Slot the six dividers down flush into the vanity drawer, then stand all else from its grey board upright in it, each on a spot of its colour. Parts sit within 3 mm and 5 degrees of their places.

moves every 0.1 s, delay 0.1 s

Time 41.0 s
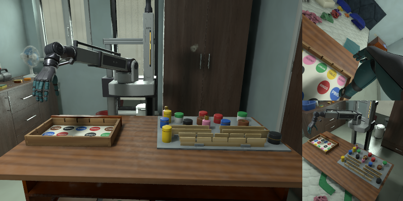C516 R388557475500600500494500400093t515490622i521603619m504605623r487605619l472601598e397513525

hold
R500498499
R500492499e500492500
R500485500e500485500
R500479500e500479500
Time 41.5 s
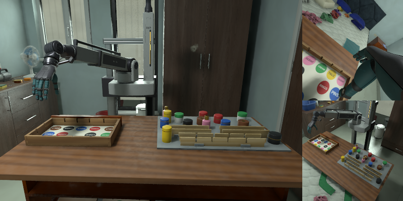C516 R388553475500600500494500400093t515490622i521603619m504605623r487605619l472601598e397509525

R500474499e500474500
R500476499e500476500
R500481500e500481500
R500481500e500481500
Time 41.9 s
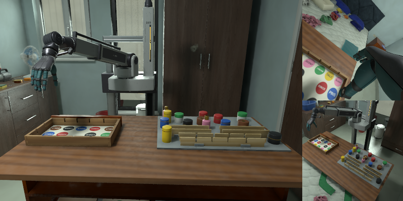C516 R388543475500600500494500400093t515490622i521603619m504605623r487605619l472601598e397499525

R499478499e500478499
R499478499e500478499
R500479499e499479500
R500480500e500480500
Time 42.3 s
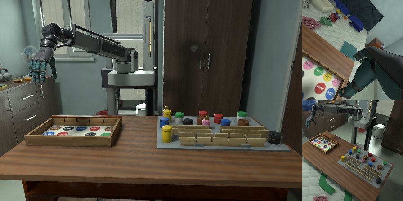C516 R388534475500600500494500400093t515490622i521603619m504605623r487605619l472601598e397490525

R500483500e500482500
R500488499e500487500
R500495499
hold
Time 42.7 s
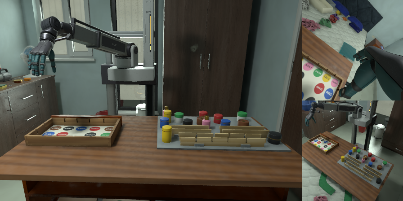C516 R388529475500600500494500400093t515490622i521603619m504605623r487605619l472601598e397484525

hold
hold
hold
B500501500
B503509500
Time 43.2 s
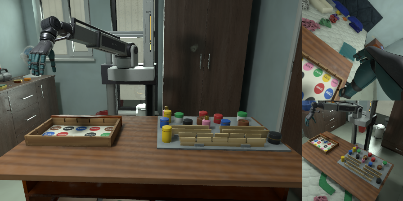C516 R388529475500600500494500400093t515490622i521603619m504605623r487605619l472601598e397484525

B508523500
B513538500
B516548500
B517552500
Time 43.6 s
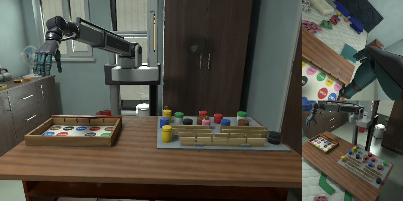C516 R402529469500600500494500400093t515490622i521603619m504605623r487605619l472601598e411484519

B516551500
B515545500
B512535500
B507520500
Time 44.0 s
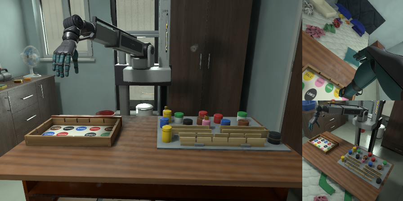C516 R423529461500600500494500400093t515490622i521603619m504605623r487605619l472601598e430484512

hold
hold
hold
hold
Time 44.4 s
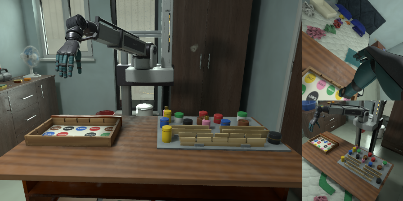C516 R422529461500600500494500400093t515490622i521603619m504605623r487605619l472601598e431484511

hold
hold
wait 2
Ri499500500m500496501r500499500
Ri497500500m500479500r500485503l500495503
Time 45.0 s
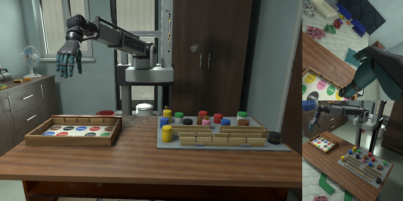C516 R422528461500600500494500400093t515490622i521603619m504605623r487605619l472601598e431484511

Ri496500500m501449487r500456498l502473507
Ri495500500m502441471r503434474l506447497
Rm502456469r504443459l509441476
Rr504469465l507459469
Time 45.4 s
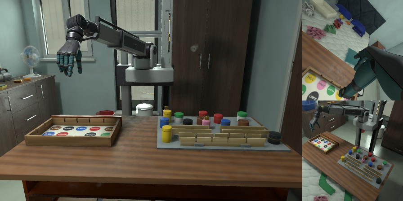C516 R422529461500600500494500400069t515490622i516603619m505544600r490541601l476552599e431484511

Rm501493491r502491478
Rm500496493r500498493l502495491
R501501499t500501500i500499500r500499495l502497493
R509503499t500505500i500496501
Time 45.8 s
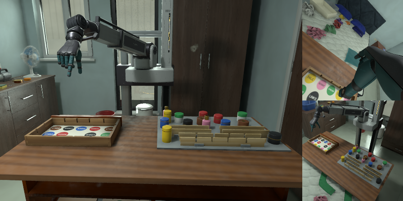C516 R423529461500600500494500400065t515490622i515603619m506537589r491532580l480533575e431484511

R519507500t500508500i500493502l502499496
R532512500500500499500t500511500i500491503
R543516500500501499500t500510499i500490502
R551520500500501499500t500511494i500489495
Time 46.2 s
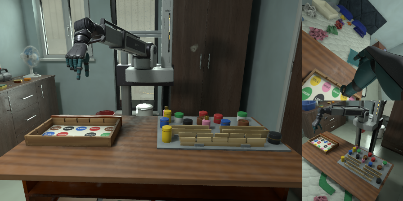C516 R435533461501600500494500400049t515501622i515594621m506536587r491532579l482532571e443488512

R556522500t500511488i500489489
R557522500500500498500t500510487i501489484
R557521500500501498500t501509489i501490488
R557521500500501498500t501509493i501490493
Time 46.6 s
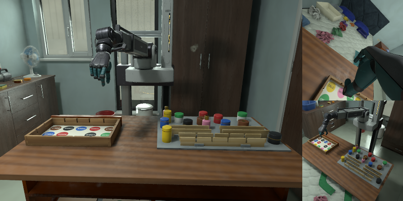C516 R460543461502600500492500400028t516514609i516579607m506536587r491532579l482532571e463496514

R557522500t501510495i501490498
R557522500500500498500t501510497i501490499
R557522500t501511498i501490499
R557522500500501498500t501509500i501495500
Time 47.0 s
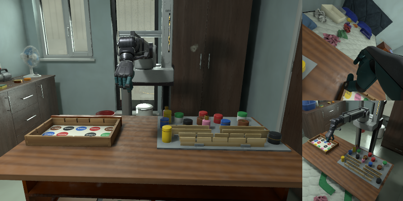C516 R485552461504600500492500400011t517526604i518567605m506536587r491532579l482532571e483504514

R556521501i501496500
R557521500500500498500t500499499i501497498m500500499r500499498l501500499
R557522500500500498500t500495500i500499500r500500499l501500500
R557521500500500498500t500498500i500499500
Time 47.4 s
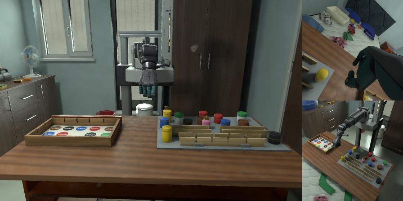C516 R510562461506600500491500400005t517529604i519563604m506536586r491531578l482532570e503512514

R557522501500501498500t500503501l500500501
R556521500500501498500t500504500m500500501
R556522500500500498500t501505498i501494497m500500499r500499498l500500499
R556521500500500498500t500500499i499500500m500500501r500499500l501500500
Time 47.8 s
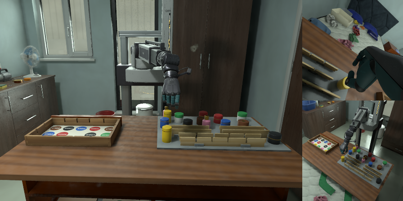C516 R535571461508600499490500401002t518532604i519562604m506536587r491531578l482532570e523520514

R556522500500500498500t500501500r499500500
R556521500500501498500i499503501r500500501
R556522500500501498500t500500501
R554522500500500498500
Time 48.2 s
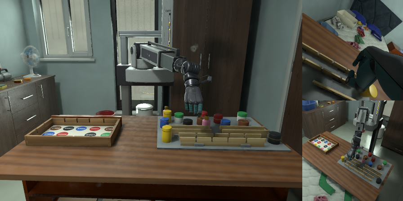C516 R561581461510600499489500401002t518533604i518563604m506536587r491531579l482532570e544528512

R551522500500500498500r500500499
R544520500
R535519500
R522517500500500498500
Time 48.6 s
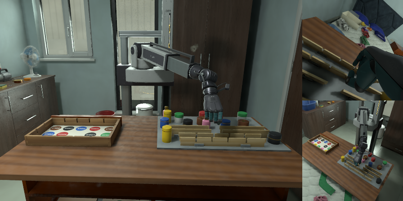C516 R580590461511599499488501401002t518533604i518563604m506536587r491531578l482532570e561536511

R512514500
R504508500
hold
hold
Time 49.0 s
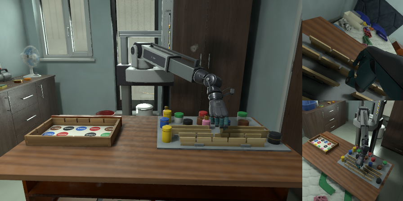C516 R584594461512599499488501401002t518533604i518563604m506536587r491531578l482532570e563540511

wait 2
R498500499
R498499499
R498499499
hold
R499500499
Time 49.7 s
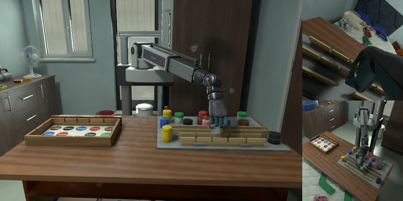C516 R583594461512599499488501401002t518533604i518563604m506536587r491531578l482532570e563539511

hold
R498504499
R497512498501501500500
R497517498
R498518498500501500500
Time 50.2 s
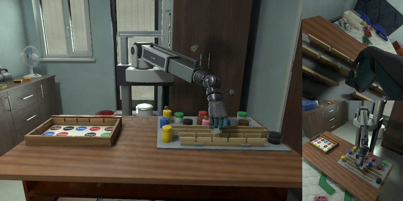C516 R583597461512599500488501401002t518533604i518563604m506536587r491531578l482532570e563543510

R498517499
R499513500
R499508500
hold
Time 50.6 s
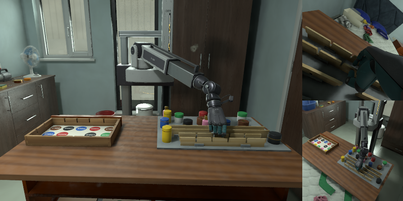C516 R583603461512599499487501401002t518533604i518563604m506536587r491531578l482532570e563548510

hold
R499501499t500502500i500499500
Rt500505500i501496500
hold
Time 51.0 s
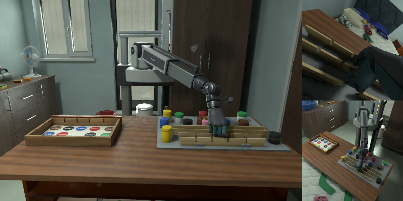C516 R582604461512599499487501401001t518533604i518562604m506536586r491531578l482532570e563548510

Ri501496499m500501501
Rt500499500i501495499
Rt500497500i500495499
Ri500496499
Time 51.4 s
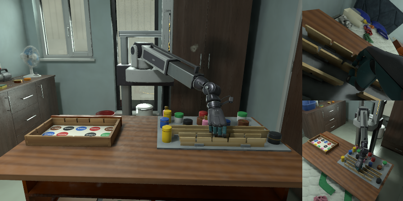C516 R582604461512599499487501401000t518536604i520557604m506536586r491531578l482532570e563548510

Rt500502499i500499499m500500501
Rt500509496i501495496m500499498r500499497l501500498
Rt501515492i502490492m500498496r500499496l501499497
Rt502518489i503486489m500498496r500499496l502499496
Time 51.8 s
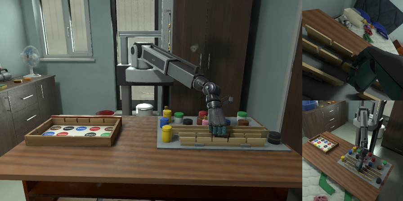C516 R582604461512599499487501401000t517537603i520554602m506536585r492531577l482532569e563548510

Rt502516490i503487491m500498496r500499496l502499496
Rt503517489i503487490m500499496r500499496l502500496
R499500499m500499496r500499496l501499496
Rm500499496r500499496l501499496
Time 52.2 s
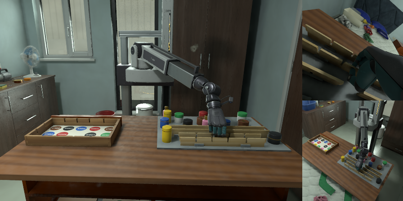C516 R582604461512599500487501401000t517539603i520553602m506533580r492530573l484531564e563548510

R499499499m500499496r500499496l500500497
R499490499m500499496r500499496l500500498
R498478499m500499496r500499496l500500498
R490466500500505500500m500499496r500499496l500501498
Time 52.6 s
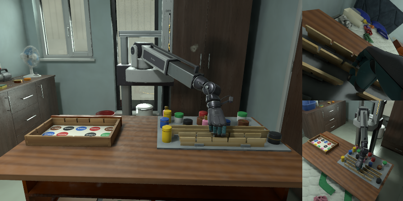C516 R582601461512599500487501401000t518539604i520553602m507532575r492528569l483530560e563545510

R480459502500510500500
R464463506501518500500m500500497r500500497l500501499
R449472509501526500500
R441483509501530500500
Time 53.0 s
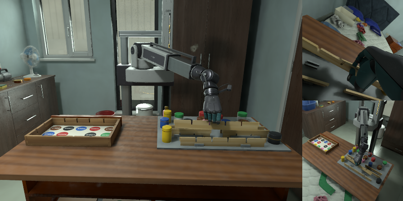C516 R571586463512599498467502405000t518539604i520553602m507532571r492528566l483531557e556531513

R438492509501532500500r500501498l501500500
R438497510501533500500
R437500510501533501500
R438501510501532501500
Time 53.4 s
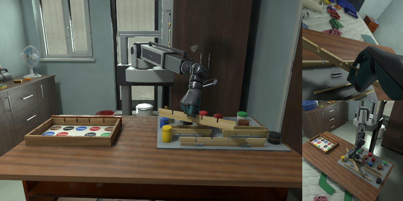C516 R545582467511599493428503431000t518539604i520553602m507532570r492529565l483531557e544529515

R437501510501532500500
R437501510501533500500
R437501510501533500500
R437500509501533500500
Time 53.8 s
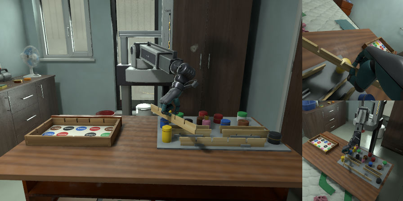C516 R518583472508599489404505471000t518539604i520553602m507532570r492529565l483531557e529529512

R437500509501533500500
R437501510500532500500
R438501510500532500500
R438501510501533500500
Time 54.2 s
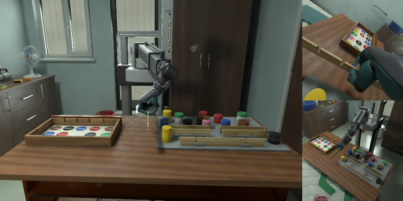C516 R492583477504599486402506519000t518539604i520553602m507532570r492529565l483531557e511529506

R437501509501533500500
R437501509500533500500
R437501509500533500500
R437501509500532500500
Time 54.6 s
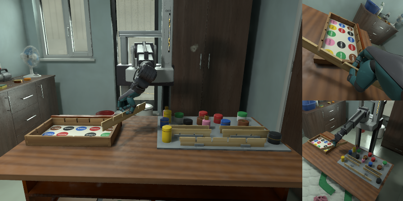C516 R465583481498599486422507562000t518539604i520553602m507532570r492529565l483531557e487529498

R438501509500532500500
R438501509500532500500
R438501509500532500500
R440502509500531500500
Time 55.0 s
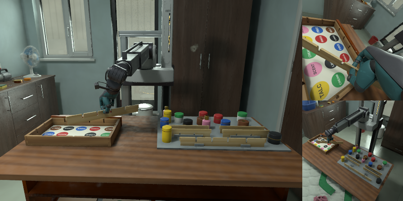C516 R438583486492599488460508591000t518539604i520553602m507532570r492529565l483531557e458529492

R442504509500530501500
R449507508500527501500
R459510506500521500500t502517488i503487491r499500498
R473512504500514500500
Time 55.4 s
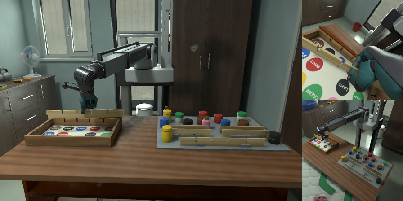C516 R415585490488599492501509600000t518539604i520553602m507532570r492529565l483531557e431532489

R485513502500508501500
R494509500
hold
hold
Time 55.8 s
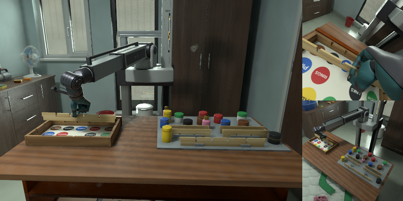C516 R409590491486599493512509599000t517539604i520553602m507532570r492528565l483531557e426535489

hold
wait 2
R501500500
hold
hold
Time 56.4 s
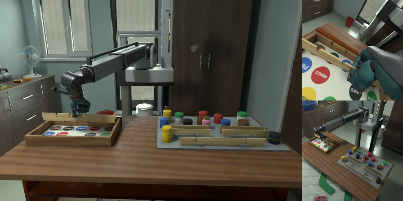C516 R409590491486599493511509599000t517539604i520553602m507532570r492528565l483531557e427535489

hold
R499501501501502498500
R498503502501503496500
R498508501501502497500
R499512500
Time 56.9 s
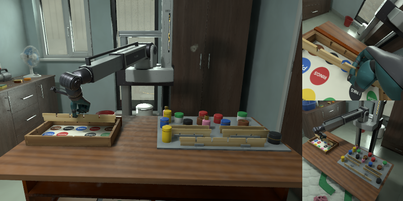C516 R409591492489599494514507599000t517539604i520553602m507532570r492528565l483531557e424536489

R500513500
R500511500
R500510500
R500509499
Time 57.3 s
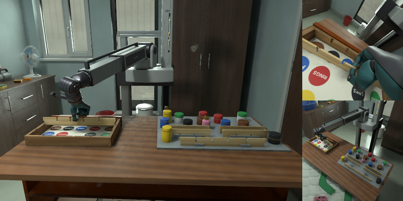C516 R409596492490599495515507599000t517539604i520553602m507532570r492528565l483531557e424541489

R500506499
hold
hold
hold
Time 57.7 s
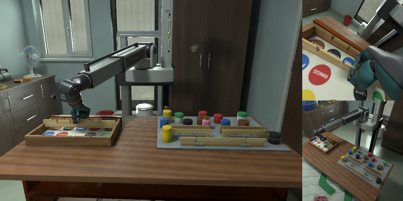C516 R409598492490599494515507599000t517539604i520553602m507532570r492528565l483531557e424542489

hold
R500500500
R500501500
R499502500
R499503500
R500504500
R500505499
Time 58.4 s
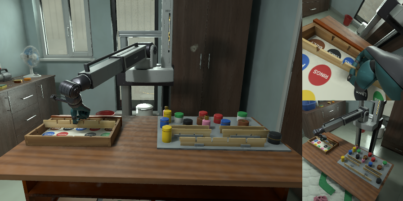C516 R408599492490599495515507599000t517539604i520553602m507532570r492528565l483531557e424543489

R500505499
R500506500
R500506500t503517487
R500506499
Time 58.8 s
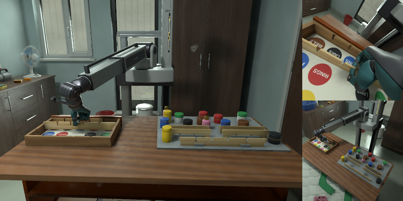C516 R408602492490599495515507599000t517539604i520553602m507532570r492528565l483531557e424546489

R500505499
R500505500
R500505500
hold
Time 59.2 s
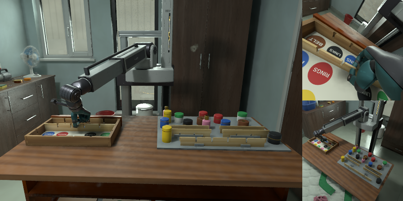C516 R408604492490599495515507599000t517539604i520553602m507532570r492528565l483531557e424548489

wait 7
Rt502510493i502493495r500500499
Rt500501500i500499500r500500499l500500501
Rt500499500i500501500r499500500l499500500
Rr499500500l501500500
Rt500499500i500501500r500500499l501500500
Rt500499499r501500500l501500500
Rt500495500i499504501
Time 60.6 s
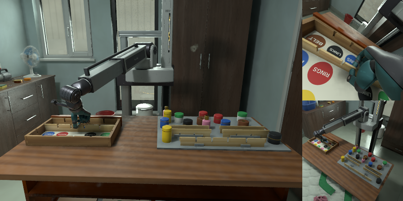C516 R408604492490599494515507599000t517537604i520555603m507532570r492528565l483531556e424548489

Rt499492500i498509502m500502505r500500503l500500502
Rt500492501i498509502m500501507r499502507l500500508
Rt500498500i499505501m500503512r499502509l500499509
R500495500t501502500i500501500m500502507r499501506l499501509
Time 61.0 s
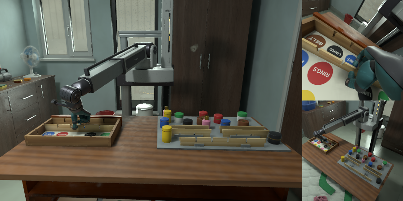C516 R408604492490599495515507599004t517530604i518564605m507534579r492530573l483530564e424548489

R500485500m500503505r500501503
R506477498501497500500m500501503r500501503l500502505
R517475495501491500500m500501503r500501503l500501502
R531479492500483499500r500501503l500501502
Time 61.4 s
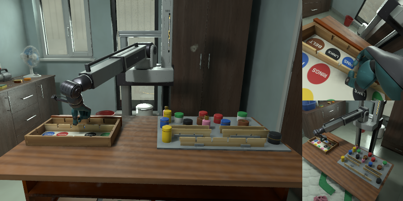C516 R412596491490599495509506599003t518532604i518564605m507536583r491531577l482532568e428541488

R546485490500475499500m499501503l500501502
R555490487501470499500
R559494486501469499500
R560497485501468499500m500500501
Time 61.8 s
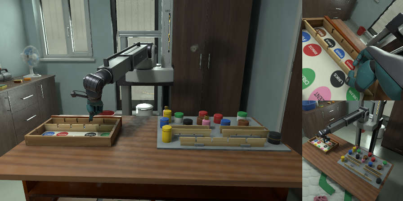C516 R434591486494600492468506594003t518532604i518564605m506536586r492532578l482533570e455536489

R560498485501468499500
R559498485501468499500
R559498486501468499500
R559498486501468499500
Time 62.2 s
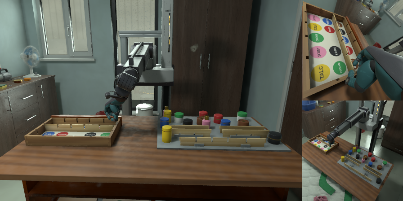C516 R460590479499600493427504568003t518532604i518564605m506536586r492532578l482533570e485535491

R560498485501468500500
R560498485501468500500
R559498485501468499500
R559498485500468499500
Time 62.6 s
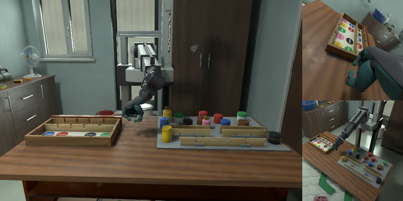C516 R487589473502600495404503527003t518532604i518564605m506536586r492532578l482533570e510535496

R559498485500467499500
R559498485501467500500
R559498485501468500500
R559498485500468500500
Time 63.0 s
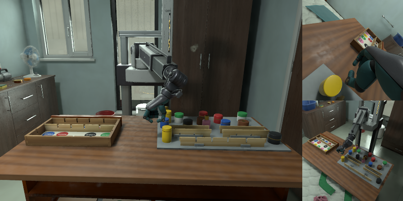C516 R513588466502600498402502478003t518532604i518564605m506536586r492532578l482533570e530534501

R559498485500468499500
R559498485500468499500
R559498484500468500500
R559498484500468500500
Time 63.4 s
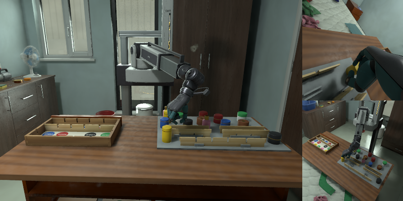C516 R539587460501600500424501435003t518532604i518564605m506536586r492532578l482533570e547533503

R559499485500468499500
R559500485500468499500
R558503485499468500500
R552509486499471499500
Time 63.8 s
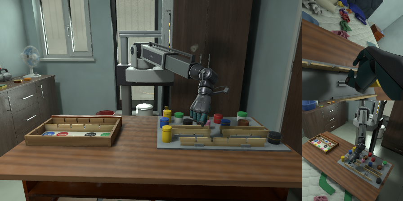C516 R568588453499600501467500405003t518532604i518564605m506536586r492532578l482533570e560534502

R542517488500477499500
R528521491500484499500
R513520495499492498500
R504515498499497498500
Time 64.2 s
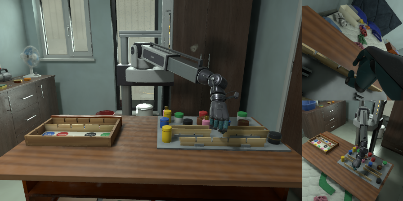C516 R579595450499600500487500401003t518532604i518564605m506536586r492532578l482533570e566540499

hold
R498502499
hold
hold
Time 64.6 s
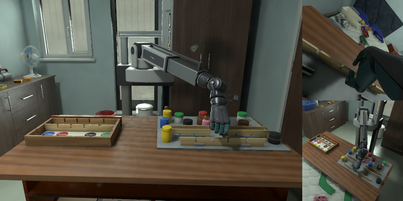C516 R579597450500600500488500401003t518532604i518564605m506536586r492532578l482533570e566542500

hold
hold
R498499499
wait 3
R499505499
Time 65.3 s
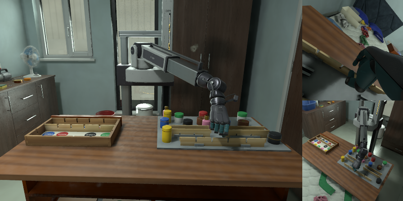C516 R579597450500600500487500401003t518532604i518564605m506536586r492532578l482533570e565542499

R499511498
R499513498
R498512499
R498510500
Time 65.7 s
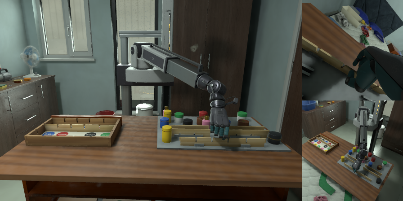C516 R579601449500600500487500401003t518532604i518564605m506536586r492532578l482533570e565546499

R499507500
hold
hold
hold
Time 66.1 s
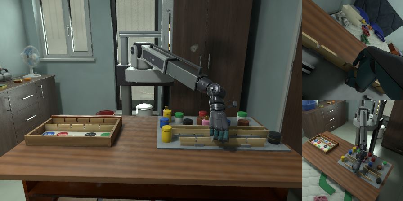C516 R578604450500600500487500401003t518532604i518564605m506536586r492532578l482533570e565548499

Rt499503500i500497500
Rt500505500i501496500
Ri501495499
Rt500503500i501495499
Ri500495499
Rt500501500i500495499
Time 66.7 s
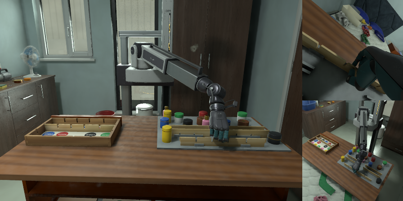C516 R578604450500600500487500401000t518537604i519558604m506536586r492532578l482533570e565548499

Rt500502500i500496499
Rt500501498i500497498
Rt501508494i502492494m500499497r500499496l501499498
Rt502514490i503487490m500498496l501499496
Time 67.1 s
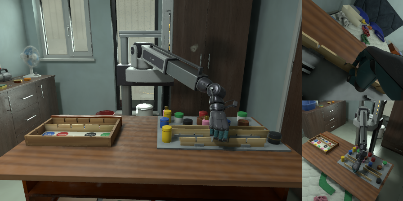C516 R578604450500600500487500401000t518538603i520554603m506536586r492531578l482532570e565548499

Rt502516489i503486489m500498496r500499496l502499496
Rt502517490i503486490m500498496r500499496l502500496
R499500499t502517489m500498496r500499496l502500496
Rm501499496r500499496l501499496
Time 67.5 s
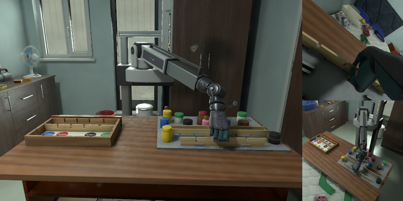C516 R578604450500600500487500401000t518539603i520553602m506534581r492530574l483531565e565548499

Ri503486489m501499496r500499496l500499496
R499494499m500499496r500499496l500499496
R499484499m500499496r500499496
R494472499m500499496r500499496l501500497
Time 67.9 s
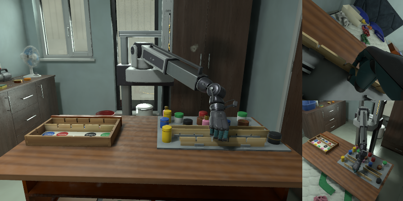C516 R578602450500600500487500401000t518539604i520553602m507532576r492529569l483530560e565545499

R486462501501500500500m500499496r500500496
R473461503
R457467506t503517488m500500497r500500497
R446477507501500500500
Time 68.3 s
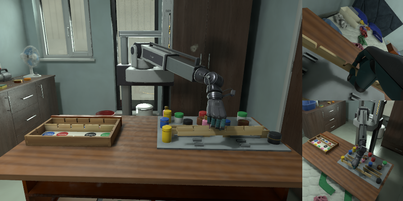C516 R570587451500600501487501401000t517539604i520553602m507531572r492529566l484530557e555532501

R441487507
R438494507
R437498508501500500500
R437500508
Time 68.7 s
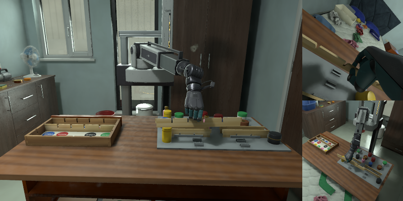C516 R545582454501600501487501401000t517539604i520553602m507532571r492528565l484530557e532528506

R437500508
R437500508501500501500
R437500508
R438499507501500500500
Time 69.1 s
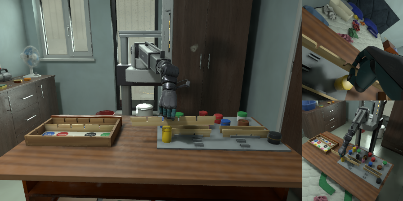C516 R518582458501600503488503401000t517539604i520553602m507532571r492528565l484530557e510528510

R438499508502501500500
R438499508
R438500508
R437500507501500500500
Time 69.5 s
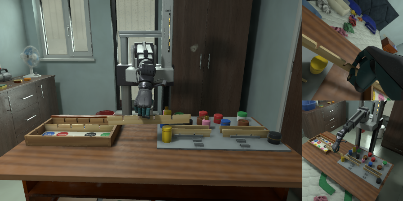C516 R491582462501600504487504401000t517539604i520553602m507532571r492528565l484530557e487527514

R438500507
R438499508
R438499508501500501500
R438500508
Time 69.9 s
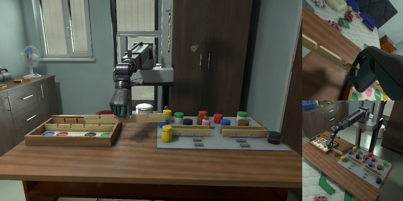C516 R464582466502600505487505401000t517539604i520553602m507532571r492528565l484530557e465527516

R437500507501500500500
R438500508501500500500
R438500508
R439503507501500501500
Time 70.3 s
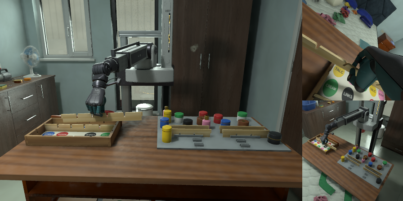C516 R438582470502600506488507401000t517539604i520553602m507532571r492528565l484530557e443527518

R441507507502500501500i503487490m500501499r500501497l500501500
R449513506
R460518505
R474520503
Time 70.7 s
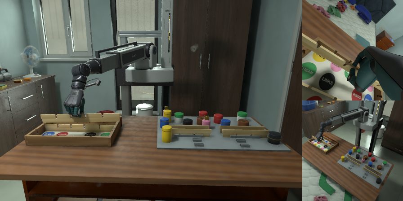C516 R414586474502600508488508401000t517539604i520553602m507532570r492529564l483531556e424531519

R487518501
R496513500
R500506500
hold
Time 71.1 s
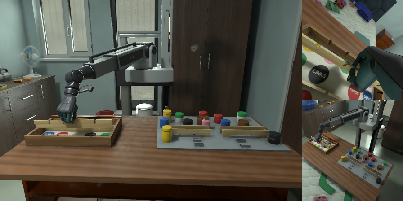C516 R409592474501600508488508401000t517539604i520553602m507533570r492529564l483531556e421536519

hold
R500500499
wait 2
R501500499
hold
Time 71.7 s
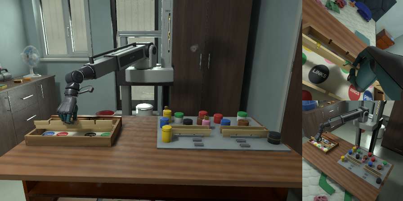C516 R409592474501600508488508401000t517539604i520553602m507533570r492529564l483531556e421536519

Rt504518487
hold
hold
R499501500499502500500
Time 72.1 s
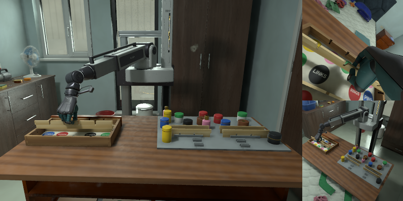C516 R409593474501600508488508401000t518539604i520553602m507533570r492529564l483531556e421536519

R499502500499503501500
R499503500499502501500
R500504499
R500506499
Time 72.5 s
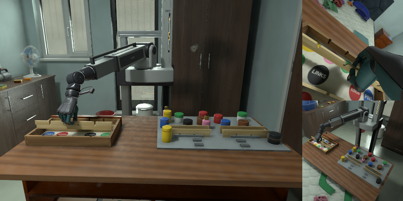C516 R409594474500600507485507401000t518539604i520553602m507533570r492529564l483531556e422537520

R500509499
R500511500
R500510500
R500506500
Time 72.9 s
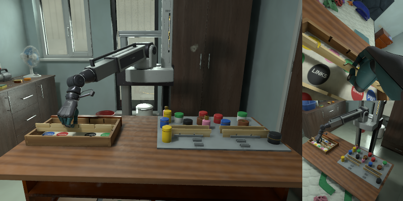C516 R409598474500600507485507401000t518539604i520553602m507533570r492529564l483531556e422541520

hold
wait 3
R499500499500499500500
R499501499
R500502499
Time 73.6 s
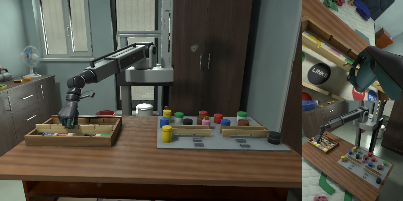C516 R408598474500600507486506401000t518539604i520553602m507533570r492529564l483531556e422541520

R500503499
R500504499
R500505500
R500506500i503487491
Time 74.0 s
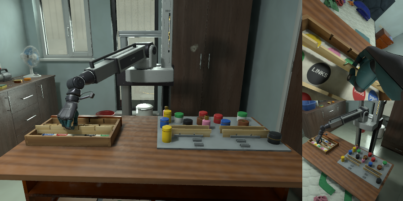C516 R408600474500600507486507401000t518539604i520553602m507533570r492529564l483531556e422543520

R500506500
R500506499
R500506499
R500506500
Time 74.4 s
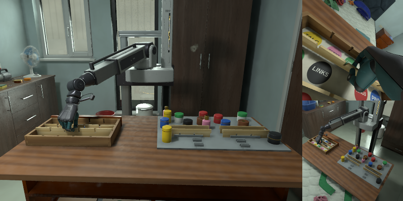C516 R408603474500600507486506401000t518539604i520553603m507533570r492529564l483531556e421545520

R500506500
R500504499
R500502499
hold
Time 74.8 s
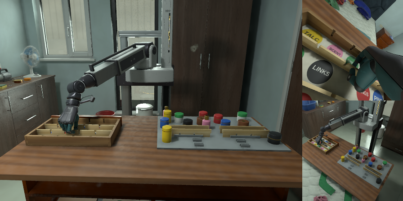C516 R408605474500600507486507401000t518539604i520553603m507533570r492529564l483531556e421547520

hold
Rt502510493i502493495r500500499
Rt500501500i500499500r500500499l500500501
Rt500499500i500501500r499500500l500500499
Rr499500500l501500500
Rt500499500i500501500r500500499l501500500
Rt500498500r501500500
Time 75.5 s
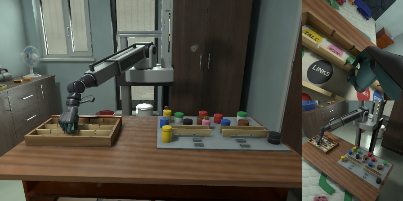C516 R408605474500600507486506401000t518538604i519555603m507533570r492529564l483531555e421547520

Rt500495500i499504501m500500501r500500501l500500501
Rt500492500i498510502m500502505r500500503l500499505
Rm500501510r499501510l499500507
Rt500498500i499505501m500500510l499501511
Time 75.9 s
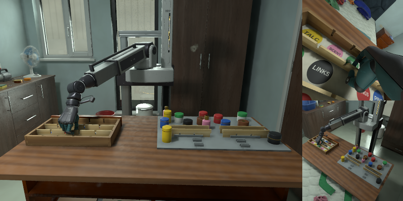C516 R408605474500600507486507401003t518530604i518563605m507534574r492529568l483531559e421547520

R501495499t500501500m499502509r499501506l499501506
R502486499t500503500i500499499m499503505r499502505l499501507
R509478500m499503505r500501503l500500505
R523476501r500501503
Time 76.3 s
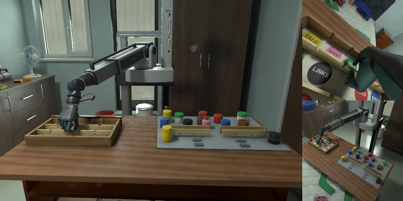C516 R410599474500600506486506401003t518532604i518564605m506536583r491531576l482532568e423542520

R538478501i500499500l500501502
R552484502m500500502l500501501
R560490502l500501501
R562494502499499500500
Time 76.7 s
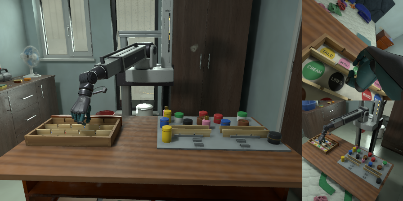C516 R431592475500600506485506401002t518533604i518563605m506536586r491531578l482532570e441536522

R563497502
R563498503
R562498502
R562498502
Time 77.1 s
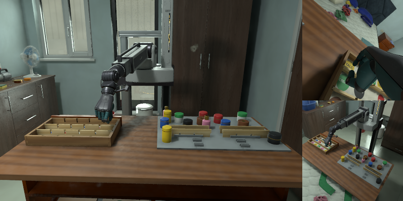C516 R458591476499600505486505401002t518533604i518563605m506536587r491531578l482532570e464534525

R563499502499500499500
R562499503
R562498502
R562498502
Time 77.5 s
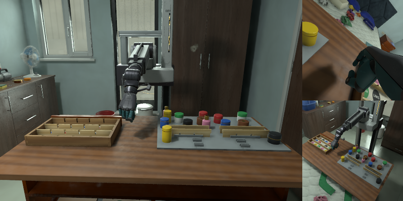C516 R485590477499600504486504401002t518533604i518563605m506536587r491531578l482532570e487534527

R562498502
R562498502
R562498502499499499500
R562498502
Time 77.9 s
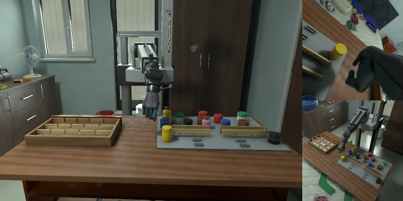C516 R513589478499600504486504401002t518533604i518563605m506536587r491531578l482532570e508533528

R562498502
R562498502
R562498502499500499500
R562498502
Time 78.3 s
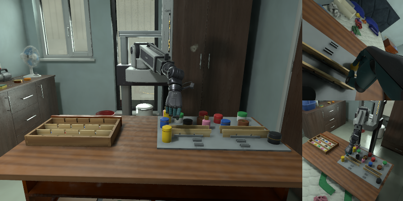C516 R540588479500600502486502401002t518533604i518563605m506536587r491531578l482532570e531533528

R562498502
R561498502
R561498502
R561498502
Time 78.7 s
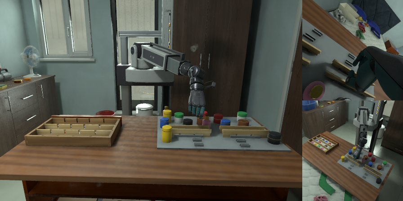C516 R568587480500600502486502401002t518533604i518563605m506536587r491531578l482532570e554532527

R561498502499499499500
R561499502
R562501502
R559504502
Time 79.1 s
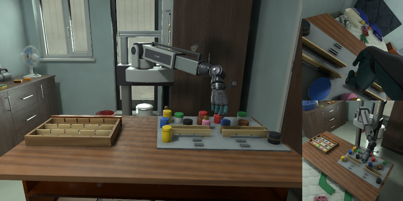C516 R595587480500600501487501401002t518533604i518563605m506536587r491531578l482532570e578533527

R552510502499500500500
R541517501
R527520501500500499500
R513518500
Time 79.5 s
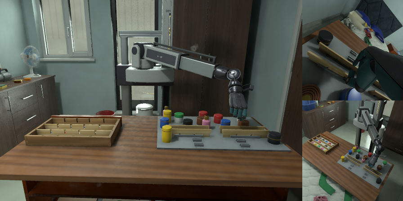C516 R613593481499600500487500401002t518533604i518563605m506536587r491531578l482532570e595539526

R504513499
R500507499
hold
hold
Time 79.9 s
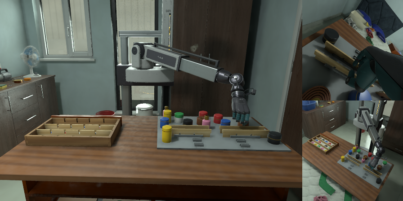C516 R615597481500600500487500401002t518533604i518563605m506536587r491531578l482532570e596542526

hold
hold
hold
R498499499
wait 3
R499505501
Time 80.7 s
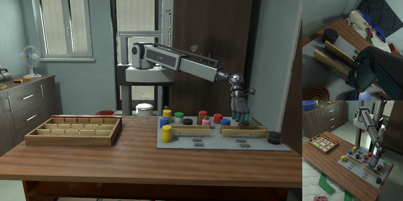C516 R614597481500600500487500401002t518533604i518563605m506536587r491531578l482532570e596542526

R499511501
R499513501
R499512500
R499510499
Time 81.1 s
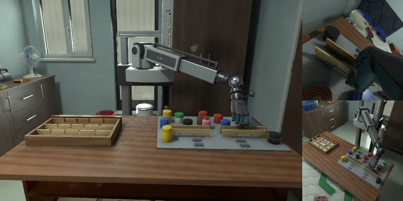C516 R614601482500600500487500401002t518533604i518563605m506536587r491531578l482532570e596546526

R500507499
hold
hold
hold
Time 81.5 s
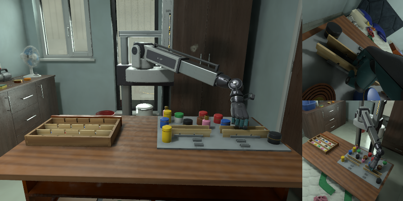C516 R614604482500600500487500401002t518533604i518563605m506536587r491531578l482532570e596548526

Rt500503500i501497499
Rt500505500i501495499
hold
Ri500496499
Ri500496499
Rt500501500i501496499
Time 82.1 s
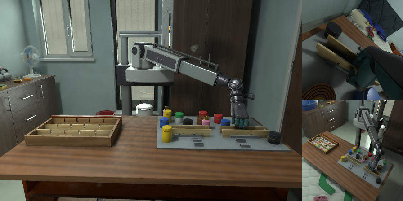C516 R614604482500600500487500401000t518538604i519558603m506536587r491531578l482532570e596548526

Rt500502500i501496499
Rt500501498i500498499
Rt501508494i501493495m500499497r500499496l501499498
Rt502514490i503487491m500498496l502499496
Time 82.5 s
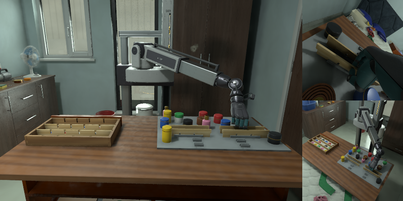C516 R614604482500600500487500401000t517538604i519555603m506536586r491531578l482532570e596548526

Rt502515490i503487490m500498496r500499496
Rt502516490i503486490m500498496r500499496l502500496
R499500499t502517489m500498496r500499496l501499496
Rm500499496r500499496
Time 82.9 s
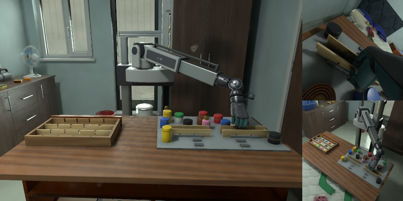C516 R614604482500600500487500401000t518539603i520553602m506534582r492530574l483531565e596548526

Rm501499496r500499496l501499496
R499494499m501499496r500499496l501500496
R498484499m500499496r500499496
R493471499500501500500m500499496r500499496l500500498
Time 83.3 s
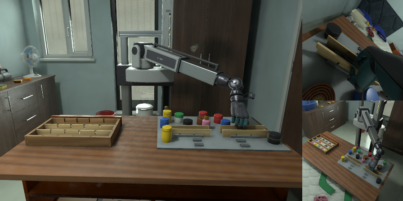C516 R614601482500600500487500401000t518539603i520553602m507532576r492529569l484530559e596545527

R485461499500502500500m500499496r500500496l500500498
R471461499500505500500
R455468500501509500500m500500497r500500497l500501499
R444479500501511500500
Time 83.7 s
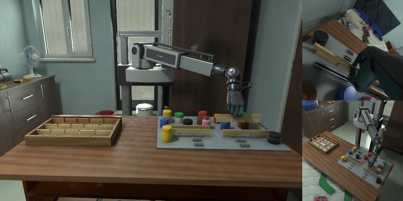C516 R602585482500600501479501402000t517540603i520553602m507531572r492529566l483531557e586532527

R438489500501512500500m500501498r500500497
R435496500501512500500
R435499500501512501500
R435501500501513501500
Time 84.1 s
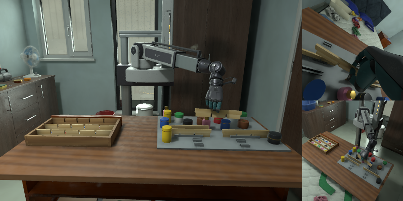C516 R576582482501600502462502407000t517540603i520553602m507532570r492528564l483531557e566528528

R435501500500513500500
R436501499500513500500
R435501499501513501500
R435501500501513501500
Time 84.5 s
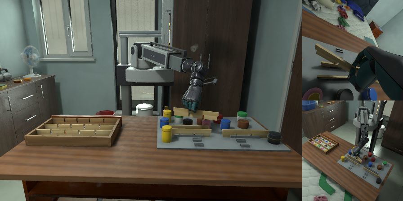C516 R548583483502600502445503416000t517540603i520553602m507532570r492528564l483531557e546528529

R435500500501512500500
R436500500501512500500
R435501500500513501500
R435501499500513501500
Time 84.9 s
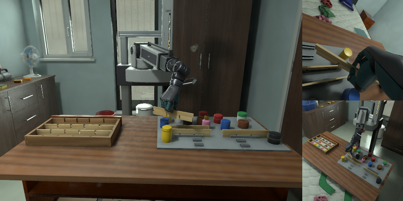C516 R520583484503600503431504428000t517540603i520553602m507532570r492528564l483531557e526528528

R435501499501513500500
R435501500501513500500
R435501500501512501500
R435501500500512501500
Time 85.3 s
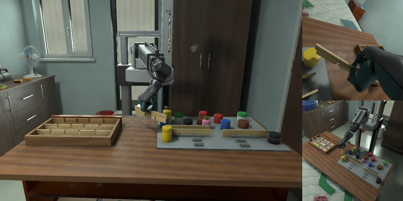C516 R493583484504600503419505442000t517540603i520553602m507532570r492528564l483531557e507528527

R434501500500513500500
R435501500501513500500
R436501499501513500500
R435502499500513500500
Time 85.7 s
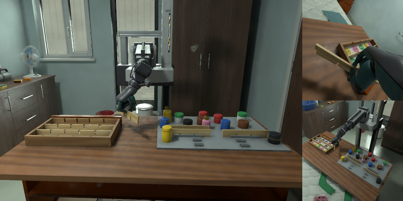C516 R465583485506600503409507458000t517540603i520553602m507532570r492528564l483531557e487528523

R435501499500512501500
R434501499500512501500
R435501499501513500500
R434501499501513500500t504517488
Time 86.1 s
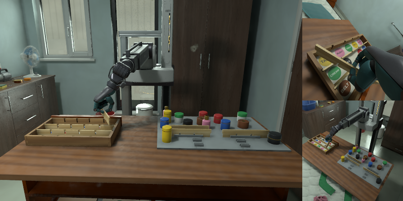C516 R438583486507600502403508476000t517540603i520553602m507532570r492528564l483531557e465528519

R435501499500513501500
R436501499500512501500
R435501499500512500500
R436503499500513500500
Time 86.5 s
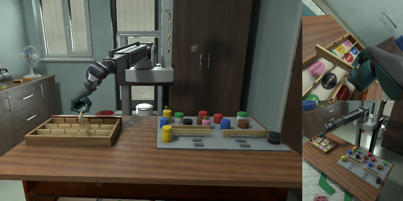C516 R410583486508600501401508494000t517540603i520553602m507532570r492528564l483531557e443528514

R437506499500513500500
R444510499500511500500
R454514500500508501500
R468517499500506501500
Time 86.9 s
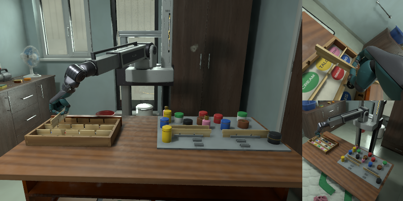C516 R386587487509600499401509510000t517540603i520553602m507532570r492528564l483531557e422531510

R483517499
R494513499
hold
R500501499500501500500
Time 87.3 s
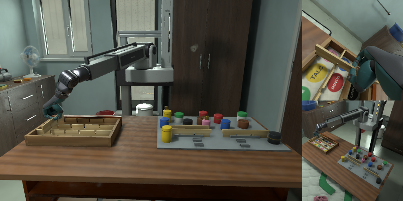C516 R382592487509600499401509512000t517540603i520553602m507532570r492528564l483531557e418536509

hold
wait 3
R501500500
hold
hold
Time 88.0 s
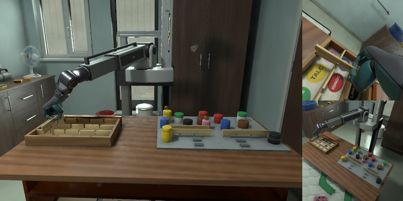C516 R382592487509600499401509513000t517540603i520553602m507532570r492528564l483531557e418536509

hold
R500501500501501502500
R500502500501503503500
R500506500
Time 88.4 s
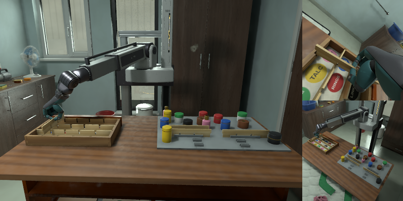C516 R382593487507600499401507515000t517540603i520553602m507532570r492528564l483531557e419537508

R501510500
R500511500
R500510499
R500506499
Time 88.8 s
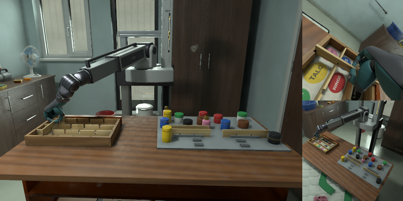C516 R382597487506600500401506516000t517540603i520553602m507532570r492528564l483531557e419541508

hold
Rt505517488i503487491
hold
hold
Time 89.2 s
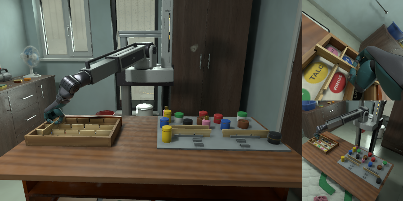C516 R382598487506600499401506516000t518539604i520553602m507532570r492528564l483531557e419541508

R500501499
R500501499501501500500
R500501500
R500502500500500500500
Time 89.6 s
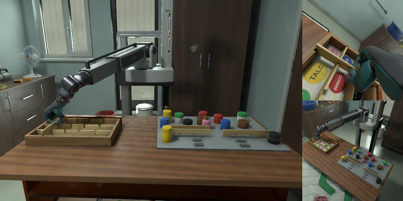C516 R382598487506600500402506517000t518539604i520553602m507532570r492528564l483531557e419541507

R500504500
R500505499
R500500499
hold
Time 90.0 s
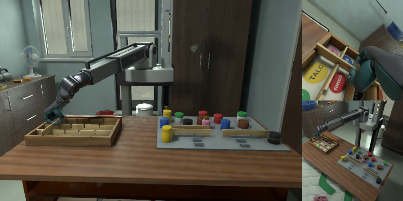C516 R382598487506600500402506516000t518539603i520553602m507532570r492528564l483531557e419542507

hold
hold
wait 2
R500498500
R500497500
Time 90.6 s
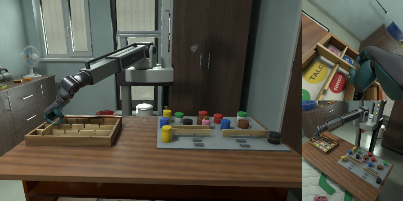C516 R382598487506600500402506516000t518539604i520553602m507532570r492528564l483531557e419541507

R499498500500498499500
R499499500500496499500
hold
R500500499
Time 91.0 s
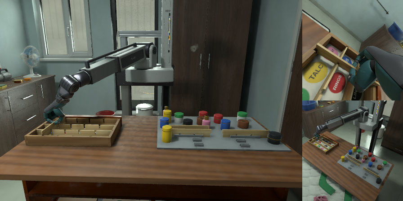C516 R382598487507600500401507513000t518539604i520553602m507532570r492528564l483531557e419541508

R500501499
hold
hold
hold
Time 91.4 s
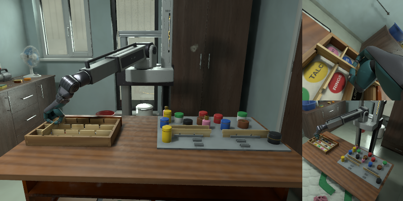C516 R382598487507600500401507513000t518539604i520553602m507532570r492528564l483531557e419541508

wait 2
R500501500499499499500
R500502500
R500503499500500500500
R500505499
R500506500
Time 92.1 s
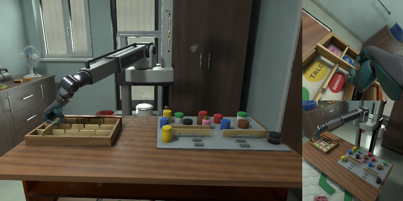C516 R382599487508600499401508512000t518539604i520553602m507532570r492528564l483531557e419542509

R500506500
R500506499
R500506499
R500506500
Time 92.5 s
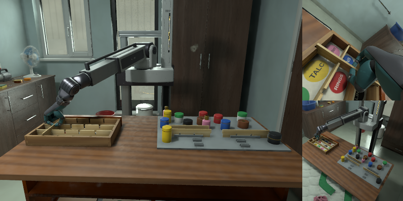C516 R382601487508600499401508512000t518539604i520553602m507532570r492528564l483531557e419544509

R500505500t504518487
R500505499
R500504499
hold
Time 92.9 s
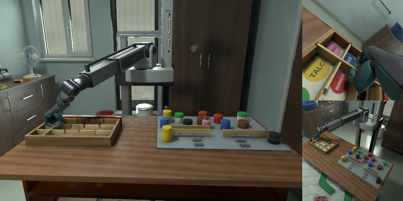C516 R382604487508600499401508512000t518539604i520553602m507532570r492528564l483531557e419546509

R500501500
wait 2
Rt502511494i501493496r500500499
Rt500501500i500499500r500500499
Rt500499500i499501500r499500500
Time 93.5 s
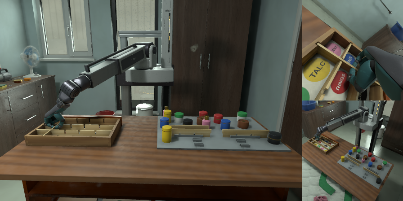C516 R382604487508600499401508512000t518539604i522553603m507532570r492528564l483531557e419546509

Rr499500500
Rt500499500i499501500r500500499
Rt500498501r501500500
Rt500495500i499504501
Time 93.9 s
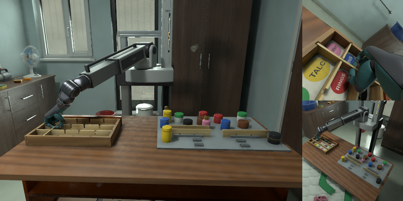C516 R382604487508600499401508512000t518537604i520555603m507532570r492528564l483531557e419546509

Rt499493499i498509502m500501508r500500504l500499505
Rt500493500m500501506r499501509l500499507
Rt500498500i500504501m499503512l500500506
Rt500501500i500501500l500501504
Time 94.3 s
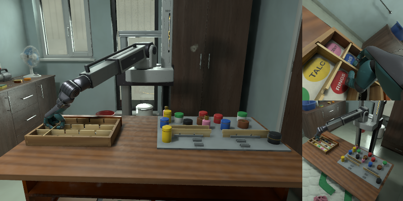C516 R382604487508600499401508512004t518530604i518564605m507533577r492529572l483530563e419546509

Rr499502506l500502507
R500495499m500501503l500502507
R501485499t500501500m500501503r500501503l500501502
R508476499500499500500r500501501l500501502
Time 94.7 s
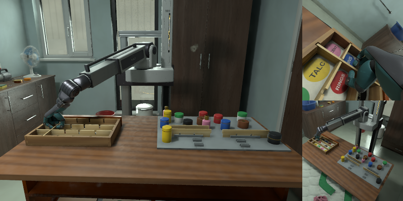C516 R382601487508600499401508512003t517532604i518564605m506535584r491531578l482532569e419544509

R521472498500496500500m500501503l500500502
R536474497500493500500
R550481497500490500500
R559489496500488500500
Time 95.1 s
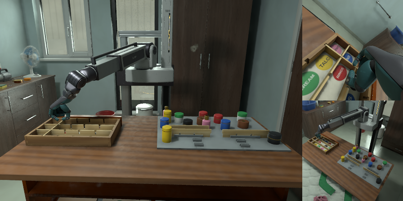C516 R396591486507600500400507503002t518532604i518564605m506536587r491532578l482532570e431535511

R563494495500488501500
R562498495500488500500
R562500496500488500500
R562500496500488500500
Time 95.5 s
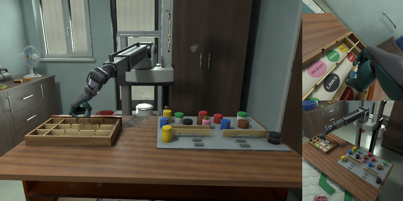C516 R423589484506600501401506485003t518532604i518564605m506536587r491532578l482532570e455533515

R563500495500488500500
R563500495500487499500
R562500495500487499500
R562500495500488500500
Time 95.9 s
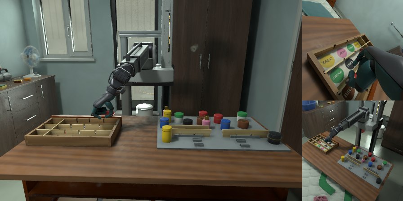C516 R450589482505600502406505467003t518532604i518564605m506536587r491532578l482532570e476533518

R562500495500488500500
R563500495500488499500
R563500495500487499500
R562501495500487499500
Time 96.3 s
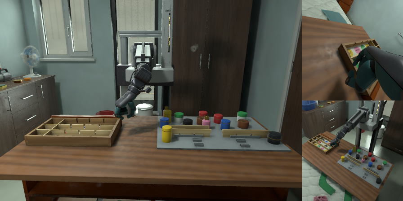C516 R478588480503600503413504450003t518532604i518564605m506536587r491532578l482532570e497533521

R562501495500488499500
R562500495499488499500
R563500495499488500500
R563500495500487500500
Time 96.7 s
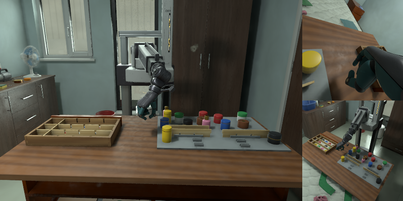C516 R505588478502600502424503436003t518533604i518564605m506536587r491532578l482532570e516533522

R562500495500487499500
R562500495500488499500
R562500495500488499500
R562500495500488499500
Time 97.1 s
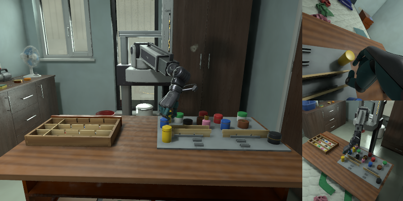C516 R532588477501600502437503423003t518532604i518564605m506536587r491532578l482532570e536533522

R562500495499488499500
R562500494499487499500
R562500494500487499500
R562499495500488499500
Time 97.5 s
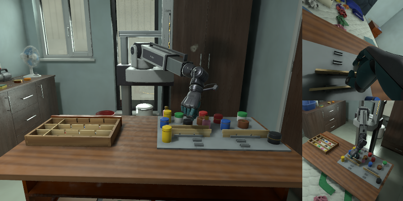C516 R559588475500600502452502412003t518532604i518564605m506536587r491532578l482532570e555533521

R563499495499488499500
R563500495499487499500
R562500495500487500500
R560501495500488499500
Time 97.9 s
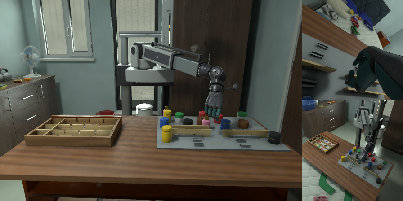C516 R586588473500600501469501405003t518533604i518564605m506536587r491532578l482532570e576533519

R559504495499488499500
R553508495499489499500
R543513496499491499500
R530516497500494499500
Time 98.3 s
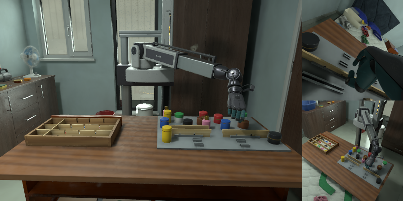C516 R609591471500600500484500401003t518532604i518564605m506536587r491532578l482532570e593537517

R515517497500497499500
R506513498
R501507499
hold
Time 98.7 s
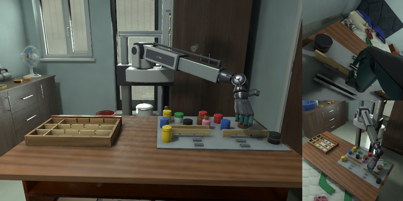C516 R614596471500600500487500401003t518532604i518564605m506536587r491532578l482532570e596542516

hold
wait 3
R498499499
hold
hold
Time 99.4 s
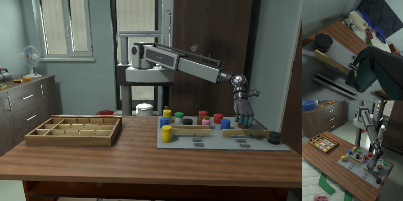C516 R614596470500600500487500401003t518533604i518564605m506536587r491532578l482532570e596542516

hold
R499506499
R499512499
R499514499
R499512500
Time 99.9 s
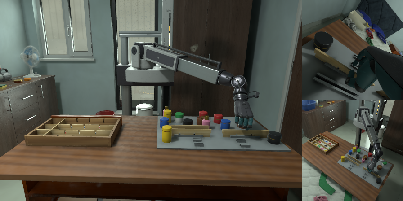C516 R614600470500600500487500401003t518533604i518564605m506536587r491532578l482532570e596545516

R499510500
R499507499
R499504499
hold
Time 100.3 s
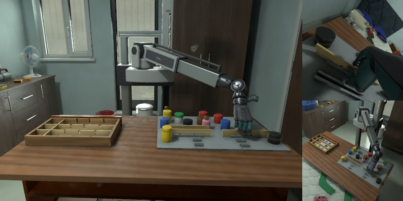C516 R613604470500600500487500401003t518533604i518564605m506536587r491532578l482532570e596548516

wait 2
Rt500503500i500497499
Rt500505500i501495499
hold
Ri501496499
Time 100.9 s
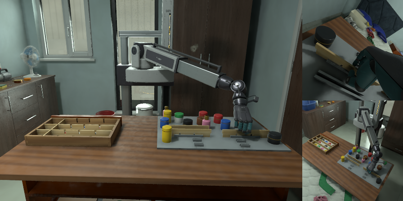C516 R613604470500600500487500401000t518536604i519560604m506536587r491532578l482532570e596548516

Ri500496499
Rt500501500i500496499
Rt500502500i500496499
Ri501496499
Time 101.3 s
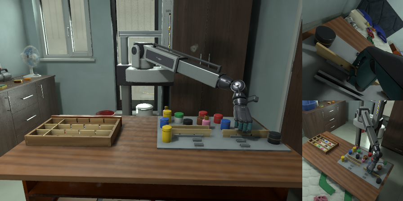C516 R613604470500600500487500401000t517538604i519556603m506536587r491532578l482532570e596548516

Rt501504497i501495497m500499498r500499498l500500499
Rt501511492i502490493m500498496r500499496l501499497
Rt502516488i503486489m500498496l502499496
Rt502515490i503487490m500498496r500499496l502499496
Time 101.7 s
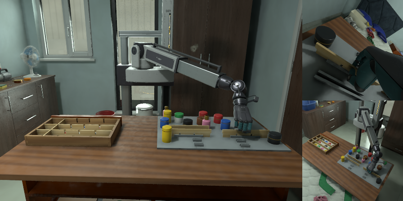C516 R613604470500600500487500401000t518539603i520554602m506535584r491531576l482531568e596548516

Rt502517489i503486489m500498496r500499496l502500496
Ri503486490m500498496r500499496l501499496
Rm500499496r500499496l501499496
Rm500499496r500499496l500499496
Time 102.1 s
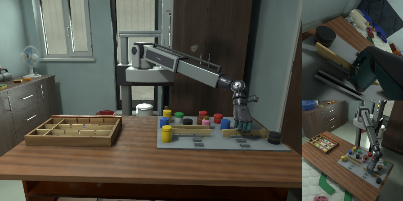C516 R613604470500600500487500401000t518539604i520553602m507533580r492530573l484530563e596548516

Rm500499496r500499496
R499495499m500499496r500499496
R499484499m500499496r500499496l500501498
R495472499500498501500
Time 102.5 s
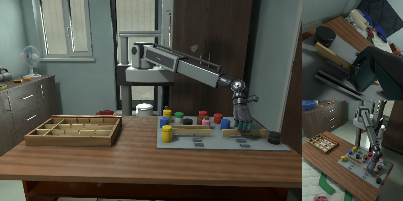C516 R613602470500600500487500401000t518539604i520553603m507532575r492529569l483530559e596545516

R485463500500496501500m500500497r500500496
R472461501501493500500
R456467502501489499500
R444477502501486499500t503517488m500501498r500500497l501500500
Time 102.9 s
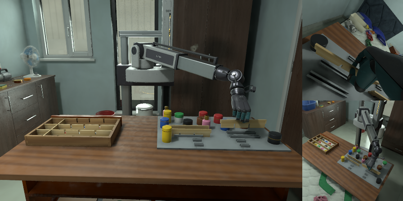C516 R605587471500600501495501400000t517539604i520553603m507532572r492528566l483531557e583532518

R437487502501485500500
R436495502501484500500
R435499503501484500500
R435501503501484501500
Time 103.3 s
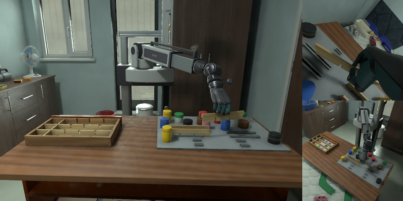C516 R579582472500600502518502402000t517539604i520553603m507532570r492528565l483531556e553529520

R436501503501484501500
R436500502501484500500
R435500502501484500500
R435501503501484501500
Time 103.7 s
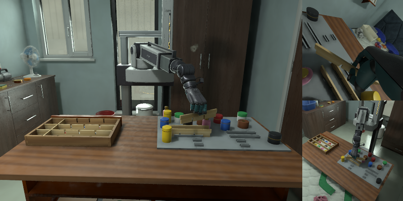C516 R551583474500600503541503409000t517539604i520553603m507533570r492528565l483531556e524528520

R436501503501483501500
R436500503501483501500
R435500502501483501500
R435501502501484501500
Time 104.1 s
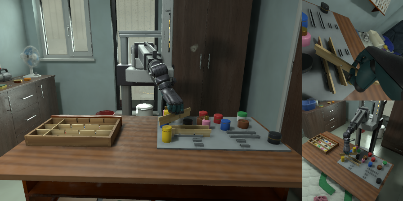C516 R523583476498600503562504421000t517539604i520553602m507533570r492528565l483531556e498528518

R436501502501484502500
R436501503501484502500
R436501503501483501500
R435501502501483501500
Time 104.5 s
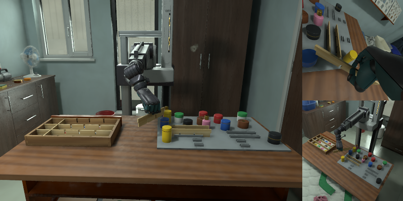C516 R492583478496600503581505441000t517539604i520553603m507533570r492528565l483531556e473529515

R435500502501484502500
R436501503501484502500
R436501503501483502500
R436503502502483502500
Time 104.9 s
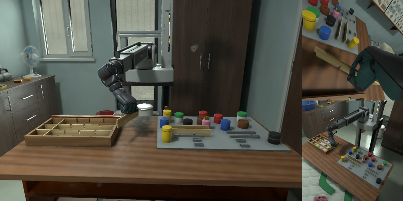C516 R468583480495600502591506459000t517539604i520553603m507533570r492528565l483531556e448529510

R438505502502484502500
R444509502501486502500
R453514501501488502500
R467517500501491502500
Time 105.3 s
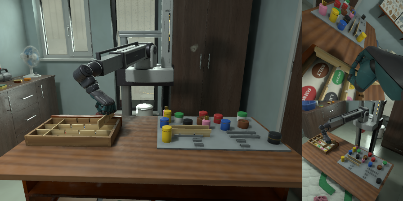C516 R443586481493600501598507480000t517539604i520553603m507533570r492528565l483531556e427532504

R482517500
R493514500501498501500
hold
hold
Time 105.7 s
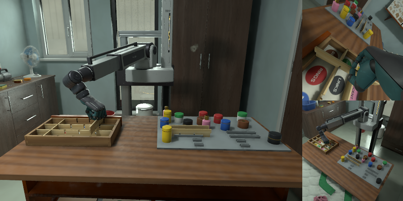C516 R436592482492600502599508487000t517539604i520553603m507533570r492528565l483531556e423536503

hold
hold
hold
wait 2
R501497499502501498500t503518487i503487490r500501498
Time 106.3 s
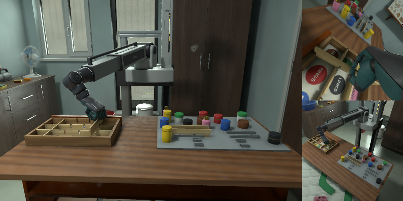C516 R436592482492600502599508487000t517539604i520553603m507533570r492528565l483531556e423536503

R501496499504501496500
R501501499
R501509500
R500512500
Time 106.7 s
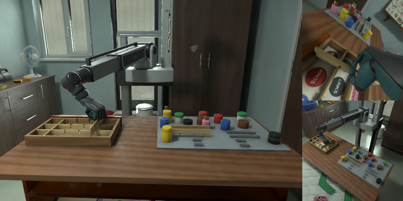C516 R436593482495600505599505486000t517540604i520553603m507533570r492529564l483531556e422538501

R500510499
R500506499
hold
hold
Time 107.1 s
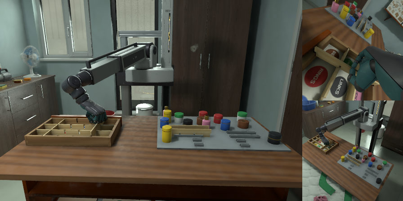C516 R436596482495600505599505486000t517540604i520553603m507533570r492529564l483531556e422540501

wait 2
R499500500501501499500
R499501500
R500502500
R500503499
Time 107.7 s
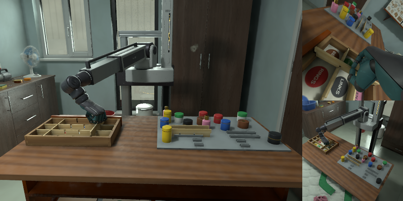C516 R436596482496600506599505486000t517540604i520553603m507533570r492529564l483531556e422541501

R500504499
R500505500
R500506500
R500506499
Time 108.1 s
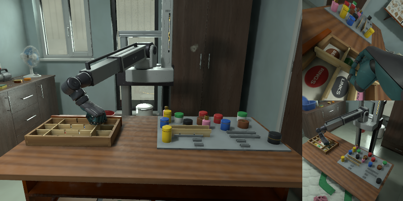C516 R436598482496600506599505486000t517540604i520553603m507533570r492529564l483531556e422543501

R500506499
R500506500
R500506500
R500505500
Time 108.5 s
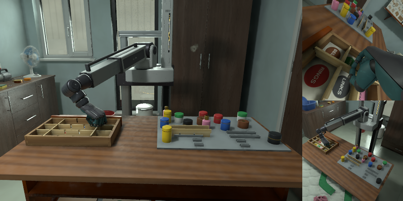C516 R436601482496600506599505486000t517540604i520553603m507533570r492529564l483531556e422545501

R500504500
hold
R500501499
R500500499
hold
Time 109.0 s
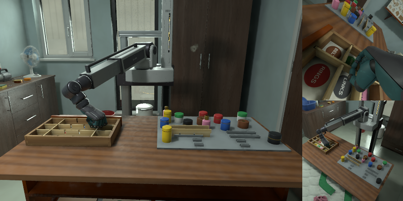C516 R436602482496600506599505486000t517540604i520553603m507533570r492529564l483531556e422546501

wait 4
Rt502510494i501493496r500500499
Rt500499500i500499500r500500501l501500500
Ri500501500r499500500l499500500
Rr500500499l499500500
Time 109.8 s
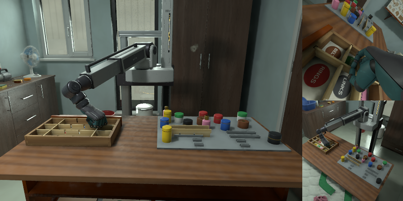C516 R436602482496600506599505486000t518539604i521553603m507533570r492529565l483531556e422545501

Rt500499501i499502501r500500499l500500501
Rt500498501i499502501l501500500
Rt500495500i499506502m500500501r500500501l501500501
Rt500492499i498511502m500501508r499501507l500499505
Rt500492501m500501506r499501506l500501509
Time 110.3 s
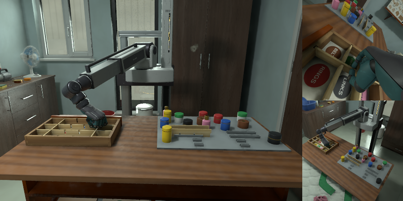C516 R436602482496600506599505486000t517535604i519557604m507533571r493529565l483531557e422546501

Rt500497500i499504501m500502511l500500507
Rt500501500m500502506r500501503l499502509
Rt500503499i500499500m500503505r500501503
R501495500m500501503r500501503
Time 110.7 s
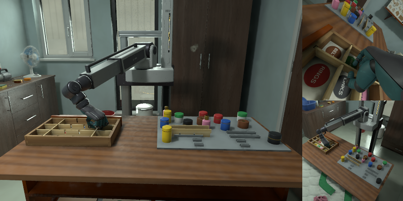C516 R436602482496600506599505486003t517531604i518564605m507534581r492530573l482531566e422546501

R503486500500501500500m499501503r499501503
R514482500500506500500r499501503l501501502
R531485501500513500500m500501503
R546489502499520500500
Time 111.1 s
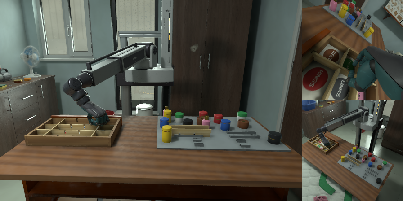C516 R441596482496600506598505479002t517533604i518564605m506536584r491532577l481532570e428540504

R557493503498525500500
R562496503498527499500m500500501
R565498503498528499500
R565499503499528500500
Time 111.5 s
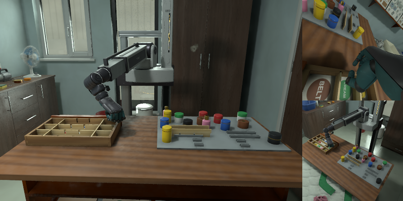C516 R465594483499600505584504446002t517533604i518564605m507536586r491532578l482532570e452538517

R565500504498528500500
R564500503498528500500
R564499503498528500500
R565499503498527500500
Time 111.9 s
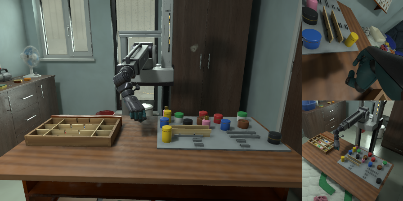C516 R493593484500600504555504416002t517533604i518564605m507536586r491532578l482532570e481537529

R565500503498527500500
R564500503498527500500
R562501503498527500500
R556502502498525500500
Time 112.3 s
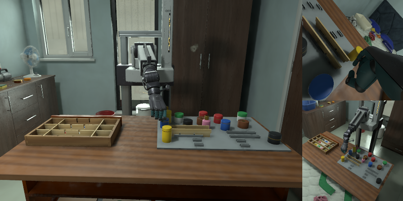C516 R521593485500600502517502402002t517533604i518564605m507536586r491532578l482532570e511537535

R547504501498521500500
R535507501499516500500
R521510500500510499500
R510509499500505499500
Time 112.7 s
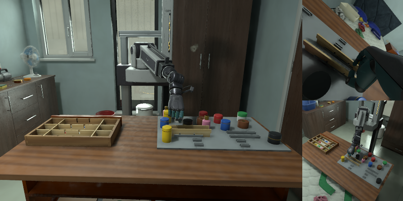C516 R540596486499600500490500401002t517533604i518564605m507536586r491532578l482532570e530540536

hold
hold
hold
R499500500
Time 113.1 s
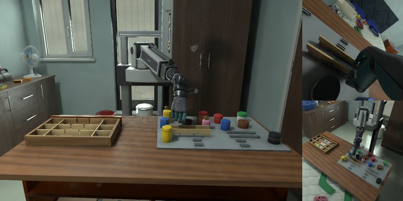C516 R541597486500600500487500401002t517533604i518564605m507536586r491532578l482532570e531541536

hold
R498500500
hold
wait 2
R498506499
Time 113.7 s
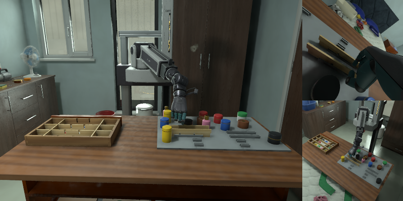C516 R541597486500600500487500401002t517533604i518564605m507536586r491532578l482532570e531541536

R498511498
R498512498
R499510498
R499509499
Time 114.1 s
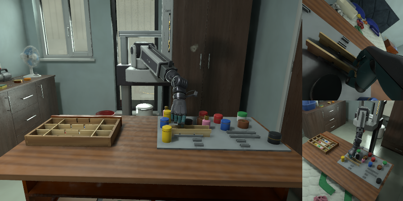C516 R541602486500600500487500401002t517533604i518564605m507536586r491532578l482532570e531544536

R499507500
hold
hold
R499500499
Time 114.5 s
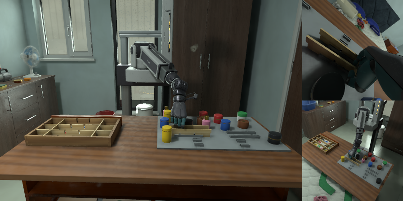C516 R541604486500600500487500401002t517533604i518564605m507536586r491532578l482532570e531546536

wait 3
Rt500503500i500496499
Rt500505500i501495499
Ri501495499
Ri501495499
Ri500495499
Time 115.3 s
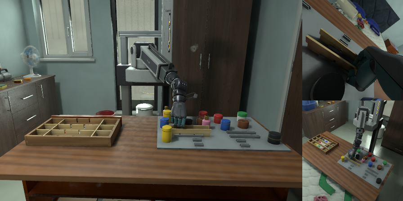C516 R541604486500600500487500401000t517537604i519559604m507536586r491532578l482532570e531546536

Rt500501500i500495499
Rt500502500
Rt501502498i501497498r500499499
Rt501508494i502492494m500499496r500499496l501499497
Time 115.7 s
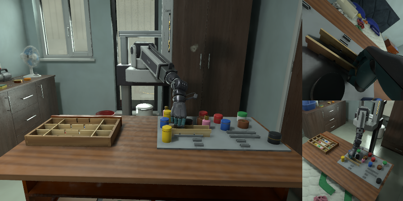C516 R541604486500600500487500401000t517538604i519555604m507536586r491532578l482532570e531546536

Rt502514490i503487489m500498496l502499496
Rt502515490i503486489m500498496r500499496
Rt502517490i503486489m500498496r500499496l502500496
Rm500498496r500499496l502500496
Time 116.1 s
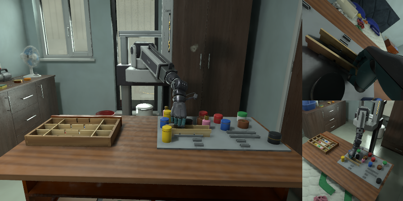C516 R541604486500600500487500401000t518539603i520553602m507534582r491531574l482531566e531546536

Rm500499496r500499496
Rm500499496r500499496l501499496
R499494499t502517489m500499496r500499496l500499496
R498484499m500499496r500499496
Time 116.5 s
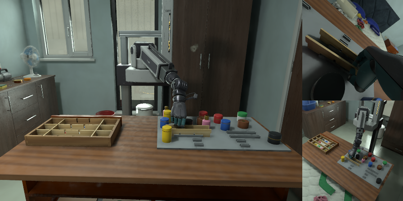C516 R541604486500600500487500401000t518539603i520553602m507533578r492529570l483530561e531545536

R490475498500497500500m500499496r500499496l501500498
R476470497501493500500m500499496r500500496l501501498
R460473497501488499500
R447481496501483499500m500500497r500500496
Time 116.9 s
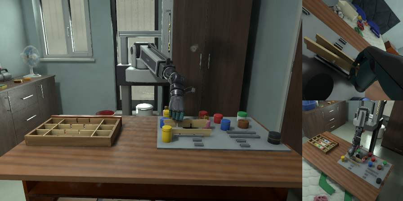C516 R534593485500600501494501400000t517539603i520553602m507532573r492529566l483530557e520536536

R438489495501481500500
R435494495501480501500
R435498495501479501500
R435499495501479501500
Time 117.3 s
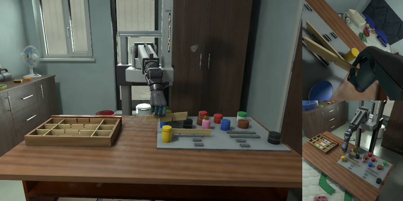C516 R504588484499600502526502403000t517539603i520553602m507532571r492529565l483531556e493533533

R435499495501479501500
R436499495501479501500
R435499494501479501500
R435499494501479501500
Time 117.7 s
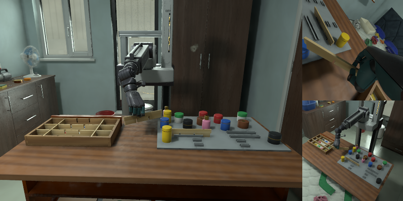C516 R480588482498600503551503414000t517539603i520553602m507532571r492529565l483531556e465532526

R436499495501479501500
R437499495501480501500
R436499495501480501500
R436499495501479502500
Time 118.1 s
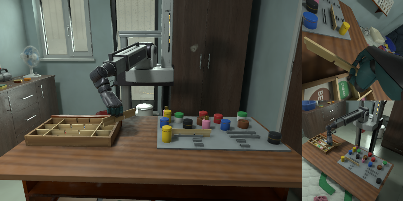C516 R452587481497600503574504433000t517539603i520553602m507532571r492529565l483531556e437532517

R436499495501479502500t503517488i503486490m500501499
R436500495501480502500
R436501495501480502500
R438502495501480502500
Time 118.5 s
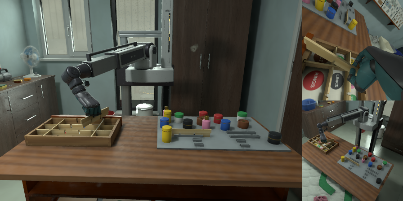C516 R424587479495600502591506459000t517539603i520553602m507533570r492529565l483531556e410532506

R445504495501482502500
R454508496501485502500
R467511497501489501500
R481513498501494501500
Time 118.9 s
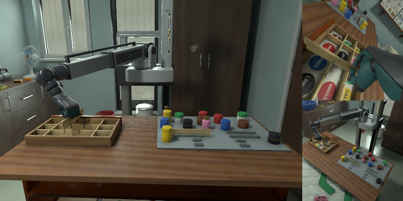C516 R402589478493600500598507483000t517539603i520553603m507533570r492529565l483531556e391535498

R492511499501497501500
R498506499
hold
hold
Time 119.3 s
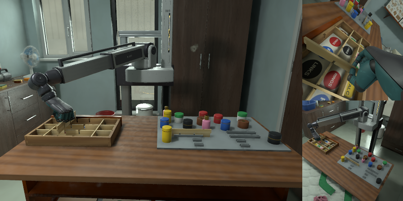C516 R398593478492600501599508487000t517539603i520553603m507533570r492529565l483531556e389537497

hold
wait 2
R502499499
hold
hold
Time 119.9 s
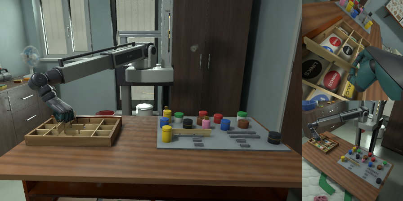C516 R399593478492600501599508487000t517539603i520553603m507533570r492529565l483531556e390537497

hold
R500501500500502499500
R501502500500503498500
R501503500
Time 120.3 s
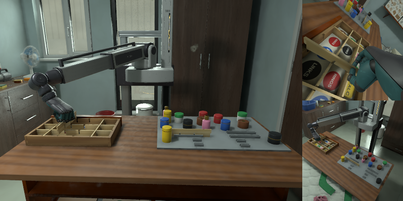C516 R399593478494600501599507485000t517539603i520553603m507533570r492529565l483531556e389538498

R500503499
R500506499
R500509500
R501510500t504517487i503487491
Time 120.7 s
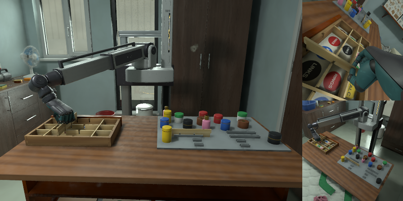C516 R399596478494600501599506484000t517539603i520553603m507533570r492529565l483531556e389540498

R500509499
R500506499
hold
hold
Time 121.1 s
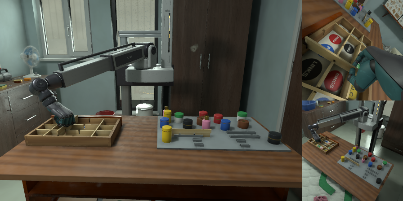C516 R399599478494600501599506484000t518540603i520553603m507533570r492529565l483531556e389543498

hold
hold
R500500500501499501500
R500501500501498501500
hold
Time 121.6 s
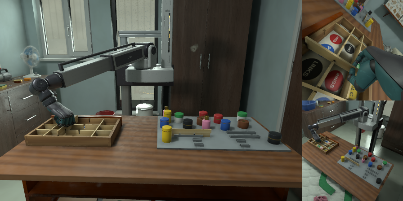C516 R399599478493600502599507486000t518540603i520553603m507533570r492529565l483531556e389543497

R501503500
R501505500
R500505499
R500505499
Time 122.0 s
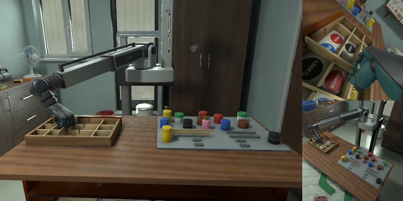C516 R399600478493600502599507486000t518540603i520553603m507533570r492529565l483531556e389544497

R500506500
R500506500
R500505499
R500505499
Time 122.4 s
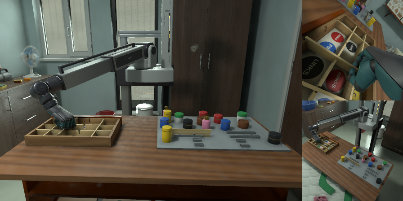C516 R399603478493600502599507486000t518540603i520553603m507533570r492529565l483531556e389546497

R500506500
R500505500
R500500500
hold
hold
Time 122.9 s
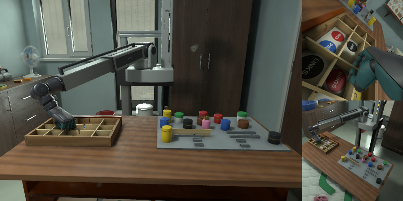C516 R399604478493600502599507486000t518540603i520553603m507533570r492529565l483531556e389547497

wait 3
R500489499
R500479499
R500484500
R501496500501500500500
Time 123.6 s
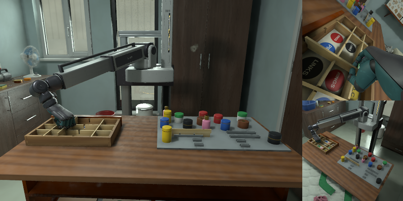C516 R399598478493600502599507486000t518540603i520553603m507533570r492529565l483531556e389542497

hold
hold
hold
hold
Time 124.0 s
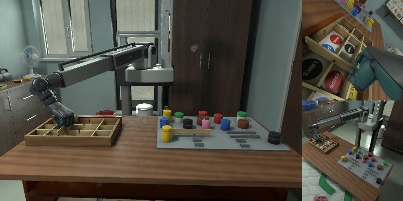C516 R399598478493600503599507486000t518540603i520553603m507533570r492529565l483531556e389542497

R500501500500500499500
R499501500
R499501500
R500502500
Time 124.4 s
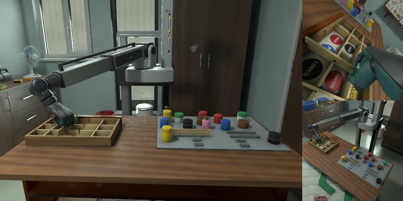C516 R399599478494600503599506486000t518540603i520553603m507533570r492529565l483531556e389543497

R501504499
R501505499
R500506500
R500506500
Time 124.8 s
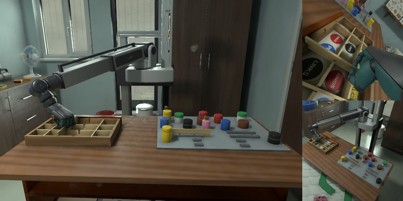C516 R399600478494600503599506486000t518540603i520553603m507533570r492529565l483531556e389545497

R500505500
R500505500
R500500500
hold
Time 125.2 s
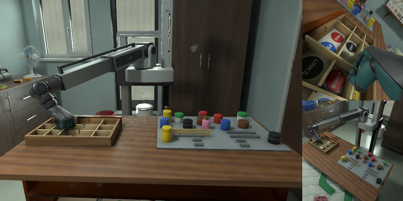C516 R399603478494600503599506486000t518540603i520553603m507533570r492529565l483531556e389546496

hold
hold
hold
hold
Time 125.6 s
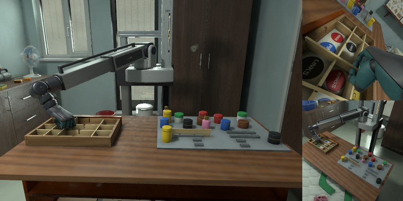C516 R399602478494600503599506486000t518540603i520553603m507533570r492529565l483531556e389546497

R500498499
R500492500
R501486500
R501490500
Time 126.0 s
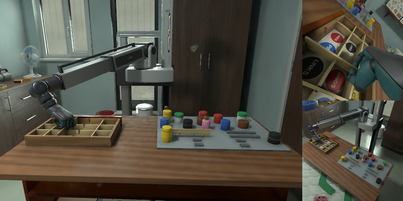C516 R399600478494600503599506486000t518540603i520553603m507533570r492529565l483531556e389543497

R501497499500500501500
hold
hold
hold
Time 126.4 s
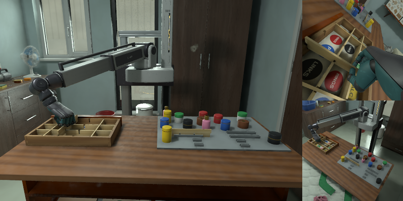C516 R399598478493600502599507486000t518540603i520553603m507533570r492529565l483531556e389542497

R500501500
R500502500
R499502500
R500502500
R500503500
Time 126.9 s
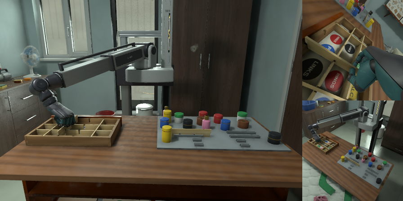C516 R399599478493600502599507486000t518540603i520553603m507533570r492529565l483531556e389543497

R500504499
R500505499
R501506500
R501506500
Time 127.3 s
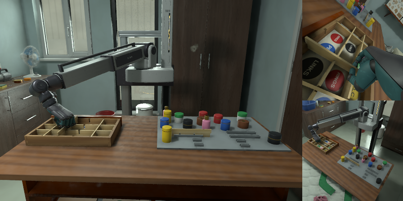C516 R399601478493600502599507486000t518540603i520553603m507533570r492529565l483531556e389545497

R500506500
R500498500
hold
hold
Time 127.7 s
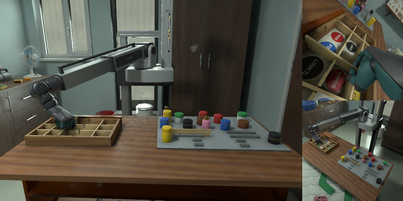C516 R399601478493600503599507486000t518540603i520553603m507533570r492529565l483531556e389545497

hold
hold
hold
R500494500
R500489500
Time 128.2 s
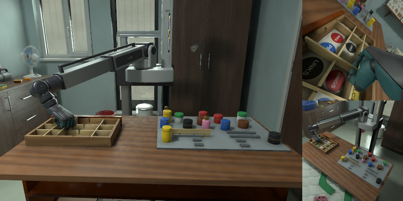C516 R399601478493600503599507486000t518540603i520553603m507533570r492529565l483531556e389544497

R500492499500500499500
hold
hold
hold
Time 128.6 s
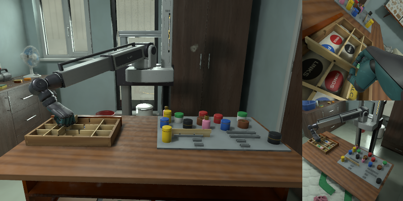C516 R399598478494600502599506486000t518540603i520553603m507533570r492529565l483531556e389543497

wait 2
R500501500
R500501500500499501500
R500502500
R501503500500500500500
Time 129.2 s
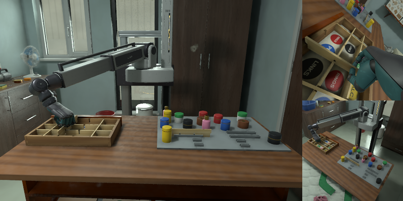C516 R399599478493600502599507487000t518540603i520553603m507533570r492529565l483531556e389543497

R501504500
R500505500
R500506500
R500506500
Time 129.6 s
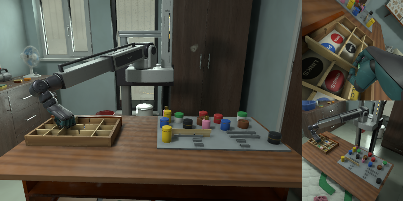C516 R399601478493600502599507487000t518540603i520553603m507533570r492529565l483531556e389545497

R500498500
hold
hold
hold
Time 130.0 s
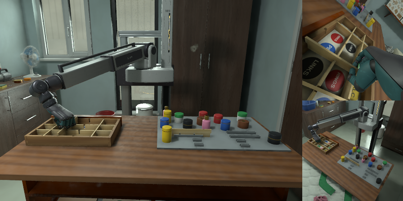C516 R399601478493600502599507487000t518540603i520553603m507533570r492529565l483531556e389544497

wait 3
R500503500
R500505500
R501506499
R501506500
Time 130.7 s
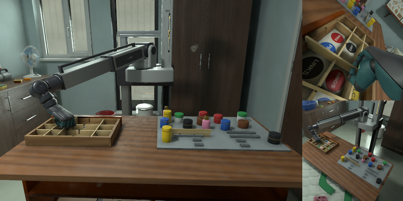C516 R399602478494600502599507487000t518540603i520553603m507533570r492529565l483531556e389546496

R500506500
R500505499
R500504499
hold
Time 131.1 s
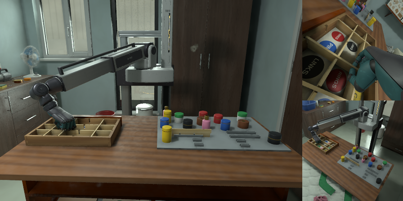C516 R399604478494600502599507487000t518540603i520553603m507532570r492529565l483531556e389547496

R500500499
hold
hold
hold
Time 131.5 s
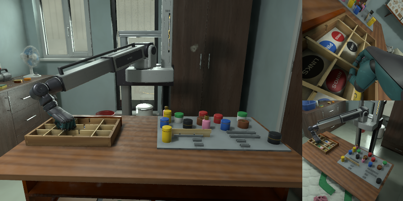C516 R399604478494600502599507487000t518540603i520553603m507533570r492529565l483531556e389547496

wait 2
Rt501513491i502489493
R500500500t501505497i501496498r500500499
Rt500499500i500501500r500499500l500500499
Rr499500500l499500500
Rt500499500r500500499l500500501
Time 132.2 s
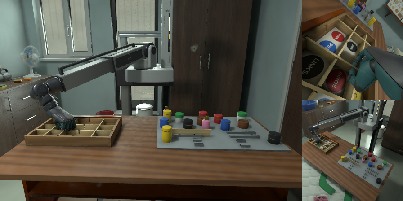C516 R399604478494600502599507487000t518538604i520555604m507533570r492528565l483531556e389547497

Ri499500500r500501500l500500501
Rt500497499i499502500
Rt500493500i499508501m500500505r500500503l500500502
Rt499491501i498510501m500501505r500501507l500500508
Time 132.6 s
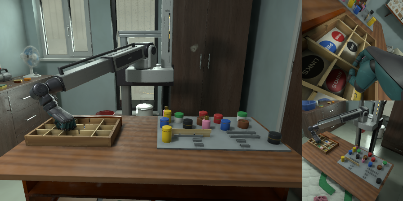C516 R399604478494600502599507487000t518536603i519556604m507533570r492529565l483531556e389547497

Rt500495501i499506501m500502511r500501506l500499508
Rt499500500l500501507
Rt500503500i500499500m499502511r500501503l500501503
Rm499503510r499501503l500501502
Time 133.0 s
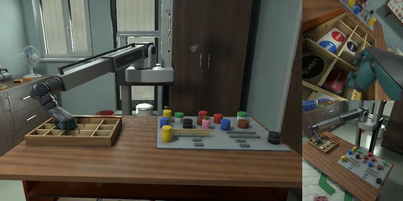C516 R399604478494600502599507487003t517531604i518564605m507534580r492530572l482531564e389547497

Rm499504510r499501503l500501502
Rm499505508r499501503l500501502
Rr500501503l500501502
R501496500m500503504l500501502
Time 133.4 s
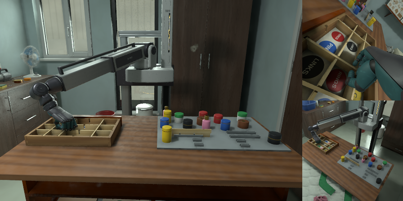C516 R399604478494600502599506487003t517533604i518564605m506537590r491531576l482532567e389547497

R501486500l500500504
R507475499500502501500m500500499
R517468499500505500500m500499498l500500502
R531472499500509499500m500498497
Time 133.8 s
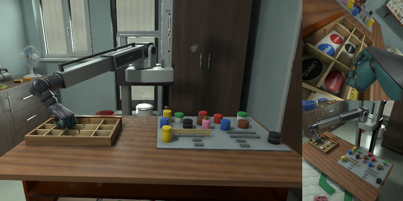C516 R401596478493600502599507484004t517533604i518563605m506539592r491532578l482532570e393539498

R546481499500514499500m500498497
R557491499500518500500m500498497
R561497498499519499500m500499497
R562500498499519499500m500499498
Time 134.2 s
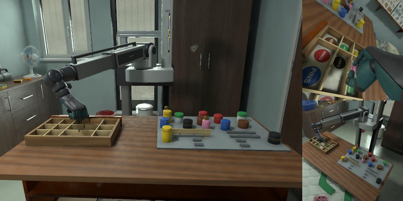C516 R421589477494600504593507463003t517533604i518563605m506537589r491532578l482532570e414534504

R562500498499519499500
R563500499499519499500
R563500499499519499500
R562500498499519499500
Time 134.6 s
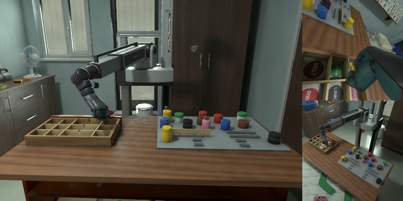C516 R448589477496600504579506439002t517533604i518563605m506537587r491532578l482532570e440533512

R562500498499519499500
R562501498498519499500
R562501499498520499500
R562500499499520499500
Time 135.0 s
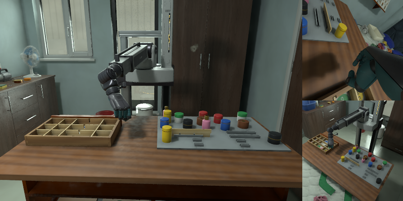C516 R479589476498600503555504417002t517533604i518563605m506536587r491532578l482532570e466533519

R563500498499519499500
R562500498499519500500
R562500498498519500500
R562500498498519499500
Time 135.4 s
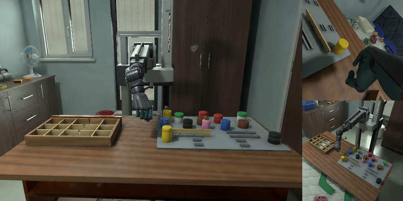C516 R503589475498600503532503405002t517533604i518563605m506536587r491532578l482532570e494533524

R562500499499519499500
R560502499499519499500
R559505498499518499500
R552509498499516499500
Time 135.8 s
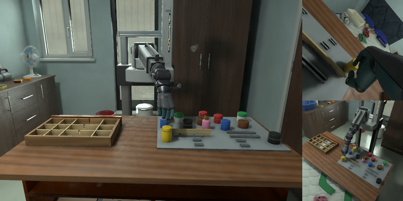C516 R529590474499600501505501400002t517533604i518563605m506536587r491532578l482532570e521535525

R542513498499514500500
R527516499500510500500
R514517499500505499500
R504513500
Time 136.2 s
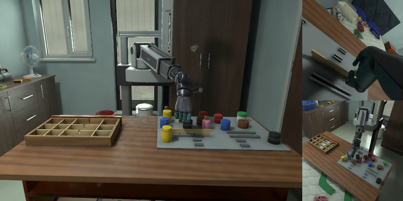C516 R546595474499600500487500401002t517533604i518563605m506536587r491532578l482532570e536540524

R500506500
hold
hold
hold
hold
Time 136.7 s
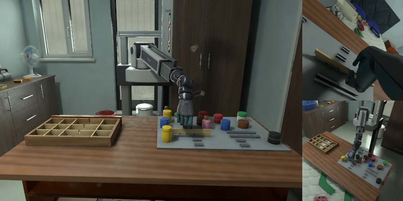C516 R546598474500600500487500401002t517533604i518563605m506536587r491532578l482532570e536542524

R498500499
hold
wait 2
R499505500
R499509501
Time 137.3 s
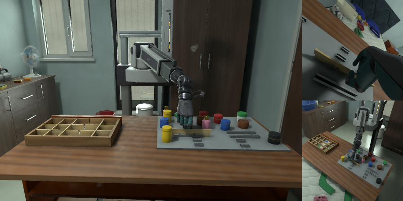C516 R546598474500600500487500401002t517533604i518563605m506536587r491532578l482532570e536542524

R499511500
R499510500
R499509500
R499507500
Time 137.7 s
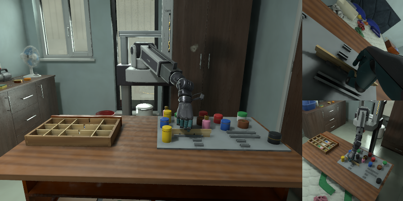C516 R546603474500600500487500401002t517533604i518563605m506536587r491532578l482532570e536546524

R499503499
hold
hold
hold
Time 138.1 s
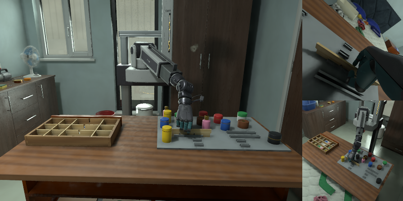C516 R546604474500600500487500401002t517533604i518563605m506536587r491532578l482532570e536547524

Rt500503500i500497500
Rt500505499i501495499
Rt500505500
Ri501495499
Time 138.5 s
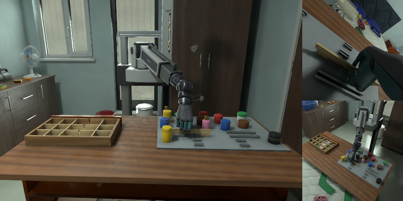C516 R546604474500600500487500401000t517536604i519559604m506536587r491532578l482532570e536547524

Ri500495499
Rt500501500i500495499
hold
Rt501504496i501495496m500500498r500499498l501500499
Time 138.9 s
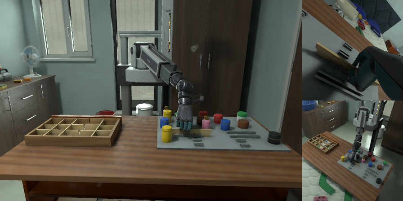C516 R546604474500600500487500401000t517538605i519555604m506536587r491532578l482532570e536547524

Rt501511492i502490492m500498496r500499496l501499497
Rt502516489i503486489m500498496l502499496
Rm500498496r500499496l502499496
Rt502517490i502486490m501498496r500499496l502500496
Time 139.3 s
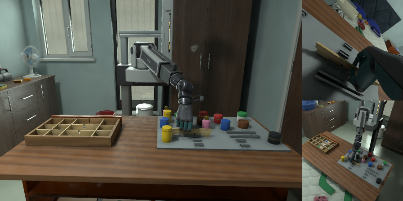C516 R546604474500600500487500401000t518539603i520553602m506534583r492531575l483531566e536547524

Rt502517489m501498496r500499496l501499496
Ri503486490m500499496r500499496l501499496
Rm500499496r500499496l501499496
R499495499m500499496r500499496
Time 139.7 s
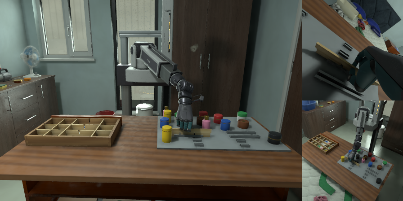C516 R546604474500600500487500401000t518539604i520553602m507533578r492529571l484530561e536547524

R498485499m500499496r500499496
R490475499500497500500m500499496r500499496l500501499
R477471500500492500500
R461473502501487499500m500500497r500500496l500501499
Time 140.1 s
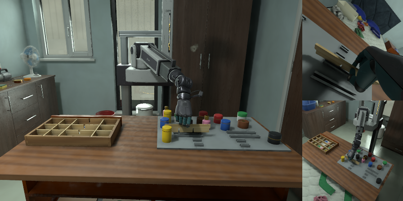C516 R542595474500600500492500400000t517539604i520553603m507531573r492528567l484530558e531539525

R447480503501482500500
R438487503501479500500
R435494503501478500500t503517488m500501498r500500497
R434497503501477500500
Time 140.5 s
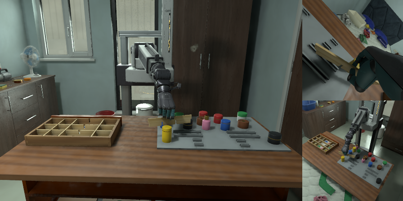C516 R517588476500600502521502402000t517539604i520553603m507532571r492528565l483531557e504533526

R435498503501477501500
R435498502501477501500
R435499502501477501500
R435499503501477501500
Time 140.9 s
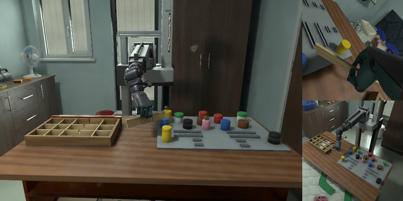C516 R489588478499600502553503415000t517539604i520553603m507533570r492528565l483531557e475532523

R435499503501477502500
R435499503502477502500
R435499503502477502500
R435499503501477502500
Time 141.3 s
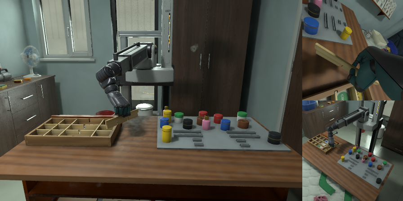C516 R461587480496600502578505438000t517539604i520553603m507533570r492528565l483531557e447532516

R436500503501477502500
R436501502502477502500
R437502502502478502500
R442504502501480502500
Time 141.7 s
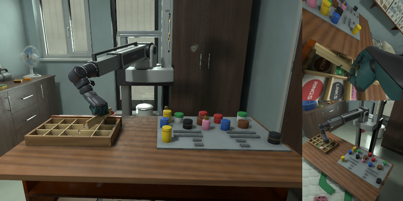C516 R433587482494600501594506467000t517539604i520553603m507533570r492528565l483531557e421532508

R452507502501483502500
R464511501501487502500
R479514500501492502500
R490512500501496501500
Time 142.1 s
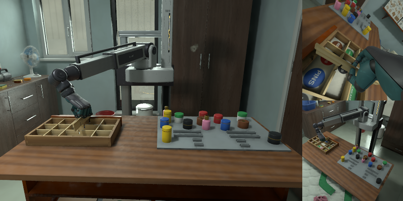C516 R416591483493600500599507486000t517539604i520553603m507533570r492528565l483531557e406535504

hold
R500502499
hold
hold
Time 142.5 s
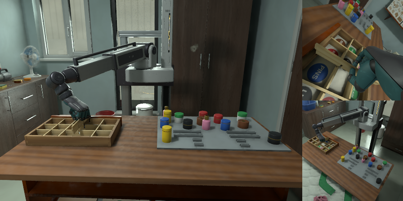C516 R416593483492600500599508487000t517539604i520553603m507533570r492528565l483531557e406537503

hold
hold
R501500500
hold
R501500500
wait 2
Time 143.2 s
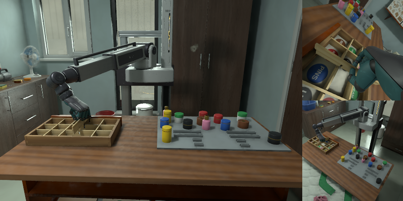C516 R416593483492600500599508487000t517539604i520553603m507533570r492528565l483531557e406537503

R501501499500501499500
R501503499500502498500
R500507499
R500511500
R500512500
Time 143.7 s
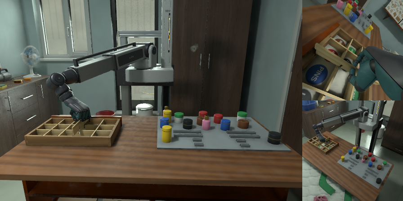C516 R416596483494600500599506485000t517539604i520553603m507533570r492528565l483531557e405540504

R500510500
R500506499
hold
hold
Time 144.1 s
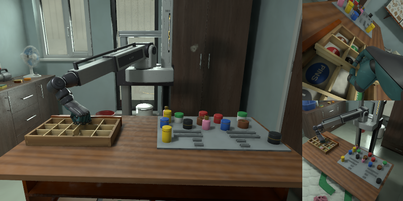C516 R416598483494600501599506485000t517539604i520553603m507533570r492528565l483531557e405542503

hold
R500500500
hold
R500501500
R500502500
R500503500
R500504499
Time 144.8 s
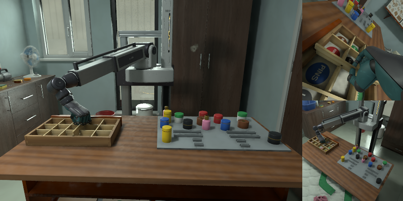C516 R416599483494600500599506485000t517539604i520553603m507533570r492528565l483531557e405543504

R500505499
R501506500
R501506500
R500506500t503517487i503487490
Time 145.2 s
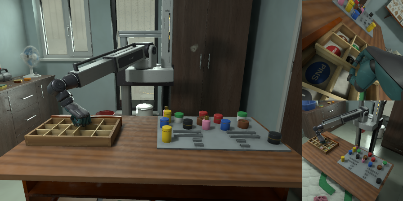C516 R417601483494600500599506485000t517539604i520553603m507533570r492528565l483531557e405545504

R500506499
R500506499
R500506500
R500504500
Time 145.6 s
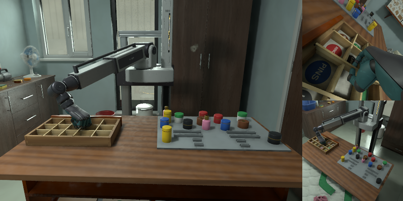C516 R416604483494600501599506485000t518539604i520553603m507533570r492528565l483531557e405547503

hold
R500501499
hold
R500500499
hold
hold
R500500500
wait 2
Rt503516489i502488491
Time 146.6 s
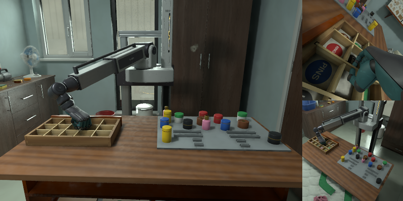C516 R416605483494600500599506485000t518539604i520553603m507533570r492528565l483531557e405547504

Rt501508495i501494496r500500499l501500500
Rt500499500i499500500r500499500l501500500
Ri500501500r499500500l500500501
Rt500499500r500501500l500500501
Rt500499500i500501500r500501500
Rt500498500i500501500r500500499
Rt500494499i499506501m500500503r500500501l500500502
Rt500492501i498510502m500501508r500500503
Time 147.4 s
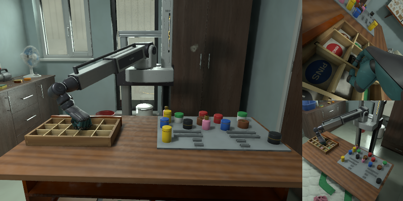C516 R416605483494600500599506485000t517535604i519557603m507533570r492528566l483531557e405547504

Ri498507501m500501506r499502506l500501509
Rt500499500m499502510r499502508l500500506
R500492499t500502499m499502506l499501509
R500482499t500503499i500499500m500503505r500500505
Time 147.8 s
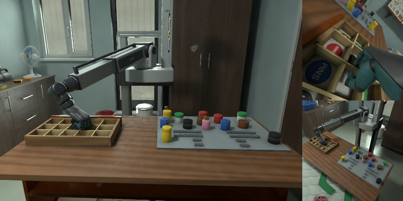C516 R416603483494600500599506485003t517531604i518564605m506534581r491530574l482531565e405546503

R500473500m500501503r500501503l500501506
R500468500m500501503r500501503l500501502
R500475499l500501502
Rm500501503
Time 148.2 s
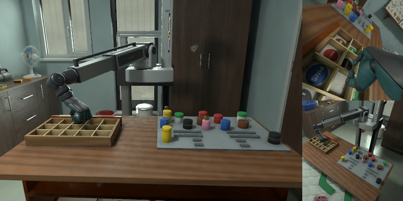C516 R416592483494600500599506485002t517533604i518563605m506536584r492531578l482532569e406536504

hold
hold
R500501500m500500501
hold
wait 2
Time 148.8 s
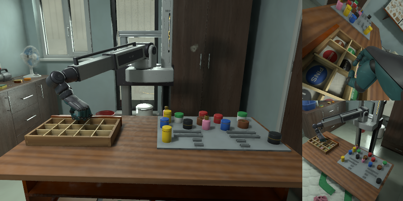C516 R416592483494600500599506485002t517533604i518563605m507536586r491531578l482532570e406536504

Rt500500501i500501501
Rt501495505i499507507
Rt501483514i497520515
Rt501472517i497533514
Rt498465513i499530507
Rt498475505i500522499
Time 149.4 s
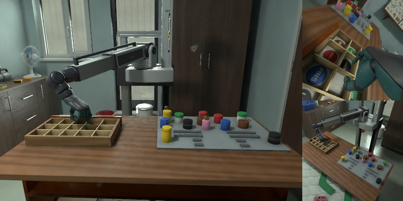C516 R416592483494600500599506485043t518507621i515594621m506536586r491531578l482532570e406536504

Rt499483501
hold
Rt498496500
R501497500t498503500i500498501
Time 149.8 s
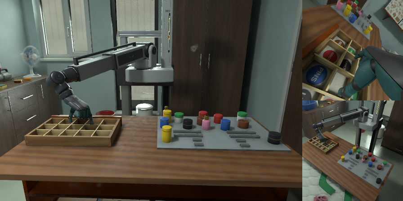C516 R416592483494600500599506485065t517490622i515603618m506536586r491531578l482532570e406536504

R504490500t498508500i500494502
R512484501t500511500i500491503
R527485505t500510500i500490503
R543490508500500501500t500510499i500490502
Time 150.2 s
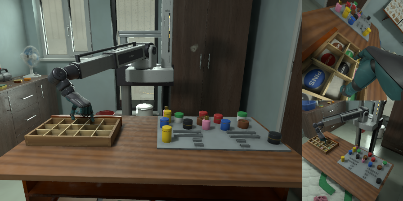C516 R422586484494600500599506485050t515500622i515595621m506536586r491531578l482532570e411532505

R555495511t500504500i500495501r500500499
R560498512501500501500t500498500i500501500
R562500512t500499500i499500500
R563501512500499500500t500503500i500498501
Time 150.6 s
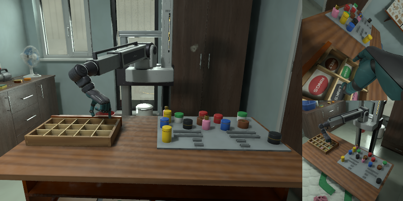C516 R447585489491600501599509485046t515503622i515592622m506536586r491531578l482532570e434530511

R562502512500499500500i500496501
R562502512500500501500i500499500
R563502512t500512499i500487501m500499498r500499498l501500499
R562502512500500500500t500499500i500499500m500500501r499500500l501500501
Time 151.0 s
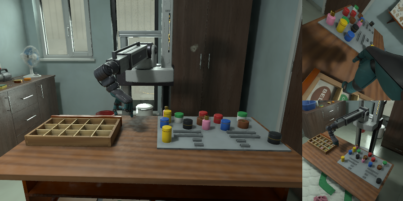C516 R475586494489599501598511486038t515508622i515587623m507536586r491531578l482532570e459529518

R562502512500499500500t499500500i500497500m500500501r499500500
R562502512t500496500i500505499r500500501
R562502512501500500500t500499500i500503500
R563501512501500500500
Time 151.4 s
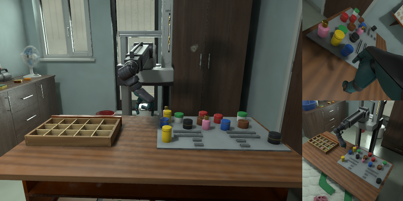C516 R502587499488599501598512487038t515508622i515586622m507536587r491531579l482532571e482530523

R562501511500499500500r500500499
R562502511
R562502511500500500500
R563502511500500500500
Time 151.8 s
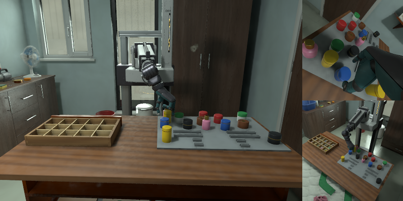C516 R529587504486599502598514488039t515508622i515587623m507536587r491531579l482532571e505530528

R562502511500499500500
R561502511
R560503511500500500500
R557504510500500500500
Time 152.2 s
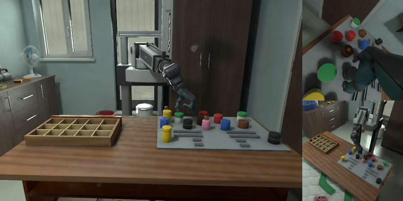C516 R556588510485599501598515488039t515508622i515587623m507536587r491531579l482532571e527530532

R549505508
R537507506
R524510503500500500500
R513510501
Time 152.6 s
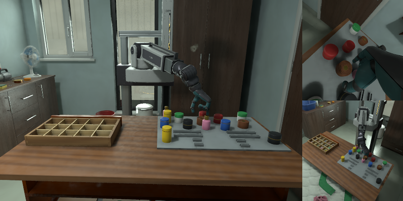C516 R573591513484599501598516489039t515508622i515587623m507536587r491531579l482532571e541533533

R504506500
R500502499
hold
hold
hold
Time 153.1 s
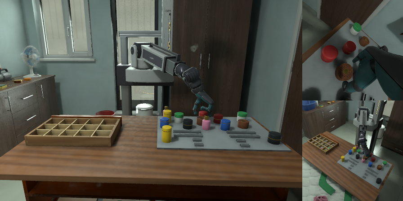C516 R574593513484599501598516489039t515508622i515587623m507536587r491531579l482532571e542534533

hold
hold
R498499499
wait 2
R499507500
R499513501501499500500
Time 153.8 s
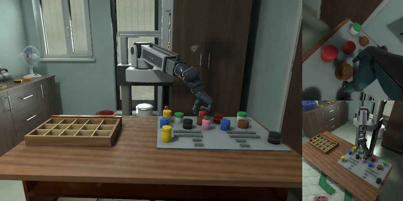C516 R574594513484599501598516489039t515508622i515587623m507536587r491531579l482532571e542535533

R499515500
R499514499
R499511499
R499508500
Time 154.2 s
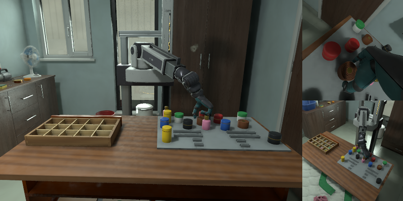C516 R574600513484599502598516490039t515508622i515587623m507536587r491531579l482532571e542540533

R499504500
hold
R499500499
hold
Rt500501500i500497500
Rt500505500i500494501
Ri500495500
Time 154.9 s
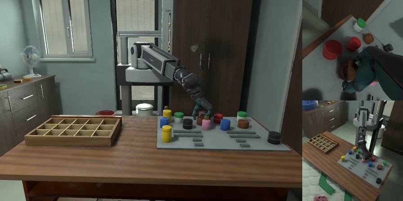C516 R574601513484599502598516490037t515508622i515586623m507536587r491531579l482532571e542541533

Rt500503500i500494500
Ri500497500
Rt500499500i500502500
Rt500502499i500498500m500500499l500500499
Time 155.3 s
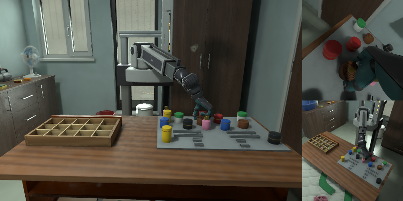C516 R574601513484599502598516490033t515511622i515582623m507536587r491531579l482532571e542541533

Rt500509499i500490500m500499496r500499496l501500497
Rt501513498i501485499m500498496l502499496
Rm500498496r500499496
Rt501513498i501487499m500498496r500499496l502499496
Rm500498496r500499496l501499496
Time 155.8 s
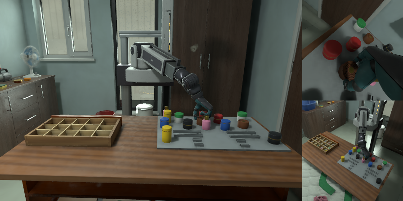C516 R574601513484599502598516490029t515513622i515579623m507534583r491530575l483531566e542541533

Rm500499496r500499496l501499496
R499498499m500499496r500499496l501499496
R498489499t500512498m500499496r500499496l501500497
R496478497500502499500m500499496r500499496l501500497
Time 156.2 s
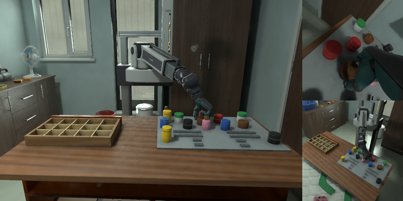C516 R574600513484599502598516490027t516514622i515580623m507533578r492529571l484530561e542539533

R487469492500505499500m500499496r500499496
R476465485500509500500
R462471477500515500500m500500497r500500496l500501499
R451481471500519500500
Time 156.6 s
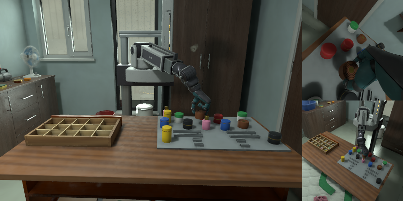C516 R564586507485599504596515476027t515514622i515580623m507531573r492528567l484530558e533529531

R445491469500521500500
R443497470500521501500m500501498r500500497l500501500
R441500473500521501500
R440501475500521501500
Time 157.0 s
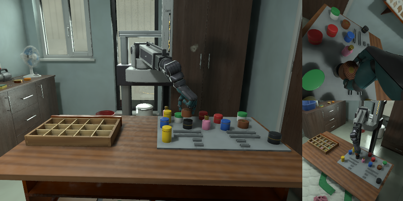C516 R540584496487599509584515448027t515514622i515580623m507532571r492528565l483531557e515527527

R439501477500520501500
R438501479500520501500
R437501481499520501500
R436501483499520501500
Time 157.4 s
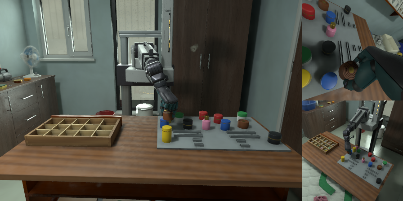C516 R517584488490599512567516428027t515514622i515580623m507533570r492528565l483531557e496527524

R437501485500520501500
R436501487500520501500
R435501489500520501500
R435501492500519501500
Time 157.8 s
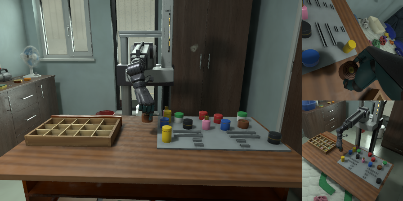C516 R490584483494599514543515411027t515514622i515580623m507533570r492528565l483531557e478527523

R435501494500519501500
R436501496500519501500
R434501499500520501500
R434501501500520501500
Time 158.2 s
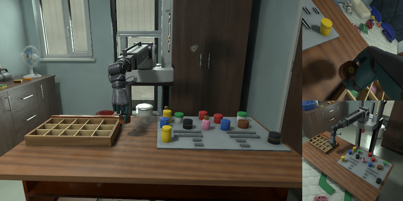C516 R463584481498599516516516403027t515514622i515580623m507533570r492528565l483531557e459527524

R435502503500519501500
R436502504500519501500
R436501507500519501500
R436501509500519501500
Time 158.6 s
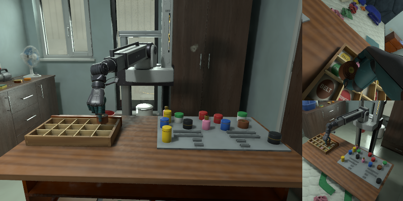C516 R435585483503599515488516402027t515514622i515580623m507533570r492528565l483531557e441528527

R437501512500519501500
R437501514500519501500
R438501516501519501500
R438502518501519501500
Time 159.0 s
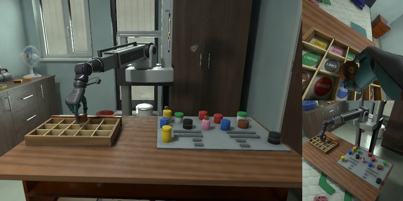C516 R408585489507599514461516409027t515514622i515580623m507533570r492528565l483531557e423528531

R440503519501518501500
R444503520500517501500
R451505519500516501500
R461507516501513501500
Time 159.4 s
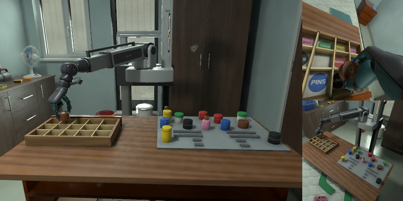C516 R384586498511599512439516423027t515514622i515580623m507533570r492528565l483531557e407529536

R474509511501509501500
R486510506500505501500
R494507502500502501500t499512498
hold
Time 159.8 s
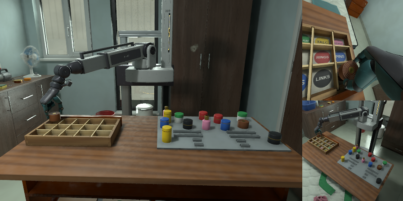C516 R374589503512599510430516430027t515514622i515580623m507533570r492528565l483531557e402532537

hold
hold
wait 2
R501500500
hold
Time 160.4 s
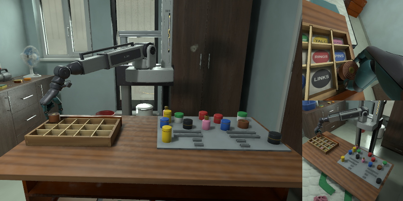C516 R374590503511599511430516430027t514514622i515580623m507533570r492528565l483531557e402532537

R501500499
hold
Rt502512498
R500501500
R499508500
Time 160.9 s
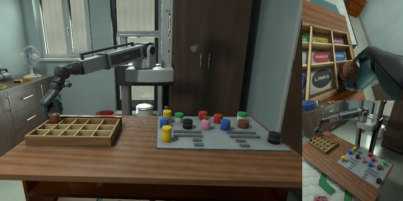C516 R374590503511599511430516430027t515514622i515580623m507533570r492528565l483531557e402532538

R499515501
R499519500
R500519500
R500516499
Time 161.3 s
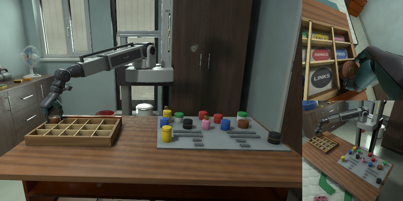C516 R373597503512599511430516430027t515514622i515580623m507533570r492528565l483531557e402539538

R500511499
R501509500
R501506500
R500503499
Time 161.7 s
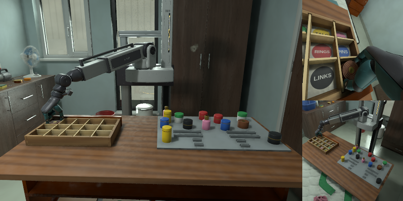C516 R374602504511599511430516430027t515514622i515580623m507533570r492528565l483531557e402542538

R500501499
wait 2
Rt500506499i501493500
Rt500501500i500501500r500500499
Rt500499500r500500499
Rt500499500r499500500
Rt500499500i500501500r499500500
Rt500498500r500500499
Rt500496500i500503500r501500500
Ri500502500
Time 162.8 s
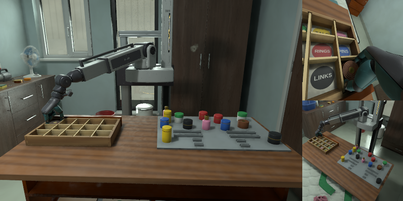C516 R374602503512599511430516430030t515512622i515582623m507533570r492528565l483531557e402542537

Rt499496500
Rt499495500i500501500
hold
Rr499500499
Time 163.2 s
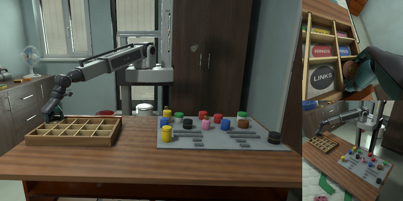C516 R373602503512599511430516431032t516512622i515583623m507533570r493528565l483531557e402542537

R501500500t498494500
R501499500
R501493501
R501485501t498493499
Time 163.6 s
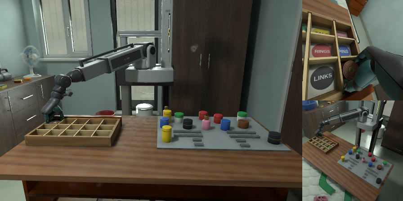C516 R374601503512599511430516431033t516510622i515584623m507533570r492528565l483531557e402541538

R501475500
R500466500
R500462499t500502500i500501500m500501506r500500503l500500502
R500464499t501505501m500502510r500500505l500500508
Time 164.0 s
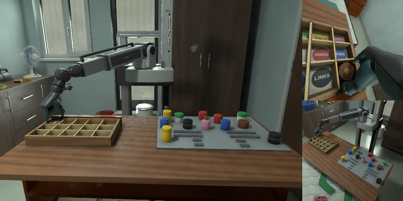C516 R374589504511599511430516430039t514505621i515584623m507533570r492528565l483531557e402530538

R500474499m500502511r499502509l500499508
R499488499t501503500m500502510l499501506
R499497498m500502507r500501503l500500502
Rm500501503r500501503l500501502
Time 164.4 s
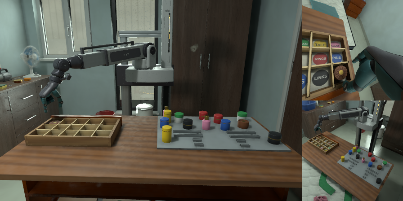C516 R373580504511599511430516430035t515510622i515585623m507535583r491530574l482531565e402524538

Rm499501502r500501504l500501506
hold
Rm500501502
Ri500499500 B498503500
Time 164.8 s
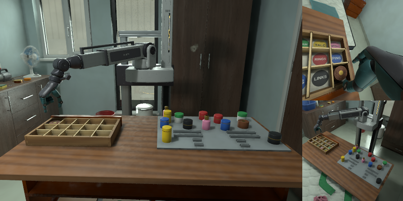C516 R373580503511599511430516430035t515510622i515585623m506536586r491531578l482532570e402524538

B494512500
B488523500
B482533500
R503498501 B479539500
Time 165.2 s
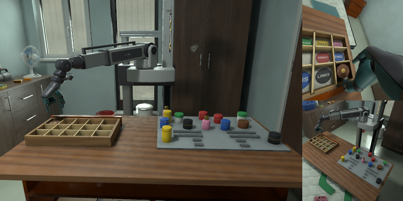C516 R380581506512599511430516430035t515510622i515584623m507536587r491531579l482532570e412524542

B479539501
B481535501
B486526500
B492514500
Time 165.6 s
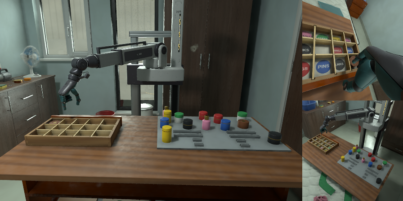C516 R397580514511599511430515430035t515510622i515584623m507536587r491531579l482532570e427524549

hold
hold
hold
hold
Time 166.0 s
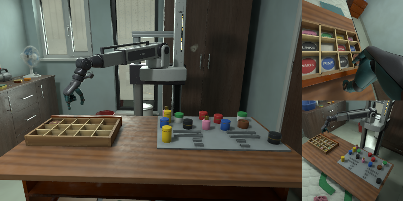C516 R399580515511599511430516430035t515510622i515584623m507536587r491531579l482532570e428524550

hold
hold
R501499499
R503491498500499500500t500498500i500503500
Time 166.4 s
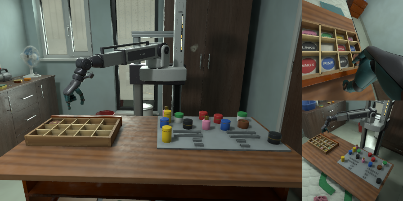C516 R399580515511599511430516430035t515510622i515584623m507536587r491531579l482532570e428524550

R509484496500498500500
R524485492500495500500
R540490487500492500500
R553497484500490500500
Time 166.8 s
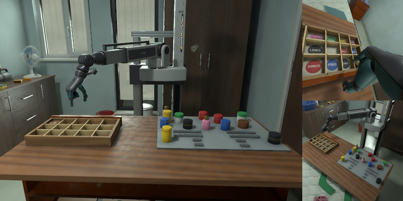C516 R409574512510599511435515425038t515509622i515587623m507536587r491531579l482532570e436519548

R560500483500489500500
R563502483500488500500
R563504484500488499500
R563504485500488499500
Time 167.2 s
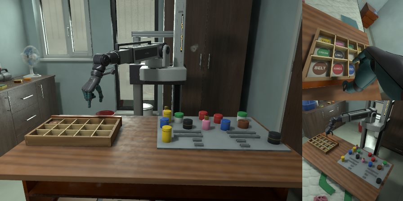C516 R435575505508599513449515416038t515508622i515587623m507536587r491531579l482532570e456520545

R564504486500488499500
R564504487500488499500
R564504488500488499500
R563504489500488499500
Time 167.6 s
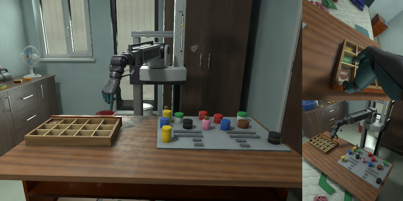C516 R462576499505599514464515408038t515509622i515587623m507536587r491531579l482532570e476521542

R564504490500488499500
R564504491500488499500
R565504492500488499500
R565504492500488499500
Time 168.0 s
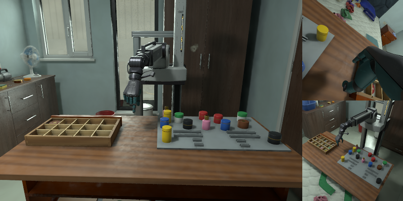C516 R490578496502599515481515403038t515509622i515587623m507536587r491531579l482532570e495522540

R565503493500489499500
R564503495500489499500
R564504496500488499500
R564504496500488499500
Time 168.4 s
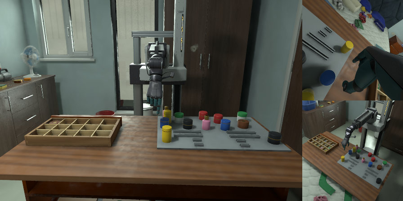C516 R518579493499599516498516401038t515509622i515587623m507536587r491531579l482532570e515523538

R565504497500488499500
R564503499500489499500
R565503500500489499500
R565504501500488499500
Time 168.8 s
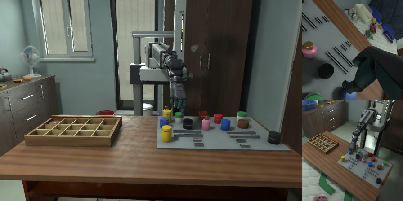C516 R546581493497599515514516402038t515509622i515587623m507536587r491531579l482532570e535524536

R565504501500488499500
R564504503500488498500
R564504504501488498500
R564504505501488499500
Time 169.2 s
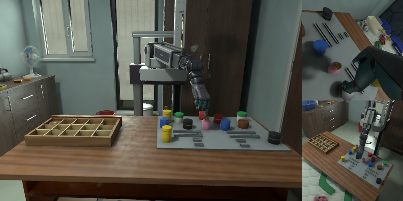C516 R574582494494599515532516406038t515508622i515587623m507536587r491531579l482532570e555526535

R564504505500488499500
R563504507500488499500
R563504508500489499500
R562504509500489499500
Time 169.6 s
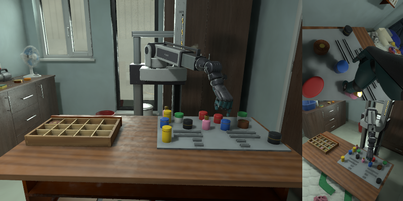C516 R601584497492599514547516413038t515508622i515587623m507536587r491531579l482532570e576527534

R559505509500489499500
R550507508500490499500
R541509507500492499500
R527510504500495499500
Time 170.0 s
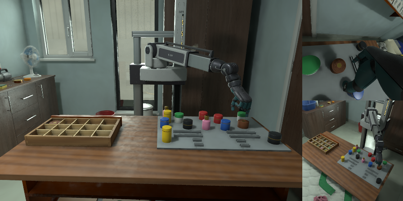C516 R624587501490599512560516421038t515508622i515587623m507536587r491531579l482532570e594530535

R515510502500497499500
R506507500
hold
hold
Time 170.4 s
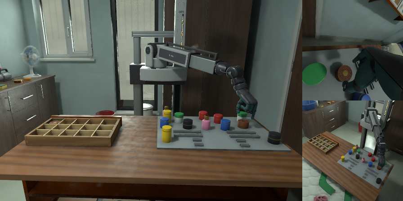C516 R628590502490599512562515423038t515508622i515587623m507536587r491531579l482532570e597533535

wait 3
R498499500
R497499500
R498500499
hold
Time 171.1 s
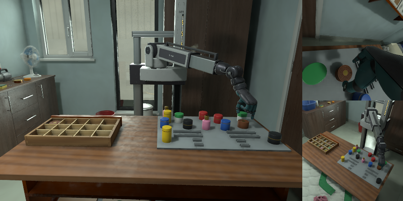C516 R628590502490599512562515423038t515508622i515587623m507536587r491531579l482532570e597532535

hold
R497508499
R496517499501500500500
R497521499
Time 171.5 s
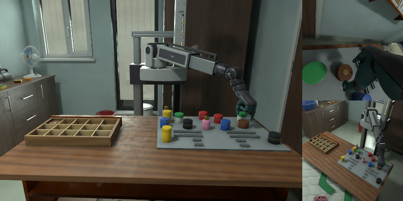C516 R627594502490599512562516423038t515508622i515587623m507536587r491531579l482532570e596536534

R499519499
R499516500
R499511499
R499506499
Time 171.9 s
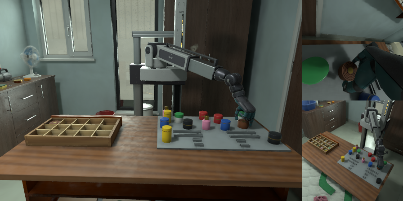C516 R627601502490599513562516423038t515508622i515587623m507536587r491531579l482532570e596542534

hold
hold
R499499500
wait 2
Rt500503500i500496500
Rt500504500i500494500
Ri500496500
Ri500495500
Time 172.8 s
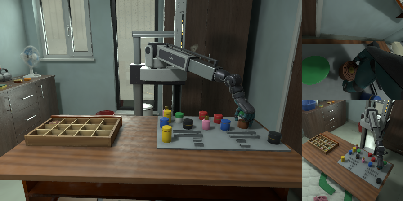C516 R627601502490599513562516423032t515512622i515581623m507536587r491531579l482532570e596542534

Ri500493500
Rt500502500i500492500
Ri500495500m500500499r500500499
Rt500508499i500492500m500499497r500499497l501500498
Rt500513498i501487499m500498496r500499496l501499496
Ri501486499m500498496r500499496l502499496
Rt501513498i502484499m500498496r500499496l502499496
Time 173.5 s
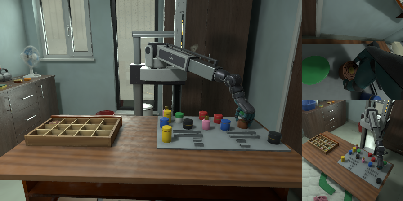C516 R627601502490599513562516423029t515513622i515579623m507535584r491530576l482532567e596542534

Rm500498496r500499496l502500496
Rm500499496r500499496l501499496
Rm500499496r500499496l501499496
Rt500512498m500499496r500499496l500499496
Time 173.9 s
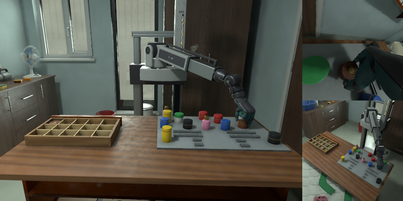C516 R627601502490599512562516423028t515513622i515579623m507533579r492529572l484531562e596542534

R499494499m500499496r500499496
R498484499m500499496r500499496
R493470499m500499496r500499496l500501499
R486458499
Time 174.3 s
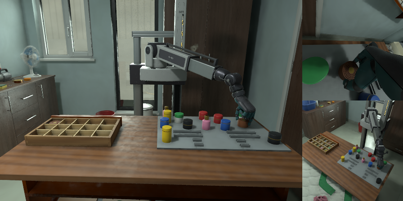C516 R627597502490599513562516423027t515513622i515578623m507532574r492528568l484530559e595536534

R473457499m500500497r500500497l500501499
R458463499500499500500
R446475498
R438487497m500501498r500501498
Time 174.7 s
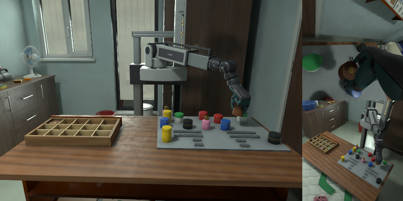C516 R613580502490599512562515423027t515513622i515578623m507532571r492528566l483531557e580523536

R436496497
R435500498
R435502498500499500500r500501497
R435502498
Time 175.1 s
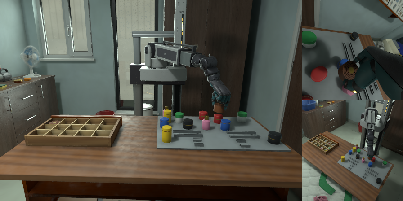C516 R585578501491599512563515423027t515513622i515578623m507533570r492529565l483531557e556522537

R435502497
R435503497
R435503498501499501500
R435502498
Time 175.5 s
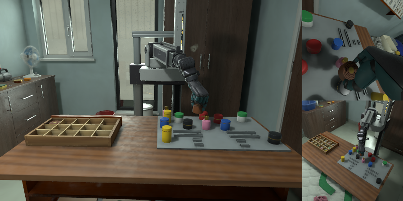C516 R558579501491599512563515424027t515513622i515578623m507533570r492529564l483531557e534523538

R435502497
R436502497
R435502497500499501500
R435502497
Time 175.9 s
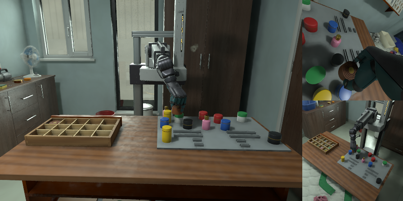C516 R530580500491599512564515425027t515513622i515578623m507533570r492529564l483531557e511524538

R436502497
R435503497
R436503497
R435502497500499501500
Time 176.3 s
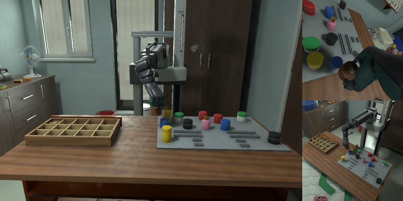C516 R502581500491599512565515425027t515513622i515578623m507533570r492529564l483531557e489525537

R436502497
R435503497
R437503497
R438504497
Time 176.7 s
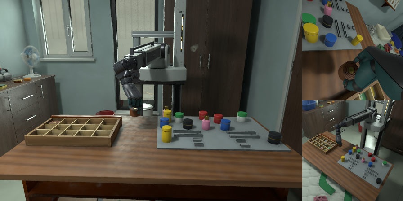C516 R474582500491599511565515426027t515513622i515578623m507533570r492529564l483531557e465526535

R444505498500499501500
R452506498
R465508498
R478510498
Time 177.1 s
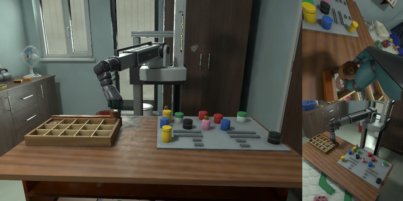C516 R452584499490599511566515426027t515513622i515578623m507533570r492529564l483531557e447528533

R490509499
R496504499
hold
hold
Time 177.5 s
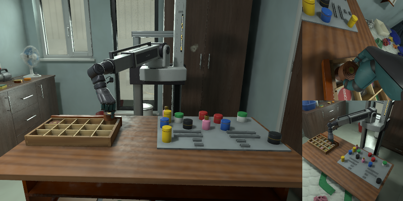C516 R447587499490599511566515426027t515513622i515578623m507533570r492529564l483531557e445530532

hold
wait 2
R501500500
hold
hold
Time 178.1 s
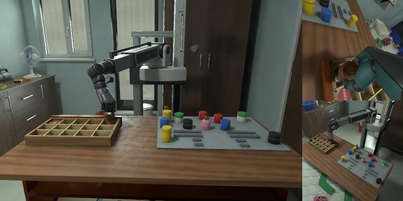C516 R448587499490599511566515426027t515513622i515578623m507533570r492529564l483531557e445530532

hold
R500509499499500499500t502513498
R500518498497500497500
R499523498
R499524499
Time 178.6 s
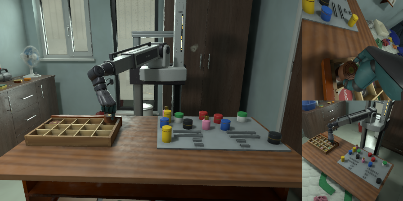C516 R448593499492599509566512426027t516513622i515578623m507533570r492529564l483531557e444536533

R500520500
R501515500
R501510499
R500506499t500513498
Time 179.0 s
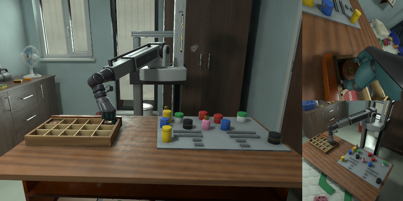C516 R448601499492599509566512426027t516513622i515578623m507533570r492529564l483531557e444543533

R500503499
R500501500
hold
hold
Rt500509498i501489499r500500499
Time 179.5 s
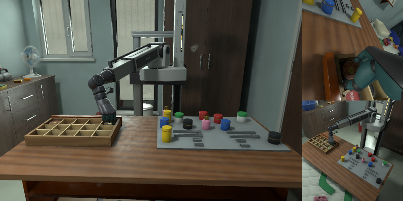C516 R448602499492599509566512426030t516512622i515580623m507533570r492529564l482531556e444543533

Rt500503500i500496500
Rt500499500i500501500r499500500l499500500
Rr499500500l500500499
Rt500499500r500500499l501500500
Rt500499500i500501500r501500500l501500500
Rt500497500i500503500
Rt500496500
Rt500498500i500503500m500500503r499500502l500500502
Rt500501500m500501508r499501507l500500505
Rm500502508
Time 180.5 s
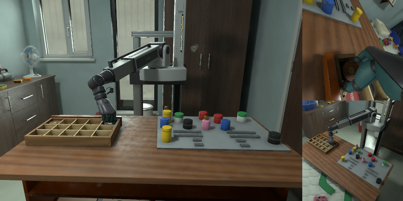C516 R448602499492599509566512426035t516508622i515584623m507533573r492529567l483531558e444543533

Rm500502508r500501506l500500503
Rt499501500m500502507r500501506l500501508
R500499499m499502507r499501505l500501509
R499496500m499501506r499501505
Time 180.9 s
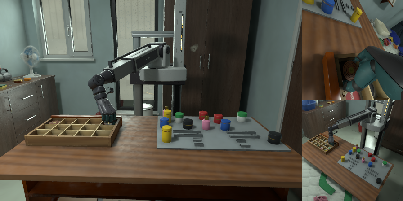C516 R448602499492599509566512426035t515510622i515584623m507535582r492530575l483531566e444543533

R499487500m500501503
R502479499m500501502l500501502
R512476497l500501502
R524478495m500500501
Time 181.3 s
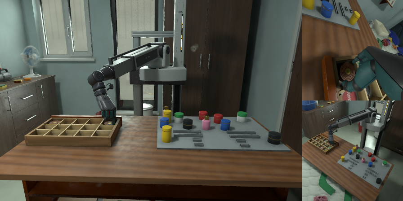C516 R449594498492599508566512426035t515510622i515584623m506536586r491531578l482532569e446536533

R540484492499501499500m500500501
R553489488499502499500
R561494487l500500501
R564498487499501499500
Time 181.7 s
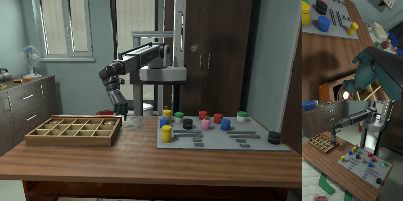C516 R471588494492599508565511425035t515510622i515584623m506536587r491531578l482532570e464532531

R563500487
R563500487499502499500
R563500486499502498500
R564500486499502498500
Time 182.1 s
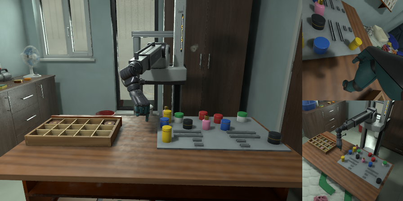C516 R498588488494600507563509423035t515510622i515584623m506536587r491531578l482532570e487532528

R563500486
R563500487498501499500
R563500487498501498500
R564500487499502498500
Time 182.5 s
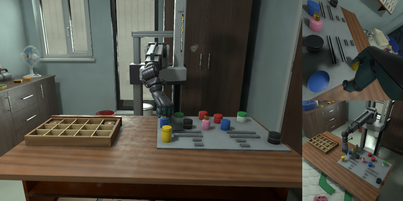C516 R526588482495600506562508422035t515510622i515584623m506536587r491531578l482532570e509532524

R563500486
R563500486499501499500
R563501486498501498500
R563500486498502498500
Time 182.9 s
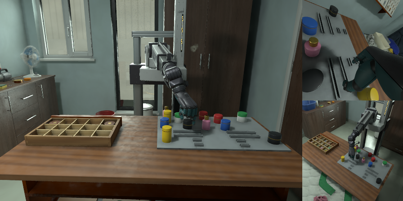C516 R554588476496600505560506420035t515510622i515584623m506536587r491531578l482532570e532532519

R562500486
R562500487499502499500
R563500486
R563500487499501498500
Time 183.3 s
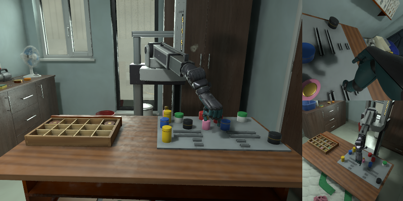C516 R581588470497600504558505419035t515510622i515584623m506536587r491531578l482532570e556533513

R563500486498501498500
R561500487
R563500487499502499500
R562500486499502498500
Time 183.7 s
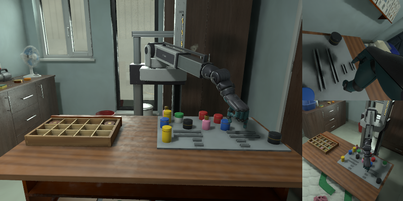C516 R609588465498600502556503418035t515510622i515584623m506536587r491531578l482532570e580534507

R561500487499502498500
R559501488
R551503489499501499500
R540505491
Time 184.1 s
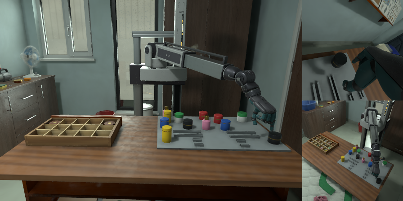C516 R636589459499600501554501416035t515510622i515584623m506536587r491531578l482532570e602535501

R527508494499501499500
R515510496
R505506498
R500502500
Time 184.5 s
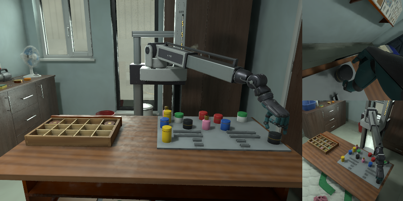C516 R643592457500600500554501416035t515510622i515584623m506536587r491531578l482532570e610538499

hold
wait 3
R498499499
hold
hold
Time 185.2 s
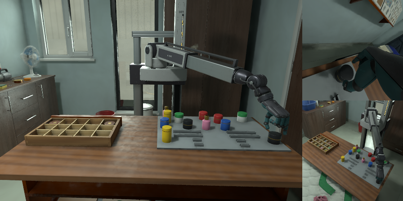C516 R642592457500600500554500416035t515510622i515584623m506536587r491531578l482532570e610538499

hold
R499504500i500501500
R499509500
R499510500
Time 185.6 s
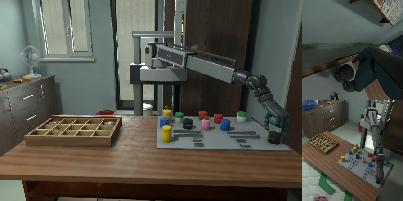C516 R642594457500600500554500416035t515510622i515585623m506536587r491531578l482532570e610540499

R499509500
R499506500
R499505499
hold
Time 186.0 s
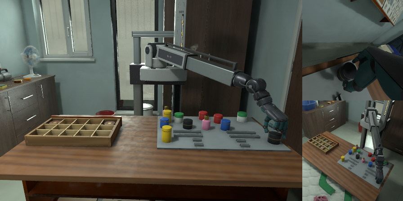C516 R642597457500600500554500416035t515510622i515585623m506536587r491531578l482532570e610543499

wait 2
Rt500503499i500497500
Rt500505499i500495500
hold
Ri500494500
Ri500494500
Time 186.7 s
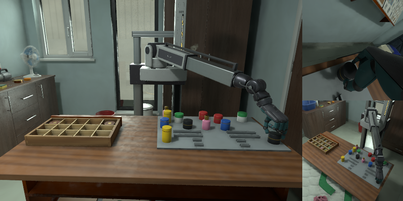C516 R642598457500600500554500416029t515514622i515580623m506536587r491531578l482532570e610543499

hold
Ri500497500
Rt500506500i500493500m500499497r500499497l501500498
Rt501511498i501488499m500498496r500499496l501499496
Rt501512498i501488499m500498496l502499496
Rt501515497i501485498m500498496r500499496l502499496
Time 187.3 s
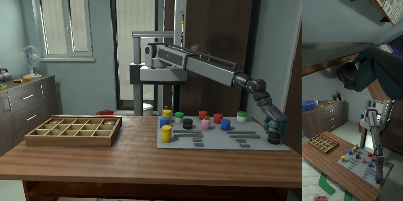C516 R642598457500600500554500416025t515515622i515576623m506534583r491530575l483531566e610543499

Rt501514498m500498496r500499496l502500496
Rm500499496r500499496l501499496
Rm500499496r500499496l501499496
Rm500499496r500499496l500499496
R499494500m500499496r500499496
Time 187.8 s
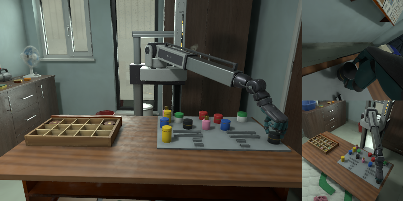C516 R642598457500600500554500416024t515515622i515576623m507533578r491529571l484530561e610543499

R498483500m500499496r500499496
R493471501500501500500m500499496r500500496l500501499
R484460501500503500500m500500496r500500496l500501499
R470460502500506500500
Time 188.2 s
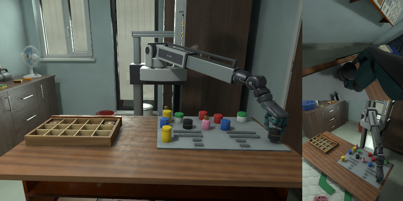C516 R640589458500600500553500415024t515515622i515576623m507532573r492528567l483530558e607533500

R456466504500509500500t500514498m500501498r500500496l500501499
R445477506500511500500
R439489506500512500500
R437496506500512500500
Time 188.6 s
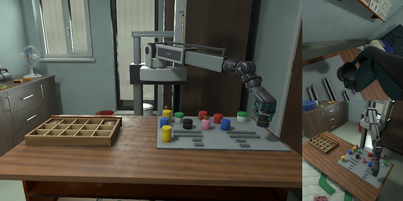C516 R620576460500600500541500409024t514515622i515575623m507532571r492528565l483531556e590524507

R436499505500513500500
R435500505500513501500
R436501506500513501500
R436501506500513501500
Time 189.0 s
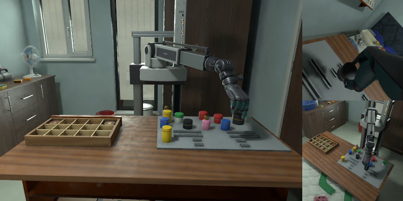C516 R593576463500600500523500403024t514515622i515575623m507533571r492528564l483531556e570524513

R436501506501513501500
R435501506501513500500
R436501505500512500500
R436501505500512501500
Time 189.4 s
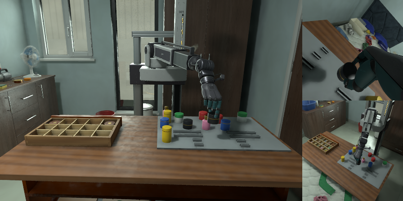C516 R566576466501600500504500400024t514515622i515575623m507533571r492528564l483531556e551524518

R436501506500513501500
R436501506500513501500
R436501506500513501500
R435501505500513501500
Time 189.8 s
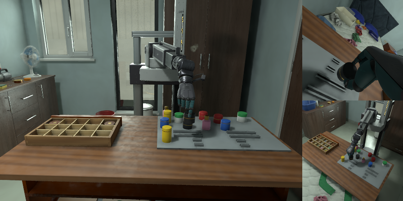C516 R539576469501600500485500401024t514515622i515575623m507533571r492528564l483531556e532524523

R435501505500513501500
R436501505501513500500
R435501506501513500500
R436501505500513501500
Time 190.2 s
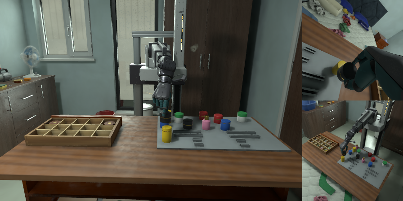C516 R511577472501600500467500406024t514515622i515575623m507533571r492528564l483531556e514524525

R435501505500513501500
R436501505500513501500
R436501506500513501500
R436501506500513501500t502515497m500500499
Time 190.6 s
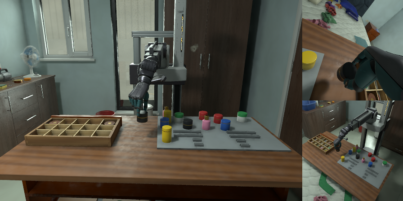C516 R484577475501600500449500414024t514515622i515575623m507533571r492528564l483531556e496524526

R436501505500513501500
R436501505501513501500
R436501505501513501500
R437503505500513501500
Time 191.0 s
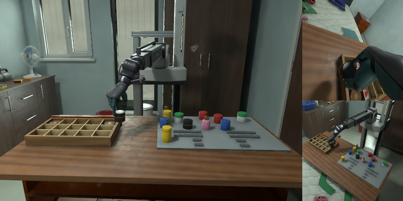C516 R456577478501600500434501425024t515515622i515575623m507533570r492528564l483531556e477525525

R439505504500512501500t501514498
R445509504500511501500
R455514503500509501500
R469517502500506501500
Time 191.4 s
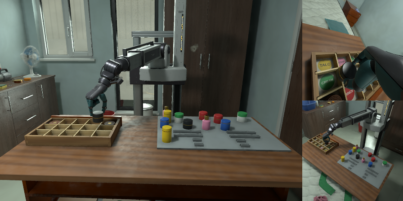C516 R432580481501600500422500438024t515515622i515575623m507533570r492528564l483531556e460528524

R484517500500504500500
R494513500
hold
hold
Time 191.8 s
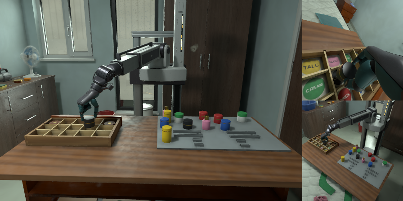C516 R425586482501600500419500442024t515515622i515575623m507533570r492528564l483531556e457533523

R500500499
Rt500515497
hold
hold
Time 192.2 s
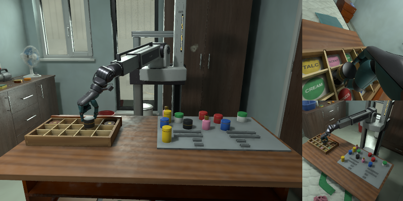C516 R425586482500600500419500442024t514515622i515575623m507533570r492528564l483531556e457533523

R501500499
hold
hold
hold
R500508501
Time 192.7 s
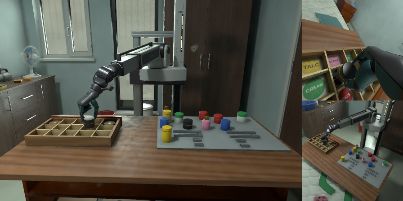C516 R426586482500600500419500442024t514515622i515575623m507533570r492528564l483531556e457533523

R499515502
R499519501
R499519500
R500517500
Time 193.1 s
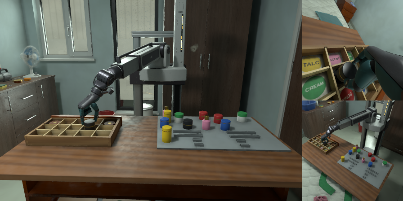C516 R425593482500600500419500442024t514515622i515575623m507533570r492528564l483531556e457539524

R500512500
R500509500
R500506499
R500503499
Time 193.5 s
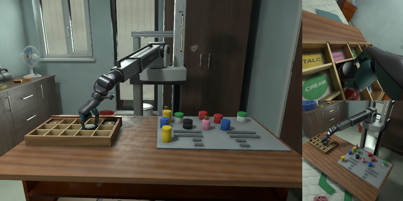C516 R425598482500600500419500442024t514515622i515575623m507533570r492528564l483531556e456543524

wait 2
Rt501507499i501493500r500500499
Rt500499500i500499500r500500501
Ri500501500r499500500
Rt500499500r500500499
Rt500499500i500501500r500500499
Rt500499500i500501500m500500501r501500500
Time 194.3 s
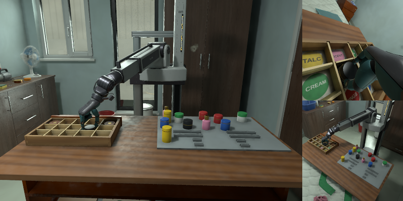C516 R425598482500600500419500442026t513514622i514578623m507532570r492528565l483531556e457543524

Rt500495500i500505500
Ri500504500
Rt500494500r499500500
hold
hold
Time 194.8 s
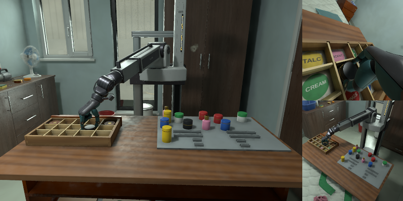C516 R425598482501600500419500442031t514511622i514581623m507532570r492528565l483531556e457543523

Rt499495500
hold
R500499501
R501493501t498496500
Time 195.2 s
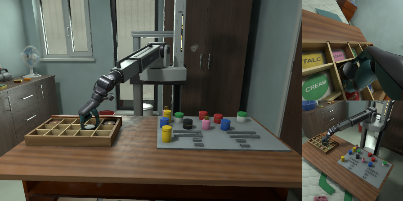C516 R425598482501600500419500442032t515510622i514581623m507532570r491528565l483531556e457543524

R502484501
R510480502500499500500t496496499
R524483504t499501500i500501500m500501505r500500503l500500502
R540488505500498500500t501504500m500502510r500501505l500500508
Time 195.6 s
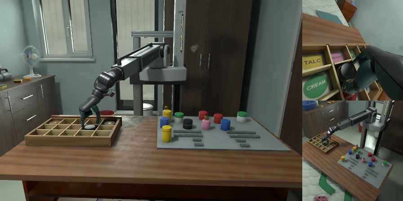C516 R430591483500600500419500441036t512507622i514582623m507533571r491528566l483531557e461536525

R553492507500497500500t502505500m500502511r500501505l500500510
R560496509500497500500m500501507l500500506
R562498510501497500500m500501506r500501503l499501507
R561499509501497500500r500501503l500501506
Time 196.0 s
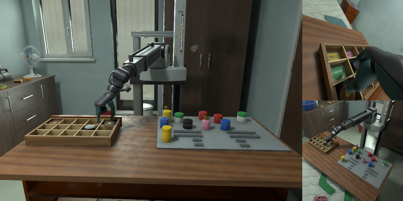C516 R452589486500600499421499438032t514511622i514583623m507534581r492529572l483531564e482534531

R562500509500497499500r500501503
R563500509500497499500m499501502r500501503l500501503
R562500509501497499500m499501502r500501502l500501502
R562500509501497499500
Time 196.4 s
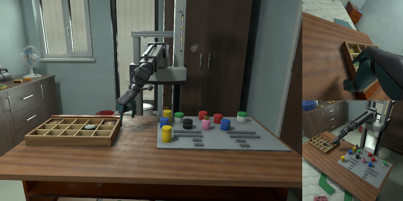C516 R479588490499600500424499435032t514512622i515583623m506535585r492531577l482532569e503534536

R562500509500497499500m500501501
R562500509500496499500
R562500509501496499500
R562499509501497499500
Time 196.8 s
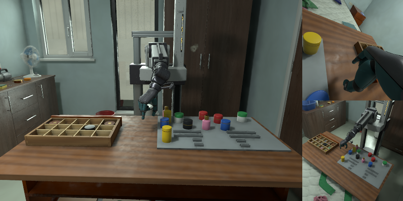C516 R505588494499600500427499431033t514512622i515583623m506536586r492532578l482532570e524533541

R562500509500497499500
R561501508500497499500
R560501508501497499500
R554503507501497499500
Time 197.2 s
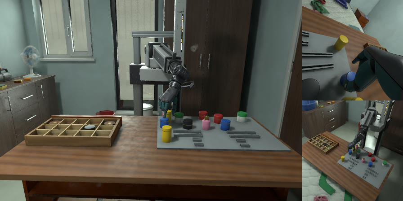C516 R532588498499600499430499428033t514512622i515583623m506536586r492532578l482532570e545533545

R545505506
R533507504500498499500
R520510502
R509509500
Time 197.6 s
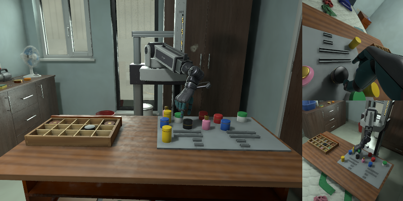C516 R550590501499600499433499426033t514512622i515583623m506536586r492532578l482532570e557536547

R503505499
hold
hold
hold
hold
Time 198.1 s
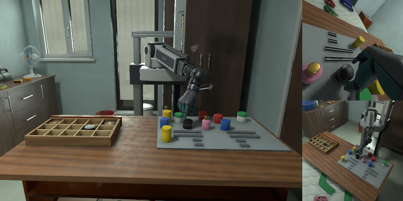C516 R552592501500600500433500426033t514512622i515583623m506536586r492532578l482532570e557537547

hold
R498499499
hold
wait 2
R498505499t501498501i501502500
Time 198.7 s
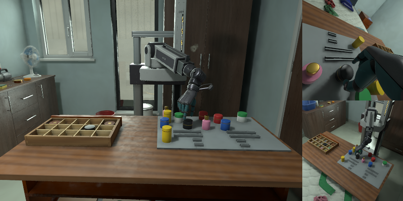C516 R551592501500600500433500426033t514512622i515583623m506536586r492532578l482532570e557536547

R498509499
R498511500i500502500
R498510500
R499508499
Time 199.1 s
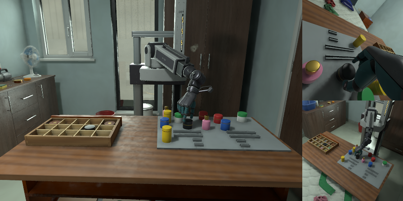C516 R551596501500600500433500426036t515510622i515585623m506536586r492532578l482532570e557540547

R499505499
R499503499
hold
hold
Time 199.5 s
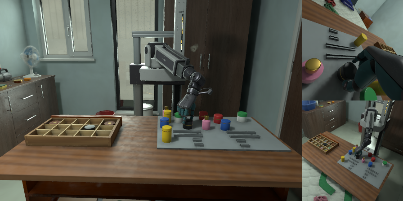C516 R551598501500600500433500426036t515510622i515585623m506536586r492532578l482532570e557541546

R499500500
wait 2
Rt500505499i500496500
Rt500507499i500495500
Rt500506500i500495500
Rt500502500i500494500
Ri500494500
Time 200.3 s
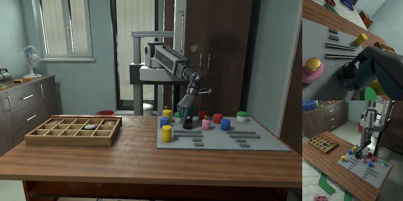C516 R551598501500600500433500426028t515515622i515580623m506536586r492532578l482532570e557541546

Rt500499500i500499500
Rt500502500i500496500
Rt501508499i501491500m500499496r500499496l501499497
Rt501511498i501486499m500498496l502499496
Rm500498496r500499496
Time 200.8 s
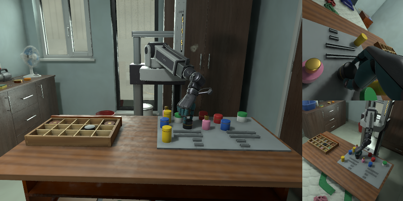C516 R551598501500600500433500426026t515515622i515577623m506535584r492531575l482532568e557541546

Rt500513498i501485498m500498496r500499496l502500496
Rt500514498m500498496r500499496l501499496
Rm500499496r500499496
Rm501499496r500499496l501499496
Rm501499496r500499496l501500496
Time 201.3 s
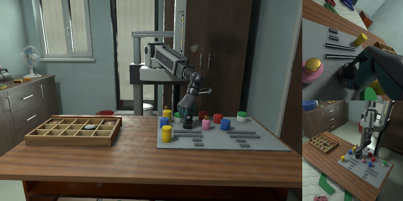C516 R551598501500600500433500426025t515515622i515575623m506533578r492529571l483530562e557541546

R498494499m500499496r500499496
R497483499m500499496r500499496l500500498
R490472497i501487499m500500496r500500496l500500498
R477465495
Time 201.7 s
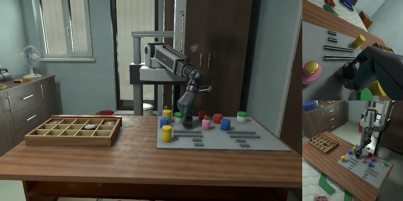C516 R549591501500600500433500426024t515515622i515575623m507532573r492528567l483530558e555535546

R461468492
R447478490t502514497m500501498r500500497
R439488489
R435495489500500500500
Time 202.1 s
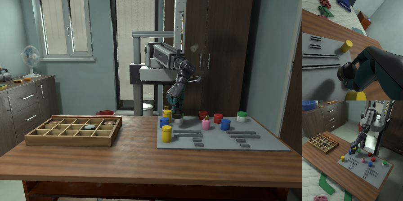C516 R529581497500600500433500426024t515515622i515576623m507533570r492529564l483530557e538527544

R434500490
R434502492
R434502493
R433501494
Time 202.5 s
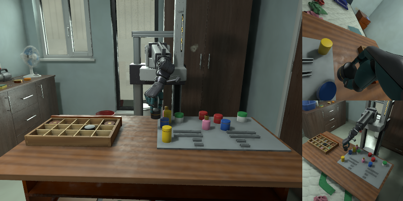C516 R501581494501600500433501426024t516515622i515576623m507533570r492528564l483530557e516527542

R433501495t500513498
R433502497
R434502498
R434502499
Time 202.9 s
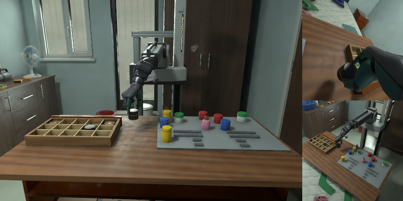C516 R472581493501600500433501426024t515515622i515576623m507533570r492528564l483530557e493527541

R434502500
R433501501
R433501502
R434502504
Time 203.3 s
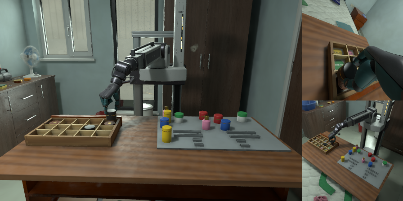C516 R443581494501600500433501426024t515515622i515576623m507533570r492528564l483530557e469528540

R434502506
R435501507
R435501508
R437502509
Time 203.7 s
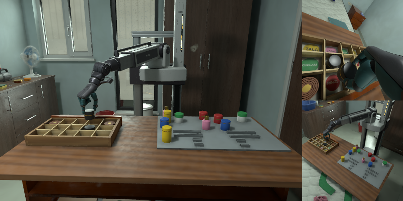C516 R415582498501600500433501426024t515515622i515576623m507533570r492528564l483530557e445528541

R443504509
R451506508
R464508506
R478509504
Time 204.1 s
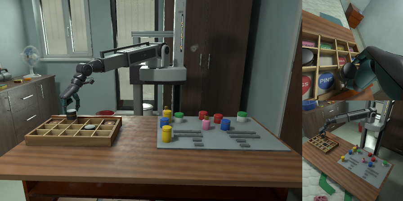C516 R394584502501600500433500426024t515515622i515576623m507533570r492528564l483530557e426531543

R489508502
hold
hold
hold
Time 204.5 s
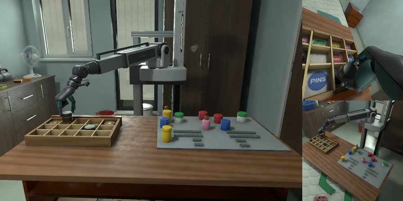C516 R391586502500600500433500426024t515515622i515576623m507533570r492528564l483530557e424533544

hold
hold
R502501499t499514498
hold
hold
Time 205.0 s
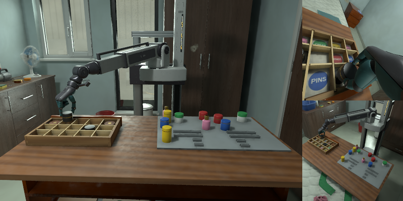C516 R391587502500600500433500426024t514515622i515576623m507533570r492528564l483530557e424533544

hold
R499507499
R499515499
R499519499t502514497
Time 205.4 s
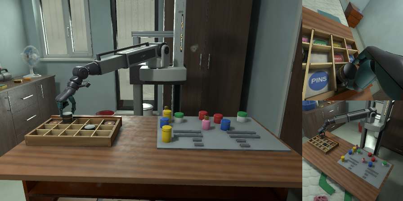C516 R391590502500600500433500426024t513515622i515576623m507533570r492528564l483530557e424536543

R500518499
R500516500
R500512500
R501509499
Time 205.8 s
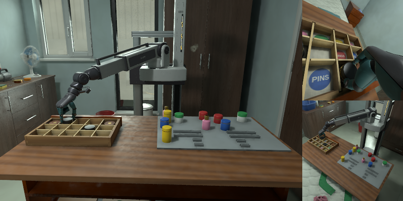C516 R391597502500600500433500426024t514516622i515576623m507533570r492528564l483530557e424541543

R501506499
R500503499t501513498i502485498
hold
hold
hold
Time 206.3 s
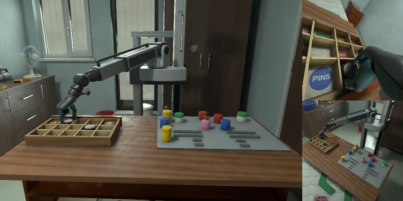C516 R391598502500600500433500426026t514514622i515577623m507533570r493528564l483530557e424543543

Rt501510499i501489499
Rt500503500i500497500r500500499
Rt500499500i500501500r500499500
Rr499500500
Rt500499500i500501500r500500499
Rr500500499
Rt500497500i500503500
Rt500495500i500504500
Rt500497500m500500502r500500501l500500502
Rt500498500i500503500m500500505r500500503
Rl500500502
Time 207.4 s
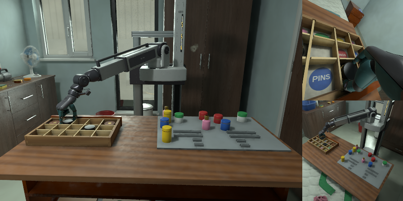C516 R391598502500600500433500426031t515511622i515582623m507533571r493528565l483530557e424543543

Rl500500502
Rt500498500r500501501l500500502
R501499500l500500502
R501496501
R502489500t499497500
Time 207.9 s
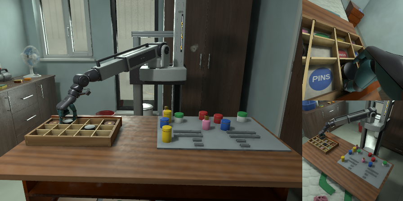C516 R391598502500600500433500426032t515511622i515583623m507533575r493529568l483530560e424542543

R505482499
R518481496t499499500m500501502r499500502l500500502
R533485493t500502500m499502507r499500503l500501504
R548490491t501503500m499502508l500501505
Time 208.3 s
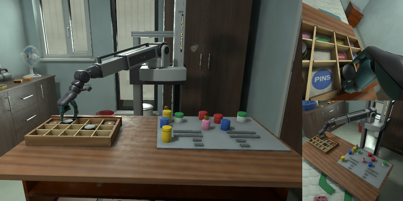C516 R396591501500600500433500426034t514509622i515583623m507533576r492529569l483530561e431536543

R557494490m500501503r500501503
R562497491m500501503r500501503
R563499492m500501503r500501503l500501502
R563500493m500501505r499501503l500501502
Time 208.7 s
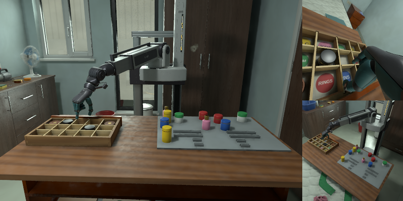C516 R421589498500600500433500426033t515512622i515583623m507535582r492530574l482531565e454534541

R563500494m500501503r499501503l500501502
R563500496m500501502r500501503l500501502
R563500497l500501502
R563500498l500500504
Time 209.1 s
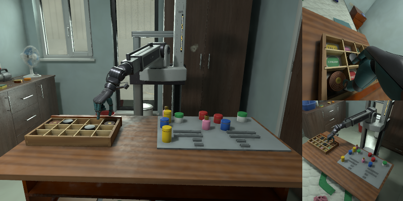C516 R449588495499600500433499426033t515512622i515583623m507536586r491531577l482532567e477534541

R563500499l500500503
R563499500
R563499501
R562500502
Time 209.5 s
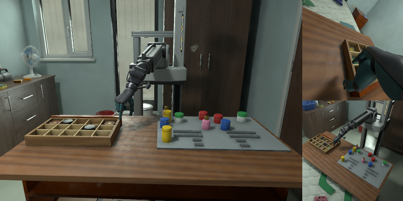C516 R476588495499600500433499426033t515512622i515583623m507536586r492531578l482532570e500533543

R562500504
R563500505
R562500506
R562500507
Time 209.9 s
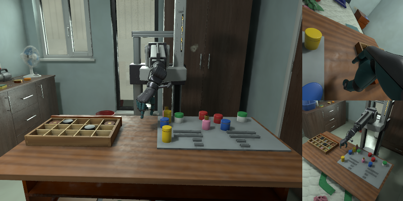C516 R503588497499600499433499426033t515512622i515583623m507536586r492531578l482532570e521533545

R562500508
R561500509
R562500510
R562500512
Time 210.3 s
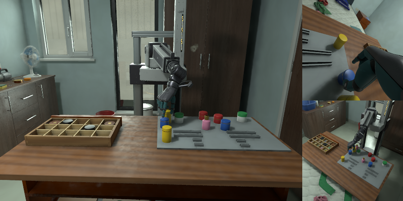C516 R530588501499600499433499426033t515512622i515583623m507536586r492531578l482532570e543533549

R562500513
R561500514
R561500514
R560500515
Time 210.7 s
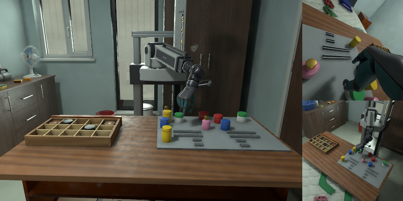C516 R561587508499600499433499426033t515512622i515583623m507536586r492531578l482532570e565533553

R560500517
R558501518
R555502517
R548504515
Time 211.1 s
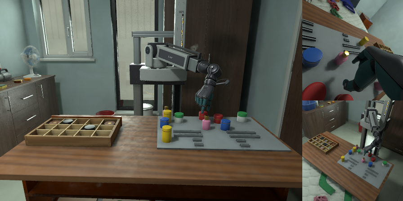C516 R583588515499600499433499426033t515512622i515583623m507536586r492531578l482532570e586533558

R539506512
R525508508
R514510504
R505507501
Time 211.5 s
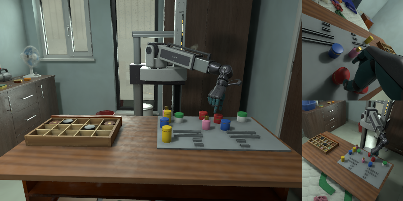C516 R598590519500600499433499426033t515512622i515583623m507536586r492531578l482532570e596536560

hold
hold
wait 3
R498500499
hold
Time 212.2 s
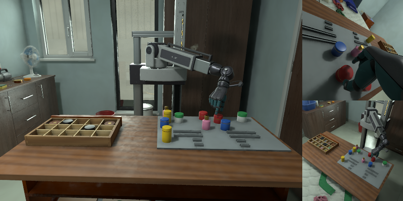C516 R599592520500600500433500426033t515512622i515583623m507536586r492531578l482532570e596536560

hold
hold
R498505499t500499500i500501500
R498510500
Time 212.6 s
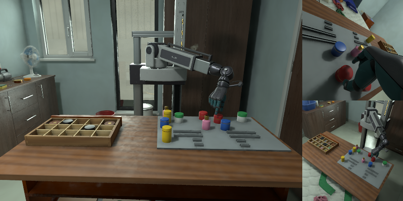C516 R598592520500600500433500426033t515512622i515583623m507536586r492531578l482532570e596537560

R499512500
R499511499
R499508499
R499506499
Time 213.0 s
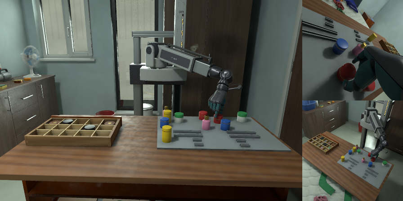C516 R598597520500600500433500426034t515511622i515584623m507536586r492531578l482532570e596541560

hold
R499501499
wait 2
Rt500504500i500498500
Rt500505500i500496500
hold
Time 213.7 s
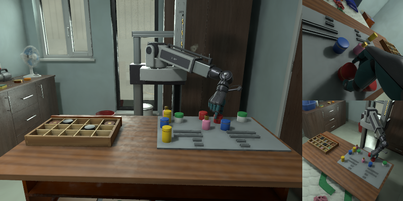C516 R598598520500600500433500426031t515514622i515582623m507536586r492531578l482532570e596542560

Ri500495500
Ri500495500
Rt500501500i500495500
Rt500502500i500495500
Rt500499500i500499500
Rt500505499i500495500m500500499r500500498l501500499
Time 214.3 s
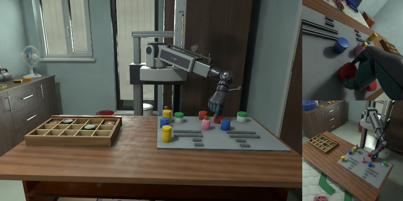C516 R598598520500600500433500426026t515515622i515576623m507536586r492531578l482532570e596542560

Rt501510498i501490499m500498496r500499496l501499496
Rt501513498i501487499l502499496
Rm500498496r500499496l502499496
Rt501514497i501486498m500498496r500499496l502499496
Rm500498496r500499496l501499496
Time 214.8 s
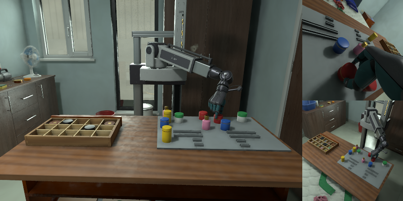C516 R598598520500600500433500426023t515517622i515575623m507534582r492530574l483531566e596542560

Rm500499496r500499496l501499496
Rm500499496r500499496l500499496
Rm500499496r500499496l500500497
R499494499m500499496r500499496
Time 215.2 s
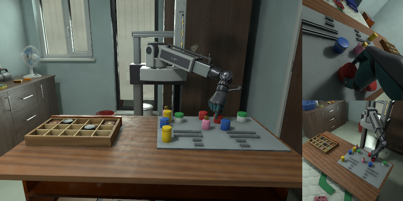C516 R598598520500600500433500426022t515517622i515574623m507532577r492529569l484530560e596542560

R498483499m500499496r500499496l500501498
R491473496
R479466490m500500497r500500496
R465468484500501500500
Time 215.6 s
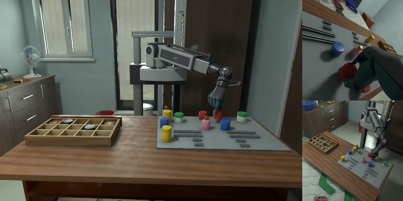C516 R594588518500600500433500426021t515517622i515574623m507532573r492528566l483531558e592533559

R452477478
R443487475500501500500t500514497i502486498m500501498r500501498l501500500
R440495475
R439499476500501501500
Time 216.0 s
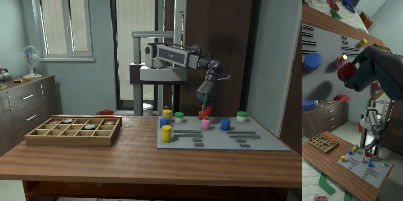C516 R572581509501600500432501427022t515517622i515575623m507532570r493529565l483531557e573527552

R439500477
R438501477499501501500
R438501478499501500500
R437501480
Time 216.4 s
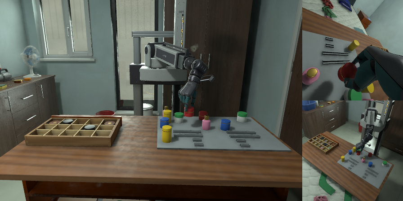C516 R545581499501600500431501428022t515517622i515575623m507533570r493529565l484531557e552527545

R437501481500501501500
R436501482500502501500
R436501483
R436502484499501501500
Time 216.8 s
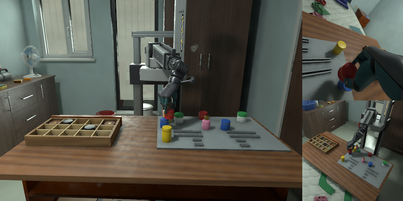C516 R518581492501600501430501429022t515517622i515575623m507533570r493529565l484531557e531527539

R436502485499501501500
R436501486
R435501487500501500500
R435501488500502501500
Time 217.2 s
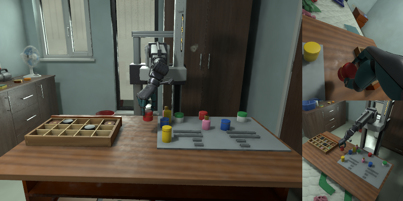C516 R491581487501600501429501429022t515517622i515575623m507533570r493529565l484531557e509528534

R435501489
R435502490499501501500
R435502491
R435501493500501500500t501513498r499500498
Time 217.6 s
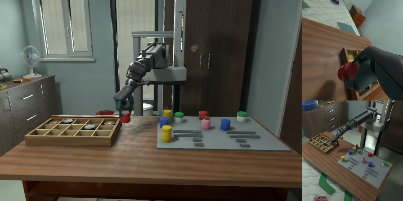C516 R463582483500600500428500430022t515517622i515575623m507533570r493529565l484531557e486528530

R434501494
R434501495499501501500
R435501496499501501500
R435501497500502501500t502514497
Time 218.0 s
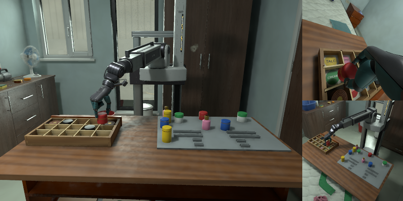C516 R435582482501600500427501431022t515517622i515574623m507533570r492529564l483531557e462529527

R435501499
R436502500
R437503501
R443504502500501500500
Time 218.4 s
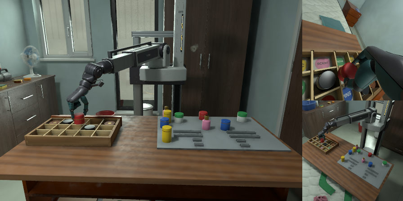C516 R407583483501600500427501432022t515517622i515574623m507533570r492529564l483531557e438530525

R452505503
R465507502500501501500
R478510501
R489509500
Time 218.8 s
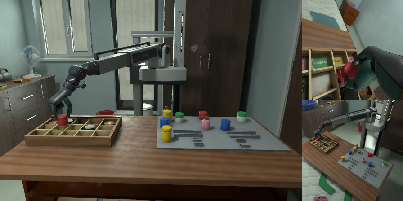C516 R391586484501600500426501433022t515517622i515574623m507533570r492529564l483531557e424532525

hold
R500500500
hold
hold
hold
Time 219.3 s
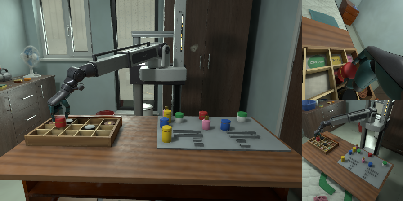C516 R390587484500600500426500433022t515517622i515574623m507533570r492529564l483531557e423533525

hold
R501500500
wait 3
R500507499500500501500
R500515499
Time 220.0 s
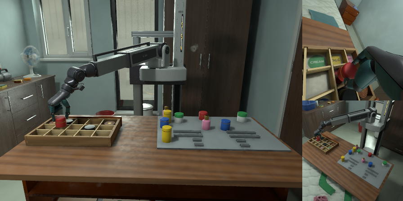C516 R390587484500600500426500433022t515517622i515574623m507533570r492529564l483531557e424534525

R500520499
R500520499
R500516499
R501512500
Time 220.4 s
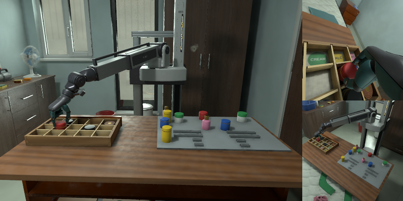C516 R390595484499600500426500433022t515517622i515574623m507533570r492529564l483531557e424541524

R501509500
R500506500
hold
hold
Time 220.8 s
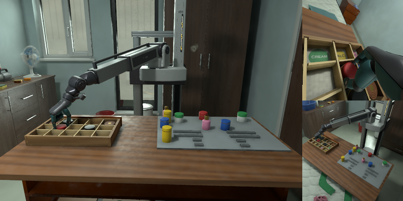C516 R390599484499600500426500433022t516517622i515574623m507533570r492529564l483531557e424544525

R500501499t500510499i501490499r500500499
Rt500503500i500496500l500500501
Rt500499500i500501500r499500500l499500500
Rr499500500l501500500
Rt500499500i500501500r500500499l501500500
Ri500501500r501500500l501500500
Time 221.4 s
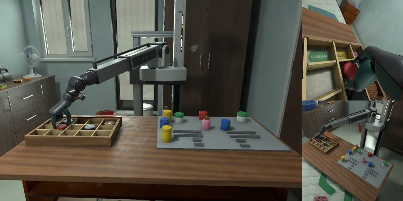C516 R390599484499600500426500433024t515515622i515576623m507533570r492529565l483531556e424544525

Rt500497500i500503500
Rt500496500i500503500
Rt500495500
hold
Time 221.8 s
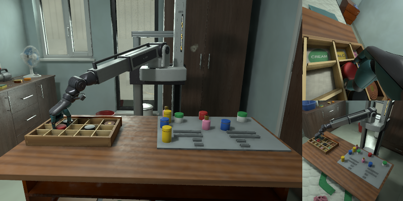C516 R390599484499600500426500433027t516514622i515579623m507533570r493529565l483531556e424544524

Rt499495500
hold
R501500500
R501499501t499495500
R501496501t499494500
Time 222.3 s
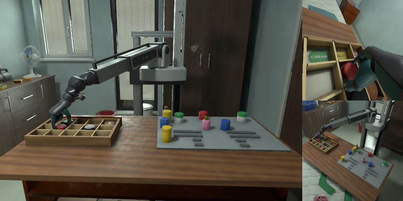C516 R390599484499600500426500433028t516513622i515579623m507533570r493529565l483531556e424544524

R501488501
R503481499
R515480496t499497500i500501500m500500502r499500501l500500502
R529484492500501500500t500503500i500502500m500501508r499500503l500499505
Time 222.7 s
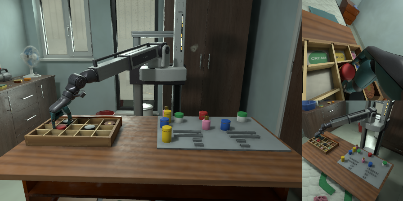C516 R391593484499600500426500433033t515508622i515579623m507533570r493529565l483531556e426538524

R544488489t500505500i500502500m500501511r499502509l499501507
R554493488500501500500i500502500m500502511l500500508
R561496489500501500500m499503508r500501505l500502508
R562498490500501500500m499503506r500501505l500502507
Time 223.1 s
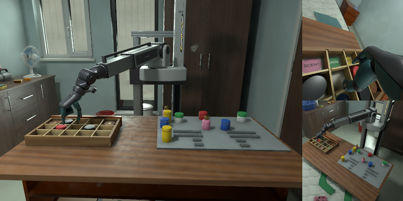C516 R411589479499600500425499434030t516512622i515582623m507534581r492530573l482531564e446535521

R562500493500501500500m500501503l500501502
R563500495500501499500m500501502l500501502
R563500497500501499500m500500502r499501501l500500502
R562500499500501499500
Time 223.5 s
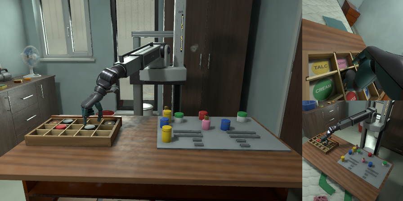C516 R438588476499600500423499436031t516513622i515582623m506536585r492531577l482532568e470534520

R562500501500501499500
R561500504501502499500
R561500506l500501501
R561500508500501499500
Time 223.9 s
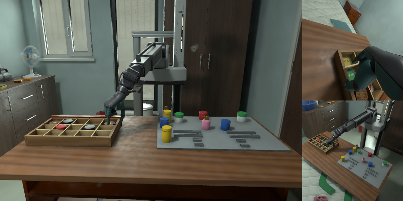C516 R465588477499600500422499438031t516513622i515582623m506536587r491532578l482532570e493534522

R561500511500501499500
R560500513
R560500515501501499500
R560500517
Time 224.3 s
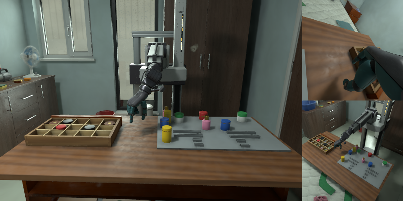C516 R492588482499600499421499439031t516513622i515582623m506536587r491532578l482533570e515533528

R559500519501501499500
R558501521500502499500
R557501523
R556500525501501499500
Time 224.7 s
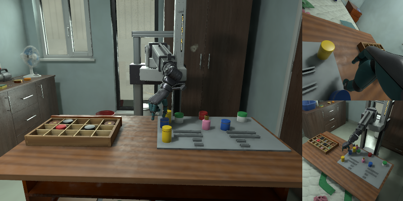C516 R518588491499600499419499441031t516513622i515582623m506536587r491532578l482533570e536533536

R555500526501501499500
R555500528501501499500
R553500531501501499500
R552500533501501499500
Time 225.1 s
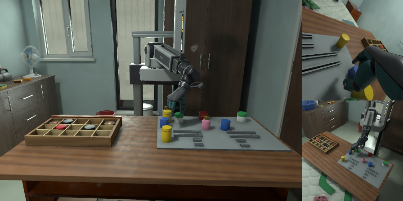C516 R542588503499600499418498442031t516513622i515582623m506536587r491532578l482533570e556533547

R551500535501502499500
R549500536
R546501537501501499500
R543502537502501499500
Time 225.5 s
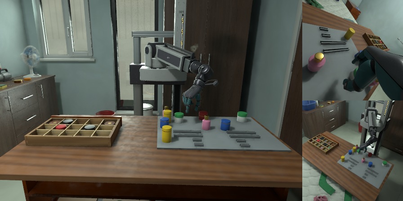C516 R564587518499600499417498444031t516513622i515582623m506536587r491532578l482533570e573533559

R536504533502501499500
R528506527501501499500
R518509518
R509511509
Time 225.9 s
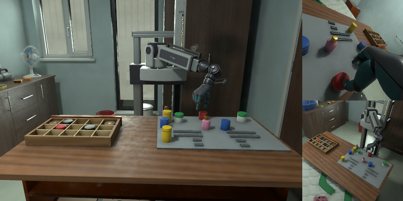C516 R579589531499600499416498446031t516513622i515582623m506536587r491532578l482533570e583535569

R503507503
hold
hold
R499500499
hold
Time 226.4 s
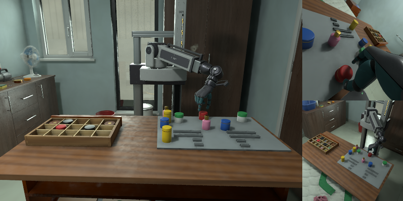C516 R580592533500600500416499446031t516513622i515582623m506536587r491532578l482533570e584536569

hold
hold
R498500499
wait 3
R500505499t500498500i500502500
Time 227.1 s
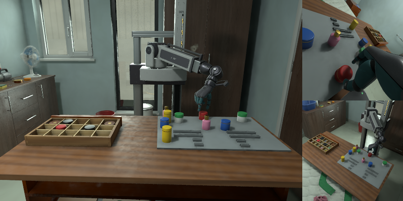C516 R580592533500600500416500446031t516513622i515582623m506536587r491532578l482533570e584536569

R500510499
R500512499
R500511499
R499508499
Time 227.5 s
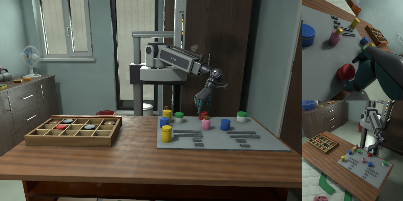C516 R580597533500600500416499446034t516511622i515584623m506536587r491532578l482533570e585540569

R499506499
hold
R499501499
hold
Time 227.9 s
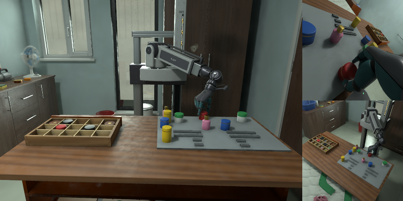C516 R580598533500600500416499446034t516511622i515584623m506536587r491532578l482533570e585541569

hold
Rt500502500i500497500
Rt500504500i500496500
Rt499504500i499496500
Ri499495500
Ri500495500
Rt500502500
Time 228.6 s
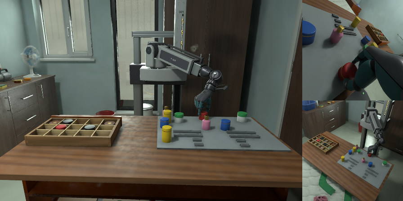C516 R580598533500600500416500446027t515515622i515578623m506536587r491532578l482533570e584541569

Rt500502500i500496500
Rt500503500i500499500
Ri500495500m500500499
Rt501507499i501490499m500499497r501499496l501499498
Rt501512498i501486498m500498496l502499496
Rm500498496r500499496
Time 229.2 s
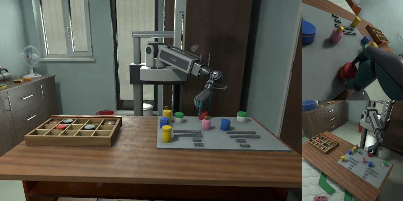C516 R580598533500600500416500446023t515516622i515574623m506535584r492531576l483532567e584541569

Rt501514497i501486498m500498496r500499496l502499496
Rm500498496r500499496l501499496
Rm500499496r500499496
Rm500499496r500499496l501499496
Rm500499496r500499496l501500496
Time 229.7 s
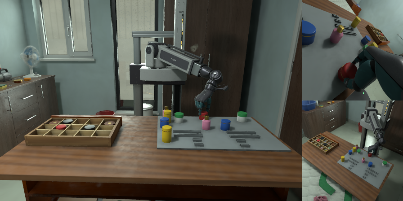C516 R580598533500600500416500446022t515517622i515574623m506533579r492530571l483530562e584541569

R499494499m500499496r500499496
R498485498m501499496r500499496l500500498
R493475494m500499496r500499496l500500498
R484467487
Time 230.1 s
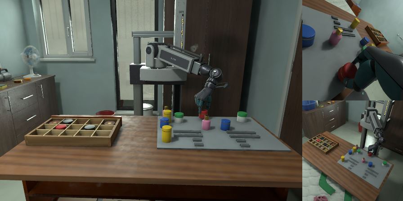C516 R579592532500600500416500446021t515517622i515574623m507532574r492529567l483530558e583536568

R472468479t500513498m500500497r500500496l500501499
R460477471500499500500
R452486467500498500500
R449493466500498500500m500501498r500500498
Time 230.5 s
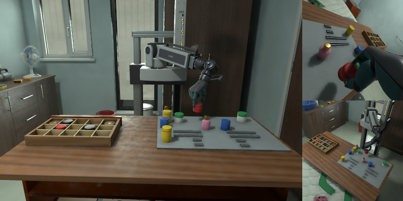C516 R564582521500600500417500444022t514516622i515574623m507531571r492529565l483531556e570527560

R446498468500498500500
R444501470499498500500
R443501472499498501500
R442501474
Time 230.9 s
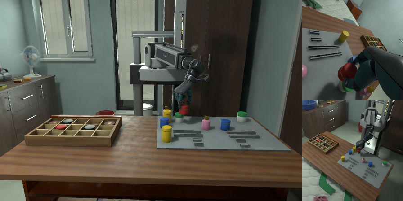C516 R541581509501600501419501442022t514516622i515574623m507532569r492528564l483531556e551527551

R441502476499499501500
R440502479499498500500
R439502481
R439501483499498501500
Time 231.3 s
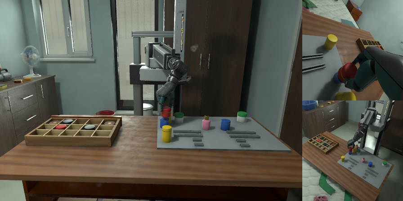C516 R515581500501600500420501440022t514516622i515574623m507532569r492528564l483531556e530527544

R438502486
R438502489500499501500
R438502491500499500500
R438501493500498500500
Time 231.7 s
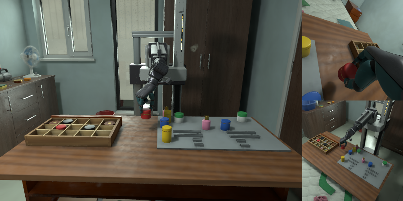C516 R489582495501600500421501438022t514516622i515574623m507532569r492528564l483531556e509528540

R437501495499498501500
R437502498
R437502501500499501500
R437502503500498501500
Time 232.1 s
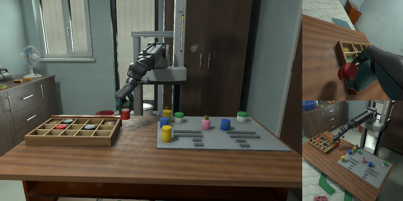C516 R462582495501600500423501436022t514516622i515574623m507532569r492528564l483531556e487528539

R439502504
R441504507500499500500
R447505508500499500500
R455506508500499501500
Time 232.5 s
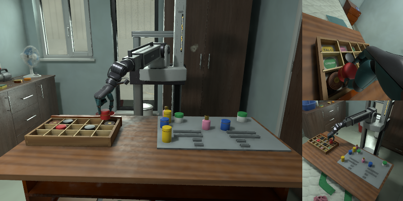C516 R437583498501600500425501434022t514516622i515574623m507532569r492528564l483531556e466529541

R468508507500499501500
R480510504
R490508502
hold
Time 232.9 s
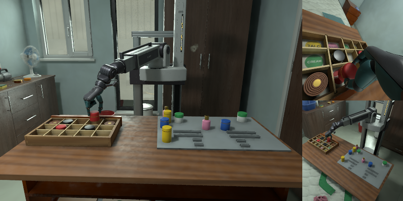C516 R427587500500600500425500433022t514516622i515574623m507532569r492528564l483531556e458532543

hold
R500500499
hold
R500504499
R500512499
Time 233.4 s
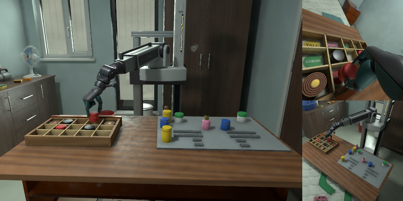C516 R427588500500600500425500434022t514516622i515574623m507532569r492528564l483531556e457533543

R500518499
R500520499
R499518499
R500515499
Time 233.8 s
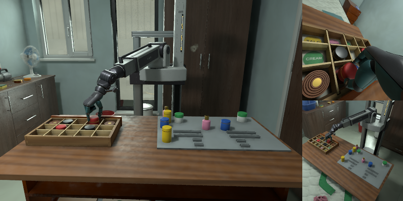C516 R426595500500600500425500434022t514516622i515574623m507532569r492528564l483531556e457540542

R500510499
R500508500
R500505500
hold
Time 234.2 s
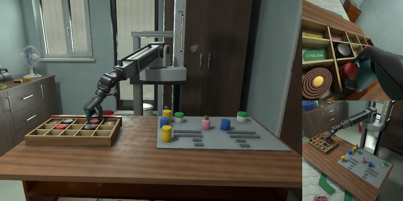C516 R426599500500600500425500434022t514516622i515574623m507532569r492528564l483531556e457542542

hold
Rt500507499i501493500r500500499
Rt501500500i500499500r500500499
Rt500499500i500501500r499500500
Rt500499500r499500500
Rt500499500i500501500r500500499
Rt500499500r501500500
Rt500495500i500505500m500500501
Ri500507500m500501508r499501505l499501504
Rm500502509r499501506l499500506
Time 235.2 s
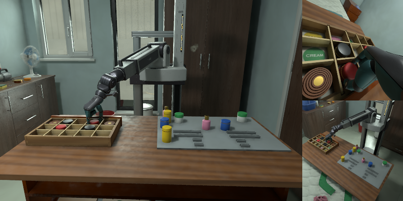C516 R426599500500600500425500434028t514512622i515579623m507532570r493528565l483531557e457542542

Rt501500500m499503510l500500510
R500495499r500502508l500500506
R500486499m500502505
R506480500m500501503r500501503l500501502
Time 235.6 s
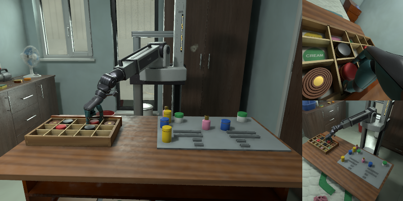C516 R426596500500600500425500434034t515511622i515584623m506535581r492531575l482531566e457540542

R517480500500501500500m500501503r499501503l500501505
R531484501500503500500m500501503
R545489502500504500500
R556493502500504500500
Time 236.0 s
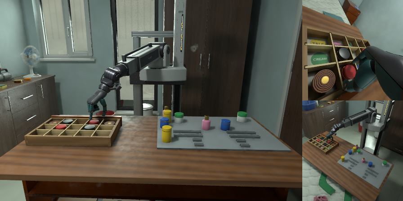C516 R436589501500600500423500436034t515511622i515584623m506536584r491531578l482532570e469534544

R560496501500504500500m500500502
R561498502501505499500
R561499502501505499500
R561499502500505499500
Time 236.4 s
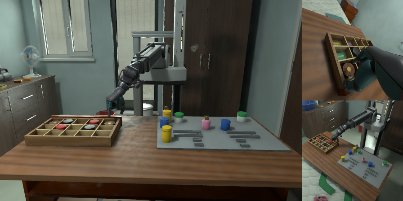C516 R462588501500600500419500441034t515511622i515584623m507536586r491532579l482532570e492533545

R561499502500505499500
R561499502501504499500
R561500501501504499500
R560500501500505499500
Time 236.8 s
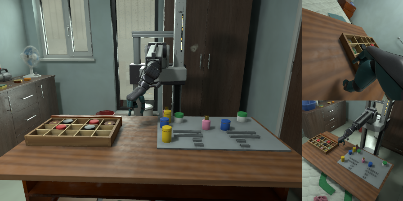C516 R488587502500600500415500447034t515511622i515584623m507536586r491532579l482532570e514532545

R559501501500505499500
R552503501501504499500
R544505501501503499500
R532507500501502499500
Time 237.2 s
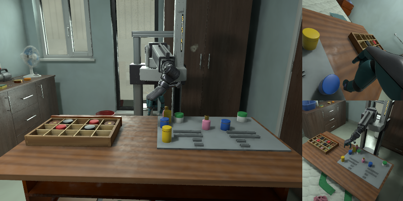C516 R512587503499600499412499453034t515511622i515584623m507536586r491532579l482532570e533533544

R519510500
R509509499
R503505499
hold
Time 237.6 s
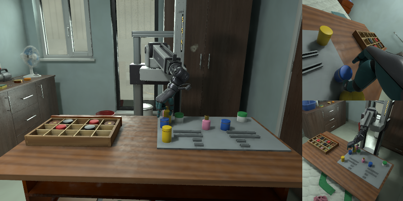C516 R520591503500600500411500455034t515511622i515584623m507536586r491532579l482532570e538535543

R499500499500501500500
hold
hold
R499504499t500501500
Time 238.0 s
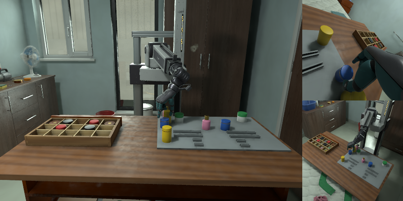C516 R520591503500600500411500455034t515511622i515584623m507536586r491532579l482532570e538535543

R499509499t500506500i501495501m500499499r500499498l501500499
R499511499t500501500i501500500m500500501r500500499l500500501
R499510500t500502500i500498500m499500500
R499508500t500505499i500495500m500499498r500499497l501500499
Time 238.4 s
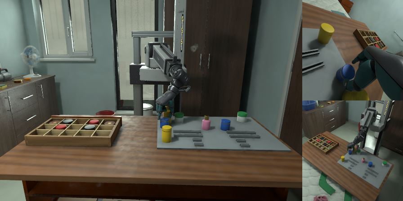C516 R520594503500600500411500455030t515514622i516582623m507536586r491531578l482532570e538539543

R499506499t501510499i501489500m500498496r501499496l502499496
Rt500497500i500502500m500500501r501500500l500501501
Ri500506500m500501502r500500501
Rt500493501i499507500l500501502
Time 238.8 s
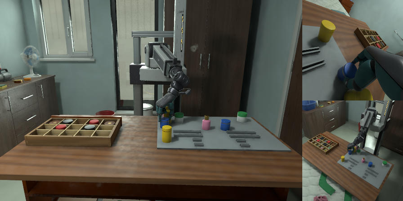C516 R520596503500600500411500455026t515516622i516579623m506535585r492531577l482532568e538540543

Rt500497500l500500502
Rt500501500i499501500
Rt500505500i500496500l500500501
Ri500496500
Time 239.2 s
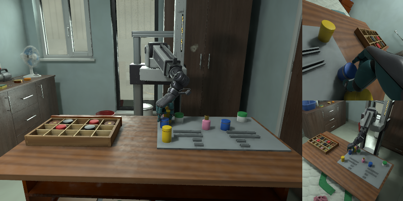C516 R520596503500600500411500455031t515513622i515583623m506536587r491531578l482532571e538540543

hold
Ri500496500
Ri500495500
Rt500501500i500495500
Rt500502500i500495500
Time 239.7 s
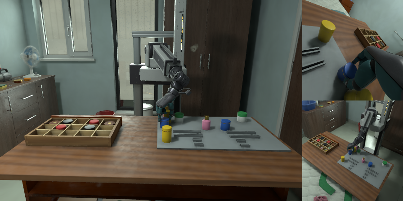C516 R520596503500600500411500455026t515516622i515577623m506536587r491531578l482532570e538540543

Rt500500499i500498500
Rt500505499i500494500m500500498r500500498l501500499
Rt501511498i501489499m500498496r500499496l502499496
Rt501513498i501487499m500498496
Rt501516497i501485498m500498496r500499496l502499496
Rm500498496r500499496l502500496
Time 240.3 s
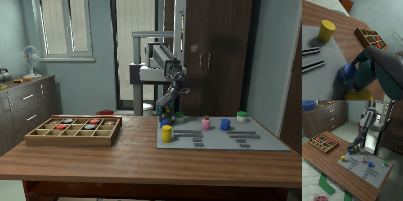C516 R520596503500600500411500455023t515516622i515574623m506535583r491530575l483531567e538540543

Rm500498496r500499496l501499496
Rt501515497i502486498m500499496r500499496l501499496
Rm500499496r500499496l501499496
R499499500m500499496r500499496
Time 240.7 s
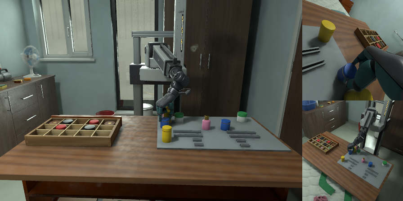C516 R520596503500600500411500455022t515517622i515574623m507533578r492529571l484530562e538540543

R497490500m500499496r500499496
R492481499500499499500m500499496r500499496l500501499
R477477498500498499500
R461477498500497500500m500500497r500500496l500501499
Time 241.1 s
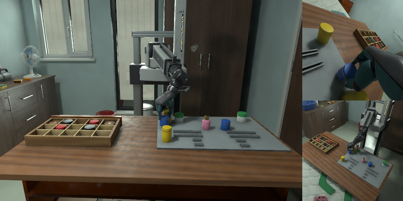C516 R518591503500600500411500454021t515517622i515574623m507532574r492528568l484530558e534534543

R449481498500496500500
R442487498500495500500
R438492498500495501500m500501498r500501497
R437494498500495501500
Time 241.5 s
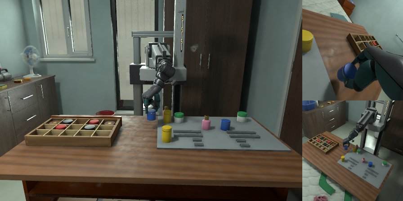C516 R496584503501600500414501449021t515517622i515574623m507532571r492528566l483531557e514529545

R437495498500495501500
R437495497499495501500
R437495497499495501500
R438496498500495500500
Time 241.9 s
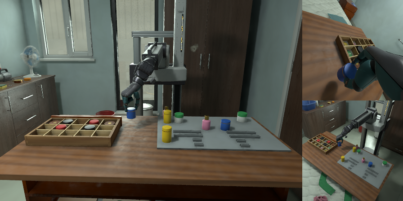C516 R469581502501600500418501442021t515517622i515574623m507533570r492529565l483531557e492527546

R437496498500495500500
R437496497500496501500
R437495497499496501500
R438496497499495501500
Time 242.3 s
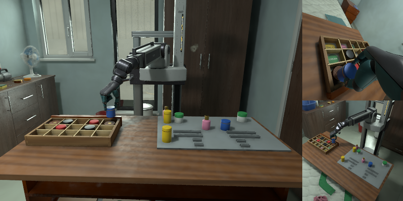C516 R442579502501600501423501437021t515517622i515574623m507533570r492529565l483531557e468526545

R440499498500495501500
R443502498500496501500
R452507498500497501500
R463512498500497501500
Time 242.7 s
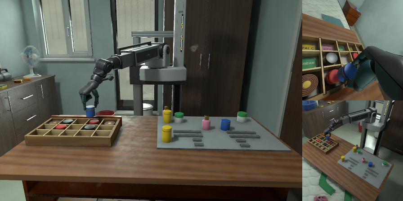C516 R416579502501600500427500431021t515517622i515574623m507533570r492529565l483531557e446527544

R478515498
R489515499500499500500
R497509499
hold
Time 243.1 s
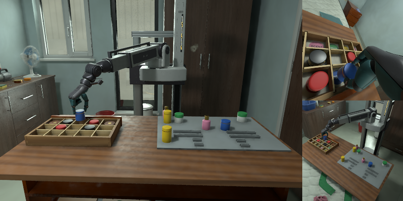C516 R408585501500600500429500429021t515517622i515574623m507533570r492529565l483531557e440531543

hold
hold
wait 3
R501500500
hold
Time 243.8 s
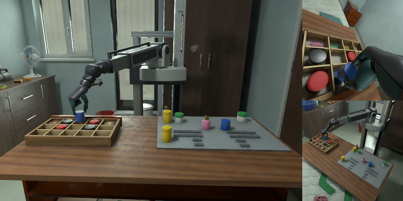C516 R408585501500600500429500429021t515517622i515574623m507533570r492529565l483531557e440531543

hold
hold
R500508499
R500515499
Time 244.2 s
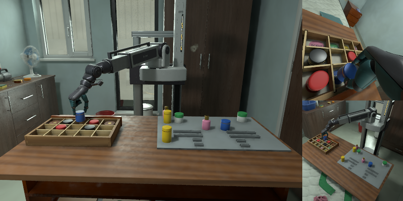C516 R408586501500600500429500429021t515517622i515574623m507533570r492529565l483531557e440532543

R500519498
R500519499
R500517500
R500512499
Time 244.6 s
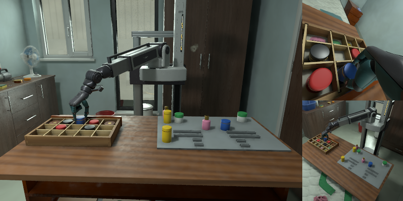C516 R408594501500600500429500429021t515517622i515574623m507533570r492529565l483531557e440539543

R500509499
R500506499
R500503500
hold
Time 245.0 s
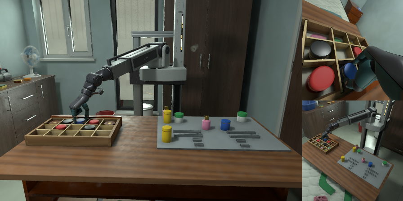C516 R408597501500600500429500429021t515517622i515574623m507533570r492529565l483531557e440541543

hold
Rt500514498
Rt500511499i501489499l500501500
Rt500504500i500496500r500500499l501500500
Rt500500499i500501500r500500501l500500501
Rt500499500r500500501l500500501
Rt500499500
Rt500499500i500501500r500500499
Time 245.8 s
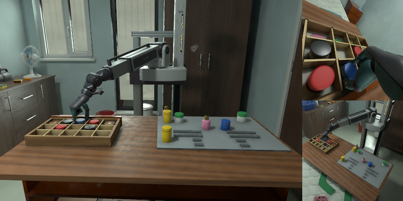C516 R408597501500600500429500429024t515515622i515576623m507533570r492529566l483531557e440541543

Rt500497500i500503500
R500500499t500495500i500507500m500500504r500500503l500500502
Rt500496500i500506500m500502509l500500508
Rt500499500i500503500r499502509l500500506
Rt500502500m500503509l500501508
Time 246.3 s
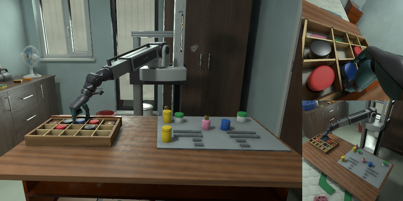C516 R408597501500600500429500429032t515511622i515582623m507534577r492529570l483531562e440541543

Rm500501504r499502506
Rm500501503l499502504
R500499499m500501503r500501503l500501502
R501496500l500501502
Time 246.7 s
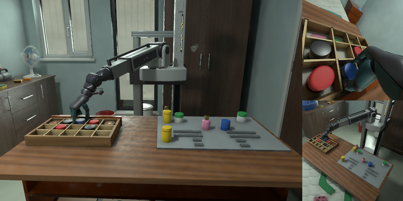C516 R408597501500600500429500429031t515513622i515582623m507535582r491531576l482533567e440541543

R501489500m499501503l500500503
R504482500l500500503
R516481499m500500502l500500501
R531484498m500500502l500500501
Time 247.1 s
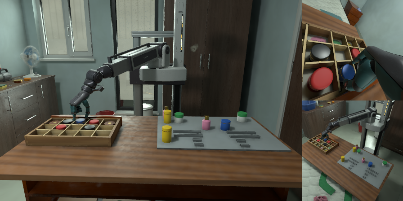C516 R411591501500600500429500429031t515513622i515582623m506536585r491532578l482532570e443536543

R547489498
R557493498m500500501
R561495498
R562497498
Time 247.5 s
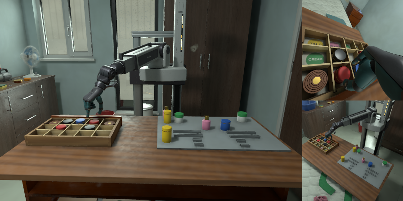C516 R434587500500600500429500429031t515513622i515582623m506536586r491532578l482532570e463532544

R562499498
R562499498
R563499498
R563499498
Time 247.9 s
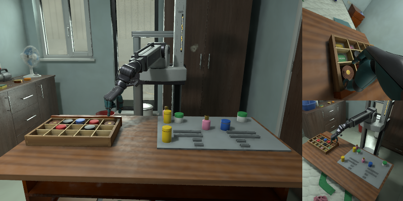C516 R461586500499600500429500430031t515513622i515582623m506536586r491532578l482532570e486531545

R562498498
R562498498
R562499497
R562499497
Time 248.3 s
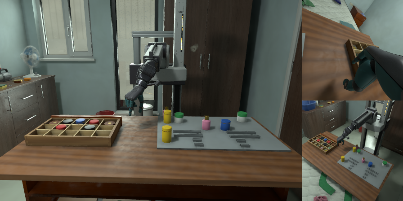C516 R488585499499600500429499430031t515513622i515582623m506536586r491532578l482532570e508530546

R562499497
R562498497
R562498497
R562499497
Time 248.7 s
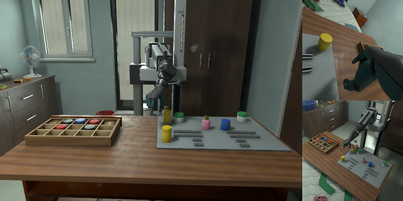C516 R515584498499600500429499430031t515513622i515582623m506536586r491532578l482532570e529530545

R561499497
R561499497
R562498497
R563498497
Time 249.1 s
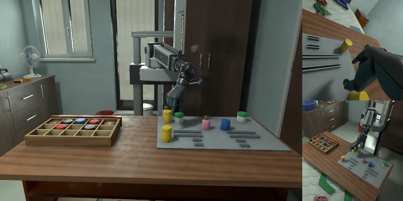C516 R542583497499600500429499430031t515513622i515582623m506536586r491532578l482532570e551529543

R562498497
R562499496
R561499496
R561499497
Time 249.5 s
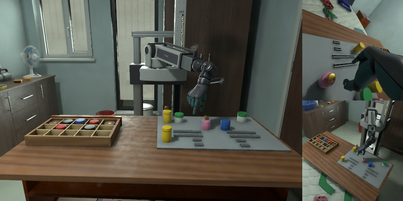C516 R569583496499600500429499430031t515513622i515582623m506536586r491532578l482532570e574529540

R560501497
R556505497
R547510498
R536514498
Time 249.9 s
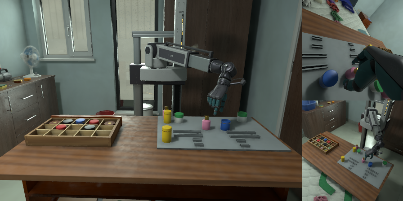C516 R594585495500600500429500429031t515513622i515582623m506536586r491532578l482532570e595531537

R521516499
R509515499
R501509499
R499503499
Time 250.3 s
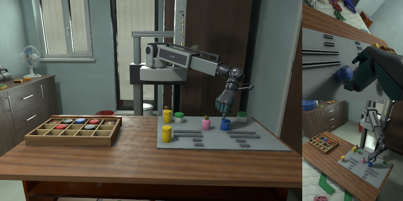C516 R600591495500600500429500429031t515513622i515582623m506536586r491532578l482532570e601536536

hold
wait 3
R498499499
hold
hold
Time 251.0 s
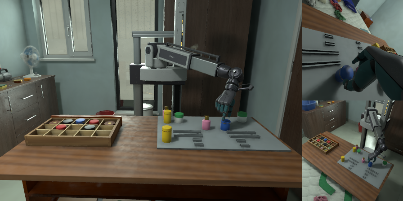C516 R600591495500600500429500429031t515513622i515582623m506536586r491532578l482532570e600536536

hold
R499505500t500499500i500501500
R499509501
R499510501
R499510500
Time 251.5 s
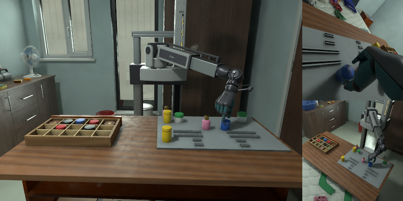C516 R600594495500600500429500429032t515512622i515583623m506536586r491532578l482532570e600539537

R499508499
R499505499
hold
R499501499
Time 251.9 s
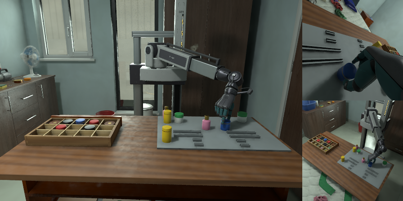C516 R600596495500600500429500429032t515512622i515583623m506536586r491532578l482532570e600541536

hold
hold
Rt500501500
Rt500505500i500497500
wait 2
Ri500497500
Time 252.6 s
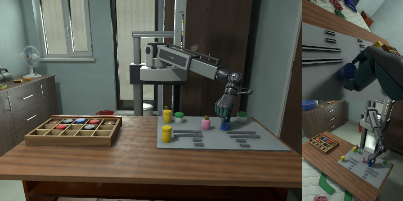C516 R600596495500600500429500429027t515516622i515580623m506536586r491532578l482532570e600541536

Rt500496500i500497500
Rt500496500i500496500
hold
Ri499496500
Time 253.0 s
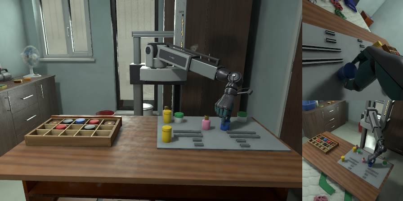C516 R600596495500600500429500429028t515513622i515577623m506536586r491532578l482532570e600541536

R499500500i499494500
Rt500503500i500497500
Rt501508499i501493499m500500499r500499498l501500499
Rt501514498i502489498m500498496r500499496l501499496
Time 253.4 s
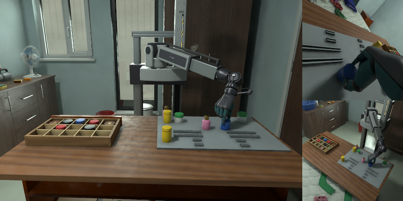C516 R599596495500600500429500429027t515513622i515573623m506536586r491532578l482532570e600541536

Rt501514498i502486498l502499496
Rm500498496r500499496l502499496
Rt501513498m500498496r500499496l502500496
Rm500498496r500499496l501499496
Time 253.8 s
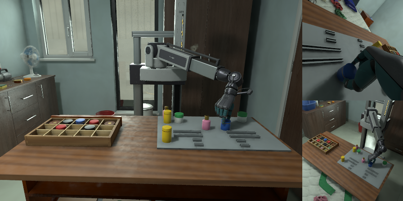C516 R599596495500600500429500429023t515515622i516572623m506534582r492530574l483531565e600541536

Rm500499496r500499496l501499496
Rm500499496r500499496l500499496
R499498499m500499496r500499496
R499489499m500499496r500499496l500500498
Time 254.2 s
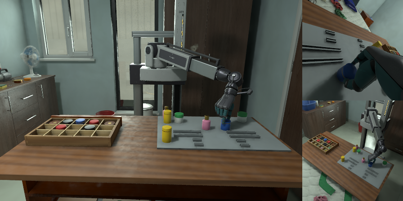C516 R599596495500600500429500429022t515515622i516573623m507533577r492529570l484530560e600541536

R497478499m500499496r500499496l500501498
R491464499
R484456499m500500497r500500496l500501499
R470457498
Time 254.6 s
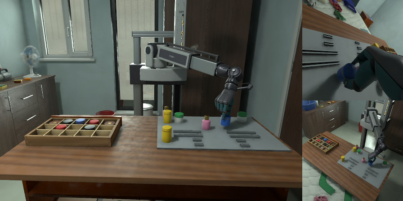C516 R597585495500600500429500429022t515515622i516572623m507531573r492528566l483531557e597529537

R457464496500501500500
R445476496t502513498m500501498r500501498
R440489496
R437497496
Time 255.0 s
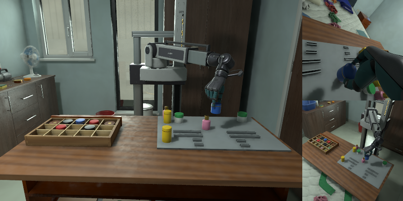C516 R578571494501600500429501430022t516515622i516572623m507532571r492529565l483531557e578520537

R436502496
R436503496
R437503496500501501500
R437503496
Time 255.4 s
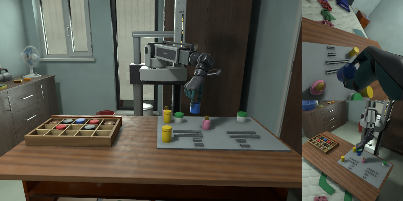C516 R551572493501600500429501430023t516515622i516572623m507533570r492529564l483531557e555520538

R437503496
R437503496
R436503496
R436504496499501501500
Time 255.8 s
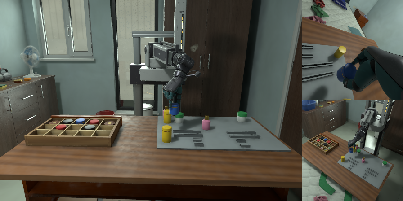C516 R524573492501600501428501430023t516515622i516572623m507533570r492529564l483531557e533521538

R436504495
R437503495
R437503496500501500500
R437504496
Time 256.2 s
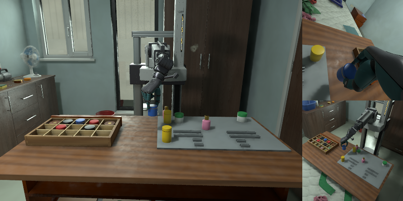C516 R496575491501600500428500431023t516515622i516572623m507533570r492529564l483531557e511522537

R437504495
R437503495
R436503495500501501500
R437503495
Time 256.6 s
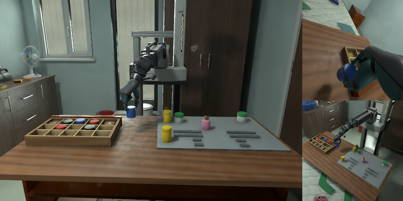C516 R469576490501600500427501431023t516515622i516572623m507533570r492529564l483531557e489523535

R438503495
R438503495
R437503495
R437503496500501501500
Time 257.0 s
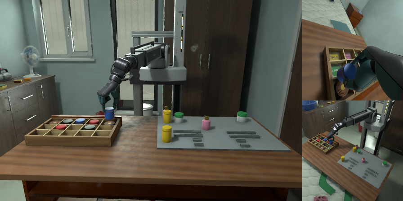C516 R442577488501600500427501432023t516515622i516572623m507533570r492529564l483531557e467525532

R436503496
R437503495
R438503495
R438503495
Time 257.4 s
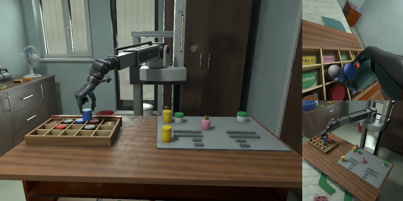C516 R415579487501600500426501432023t516515622i516572623m507533570r492529564l483531557e443526529

R437504495499501501500
R439504496
R442505496
R451506496
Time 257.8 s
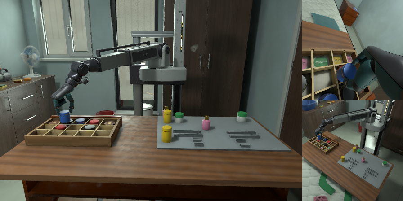C516 R385581486500600500426500433023t516515622i516572623m507533570r492529564l483531557e419528526

R461508497500501500500
R475509498
R485509499
R494506499500500501500
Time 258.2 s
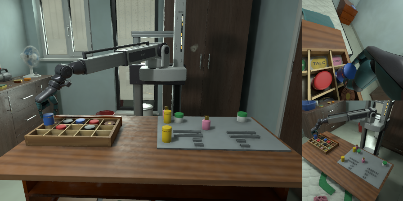C516 R373584485501600500425501433023t516515622i516572623m507533570r492529564l483531557e408531525

hold
hold
hold
hold
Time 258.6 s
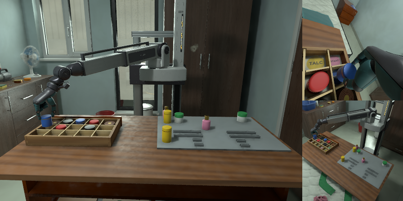C516 R372585485500600500425500433023t516515622i516572623m507533570r492529564l483531557e407532525

hold
R501500499
R502500500
R502500500
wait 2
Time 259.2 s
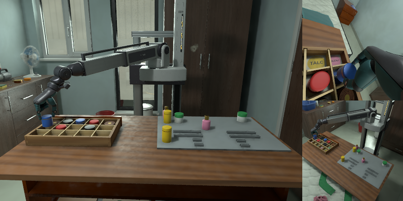C516 R373585485500600500425500433023t516515622i516572623m507533570r492529564l483531557e408532525

R499507499
R498515498
R498520498
R500519499
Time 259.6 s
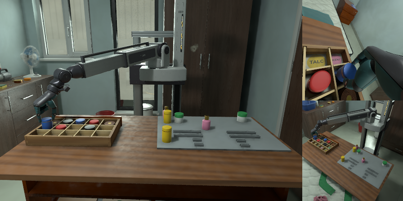C516 R372591485500600500425500433023t516515622i516572623m507533570r492529564l483531557e407537524

R501516500
R501512500
R500508499
R500506499
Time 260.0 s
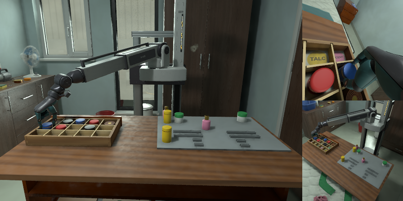C516 R372596485500600500425500433023t516515622i516572623m507533570r492529564l483531557e407542524

hold
R501501500
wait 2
Rt500510499i500490499
Rt500503500i500497500
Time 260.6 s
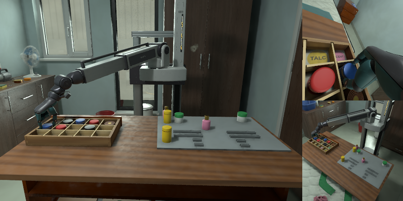C516 R372597485500600500425500433022t516515622i516573623m507533570r492529564l483531557e407542524

Rt500499500i501500500r500500499
Ri501500500r500500499
Rt500499500i500501500r499500500
Rt500499500r499500500
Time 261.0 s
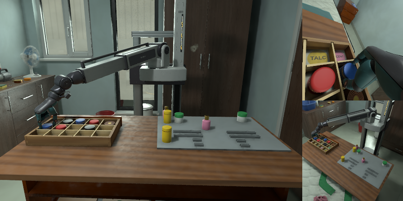C516 R372597485500600500425500433025t516514622i516575623m507533570r492529565l483531557e407542524

Rt500497500i500503500r500500499
Rt500496500i500503500r500500499
Rt500497500i500504500m500500503r500500502l500500502
Rt499500500i500504500m500501508r500500505l499501504
hold
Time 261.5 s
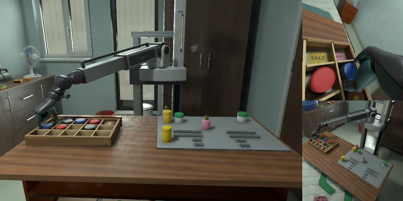C516 R372597485500600500425500433030t516511622i516579623m507533571r492529566l483531558e407543524

Rm500501506l500500502
Ri500502500r500501503l501499504
R500499500
R501496500
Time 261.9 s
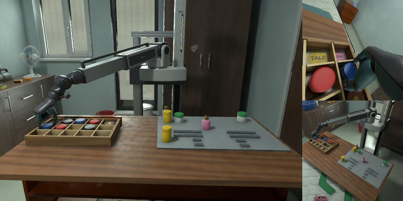C516 R372597485500600500425500433030t516512622i516580623m507534578r492530571l483531563e407542524

R501488500i499502499
R504480499
R518480497t500501500i499500500m500501502r500500501l500501502
R534484494t500502500m500501503r499501503l500500504
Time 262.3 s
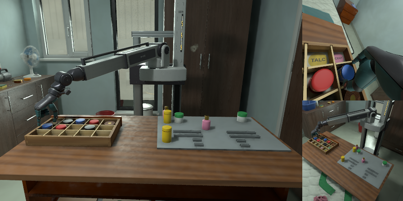C516 R375590484500600500425500433031t515512622i515582623m507534579r492530572l483531564e410536524

R549490493i500499500l500501506
R559493492m500501503r499501503l500500504
R563495492m500501503r500501503
R564497493m500501503l500501502
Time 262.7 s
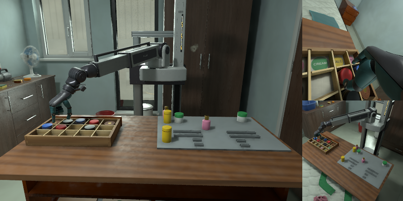C516 R399587481500600500425500433030t515513622i515581623m507535583r491531577l482531568e432533523

R565499494m499501503l500501502
R565499495m499501503
R564499496
R564499498
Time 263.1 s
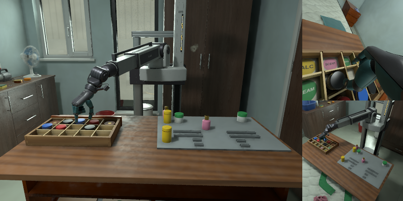C516 R427586479500600500425499434030t515514622i515581623m506536586r492532578l482532570e457532523

R564499499
R565499500
R565499501
R564498502
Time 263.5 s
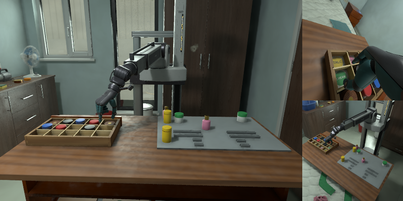C516 R455585479499600500425499434030t515514622i515581623m506536586r492532578l482532570e481532524

R564498503
R564499503
R563499504
R564499506
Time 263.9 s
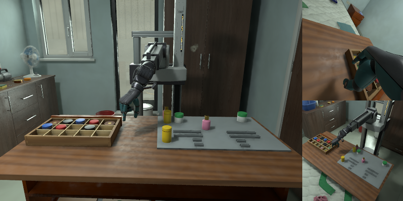C516 R483585480499600500425499434030t515514622i515581623m506536586r492532578l482532570e504531527

R564499508
R564499508
R563498509
R563498510
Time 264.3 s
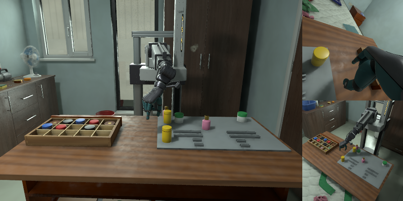C516 R511584484499600499425499434030t515514622i515581623m506536586r492532578l482532570e527530530

R562499511
R562499512
R562498513
R562498514
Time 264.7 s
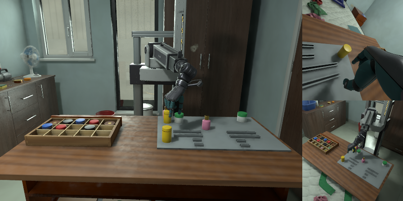C516 R539583489499600499425499434030t515514622i515581623m506536586r492532578l482532570e549530535

R562499515
R562499516
R561499517
R561499518
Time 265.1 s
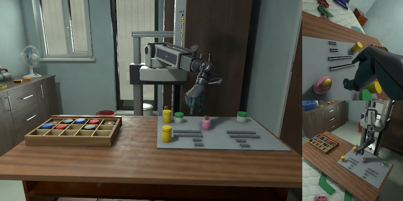C516 R566583497499600499425499434030t515514622i515581623m506536586r492532578l482532570e572529540

R560499519
R560499520
R560498520
R560498521
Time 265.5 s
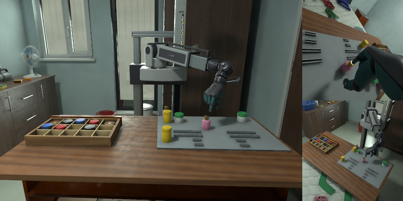C516 R592582505499600499425499434030t515514622i515581623m506536586r492532578l482532570e594529546

R560498523
R559499524
R557501524
R554504523
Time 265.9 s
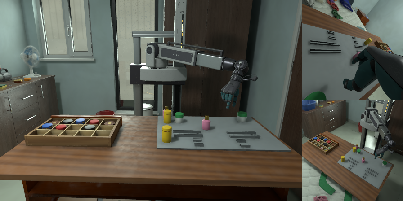C516 R618582516500600499425499434030t515514622i515581623m506536586r492532578l482532570e617529554

R546510520
R535515516
R521517509
R509515503
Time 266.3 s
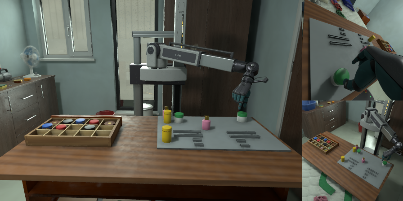C516 R634587523500600499425499433030t515514622i515581623m506536586r492532578l482532570e632534559

R502510500
hold
hold
hold
hold
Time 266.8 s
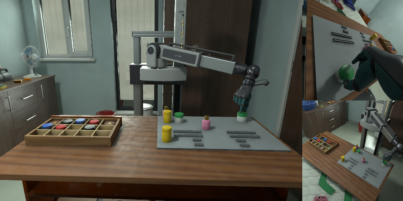C516 R635590524500600500425500433030t515514622i515581623m506536586r492532578l482532570e632536559

R498499499
R497499499
hold
hold
hold
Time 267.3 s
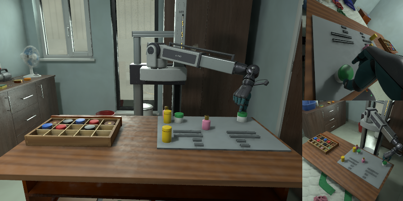C516 R634590523500600500425500433030t515514622i515581623m506536586r492532578l482532570e632536559

R499501499t500496500i500504500
R499503499
R499506499
R499509499
R499510499
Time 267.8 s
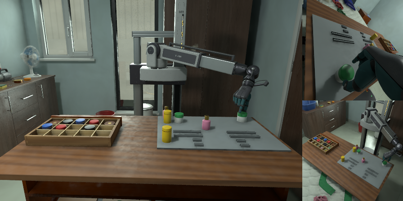C516 R634592523500600500425500433035t515510622i515585623m506536586r492532578l482532570e632538559

R498509499
R498507499
R499505499
hold
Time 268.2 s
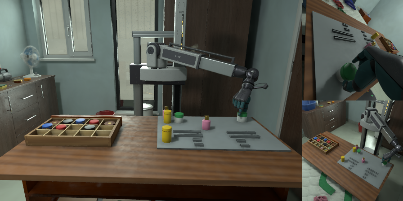C516 R634595523500600500425500433036t515510622i515585623m506536586r492532578l482532570e632541559

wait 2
Rt500504500i500496500
Rt500506500i500495500
Rt500505500i500495500
Ri500494500
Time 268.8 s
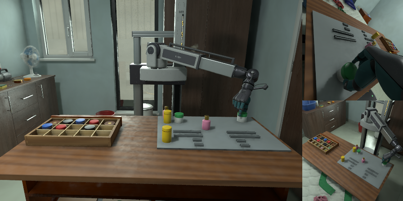C516 R634596523500600500425500433029t515514622i516580623m506536586r492532578l482532570e632541559

Rt500496500i500494500
hold
Rt500501500i500497500
Rt500508499i500493500m500499498r500499497l501500499
Rt501513498i501489499m501498496r500499496l501499496
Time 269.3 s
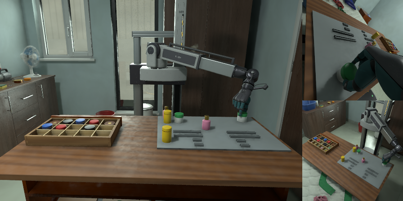C516 R634596523500600500425500433029t515512622i516576623m506536586r492532578l482532570e632541559

Rt501512498i501487499m501498496l502499496
Rt501515498i501484498m501498496r500499496l502499496
Ri501485498m500498496r500499496l502500496
Rm500498496r500499496l501499496
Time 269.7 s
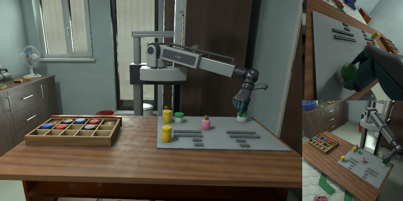C516 R634596523500600500425500433025t515514622i515574623m507534582r492530574l483531565e632541559

Rm500499496r500499496l501499496
Rm500499496r500499496l500499497
R499494500m500499496r500499496
R498483499m500499496r500499496l500501498
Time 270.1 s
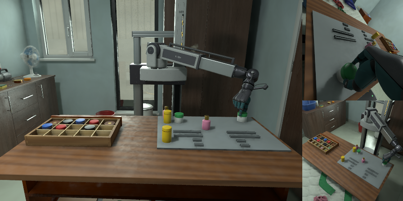C516 R634595523500600500425500433024t515514622i515574623m507532577r492529570l484530560e632540559

R494470498
R486459496m500500497r500500496l500501499
R473457492
R458463488m500500497r500500496l500500499
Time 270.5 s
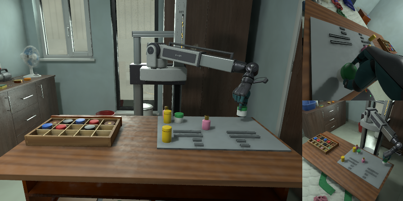C516 R630581522500600500425500433024t515514622i515574623m507532573r492529567l483531558e626527558

R447475485
R440487484
R438495483500501501500
R437500483
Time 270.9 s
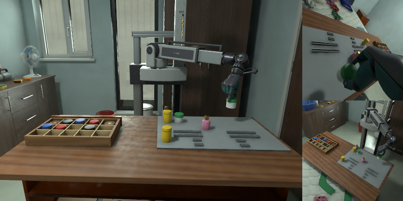C516 R607572517501600500425501433024t515514622i515574623m507532571r492528564l483531557e603520554

R437502483
R437501483
R437501482500501500500
R437502482
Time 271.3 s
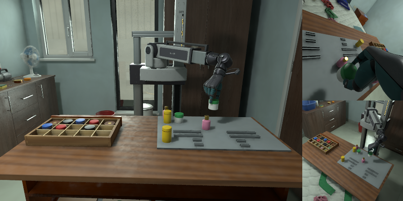C516 R577573509501600501425501434024t515514622i515574623m507532571r492528564l483531556e580521550

R437502482
R437502483
R437502483
R437502483499501501500
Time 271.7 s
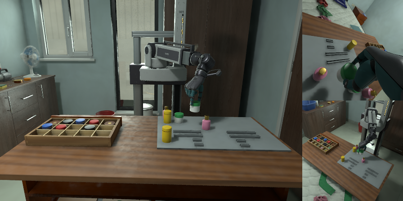C516 R553574503501600501424501434024t515514622i515574623m507532571r492528564l483531556e557521546

R437502482t500516497m500501499
R437502482
R437502482
R437502483
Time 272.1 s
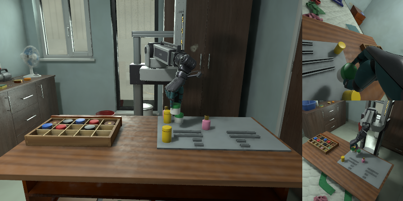C516 R526574496501600500424501435024t514514622i515574623m507532570r492528564l483531556e536522541

R437502483
R437502482500501501500
R437502481
R437502481
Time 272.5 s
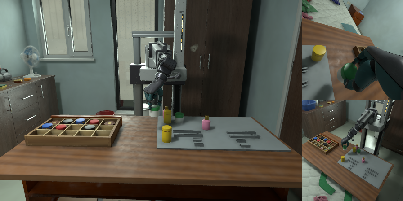C516 R499575489500600501423501436024t514514622i515575623m507532570r492528564l483531556e514523534

R437502482
R436502482499501500500
R437502482
R437502482
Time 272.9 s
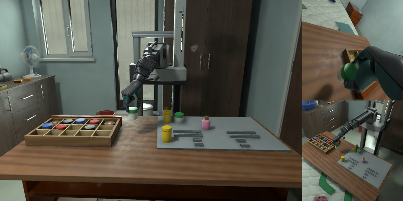C516 R472576483501600500423501436024t514514622i515575623m507532570r492528564l483531556e492523527

R437502482
R437502482500501501500
R437502482
R437502481
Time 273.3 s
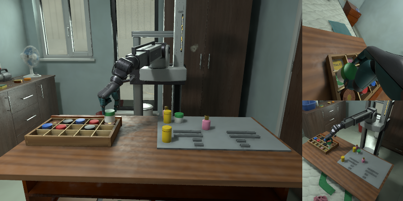C516 R445577476501600501423501437024t514514622i515575623m507532570r492528564l483531556e469524519

R438504481
R439505482
R445508484
R454510487499501501500
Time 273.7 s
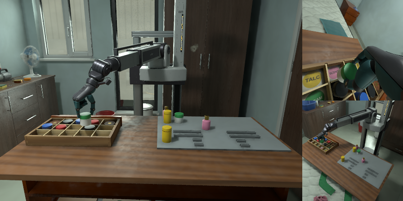C516 R419578469501600501422501437024t514514622i515575623m507532570r492528564l483531556e447526511

R467513490
R481514493
R492511496t502515497
R498506498
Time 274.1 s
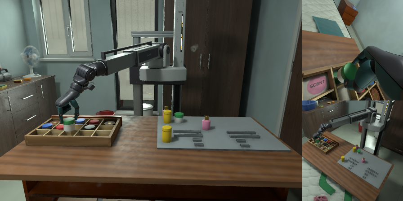C516 R406584466500600500422500437024t514514622i515575623m507532570r492528564l483531556e438531508

hold
hold
hold
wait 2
R501500500
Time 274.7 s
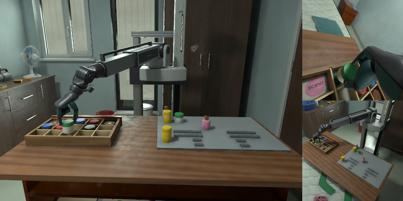C516 R406584466500600500422500437024t515515622i515575623m507532570r492528564l483531556e438532508

R502500500
hold
hold
hold
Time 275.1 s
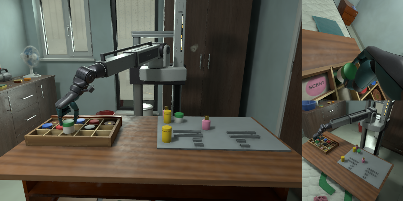C516 R407585466500600500422500437024t515515622i515575623m507532570r492528564l483531556e439532508

R499507499
R499515499
R500519499
R500519500
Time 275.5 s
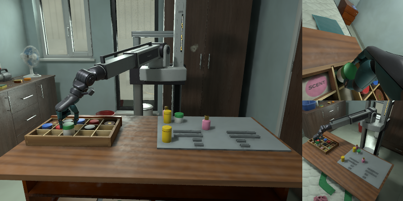C516 R406590466500600500422500438024t515515622i515575623m507532570r492528564l483531556e438536508

R500516500
R500512500
R500508500
R500506500
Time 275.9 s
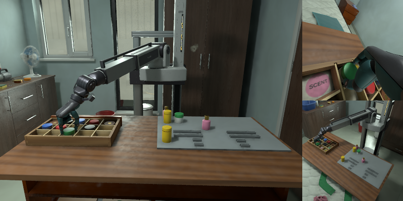C516 R406596466500600500422500437024t515515622i515575623m507532570r492528564l483531556e438541508

R500503499
R501501499
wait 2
Rt501510499i501489499
Rt500503500i500496500r500500499
Rt500499500i500501500r500499500
Rr499500500
Rt500499500i500501500r500501500
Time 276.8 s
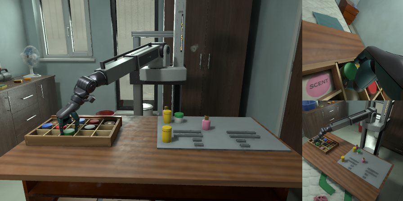C516 R406596466500600500422500437026t514513622i515577623m507532570r492528565l483530557e438542508

Rt500499500r500501500
Rt500497500i500503500
Rt501495500i501506500m500501505r500500503l500500503
Rt501497500m500501510r500499505l500500505
Rt501497500i500504500m499501511r499502509l500501510
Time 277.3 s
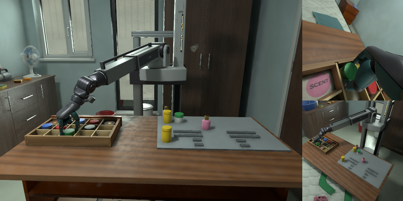C516 R406596466500600500422500437030t514511622i515581623m507533572r492529567l483530558e438542508

Rm499502511r499502507l500501506
R500499500t501497500m499503508
R500496500t501496500i499504500r500501503l500500502
R501489500r500501503l500501502
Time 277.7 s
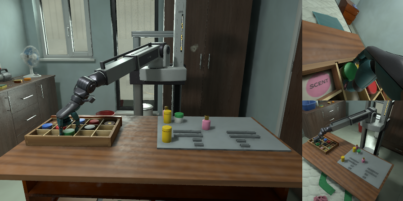C516 R406596466500600500422500437033t514511622i515581623m506535585r491530575l483531565e438541508

R503482501500501500500t501498500m500501501l500501505
R514481506500503500500t500502500i500500499
R527483511500506500500t500503500i500499500m500500501r500500501
R541488517501510500500t500503500
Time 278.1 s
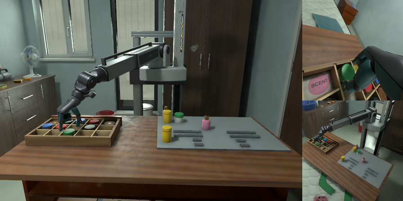C516 R411589468500600499420500440036t515509622i515584623m506536586r491531578l482532569e445535510

R551492521501512500500t500502500
R555495523500513500500l500500501
R556496524500513500500
R557498524501513499500
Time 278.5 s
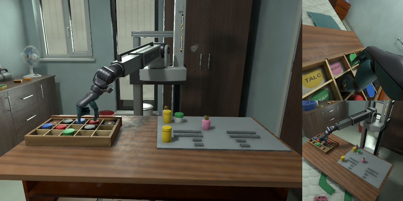C516 R432586477499600499411499455034t515511622i515584623m506536587r491531579l482532570e468532517

R557498524501513499500
R557498523501513500500
R556498523501513500500
R556499523501513499500
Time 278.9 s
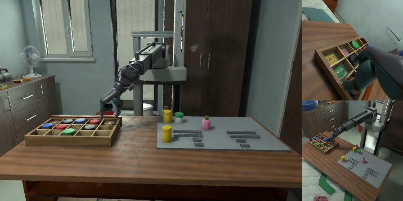C516 R457584487499600499404499473033t515512622i515584623m506536587r491531579l482532570e491531523

R557499524501514499500
R557498524501514499500
R557498524501513499500
R557498523501513499500
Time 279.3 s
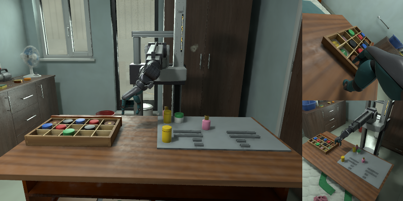C516 R482583497499600499400499493033t515512622i515584623m506536587r491531579l482532570e513530529

R557499523501513499500
R557499523501513499500
R556498523501514499500
R556498523501514499500
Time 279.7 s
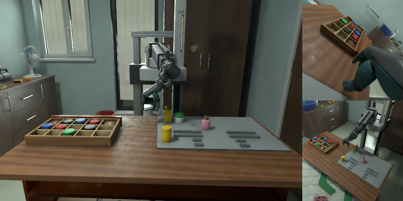C516 R506582507499600499401499512033t515512622i515584623m506536587r491531579l482532570e533529533

R557500523502513498500
R555502523502513498500
R551505521501512499500
R543510517501510499500
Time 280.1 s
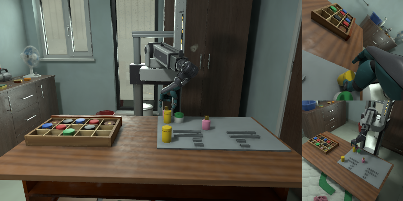C516 R530582517499600499405499532033t515512622i515584623m506536587r491531579l482532570e552529536

R533515513501508499500
R520517507501505499500
R509515503
R502509500
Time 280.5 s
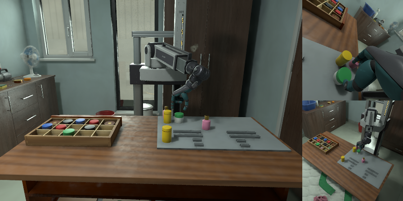C516 R543588522499600500409499541033t515512622i515584623m506536587r491531579l482532570e560534537

hold
hold
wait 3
R498500499
R497500499
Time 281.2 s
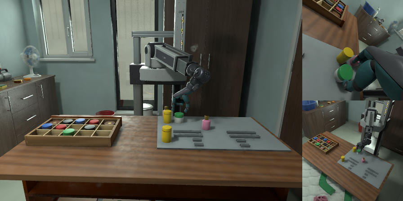C516 R543590522500600500409500541033t515512622i515584623m506536587r491531579l482532570e560535537

hold
hold
hold
R500505499t500498500i500501500
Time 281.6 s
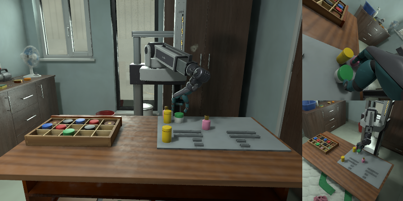C516 R542590522500600500409500541033t515512622i515584623m506536587r491531579l482532570e560535537

R501510499
R500512499
R499511499
R499508499
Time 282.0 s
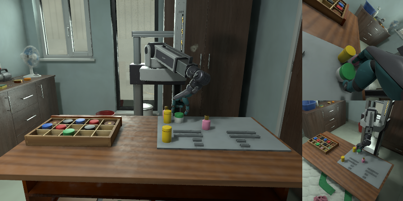C516 R543594522499600500409500541036t515510622i515585623m506536587r491531579l482532570e560539537

R499505499
R499503499
hold
hold
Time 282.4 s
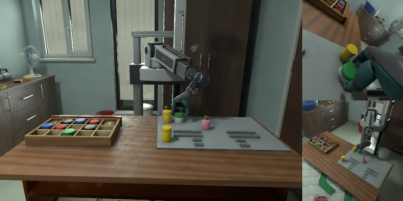C516 R543596522500600500409500541036t515510622i515585623m506536587r491531579l482532570e560540536

hold
Rt500503500i500496500
Rt500505500i500495500
Ri500494500
Ri500494500
Ri500494500
Rt500501500i500499500
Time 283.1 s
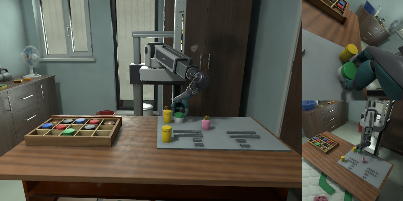C516 R543596522500600500409500541028t515515622i515579623m506536587r491531579l482532570e560540536

hold
Rt500503500i500495500m500500499r500500499
Rt501508499i501489500m500499496r500499496l501500498
Rt501512498i501485499m500498496l501499496
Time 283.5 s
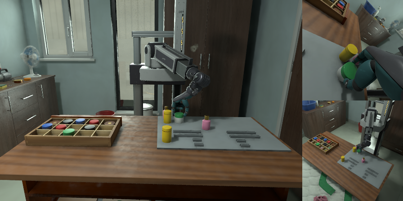C516 R543596522500600500409500541027t515515622i515577623m506536586r491531578l482532570e560540536

Ri501487499m500498496r500499496l502499496
Rt501516497i501484498m500498496r500499496l501499496
Rm501498496r500499496l501499496
Rm501499496r500499496l501499496
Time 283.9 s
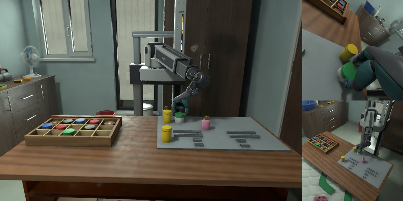C516 R543596522500600500409500541024t515515622i515575623m507533580r492530573l483530563e560540536

Rm500499496r500499496l501500496
R499494500m500499496r500499496l501500497
R499484500m500499496r500499496l500500498
R498471499m500499496r500499496l500500498
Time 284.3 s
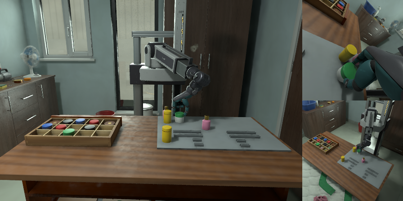C516 R543593522500600500409500541024t515515622i515575623m507532576r492529569l484530560e560537537

R496459497
R492456496500498500500m500500497r500500496l500501499
R487462494500496500500
R478474491500493500500
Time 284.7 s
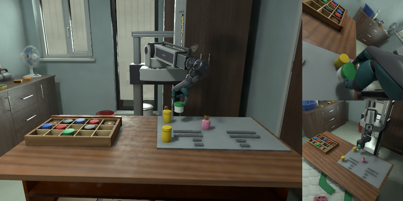C516 R540576521500600500408500538023t515515622i515575623m507532572r492528566l483531557e557523537

R468489486500490500500t500515497m500501498r500500497l500500499
R458500481500487500500
R450504477500484500500
R443505475500482500500
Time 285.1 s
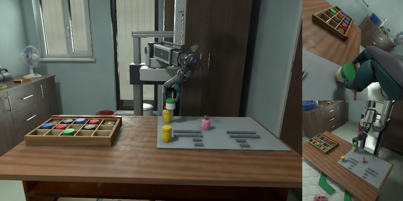C516 R523573513501600501402501520024t514515622i515575623m507533570r492528564l483531556e544521535

R441505475499481501500
R441505475499480501500
R441506474499480501500
R441506474499481501500
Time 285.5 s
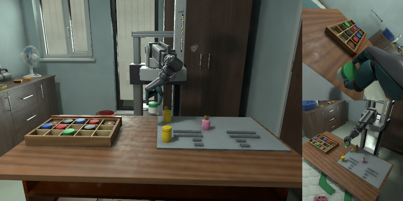C516 R498576503501600501400501492024t514515622i515575623m507533570r492528564l483531556e523523534

R441505474499481501500
R441505474499481500500
R441505474499481500500
R442506475499481501500
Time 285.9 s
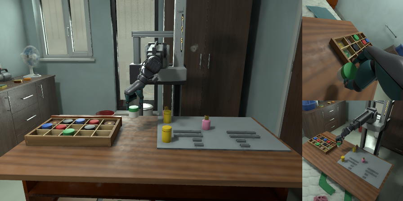C516 R473578492501600501407501464024t514515622i515575623m507533570r492528564l483531556e500525530

R444507475499481501500
R448508477499483501500
R457509481498486500500
R468510486498490500500
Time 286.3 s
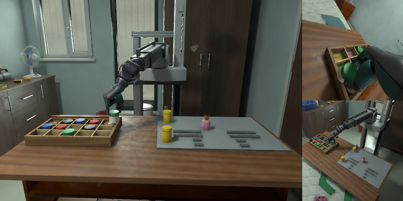C516 R451581483500600501418501442024t514515622i515575623m507533570r492528564l483531556e479528526

R480511491499494500500
R490509495500497501500
R496505497
hold
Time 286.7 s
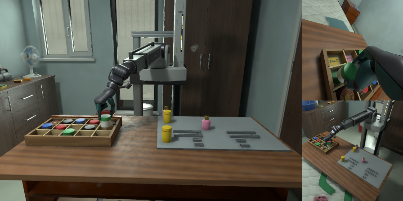C516 R446584481500600501422500438024t514515622i515575623m507533570r492528564l483531556e474531524

hold
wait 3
R501500500
hold
hold
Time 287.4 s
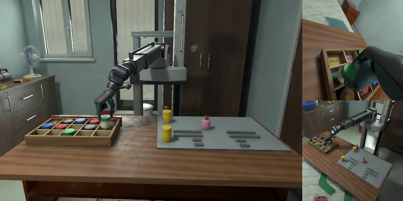C516 R446585481500600500422500438024t514515622i515575623m507533570r492528564l483531556e474531525

hold
R500508498
R499516497
R499519497
R500519499
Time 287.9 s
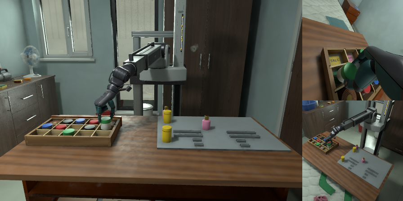C516 R446589480499600500422500438024t514515622i515575623m507533570r492528564l483531556e474535524

R500517500
R500512500
R500508500
R500506499
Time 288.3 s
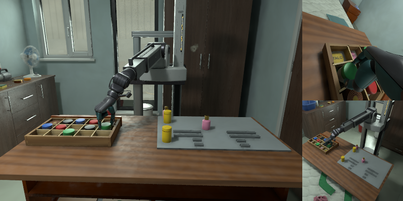C516 R446596481500600500422500438024t514515622i515575623m507533570r492528564l483531556e474540524

R500503499t502515497
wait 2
Rt502512499i501489499
Rt500504500i500496500
Rt500499500i500501500r500499500
Rr500499500
Rt500499500r500501500
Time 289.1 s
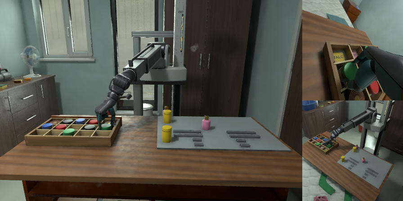C516 R446596480500600500422500438026t514514622i515577623m507533570r492528565l483531556e474541524

Rt500499500i500501500r500501500
Rt500497500i500503500
Rt500493500i500508500m500500504r500500503l500500503
Rt501495500m500501506r499501507l500500508
R500499500t501498500i500504500m500502511r499501505l500500506
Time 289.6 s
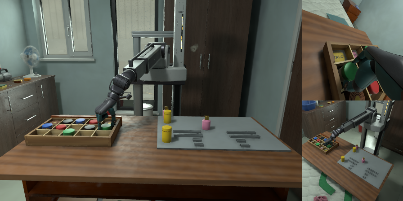C516 R446597480500600500422500438035t514508622i515584623m507533573r492529568l483530559e474541524

R500497500t501502500m499502511r500501503l499501509
R501489500i500499500m499502510r500501503
R504481500500499500500t500503500m500501505r500501503
R517480502500495500500m500501503r499501503l500502504
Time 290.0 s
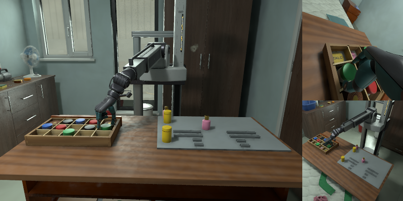C516 R447592481499600500422500437034t515510622i515584623m506535585r492530574l482531567e474537524

R532483504500490500500r499501503l501501502
R547488506500486500500m500501501r500501503l501501502
R558491507500484499500
R562494508500483499500l500500502
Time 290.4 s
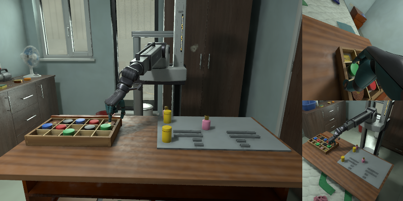C516 R466586483499600500435499424033t515512622i515584623m507536586r492531577l482532569e487532530

R564496508500482499500
R564497508500482499500
R563497508500482499500
R563497508501482499500
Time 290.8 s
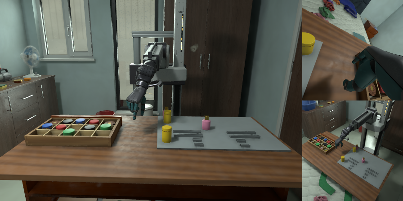C516 R493584486499600500457499410033t515512622i515584623m507536586r492531578l481532570e505530538

R563496508501481499500
R564496508500481499500
R564497507500482499500
R564497507500482499500
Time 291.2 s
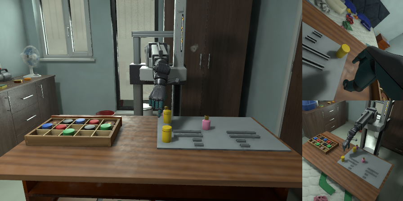C516 R521583490499600500483500401033t515512622i515584623m507536586r492531578l481532570e521529543

R563497507500482499500
R563497508501482498500
R564497508501482498500
R562498507500482499500
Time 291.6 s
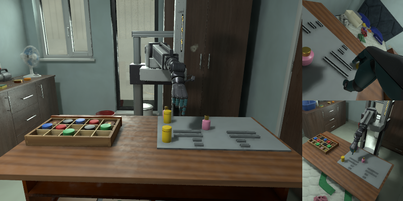C516 R548581493499600500509500400033t515512622i515584623m507536586r492531578l481532570e537527545

R559499507500482499500
R552501506501485499500
R542504505501488499500
R528508503500492499500
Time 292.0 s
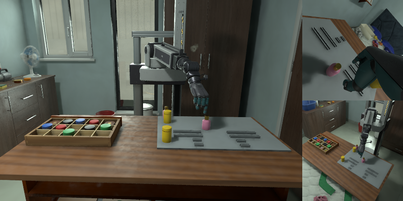C516 R571581496499600500531500405033t515512622i515584623m507536586r492531578l481532570e551528545

R515510501500495498500
R506507499
hold
hold
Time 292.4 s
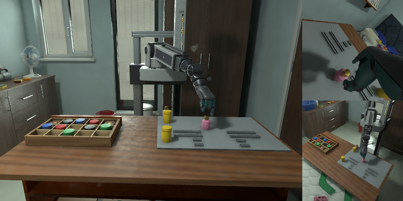C516 R575584496500600500535500406033t515512622i515584623m507536586r492531578l481532570e553530544

R499500500500500500500
hold
Rt500501500i500497500
R498501499t500505500i500493500
R498503499t500508500i500490500
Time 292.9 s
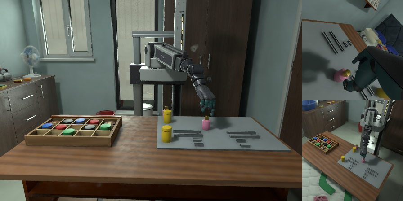C516 R575584496500600500535500406031t515513622i515581623m507536586r492531578l481532570e553530544

R498507499t500511500i500494500
R498511498i500495500
R498512499i500496500
R499510499t500503500i500496500
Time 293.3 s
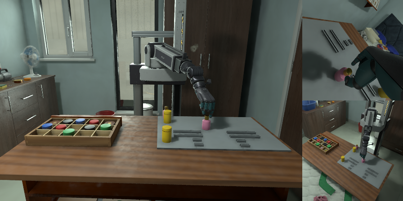C516 R575589496500600500535500406017t515523622i515573623m507536586r492531578l481532570e553534544

R499507499t500498500i500494500l501500500
R499506499t501504498i501490499m500499497r500499497l501500498
Rt500500499i500499500m500500501r499500500l501501500
Rt500502500m500500501r500500501
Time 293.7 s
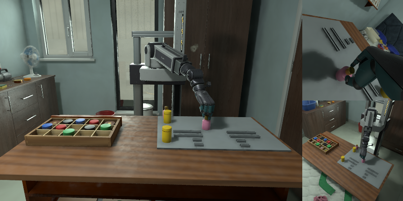C516 R575591496500600500535500406010t515525621i515565622m507536585r492531577l482532569e553536544

hold
Rl500500501
Ri500501500
hold
R498500500
hold
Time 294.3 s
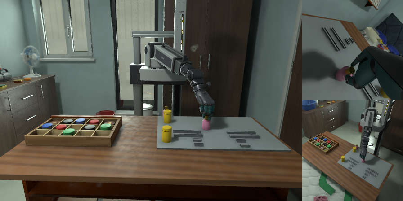C516 R575591496500600500535500406013t515525622i515569623m507536587r492531579l482532570e552536544

R498500499
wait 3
Rt500503500i500498500
Rt500505500i500496500
hold
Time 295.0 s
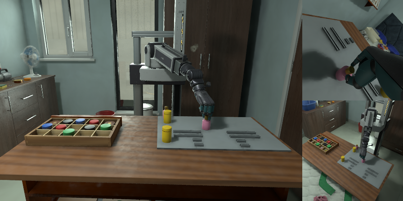C516 R575591496500600500535500406010t515527622i515568623m507536587r492531579l482532570e552536544

Rt500504500i501495499
Rt500504500i501495499
Rt500504500i501497500
Rt500502499i500501500r500500499
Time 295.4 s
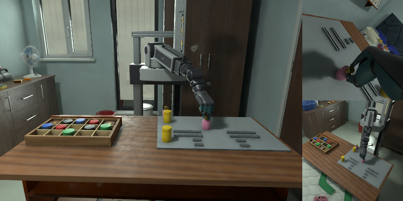C516 R575591496500600500535500406005t515531622i516564622m507536587r492531579l482532570e552536544

Rt500507497i500495499m500499497r500499497l501500498
Rt501511496i501489498m500498496r500499496l502499496
Rm500498496r500499496
Rt502511497i502488498m500498496r500499496l502499496
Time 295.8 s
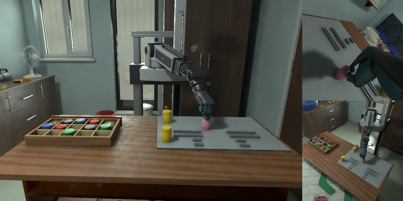C516 R575591496500600500535500406002t515532621i516564622m507534583r492531575l483531567e552536544

Rt502513496i502488497m500498496r500499496l501499496
Rm500498496r500499496l501499496
Rt501514496m500499496r500499496l501499496
Rm500499496r500499496l501500496
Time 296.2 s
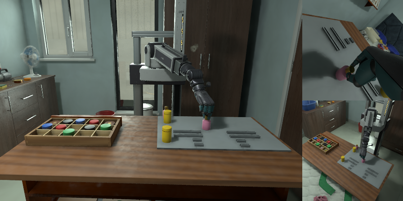C516 R575591496500600500535500406001t515532622i516563622m507532579r492529571l484530562e552536544

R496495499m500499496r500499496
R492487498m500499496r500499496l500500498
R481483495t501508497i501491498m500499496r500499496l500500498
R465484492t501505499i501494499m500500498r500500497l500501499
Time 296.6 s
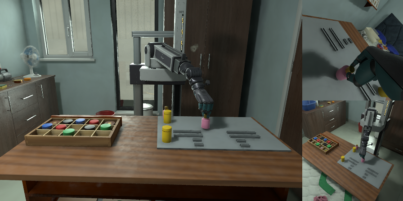C516 R571587495500600500535500406000t515533622i516564622m507531574r492528567l483530558e549532543

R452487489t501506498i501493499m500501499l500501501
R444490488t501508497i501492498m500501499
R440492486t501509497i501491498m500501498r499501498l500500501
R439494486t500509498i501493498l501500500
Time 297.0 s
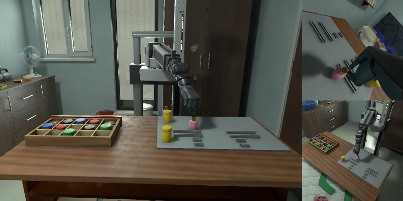C516 R548582491500600500536500407000t516539619i517556621m507532572r492528566l483531558e531528540

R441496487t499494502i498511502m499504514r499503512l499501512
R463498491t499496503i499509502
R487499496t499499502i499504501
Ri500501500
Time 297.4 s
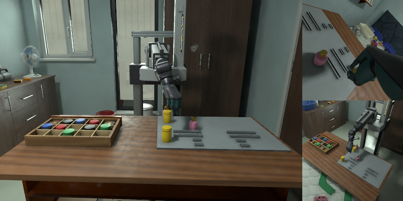C516 R532581487500600500536500407000t515537622i516563622m506536585r491531578l482532569e518527537

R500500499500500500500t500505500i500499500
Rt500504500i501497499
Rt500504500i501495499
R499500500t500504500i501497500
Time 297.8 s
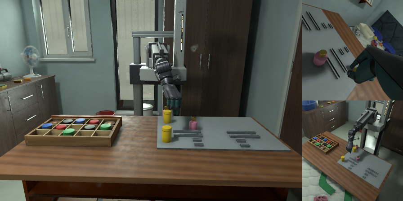C516 R532581487500600500536500407000t515541622i517559622m506537587r491532578l482532570e518527537

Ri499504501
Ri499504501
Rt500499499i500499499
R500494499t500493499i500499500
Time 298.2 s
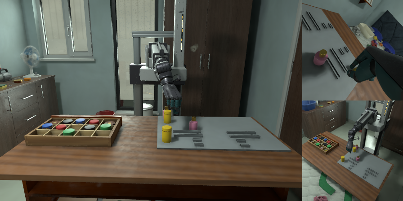C516 R532581487500600500536500407000t516541623i516561622m506537587r491532578l482532570e518527537

R502486500t499490499i499503500
R512486502t499488499i498508501
R524492505t500489500i499509501
R534501506t500493500
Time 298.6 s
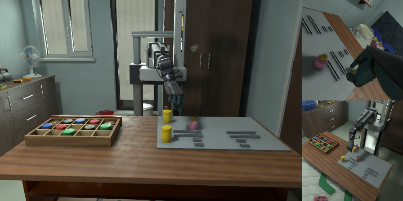C516 R538576488500600500536500407008t515529622i515567623m506536586r491532578l482532570e522523538

R540508507
R539512508
R532514507
R521514504
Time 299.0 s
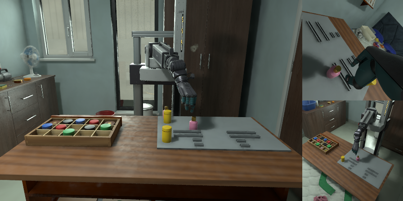C516 R554580492500600500535500406013t515525622i515570623m506536586r491532578l482532570e535527541

R511514501500500500500
R503510500
hold
R499500500
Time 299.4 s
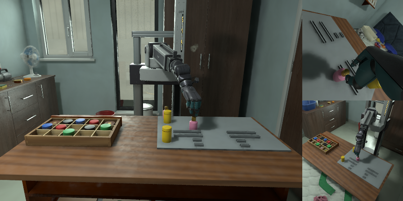C516 R557584492500600500535500406013t515525622i515570623m506536586r491532578l482532570e538530541

hold
hold
R499504499
R499509500
R499512500
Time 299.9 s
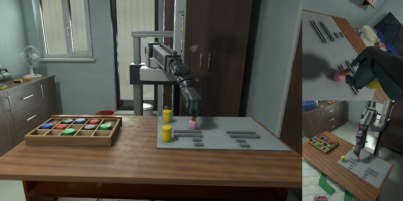C516 R557586492500600500535500406013t515525622i515570623m506536586r491532578l482532570e538532541

R499512500
R499509499
R499507499
R499505499
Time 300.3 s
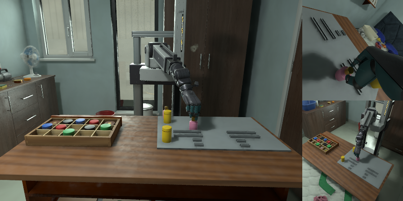C516 R557590492500600500535500406013t515525622i515570623m506536586r491532578l482532570e538535541

hold
hold
Rt500501500i500497500
Rt500505500i501493499
hold
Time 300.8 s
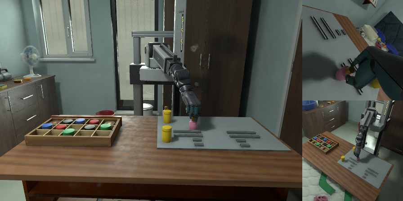C516 R557591492500600500535500406010t515527622i515567623m506536586r491532578l482532570e538536541

Rt500505500
Rt500504500i499500500
Rt500503499i499501500r500500499
Rt501507497i501496499m501499497r500499496l501500498
Rt501506498m501498496l502499496
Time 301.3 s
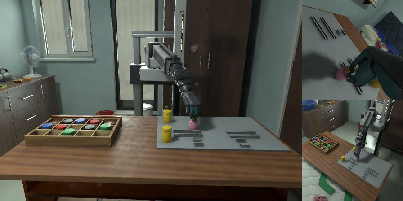C516 R557591492500600500535500406005t515531622i515565622m506536586r491532578l482532570e538535541

Rt500503499m501498496r500499496
Rm500498496r500499496l501499496
Rt500503499m500498496r500499496l501500497
Rt501504499i500496500m500499496r500499496l501500497
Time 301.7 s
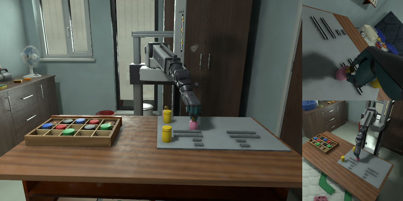C516 R557591492500600500535500406003t515531621i516564622m507534582r491530574l483531565e538536541

Rm500499496r500499496l501500497
Rt501505498i500495499m500499496r500499496
Rt501507498i501493499m500499496r500499496l501500497
Rt501508498m500499496r500499496
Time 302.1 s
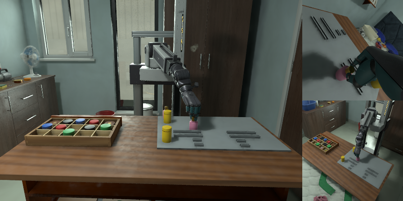C516 R557591492500600500535500406002t515531621i516563622m507533577r492529570l483530561e538535541

Rt501509498i501492499m500499496r500499496l500500498
Rt501511498i501490498m500500497r500500496l500500498
Rt501513497i501490498m500500497
Rr500500497
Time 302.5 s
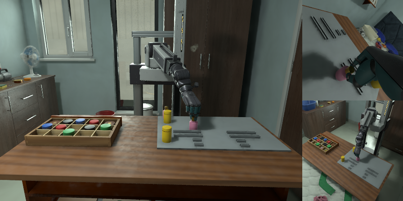C516 R557591492500600500535500406001t515531622i516562622m507532572r492528566l483530558e538535541

Rt501514496i501489498m500500498r500500497
R499493500i502489497
R498483500l501501500
R490478497t502514495i502488497
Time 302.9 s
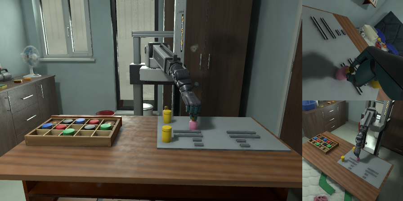C516 R557589492500600500535500406001t515532622i516563622m507532570r492528564l483530557e538533541

R477478494t502514495i502486497
R462482491t502516494i502484496
R449486488t502516494i502483495
R442491487
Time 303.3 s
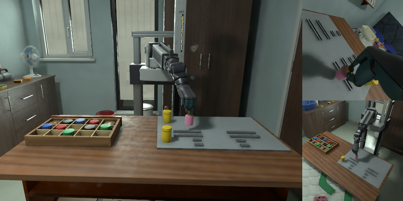C516 R545580490500600500536500407000t515532622i516563622m507532570r492528564l483531556e526526538

R440494487
R439496486
R439497486
R440498486
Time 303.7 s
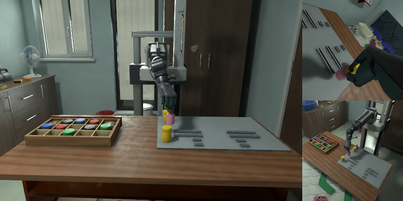C516 R519578484500600500536500407000t515532622i516562622m507532570r492528564l483531556e505525533

R439497486
R439497486
R440497486
R440497486
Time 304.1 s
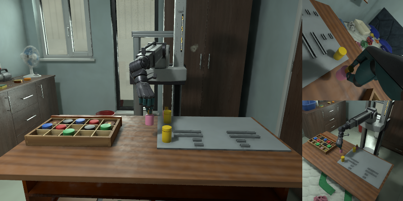C516 R493577479500600500536500407000t515532622i516562622m507532570r492528564l483531556e483524527

R440497487
R440497487
R440497486
R440497486
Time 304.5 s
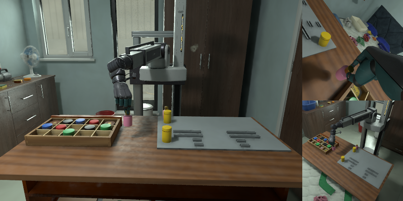C516 R467575474500600500536500407000t515532622i516562622m507532570r492528564l483531556e460523520

R441497487
R441498487
R443500487
R450504489
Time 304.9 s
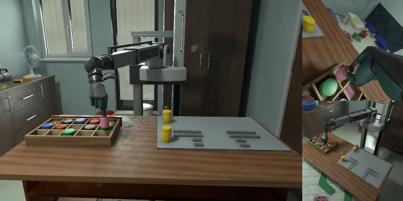C516 R441575468500600500536500407000t515532622i516562622m507532570r492528564l483531556e438523514

R460507491
R474510494
R485512496
R494509498
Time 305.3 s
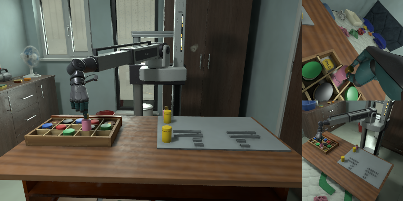C516 R426578465500600500536500407000t515532622i516562622m507532570r492528564l483531556e426527510

R498504499501500500500
R500500500
hold
hold
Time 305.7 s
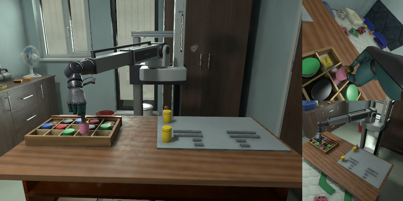C516 R425580465500600501536501407000t515532622i516562622m507532570r492528564l483531556e425527510

hold
R501500500
R502500500
hold
hold
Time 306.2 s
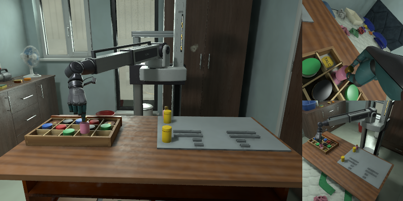C516 R425580465500600501536501407000t515532622i516562622m507532570r492528564l483531556e426528510

R499507499
R499515499
R499519499
R499518499
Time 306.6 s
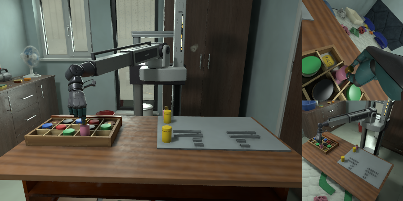C516 R425585465500600501536501407000t515532622i516562622m507532570r492528564l483531556e426532510

R500516500
R500512500
R500508500
R500506500
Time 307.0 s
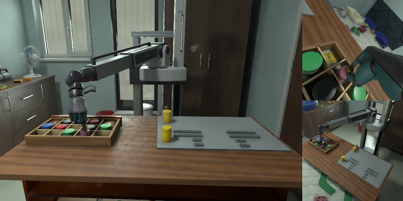C516 R425591465500600501536501407000t515532622i516562622m507532570r492528564l483531556e425537510

R501504500
Ri502485496
hold
hold
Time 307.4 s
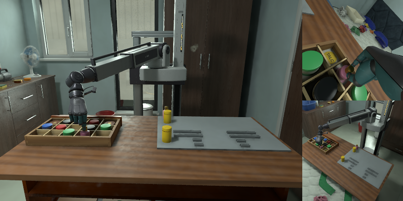C516 R425591465500600501535500406000t514533622i516563622m507532570r492528564l483531556e425538510

R500500499i503483495
hold
hold
hold
hold
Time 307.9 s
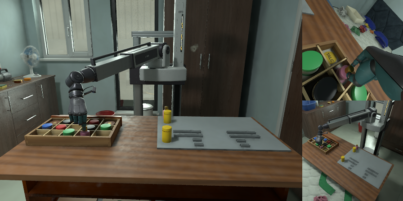C516 R425591465500600501536501407000t515533622i516563622m507532570r492528564l483531556e425537510

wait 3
Rt503516494i502484496
Rt501508497i501492498r500500499
R501502500t500499500i500499500r500500499l500500499
R501503500i501500500r499500500l499500500
Ri500501500r499500500l500500501
Rt500499500r500500501l500500501
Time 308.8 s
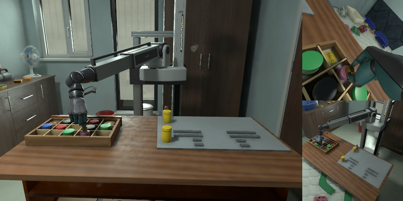C516 R425592465500600501536501407002t514531622i516565623m507532570r492528564l482531556e426538510

Ri500501500r501500500
Rt500495500i500505500m500500501r501500500l501500501
Rt501491500i500509500m500500506r500500503l500500506
Rt501493500i499508500m500502511r499501509l500500509
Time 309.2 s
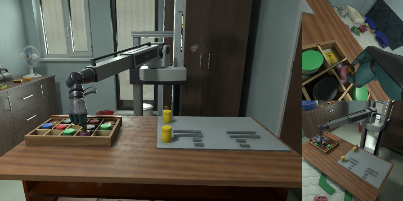C516 R425592465500600501536501407007t514528622i516567623m507532571r493528565l483531557e426538510

Rt501496500i499504500m500502508l500501510
R501495500i499500500m500501504l500501505
R502486501500499500500i500498500m500501503r500501503l500502504
R510482507500494500500r500501503l500501502
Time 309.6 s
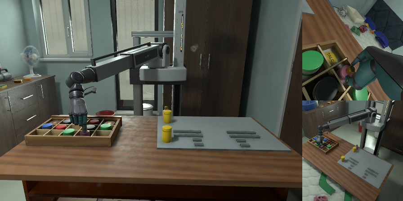C516 R425590465500600501536501407016t515523622i515573623m507534579r492530574l482532566e426536510

R522484516500488500500m499501503l500501502
R535488525500482500500m499501503r499501502l500500502
R544492531500477499500t500501500m500501503l500500503
R548495534500474499500m500501503r500501501l500500501
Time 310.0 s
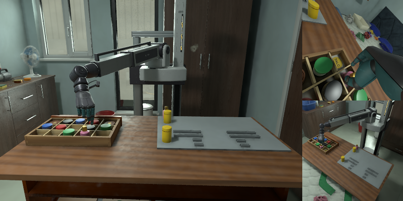C516 R436584473500600500554500416016t515523622i515572623m506534583r491531577l482532568e434531516

R550497536501473499500m500501503l500500501
R550498536501473500500m500501502l500500501
R550498536501473500500
R550498536501473499500m500501501
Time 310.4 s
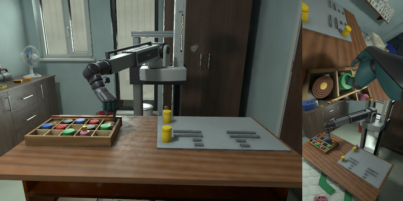C516 R458583488499600500582501443015t515523622i515572623m506536586r492532578l482532570e448529523

R550498536501473499500
R550499536501473499500
R550499536501473499500
R550498536501472499500
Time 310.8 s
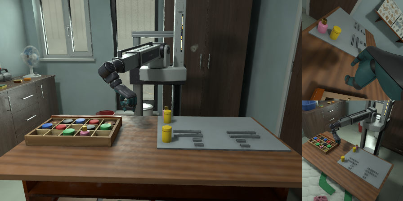C516 R479582504499600500598501480016t515523622i515572623m506536587r492532578l482532570e465528529

R550498536501472499500
R550498537501473499500
R550498536501473499500
R549499535501474499500
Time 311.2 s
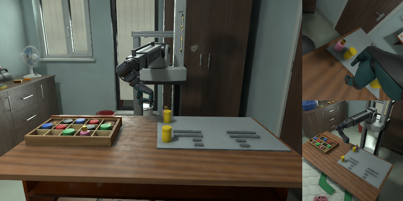C516 R501581519499600500598501520016t515523622i515572623m506536587r492532578l482532570e485527535

R547500534501475499500
R542501531501477499500
R535503526501480500500
R526507519501485500500
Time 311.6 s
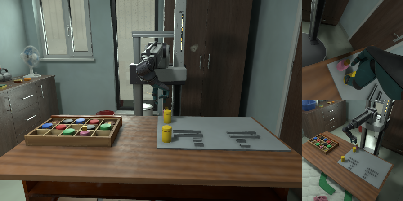C516 R521581533500600500585500553016t515523622i515572623m506536587r492532578l482532570e504527541

R516510511501491499500
R508508505500496499500
R502504501
hold
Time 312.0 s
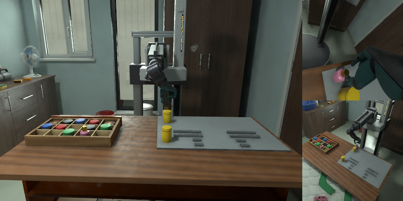C516 R527584538500600500578500563016t515523622i515572623m506536587r492532578l482532570e509530542

hold
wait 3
R498500499
hold
hold
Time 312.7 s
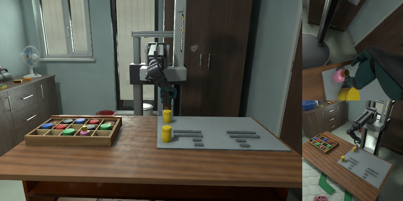C516 R527584538500600500578500562016t515523622i516572623m506536587r492532578l482532570e509530542

hold
R499506498t500502500
R499511497i500501500
R499513498t500507499i500496500m500499498r500499498l501500499
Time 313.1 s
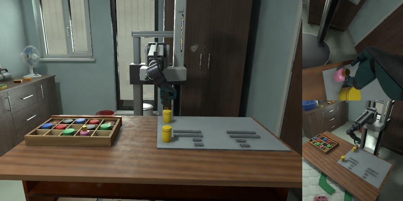C516 R526587537500600500578500562014t515525622i516572623m506536587r492532578l482532570e509532542

R499512499t499500500i499500500m499500500r499500500l501500501
R499509499t500501500i500501500
R499507499t500504499i500496500m500500499r500500499l501500500
Rt500498500i500499500m500500501r501500500l500501501
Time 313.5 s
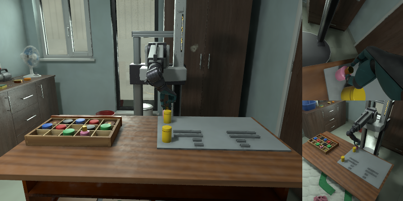C516 R526591537500600500578500562011t515527622i515571623m506536586r491532578l482532570e509535541

Rt500503500i500497500m501500500r500500499l501500500
Rt500496501i500501500m500500501l500500501
hold
Rt500500501
Rt500505500i500497500
hold
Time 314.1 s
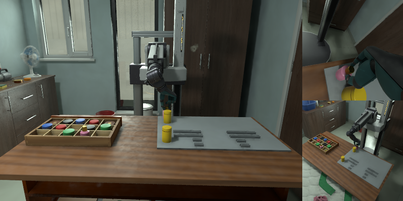C516 R526591537500600500578500562010t515527622i515569623m506536587r491532578l481532570e509535541

Rt500506500i500496500
Rt500505500i500496500
Rt500502500i501495499
Rt500502499i500498500
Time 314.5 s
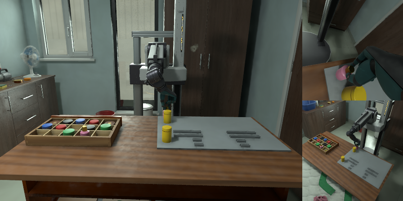C516 R526591537500600500578500562004t515532623i515565623m506536587r491532578l481532570e509535541

Rt501507497i501493499m500500498r500499498l501500499
Rt501513496i501489498m500498496r500499496l502499497
Rt501513495i502486497m500498496l502499496
Rt501514495m500498496r500499496l502500496
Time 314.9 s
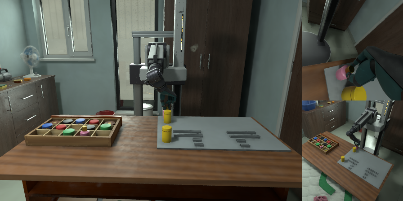C516 R526591537500600500578500562002t515532622i516564622m506535584r491531576l482531568e509535541

Ri502487497m501498496r500499496l502500496
Rm501498496r500499496l502500496
Rm501499496r500499496l501499496
Rm500499496r500499496l501499496
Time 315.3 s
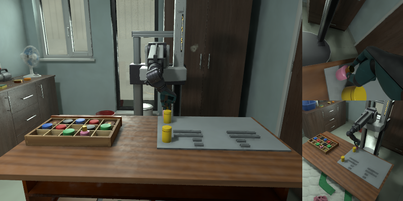C516 R526591537500600500578500562000t515533622i516564622m507533579r491530572l484531562e509535541

R499498499m500499496r500499496l500500497
R499489499m500499496r500499496l500500498
R496478498500502500500t502514495m500499496r500499496l500501498
R485470493500508500500m500500496r500500496
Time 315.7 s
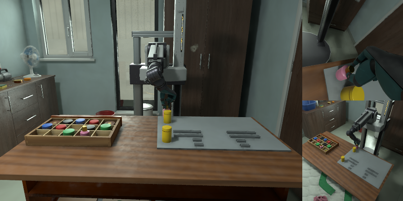C516 R526586537500600500579500562000t515533622i516564622m507532574r492528568l483530559e508531541

R473466487501514500500
R459472480501522500500
R448482475500528500500m500501498r500500497l501500499
R442491473500531500500
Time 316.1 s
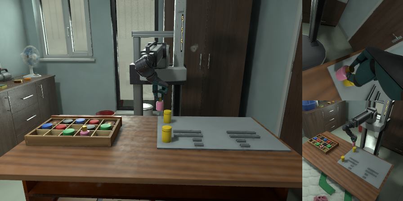C516 R510574529500600500594500535000t515533622i516564622m507532572r492529566l483531557e491522540

R441497472500532500500
R441501472500532501500
R441502472500532501500
R441502472500532501500
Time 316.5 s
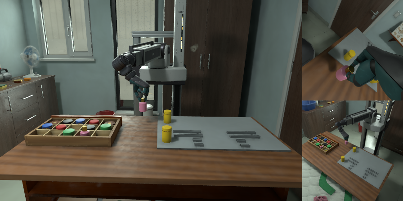C516 R485574518501600501599499489000t515533622i516564622m507533570r492528565l483531556e467522540

R441502472500532501500
R441501472500533501500
R441501472499533501500
R441502472499532501500
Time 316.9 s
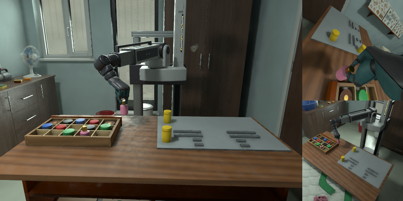C516 R459574507501600501583499444000t515533622i516564622m507533570r492528565l483531556e448522540

R441502472500532501500
R441502472500532502500
R442501472500532502500
R442501473499532501500
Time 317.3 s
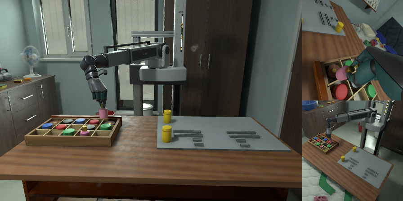C516 R431574494501600501543500410000t515533622i516564622m507533570r492528565l483531556e433523537

R441501472499533501500
R441502472500533502500
R442501472500533502500
R442501472500532501500
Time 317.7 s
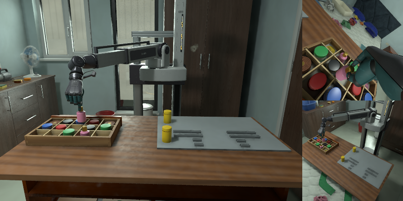C516 R409575485501600501502501400000t515533622i516564622m507533570r492528565l483531556e420523531

R442501472499532501500
R443502472499532502500t503513496
R447503473500530502500
R454505476500526502500
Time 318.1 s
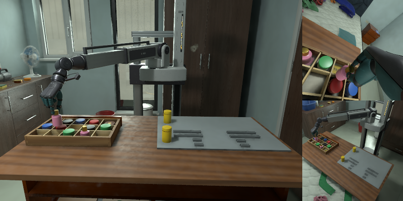C516 R384576474502600500458501409001t516533622i516564622m507533570r492528565l483531556e409524519

R462506480500522502500
R474509487500515502500
R485510492500509501500
R495507495
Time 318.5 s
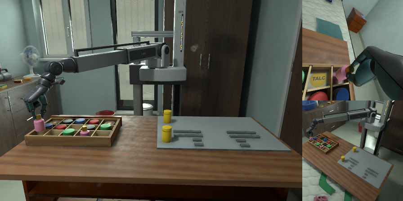C516 R372579468501600500438501422001t516533622i516564622m507533570r492528565l483531556e402527511

R499502498500501501500
R501500499
hold
hold
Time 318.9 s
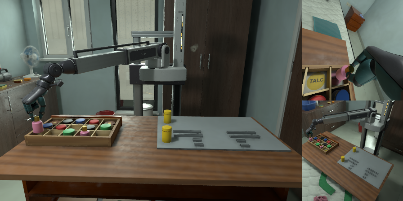C516 R371580468500600500437500422001t516533622i516564622m507533570r492528565l483531556e403528510

hold
R501500500
hold
hold
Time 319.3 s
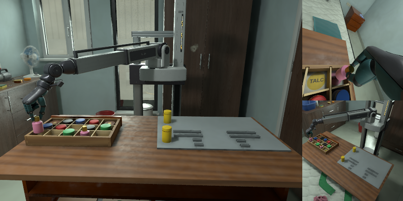C516 R371580468500600500437500422001t516533622i516564622m507533570r492528565l483531556e403528510

R501499500
hold
hold
R501501501
R501503503t501514495
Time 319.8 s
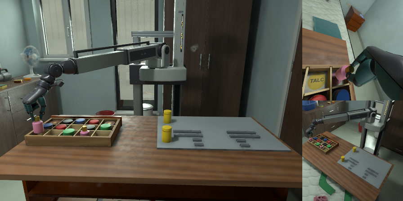C516 R372580468500600500437500422001t516533622i516564622m507533570r492528565l483531556e403528511

R500508503
R500512501
R500516499
R500518499
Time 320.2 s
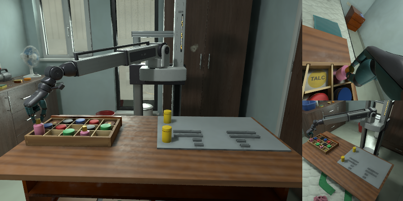C516 R372585469500600500437500422000t515533622i516564622m507533570r492528565l483531556e403532511

R501516499
R501512500
R501508500
R500506500
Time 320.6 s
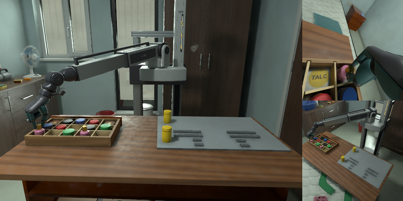C516 R372591469500600500437500422000t515533622i516564622m507533570r492528565l483531556e403537511

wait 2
R501502499t501510497i501490498l500500501
Rt500503499i500497499r500500499l500500501
Rt500499500i500501500r501500500l501500500
Rr500500499l501500500
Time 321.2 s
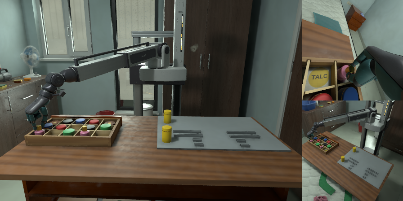C516 R372591469500600500437500422002t515532622i515565622m507533570r492528565l483531556e403538511

Rt500499500r499500500
Rt500499500i500501500r499500500
Rt501497500i500503501
Rt501492500i500507501m500500504r500500503l500500505
Rt500490500i499509501m500501505r500501506l499500505
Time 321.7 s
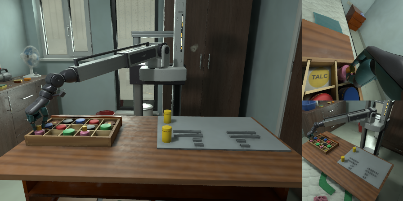C516 R372592469500600500437500422008t515528622i515569623m507533571r492528566l483531557e403538511

Rt500489500i500510500m499502511l499501510
Rt500490500i500510500m499501506l499500506
Rt500493500i500506500m500501504r500501503
Rm500501506r500501503l500500505
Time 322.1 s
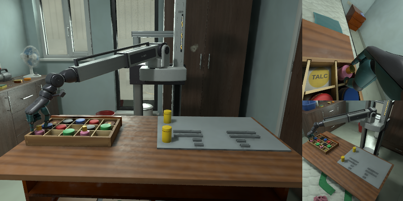C516 R372592469500600500437500422026t515516622i515580623m506534580r492529572l482531564e403538511

hold
R500498500r500501503
R502490500m500501503r499501503l500501502
R506481499m500501502
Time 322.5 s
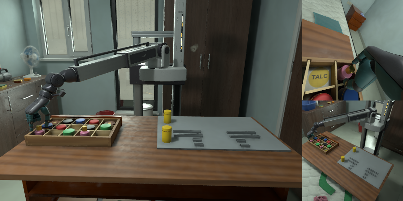C516 R372590469500600500437500422029t515514622i515580623m507535585r492531576l482531569e403537511

R521478498l500501502
R537481498
R551488499
R561493498l501501501
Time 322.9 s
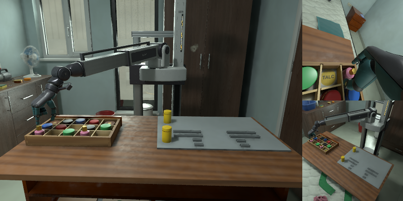C516 R386583468500600500437500422029t515514622i515580623m507536587r491531578l482532570e416530512

R565496497
R565498497
R565500497
R565500498
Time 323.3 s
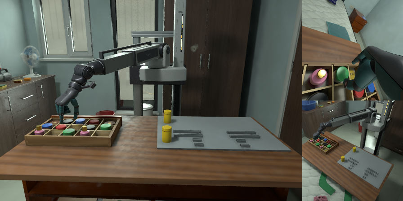C516 R414582467500600500437500423029t515514622i515580623m507536587r491531578l482532570e442529512

R565500497
R565500497
R565500497
R565500498
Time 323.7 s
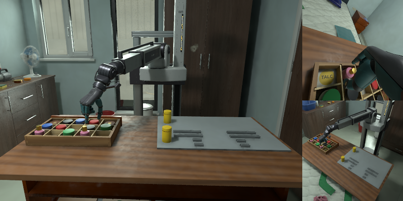C516 R443581466499600500437500423029t515514622i515580623m507536587r491531578l482532570e467529513

R565500498
R564500497
R564500497
R565501497
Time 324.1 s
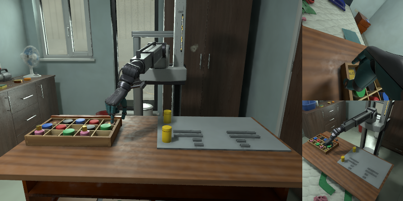C516 R471581464499600500437500423029t515514622i515580623m507536587r491531578l482532570e491528513

R565501497
R564500498
R563500498
R561502497
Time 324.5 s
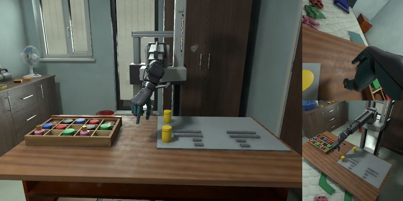C516 R499581463499600500437500423029t515514622i515580623m507536587r491531578l482532570e514528512

R552504497
R541506498
R528509499
R515510499
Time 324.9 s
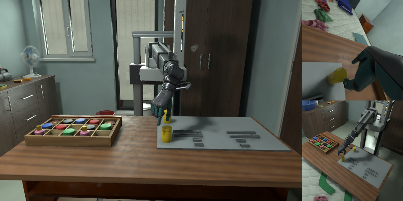C516 R518584462499600500437500423029t515514622i515580623m507536587r491531578l482532570e530531511

R506507499
hold
hold
hold
hold
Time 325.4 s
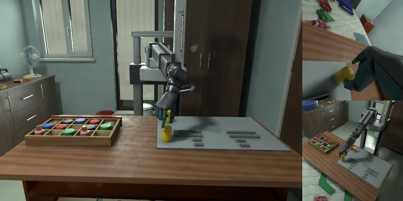C516 R520586462500600500437500422029t515514622i515580623m507536587r491531578l482532570e531532511

hold
R498500500
hold
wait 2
R499505501t500504499m500500499
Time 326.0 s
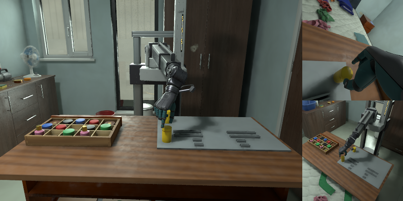C516 R519586462500600500437500422029t515514622i515580623m507536587r491531578l482532570e531532511

R499510502t500499500i500503500m500501500
R500512501t500500499
R500511500t500504500i500498500m500500499r500499498l501500500
R499508500t501510499i501491500m500498496r501499496l501499497
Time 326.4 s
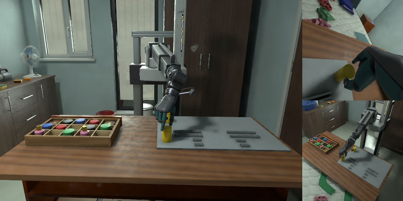C516 R520590463500600500437500423029t515516621i515582623m507537587r491531578l482532570e531536511

R499506500t501512498i501488500l502499496
Rm500498496r500499496l502499496
R499502499t499492501i499505500m500501503r500501502l500501502
Rt499490501i499507499m500501503l500501502
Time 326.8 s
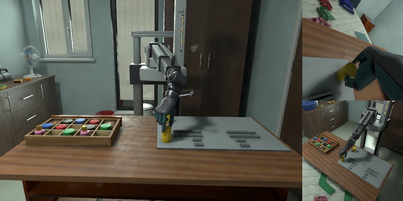C516 R520592463500600500437500422020t515520621i516576623m507535583r492531575l483531566e531537511

Rt499490501i499507499
Rt500498500m500501502l500501503
Rt500504500i500497500
Ri500493500
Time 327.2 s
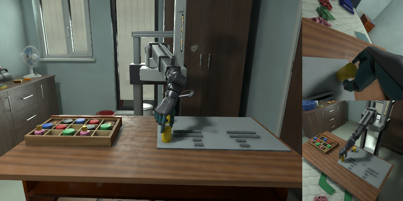C516 R519592463500600500437500422031t515514622i515583623m507536586r492532578l482532570e531537511

Rt500504500i500492500
Ri500494500
Ri500495500
Rt500501500
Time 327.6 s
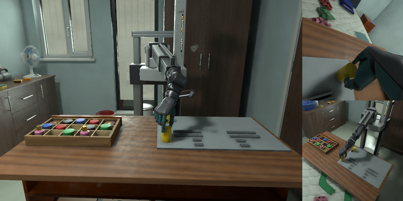C516 R519592463500600500437500422023t515517622i515575623m507536587r492532578l482532570e531537511

Rt500502500i500501500
Rt500501500i500499500
Rt501506499i501493500m500499498r500499498l500500499
Rt501510498i501488499m500498496r500499496l501499496
Rt501511497i501487498m500498496
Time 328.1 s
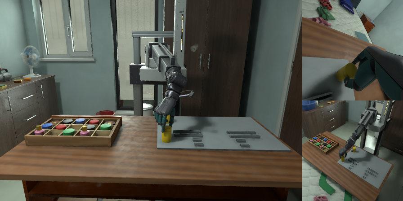C516 R519592463500600500437500422021t515518622i515573623m507536586r492532578l482532570e531537511

Rt501515497i501485498m500498496r500499496l502499496
Rm500498496r500499496l502500496
Ri502486498m500498496r500499496l501500496
Rm500499496r500499496l501499496
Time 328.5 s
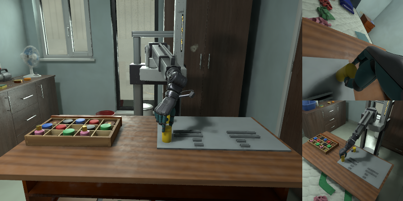C516 R519592463500600500437500422019t515518622i515572623m507533580r492530572l484531563e531537511

Rm500499496r500499496l500499496
R499499500m500499496r500499496l500500496
R496492500m500499496r500499496
R491483500m500499496r500499496
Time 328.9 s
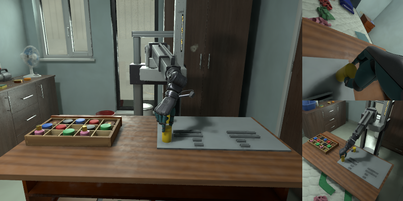C516 R519591463500600500437500422018t515518622i515572623m507532576r492529568l483531559e530536512

R477479500m500500496r500500496l500500498
R461480499
R449484499
R442488499m500501498r500500497
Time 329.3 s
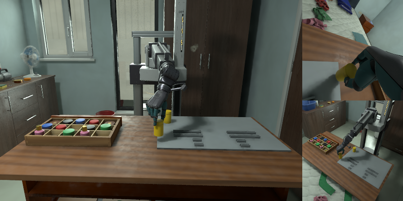C516 R504583463500600500437500422018t515518622i515572623m507532572r492529565l483531556e518529512

R438491500
R437494500
R438494499
R438494499
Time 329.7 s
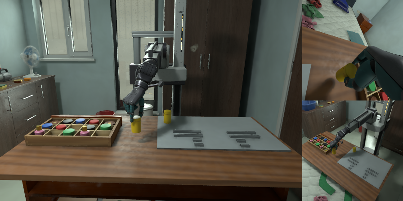C516 R478579463501600500437501422019t515518622i515572623m507533570r492529564l483531556e495527512

R440495500
R442497500
R450499500
R458501500
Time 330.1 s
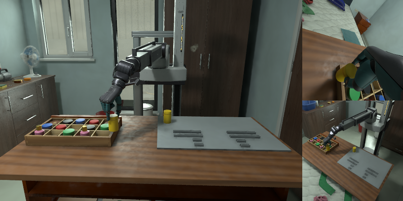C516 R453578464501600500437501422019t515518622i515572623m507533570r492529564l483531556e475525511

R471505499
R483508499
R493506500
hold
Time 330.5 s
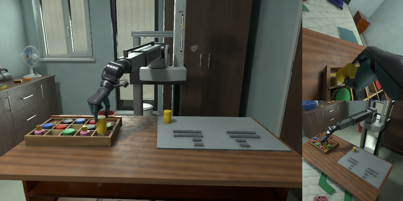C516 R444580464500600500437500422019t515518622i515572623m507533570r492529564l483531556e468528511

hold
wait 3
R501500499
hold
hold
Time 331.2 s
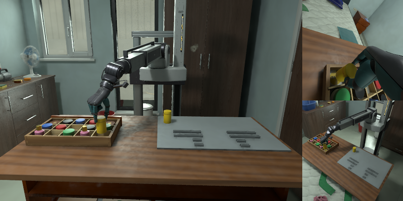C516 R445580464500600500437500422019t515518622i515572623m507533570r492529564l483531556e468528511

hold
R500508499
R500515499
R500520499
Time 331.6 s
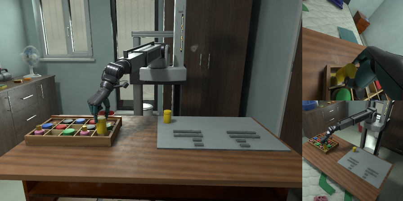C516 R445583464500600500437500422019t515518622i515572623m507533570r492529564l483531556e468530511

R500520500
R500517500
R500513500
R499509500
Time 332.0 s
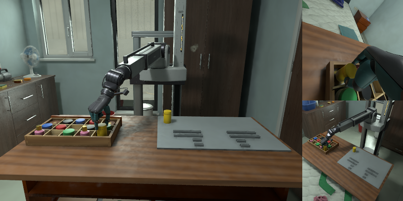C516 R445591464500600500437500422019t515518622i515572623m507533570r492529564l483531556e468537511

R499507499
hold
hold
R500501500
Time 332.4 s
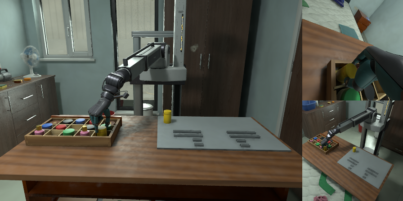C516 R445593464500600500437500422019t515518622i515572623m507533570r492529564l483531556e468538511

hold
Rt502511498i501490498
Rt500504500i500496500r500500499
Rt500499500i500501500r500500501
Rr499500500
Rt500499500r500500499
Rt500499500i500500499r500500499
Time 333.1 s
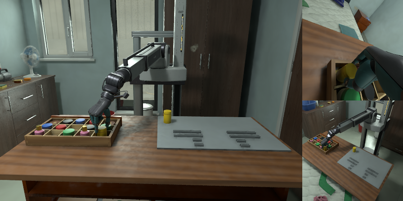C516 R445593464500600500437500422022t515517622i515574623m507533570r492529564l483531556e468538511

Rt500497500i500502500
Rt500494500i500508500m500500504r500500503l500500503
Rt500495500m500501505l500500508
Rt500498500i500505500m499502511r499501509l500500507
Rt500502500m500501506r499501506l500501509
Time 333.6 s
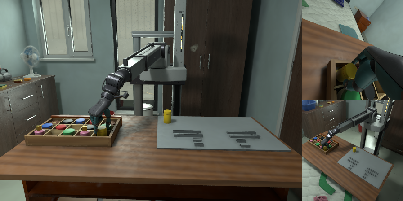C516 R445593464500600500437500422030t515512622i515581623m507533574r493529567l483530561e468538511

Rm500501504r499501504
Rm500501503r500501503l500501505
Rr500501503l500502505
Rm500501503r500501503l500501502
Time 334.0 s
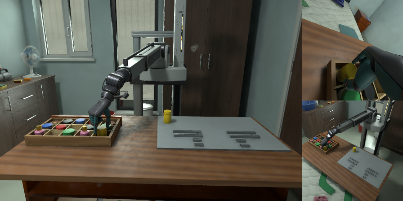C516 R445593464500600500437500422029t515514622i515581623m507535582r492531576l482532569e468538511

Rm500501503r499501503l500501502
Rm500501503l500501502
Rm500501503
hold
Rm500501502
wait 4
R500499499
R500490499
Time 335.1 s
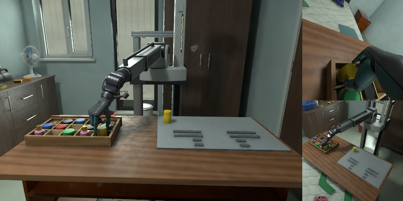C516 R445593464500600500437500422030t515514622i515581623m507537587r491531579l481533571e468538511

R502481501500501500500
R511478508500504500500
R522481516500508500500
R535487525500512500500
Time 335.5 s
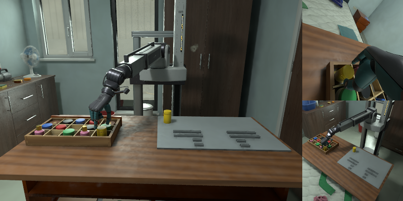C516 R448585466500600500434500425030t515514622i515581623m507537587r491531579l481533571e473531514

R544492531500516500500
R550496535501518500500
R552498537501518500500
R552499537501518500500
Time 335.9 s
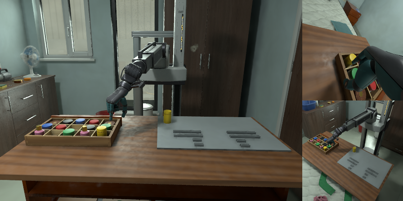C516 R467582479500600500418500443030t515514622i515581623m507537587r491531579l481533571e496529525

R552499537501519500500l501500500
R552500537501519500500
R552500537501518499500
R552500536501518499500
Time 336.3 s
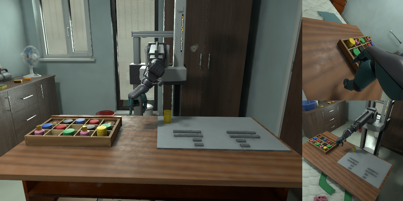C516 R490582496499600499405499468030t515514622i515581623m507537587r491531579l482532570e518528535

R552500536501519499500
R551501536501518499500
R549502535502517499500
R542504530502515499500
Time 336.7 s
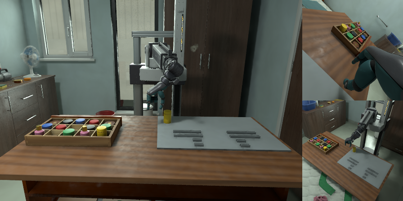C516 R512581511499600499400499494030t515514622i515581623m507537587r491531579l482532570e537528542

R533506523501513499500
R523509516501509499500
R513511508502505499500
R505508503
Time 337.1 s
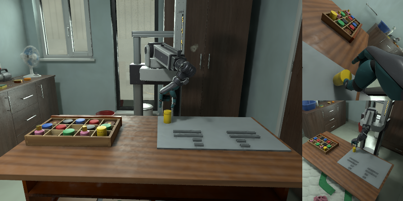C516 R525584520499600499400499510030t515514622i515581623m507537587r491531579l482532570e546530545

R501503500
hold
hold
hold
hold
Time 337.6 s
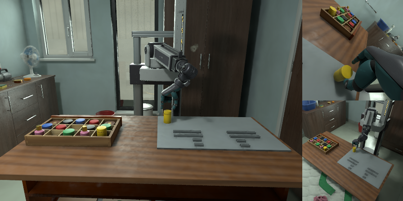C516 R526585521500600500401500511030t515514622i515581623m507537587r491531579l482532570e546531545

hold
R498500499
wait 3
R499506499t501504500m500499500r500500499
R499511499t501500500i500502500
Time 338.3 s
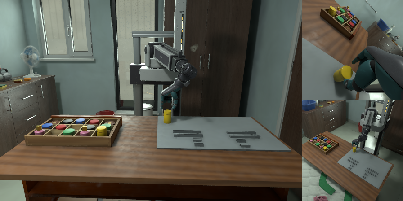C516 R526586521500600500401500511029t515515622i515581623m507537587r491531579l482532570e546532545

R499512499i500503500
R499511499t500504499i500498500m500500499r500499498l501500500
R499509499t500509498i500491500m500499496r500499496l501499496
R499506499t501512498i501488500m500498496l502499496
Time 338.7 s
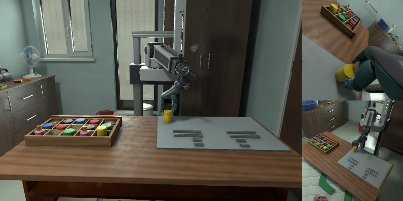C516 R526591521500600500401500511024t515519621i515580623m507536585r491531577l482532569e546536544

R499503500t500495501i500502500m499501501r500500501l500500502
Rt500496501i500502500l500501502
Rt499492501i499505500m500501503
Rt499496500m500500502l500501502
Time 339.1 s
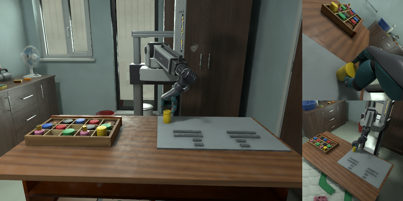C516 R526592521500600500401500511026t515517622i516579623m506536586r491531578l482532569e546536544

Rt500501500m500500501
Rt500504500i500499500
Rr500500499
Rt500503500
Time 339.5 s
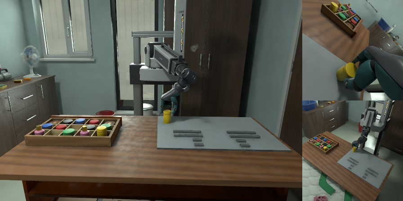C516 R526592521500600500401500511027t515517622i515581623m506536587r491531579l482532570e546536544

Ri500498500
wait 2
Rt500501500i500499500
Ri500499500
Rt500501500
Rt500504500i500499500
hold
Rt500504500
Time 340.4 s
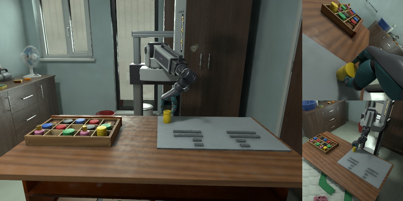C516 R526592521500600500401500511022t515521622i515578623m506536587r491531579l482532570e546536544

Rt500501500i500501500
Rt500506499i500496500m500499498r500500497l501500499
Rt501510497i501490499m500498496r500499496l501499496
Rt501511497i501488499m500498496l502499496
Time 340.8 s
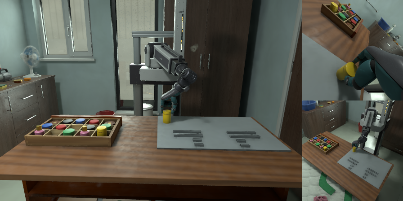C516 R526592521500600500401500511019t515523622i515577623m506535585r491531577l482532569e546536544

Rt501512497i501488499m500498496r500499496l502499496
Rt501514497i501487499m501498496r500499496l502500496
Rm501498496r500499496l501499496
Rm500499496r500499496l501499496
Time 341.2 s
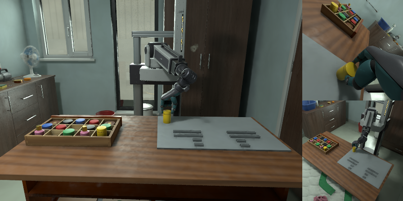C516 R526592521500600500401500511017t515523622i516577623m507533580r491530573l484531563e546536544

R499499499m500499496r500499496l500499496
R496491497i501486499m500499496r500499496
R490482495m500499496r500499496l500500498
R474479490500499500500m500499496r500499496l500501498
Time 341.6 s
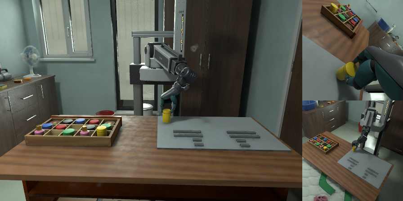C516 R524588520500600500401500511016t515523622i515577623m507532576r492529569l484530559e545533544

R458481483
R447485478499498500500m500500497r500500496l500501499
R442489476499498500500
R439492476500498501500
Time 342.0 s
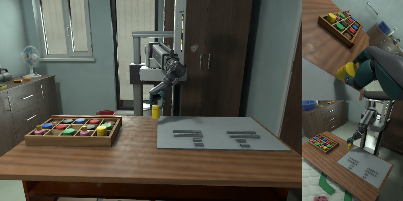C516 R504581512501600500400501509016t515523622i515577623m507531572r492528566l483531557e528527538

R439494475500498501500m500501498r500501497
R439494475499498501500
R438494475499498501500
R439495475500498501500
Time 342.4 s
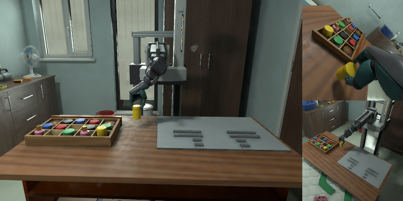C516 R477578502501600500400501506016t515523622i515577623m507532570r492529564l483531556e507525529

R439495475500498501500
R439495475499498501500
R439494475499498501500
R439494475499498501500
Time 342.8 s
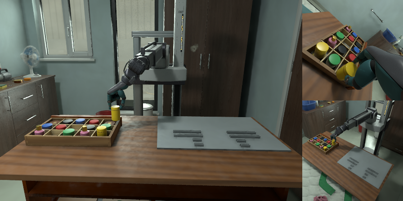C516 R451576492500600500400500503016t515523622i515577623m507532570r492529564l483531556e485524519

R439495475500498501500
R439495474500497500500
R439494474
R439494475499498501500
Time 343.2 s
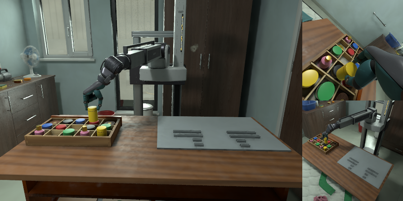C516 R425573482501600501400501500016t515523622i515577623m507532570r492529564l483531556e462521508

R440496475499498501500
R441499475499498501500
R444504476499498501500
R453511480
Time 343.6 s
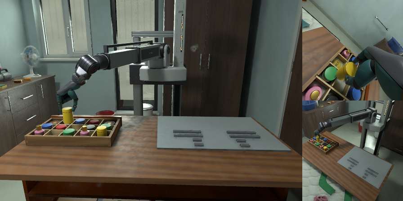C516 R399573472501600500400501497016t515523622i515577623m507532570r492529564l483531556e439521498

R464517485500499501500
R479519491
R491518496
R498510498499499500500
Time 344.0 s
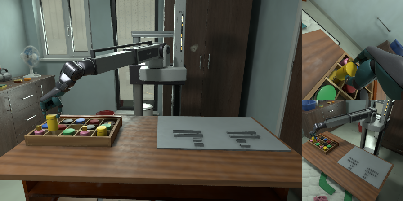C516 R389580468500600501400500496016t515523622i515577623m507532570r492529564l483531556e429528494

R500504499
hold
hold
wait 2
R501499500
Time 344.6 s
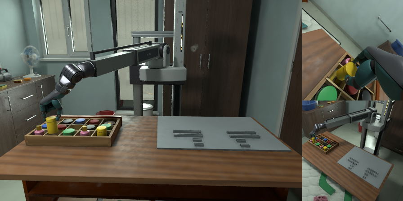C516 R389581467500600500400500495016t515523622i515577623m507532570r492529564l483531556e429529494

R502499500
hold
hold
hold
R502507500
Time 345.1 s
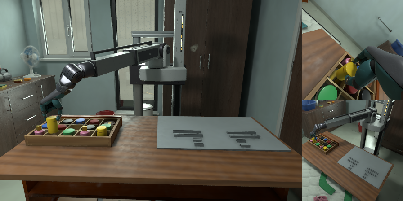C516 R389581468500600500400500495016t515523622i515577623m507532570r492529564l483531556e429529494

R503515500
R502519499
R501519499
R500516500
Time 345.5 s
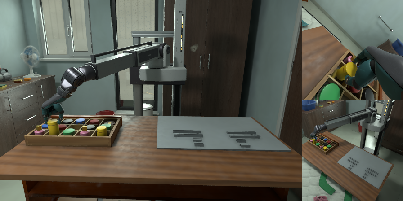C516 R390587467500600500400500495016t515523622i515577623m507532570r492529564l483531556e430535494

R500512500
R500509500
R501507499
hold
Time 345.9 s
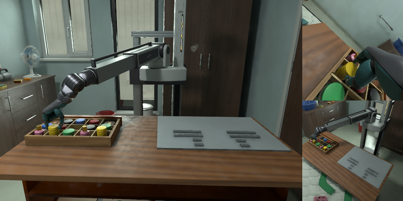C516 R390592468500600500400500495016t515523622i515577623m507532570r492529564l483531556e430539494

R500503500
hold
hold
R500500499
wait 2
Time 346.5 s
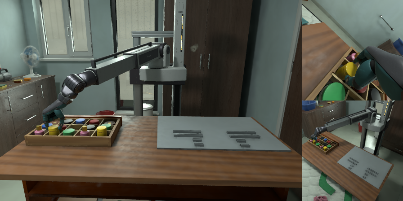C516 R390592467500600500400500495016t515523622i515577623m507532570r492529564l483531556e430539494

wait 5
Rt501513497i501487499
Rt500506499i500494500r500500499
R500502500t500499500i500501500r500500501l500500501
R500503500r499500500l500500499
Rt500499500r500500499l500500499
Ri500501500r500500499l501500500
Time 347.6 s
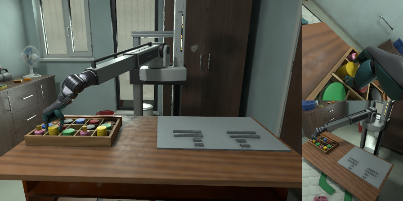C516 R390593468500600500400500495019t515521622i515578623m507532570r492529565l483531556e430539494

Rt500499500l500500501
R501493500t500495500i500505500m500500502r500500501l500500502
R501483500t500491499i500506499m500501508r500500505l500499505
R505475503500501500500t500494500i500503500m500502509r500502509l500500509
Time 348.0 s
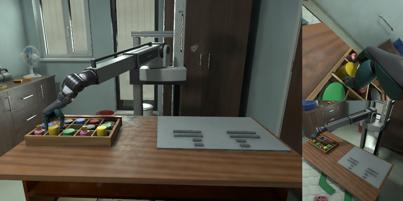C516 R390590468500600500400500495025t515517622i515583623m507532572r492529566l483531557e430536494

R513471508500502500500i500499500m500502509l500501510
R524468516500504500500m499503508r500501505l499501506
R534466524501505500500i500498500m499502507r499501503
R541466529501506500500i500499500r499501503l500501502
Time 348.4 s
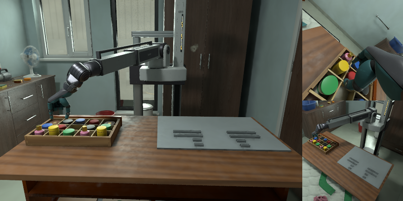C516 R399576474500600500400500500029t515514622i515582623m506535583r492530575l482532566e439525500

R545467530500506500500r500501503l500501504
R545468531500507500500m500501502l500501504
R545469531501507500500r500500501l500500503
R545470531501507499500
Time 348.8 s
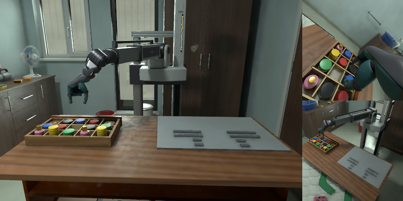C516 R419562487499600499400499510030t515514622i515581623m506536586r492531578l482532570e458513512

R544471530501507499500
R540476528501506500500
R534482524501505500500
R526488517501504499500
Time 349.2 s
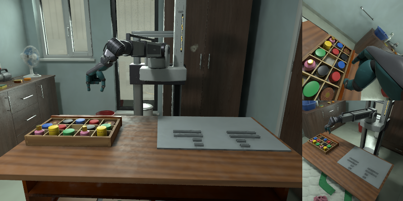C516 R436552499499600499402499518030t515514622i515581623m506536587r491531578l482532570e473504522

R518496512501503499500
R510500506
R504501502
hold
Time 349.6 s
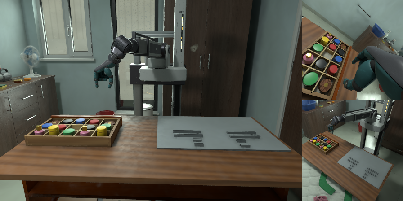C516 R442551503500600500402500521030t515514622i515581623m506536587r491531578l482532570e478503524

hold
hold
hold
hold
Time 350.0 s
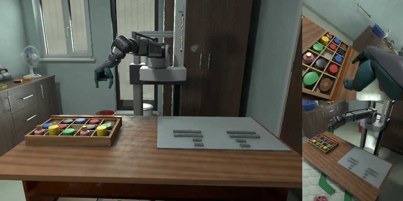C516 R442551503500600500402500521030t515514622i515581623m506536587r491531578l482532570e477503524

R499500499
hold
hold
hold
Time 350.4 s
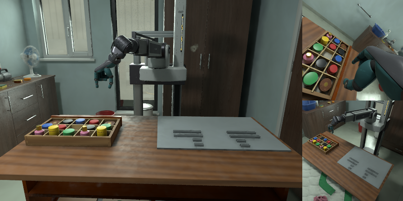C516 R442551503500600500402500521030t515514622i515581623m506536587r491531578l482532570e477503524

done
